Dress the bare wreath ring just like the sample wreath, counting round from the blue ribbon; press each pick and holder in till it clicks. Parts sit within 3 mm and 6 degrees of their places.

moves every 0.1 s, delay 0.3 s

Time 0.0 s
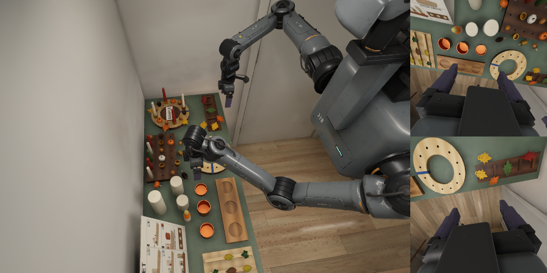C555 R524721465500600500486500599094e581627503 L486713359500600500486500599094e563689322

hold
R500497500e500497500 L500497500
R500491500e500491500 L500491500e500491500
R500483500e501485500 L500483500e500483500
R500477500e501481500 L500477500e499478500
R500474500e502482501 L500474500e499477500
R500476500e502481500 L500476500e499478500
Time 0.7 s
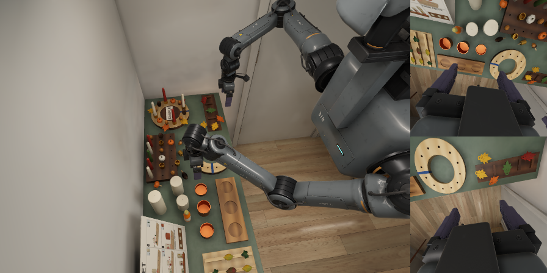C555 R524717464500600500486500599094e581624503 L487708359500600500486500599094e563685322

R500479500e500479500 L500479500e500479500
R500482500e499476500 L500483500e501480500
R500489500e497477499 L500489500e502484500
Re498488499 L500496500
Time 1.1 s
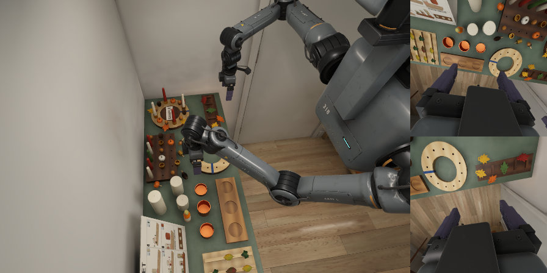C555 R524706464500600500486500599094e581615503 L487698359500600500486500599094e563675322

hold
R500499500
hold
hold
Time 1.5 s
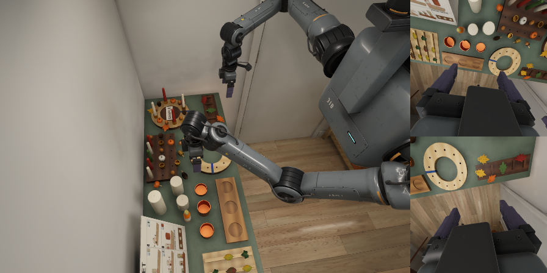C555 R524703465500600500486500599094e580609503 L487695359500600500486500599094e563671322

L500500500
L500502498501499500500
L501507493502497500500
L502514488503494500500
L503520482504492501500
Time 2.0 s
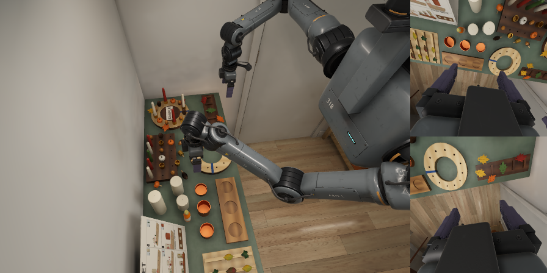C555 R524703465500600500486500599094e581610503 L486695359500600500486500599094e563671322

L504524477505490501500
L507528471506489501500
L511531467506488502500
L516533463506488503500
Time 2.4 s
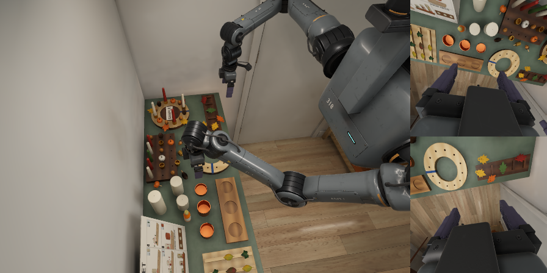C555 R524703465500600500486500599094e581610503 L487702353499600506476494597094e569677318

L520531462506491503500
L526529462505494504500e542520489
L531526462503497505500e546518490
L536522463502501506500e549515494
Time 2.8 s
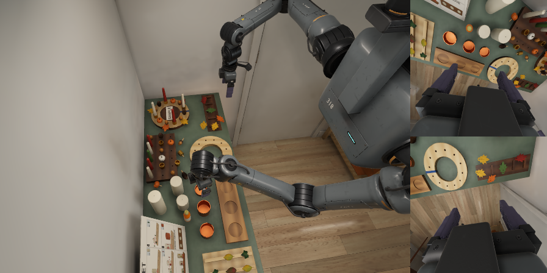C555 R524703465500600500486500599094e581610503 L493716337494599515460484590094e584687313

L539517465501503507500e551512497
L543514464499505507500e552508499
L546511462497506507500e552504499
L547506461495506506500e552500498
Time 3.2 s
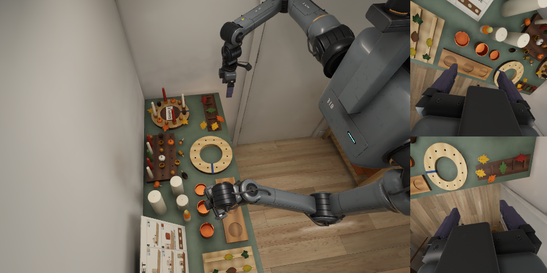C555 R524703465500600500486500599094e581610503 L507726320485597520460475588094e606694310

L548502462493506505500e550497498
L547500463492505504500e548495498
L546497464491505504500e544492498
L543493466490506503500e541490497
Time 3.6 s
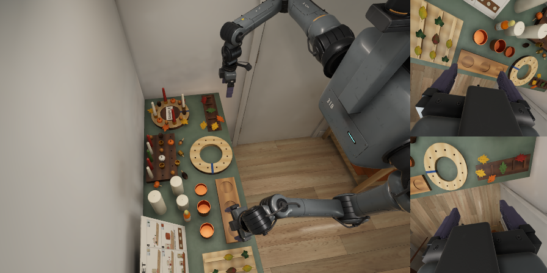C555 R524703465500600500486500599094e581609503 L528730303476596517470476593094e629694311

L539491470491505502500e536490496
L534491475492504501500e530490496
L528491479492504500500e526490496
R500500500 L522492483493504500500e520492496
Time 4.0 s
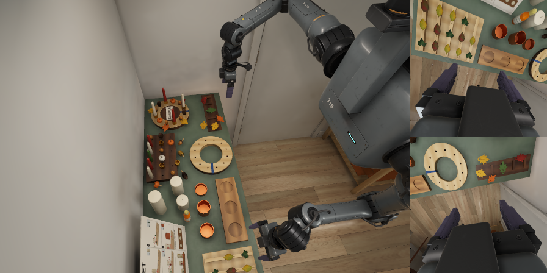C555 R524703465500600500486500599094e581610503 L548728287472596506480488597094e647690311

L516494488495503500500e514494497
L509496493e508496497
L504499497
hold
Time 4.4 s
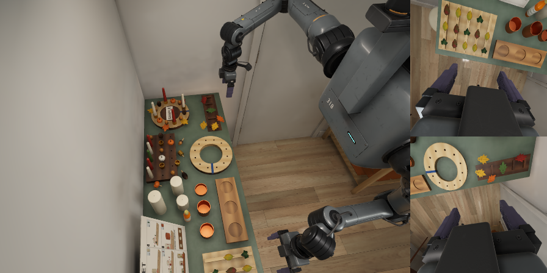C555 R524703465500600500486500599094e581610503 L560724278470595497486498599094e656686311

hold
hold
hold
R501502499
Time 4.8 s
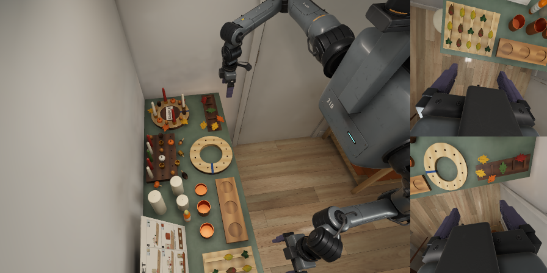C555 R524703465500600500486500599094e581609503 L562723277471596496486500599094e657686311

R503506498499499500500
R505512497
R507518495499499500500e499498500
R510522494498498500500e500501499
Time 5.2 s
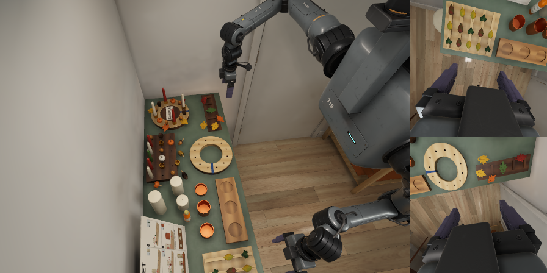C555 R524703464500600500486500599094e581610503 L561723277471596496486500599094e657686311

R514526493497498500500e501504501
R517530491497498501500e503503501 Le501501497
R521532491497498501500e502504501
R525533490496499501500e502505501
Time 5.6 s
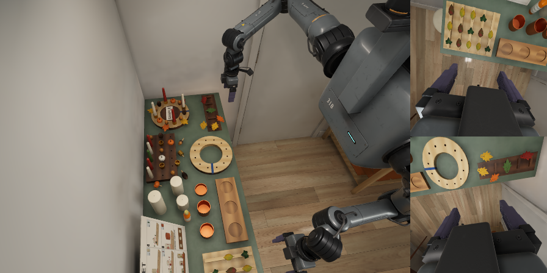C555 R528712462500600497484503599094e581610503 L561723277471596496486500599094e657686311

R530533492497500500500
R534533494497501501500
R539532494497502501500
R541528497498502500500e504502501 Le500501500
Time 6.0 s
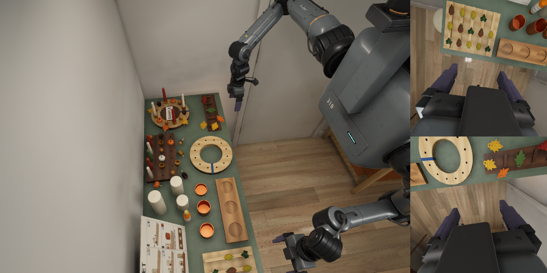C555 R539727458500600493481507598094e583613503 L561723277471596496486500599094e657686311

R543525499499503500500e506503503
R544521500499504501500e505502502
R547517503500504500500
R546513506502505500500
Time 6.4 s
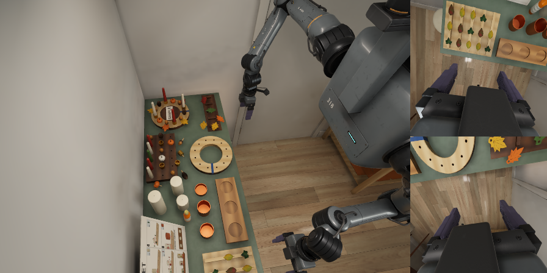C555 R556740456499599489484510598094e584613504 L561723277471596496486500599094e657686311

R546509508502505499500
R543506509502505499500
R539503510503505499500e507500501 Le500500501
R535501510504505499500
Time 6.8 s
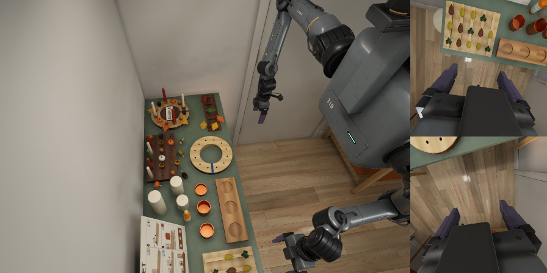C555 R577747458498600491491509599094e585613504 L561723277471596496486500599094e657686311

R530499509504505500500
R528498509503504499500
R522497507503503499500
R515498506
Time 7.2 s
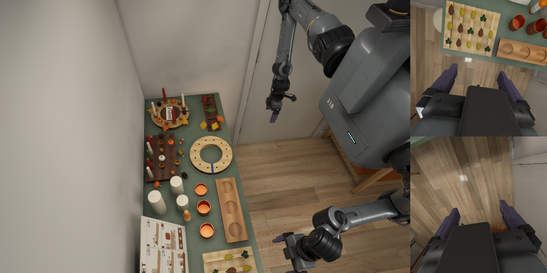C555 R593749462499600496499504600094e588613504 L561723277471596496486500599094e657686311

R510499503501501499500
hold
R501500500
hold
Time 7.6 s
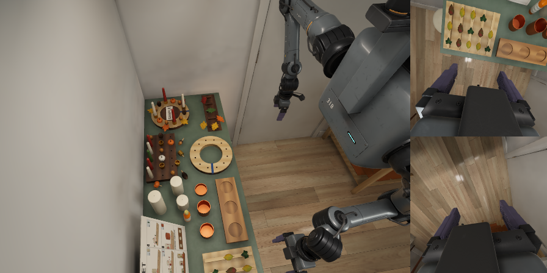C555 R602748465500600499503501600094e588612504 L561723277471596496486500599094e657686311

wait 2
B504498504
B513492516
B525485531
B537480545
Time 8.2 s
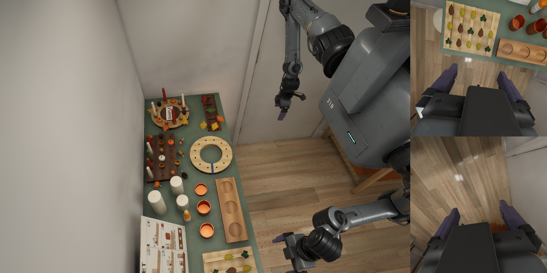C555 R602748465500600500503500600094e587612504 L562723277471596496486500599094e656686311

B545476555
B550473560
B551472560
B548474557
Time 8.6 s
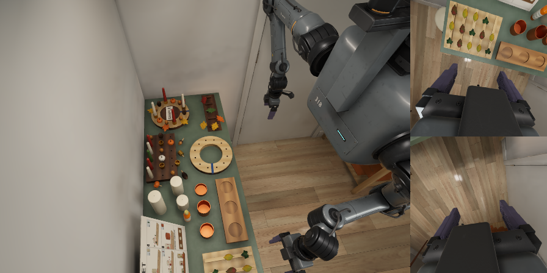C555 R578748467500600500493500600094e552612505 L558723276471596493475499597094e646686322

B541478550
B531483539
B519489525
B507495510
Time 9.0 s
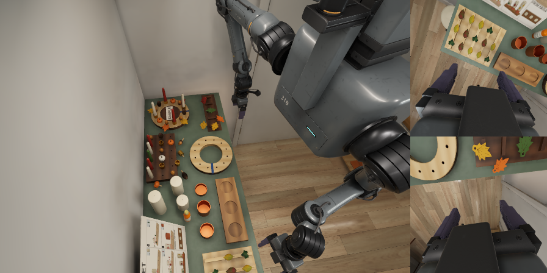C555 R534747466500600500475500597094e505612498 L550723274473595488458499591094e630686335

R503500500
hold
hold
hold
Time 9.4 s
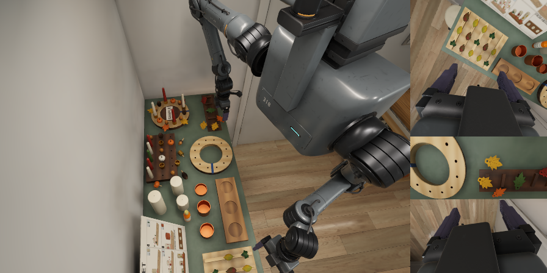C555 R520747463501600500468500595094e493612495 L548723273474596486452500588094e625686338

hold
R496513503500493500465
R491528506501485501500
R487543509501477502500
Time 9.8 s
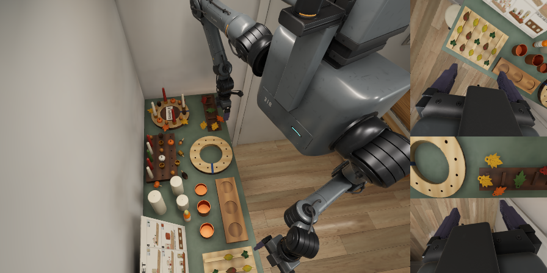C555 R521747463500600500469500595094e494612495 L548723273474596486452500588094e626686338

R484553512501472502500
R485547511502476502500
R489532507502483501500
R494516504501491500500
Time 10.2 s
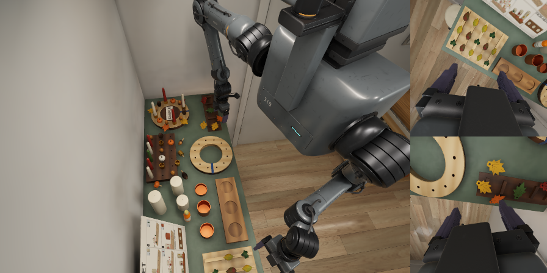C555 R517762467498600501444498583076e499627497 L548723273474596486452500588094e626686338

hold
hold
hold
hold
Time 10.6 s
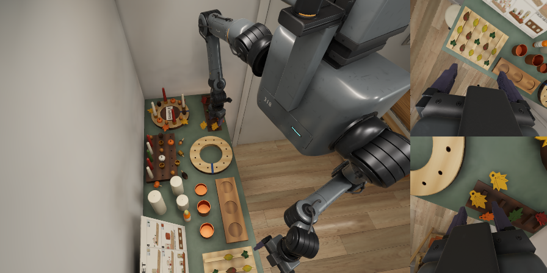C555 R513775469497600502427497569059e502634496 L548723273474596486452500588094e626686338

R500500500
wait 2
R500506500
R499513500
R499520500
R499522500499500499500
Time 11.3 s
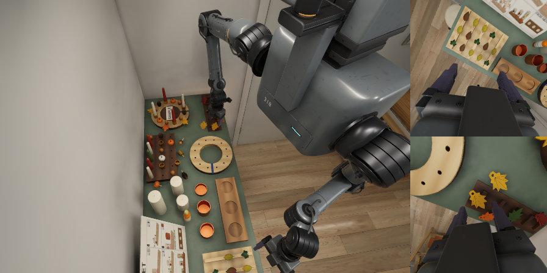C555 R513775470497600502428496569059e503635496 L548723273474596486452500588094e626686338

R499518500
R499512501500500500500
hold
R500501500
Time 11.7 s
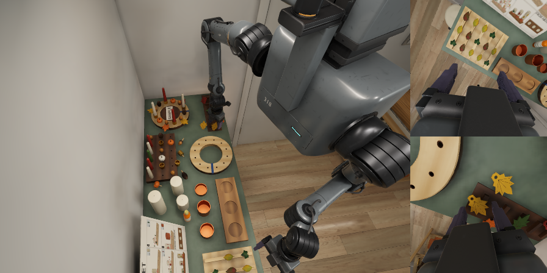C555 R512784470498600501427498569059e506642494 L548723273474596486452500588094e626686338

R500500500500500500477
hold
hold
hold
hold
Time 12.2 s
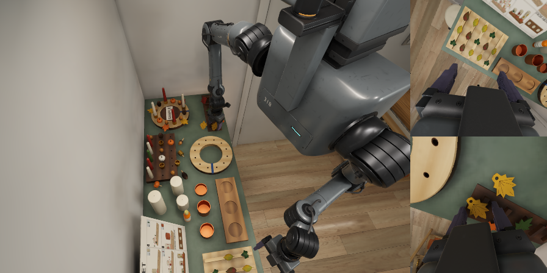C555 R512786470498600501427498569059e506644494 L548723273474596486452500588094e626686338

hold
hold
hold
hold
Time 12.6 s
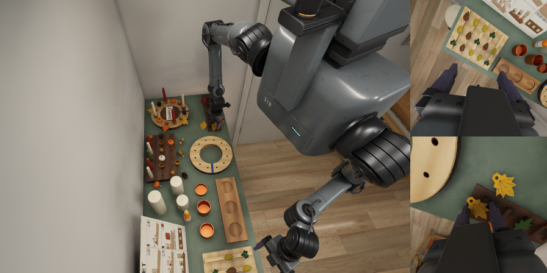C555 R512786470498600501427498569046e506644494 L548723273474596486452500588094e626686338

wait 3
R501493499
R501484499
R500475498
R500472491500498500500
R498489469500494499500
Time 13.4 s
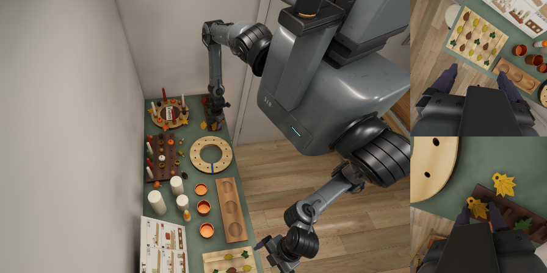C555 R513783469498600501427497569046e505641495 L548723273474596486452500588094e626686338

R498509450499492498500
R498515451499492498500
R498512467499494499500
R498506484
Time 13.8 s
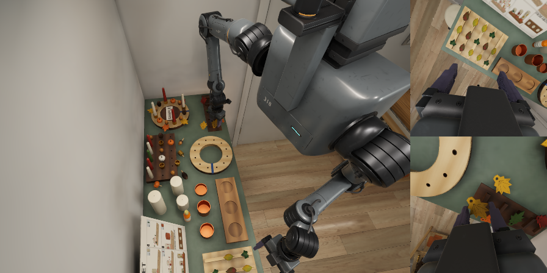C555 R512776460499600501424498564046e503641494 L548724273474596486452499588094e626686338

R500501495500499500500
R500500500
hold
hold
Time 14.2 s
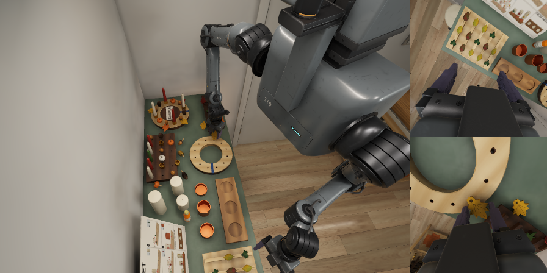C555 R511780448500600500419500559046e505647492 L548723273474596486452500588094e626686338

hold
hold
R500504500498501501500
R499507500496502501500
R500507500
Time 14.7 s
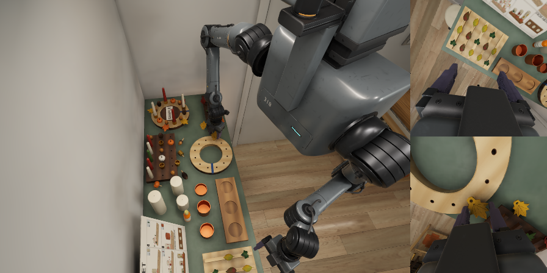C555 R511780448500600500419500558046e505647492 L548723273474596486452500588094e626686338

R500505500
R500503499
hold
R500501500
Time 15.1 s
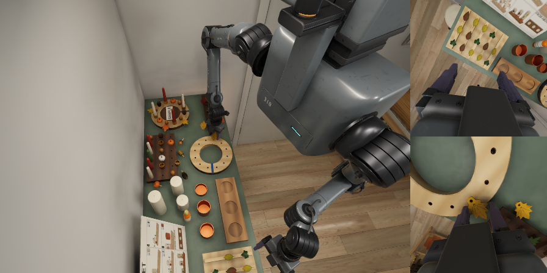C555 R511783448499600497420501560046e506648492 L548723273474596486452500588094e626686338

hold
R500501500500500500510
R500501500500500500509
hold
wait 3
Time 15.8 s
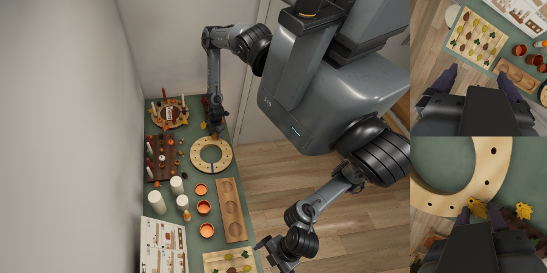C555 R511783448499600496420501560046e506648492 L548723273474596486452500588094e626686338

hold
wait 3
R501495500
R499490501500502500525
R492489510500511498500
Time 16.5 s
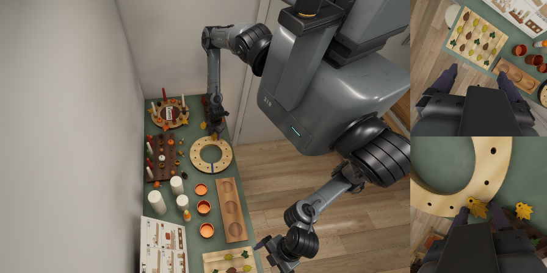C555 R511783448499600496420502560055e506648492 L548723273474596486452500588094e626686338

R485491520501521496500
R481494526502528496500
R480498528502531495500
R479500529503531495500
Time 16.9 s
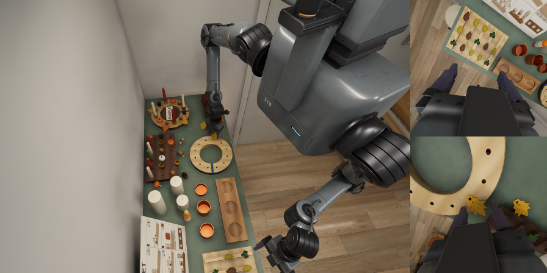C555 R509780451501600497428503569055e503643493 L548723273474596486452500588094e626686338

R478499528504531495500
R479499527504531496500
R480499525504529496500
R486500519503521497500
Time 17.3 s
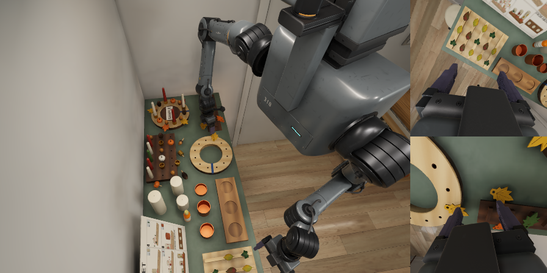C555 R500779463507600499467503594080e501639494 L548723273474596486452500588094e626686338

R491500512502513498500
R497500506501506499500
R498500501500502500500
hold
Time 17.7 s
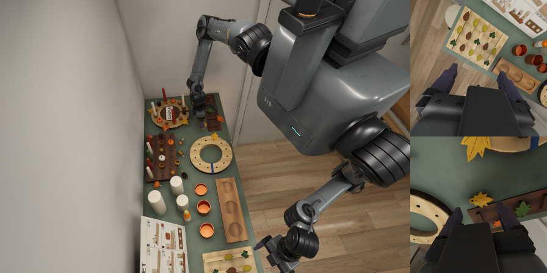C555 R492778473512599500505499600080e500638494 L548723273474596486452500588094e626686338

hold
hold
hold
hold
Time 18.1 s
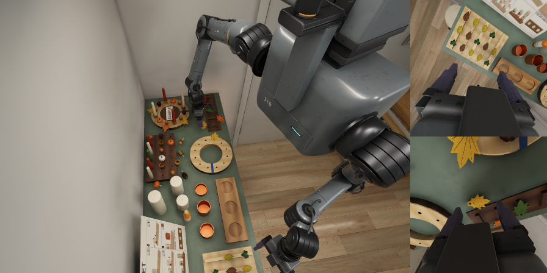C555 R492778474513599500509499600080e500638494 L548723273474596486452500588094e626686338

R503506500501501501500
R505513499502501501500
R506519499501501500500e503517494
R503521499501501500500
R502517500
R503512500
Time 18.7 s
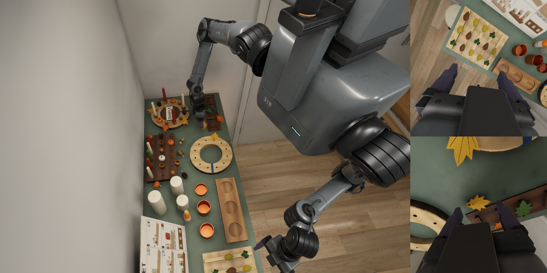C555 R494784474512599501510497599080e502643492 L548723273474596486452500588094e626686338

R501506501
hold
hold
R500500500500500501484
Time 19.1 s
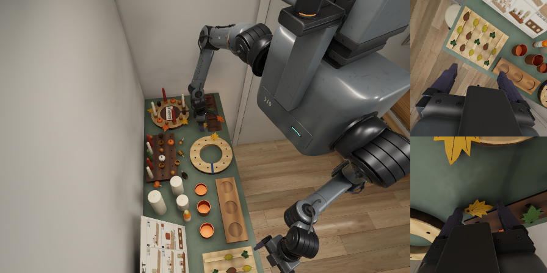C555 R494789474512599502510497599080e503649490 L548723273474596486452500588094e626686338

hold
hold
hold
hold
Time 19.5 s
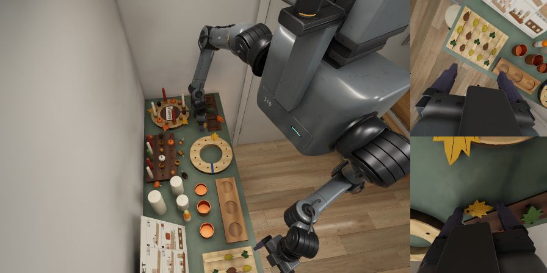C555 R494789474511599502510497599073e503648490 L548723273474596486452500588094e625686338

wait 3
R499496500
R498490499
R497480500
R497474498500498500500
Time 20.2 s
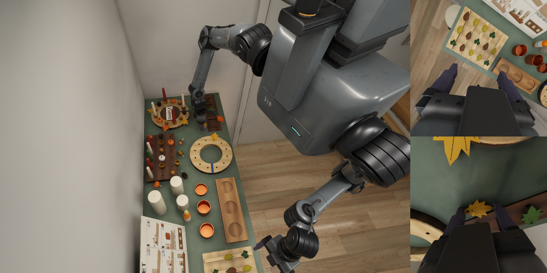C555 R494789474511599502510497599068e503648491 L548723273474596486452500588094e625686338

R496480486498487500500
R497489473497475500500
R497496466497469500500
R497500465496468501500
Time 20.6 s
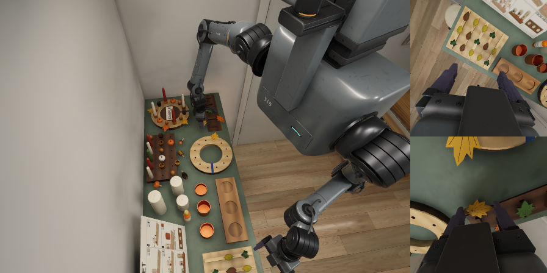C555 R493780473511599502506497600068e500640493 L548723273474596486452499588094e625686338

R497501466496469501500
R497501466497469501500
R497501465498468501500
R497502465498468501500
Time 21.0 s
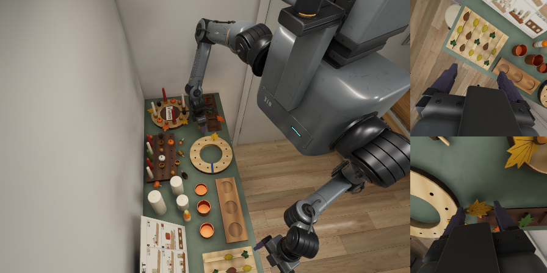C555 R492778458509600501460502592068e499643491 L548723273474596486452500588094e626686338

R497502466497468501500
R497501466497468501500
R497501466498469501500
R497501465498469501500
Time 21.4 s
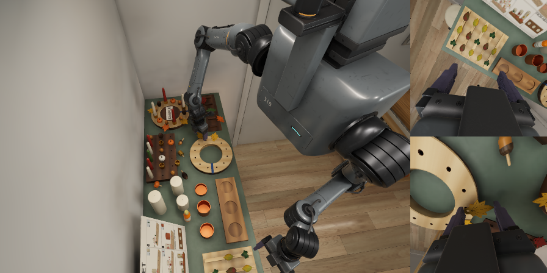C555 R490779442507600501421504562068e497650486 L548723273474596486452500588094e626686338

R497501466498468501500
R497501466499468502500
R497501466499468502500
R497501466499468501500e488513479
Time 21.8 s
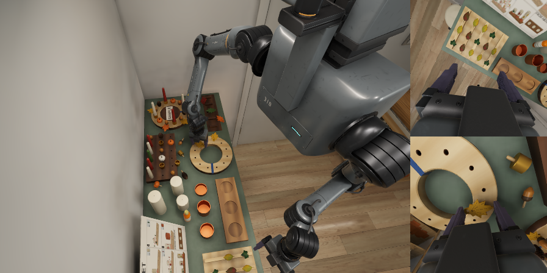C555 R488779427505600501401505517068e495657480 L548723273474596486452500588094e626686338

R496501466499469501500e487512477
R496501466499469501500
R498501468499470501500
R498501472499473501500
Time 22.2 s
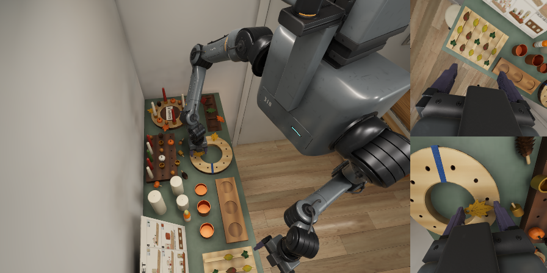C555 R487780412502600501406502467068e490664470 L548723273474596486452500588094e626686338

R498500479500481501500
R499500487500489501500
R500500494500495501500
R500500499500498500500
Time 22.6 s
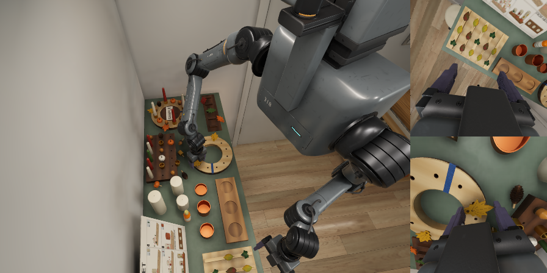C555 R486780398501600500428500430068e486668461 L548723273474596486452500588094e626686338

hold
R500500501
hold
hold
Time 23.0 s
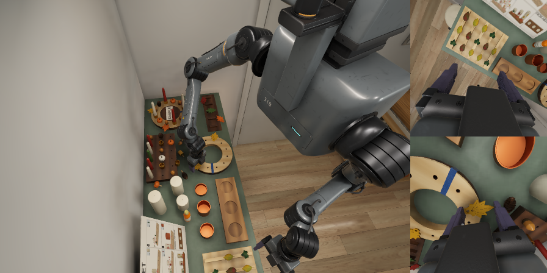C555 R485780396500600500434500425068e486668460 L548723273474596486452500588094e626686338

hold
R500504500
R500508500500500499500
R501508500
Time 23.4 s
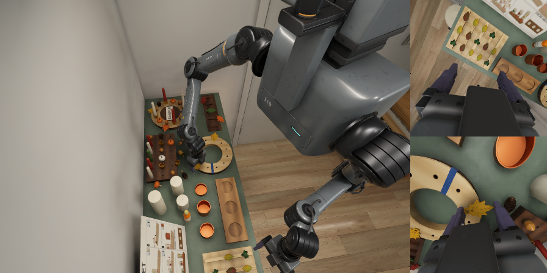C555 R485780396500600500434500425068e486668460 L548723273474596486452500588094e626686338

R500505500
hold
R500501500
hold
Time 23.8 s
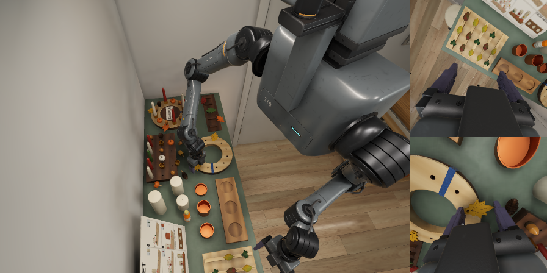C555 R485783396501600500434501425068e487669459 L548723273474596486452500588094e626686338

hold
R500500500500500500510
R500500500500500500509
hold
hold
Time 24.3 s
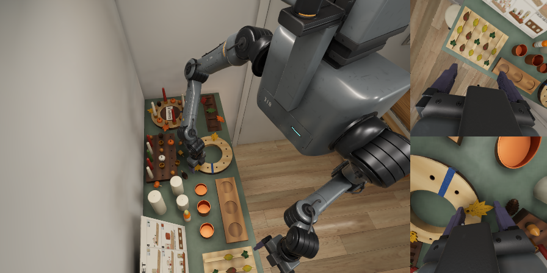C555 R485783396501600500434501425068e487669459 L548723273474596486452500588094e626686338

hold
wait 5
R499489502500501500460
R496477505500502500460
R482471517499504500460
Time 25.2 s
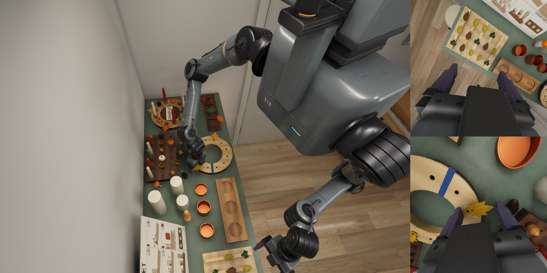C555 R485783396501600500434501425077e487669459 L548723273474596486452500588094e626686338

R469472529499507499500
R461485538499508499500
R458502540499508499465
R467516532499506499500
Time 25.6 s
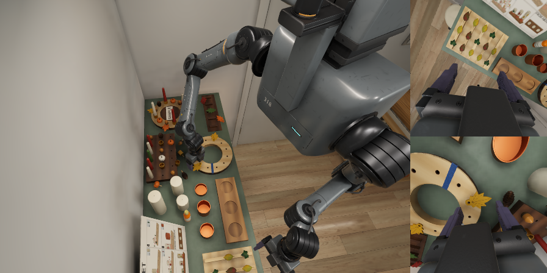C555 R480773401501600499430500429076e484661467 L548723273474596486452500588094e626686338

R478521521499505500500
R490515509
R497505503
R500500500500500500500
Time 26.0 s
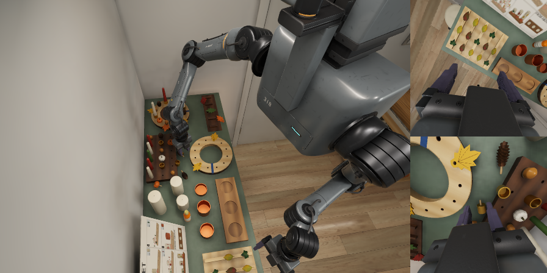C555 R465776417502600498423500436037e484657471 L548723273474596486452499588094e626686338

hold
R500500500
hold
hold
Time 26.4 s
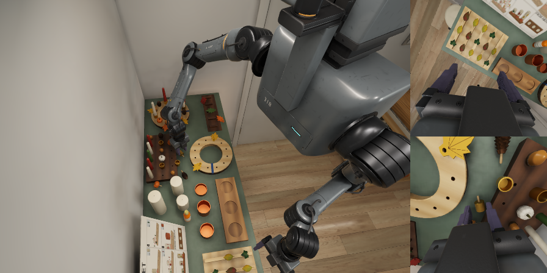C555 R463778418502600497422500438035e484658471 L548723273474596486452500588094e626686338

hold
R500506499500499500500
R500514498500498500500
R501520498
R501522499500499500500
R501518500
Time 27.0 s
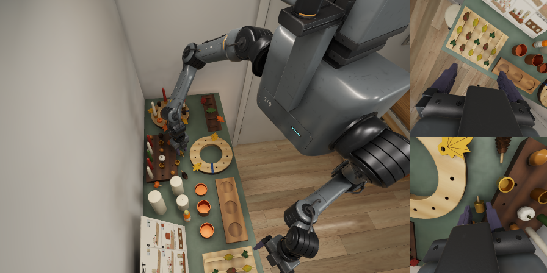C555 R463781418502600497423500437035e485659469 L548723273474596486452500588094e626686338

R501512500
R500506500
hold
hold
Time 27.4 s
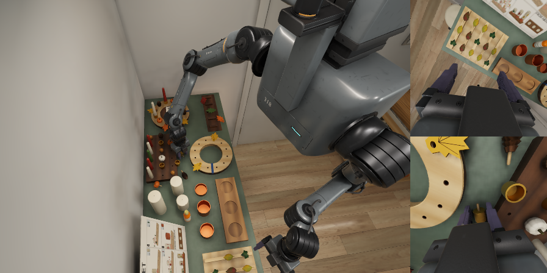C555 R463789417502600497423500436035e486664465 L548723273474596486452500588094e626686338

R499500501500500500481
hold
R500500500
hold
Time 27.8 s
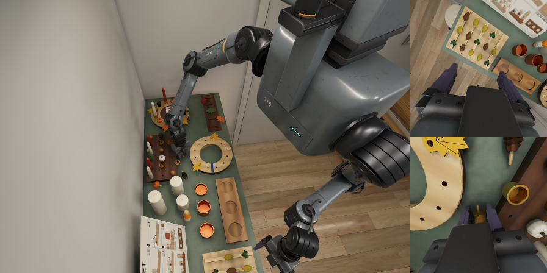C555 R463789417502600497423500436035e486664465 L548723273474596486452500588094e626686338

hold
hold
hold
hold
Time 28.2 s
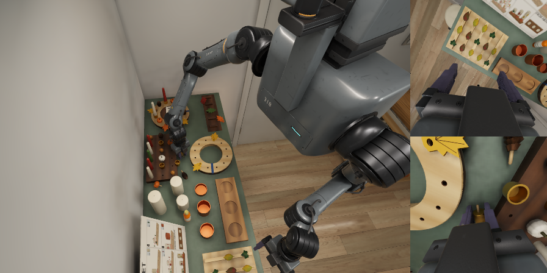C555 R463789417502600497423500436027e486664465 L548723273474596486452500588094e626686338

R500494500
R500487500
R501477501
R507471501
R530479501e502484518
R554491500500501500500
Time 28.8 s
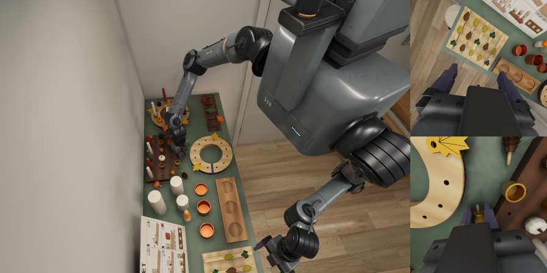C555 R463785417502600497423500436027e485661468 L548723273474596486452500588094e626686338

R565497499500502500500
R565500500
R560508500500501500500
R554516499
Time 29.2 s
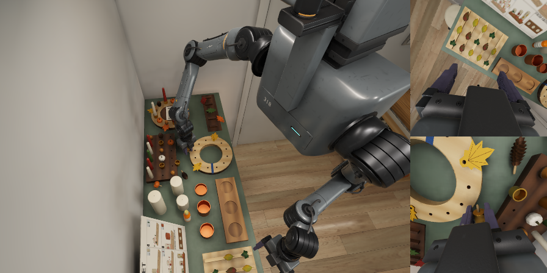C555 R480778417502600497423500437027e489657476 L548723273474596486452499588094e626686338

R534521499499501499500
R512523500
R502518500
R501510500
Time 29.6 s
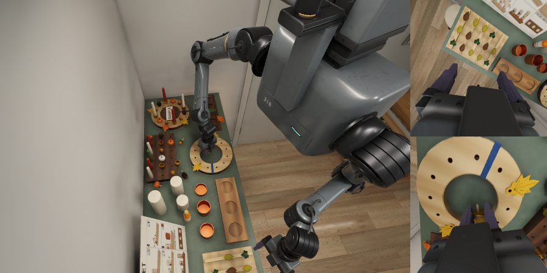C555 R505782417502600497422500438027e496662477 L548723273474596486452500588094e626686338

R500504501
R499501500
hold
hold
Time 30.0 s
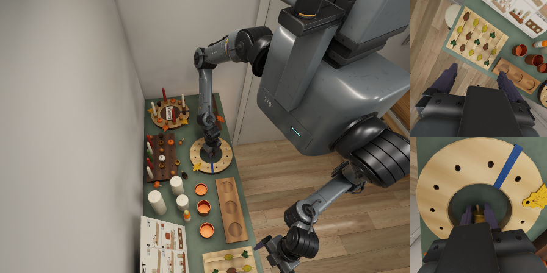C555 R506789417503600497421500438027e497665475 L548723273474596486452500588094e626686338

R500500500500500500514
hold
hold
hold
hold
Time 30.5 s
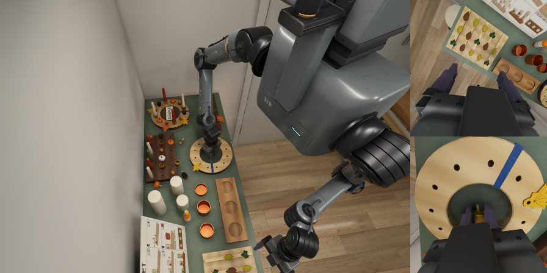C555 R506789417503600497421500438029e497665475 L548723273474596486452500588094e626686338

hold
hold
hold
R500495500
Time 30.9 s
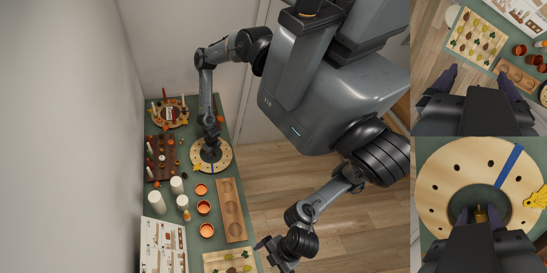C555 R506789417503600497421500438041e497665475 L548723273474596486452500588094e626686338

R500489500
R500480500
R500473504500499501519
R505477523500494503500
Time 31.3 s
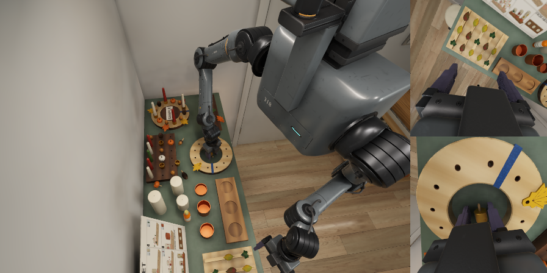C555 R506787417503600497421500438041e496663476 L548723273474596486452500588094e626686338

R510487544500489505500
R514495557501486506500
R514499561501484507500
R515500562500483507500
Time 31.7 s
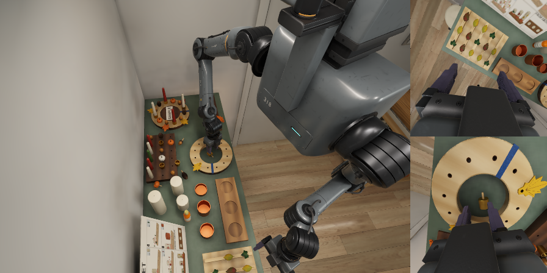C555 R508778427499600497427497432041e496653484 L548723273474596486452499588094e626686338

R515500564501483507500
R514501563502484507500
R514501562502484507500
R514500560502485507500
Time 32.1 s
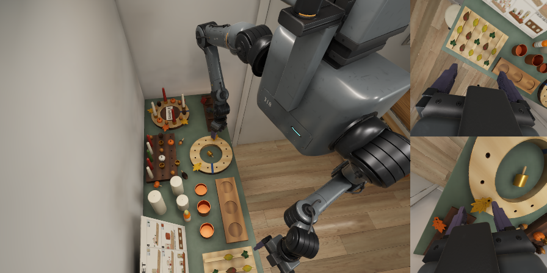C555 R515777455489599497447492415060e500642492 L548723273474596486452499588094e626686338

R513500555503486507500
R510501539502489505500
R506501524501494503500
R502500511
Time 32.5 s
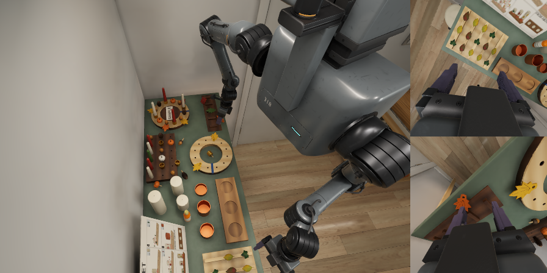C555 R521777481480598497470491405060e505641495 L548723273474596486452499588094e626686338

hold
hold
hold
R500500500500499500500
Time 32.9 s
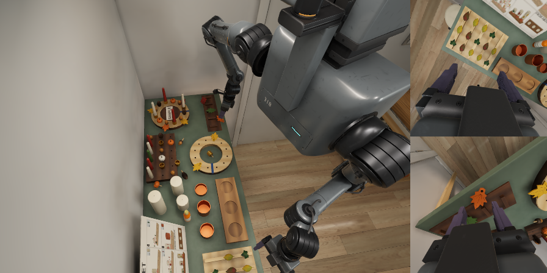C555 R523777488478597497475491404060e506642495 L548723273474596486452500588094e626686338

hold
hold
R499507500
R498513499500500501500e501513495
R496519498
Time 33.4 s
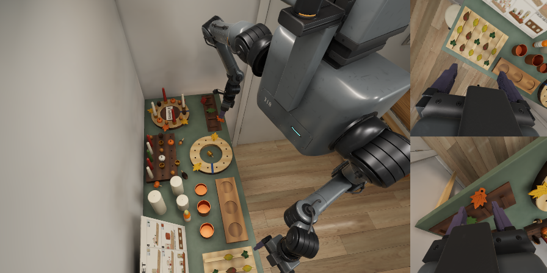C555 R523777488478597497476491403060e506642495 L548723273474596486452500588094e626686338

R495522498
R496517499
R497511500
R498506500
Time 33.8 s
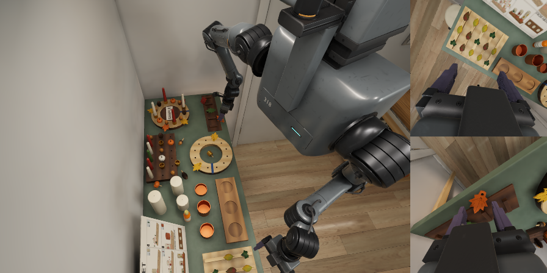C555 R522785487477597496476491403060e508648493 L548723273474596486452500588094e626686337

hold
hold
R500500499500500500477
hold
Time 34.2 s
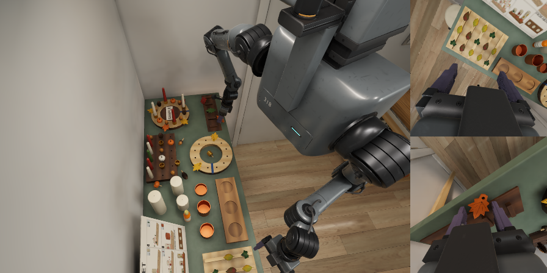C555 R521788487477597497476491403059e508651492 L548723273474596486452500588094e626686337

R500500500
hold
hold
hold
hold
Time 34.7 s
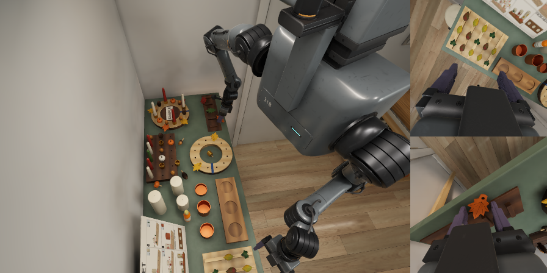C555 R521788487477597497476491403046e508651492 L548723273474596486452500588094e626686337

hold
R502493500
R504484500
R504474500
R501470494500498500500
R485482476500494499500
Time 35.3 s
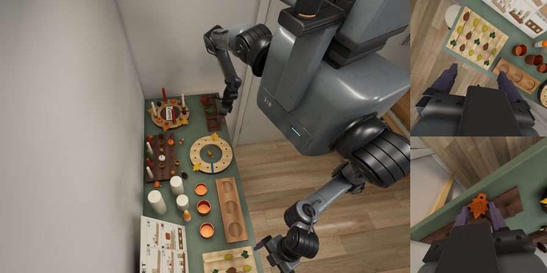C555 R521786487477597497476491403046e508648493 L548723273474596486452500588094e626686337

R468496457501491497500
R460502447502490496500
R461503449502490496500
R462503450501489496500
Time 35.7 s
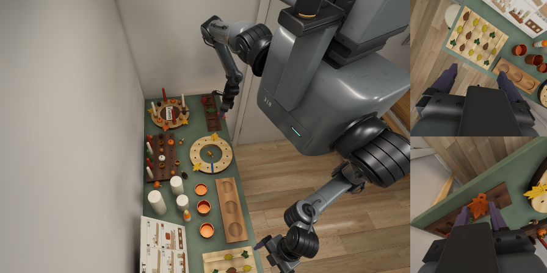C555 R518777480478598496482492402046e502640494 L548723273474596486452499588094e626686337

R461503449501489496500
R460503449501490496500
R460502449501490496500
R461502449501489497500e482517478
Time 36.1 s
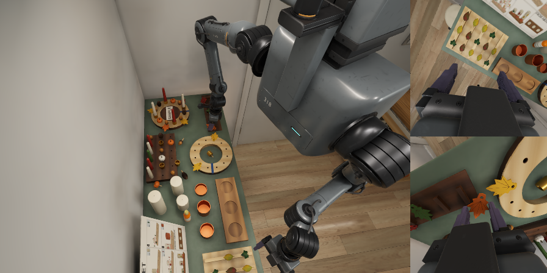C555 R500778457484599496498495400046e496641491 L548723273474596486452500588094e626686337

R462503451501490497500
R469502460501492497500
R480501473500494498500
R490501487500497499500
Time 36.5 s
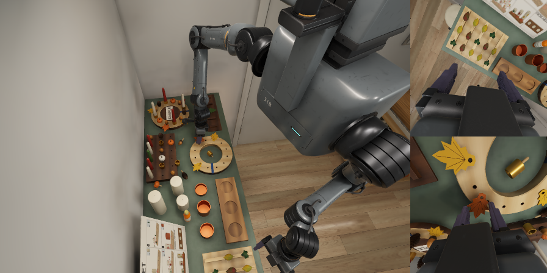C555 R482779434490599495514496401046e489648481 L548723273474596486452500588094e625686338

R497500496
hold
hold
hold
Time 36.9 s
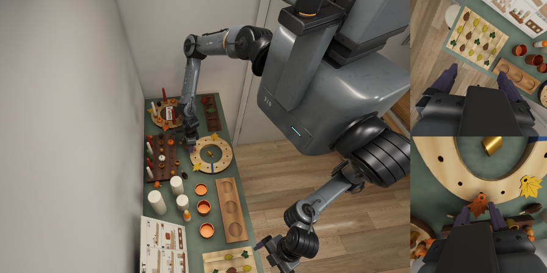C555 R474780424493600495521496402046e486652477 L548723273474596486452500588094e625686338

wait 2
R500505500500499500500
R500509500
R501508500
R501506500500500501500
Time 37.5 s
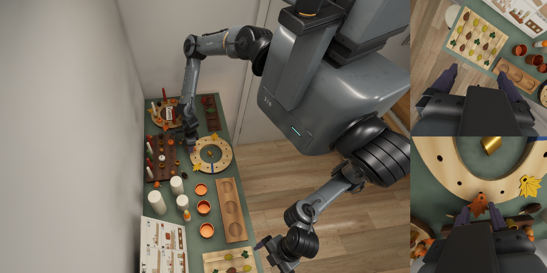C555 R474780424493600495521496402046e486652476 L548723273474596486452500588094e625686338

hold
hold
hold
R500500500501500500510
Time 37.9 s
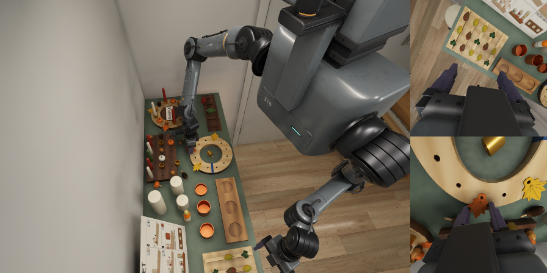C555 R474783424492600495522496402046e486654475 L548723273474596486452500588094e625686338

R500500500500500500509
hold
hold
hold
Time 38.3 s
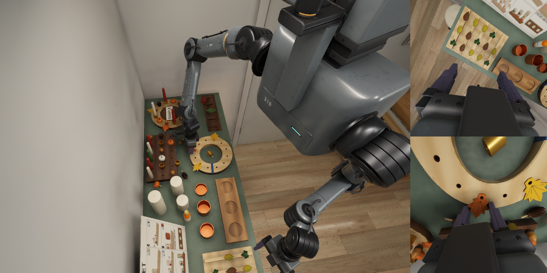C555 R474783424492600495522497402046e486654475 L548723273474596486452500588094e625686338

hold
hold
hold
hold
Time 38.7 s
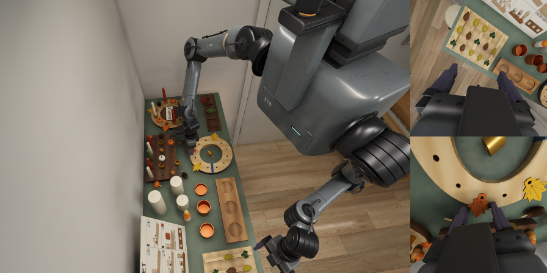C555 R474783424492600495522496402055e486654475 L548723273474596486452500588094e625686338

hold
R500494501501500500525
R500486505501500499500
R502476522500500497500
R506470543501501494500
R508476557501501493500
R509487561501501493500
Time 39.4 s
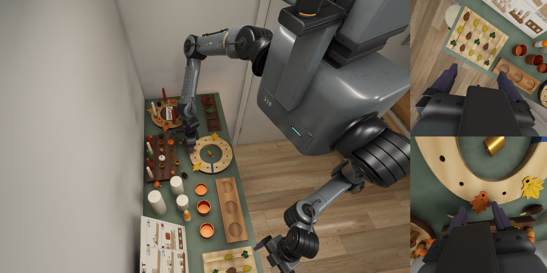C555 R475777428494600495522497402074e486648480 L548723273474596486452500588094e625686338

R510495563501501492500
R509498565501500492500
R508499565502500493500
R509500565502501493500
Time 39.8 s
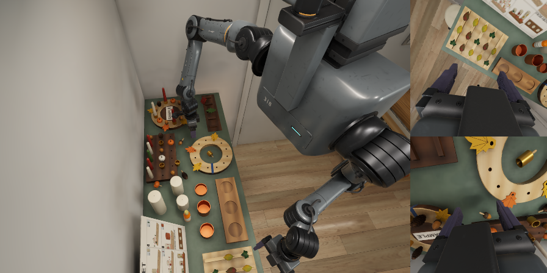C555 R479770455506600497519496402080e490633489 L548723273474596486452499588094e625686338

R509500564501501493500
R508500565502501494500
R508501564502501493500
R509503563502500493500
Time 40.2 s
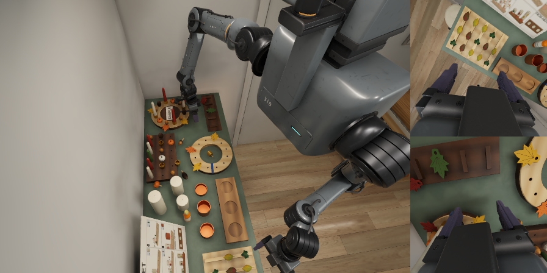C555 R483770484517599499518496402080e492629492 L548723273474596486452499588094e625686338

R509509560502500494500
R508515556502501494500
R506516543501501495500
R504513528501500497500
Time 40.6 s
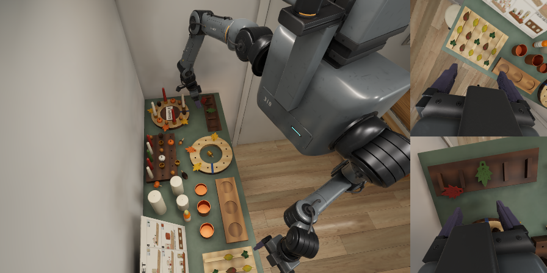C555 R487772513526596501517497402080e493635491 L548723273474596486452499588094e625686338

R502508514
R500503504501500499500
hold
hold
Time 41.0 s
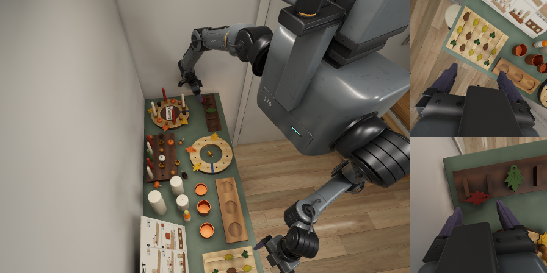C555 R489777526532595502516496401080e494649485 L548723273474596486452500588094e625686338

hold
hold
hold
R500500500500500500493
hold
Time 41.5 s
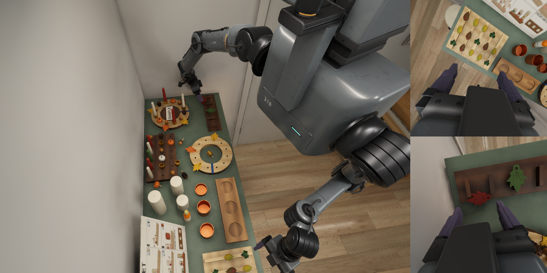C555 R489777526532595502516497401080e494649485 L548723273474596486452500588094e625686338

hold
hold
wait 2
R501503499502500502500
R504508498505500507500
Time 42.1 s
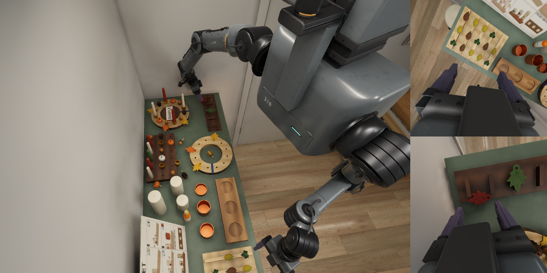C555 R489777526532595502516497401073e494649485 L548723273474596486452500588094e625686338

R506513498507500509500
R507519500506500508500
R505521500503500505500
R504516501
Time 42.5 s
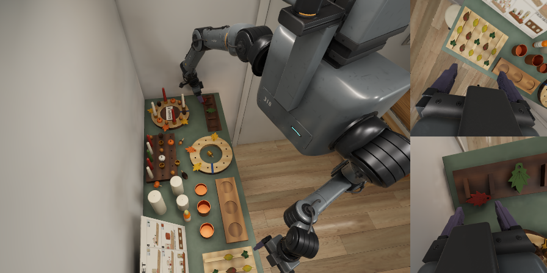C555 R491780526525596509516505401073e496647488 L548723273474596486452500588094e625686338

R502509501500500501500
R501504501
hold
hold
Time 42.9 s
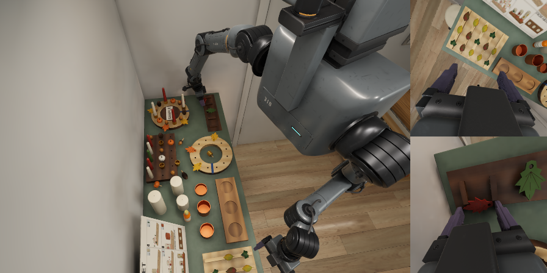C555 R492787526520597511516508402073e499653485 L548723273474596486452500588094e625686338

R500501500501500500490
hold
hold
hold
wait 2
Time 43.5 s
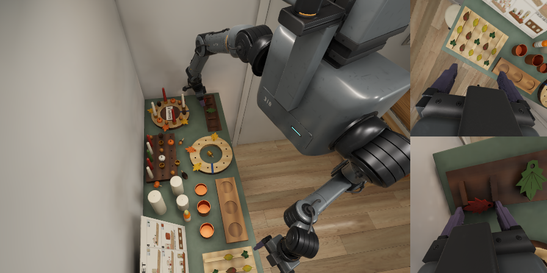C555 R492787526520597511515508402073e499653485 L548723273474596486452500588094e625686338

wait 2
R500496500
R499491499
R496481499
R495474494500502500500
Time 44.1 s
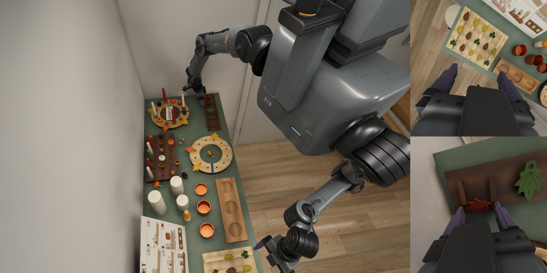C555 R492787526520597511515508402068e499652486 L548723273474596486452500588094e625686338

R499471481502510501500
R506473465504518502500
R513480453505525503500
R517488447506529504500
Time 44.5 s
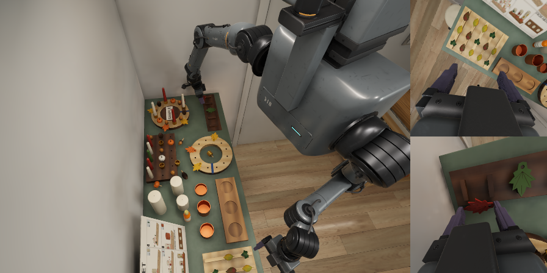C555 R491778524520597512512510401068e496638491 L548723273474596486452499588094e625686338

R519495443507531504500
R518498442507531504500
R517500442506531505500
R517500443506531505500
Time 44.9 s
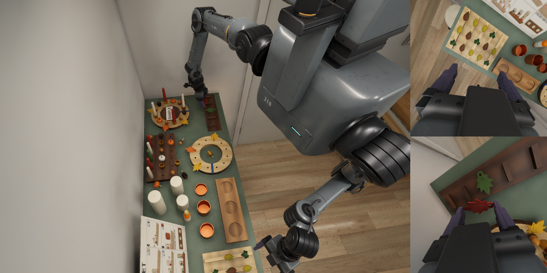C555 R497770502519597513472518406068e495628494 L548723273474596486452500588094e625686338

R519500443507531505500e497516494
R518501442507531505500e496520492
R517501442506531505500
R518500444506531505500
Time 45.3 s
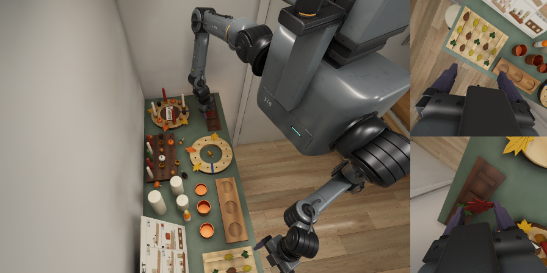C555 R504770476518597514431523432068e494632492 L548723273474596486452500588094e626686338

R518500443507531505500
R518501442507531505500
R518501442507531505500
R518502444506532506500
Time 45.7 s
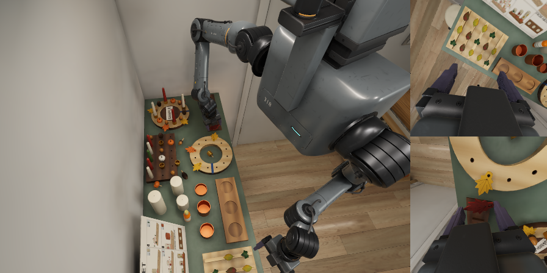C555 R512770451518597515406521474068e494645487 L548723273474596486452500588094e626686338

R517506445506532506500
R517511447507531505500e509545460
R515517450506529505500
R513520457505526506500
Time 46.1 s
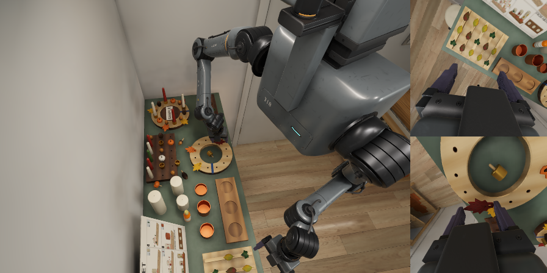C555 R520771425517597516404513523068e497664475 L548723273474596486452500588094e626686338

R510516471504519504500
R506510482502511502500
R502505492501505501500
hold
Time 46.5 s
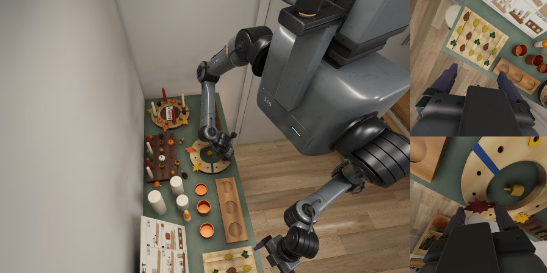C555 R526778404516597518421502561068e502679459 L548723273474596486452500588094e626686338

hold
hold
hold
hold
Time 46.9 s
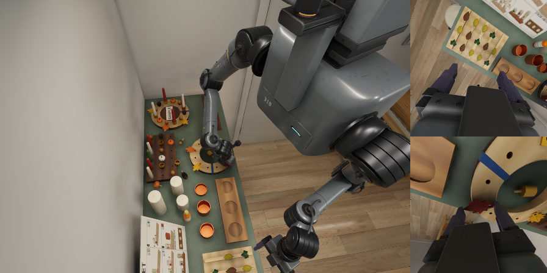C555 R527780401516597518425500567068e504681457 L548723273474596486452500588094e625686338

hold
R500503500501502499500
R501506500502502498500
R501506499502501499500
R501504499
R500502500
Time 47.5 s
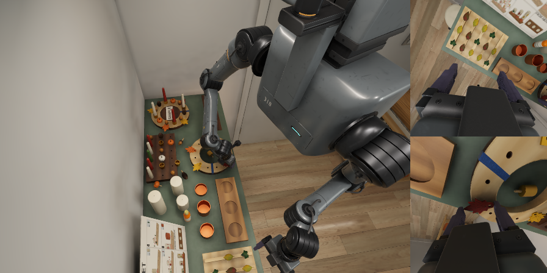C555 R527781401518597519426500568068e504682456 L548723273474596486452500588094e625686338

hold
R500500500
hold
R500500500500500500510
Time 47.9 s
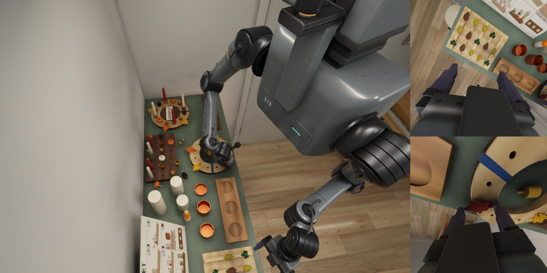C555 R527782401518596520427500568068e504682455 L548723273474596486452500588094e625686338

R500500500500500500509
hold
hold
hold
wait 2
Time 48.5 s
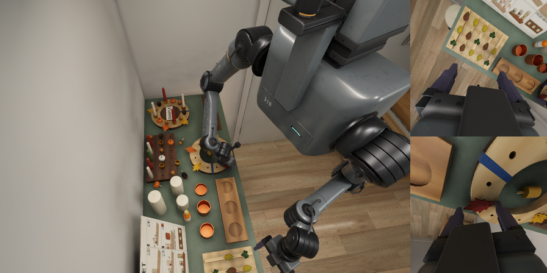C555 R527782401518596520427500568078e504682455 L548723273474596486452500588094e625686338

hold
R500495500
R500489500498500501503
R498485499493500507500
R497481497488499513500
R498481497487499512500
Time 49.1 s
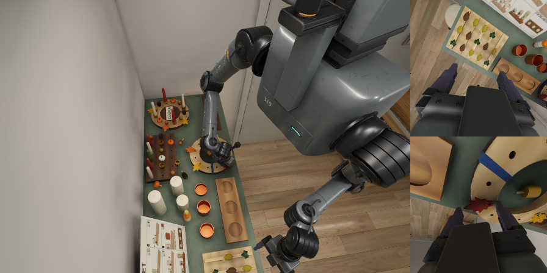C555 R527781401518596520427500568077e504682456 L548723273474596486452500588094e625686338

R498486498490500509500
R498492498494500506500
hold
hold
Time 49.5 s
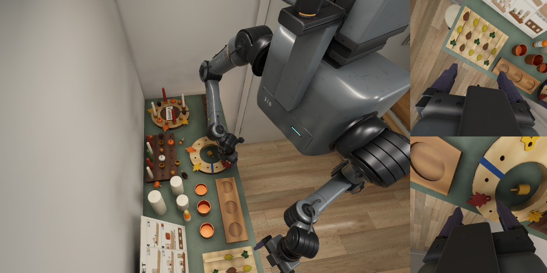C555 R526773400503600504426499568080e501672469 L548723273474596486452499588094e625686338

hold
hold
hold
hold
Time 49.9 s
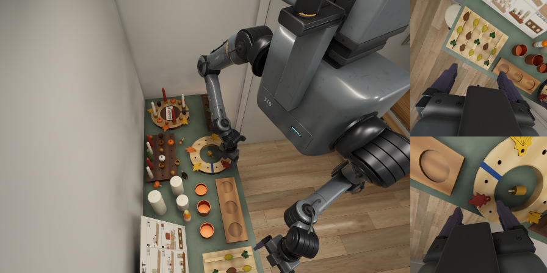C555 R526772400499600501426499568080e501671470 L548723273474596486452500588094e625686338

R499506500
R499513500499500500500
R500519500
R499522501
R500518500
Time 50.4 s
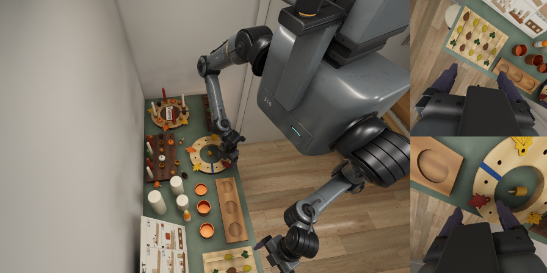C555 R526775400499600500426499568080e500672469 L548723273474596486452500588094e625686338

R500512499
R500506500
hold
hold
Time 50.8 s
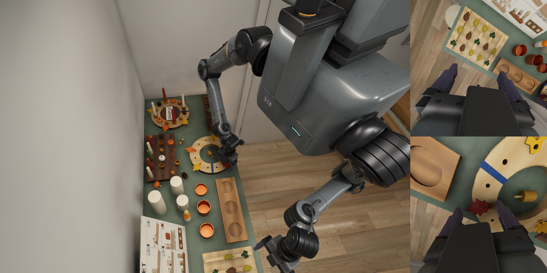C555 R526783400499600500426499568080e501674467 L548723273474596486452500588094e626686338

R500500500500500500484
hold
hold
hold
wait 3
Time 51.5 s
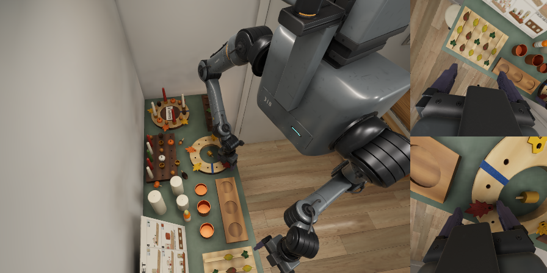C555 R526783400499600500426499568076e501674467 L548723273474596486452500588094e625686338

hold
R500495500e496498501
R500489500e495496503
R501483500
R502482499
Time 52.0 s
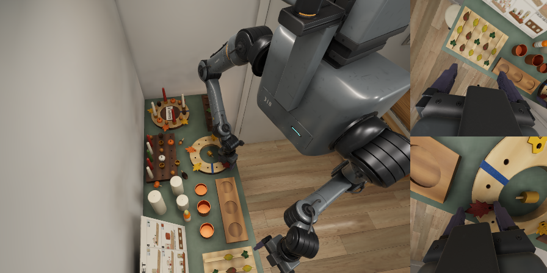C555 R526783400499600500426499568068e501674467 L548723273474596486452500588094e626686338

R503496497500499499500
R504511496
R503511497
hold
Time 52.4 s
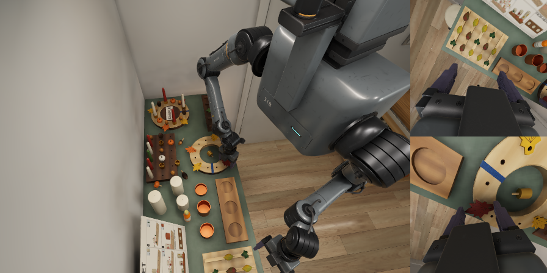C555 R526776399499600500426499567068e500673468 L548723273474596486452499588094e626686338

R500500500
hold
hold
hold
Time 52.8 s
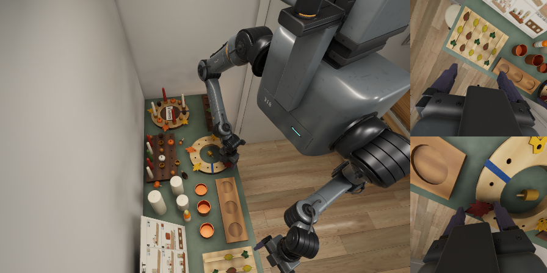C555 R527780398500600500426500567068e501674467 L548723273474596486452500588094e626686338

hold
R501504499
R501508499500501499500
R500508499
R499506500
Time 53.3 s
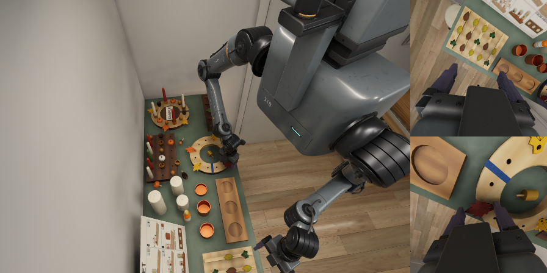C555 R527780398500600500426500567068e501674466 L548723273474596486452500588094e626686338

hold
hold
hold
R500500500500500500510
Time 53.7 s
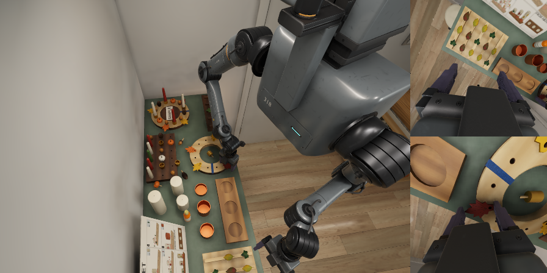C555 R527783398501600500426501568068e502675465 L548723273474596486452500588094e626686338

R500500500500500500509
hold
hold
hold
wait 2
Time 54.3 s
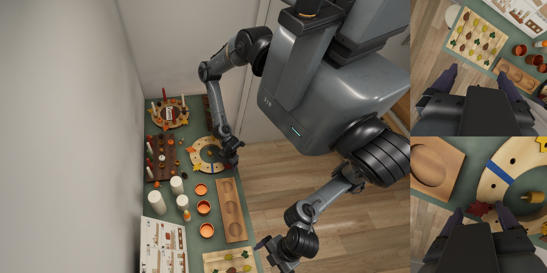C555 R527783398501600500426501568077e502675465 L548723273474596486452500588094e626686338

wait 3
R500495500
R500490501500501499462
R495486505497508497500
R490485509494516495500
R487490514493523491500e495476524
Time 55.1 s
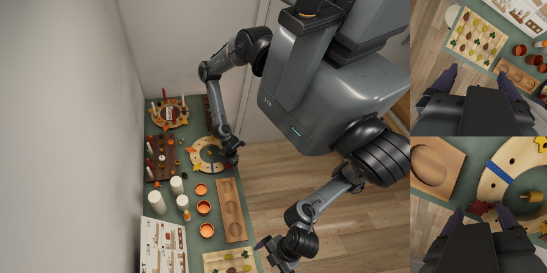C555 R528781398501600500427501568077e502675467 L548723273474596486452500588094e626686338

R485496515492527489500e495475522
R483499516492528487500e496476521
R484499517493528486500
R483499516494527485500
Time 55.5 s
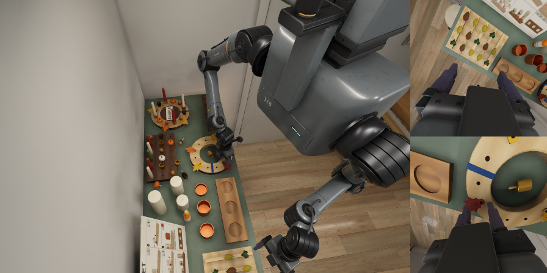C555 R522776403511599487454516587039e500665477 L548723273474596486453500588094e625686338

R484499516494527483500
R483498516495526482500
R484498516497525481500
R484498515498525480500
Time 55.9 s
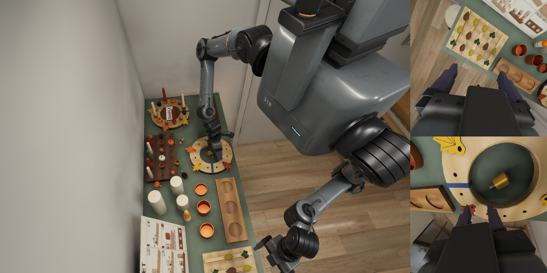C555 R515776411524592470500531595039e499656483 L548723273474596486452500588094e626686338

R484498516499524479500
R483498517499523478500
R483499516500522477500
R484501515501520478500
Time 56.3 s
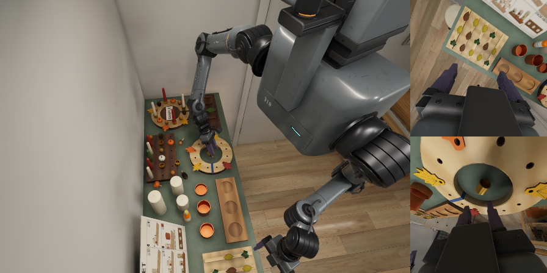C555 R507775418537581455545527585039e499654485 L548723273474596486452499588094e626686338

R486504513501517479500
R490509509501511485500
R495512504500506492500
R499508501
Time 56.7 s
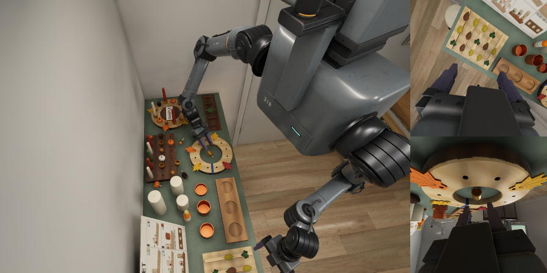C555 R500776425546567442575506566039e498659481 L548723273474596486452500588094e626686338

hold
hold
hold
hold
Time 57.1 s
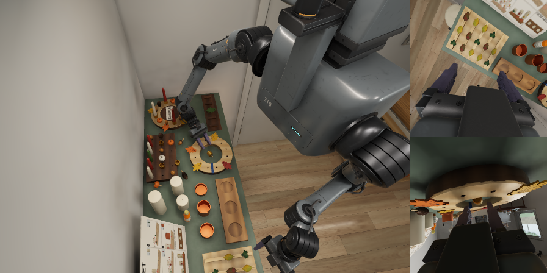C555 R499779426547564439579500562039e497664476 L548723273474596486452500588094e626686338

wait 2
R502505497
R504510492
R508513487
R510514487
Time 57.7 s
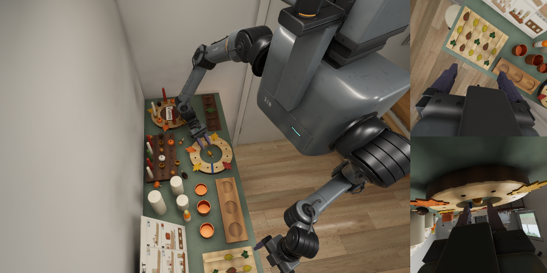C555 R499780426547564440578500562039e497664475 L548723273474596486452499588094e626686338

R509512489
R505508493
R502504497501500500500
hold
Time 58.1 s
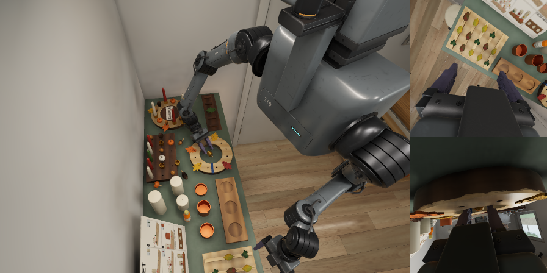C555 R503785420548564440578500562039e498669471 L548723273474596486452500588094e626686338

hold
R500499500500500500477
hold
R500500500
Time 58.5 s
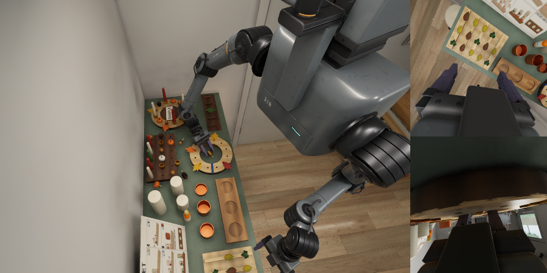C555 R504786420548564440578500562039e499670470 L548723273474596486452500588094e626686338

hold
hold
hold
hold
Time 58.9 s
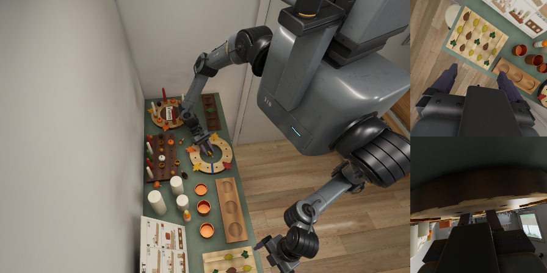C555 R504786420548564440578500562026e499670470 L548723273474596486452500588094e626686338

hold
R496495505
R491487511
R487477516e493479518
R489472515501499502500
R498480501506497512500e510472531
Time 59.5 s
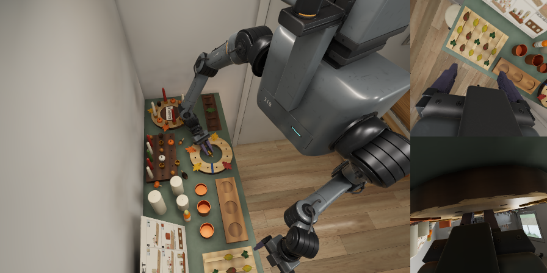C555 R502785421548564440578500562026e498668472 L548723273474596486452500588094e626686338

R506492487511496521500
R510498479513496526500
R508500477514495528500
R509500478516495527500
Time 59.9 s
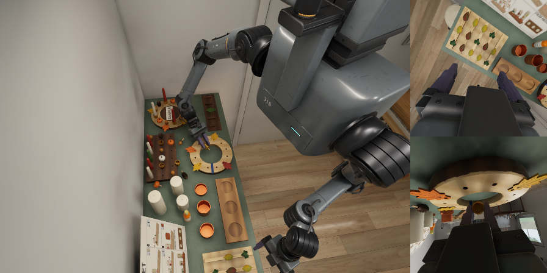C555 R500776424541574447576505565026e501656485 L548723273474596486453499588094e625686338

R510500478517494527500
R510500479517493526500
R509499480518494525500e516529486
R508499483516495521500e512530481
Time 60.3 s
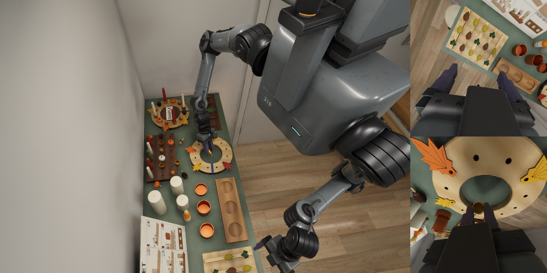C555 R504775414509595469565518573026e506655488 L548723273474596486452500588094e626686338

R507499487513496516500e505527478
R506499490512496513500e494527471
R505499490511496512500e484528460
R504500490510496511500e482527455
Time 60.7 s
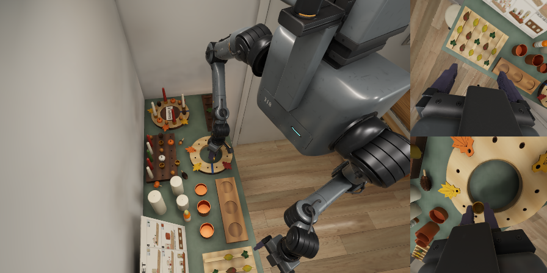C555 R507775406478597492552518583026e511667480 L548723273474596486452500588094e626686338

R503500492509497510500
R503500493508497508500
R504500492508497507500e479519439
R503500492508497508500e471514424
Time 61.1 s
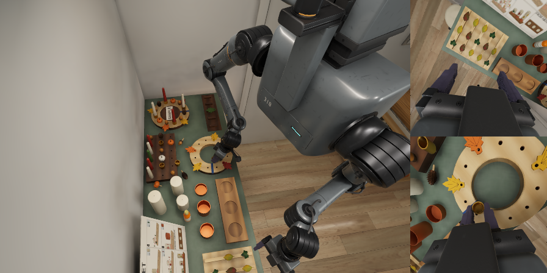C555 R510774402462592506546513588026e505678463 L548723273474596486452500588094e626686338

R500500491508497508500e469504419
R498499491510497510500e475497427
R498497490512497512500e488497441
R498496490509498510500e499499464
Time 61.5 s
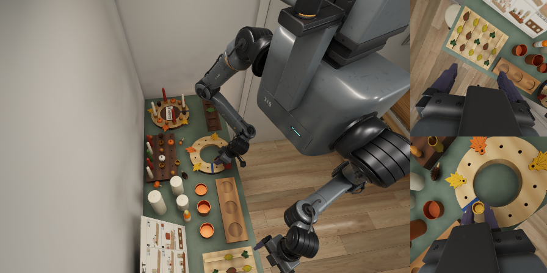C555 R513773399453587514541508591026e494684434 L548723273474596486452500588094e626686338

R498498494504499505500
hold
hold
hold
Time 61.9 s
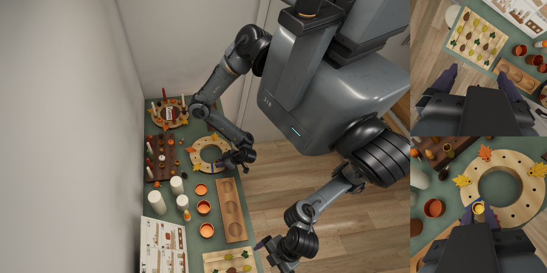C555 R513772396441577524538500592026e491683417 L548723273474596486452500588094e626686338

R500500499
hold
hold
R499503500
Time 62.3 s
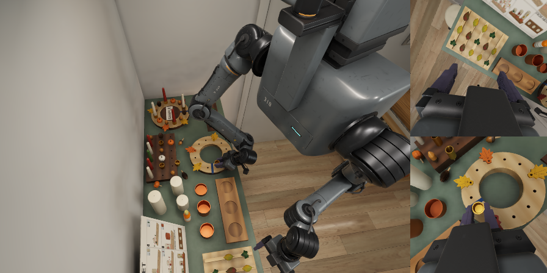C555 R513772396440577524538500592026e491683416 L548723273474596486452500588094e626686338

R499506500
R500508500e506504511
R500509499e506504513
R499507500e505503510
R500504500e502502506
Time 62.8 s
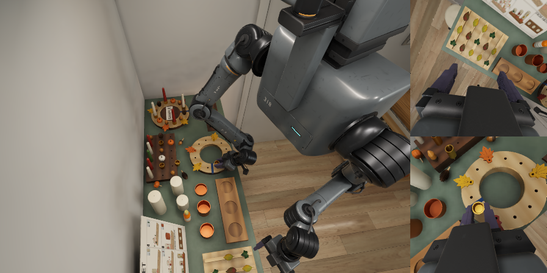C555 R513774396440577524538500593026e493684419 L548723273474596486452500588094e626686338

R499503500
hold
hold
R499502500
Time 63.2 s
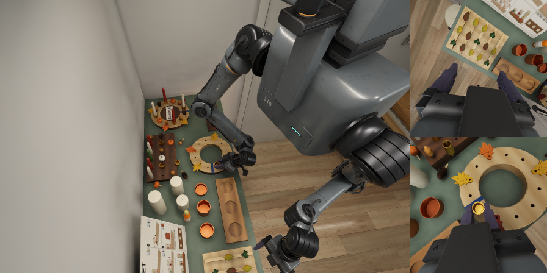C555 R513777395441577524538500593026e494685422 L548723273474596486452500588094e626686338

R499505500
R499508500
R498511500
R497509501
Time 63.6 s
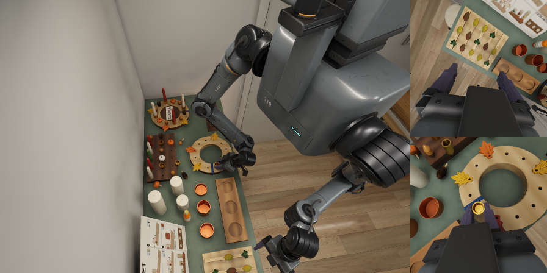C555 R513778396441577524538500592026e495686423 L548723273474596486452500588094e626686338

R497509501
hold
hold
hold
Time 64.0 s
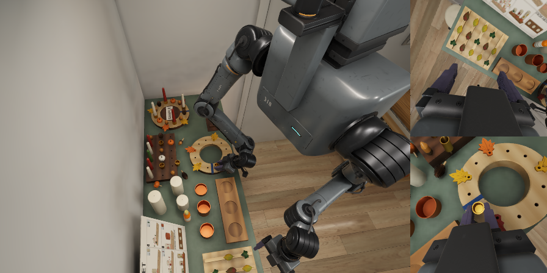C555 R513780395440576525538500592026e498687423 L548723273474596486452500588094e626686338

hold
hold
R498503500
R499498500
R499497500
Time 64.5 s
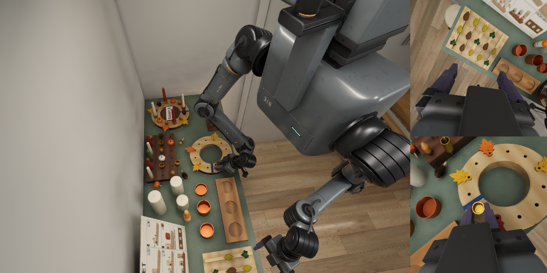C555 R513780395439575525538500593026e498687423 L548724273474596486452500588094e626686338

hold
hold
hold
hold
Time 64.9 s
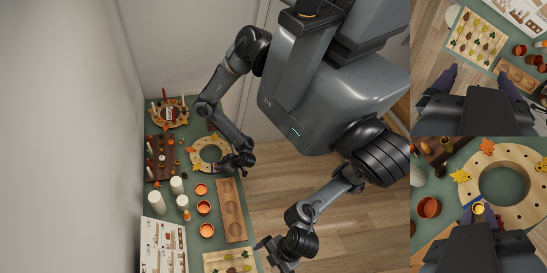C555 R512779395440577524538501593026e496687424 L548723273474596486452500588094e626686337

R500501500
R500502500501500500510
hold
R501500501
hold
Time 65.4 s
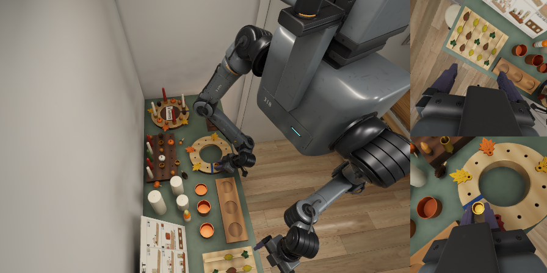C555 R512780395440576524538500593026e497687424 L548723273474596486452500588094e626686337

hold
hold
hold
hold
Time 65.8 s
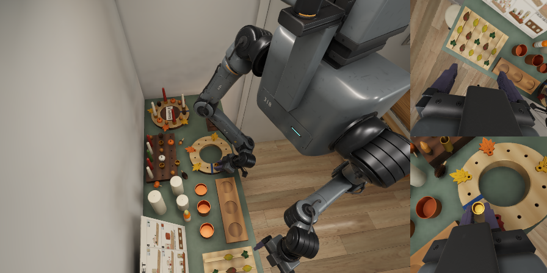C555 R513780395440576525538500593036e497687424 L548723273474596486452500588094e626686337

R500496500
R500490499
R499481499e480488494
R497475500499500499503e474484499
R485481502498500495500
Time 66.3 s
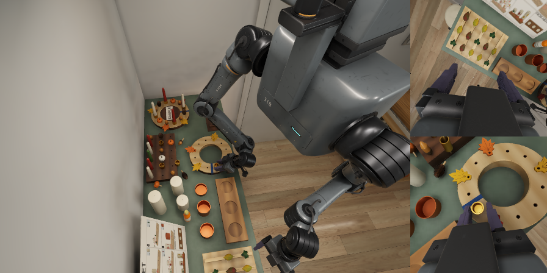C555 R513778396440576524538500593036e495686423 L548723273474596486452500588094e626686337

R475492503497500491500
R471497504496500490500
R474499502496500491500
R478500501496500493500
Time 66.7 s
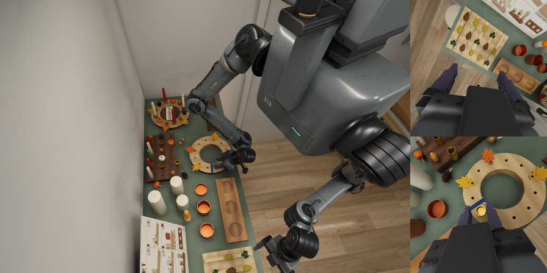C555 R509770395445580522538500593039e486679431 L548723273474596486452500588094e626686338

R480500501496499494500
R481501501497499494500e540502543
R481501502497499495500e543502535
R482501503497500495500
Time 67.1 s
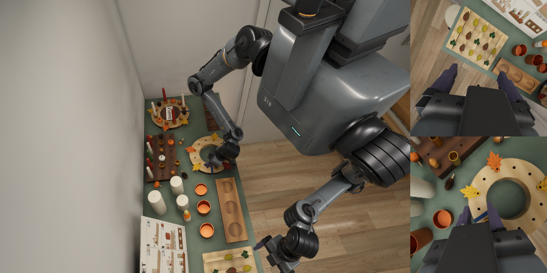C555 R498769396456588518538500592039e496678456 L548723273474596486452499588094e626686338

R481501503497500495500
R481501502497499494500
R479500502497499493500
R478500503497500493500
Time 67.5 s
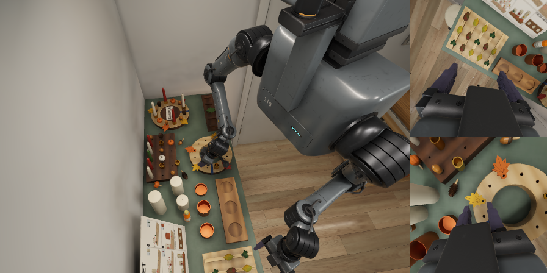C555 R489769397464592514538501593039e515679468 L548723273474596486452499588094e626686338

R477500503497500493500
R477500503497500493500
R475500504497501493500
R468500505496501490500
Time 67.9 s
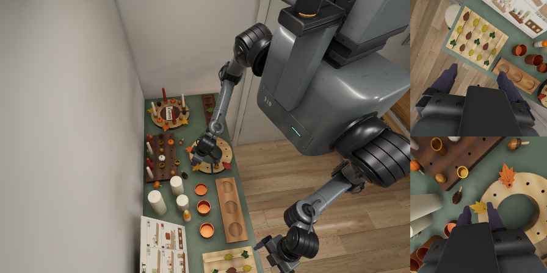C555 R480770398474596509537501593039e535683466 L548723273474596486452499588094e626686338

R462499504495500488500
R467499503495500489500
R476499503496500491500
R486500502498500495500
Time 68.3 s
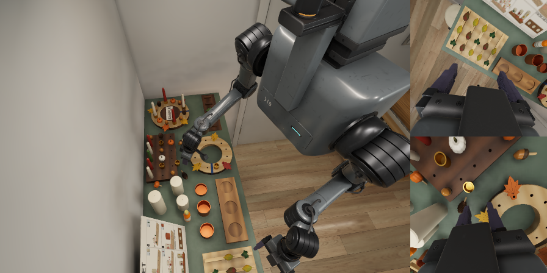C555 R468770400488599503538502593039e545693442 L548723273474596486452500588094e626686338

R494500500
hold
R500499501500500500500
hold
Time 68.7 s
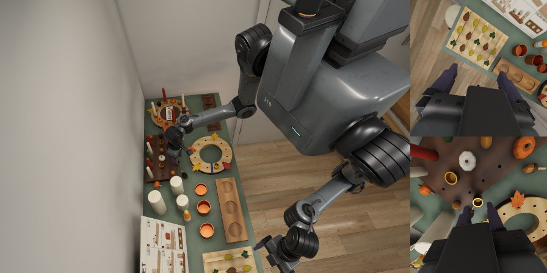C555 R459770400499600497538503593039e541696429 L548723273474596486452500588094e626686338

R499500500
hold
hold
hold
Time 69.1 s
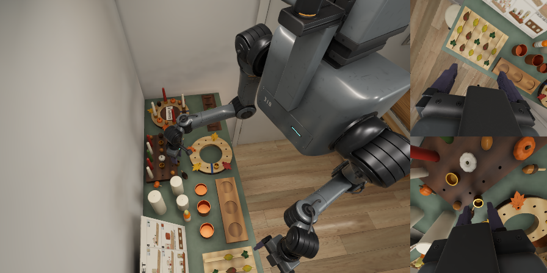C555 R459769400499600497538503593039e541696429 L548723273474596486452500588094e626686338

R500501500500505500500
R500502500500511500500
R500503499500519500500
R500504499501527499500
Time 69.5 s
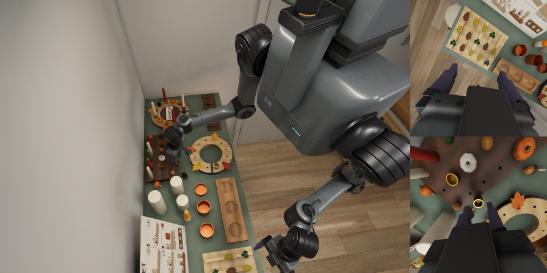C555 R458770401499600498540503591039e541696429 L548723273474596486452500588094e626686338

R500505500501531499500
R500505499500532500500
R500505500500532501500
R500505499500531501500
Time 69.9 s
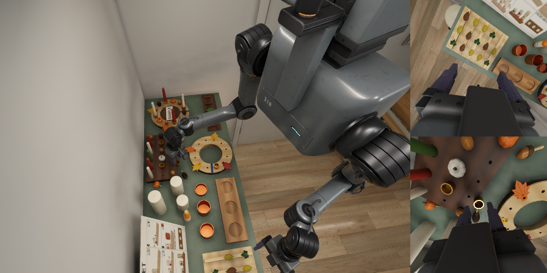C555 R458771400499600499572501570039e542696427 L548723273474596486452500588094e626686338

R500505499500531500500e501500499
R500506499500530500500
R499512501500521501500
R500519500500510501500
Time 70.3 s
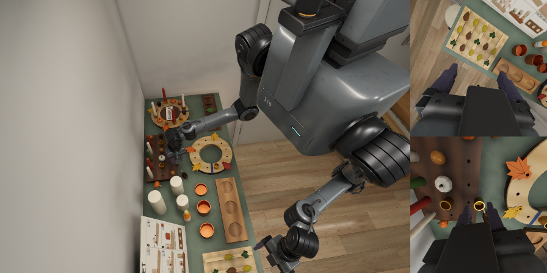C555 R458774400498600499596502527039e543696426 L548723273474596486452500588094e626686338

R500517500500504500500
R499510500500501500477
R499504499
hold
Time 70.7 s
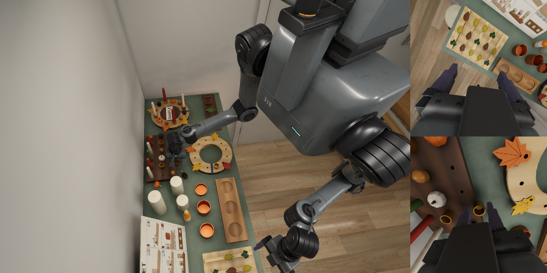C555 R458780400498600500600502506039e542696425 L548723273474596486452500588094e626686338

hold
hold
hold
hold
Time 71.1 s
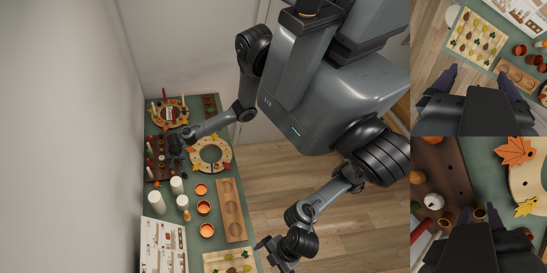C555 R458781400498600500600502506031e541696424 L548723273474596486452500588094e626686338

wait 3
R500494500
R500486500
R502476501500499500500
R504470502500495500500
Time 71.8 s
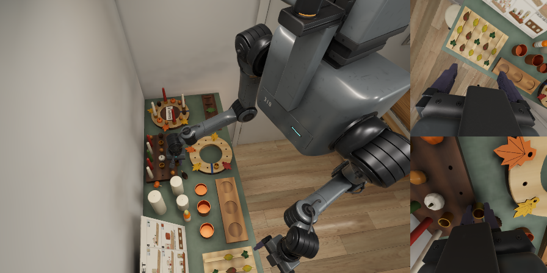C555 R458781400498600500600502506026e542696424 L548723273474596486452500588094e626686338

R512480506501484499500
R520494509501473499500
R525502511501469499500
R525504511500468499500
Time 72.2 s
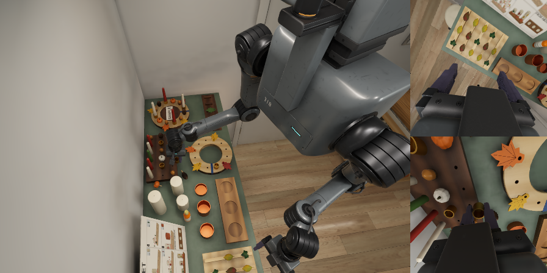C555 R459770400497600500599503513026e547695426 L548723273474596486452500588094e626686338

R523504512500468499500
R523504511500468499500
R524504511501468499500
R523504511500470499500e510494520
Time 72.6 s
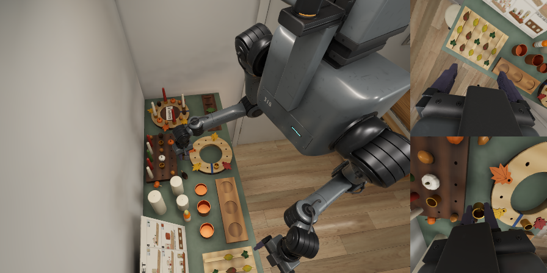C555 R470771405499600500582501558026e555693432 L548723273474596486452500588094e626686338

R517503509500477499500e506495516
R511502506500485499500e504497509
R506501501500493500500
R501500501500498500500
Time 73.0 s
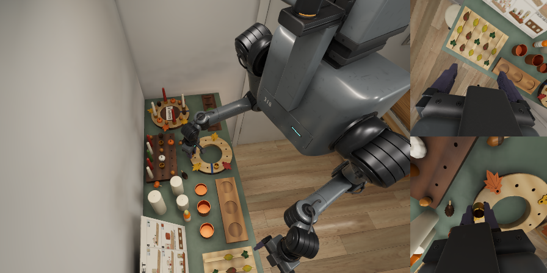C555 R480773410500600500547500589026e560691440 L548723273474596486452499588094e626686338

hold
R500500499
hold
hold
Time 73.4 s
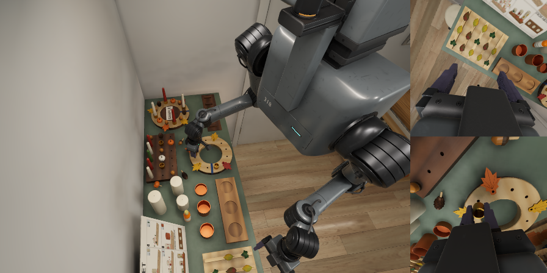C555 R482773411500600500537500593026e560690441 L548723273474596486452500588094e626686338

hold
R500503500
R500507500
R500510500
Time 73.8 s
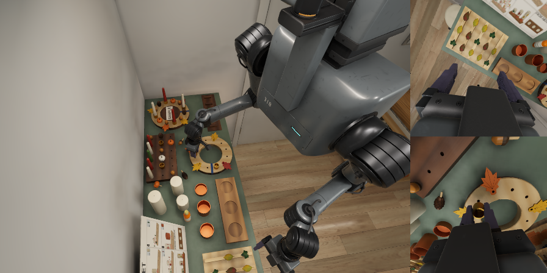C555 R482773411500600500538500593026e560690441 L548723273474596486452500588094e626686338

R501512499
R501510499
R500506500
hold
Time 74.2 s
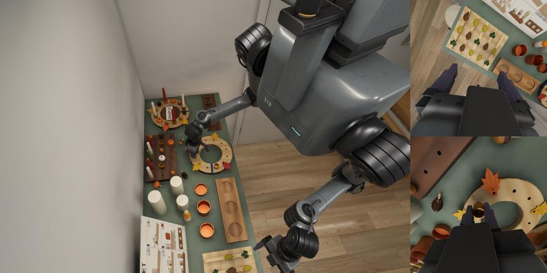C555 R483777411500600500538500593026e558690443 L548723273474596486452500588094e626686338

hold
hold
R500502500
R500505500
R500509500
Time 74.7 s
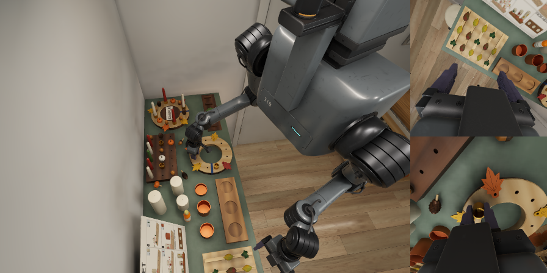C555 R483779411500600500538500593026e557690444 L548723273474596486452500588094e626686338

R500511500
R500509500
R500509500
hold
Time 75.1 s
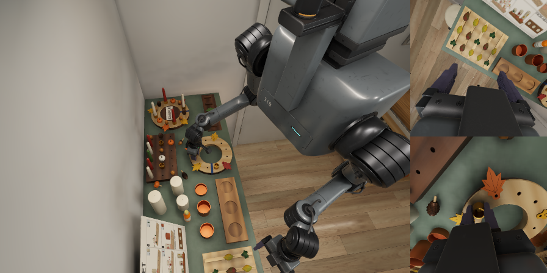C555 R483782411500600500537500593026e556690445 L548723273474596486452500588094e626686338

hold
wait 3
R500503500
R500498500
R500497500
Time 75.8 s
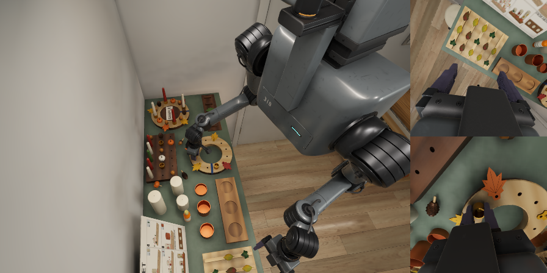C555 R483782411500600500537500593026e556690445 L548724273474596486452499588094e626686338

hold
hold
R500498500
hold
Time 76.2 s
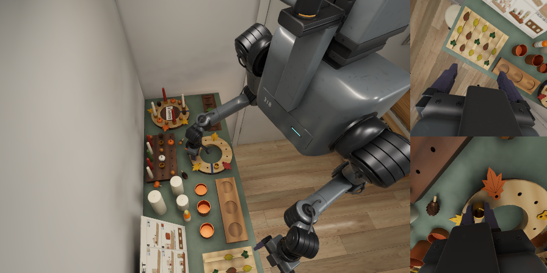C555 R483781411500600500537500593026e556690445 L548723273474596486452500588094e626686337

hold
R500500500
R500502500500500499510
hold
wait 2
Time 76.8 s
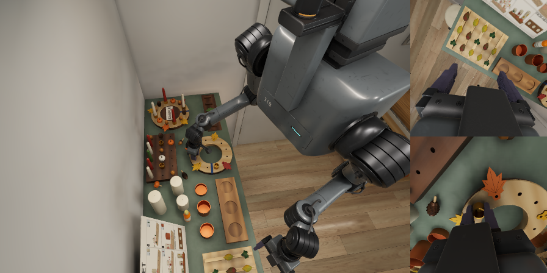C555 R483782411500600500537500593026e556690445 L548723273474596486452500588094e626686337

hold
hold
R500496500
R500490500
R500482500
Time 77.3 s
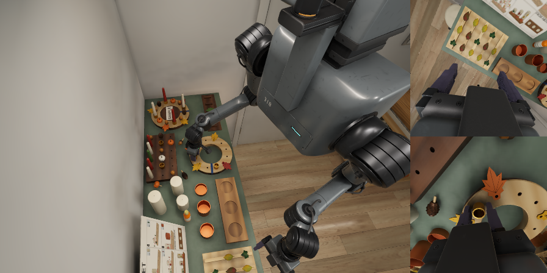C555 R483782411500600500537500593036e556690445 L548723273474596486452500588094e626686338

R499475498500501501500
R495478488500508503500
R491487476500516506500
R486498465499523509500
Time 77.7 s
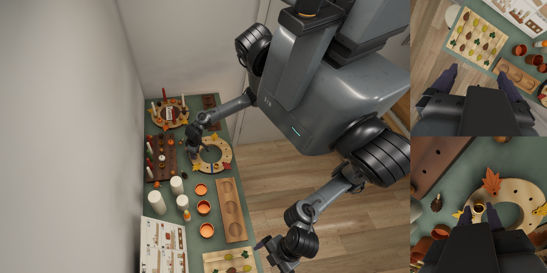C555 R482774410499600500538500592036e560690442 L548723273474596486452500588094e626686338

R484507460498528511500
R484511461497527511500
R486510466496524511500e468504504
R491507475497517508500e477503499
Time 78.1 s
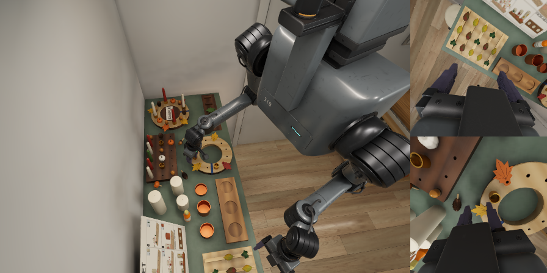C555 R477772396487599501566508575036e553690447 L548723273474596486452500588094e626686338

R494504486498510505500
R497502493498505503500
hold
hold
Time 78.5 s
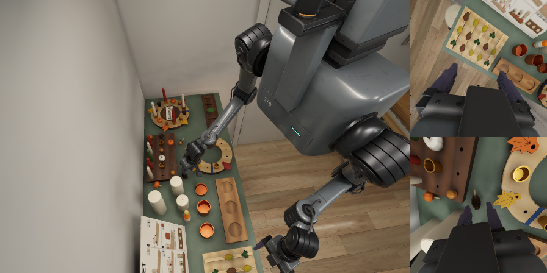C555 R472775385475597502582520554036e543692447 L548723273474596486452500588094e626686338

hold
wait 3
R498507499
R496515498
R494521498500501500500
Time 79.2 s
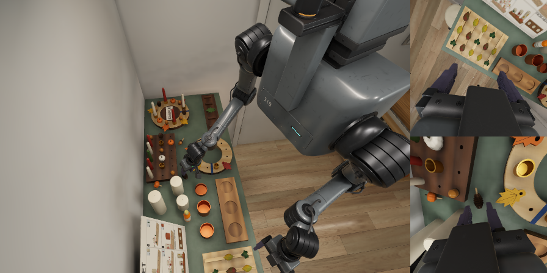C555 R472775385474597501582521552036e543692447 L548723273474596486452500588094e626686338

R494522499
R495519500
R496513500
R498506500
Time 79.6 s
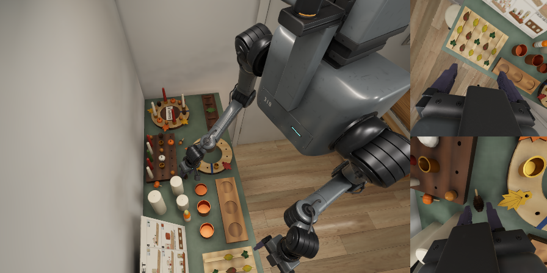C555 R470783384474597502583521552036e541693442 L548723273474596486452500588094e626686338

hold
R500500500
R500500500500500500482
hold
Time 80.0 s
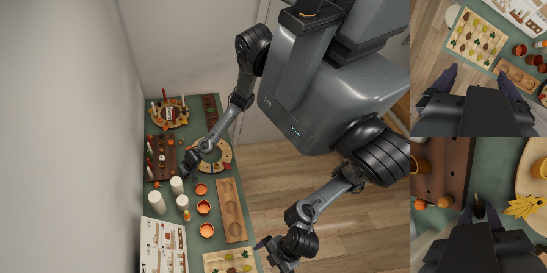C555 R468787384474597502583521552036e540694440 L548723273474596486452500588094e626686338

hold
hold
hold
hold
hold
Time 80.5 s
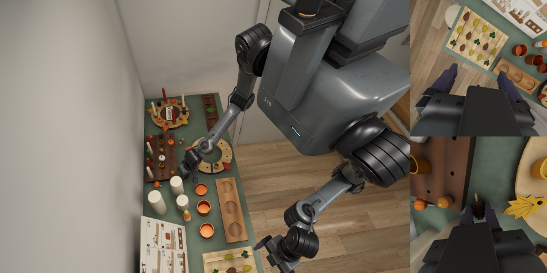C555 R468787384474597502583521552028e540694440 L548723273474596486452500588094e626686338

hold
R502495500
R504487500
R507477502498500499500e510496514
R511469504494502499500e521493518
R516469510487504499500e543490514
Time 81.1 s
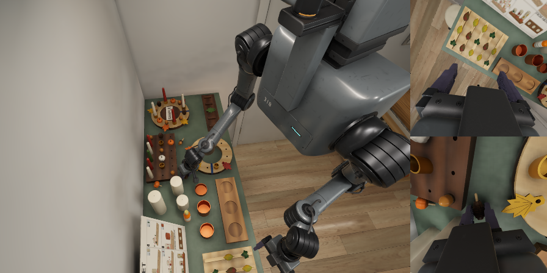C555 R469785384474597502583521552028e541694441 L548723273474596486452500588094e626686338

R520474516480506498500e562487500
R523480523477507497500e564485486
R526487527476507496500e546485493
R529493528476506495500e526485510
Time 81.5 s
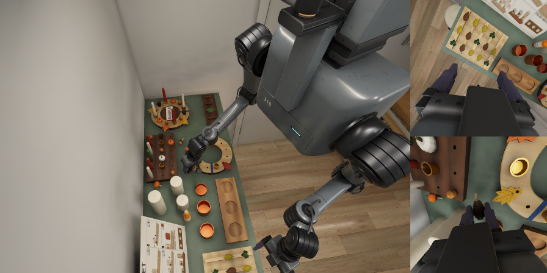C555 R476771388476596485586528542028e559689446 L548723273474596486452499588094e626686338

R532496532474507493500e516485520
R536497536470507492500
R539496538469506490500
R540495539469506489500
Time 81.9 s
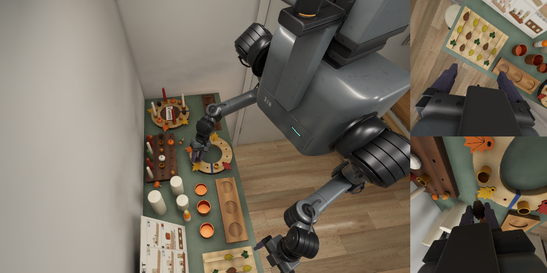C555 R488767401478586453592534521028e573682448 L548723273474596486452499588094e626686338

R538496538468505489500e480489538
R536498537469504488500e464488546
R525499530478503490500e461493536
R513502518487502494500e469498520
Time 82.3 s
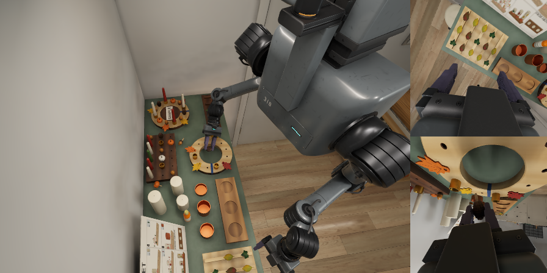C555 R506765417484558420597525498028e571677462 L548723273474596486452500588094e626686338

R509504508491500496500e473501511
R509504508493500497500e473502507
R508504508493500497500e470503505
R508504507493500497500e465506502
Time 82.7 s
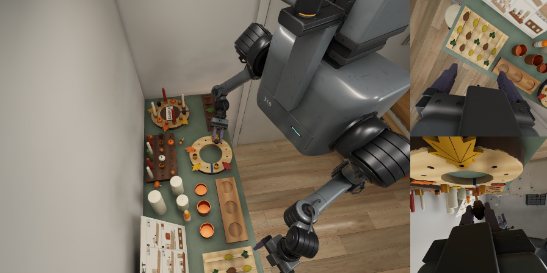C555 R514766426486537408599512490028e556675473 L548723273474596486452500588094e626686337

R509504504492500496500e457508497
R508505508493500496500e452507494
R505506510495501497500e460507491
R504505510496500498500e472505490
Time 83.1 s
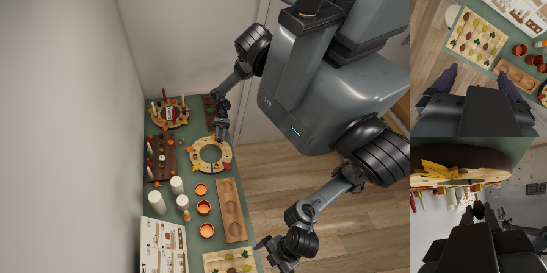C555 R518767429487527405599506488028e541678474 L548723273474596486452500588094e626686338

R506506507496500498500
R506505506495500497500
R505502503
R502500501499500500500
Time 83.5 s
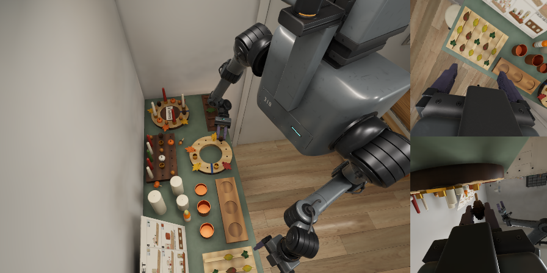C555 R520770433487520403599502488028e527680471 L548723273474596486452500588094e626686338

hold
R500500499
hold
hold
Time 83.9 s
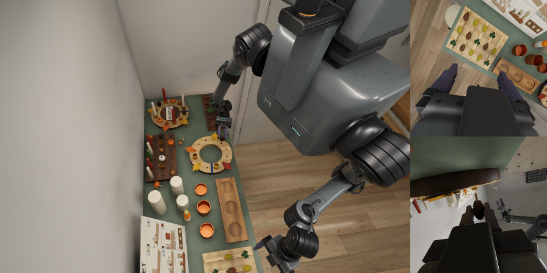C555 R521770435488517402599500488028e527680470 L548723273474596486452500588094e626686338

hold
R500503500
R500506500
R500509500
R500510501
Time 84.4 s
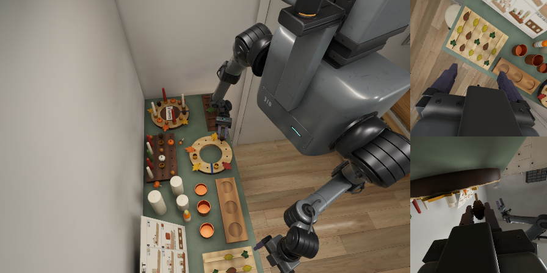C555 R521771434488517402599500488028e526681469 L548723273474596486452500588094e626686338

R500508500
R500505500
hold
hold
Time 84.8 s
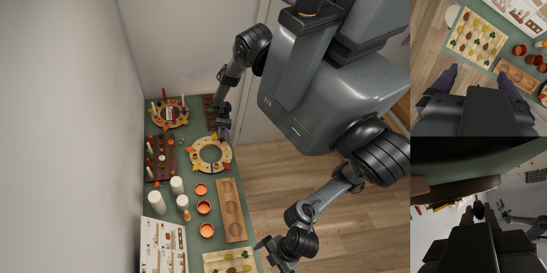C555 R521774434488517402599500488028e526683465 L548723273474596486452500588094e626686338

hold
R500505500
R500509500
R500510499
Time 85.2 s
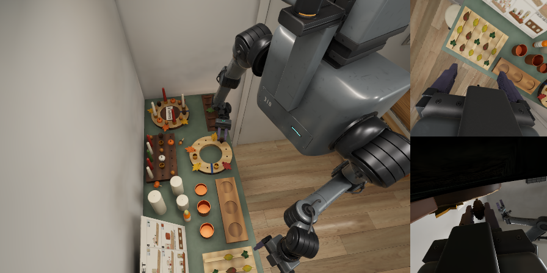C555 R521775434488517402599500488028e526683465 L548723273474596486452500588094e626686338

R500509500
hold
R500505499
hold
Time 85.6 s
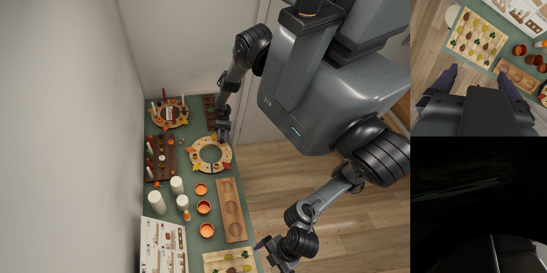C555 R521778435488516402599500488028e527687459 L548723273474596486452500588094e626686338

hold
hold
R500501500
R500498500
R500497500
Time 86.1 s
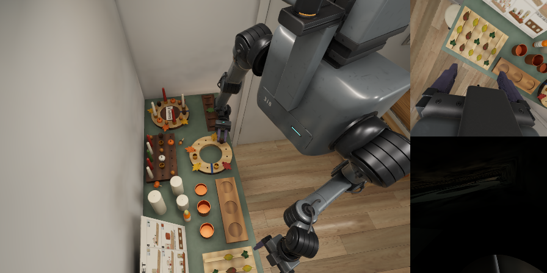C555 R521778435488516402599500488028e527687459 L548724273474596486452499588094e625686338

hold
hold
hold
hold
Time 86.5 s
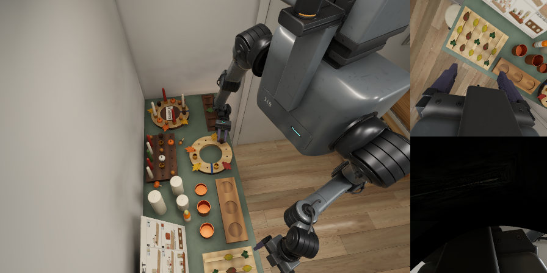C555 R521778434488518402599500488028e526686461 L548723273474596486452500588094e626686338

R500501501
R500502501500500500510
hold
hold
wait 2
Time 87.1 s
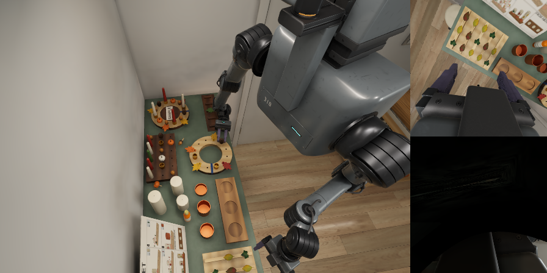C555 R521778434488518402599501488028e526686460 L548723273474596486452500588094e626686338

hold
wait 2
R500496500505500500500e499491517
R500491499509500501500e503483531
R499491500509499502500e508486524
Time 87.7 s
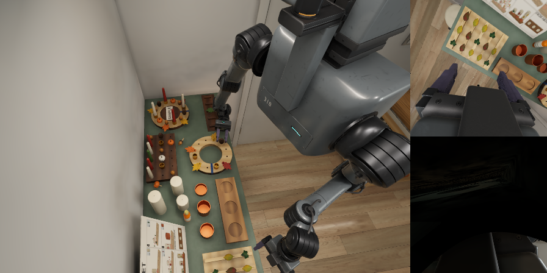C555 R521778435488518402599500488038e526686460 L548723273474596486452500588094e626686338

R500495499507498501500
R500499496506498500500
R499501497506499501500e516501502
R501499499505499501500
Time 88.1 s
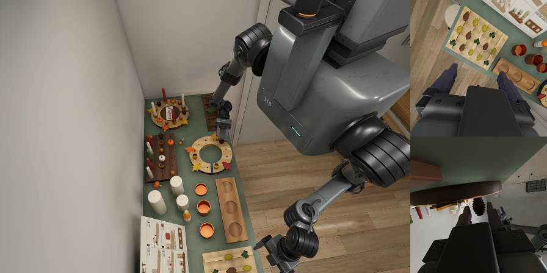C555 R521776434488530405599503489038e529681469 L548723273474596486452500588094e626686338

R503497498504499501500
R500499499506499501500
R499501503508499501500e536496500
R499501504507499501500
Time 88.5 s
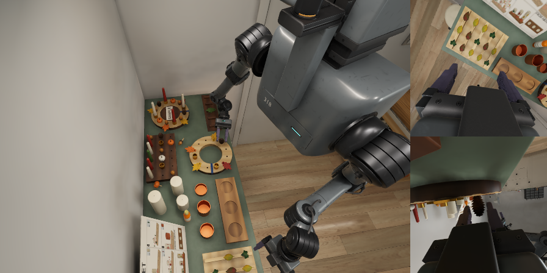C555 R521775433489538408599505491038e539681470 L548723273474596486452499588094e626686337

R499501501509499502500
R500503500515498502500
R502504501520498502500
R500504500523497503500
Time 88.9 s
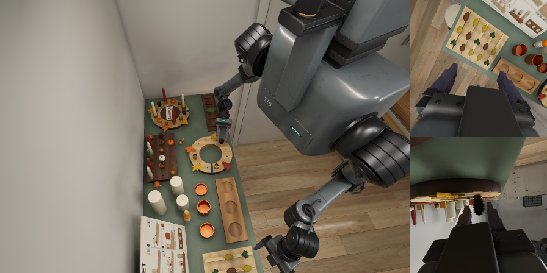C555 R520776434490549413599508494038e555678470 L548723273474596486452499588094e626686338

R499505500527495503500e543490482
R499505501530494502500e538491479
R499504502531493502500
R499504502531492501500
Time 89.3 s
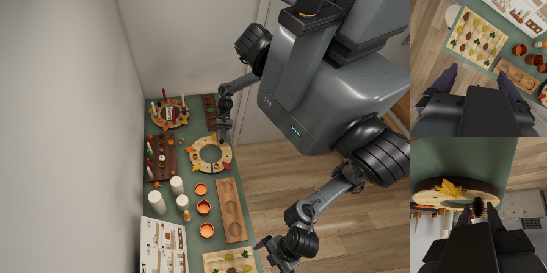C555 R521778434493576435599512503038e575673465 L548723273474596486452499588094e626686338

R499503502531492500500
R500503502529492499500
R501504501522494498500
R501504501514496498480
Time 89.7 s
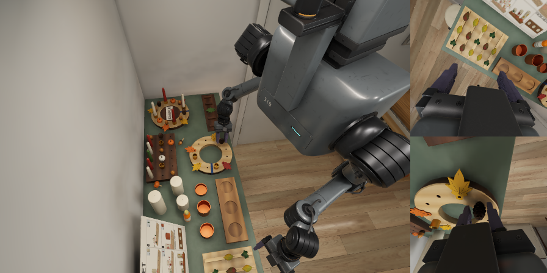C555 R521779435497597477598507520038e586669457 L548723273474596486452500588094e626686337

hold
R500501500
hold
hold
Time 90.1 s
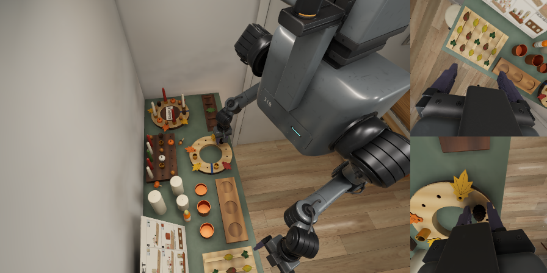C555 R521781436501600500596500526038e587669457 L548723273474596486452500588094e626686337

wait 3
R500496499
R500492499
R499495500
R499501500
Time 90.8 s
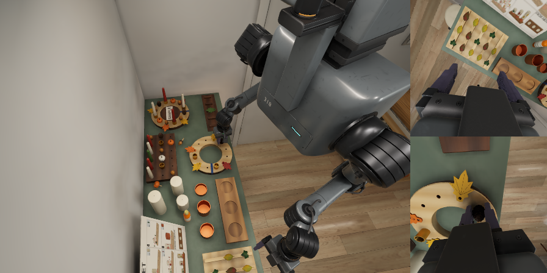C555 R521781436501600500596499526028e587669457 L548723273474596486452500588094e626686337

R499505500
R500509500
R500509500
R500510499
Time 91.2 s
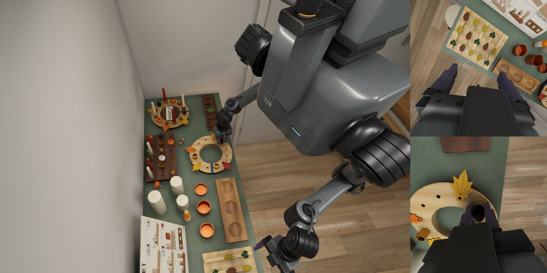C555 R521780436501600500596499527028e587669456 L548723273474596486452500588094e626686337

hold
hold
hold
hold
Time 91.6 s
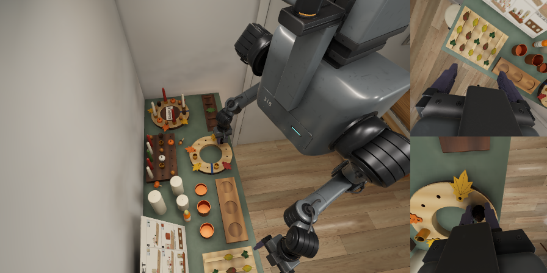C555 R521781436501600499596500527028e587669456 L548724273474596486452499588094e626686338

hold
R500507499
R500503500e496500505
R500499500e498499505
R500496500e501498501
R500495500
R499497500500500501500
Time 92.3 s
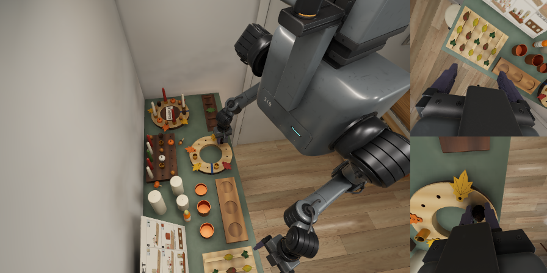C555 R521781436500600499596500527028e587669457 L548723273474596486452500588094e626686337

hold
hold
hold
hold
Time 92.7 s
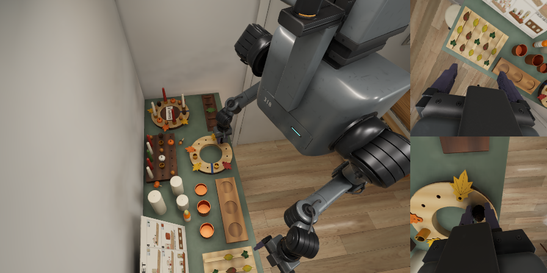C555 R521780436501600501596499527028e587669457 L548723273474596486452500588094e626686337

R500500500
R500503500499500501510
hold
R499500499500500500500
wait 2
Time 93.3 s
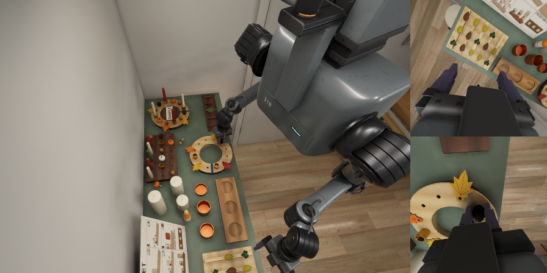C555 R521781436500600500596500527028e587669457 L548723273474596486452500588094e626686337

hold
hold
hold
R500495500
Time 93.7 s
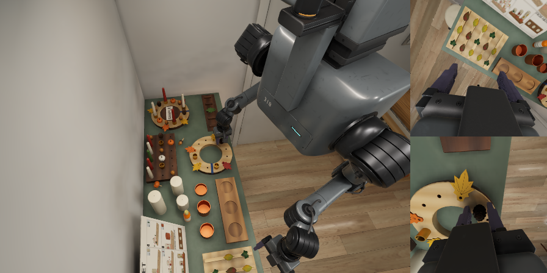C555 R521780436500600500596500527038e587669457 L548723273474596486452500588094e626686337

R501489500
R501481501
R499473500500498500497
R496473500501491500500
R494479501501484499500
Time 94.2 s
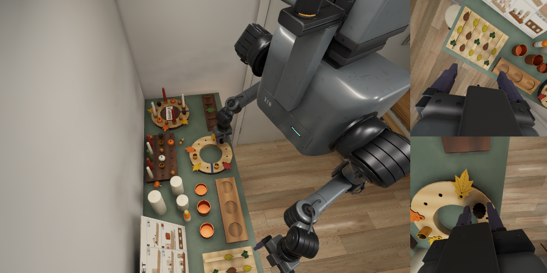C555 R521777436500600500596500527038e589667457 L548723273474596486452500588094e626686338

R491489501501476498500e483502521
R488498501502470498500
R487502501502468498500
R488503501502468497500
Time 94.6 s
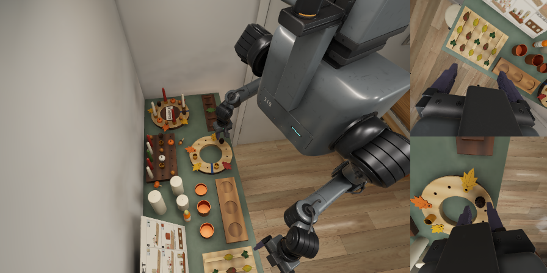C555 R519766436501600501590499544035e587665462 L548723273474596486452500588094e626686337

R488503501501468496500
R487503501501469496500e467506517
R488502501501469496500
R488502501501468496500
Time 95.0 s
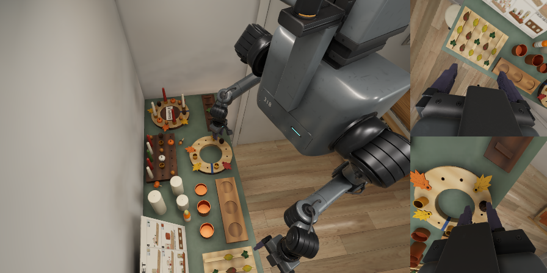C555 R514767437503600505558494581035e574668472 L548723273474596486452500588094e626686337

R488502501500468496500
R488502501500469495500
R488502501500469495500
R488503501500469495500
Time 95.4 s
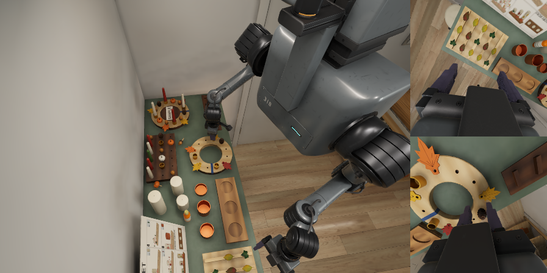C555 R508768437505599509512491599035e559669479 L548723273474596486452500588094e626686338

R488502501500469495500
R487502501500469495500
R487502501499469494500
R488502501499469493500
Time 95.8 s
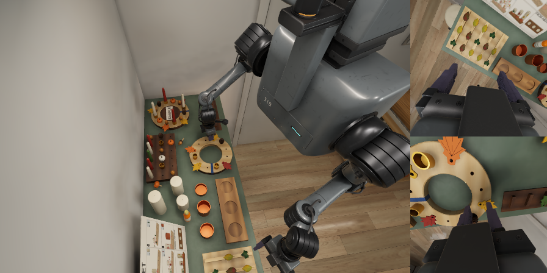C555 R503769438508599512463491593035e545670482 L548723273474596486452500588094e626686338

R488502501499469493500
R488502501499469494500
R488502501499469493500
R488502501499469493500
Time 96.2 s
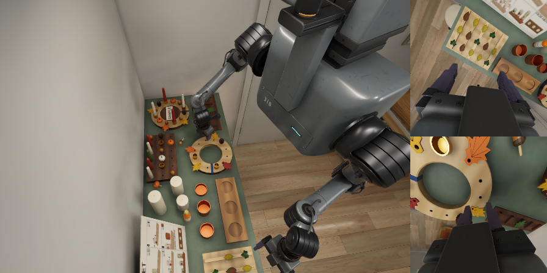C555 R497770438510598515423498564035e531670482 L548723273474596486452500588094e626686338

R487502501498469493500
R488502501498469492500
R488502501498469492500
R488502500498470492500
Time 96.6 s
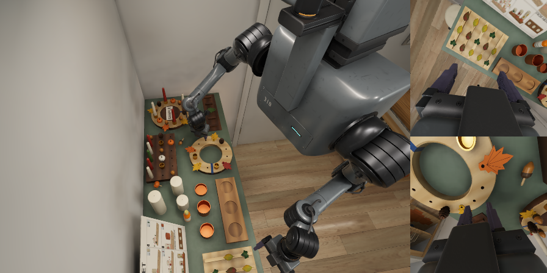C555 R491771439512597519402508521035e520670481 L548723273474596486452500588094e626686338

R488502502498470491500
R487502501498470491500
R487502501497469491500
R488502500497469491500
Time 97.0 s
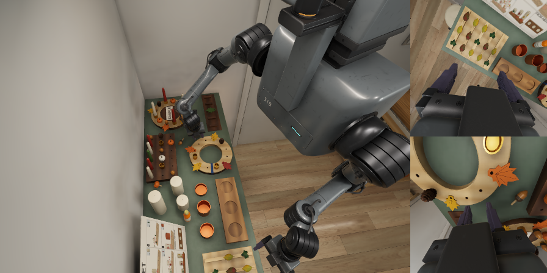C555 R486772439515596522406521473035e511670478 L548723273474596486452500588094e626686338

R488502501497470491500
R488502501497470490500e479496491
R488501501497470489500
R487501501496470490500
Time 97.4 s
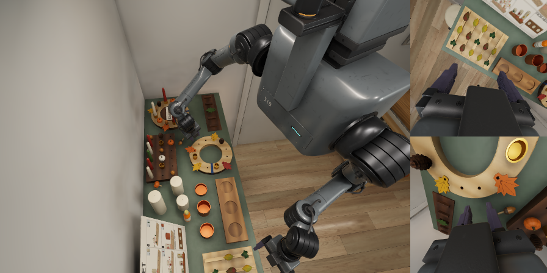C555 R480773440517595526433530433035e504669474 L548723273474596486452500588094e626686338

R488502501496470489500
R488502501496470489500
R487502500496471489500
R488502501496471489500
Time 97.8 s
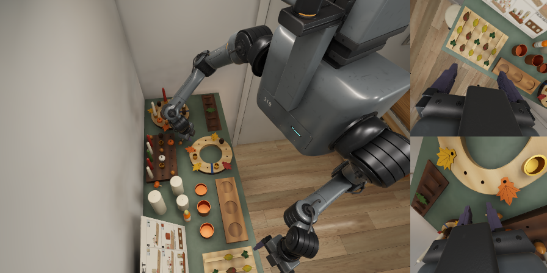C555 R475774441519594529476533409035e496668470 L548723273474596486452500588094e626686338

R488502501495471488500
R488502501495471488500
R488502501495470488500
R488502501495471487500
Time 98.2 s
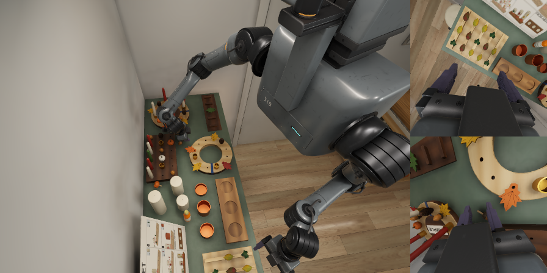C555 R469775441522592533524527407035e490668465 L548723273474596486452500588094e626686338

R488501501496473488500
R489501500496475489500
R492501500496481491500
R495501501498489495500
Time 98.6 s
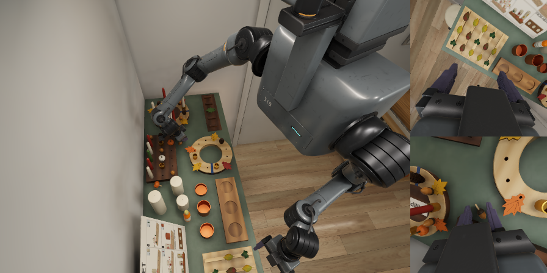C555 R464776442524590536567511426035e485668459 L548723273474596486452500588094e626686338

R498500501499495498500
hold
hold
hold
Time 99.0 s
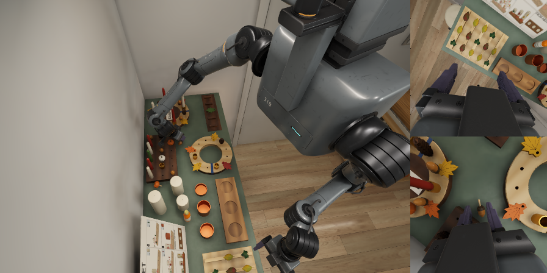C555 R461776442525589538583500445035e482668456 L548723273474596486452500588094e626686338

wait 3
R500507500
R500514499
R500520499
R499522500
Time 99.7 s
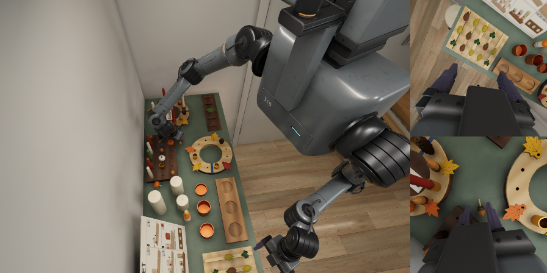C555 R461776442525589538583500445035e482668455 L548723273474596486452500588094e626686338

R500518500
R501512499
R500506500
R500502500500499500500
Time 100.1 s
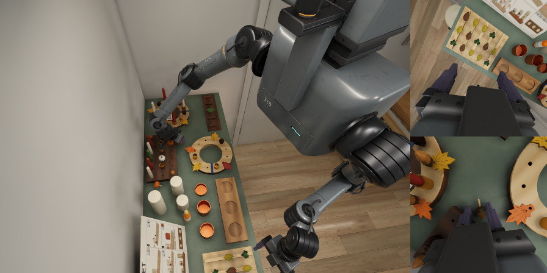C555 R461785442525589538583500445035e483672449 L548723273474596486452500588094e626686338

hold
R500500500500500500477
hold
hold
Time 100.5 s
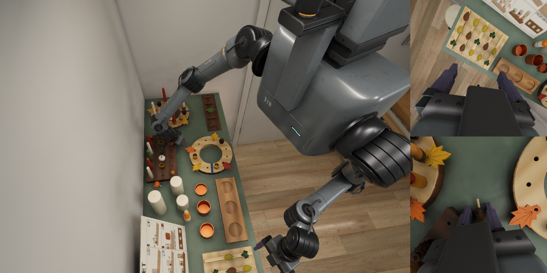C555 R461787442525589538584500446035e483672447 L548723273474596486452500588094e626686338

hold
hold
hold
hold
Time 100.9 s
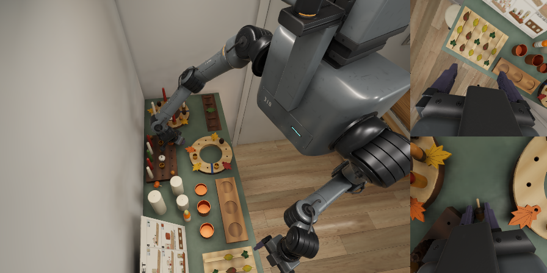C555 R461787442525589538584500445022e483672447 L548723273474596486452500588094e626686338

hold
R500493500
R500484499500501501500
R502476499500506502500
R506473497500513503500
R509480495500522505500
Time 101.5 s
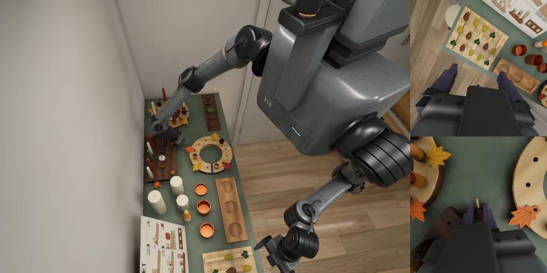C555 R461785441525589538584500445022e483671451 L548723273474596486452500588094e626686338

R512489492500529506500
R514494491500531505500e500491514
R514495491501531505500e495486513
R513495492502532504500e501491513
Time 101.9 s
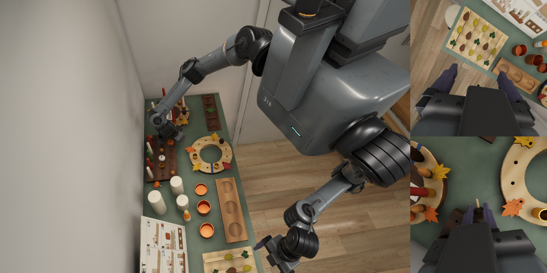C555 R464776440527591531567505426022e485667460 L548723273474596486452499588094e626686338

R514497491501532503500
R515498491502532501500
R514498491503532500500
R514499490503532500500
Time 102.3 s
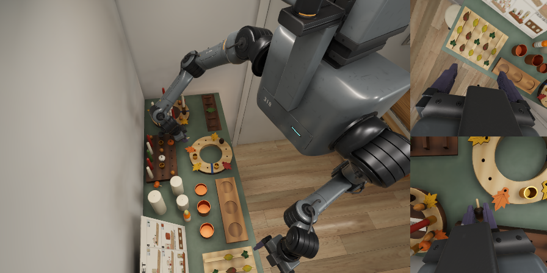C555 R470773436533593518523511403022e486664466 L548723273474596486452499588094e626686338

R515500491503532499500
R515500491504532497500
R514500491504532496500
R515500490505531495500
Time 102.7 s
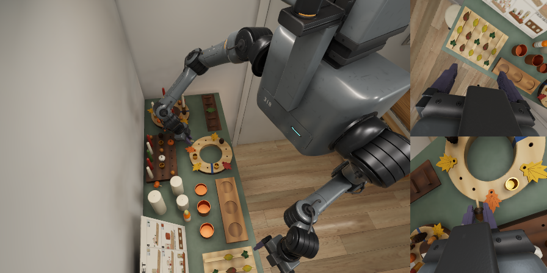C555 R476773431538592504474515404022e491664470 L548723273474596486452500588094e626686338

R515499491505531494500
R515499491505531493500
R515499492506530492500
R515499491506529490500
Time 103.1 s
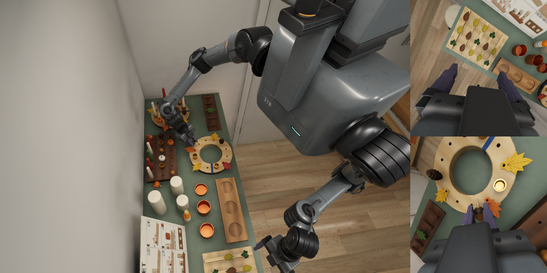C555 R483773427543590491434524429022e495665473 L548723273474596486452499588094e626686338

R514499490506529489500
R514499490507529489500
R515499491507529488500
R515499491507528487500
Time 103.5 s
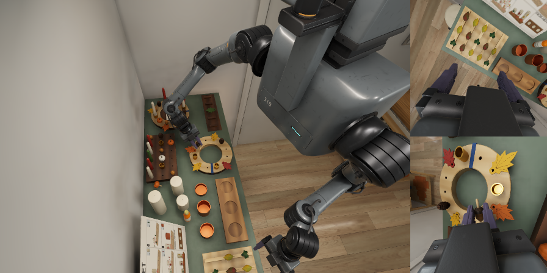C555 R489772423547585478414539468022e501667475 L548723273474596486452500588094e626686338

R515499491508527485500e506502501
R514499491508527484500e500498502
R513499491508526484500e503500502
R515498492509525483500
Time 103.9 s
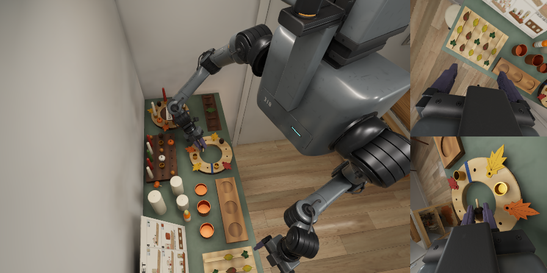C555 R496772418551579465419557512022e505669475 L548723273474596486452500588094e626686338

R515498490509525482500e508505499
R514498491509524481500e505503499
R514499492509523480500
R514499491509522479500
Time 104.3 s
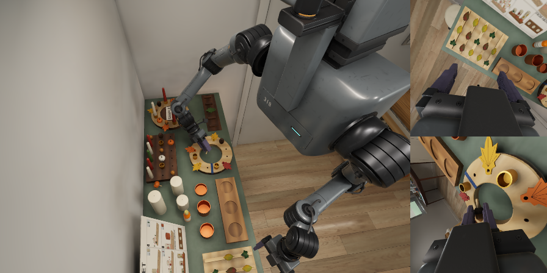C555 R503771414554571454448571548022e508670476 L548723273474596486452500588094e626686337

R515499491510522478500e505505497
R514499491510521478500e503503497
R513500493510519477500e501504495
R514500492510518476500e501507493
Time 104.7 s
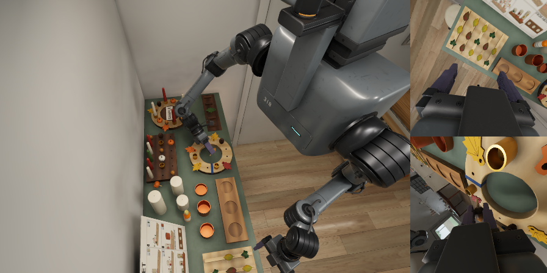C555 R509770410556560443493572570022e511673474 L548723273474596486452500588094e626686337

R513501492510518476500e500506492
R513502492511517475500e498506490
R512503492511516474500e496508487
R512504492511515474500e494509485
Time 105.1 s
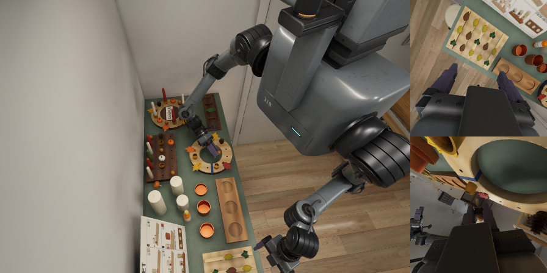C555 R515770407558549435539554575022e511675471 L548723273474596486452500588094e626686337

R512505493510513475500e493508484
R509504495508510479500e494508485
R506503496506506485500e496506488
R503501498503503493500e497503493
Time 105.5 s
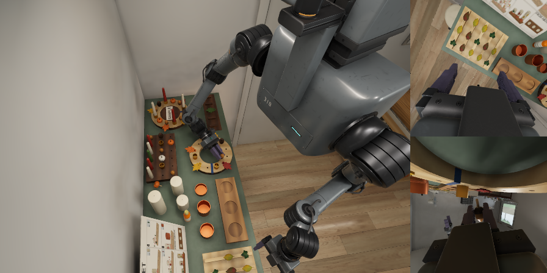C555 R521772403559537428571519567022e509679465 L548723273474596486452500588094e626686338

R501500499501501498500
hold
hold
hold
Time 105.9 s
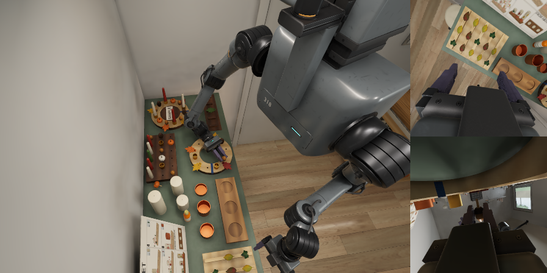C555 R523773402559531425579500562022e507680461 L548723273474596486452500588094e626686338

R500500501
hold
hold
hold
R500505500
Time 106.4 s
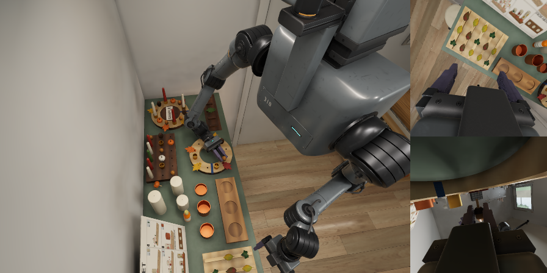C555 R523773402559531425579500562022e507680461 L548723273474596486452500588094e626686338

R500509500
R500509499
R500508499
R500505501e495501496
R500503501e496498501
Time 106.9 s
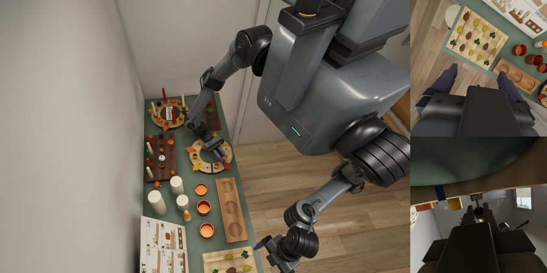C555 R523775402559531425579500562022e506682457 L548723273474596486452500588094e626686338

R500503501
R499504500
hold
hold
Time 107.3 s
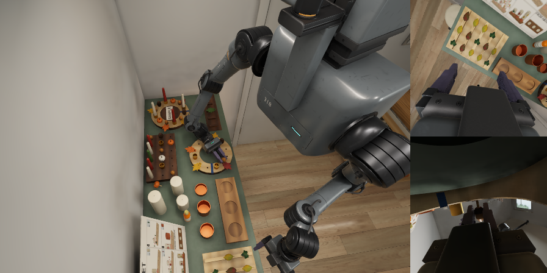C555 R523778402559531425579500562022e504682455 L548723273474596486452500588094e626686338

R500501501
hold
hold
R500502500
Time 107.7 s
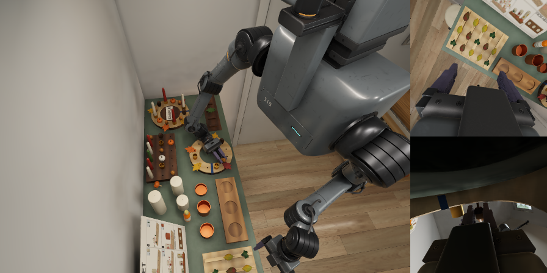C555 R523778402559531425579500562022e503683454 L548723273474596486452500588094e626686338

R500503500
hold
hold
hold
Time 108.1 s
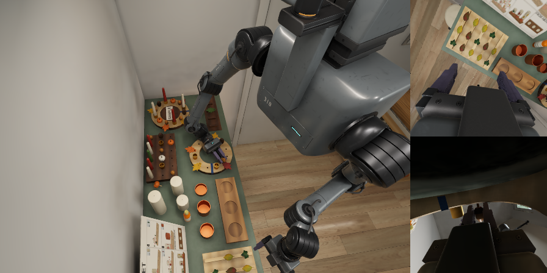C555 R523779402559531425579500562022e503683452 L548723273474596486452500588094e626686338

R500500500500500500510
hold
hold
hold
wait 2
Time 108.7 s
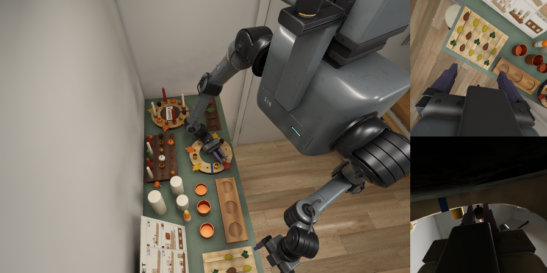C555 R523780402559531425579500562023e503683452 L548723273474596486452500588094e626686338

hold
hold
R503496499503500502500
R503491499507500505500
R500491502511500508500
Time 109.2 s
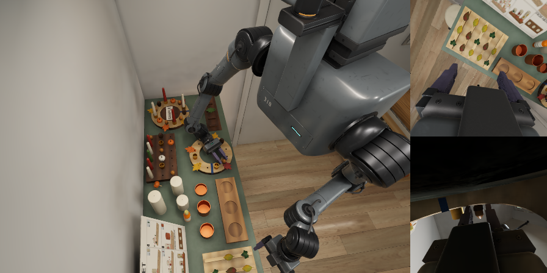C555 R523780402559531425579500562032e503683452 L548723273474596486452500588094e626686338

R498496500516500513500e536483544
R499502499521500518500e539484537
R500505500524500520500
R498505500524501520500
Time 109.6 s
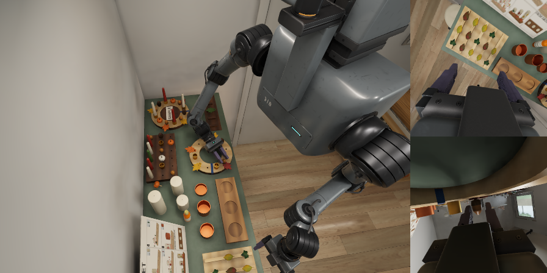C555 R523777401554551433578499562032e516677471 L548723273474596486452499588094e626686338

R498505500524501520500
R499505501525500520500
R499504500526500521500
R498503500525500520500e525511491
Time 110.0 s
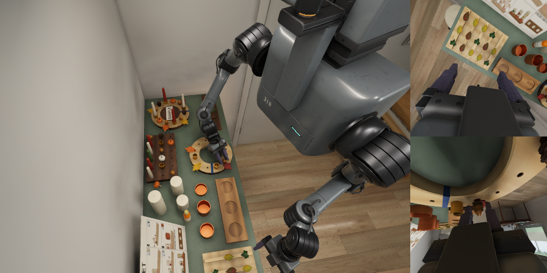C555 R523779402533585458579500562032e527671481 L548723273474596486452499588094e626686338

R500504501520500516500
R501505501515499512480
R500503501509499507500
hold
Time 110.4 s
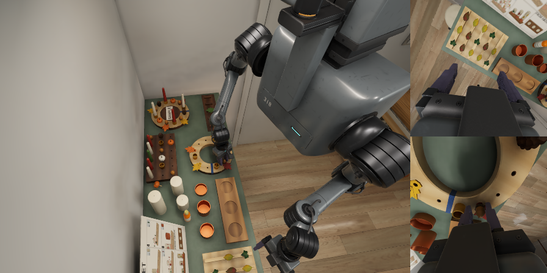C555 R522780402506599492579500561032e536675478 L548723273474596486452500588094e626686337

hold
hold
R500501500
hold
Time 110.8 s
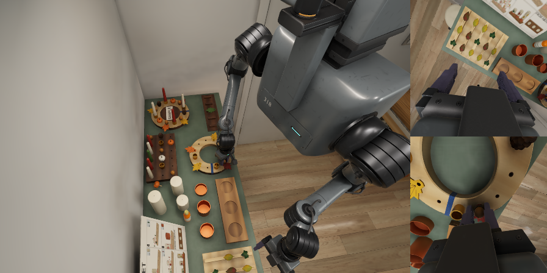C555 R522781402500600500579500561022e535676476 L548723273474596486452500588094e626686337

hold
R500505500
R500508500
R500509500
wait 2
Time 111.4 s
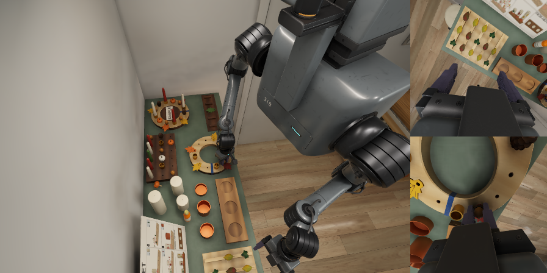C555 R522781402500600500579500562022e535676476 L548723273474596486452499588094e626686337

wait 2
R499503500
R499498500
R499497500
hold
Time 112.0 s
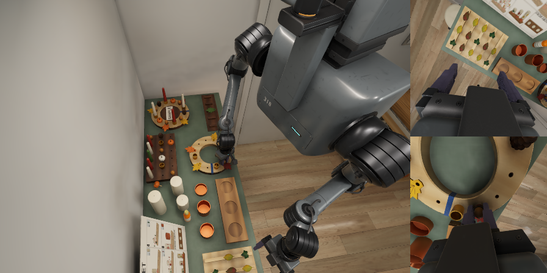C555 R522781402500600500579500562022e535676476 L548724273474596486452499588094e626686337

hold
hold
hold
R500500500
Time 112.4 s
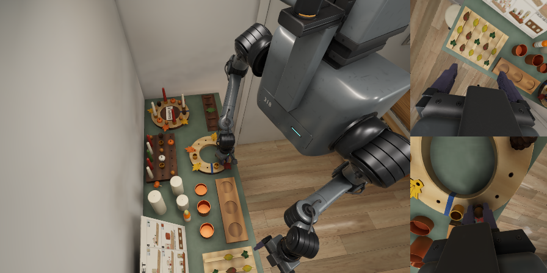C555 R522781402500600499579500562022e535676476 L548723273474596486452500588094e626686337

R500501500501500500510
R500501500
hold
R500500501500500500500
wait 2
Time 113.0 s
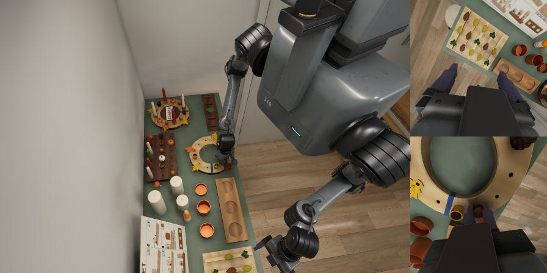C555 R522781402500600500579500562032e535676476 L548723273474596486452500588094e626686337

hold
R500494500
R500487500
R500478500
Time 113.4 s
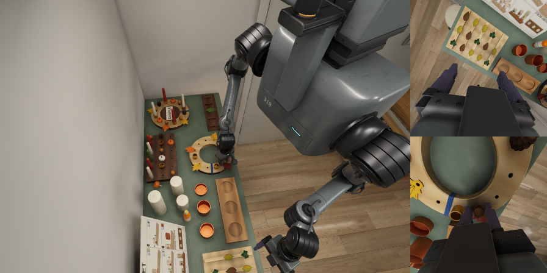C555 R522781402500600500579500562032e535676476 L548723273474596486452500588094e626686337

R497471499500500500503e519494506
R482475495e530503494
R466483490e538517474
R449493487e531529455
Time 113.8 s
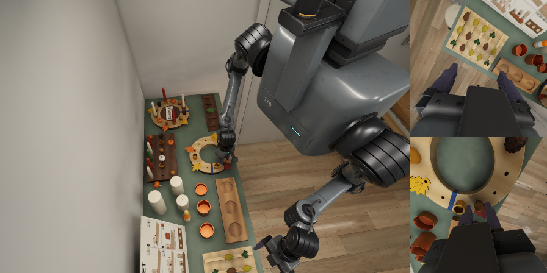C555 R522772402500600500579500561032e540674479 L548723273474596486452499588094e626686337

R442501486
R437503484
R437503484
R437503484
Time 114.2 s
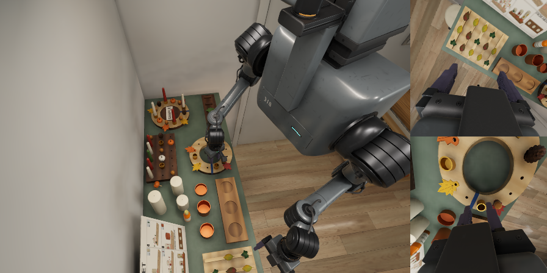C555 R501768397500600499579500561035e551685461 L548723273474596486452500588094e626686338

R437503484e454513463
R438503484e447506472
R442503486
R457502489
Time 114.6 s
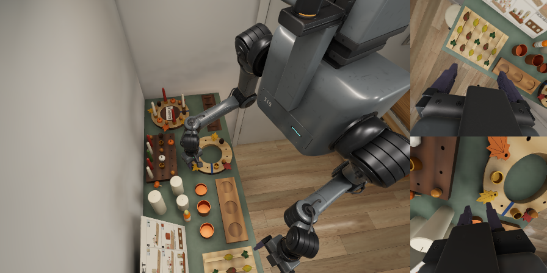C555 R473770390501600499579500562035e537694440 L548723273474596486452500588094e626686338

R472501493
R487500497
R496500499
hold
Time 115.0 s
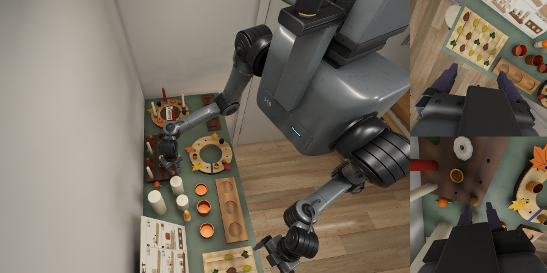C555 R453771385501600500579500561035e519694431 L548723273474596486452500588094e626686338

hold
hold
hold
hold
R501505500
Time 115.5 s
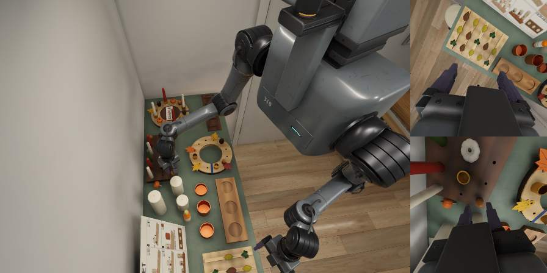C555 R452771385500600500579500561035e518694431 L548723273474596486452500588094e626686338

R501511500
R501518500
R500523500
R500520501
R500513500
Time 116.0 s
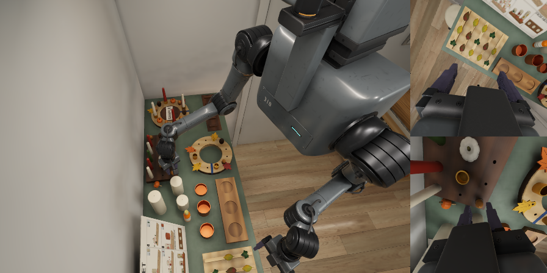C555 R453774385500600500579500561035e517693433 L548723273474596486452500588094e626686338

R500506500
hold
R500500500
R500500500500500500477
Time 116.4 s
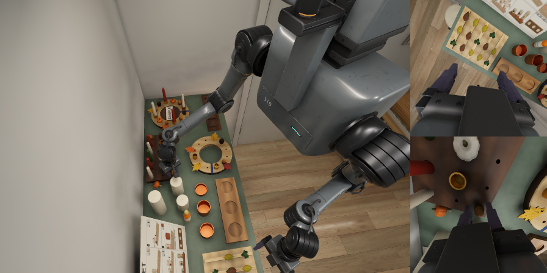C555 R453782385500600500579500561035e514692434 L548723273474596486452500588094e626686338

hold
hold
hold
hold
hold
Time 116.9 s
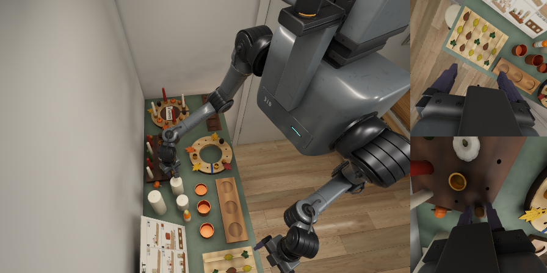C555 R453782385500600500579500561030e514692434 L548723273474596486452500588094e626686338

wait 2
R500494499
R500487499
R500478500e506502498
R502470500
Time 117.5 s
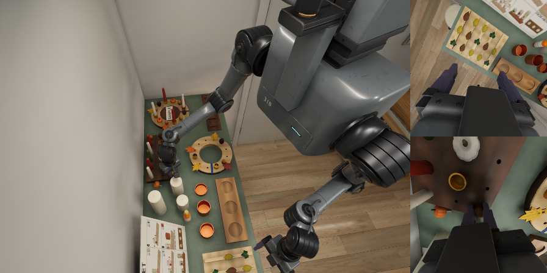C555 R453781385500600500579500561022e515692434 L548723273474596486452500588094e626686338

R510471504
R523479510
R540493519
R553505525e543498532
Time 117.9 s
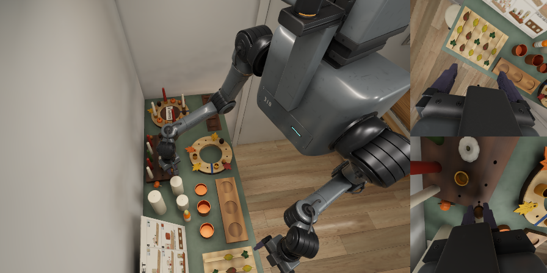C555 R453770385500600499579501562022e521694432 L548723273474596486452499588094e626686338

R558511526
R554511525
R542508518
R528505511
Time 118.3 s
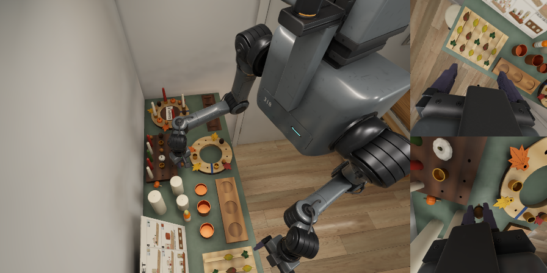C555 R472769394500600500579500561022e539693444 L548723273474596486452499588094e626686337

R512502505
hold
R500500500
hold
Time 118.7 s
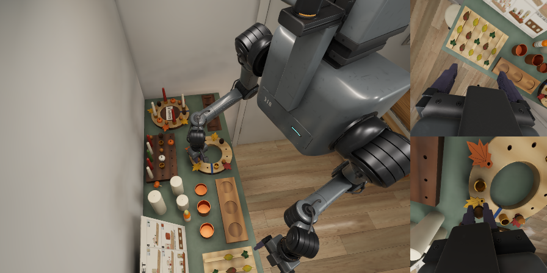C555 R489772401500600500579500561022e547688455 L548723273474596486452499588094e626686337

hold
hold
hold
R500503500
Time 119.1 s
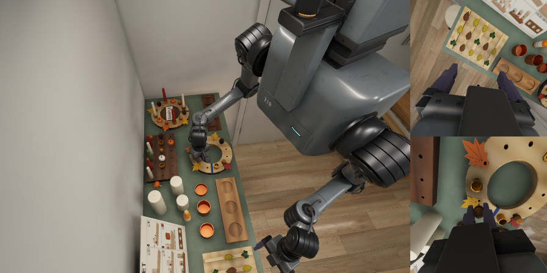C555 R489772401500600500579500561022e547688455 L548723273474596486452500588094e626686337

R500506500
R500509500e490497508
R501511501e489497508
R500508501
R501505500
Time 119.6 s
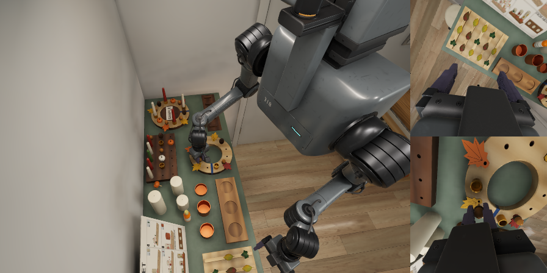C555 R489774401500600500579500562022e545688457 L548723273474596486452500588094e626686338

hold
R499501500
R499501499
hold
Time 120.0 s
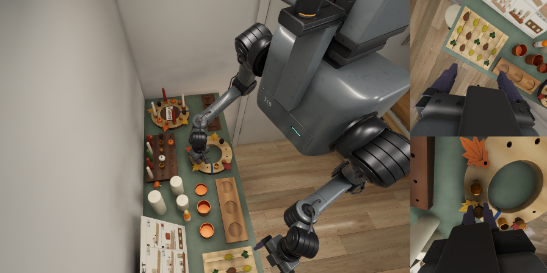C555 R489777401500600500579500561022e543687459 L548723273474596486452500588094e626686338

R500503499
R500506499
R500509500
R500512501
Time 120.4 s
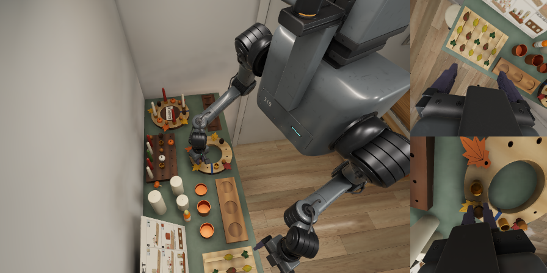C555 R489777401500600500579500561022e542687458 L548723273474596486452500588094e626686338

R500511500
R500508500
hold
hold
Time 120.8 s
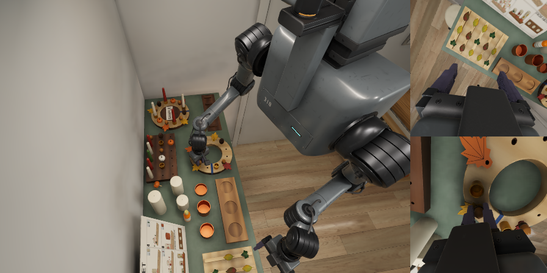C555 R489781401500600500579500562022e541687459 L548723273474596486452500588094e626686338

hold
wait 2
R500502500
R500498500
R500497500
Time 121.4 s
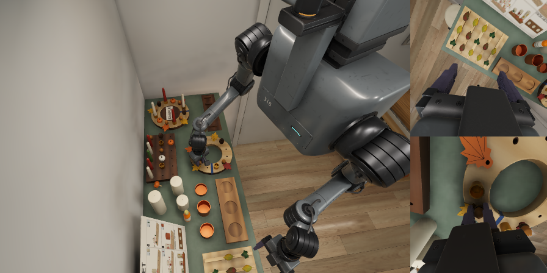C555 R489781401500600500579500562022e541687459 L548724273474596486452499588094e626686338

hold
hold
hold
hold
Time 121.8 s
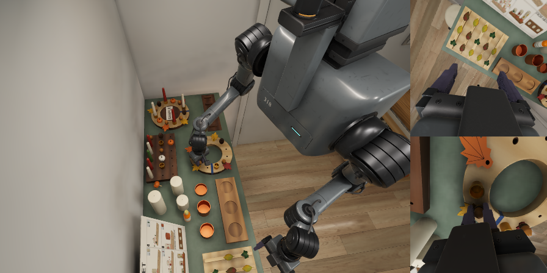C555 R489781401500600500579500562022e541687459 L548723273474596486452500588094e626686337

R500500500
R500501500501500500510
hold
R500500500
hold
R500500500
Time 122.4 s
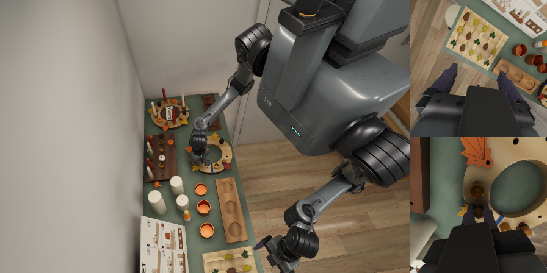C555 R489781401500600500578500562022e540687459 L548723273474596486452500588094e626686338

hold
hold
R500495500
R500489500
R501480500
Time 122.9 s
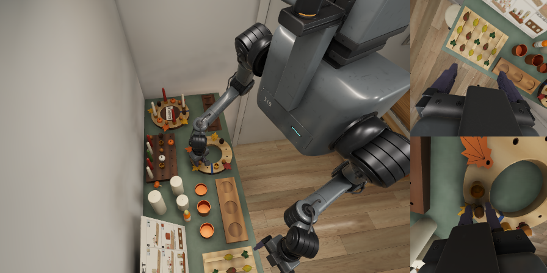C555 R489781401500600500579500562032e540687459 L548723273474596486452500588094e626686338

R499471499500499500512e515504489
R493468496500490499500e510509477
R485469492501480500500e508515458
R479476489501473500500e505517446
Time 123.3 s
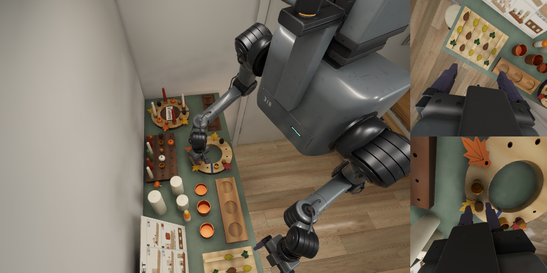C555 R489772401500600500578500562032e546688457 L548723273474596486452500588094e626686337

R476485486501469499500e497514443
R473491484501468499500e487510452
R471495484501468500500e480507465
R470498484501468500500e476505477
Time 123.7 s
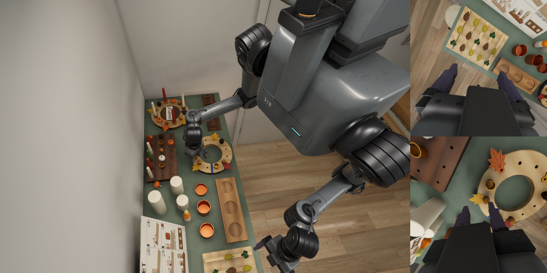C555 R480762396500600500549500587044e547694436 L548723273474596486452500588094e626686338

R470499483501468499500e473502484
R469499483501468500500e470499490
R469499483501468500500e469499493
R470499484501468500500e467498493
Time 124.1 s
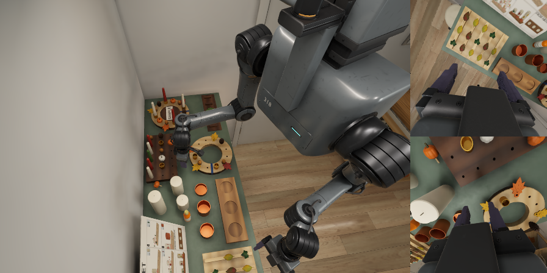C555 R467760389500600501502499600044e537696424 L548723273474596486452500588094e626686337

R470500483501468500500e464495495
R470501484501467499500e460492498
R472503484500468499500
R473506484500468499500
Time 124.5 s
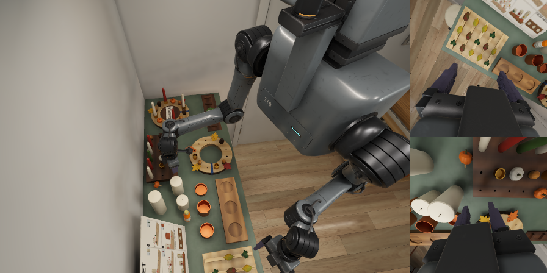C555 R453760382500600503454497589044e521695421 L548723273474596486452500588094e626686337

R476510486501468499500
R478513487500468499500
R480517489500469499500
R482521491500470499500
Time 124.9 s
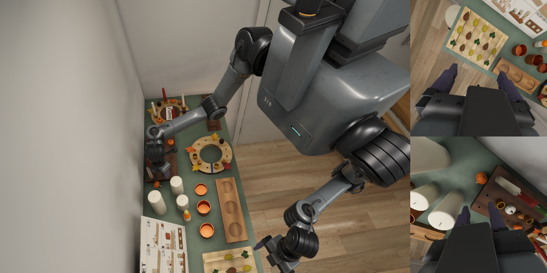C555 R441763375500600504416498555044e501688423 L548723273474596486452500588094e626686338

R485522492500472499500
R489517494500479499500
R493510497500487500500
R498505498500494500500
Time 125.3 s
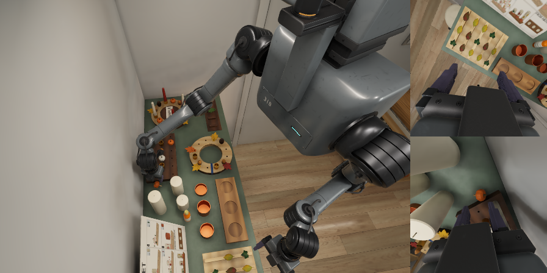C555 R433772371500600505401500511044e487680420 L548723273474596486452500588094e626686338

hold
R500500499
hold
hold
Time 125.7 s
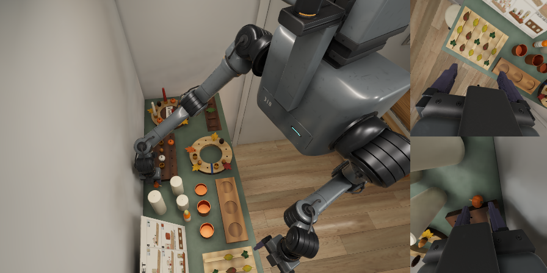C555 R431775370500600506400500499044e484678417 L548723273474596486452500588094e626686338

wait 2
R501506500
R501514500
R501520500500501500500
R501522500
R500518501
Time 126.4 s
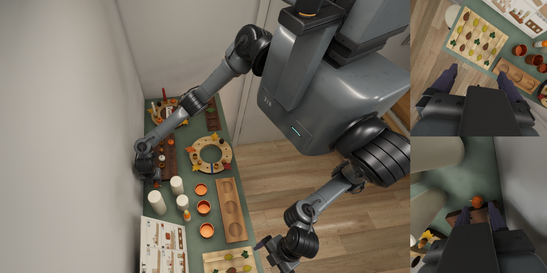C555 R431777370500600505400500499044e484678416 L548723273474596486452500588094e626686338

R500512501
hold
hold
R499500500500500500477
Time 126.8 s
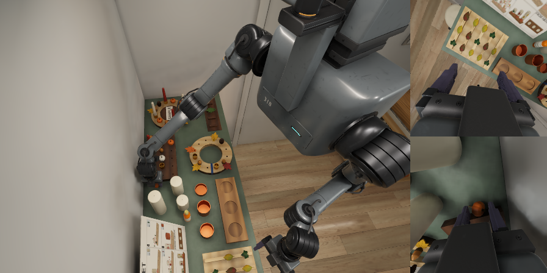C555 R432785370500600505400500500044e483677410 L548723273474596486452500588094e626686338

hold
R500500500
hold
hold
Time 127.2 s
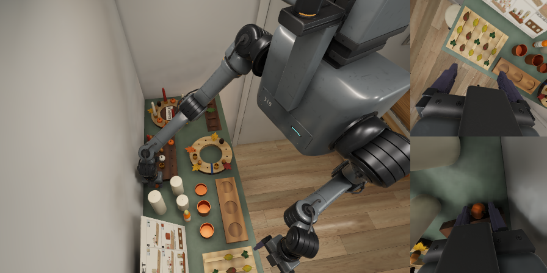C555 R432786370500600505400500500044e483677410 L548723273474596486452500588094e626686338

hold
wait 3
R500495500
R500488499
R500478499
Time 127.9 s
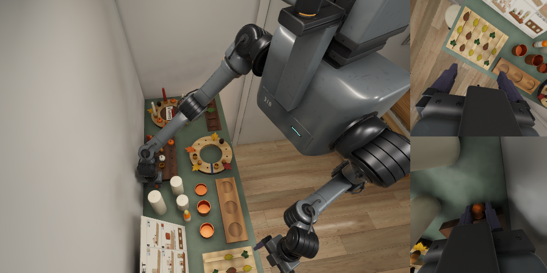C555 R432786370500600505400500500032e483677410 L548723273474596486452500588094e626686338

R503469500
R515467509499501500500
R530471520498503500500
R543484531498504500500
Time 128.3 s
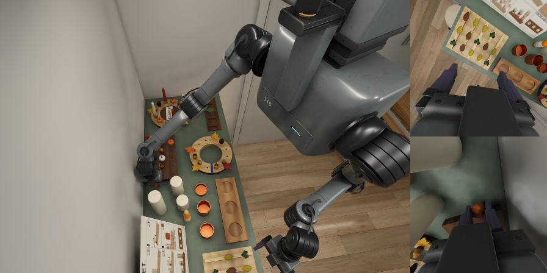C555 R432779370500600505400500500032e485679417 L548723273474596486452500588094e626686338

R550495535497504499500
R554500537497505499500
R554501537497505500500
R554501537497505500500
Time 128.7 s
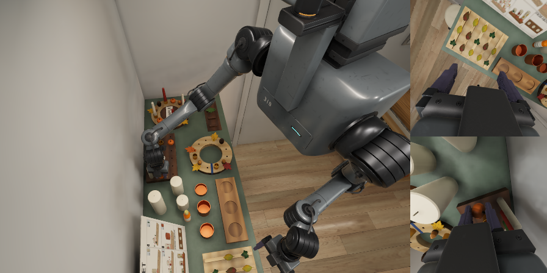C555 R446768379499600502400499505032e499686437 L548723273474596486452499588094e625686338

R554501537497505499500e546491550
R554501536496505499500e545484550
R554501536496505500500e542475551
R553501536497504500500
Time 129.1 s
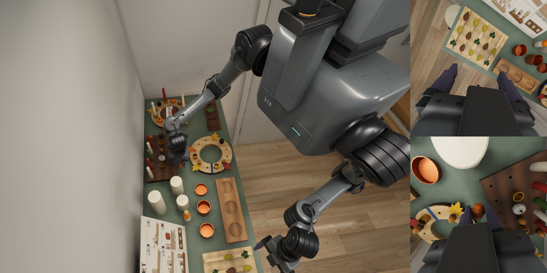C555 R470768396499600498401499512032e520685460 L548723273474596486452499588094e625686338

R550504534497504500500
R537520525497503500500
R523535516498502500500
R511535507
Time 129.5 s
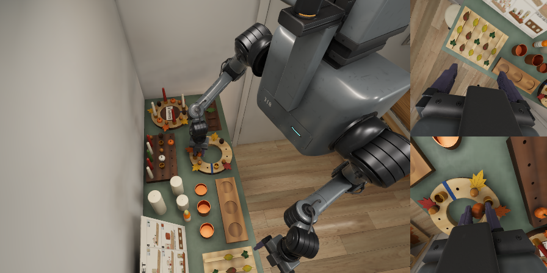C555 R494769412499600493402500519032e537672481 L548723273474596487452499588094e626686337

R504526502
R500516500
R499509500
R500504500
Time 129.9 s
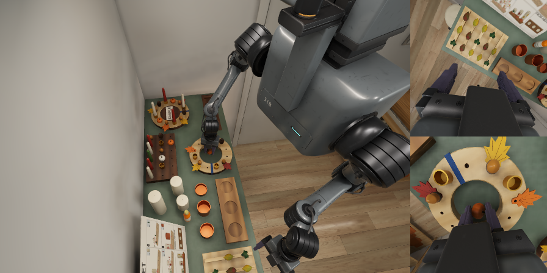C555 R504782418499600491402501522032e540672481 L548723273474596486452500588094e626686337

hold
hold
R500500500500500500514
hold
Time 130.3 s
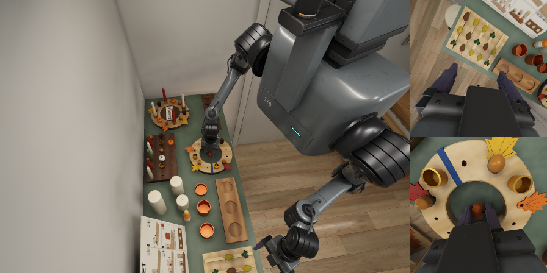C555 R503786418499600491402501522032e540673480 L548723273474596486452500588094e626686337

hold
hold
hold
hold
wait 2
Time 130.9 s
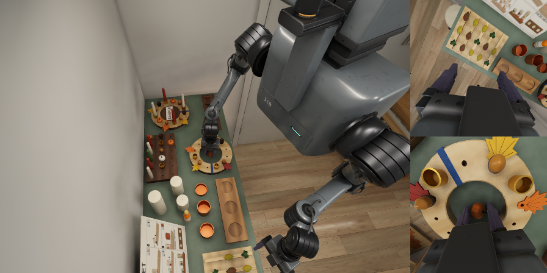C555 R503786418499600491402501522046e540673480 L548723273474596486452500588094e626686337

hold
hold
R500495500
R500489500
R500480500
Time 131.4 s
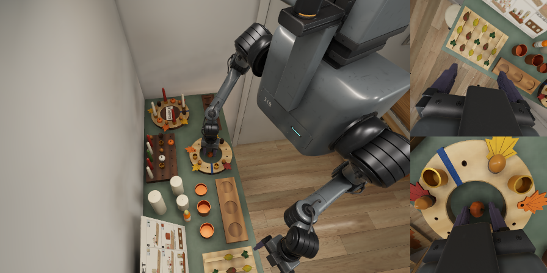C555 R503786418499600491402501522046e540673480 L548723273474596486452500588094e626686337

R500474500499497499503
R498482501498486495500
R497493502496475490500
R495498502494471489500
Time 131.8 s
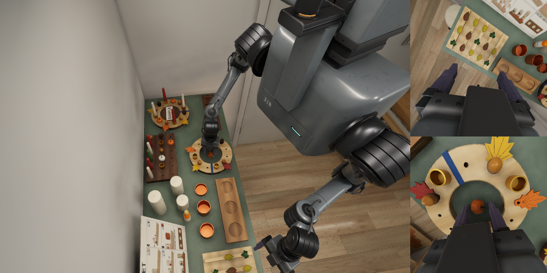C555 R504779418499600490402501521046e539669483 L548723273474596486452500588094e626686337

R496501503492471489500
R497503503490471489500
R497502502488471489500
R497501502487472490500
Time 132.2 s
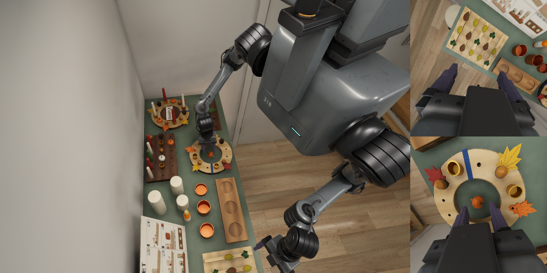C555 R502776418516598486402514484049e526670482 L548723273474596486452500588094e626686337

R496501502486473491500
R496502502484474491500
R496501501483475491500e468502481
R497501501482477492500e464497481
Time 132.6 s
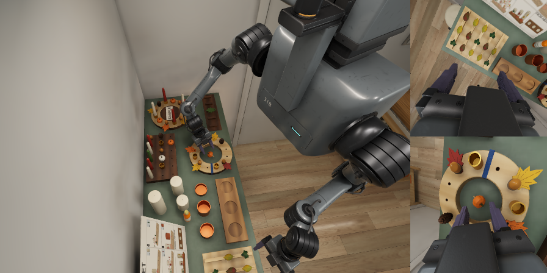C555 R501777419538590480422520441049e513672476 L548723273474596486452500588094e626686337

R495500503483480494500e466495481
R497500503487485496500e474496484
R498500501492491497500
hold
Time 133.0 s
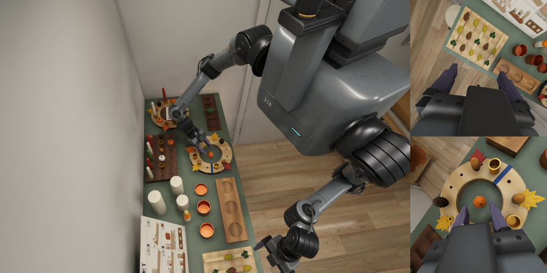C555 R499777420557578475451508413049e498672468 L548723273474596486452500588094e626686337

R500500500499499500500
hold
hold
hold
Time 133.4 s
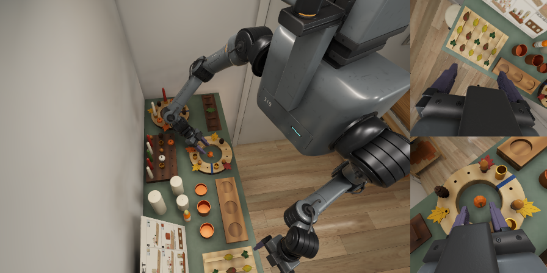C555 R498777421563573474462500408049e495671465 L548723273474596486452500588094e626686338

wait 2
R504505496500493500500e491500491
R508510493500487500500e485502481
R511514490500488500500e489505479
R514516494501491500500e494507481
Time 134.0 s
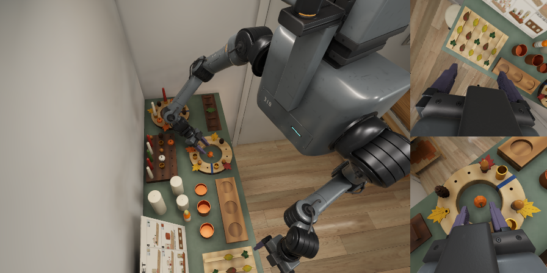C555 R499777421563573475463500407049e493671463 L548723273474596486452500588094e626686337

R513514497500495500500e499506487
R509510498
hold
hold
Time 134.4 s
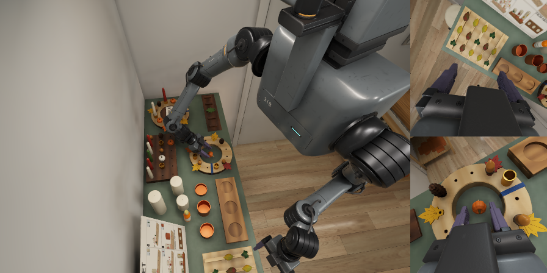C555 R504784417567573486479500402049e490674455 L548723273474596486452500588094e626686337

R500500499500500500477
hold
hold
hold
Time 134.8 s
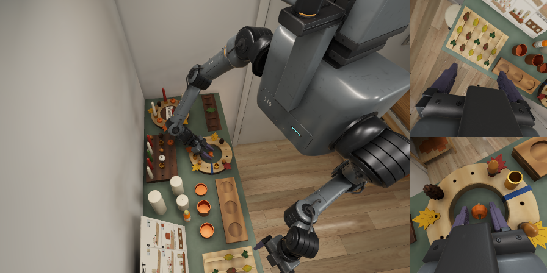C555 R506785417567573486480500402049e490675454 L548723273474596486452500588094e626686338

hold
hold
hold
hold
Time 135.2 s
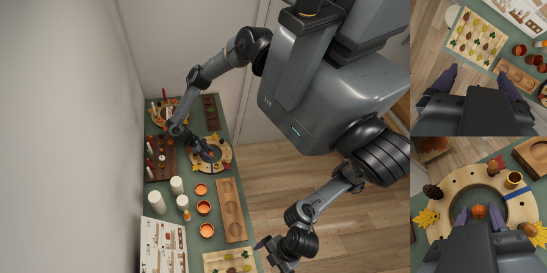C555 R506786417567573486480500402037e490675454 L548723273474596486452500588094e626686338

R497497501
R493492502
R486485503e490489507
R484482503501500502500e488484512
R496486501502500509500
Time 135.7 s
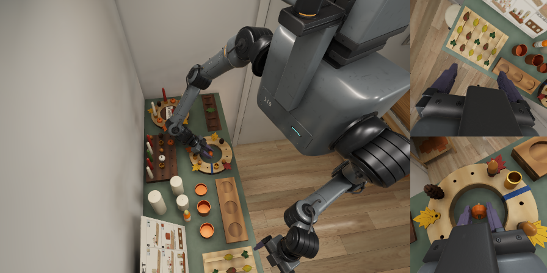C555 R504784417567573486480500402035e490674455 L548723273474596486452500588094e626686338

R512492499504500515500
R520495498505501519500
R524496495505501524500
R529496493506501529500
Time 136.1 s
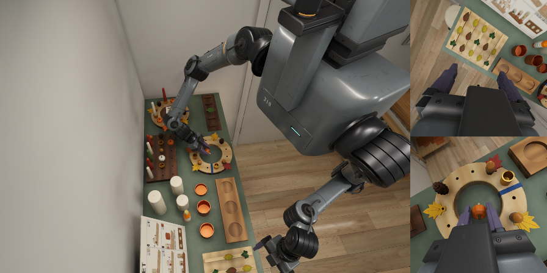C555 R503778418557582489480501402035e489666466 L548723273474596486452499588094e626686338

R532495493506502529500
R530495493505502528500
R524495495504501524500
R518496497503500517500e518507504
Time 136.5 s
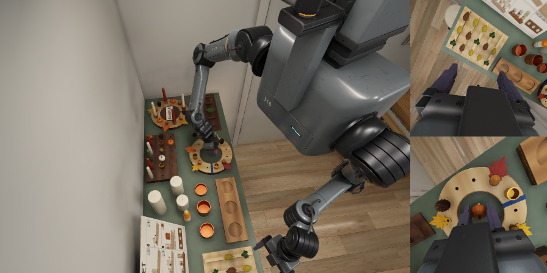C555 R515776415520598497477502403035e498662478 L548723273474596486452499588094e626686338

R512498498502500512500
R511499498502500511500
R511498497502500511500
R511498497503500511500
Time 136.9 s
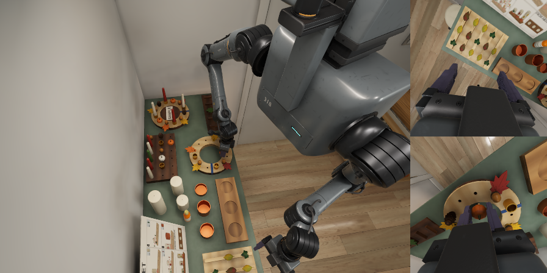C555 R523774413492600502476500403035e506664481 L548723273474596486452500588094e626686337

R510498499503500511500
R506499500502500508500
R501501500
hold
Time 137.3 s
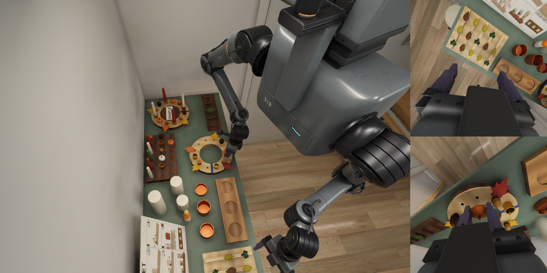C555 R529773412477597506474500403035e503672471 L548723273474596486452500588094e626686337

hold
hold
hold
hold
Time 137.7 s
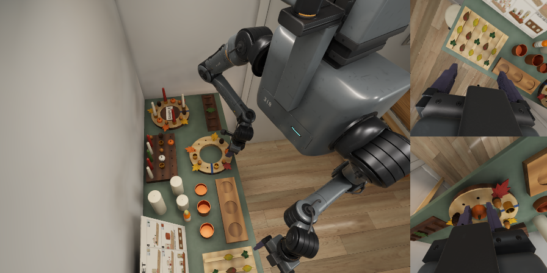C555 R529773413474596507475500403035e502674467 L548723273474596486452500588094e626686337

hold
R500503499500500498500
R500507499501500496500
R500510501501500495500
R500512501500500495500
R500510501500500497500
R500506501
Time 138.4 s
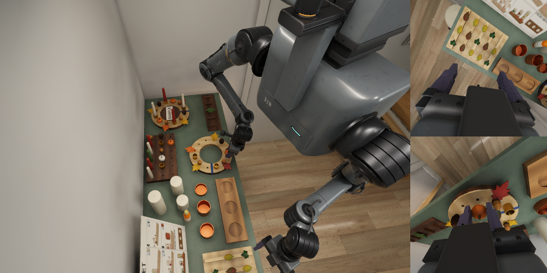C555 R529775412477597508475502403035e506673472 L548723273474596486452500588094e626686337

hold
hold
hold
R500502500
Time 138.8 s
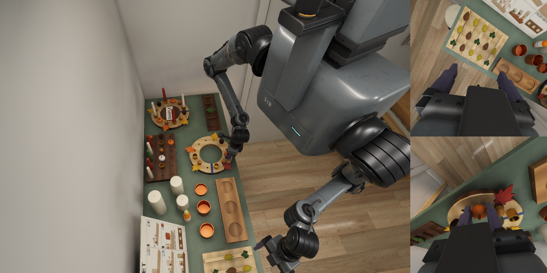C555 R529779413481598508475503403035e508673473 L548723273474596486452500588094e626686337

R500505500
R500509499
R500511500
R500509500
R499508500
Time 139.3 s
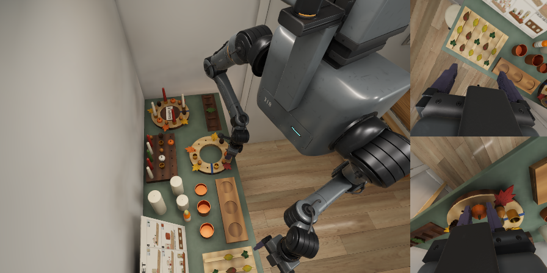C555 R529780413481598508475503403035e509673473 L548723273474596486452500588094e626686337

hold
hold
hold
hold
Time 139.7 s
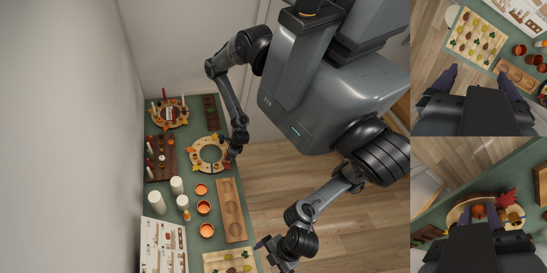C555 R529782413480598508475503403035e509674472 L548724273474596486452499588094e626686338

hold
R500503500
R500498500
R500497500
R500497500
hold
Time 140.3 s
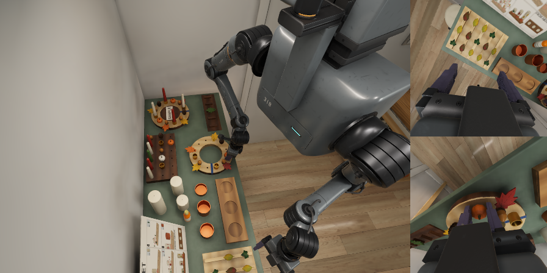C555 R529782413481598508475503403035e509674472 L548723273474596486452500588094e626686337

hold
hold
R500500500
R500502499500500500511
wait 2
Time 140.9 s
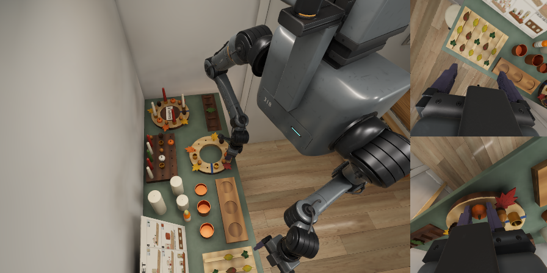C555 R529781413481598508475503403035e509673473 L548723273474596486452500588094e626686337

hold
hold
R500500501
hold
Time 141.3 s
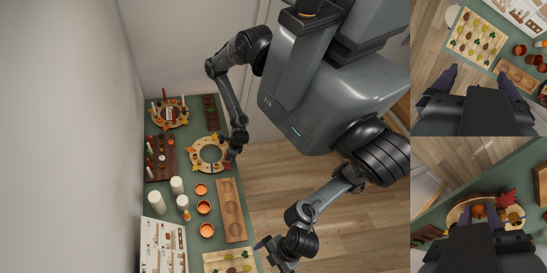C555 R529782412481598508475503403046e509674472 L548723273474596486452500588094e626686337

hold
hold
R500491500
R499481500500500500485
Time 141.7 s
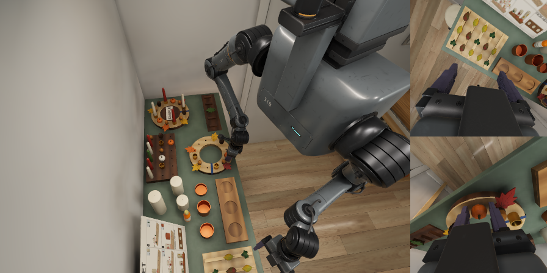C555 R529782413481598508475503403046e509674472 L548723273474596486452500588094e626686337

R497472501
R494469501
R480480500499501499500e492482514
R466494501499503498500e503482520
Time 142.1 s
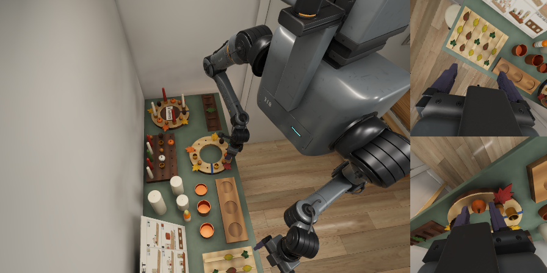C555 R529774413481598508475503403046e506670475 L548723273474596486452500588094e626686337

R459499503499503498500e510485519
R454500504498503498500e509489513
R447502505498504497500e502494506
R442502506498505496500
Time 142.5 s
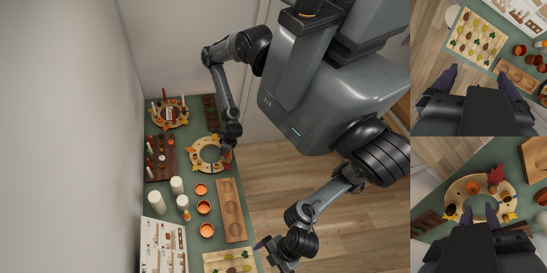C555 R516769413483598507472502404031e506663482 L548723273474596486452499588094e626686337

R439501505498505496500
R438501505498505496500
R437501505498505496500
R437502505498505496500
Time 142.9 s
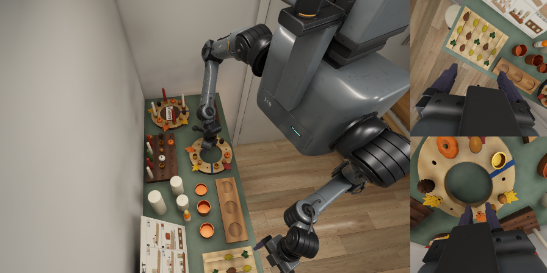C555 R490769416488599505465500406031e505662482 L548723273474596486452500588094e626686337

R436502504498505497500
R436501504499505497500
R437501505499505496500
R444501504498504497500
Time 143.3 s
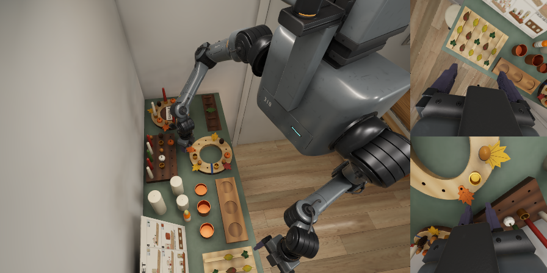C555 R462770418494600502458499409031e497663476 L548723273474596486452500588094e626686337

R455500503499504498500
R472500502
R488500500500501500500
hold
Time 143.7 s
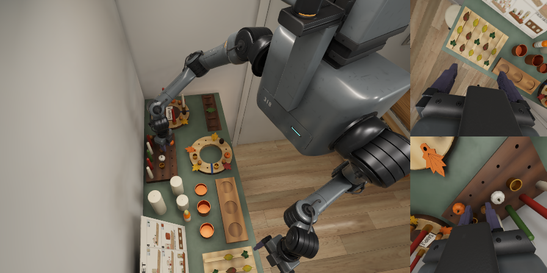C555 R437770420500600500451500413031e487666464 L548723273474596486452500588094e626686337

R501500501500500500500
hold
hold
hold
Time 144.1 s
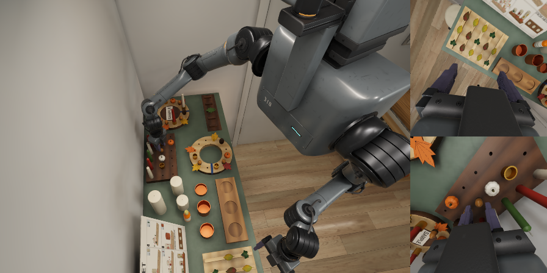C555 R434770420500600500451500413031e485666462 L548723273474596486452500588094e626686337

R499506500
R499512500
R499519500
R499523500
R500520500
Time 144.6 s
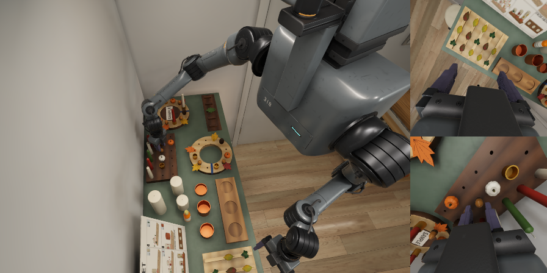C555 R434773420500600500451500413031e485667461 L548723273474596486452500588094e626686337

R500513500
R500506501
hold
hold
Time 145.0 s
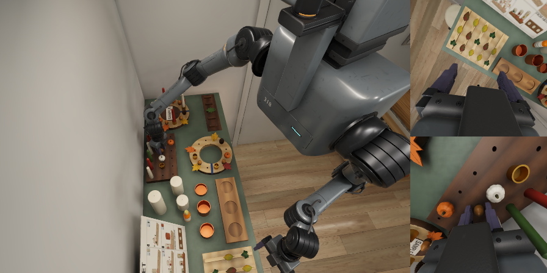C555 R434781420500600500451500413031e485670456 L548723273474596486452500588094e626686337

R500500500500500500481
hold
hold
R500500499
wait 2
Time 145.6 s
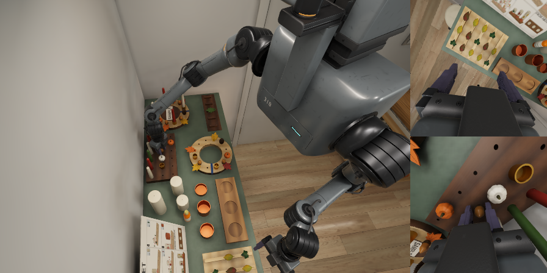C555 R434782421500600500451500413025e485670456 L548723273474596486452500588094e626686337

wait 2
R500493500
R500484500
R500474500
R504470501
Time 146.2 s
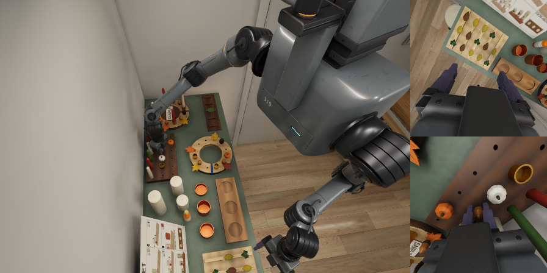C555 R434782420500600500451500413022e485670456 L548723273474596486452500588094e626686337

R523478503
R546490504
R560500504
R563504504
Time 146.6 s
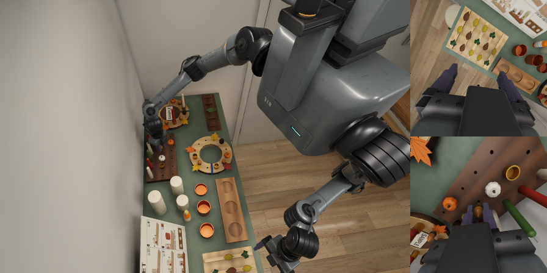C555 R436770420499600500451499413022e487665465 L548723273474596486452499588094e626686338

R564505505
R562506505
R550505503
R534503502
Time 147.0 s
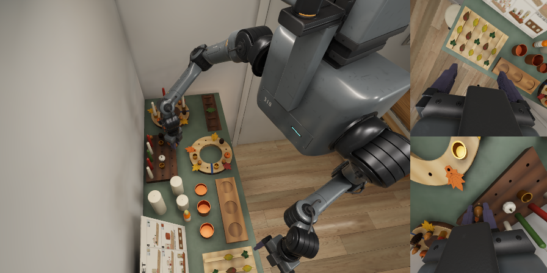C555 R462770422500600500451500413022e498661479 L548723273474596486452499588094e626686338

R516501501
hold
R500500500
hold
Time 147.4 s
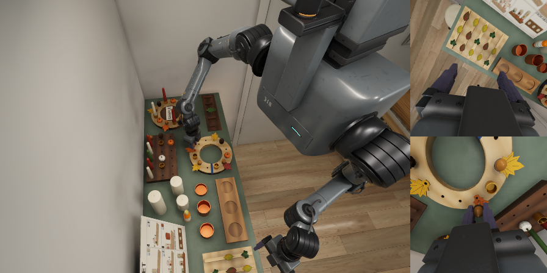C555 R482772423500600500451500413022e503659483 L548723273474596486452499588094e626686337

hold
R500500500
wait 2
R500503499
R499506499
R499509499
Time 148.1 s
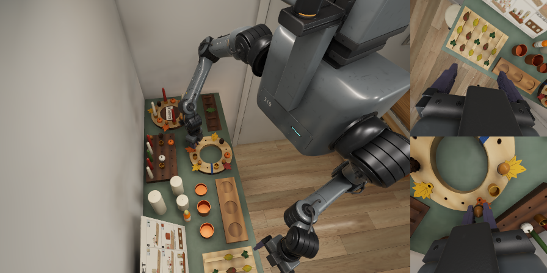C555 R482772423500600500451500413022e503659483 L548723273474596486452500588094e626686337

R499511499
R500509499
R500505499
R500503501
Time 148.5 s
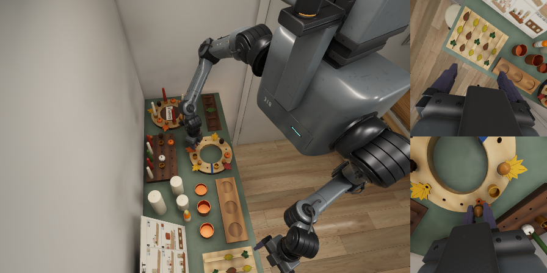C555 R481775423500600500451500413022e503661482 L548723273474596486452500588094e626686337

R500502502
R500503501
R500506500
R500510500
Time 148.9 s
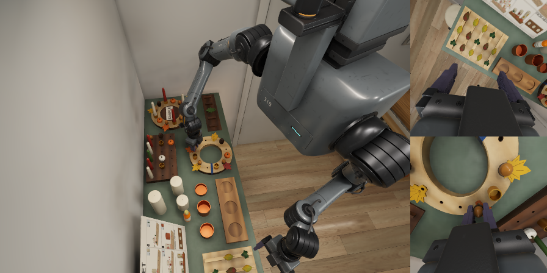C555 R482777423500600500451500413022e504662481 L548723273474596486452500588094e626686337

R500513499
R500511499
R500507500
R500507500
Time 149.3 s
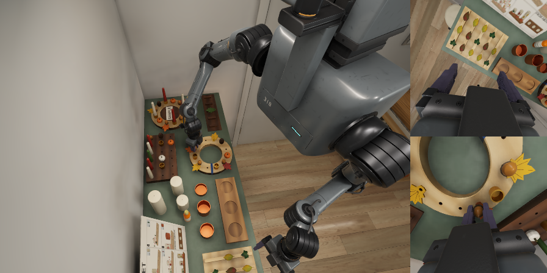C555 R482781423500600500451500413022e504664480 L548723273474596486452500588094e626686337

hold
hold
R500507500
hold
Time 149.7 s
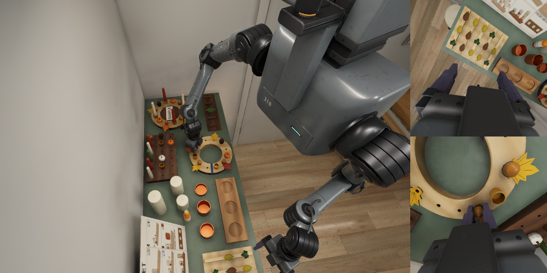C555 R482781423500600500451500413022e504665479 L548724273474596486452499588094e626686338

hold
R500502500
R500498500e503500502
R500497500
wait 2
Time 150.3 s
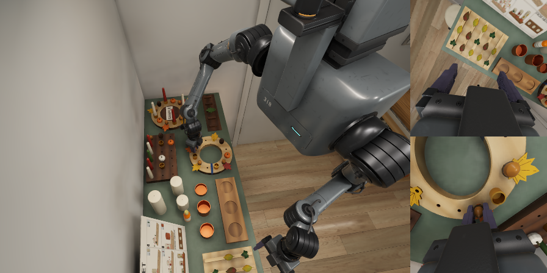C555 R482781423500600500451500413022e505665480 L548723273474596486452500588094e626686337

hold
hold
R500500500
R500501500500500500510
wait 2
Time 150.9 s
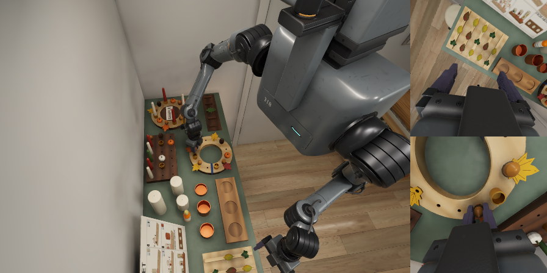C555 R482781423500600500451500413022e505665480 L548723273474596486452500588094e626686337

hold
hold
hold
hold
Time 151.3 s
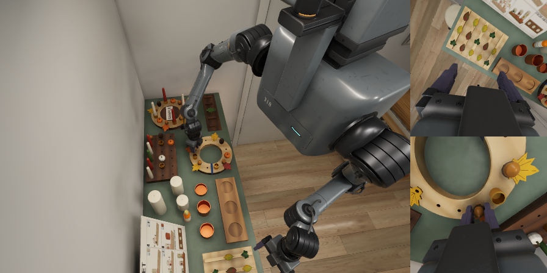C555 R482781423500600500451500413032e505665480 L548723273474596486452500588094e626686337

hold
R500492500
R499482500500500500517
R498473501
R494469502
R472480509
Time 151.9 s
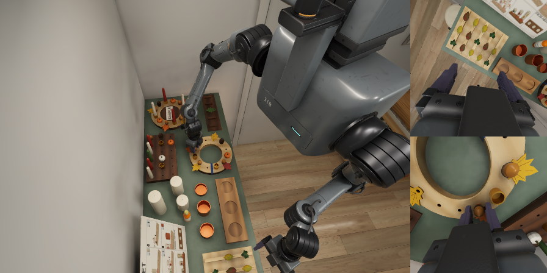C555 R482779423500600500451500413032e504663481 L548723273474596486452500588094e626686337

R449494515
R439501518
R440503519
R450503516
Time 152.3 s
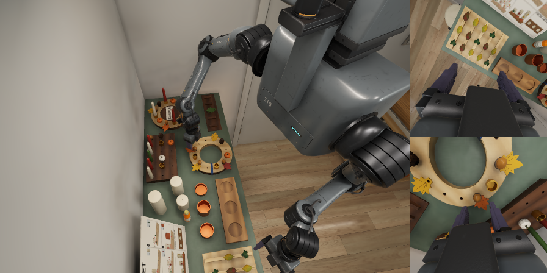C555 R473769426500600500451500413049e499657483 L548723273474596486452500588094e626686337

R463503511
R481502506
hold
hold
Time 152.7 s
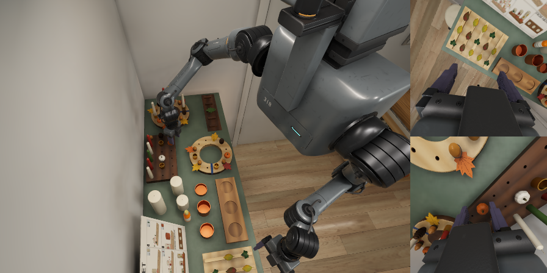C555 R449770434500600500451500413049e493659477 L548723273474596486452500588094e626686337

hold
hold
hold
hold
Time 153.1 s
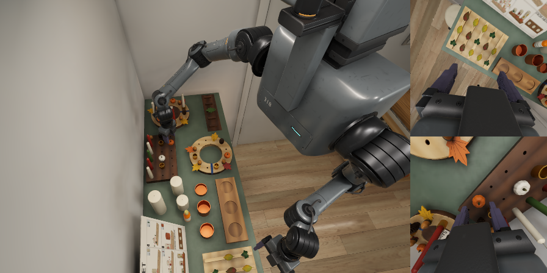C555 R446770435500600500451500413049e493660476 L548723273474596486452500588094e626686337

R500505500
R500511500
R500519499
R499523500
R500520500
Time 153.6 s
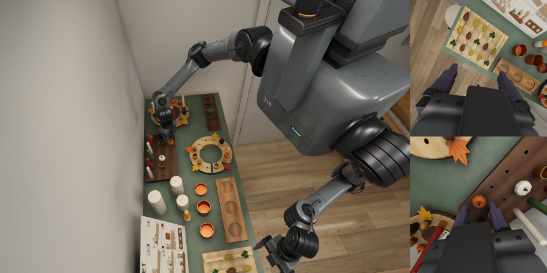C555 R446773435500600500451500413049e493661475 L548723273474596486452500588094e626686337

R500513500
R499506500
hold
hold
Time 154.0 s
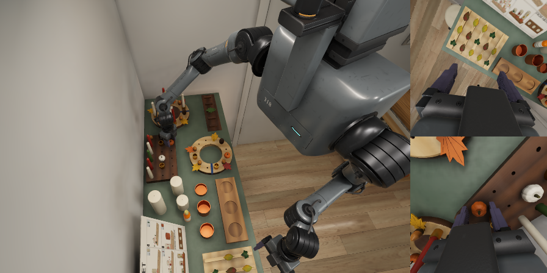C555 R446781435500600500451500413049e493665471 L548723273474596486452500588094e626686337

R500500500500500500477
hold
hold
hold
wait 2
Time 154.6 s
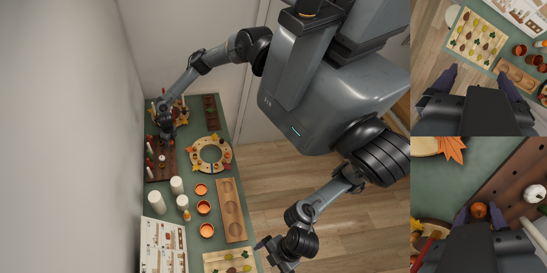C555 R446781435500600500451500413042e493666470 L548723273474596486452500588094e626686337

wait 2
R500494500
R500488500
R500479501
R503471500
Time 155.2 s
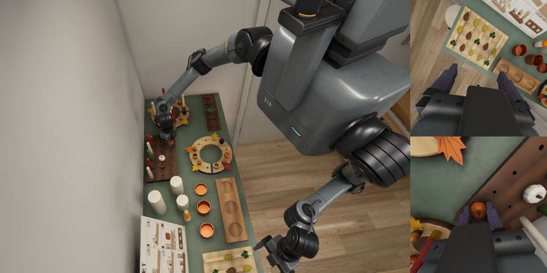C555 R446781435500600500451500413036e493665471 L548723273474596486452500588094e626686337

R517475500
R534485500
R551497500
R560506500
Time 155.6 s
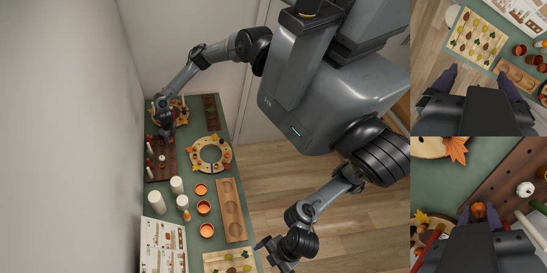C555 R447771435499600500451500413036e494659478 L548723273474596486452499588094e626686337

R562509500
R558508500
R544506500
R527504499
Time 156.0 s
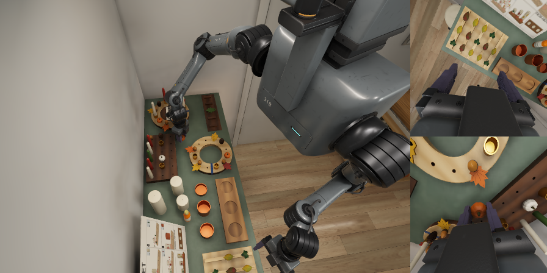C555 R470770434500600500451500413036e501653487 L548723273474596486452499588094e626686337

R512502499
R504501500
hold
hold
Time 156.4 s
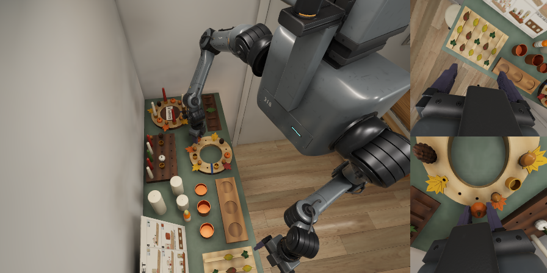C555 R487773434500600500451500413036e505652489 L548723273474596486452500588094e626686337

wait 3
R499505500
R499510500
R500513500
R500514500
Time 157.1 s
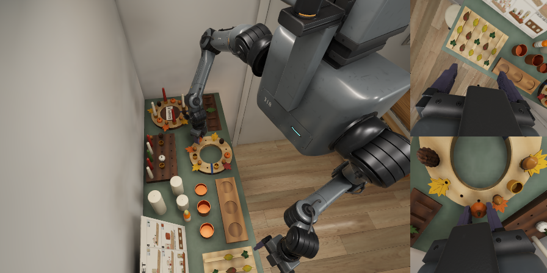C555 R487773434500600500451500413036e505653489 L548723273474596486452500588094e626686337

R500515500
R499515500
R500512500
R500509500
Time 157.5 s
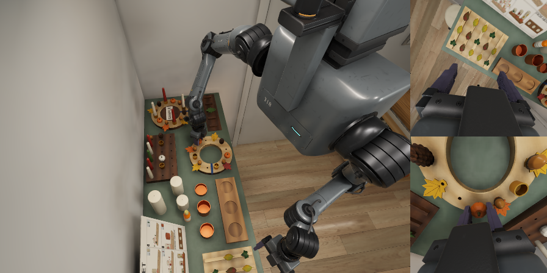C555 R487779434500600500451500413036e507657487 L548723273474596486452500588094e626686337

R500509500
hold
hold
hold
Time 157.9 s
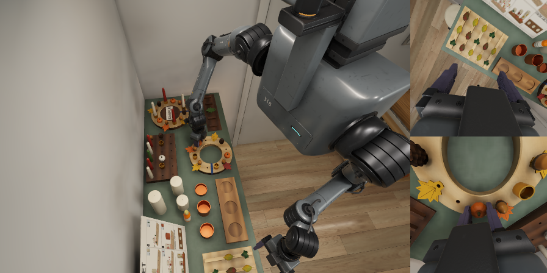C555 R487782434500600499451499413036e507658486 L548724273474596486452499588094e626686338

hold
R500503500
R500498500
R500497500
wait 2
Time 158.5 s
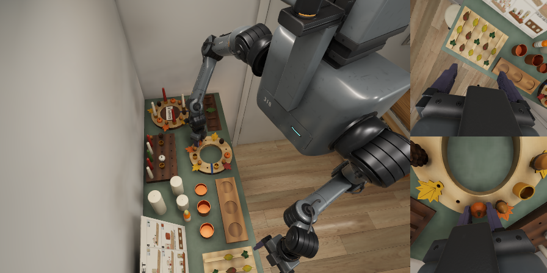C555 R487782434500600499451499413036e507658486 L548724273474596486452500588094e626686337

hold
hold
R499500500
R499501500500500500510
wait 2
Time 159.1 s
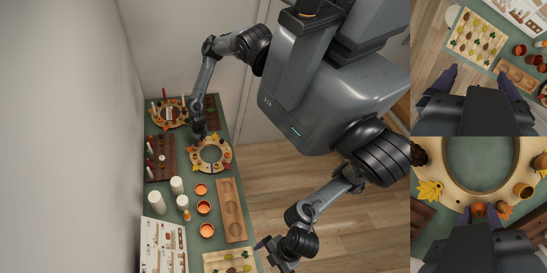C555 R487781434500600500451500413036e507658486 L548723273474596486452500588094e626686337

hold
hold
hold
R501495500
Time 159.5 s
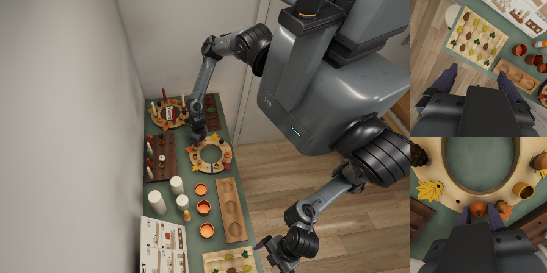C555 R487782434500600500451499413046e507658486 L548723273474596486452500588094e626686337

R500487500
R499477501
R496470501500503500489
R483472503499514500500e494483507
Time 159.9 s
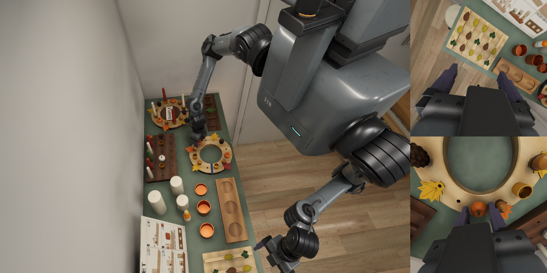C555 R487779434499600500451500413046e506656487 L548723273474596486452500588094e626686337

R467479504499525500500
R459488506498531500500
R457495506498532501500
R457498506498532501500
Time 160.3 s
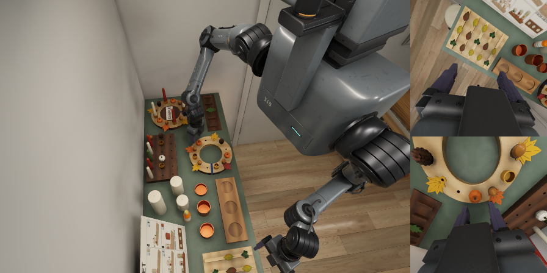C555 R479767435499600499434498425046e503649490 L548723273474596486452499588094e626686338

R456499505497532501500
R455500506497532501500
R456500506497532500500
R456500505497531500500
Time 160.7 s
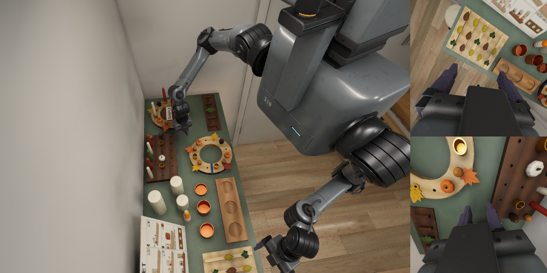C555 R460765438496600496406495466035e502652488 L548723273474596486452500588094e626686337

R456500506497531500500
R457501506496532500500
R457503506496532500500
R458507506496531499500
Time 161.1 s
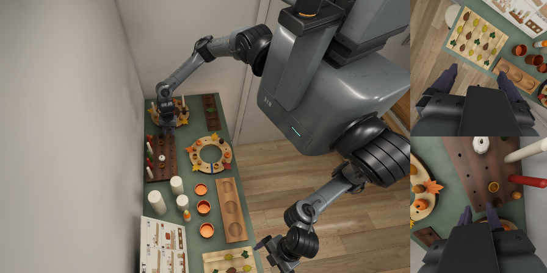C555 R440765441494600493401495515035e498659481 L548723273474596486452500588094e626686337

R461509505496529499500
R471509503498522499500
R482508502499514500500
R491505501499507500500
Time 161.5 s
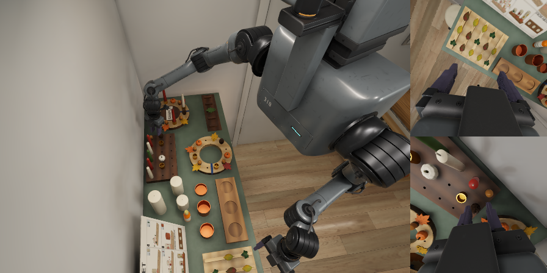C555 R422768443491599490420499560035e491666469 L548723273474596486452500588094e626686337

hold
hold
hold
hold
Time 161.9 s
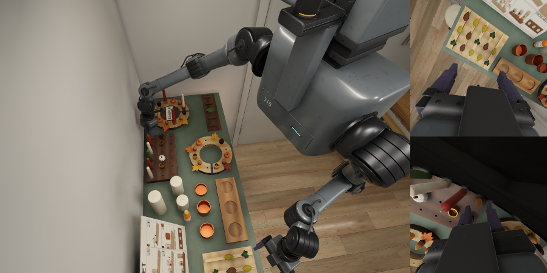C555 R416770444491599489429501570035e488667464 L548723273474596486452500588094e626686337

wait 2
R500505500
R500511499
R499518497
R497523497501501501500
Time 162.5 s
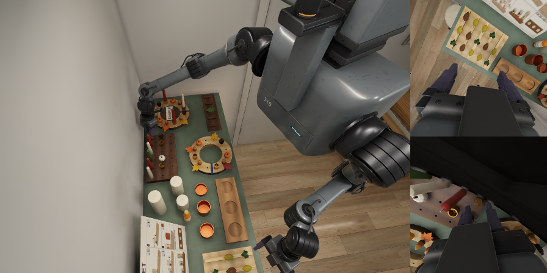C555 R417771444491599490428501570035e488667463 L548723273474596486452500588094e626686337

R498520497
R499513499
R499505501
R500502500
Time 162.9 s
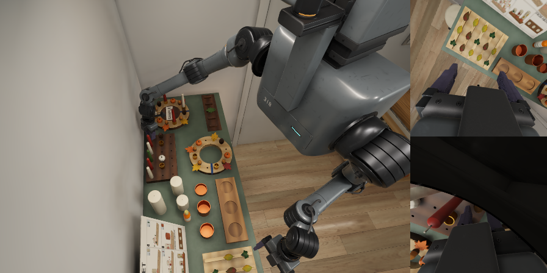C555 R416780443490599490429500570035e485670456 L548723273474596486452500588094e626686337

hold
R500500500500500500477
hold
hold
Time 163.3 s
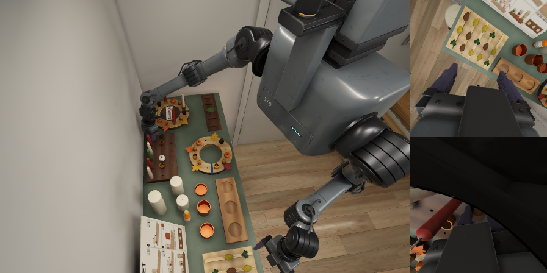C555 R416782443490599490429500570035e484670454 L548723273474596486452500588094e626686337

hold
hold
hold
hold
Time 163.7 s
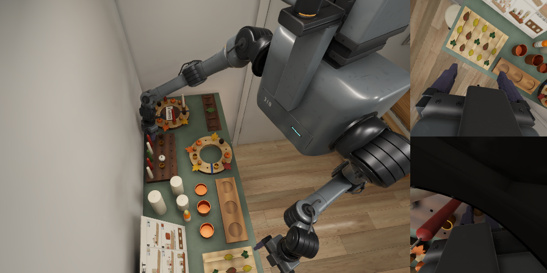C555 R416782443490599490429500570022e484670454 L548723273474596486452500588094e626686337

hold
R500494500
R500486500
R500474500
R502465500
R516463500
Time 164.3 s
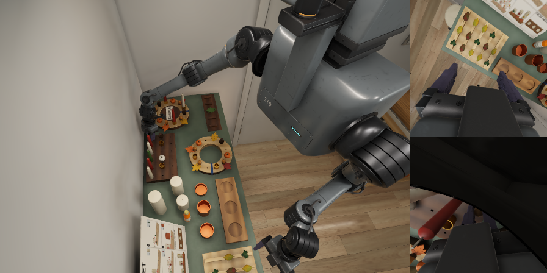C555 R416780443490599491429499570022e486670457 L548723273474596486452500588094e626686338

R534466500
R552480500
R562495499
R566501499e541488532
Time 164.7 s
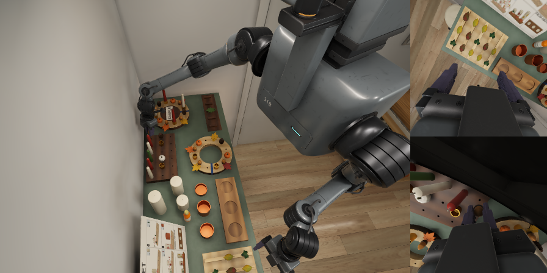C555 R420764443489599491429499571022e495665473 L548723273474596486452499588094e626686338

R565501499
R565500499
R565500499
R565501499
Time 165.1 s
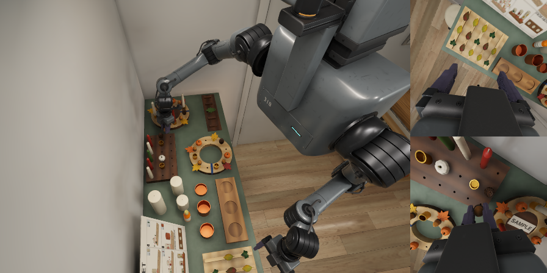C555 R448761442490599491429499570022e513659488 L548723273474596486452499588094e626686338

R565501500
R565501499
R564502499
R560508499
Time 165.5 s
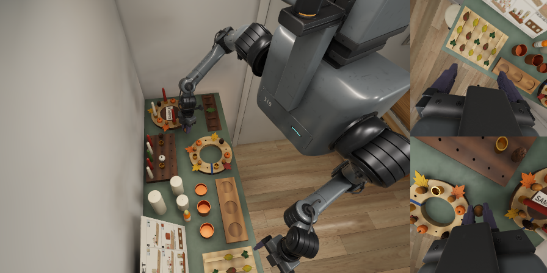C555 R477761442490599491429499570022e529650497 L548723273474596486452499588094e626686338

R552516500
R532522500
R511523500
R501514499
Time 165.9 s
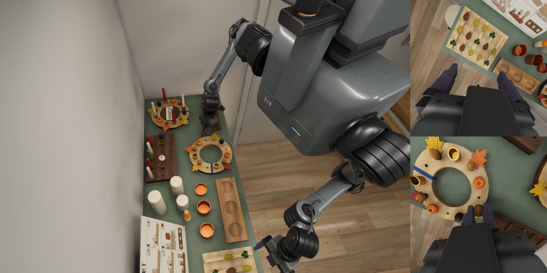C555 R504764441490599491429500570022e545646499 L548723273474596486452499588094e626686338

hold
hold
hold
hold
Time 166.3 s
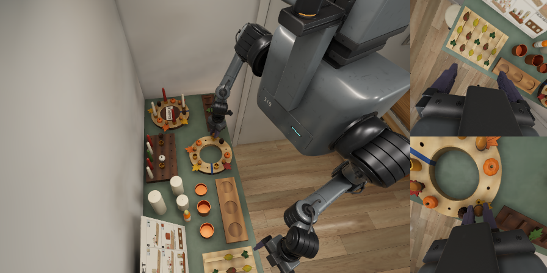C555 R510771441490599491429499570022e548650496 L548723273474596486452500588094e626686338

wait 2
R499503500
R499506500
R500510500
R499511500
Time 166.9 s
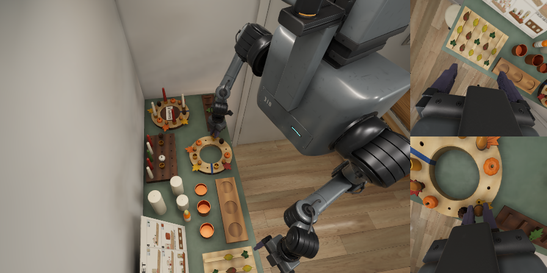C555 R510771441490599491429499570022e548650496 L548723273474596486452500588094e626686338

R499509499
R500505500
R500502501
R500501501
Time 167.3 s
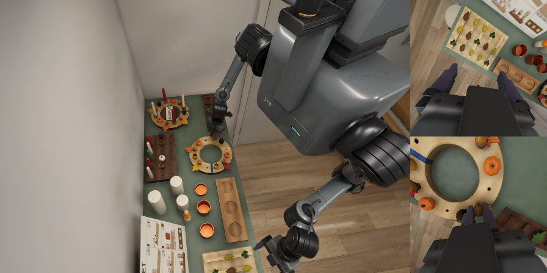C555 R509776441490599490429500570022e548653494 L548723273474596486452500588094e626686338

R501501501
R501501501
R501503501
R500506500
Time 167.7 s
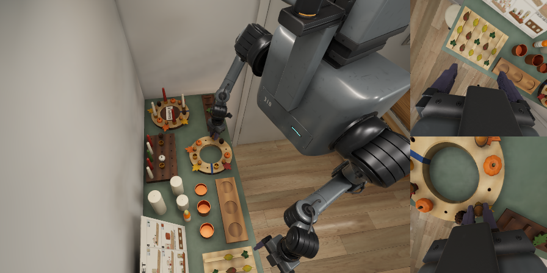C555 R510777441490599490429500570022e548653494 L548723273474596486452500588094e626686338

R500510500
R500512500
R500510500
R499508500
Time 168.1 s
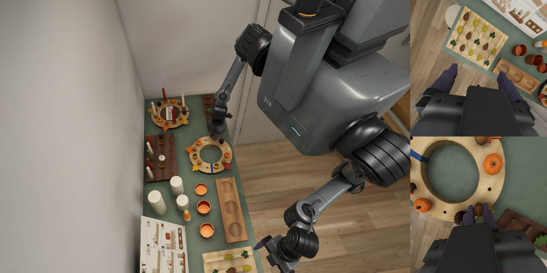C555 R510779441490599491429500570022e549655493 L548723273474596486452500588094e626686338

hold
R499508500500500500500
hold
hold
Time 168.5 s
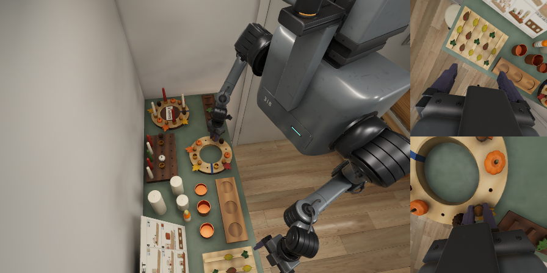C555 R510781441490599490429500570022e549656492 L548723273474596486452499588094e626686338

hold
R500502500
R500498500
R500497500
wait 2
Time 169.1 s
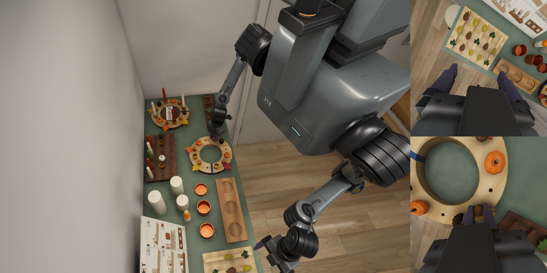C555 R510781441490599490429500570022e549656492 L548723273474596486452500588094e626686338

hold
hold
R500500500
R500501501500500500510
hold
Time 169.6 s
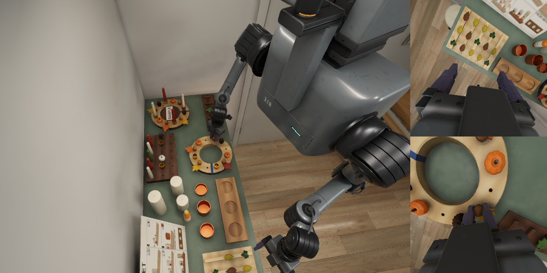C555 R510781441490599491429500570022e549656492 L548723273474596486452500588094e626686337

hold
hold
hold
hold
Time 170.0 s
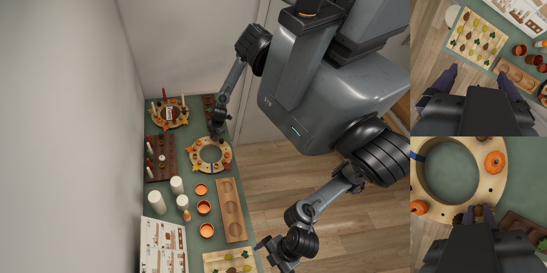C555 R510781441490599490429500570023e549656492 L548723273474596486452500588094e626686338

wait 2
R500494500
R500486500500500500507
R498476500
R492470499
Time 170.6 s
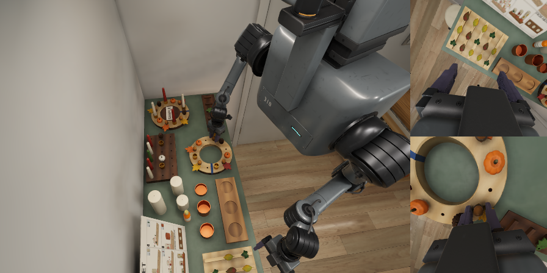C555 R510781441490599491429500570032e549655493 L548723273474596486452500588094e626686338

R471479496501500499500
R449493493502500498500
R436499491502500497500
R435501492502500497500
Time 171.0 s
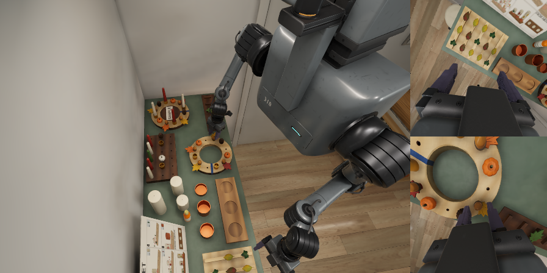C555 R507770441491599491429500570039e545650496 L548723273474596486452499588094e626686338

R436501493502500497500
R437501493502500497500
R436501492503500498500
R436501492503500498500
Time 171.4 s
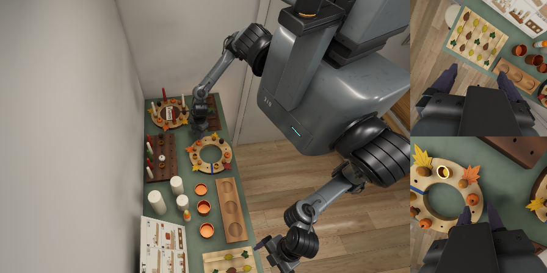C555 R480770438494600494429500570039e527663488 L548723273474596486452500588094e626686337

R436501492502500498500
R439500492502500498500
R453500494502500498500
R469499496502500499500
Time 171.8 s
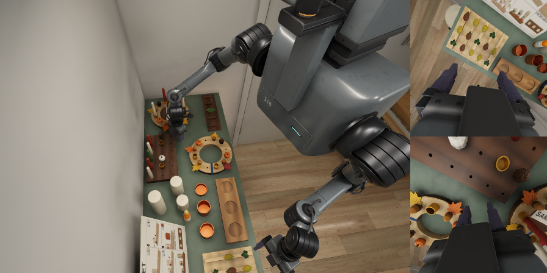C555 R451770435498600497429500570039e507671474 L548723273474596486452500588094e626686337

R485500498
hold
hold
hold
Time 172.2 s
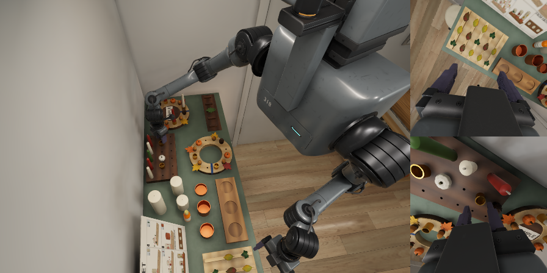C555 R433770433500600500429500570039e494673463 L548723273474596486452500588094e626686338

hold
hold
hold
R499505501
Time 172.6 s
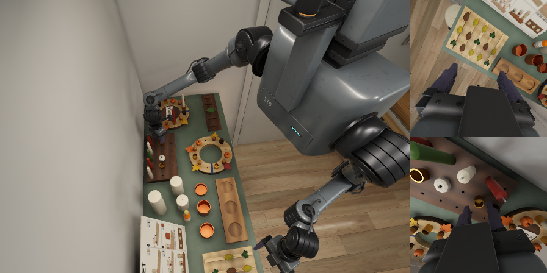C555 R433770432500600500429500570039e495673463 L548723273474596486452500588094e626686338

R499511501
R500519500
R500524500
R500520499
R499512499
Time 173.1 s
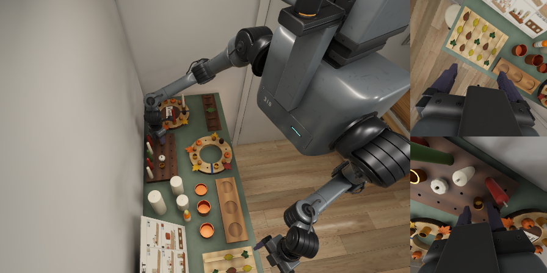C555 R432775433500600500429500570039e494674461 L548723273474596486452500588094e626686338

R499506501
hold
hold
R500500499500500500477
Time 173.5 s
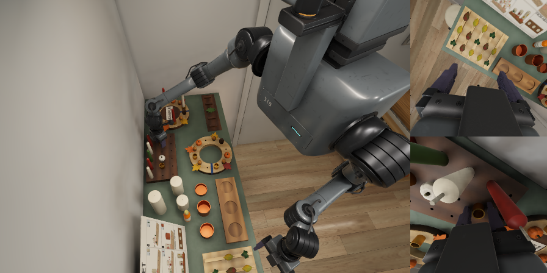C555 R432781433500600500429500570039e493675457 L548723273474596486452500588094e626686338

R500500500
hold
hold
hold
hold
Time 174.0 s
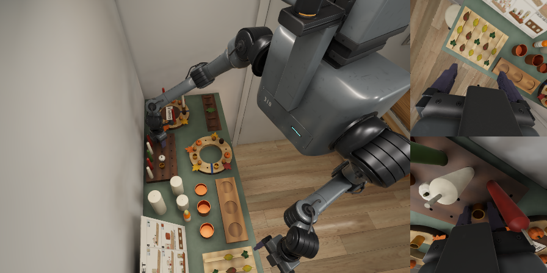C555 R432782433500600500429500570028e493675457 L548723273474596486452500588094e626686338

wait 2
R500491500
R500481500
R502472501
R508468502
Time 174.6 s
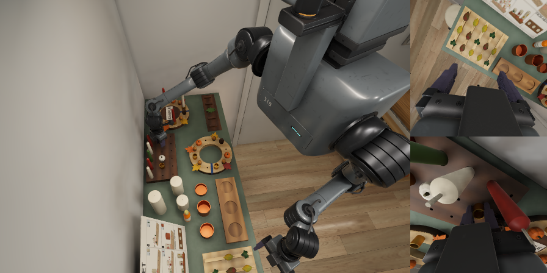C555 R432780432500600500429500570026e493675458 L548723273474596486452500588094e626686338

R529479504
R552492507
R565499509
R566500509
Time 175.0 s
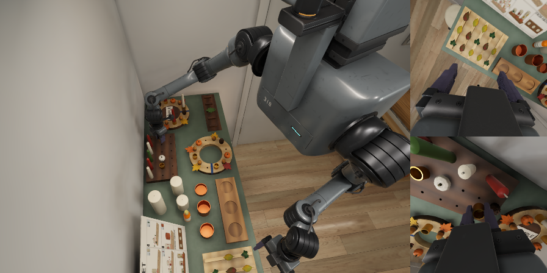C555 R437768433500600500429500570026e499672467 L548723273474595486452499588094e626686338

R564500508
R564501508
R564504509e540482524
R561507509
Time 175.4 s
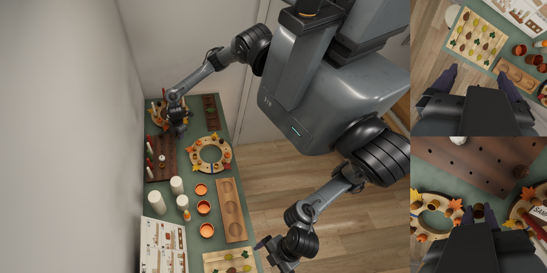C555 R467768437500600500429500570026e517667483 L548723273474596486452499588094e626686338

R550510507
R536512505
R519508502
hold
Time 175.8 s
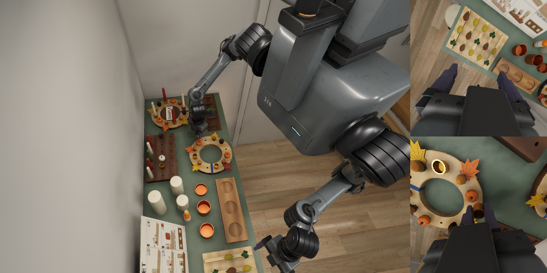C555 R493771441500600500429500570026e533659491 L548723273474596486452499588094e626686338

R500500500
hold
hold
hold
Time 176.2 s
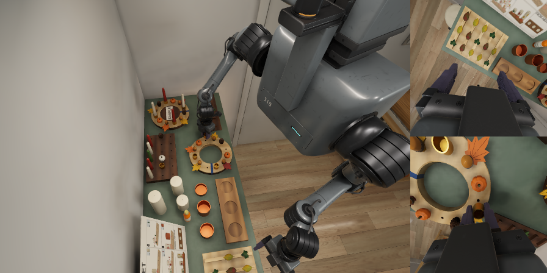C555 R498773441500600500429500570026e536658492 L548723273474596486452500588094e626686338

hold
R500505500
R499511499
R499513498
R499514499
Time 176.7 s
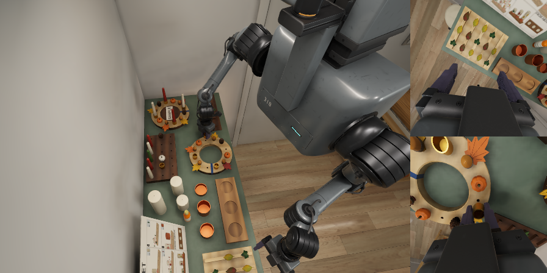C555 R498774441500600500429500570026e536659492 L548723273474596486452500588094e626686337

R500515500
R500514500
R500512500
R500509500
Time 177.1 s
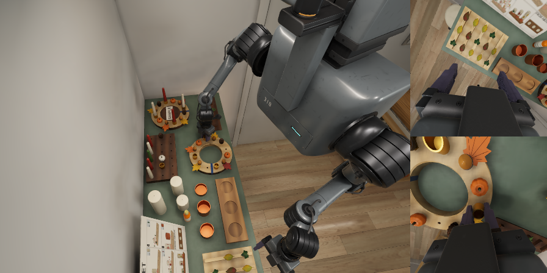C555 R497780441500600500429500570026e536663489 L548723273474596486452500588094e626686337

R500509501
hold
hold
hold
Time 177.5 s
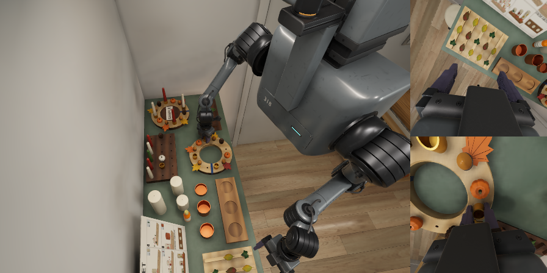C555 R497782441500600500428500570026e536664488 L548724273474596486452500588094e626686338

hold
R500503501
R500498501
R500497500
R499497500
R499497500
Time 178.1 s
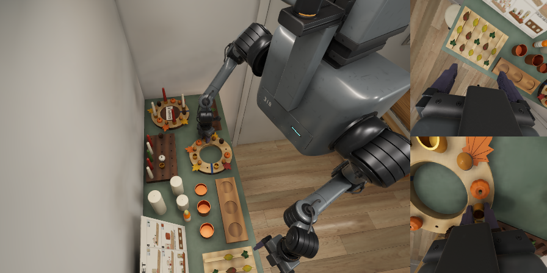C555 R497782441500600500428500570026e536664488 L548723273474596486452500588094e626686337

hold
hold
R499498500499500500500
hold
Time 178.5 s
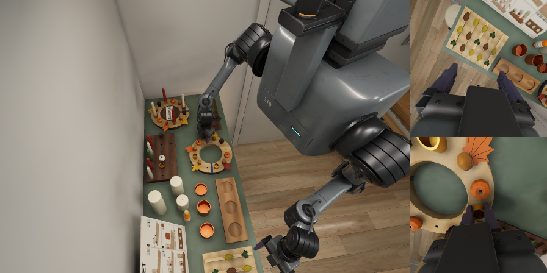C555 R498781441500600501429500570026e536664488 L548723273474596486452500588094e626686337

hold
R500500500
R500502500499500500510
hold
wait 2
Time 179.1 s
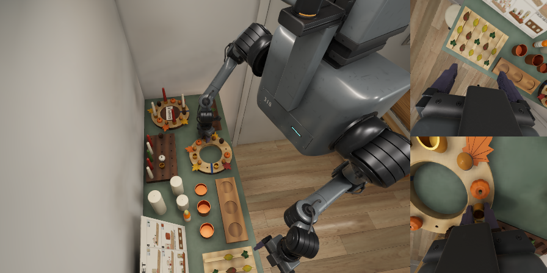C555 R497782441500600500428500570026e536664488 L548723273474596486452500588094e626686337

hold
hold
R500491500
R500481500500500500505
R498472501
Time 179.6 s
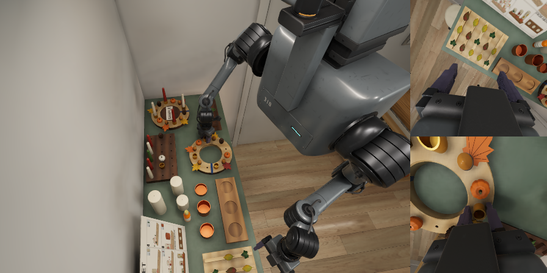C555 R497782441500600500428500570036e536664488 L548723273474596486452500588094e626686337

R492469501
R470479502
R447492503
R435498503
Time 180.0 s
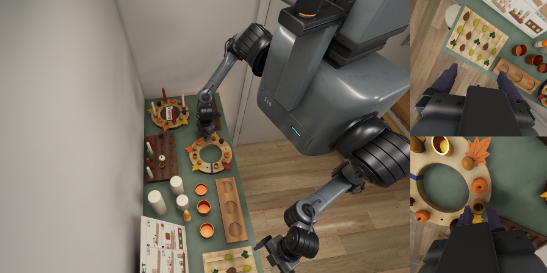C555 R496770441500600500428500570036e535658493 L548723273474596486452499588094e626686338

R434499504
R435500504
R436500503
R436500503
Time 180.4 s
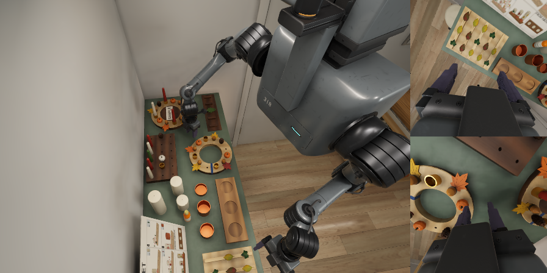C555 R470768443500600500428500570041e520663487 L548723273474596486452500588094e626686337

R437499504
R447499503
R460499502
R479500501
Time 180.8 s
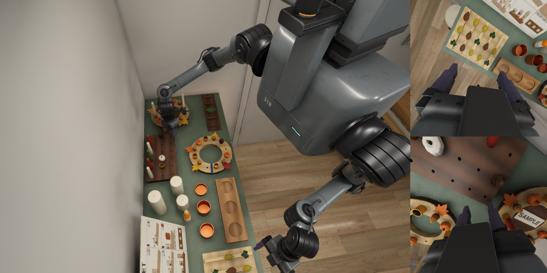C555 R441768444500600500428500570041e502668475 L548723273474596486452500588094e626686337

hold
hold
R500500500
hold
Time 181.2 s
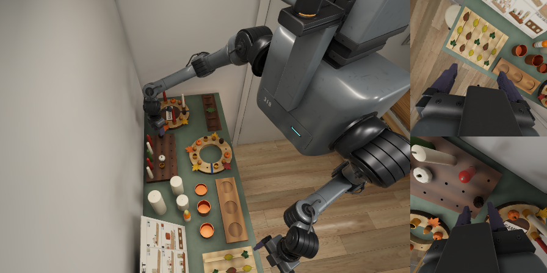C555 R430768445500600500428500570041e494669468 L548723273474596486452500588094e626686337

hold
hold
R500506500
R499513500
R499521499
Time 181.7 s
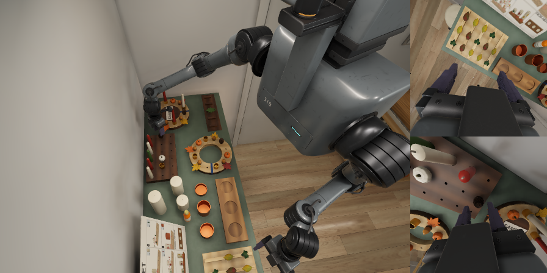C555 R430768445500600500428500570041e494669468 L548723273474596486452500588094e626686337

R500526499
R500522500
R500515500
R499507501
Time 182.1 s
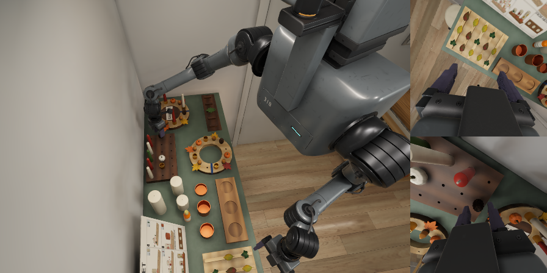C555 R430775445500600500429500570041e493671464 L548723273474596486452500588094e626686337

hold
hold
R500500500500500500477
hold
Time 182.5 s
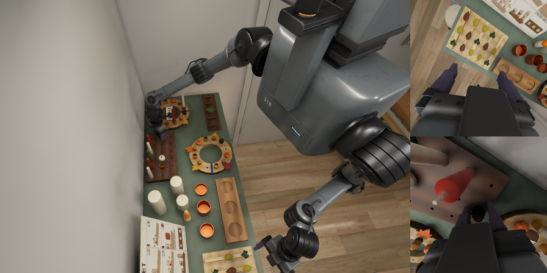C555 R430781445500600500428500570041e492672461 L548723273474596486452500588094e626686337

hold
hold
hold
hold
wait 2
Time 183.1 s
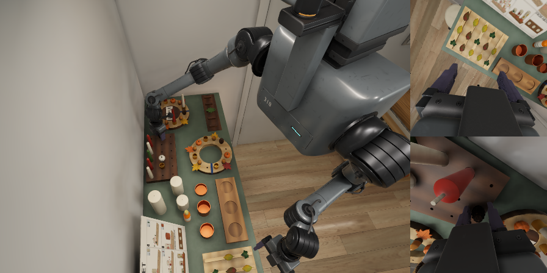C555 R430781445500600500428500570029e492672461 L548723273474596486452500588094e626686337

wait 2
R500494500
R500487500
R500478501
R503470498
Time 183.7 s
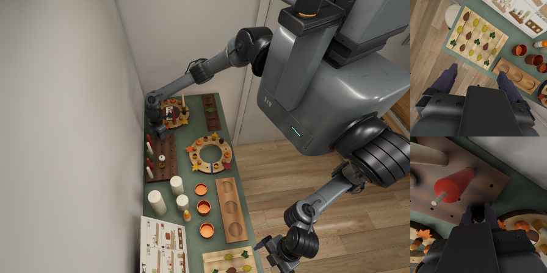C555 R430780445500600500428500570028e492672462 L548723273474596486452500588094e626686337

R518467488
R535471476
R547482467
R552491463
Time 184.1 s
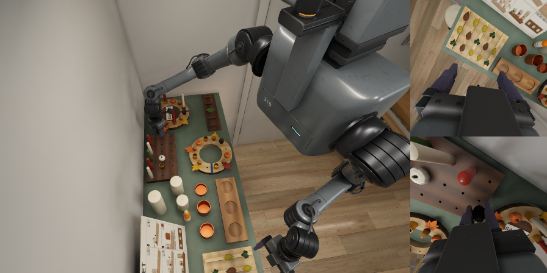C555 R433767443499600500429500570028e497669470 L548723273474596486452499588094e626686338

R554497462
R554500462
R553501462
R553501462
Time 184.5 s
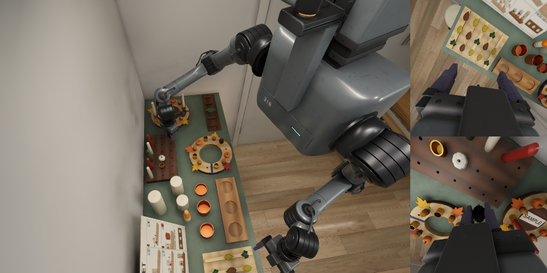C555 R455762427499600500428499570028e508671475 L548723273474596486452500588094e626686337

R553503463e524517489
R552506463e525517486
R549513465e523514487
R544520469e518510490
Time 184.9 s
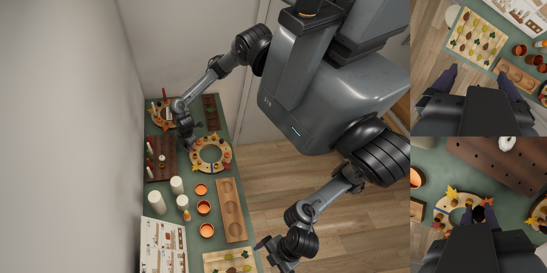C555 R479762410500600500429500570028e518677472 L548723273474596486452500588094e626686337

R532520478
R519516487
R507508495
hold
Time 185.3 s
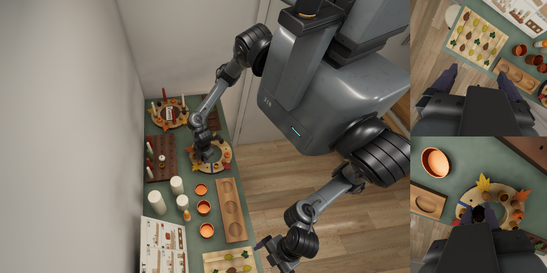C555 R498770396500600500429500570028e526682467 L548723273474596486452500588094e626686337

R500500500
hold
hold
hold
hold
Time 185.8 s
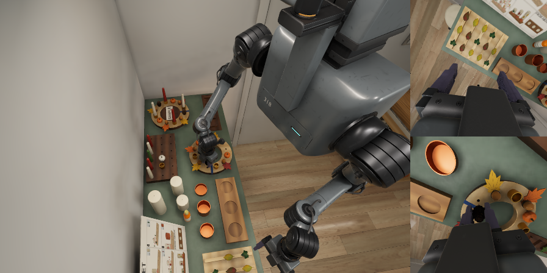C555 R500772395500600500428500570028e526682467 L548723273474596486452500588094e626686337

R500505500
R500510500
R500513500
R500514500
R499514499
R500514500
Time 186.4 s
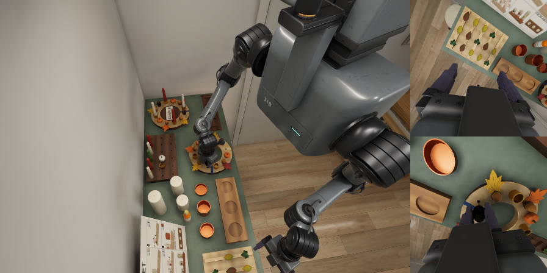C555 R500775395500600500428500570028e525682467 L548723273474596486452500588094e626686337

R501513500
R500509500
hold
hold
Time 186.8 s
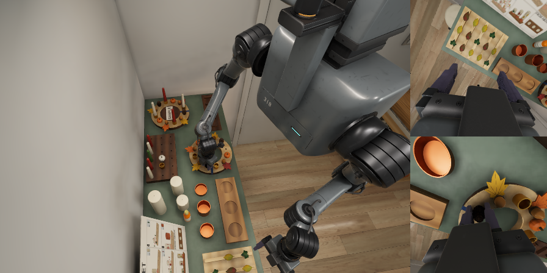C555 R499781395500600500428500570028e524682466 L548723273474596486452500588094e626686337

hold
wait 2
R500503501
R500498501
R500497501
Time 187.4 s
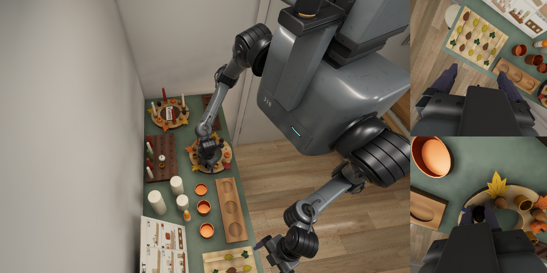C555 R499781395500600500428500570028e524683466 L548724273474596486452499588094e626686337

hold
hold
hold
hold
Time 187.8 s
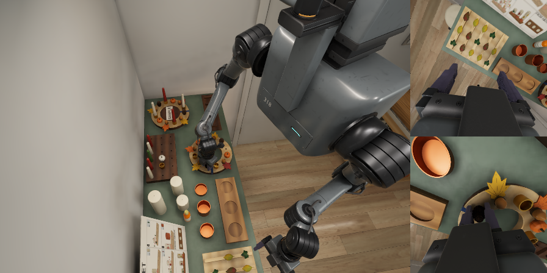C555 R499781395500600500428500570028e524682466 L548723273474596486452500588094e626686337

R500500500
R500501500500501500510
R500501500
hold
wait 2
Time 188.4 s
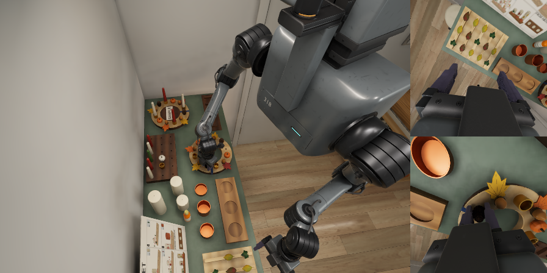C555 R499781395500600500429499570029e524683466 L548723273474596486452500588094e626686337

hold
R500492500
R500483500
R500475500
R497470500
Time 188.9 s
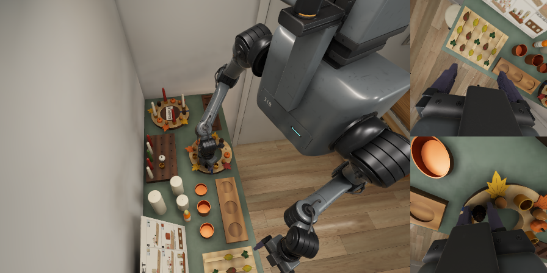C555 R499781395500600500429500570038e524682466 L548723273474596486452500588094e626686337

R477477500500498500500e497506489
R456488500501497500500e481508480
R441496500501497500500
R437502499500496499500
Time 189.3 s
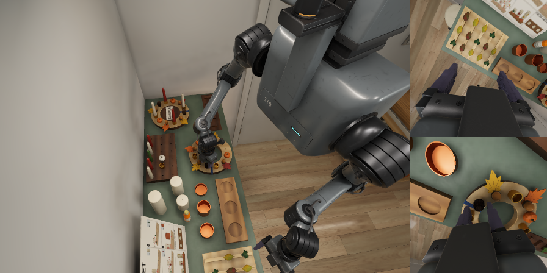C555 R498769395500600499428500570038e526683466 L548723273474596486452500588094e626686337

R435504500500496499500
R434504500500496500500
R435504500500496501500
R438503500500497501500
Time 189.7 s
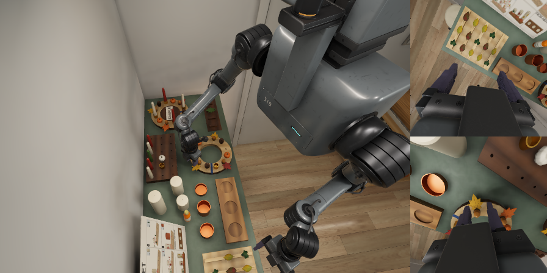C555 R472768395500600500425500566038e511685456 L548723273474596486452500588094e626686338

R450502500500497500500
R464502500
R482501500
R495500500
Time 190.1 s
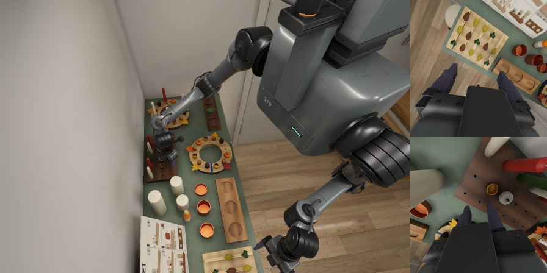C555 R444770395500600500421500562038e494681446 L548723273474596486452500588094e626686338

hold
hold
hold
hold
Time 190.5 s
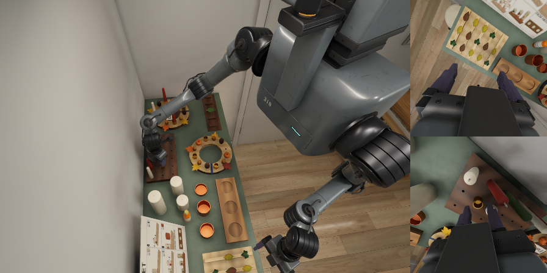C555 R437770395501600500420501561038e491680443 L548723273474596486452500588094e626686338

hold
R501505500
R501511500
R502519500
R501524499
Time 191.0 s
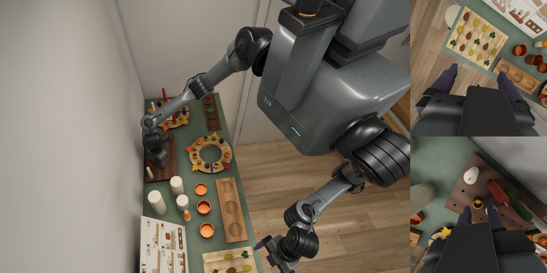C555 R437771395500600500421500561038e491680443 L548723273474596486452500588094e626686338

R501520500500499501500
R500512500
R500506501
hold
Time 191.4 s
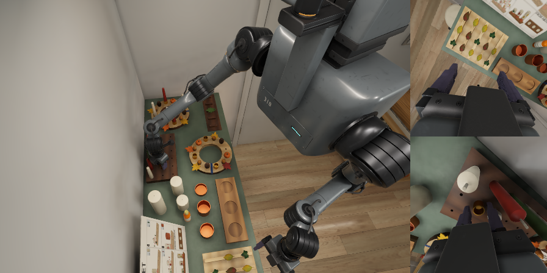C555 R437780395500600500420500560038e492681441 L548723273474596486452500588094e626686337

hold
R500500500500500500478
hold
hold
hold
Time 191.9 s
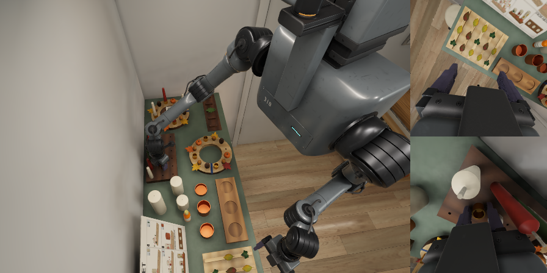C555 R437782395500600500420500560038e492681441 L548723273474596486452500588094e626686338

hold
hold
hold
hold
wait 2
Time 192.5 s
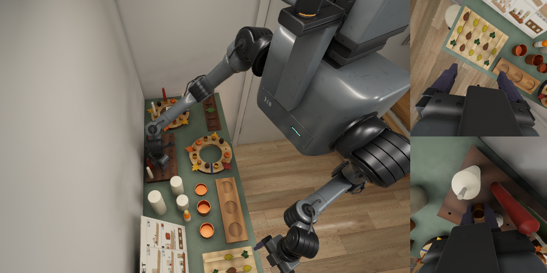C555 R437782395500600500420500560026e492681441 L548723273474596486452500588094e626686338

R500491500
R500481500
R501472501
R507469503
R528479510500498499500
R550492517500496499500
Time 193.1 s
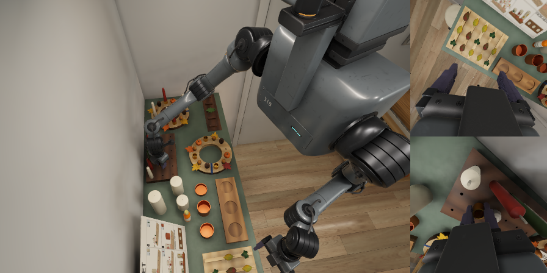C555 R438774395499600500420500560026e492681444 L548723273474596486452500588094e626686338

R562499521501495499500
R563500521500495500500
R562500521500495500500
R562501522500495499500
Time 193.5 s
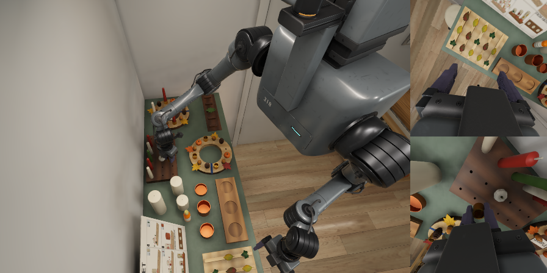C555 R456768402500600500417499556026e504681457 L548723273474596486452499588094e626686338

R562501521500495499500
R562500520500495500500
R561500520499495500500
R561501521499495500500
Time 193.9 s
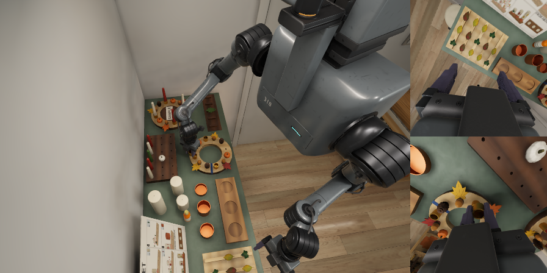C555 R484768411500600501413500549026e519675475 L548723273474596486452499588094e626686338

R560504521500494500500
R559508519500495500500
R548511516500496500500
R535510513500497500500
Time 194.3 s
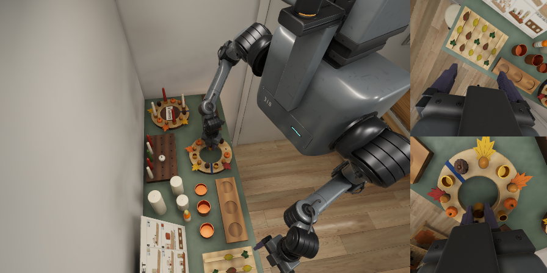C555 R512769420500600500409500542026e528662489 L548723273474596487452499588094e626686338

R518506507
hold
hold
hold
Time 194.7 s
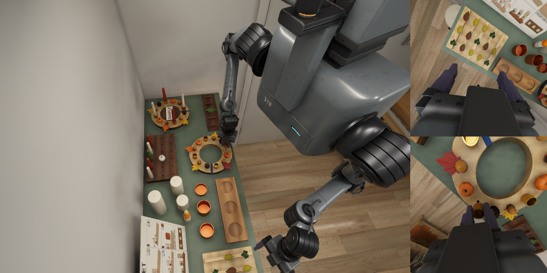C555 R528773425500600500407500538026e531657492 L548723273474596486452500588094e626686338

hold
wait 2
R499506500
R499511500
R499513499
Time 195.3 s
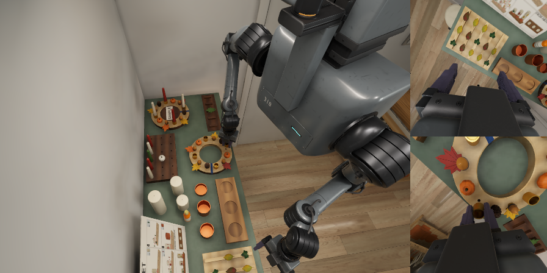C555 R528773425500600500407500538026e531657492 L548723273474596486452500588094e626686338

R500514500
R500515501
R500514500
R500512500
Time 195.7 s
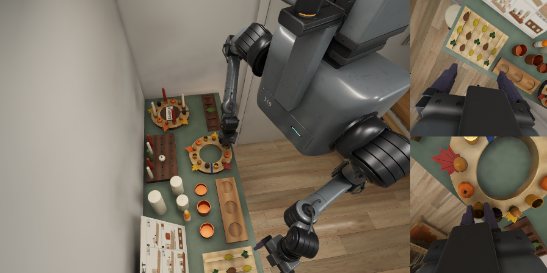C555 R527778425500600500407500538026e533661490 L548723273474596486452500588094e626686338

R500509500
R500509500500500500500
hold
hold
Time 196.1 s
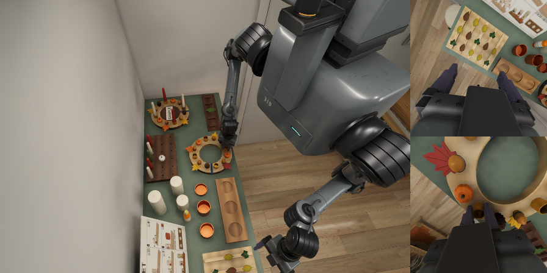C555 R527782425500600500407500538026e534663489 L548723273474596486453499588094e626686338

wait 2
R500503500
R500498500
R500497500
hold
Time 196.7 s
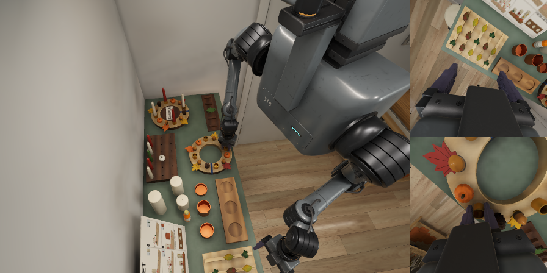C555 R527782425500600500407500538026e533663489 L548724273474596486452499588094e626686338

hold
hold
hold
R500497500
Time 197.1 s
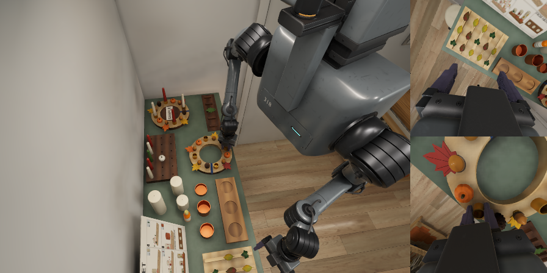C555 R527781425500600500407500538026e533663489 L548723273474596486452500588094e626686337

hold
hold
R499498500
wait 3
R499501500
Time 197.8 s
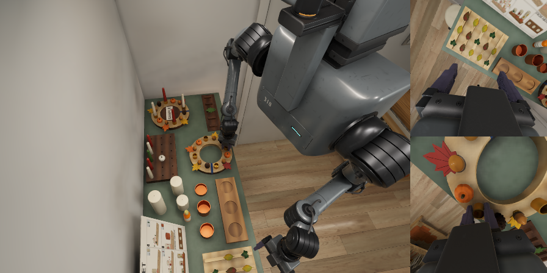C555 R528781425501600500407501538026e533662489 L548723273474596486452500588094e626686337

R499503500500500501510
hold
hold
R499500500500500500500
hold
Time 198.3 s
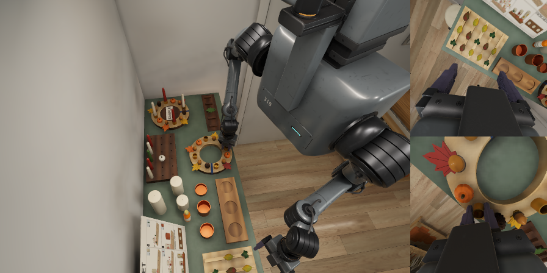C555 R528782426500600500407500538026e533663489 L548723273474596486452500588094e626686338

hold
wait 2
R500493500
R500485500500500500492
R498476500
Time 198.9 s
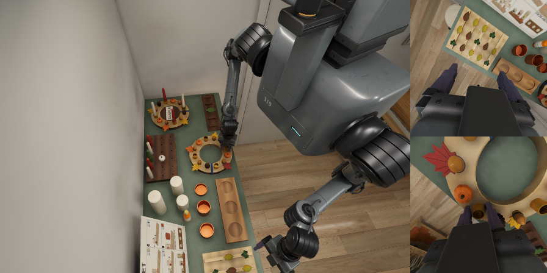C555 R527782425500600500407500538036e533663489 L548723273474596486452500588094e626686338

R493469499
R472473499499503501500
R449482497498506501500
R437486496498506501500
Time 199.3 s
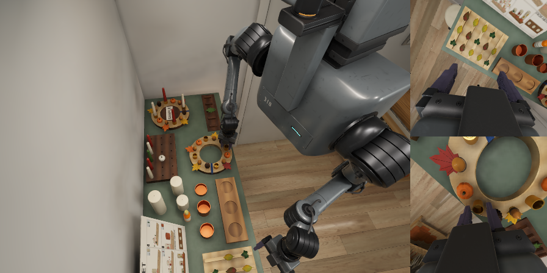C555 R527773425500600500407500538036e531657493 L548723273474596486452500588094e626686338

R435487496499507501500
R436488496499507501500
R436488496498507501500
R436488496498507501500
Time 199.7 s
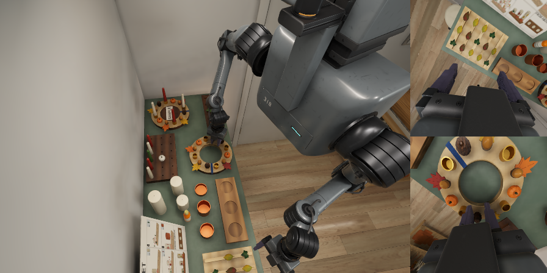C555 R504765424498600498411499545028e523657492 L548723273474596486452500588094e626686338

R436488496498506501500
R436488496498506502500
R437487496498507502500
R437487496498507501500
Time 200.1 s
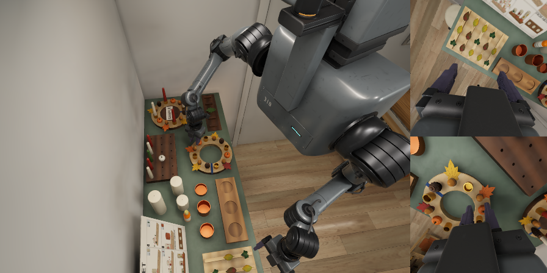C555 R475760423495600495416499555028e513662486 L548723273474596486452500588094e626686338

R436488496498507501500
R436488496498507501500
R440488496498506501500
R453490497499505501500
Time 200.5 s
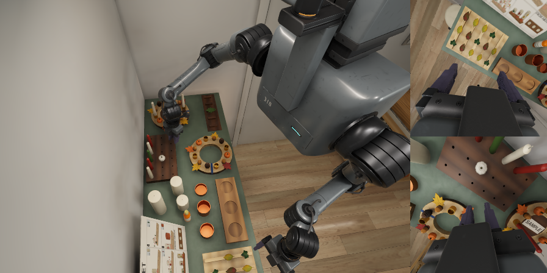C555 R447754421493599492422499563028e500665476 L548723273474596486452500588094e626686338

R469494498499503501500
R485498499
R495499500
hold
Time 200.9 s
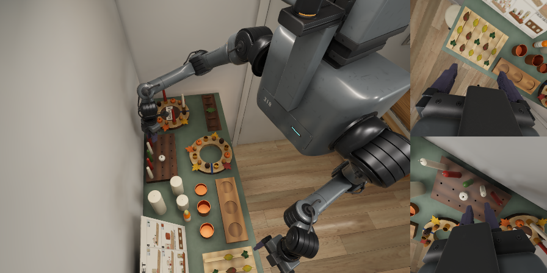C555 R423749420491599490428500570028e489666466 L548723273474596486452500588094e626686337

hold
hold
hold
hold
R500505500
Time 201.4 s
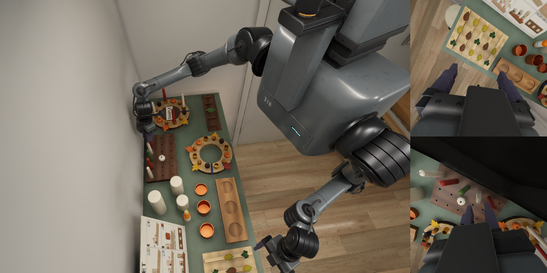C555 R421749420490599490428500570028e488666466 L548723273474596486452500588094e626686338

R499511499
R498520497
R497527497
R498530497501501501500
R497528497
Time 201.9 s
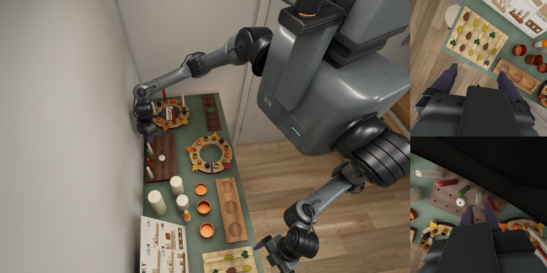C555 R420754419491599490428500570028e488667464 L548723273474596486452500588094e626686338

R498521497
R498513499
R499506501
R500502500
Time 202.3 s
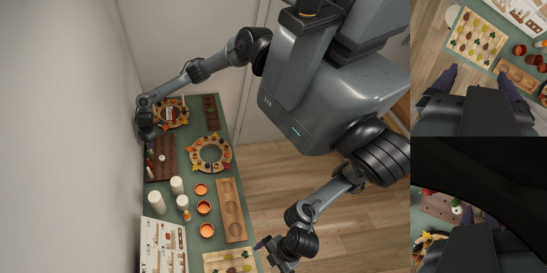C555 R419766418490599491429500570028e488671458 L548723273474596486452500588094e626686337

hold
R501500500500500500480
hold
hold
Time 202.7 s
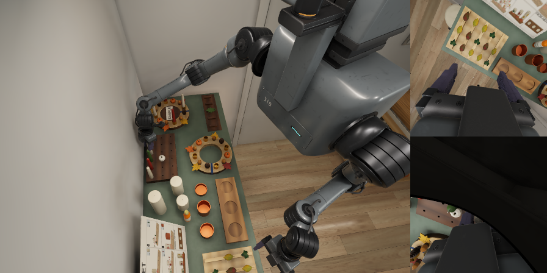C555 R419767418490599491429499570028e488671457 L548723273474596486452500588094e626686338

hold
hold
hold
hold
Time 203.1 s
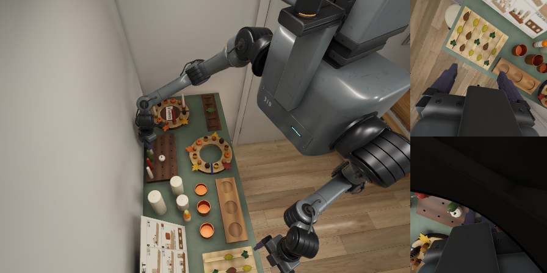C555 R419767418490599491429499570015e488671458 L548723273474596486452500588094e626686338

hold
R500492500
R500483500
R499474501
R501468500
R507465498
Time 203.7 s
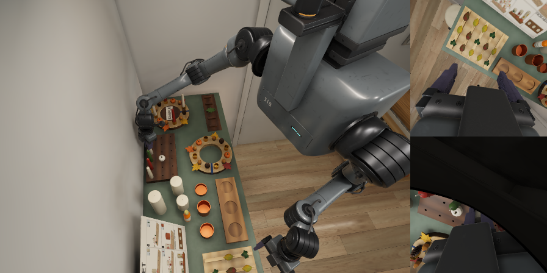C555 R419764418489599491429499570015e488670459 L548723273474596486452500588094e626686338

R518467495
R538480491
R555494487
R564501486e523495525
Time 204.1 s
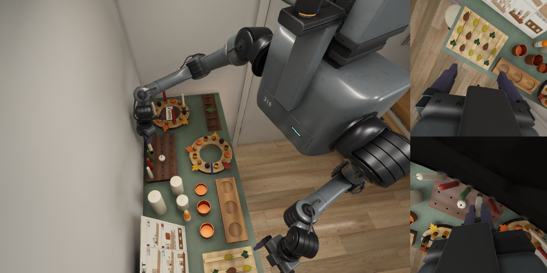C555 R423749417489599491429499570015e489667466 L548723273474596486452499588094e626686338

R564501485e520492524
R563500485
R564501485
R564501485
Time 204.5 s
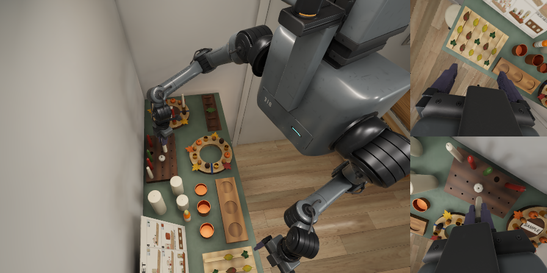C555 R449747411489599491429498571015e500665476 L548723273474596486452499588094e626686338

R563500485
R563500485
R563500486
R563501486
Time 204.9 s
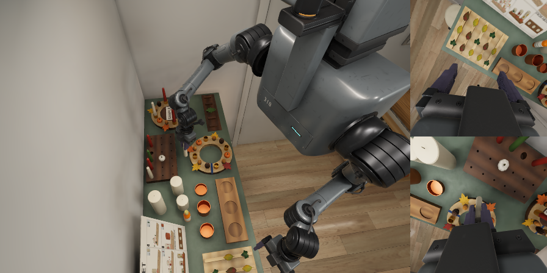C555 R477747404489599491429499570015e510667480 L548723273474596486452499588094e626686337

R559503486499499499500
R544510489
R525515494
R510511498
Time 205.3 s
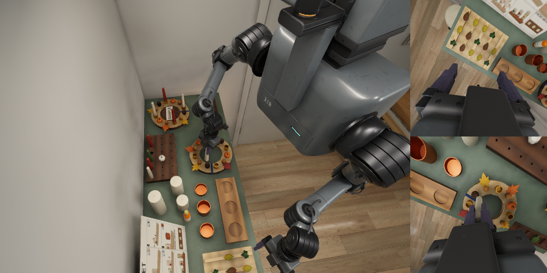C555 R505748397490599490429500570015e521669482 L548723273474596486452500588094e626686337

hold
hold
hold
hold
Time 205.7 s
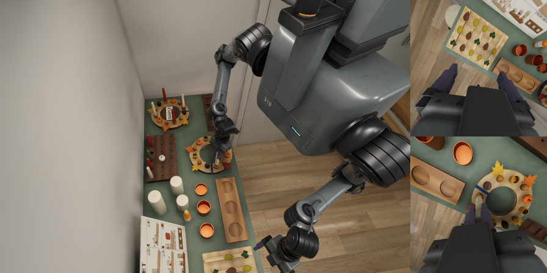C555 R512752396490599490428500570015e522667484 L548723273474596486452500588094e626686337

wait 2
R499504500
R499507500
R499510499
R499512499
R500514500
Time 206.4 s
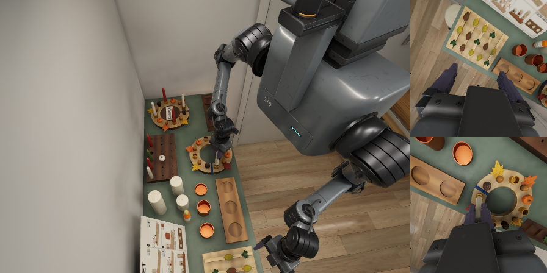C555 R512753396490599490428500570015e521667483 L548723273474596486452500588094e626686337

R499514500
R499511500
R500507500
R500503500
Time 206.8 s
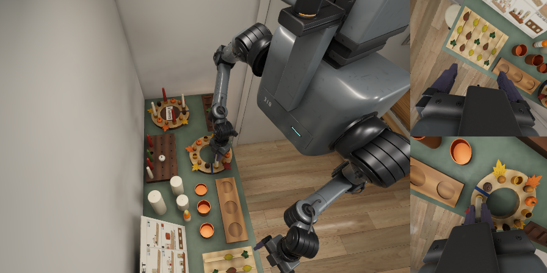C555 R511759396490599490428500570015e520668482 L548723273474596486452500588094e626686337

hold
hold
R500502500500501500510
R500501500
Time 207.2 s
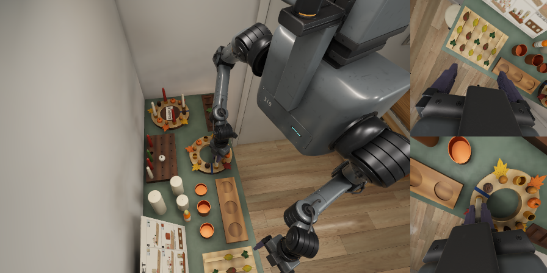C555 R511761395490599490428500570015e520669482 L548723273474596486452500588094e626686338

hold
hold
hold
hold
hold
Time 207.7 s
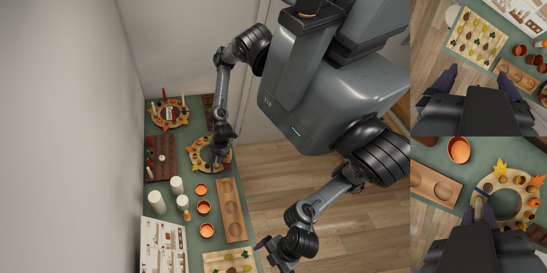C555 R511761395490599490429500570025e520669482 L548723273474596486452500588094e626686337

R500495500e496498501
R500489500
R499481501
R501473500
R501469499
R500469499500500500504
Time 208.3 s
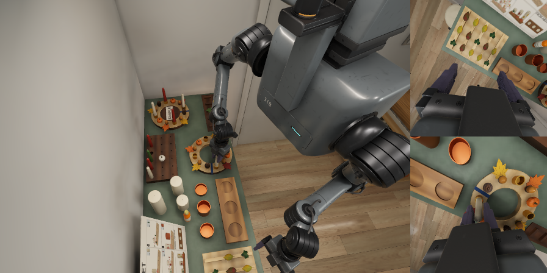C555 R511758396490599490429500570025e520667483 L548723273474596486452500588094e626686337

R486478498e516522481
R470490496501501500500e493525472
R460497494501502500500e468515474
R450501493501502500500e447501481
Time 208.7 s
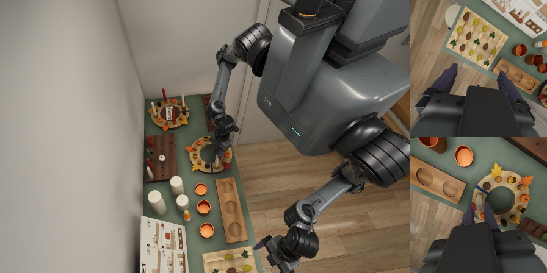C555 R511744395490599489429501570025e526672480 L548723273474596486452499588094e626686337

R440505492501503499500e438489484
R436506490501503499500e440482485
R436505490500503500500e449480485
R436505490500503500500e464489483
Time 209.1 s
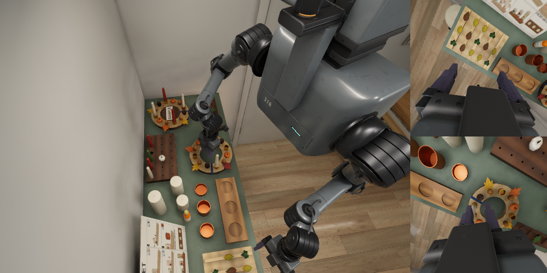C555 R491743392490599490431500572029e506673472 L548723273474596486452500588094e626686337

R436505490500503500500e475498478
R437505489500503500500
R437504489500502501500
R440504490499502501500
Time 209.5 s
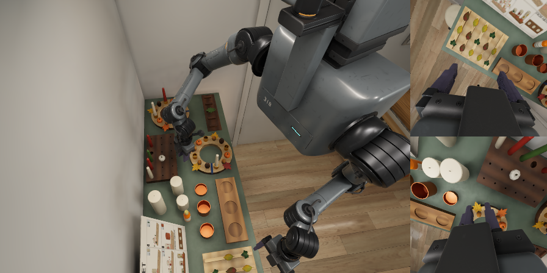C555 R462746388490599491434500575029e488668463 L548723273474596486452500588094e626686337

R447504491499503500500
R462503494
R477502496
R490502499
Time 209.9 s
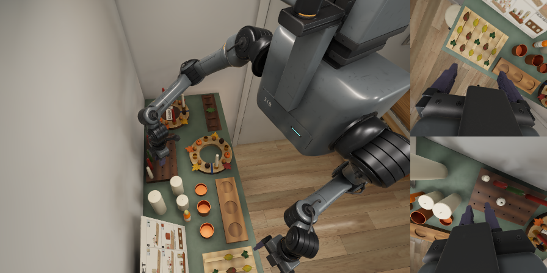C555 R435748384490599491437500578029e479668450 L548723273474596486452500588094e626686337

hold
hold
hold
hold
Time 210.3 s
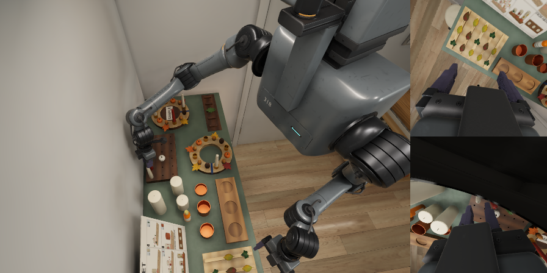C555 R426749382490599491438501579029e477667447 L548723273474596486452500588094e626686337

hold
hold
R499505500
R499511499
R499520498501500501500
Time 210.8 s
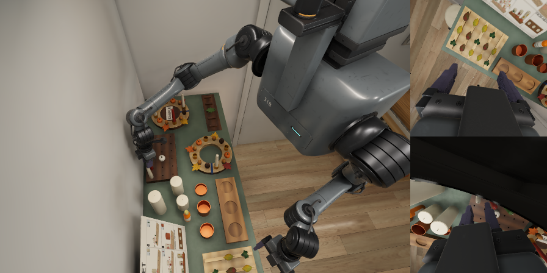C555 R426749382489599491438500579029e477667447 L548723273474596486452500588094e626686337

R498527497
R497530497
R496528497
R497521499
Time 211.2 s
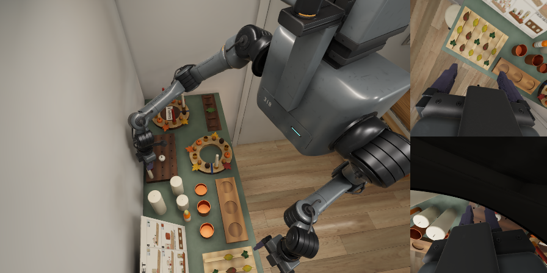C555 R425757382489599492438499579029e478669444 L548723273474596486452500588094e626686337

R499513499
hold
R500501500
R499500500500501500479
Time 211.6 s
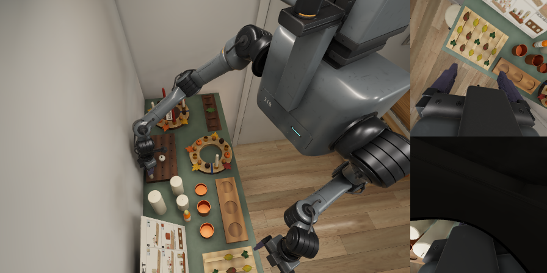C555 R424767381489599492438499579029e479671439 L548723273474596486452500588094e626686337

R500500500
hold
hold
hold
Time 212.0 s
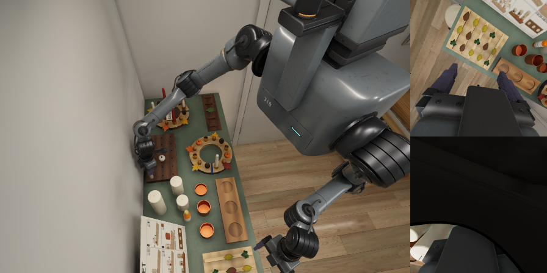C555 R424767381489599492439499579029e479672439 L548723273474596486452500588094e626686337

hold
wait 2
R500494500
R500487500
R500478500
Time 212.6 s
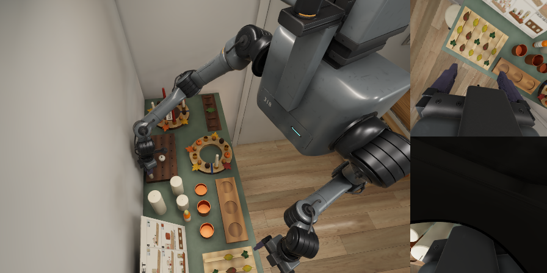C555 R424767381489599492439499579015e479672439 L548723273474596486452500588094e626686337

R501470501
R505466506
R514468512
R530478525
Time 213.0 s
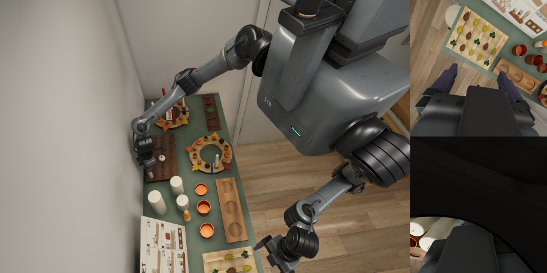C555 R424758381488599492439499579015e478670443 L548723273474596486452500588094e626686337

R544489536e519490550
R550496542
R551499542
R551500541
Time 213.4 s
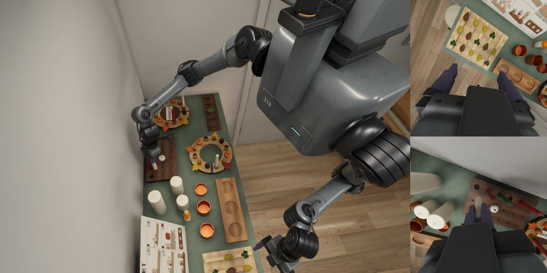C555 R436747391488599492439499579015e483666459 L548723273474596486452499588094e626686337

R550501541
R550501542
R550500541
R550501541
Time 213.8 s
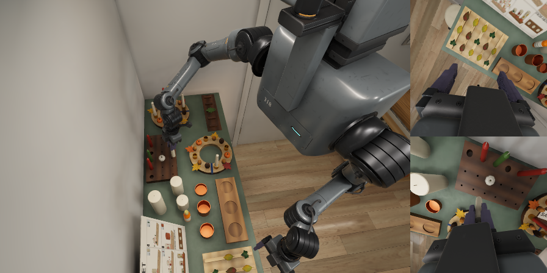C555 R459747410488599492439499579015e494655481 L548723273474596486452499588094e626686337

R549502541
R548506540
R545510536
R533510527499500500500
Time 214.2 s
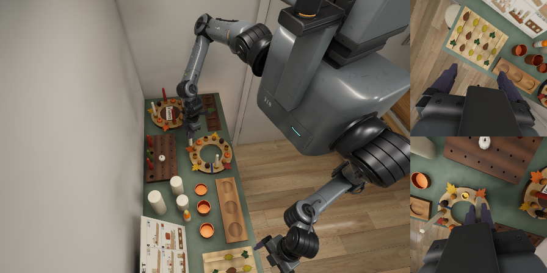C555 R482748428489599493439499579015e498632494 L548723273474596486452499588094e626686337

R520508518
R509505509
hold
hold
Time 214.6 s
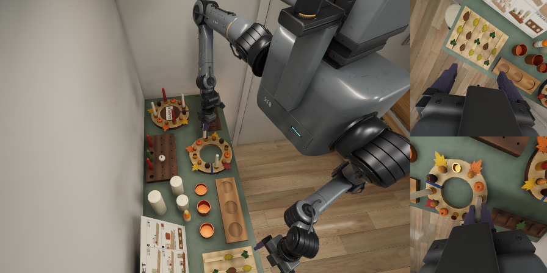C555 R497752440489599492439500579015e496623496 L548723273474596486452499588094e626686337

hold
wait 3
R499503500
R499506499
R499510499
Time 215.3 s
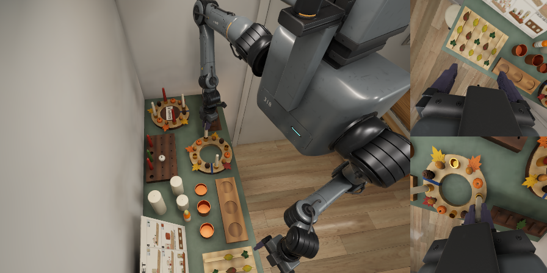C555 R498752441489599492439500579015e497623496 L548723273474596486452500588094e626686337

R499512500
R500514500
R499515500
R499511500
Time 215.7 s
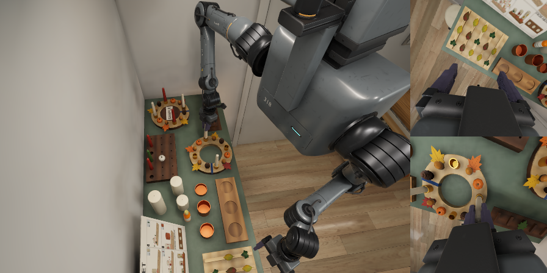C555 R497756441489599492439500579015e499627497 L548723273474596486452500588094e626686337

R500507500
hold
hold
hold
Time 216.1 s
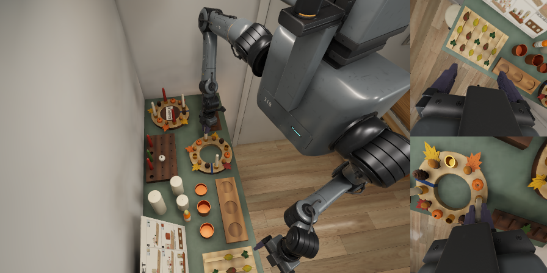C555 R497761441489599492439500579015e503632497 L548723273474596486452500588094e626686337

R499501500500500500510
hold
R500500500
hold
hold
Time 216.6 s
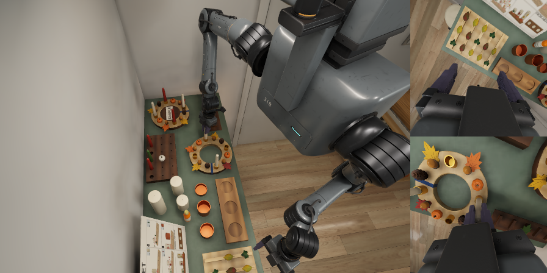C555 R497761441489599492439500579015e502632497 L548723273474596486452500588094e626686337

hold
R500500500
hold
hold
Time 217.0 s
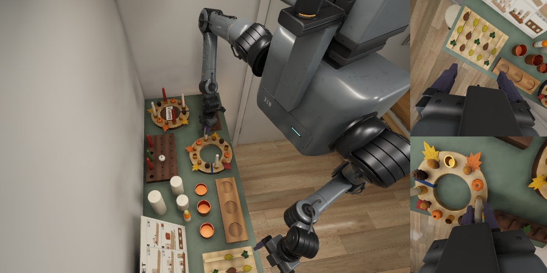C555 R497761441489599492439500579025e502632497 L548723273474596486452500588094e626686337

R500494500
R500487500
R499477500
R499469500500500500503
R498465500
R493467499
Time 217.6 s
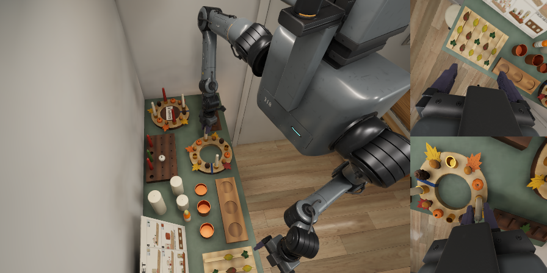C555 R497757441489599492439500579025e499626496 L548723273474596486452500588094e626686337

R470481496
R447497493
R437505492
R436506493
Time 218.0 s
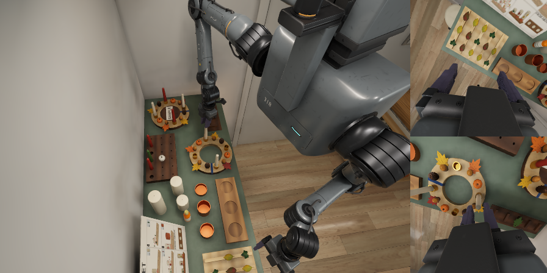C555 R494743440489599492439500579027e490612493 L548723273474596486452499588094e626686337

R436506492
R436506492
R436506492
R436506492
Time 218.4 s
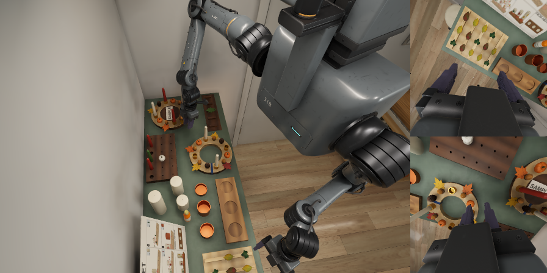C555 R466744437489599492439500579028e494626494 L548723273474596486452500588094e626686337

R437506492
R441506492
R455504494
R470502497
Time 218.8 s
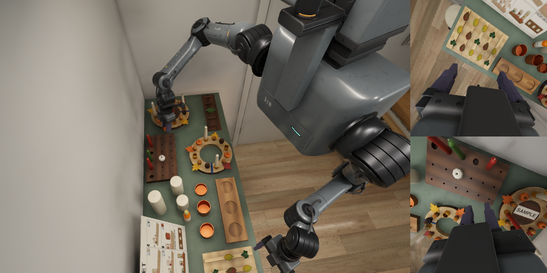C555 R437747434489599491439501579028e492648484 L548723273474596486452500588094e626686337

R486502500
R496501500
hold
hold
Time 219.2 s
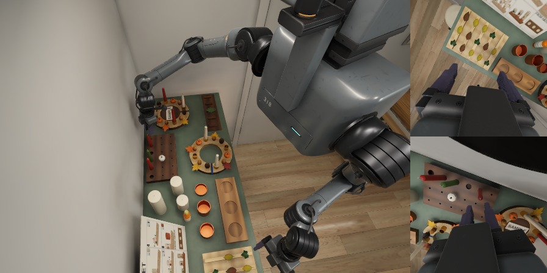C555 R420749432489599491439500579028e485654475 L548723273474596486452500588094e626686337

hold
hold
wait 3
R499500501
hold
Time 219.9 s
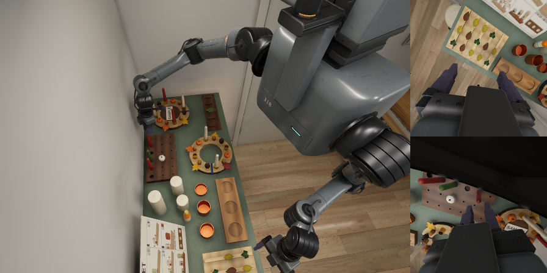C555 R419749432489599492439500579028e486654475 L548723273474596486452500588094e626686337

hold
hold
R499505500
R498511500
R497520499
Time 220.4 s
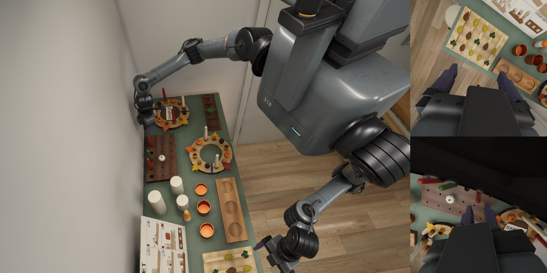C555 R419749432489599492439500579028e486654475 L548723273474596486452500588094e626686337

R496528498
R497531497
R497528497
R497520498500500501500
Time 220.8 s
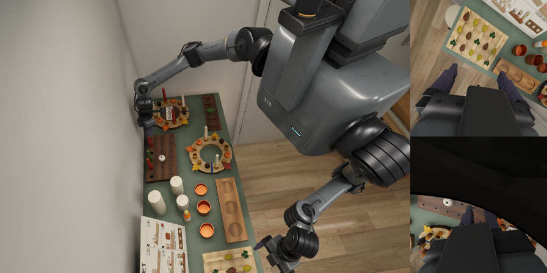C555 R418757432489599492439500579028e485659470 L548723273474596486452500588094e626686337

R499513499
R499506500
hold
hold
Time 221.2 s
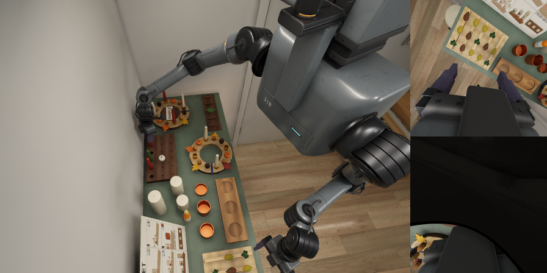C555 R417767431489599492439500579028e484663465 L548723273474596486452500588094e626686337

R500500500500500500480
hold
R500500500
hold
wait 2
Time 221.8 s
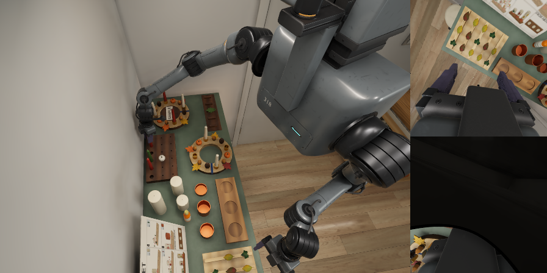C555 R417767431489599492439500579028e484663464 L548723273474596486452500588094e626686337

hold
hold
hold
hold
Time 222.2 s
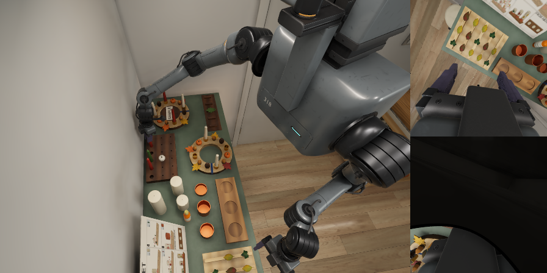C555 R417767431489599492439500579015e484663464 L548723273474596486452500588094e626686337

R500494500
R500487500
R500477500
R501469500
R509467500
R520469500
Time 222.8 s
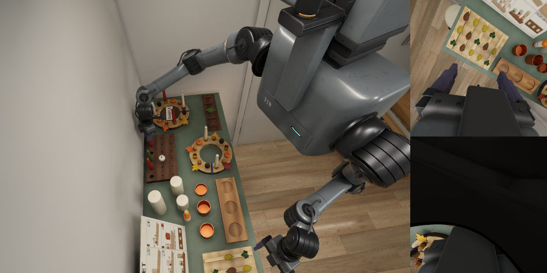C555 R417762431488599492439499579015e485661467 L548723273474596486452500588094e626686337

R539478499
R556488498e519475534
R565496497
R565499497
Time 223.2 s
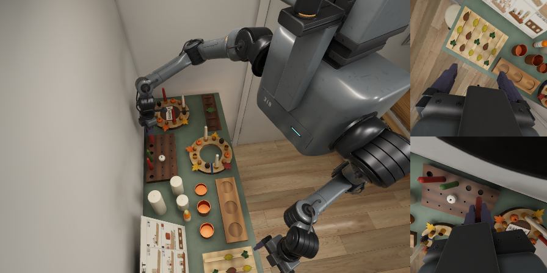C555 R426748430488599492439499579015e489653479 L548723273474596486452499588094e626686337

R565500497
R565500497
R565500497
R565500497
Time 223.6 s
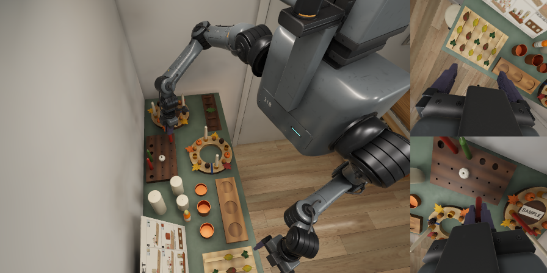C555 R455747429488599492439499579015e496641491 L548723273474596486452499588094e626686337

R565500498
R565501498
R564502497
R564503497
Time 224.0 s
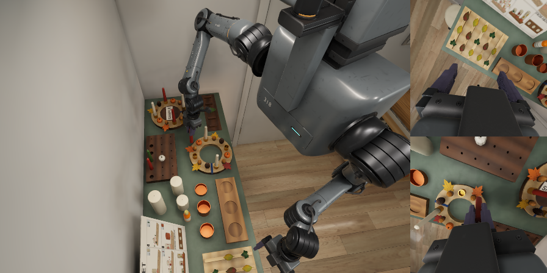C555 R484747427488599492439499579015e499632495 L548723273474596486452499588094e626686337

R563506497
R558510497
R544510498
R527508500
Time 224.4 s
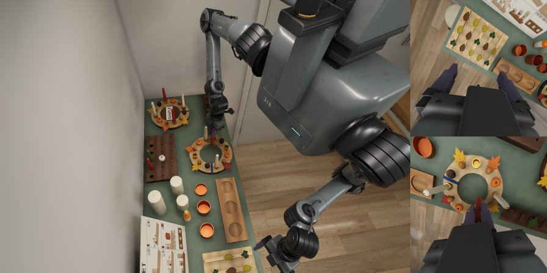C555 R513749426489599492439500579015e508635498 L548723273474596486452500588094e626686337

R512504500
hold
hold
hold
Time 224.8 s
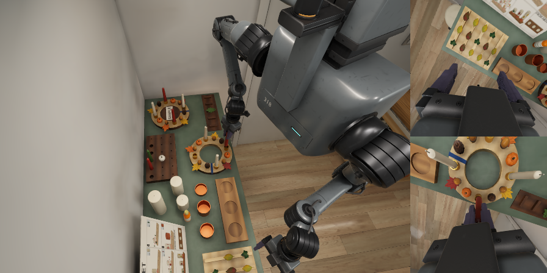C555 R527752426489599492439500579015e519642499 L548723273474596486452500588094e626686337

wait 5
R500500499
hold
hold
hold
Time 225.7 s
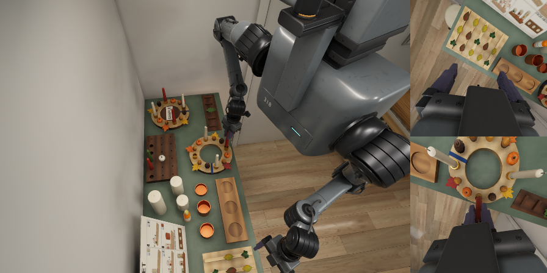C555 R527752425489599492439500579015e519642499 L548723273474596486452500588094e626686337

R500504500
R500507499
R501510499
R501512500
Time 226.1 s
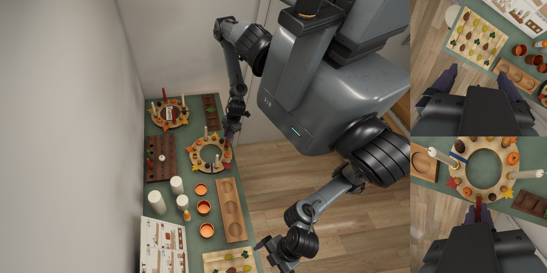C555 R527753425489599492439500579015e520642499 L548723273474596486452500588094e626686337

R500514501
R500515499
R500512499
R500507499
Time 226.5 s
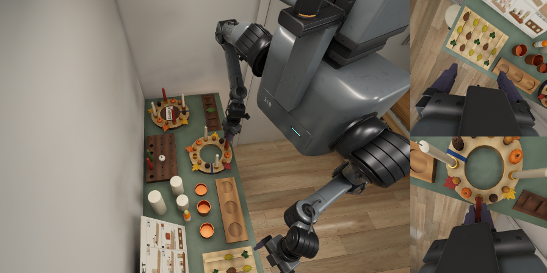C555 R527758425489599492439499579015e522646498 L548723273474596486452500588094e626686337

hold
hold
R499502500499500500510
R499501500
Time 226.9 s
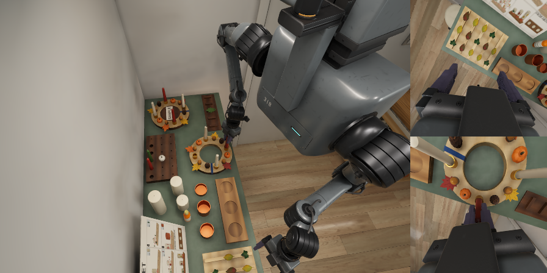C555 R527761425489599492439499579015e524648497 L548723273474596486452500588094e626686337

hold
hold
hold
hold
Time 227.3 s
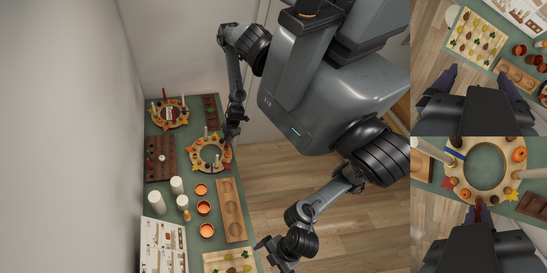C555 R527761425489599492439500579022e524648497 L548723273474596486452500588094e626686337

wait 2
R501493500
R500486500
R500477500
R499469500500500500503
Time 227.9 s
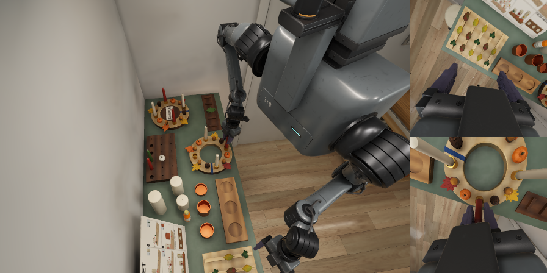C555 R527761425489599491439500579025e523647498 L548723273474596486452500588094e626686337

R498465500
R493467498
R478481491500502500500e470485496
R461495486500505500500e465494490
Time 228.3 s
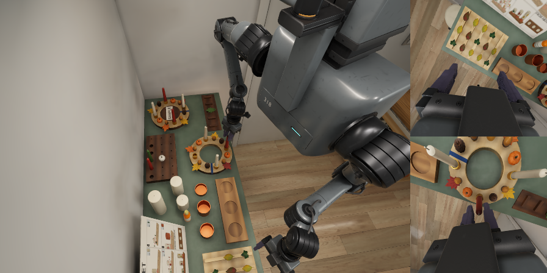C555 R527749425489599491439500579025e517639500 L548723273474596486452500588094e626686337

R452502486500506500500e471502487
R451504487501505499500
R449503486501505499500
R445504484500506500500
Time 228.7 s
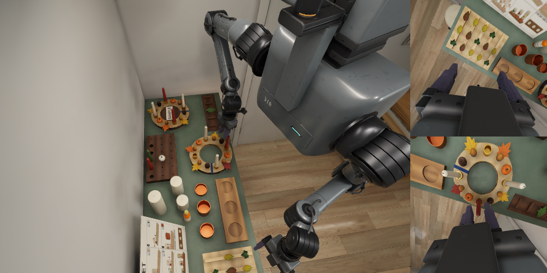C555 R515743421488599491442500582028e504635496 L548723273474596486452500588094e626686337

R440505483500507500500
R438504481501507499500
R438504480501507499500
R438505481500507500500
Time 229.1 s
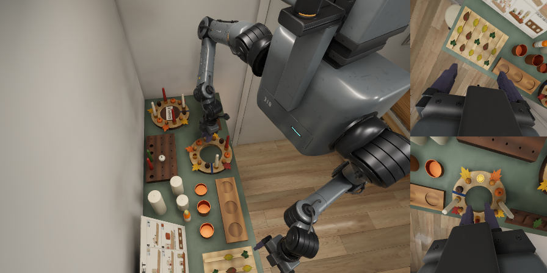C555 R491744414488599493450500586028e500646490 L548723273474596486452500588094e626686337

R439505482500507500500
R438504481501507500500
R438504480500506501500
R440504481500506501500
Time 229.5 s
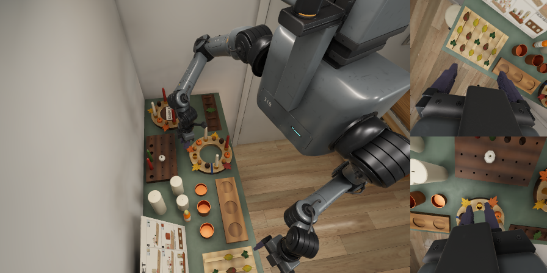C555 R463746406488599494460500591028e494660477 L548723273474596486452500588094e626686337

R443504483501506501500
R454503485500505501500
R470502491500504501500
R485501497
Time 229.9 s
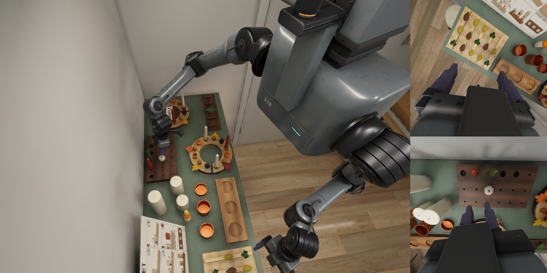C555 R436748398487599495469500595028e484667459 L548723273474596486452500588094e626686337

hold
hold
R500501501500500500500
hold
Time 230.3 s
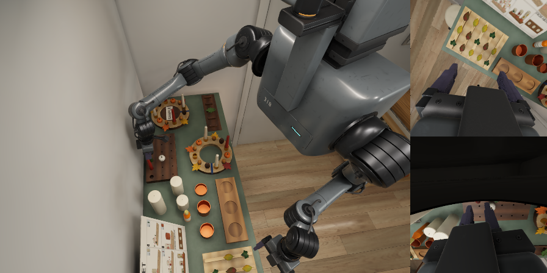C555 R424749394487599496473500596028e480667453 L548723273474596486452500588094e626686337

hold
hold
R500505500
R499511499
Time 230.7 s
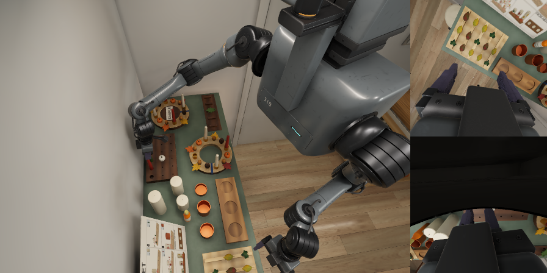C555 R424749394487599496473500596028e480667453 L548723273474596486452500588094e626686337

R499520499
R498527499
R497530499
R496529498500500501500
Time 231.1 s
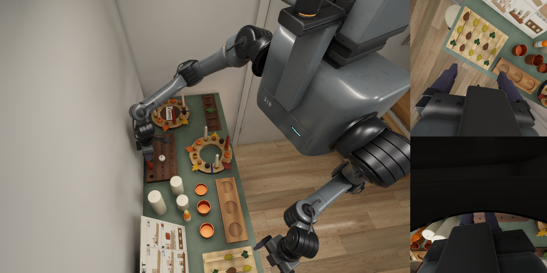C555 R424754394487599496473500596028e481668451 L548723273474596486452500588094e626686337

R497521499
R499512500
R499505500
hold
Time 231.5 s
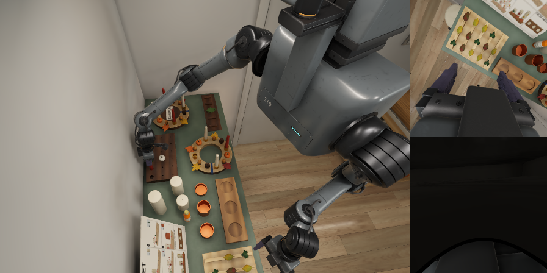C555 R422766393486599496473500596028e481671447 L548723273474596486452500588094e626686337

hold
R500500500500500500480
hold
hold
hold
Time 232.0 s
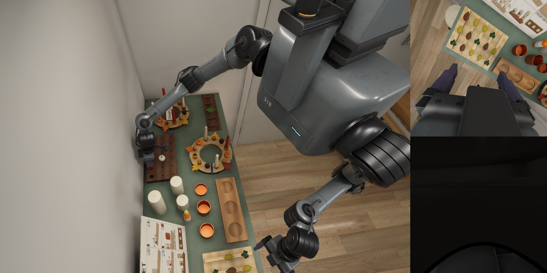C555 R422767393486599496473500596028e482671447 L548723273474596486452500588094e626686337

hold
hold
hold
hold
R500492500
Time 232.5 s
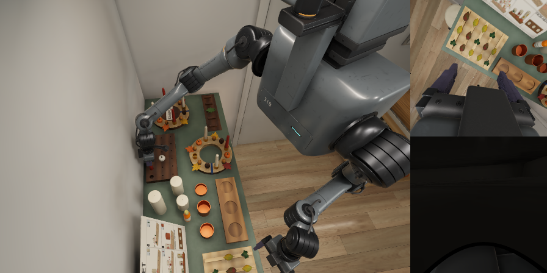C555 R422767393486599496473500596015e481671446 L548723273474596486452500588094e626686337

R500483500
R499475501e495492508
R503470502
R521474507
R542484513
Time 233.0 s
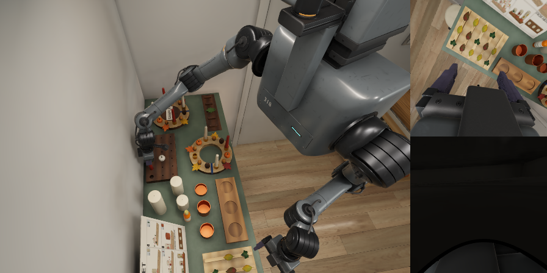C555 R422762393486599496473500596015e481670449 L548723273474596486452500588094e626686337

R556494517
R560498519
R562500520
R563500519
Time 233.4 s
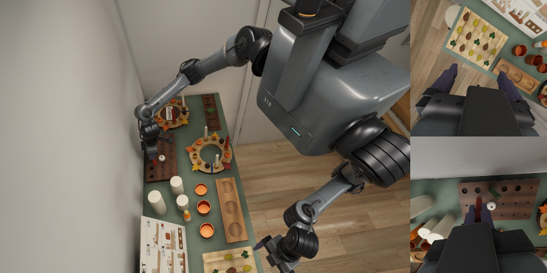C555 R435752397486599496473500596015e487668462 L548723273474596486452499588094e626686337

R562500519500500499500e520482533
R559500518e517479530
R548500515e513482523
R535500510
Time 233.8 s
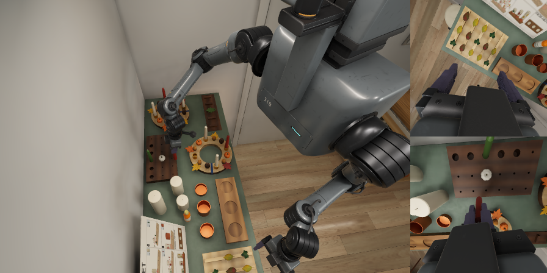C555 R462752405486599496473500596015e498662478 L548723273474596486452499588094e626686337

R517500505
hold
hold
R500500500
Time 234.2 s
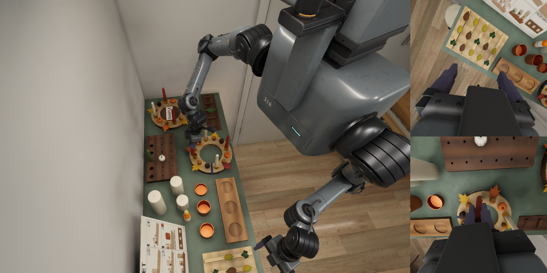C555 R481752411486599496473500596015e502656486 L548723273474596486452499588094e626686337

hold
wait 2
R499503500
R499507500
R500510500
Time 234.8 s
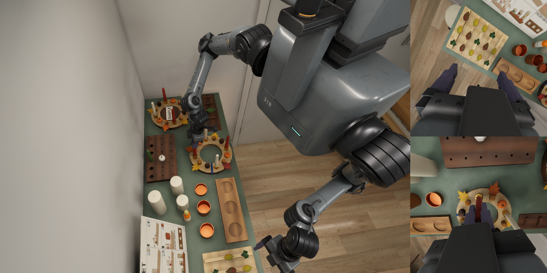C555 R482752411487599496473500596015e502656486 L548723273474596486452500588094e626686337

R501512500
R500514500
R500515500
R500512500
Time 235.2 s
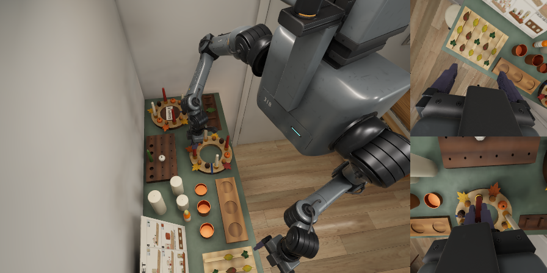C555 R482756411487599497473500596015e503657485 L548723273474596486452500588094e626686337

R500507500
hold
hold
hold
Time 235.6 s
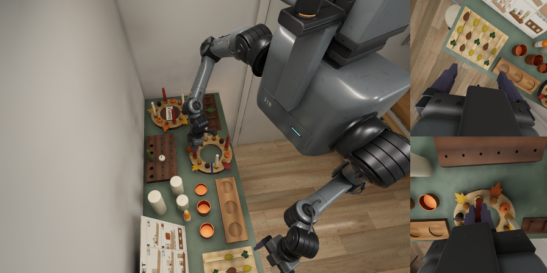C555 R482761411487599497473500596015e505659484 L548723273474596486452500588094e626686337

R500501500500500500510
hold
R500500500
hold
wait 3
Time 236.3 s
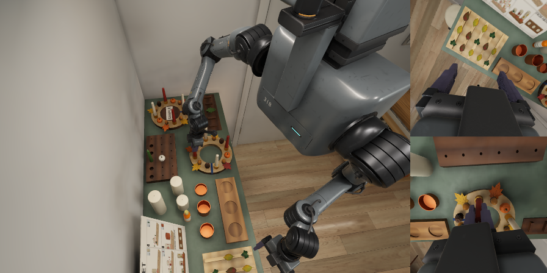C555 R482761411487599496473500596023e505659484 L548723273474596486452500588094e626686337

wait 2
R499496500
R499490500
R500481500
R501473500
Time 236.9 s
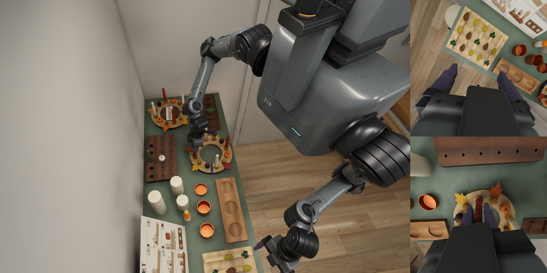C555 R482760411487599496473500596025e504659484 L548723273474596486452500588094e626686337

R500468500
R504466501500500500540
R521471503500500500540
R537480506500500500540
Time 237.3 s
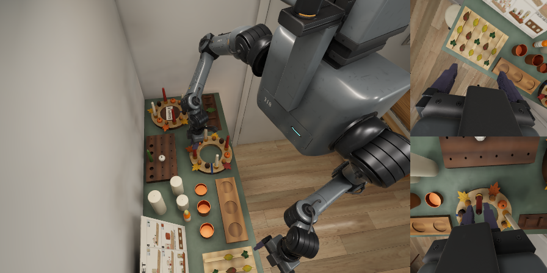C555 R482749411487599496473500596025e502655486 L548723273474596486452500588094e626686337

R535488505500500500540
R522493503500500500540
R510497501500500499538
hold
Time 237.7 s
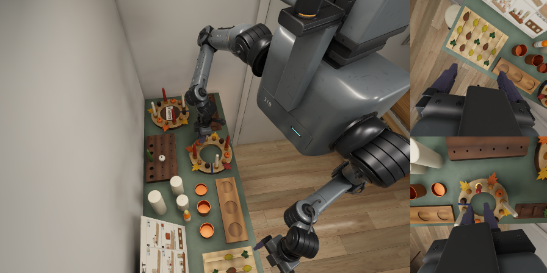C555 R494739413486599496473500596032e502648490 L548723273474596486452499588094e626686337

R500500500500500500500
hold
hold
hold
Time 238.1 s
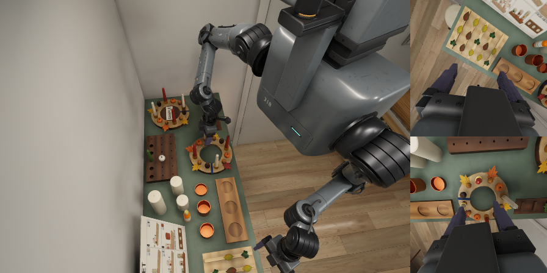C555 R496738413487599496473500596066e502648490 L548723273474596486452500588094e626686337

hold
hold
hold
hold
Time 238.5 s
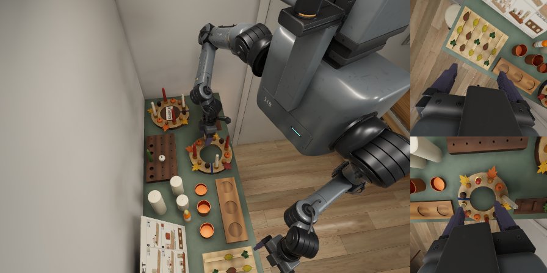C555 R496738413487599496473500596070e502648490 L548723273474596486452500588094e626686337

hold
hold
hold
hold
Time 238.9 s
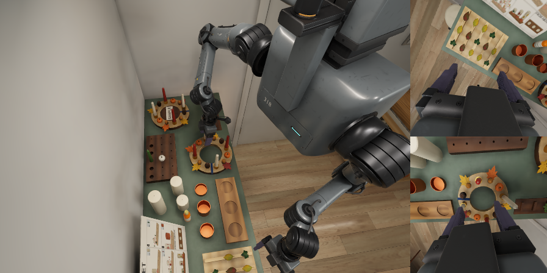C555 R496738413487599496473500596070e502648490 L548723273474596486452500588094e626686337

done
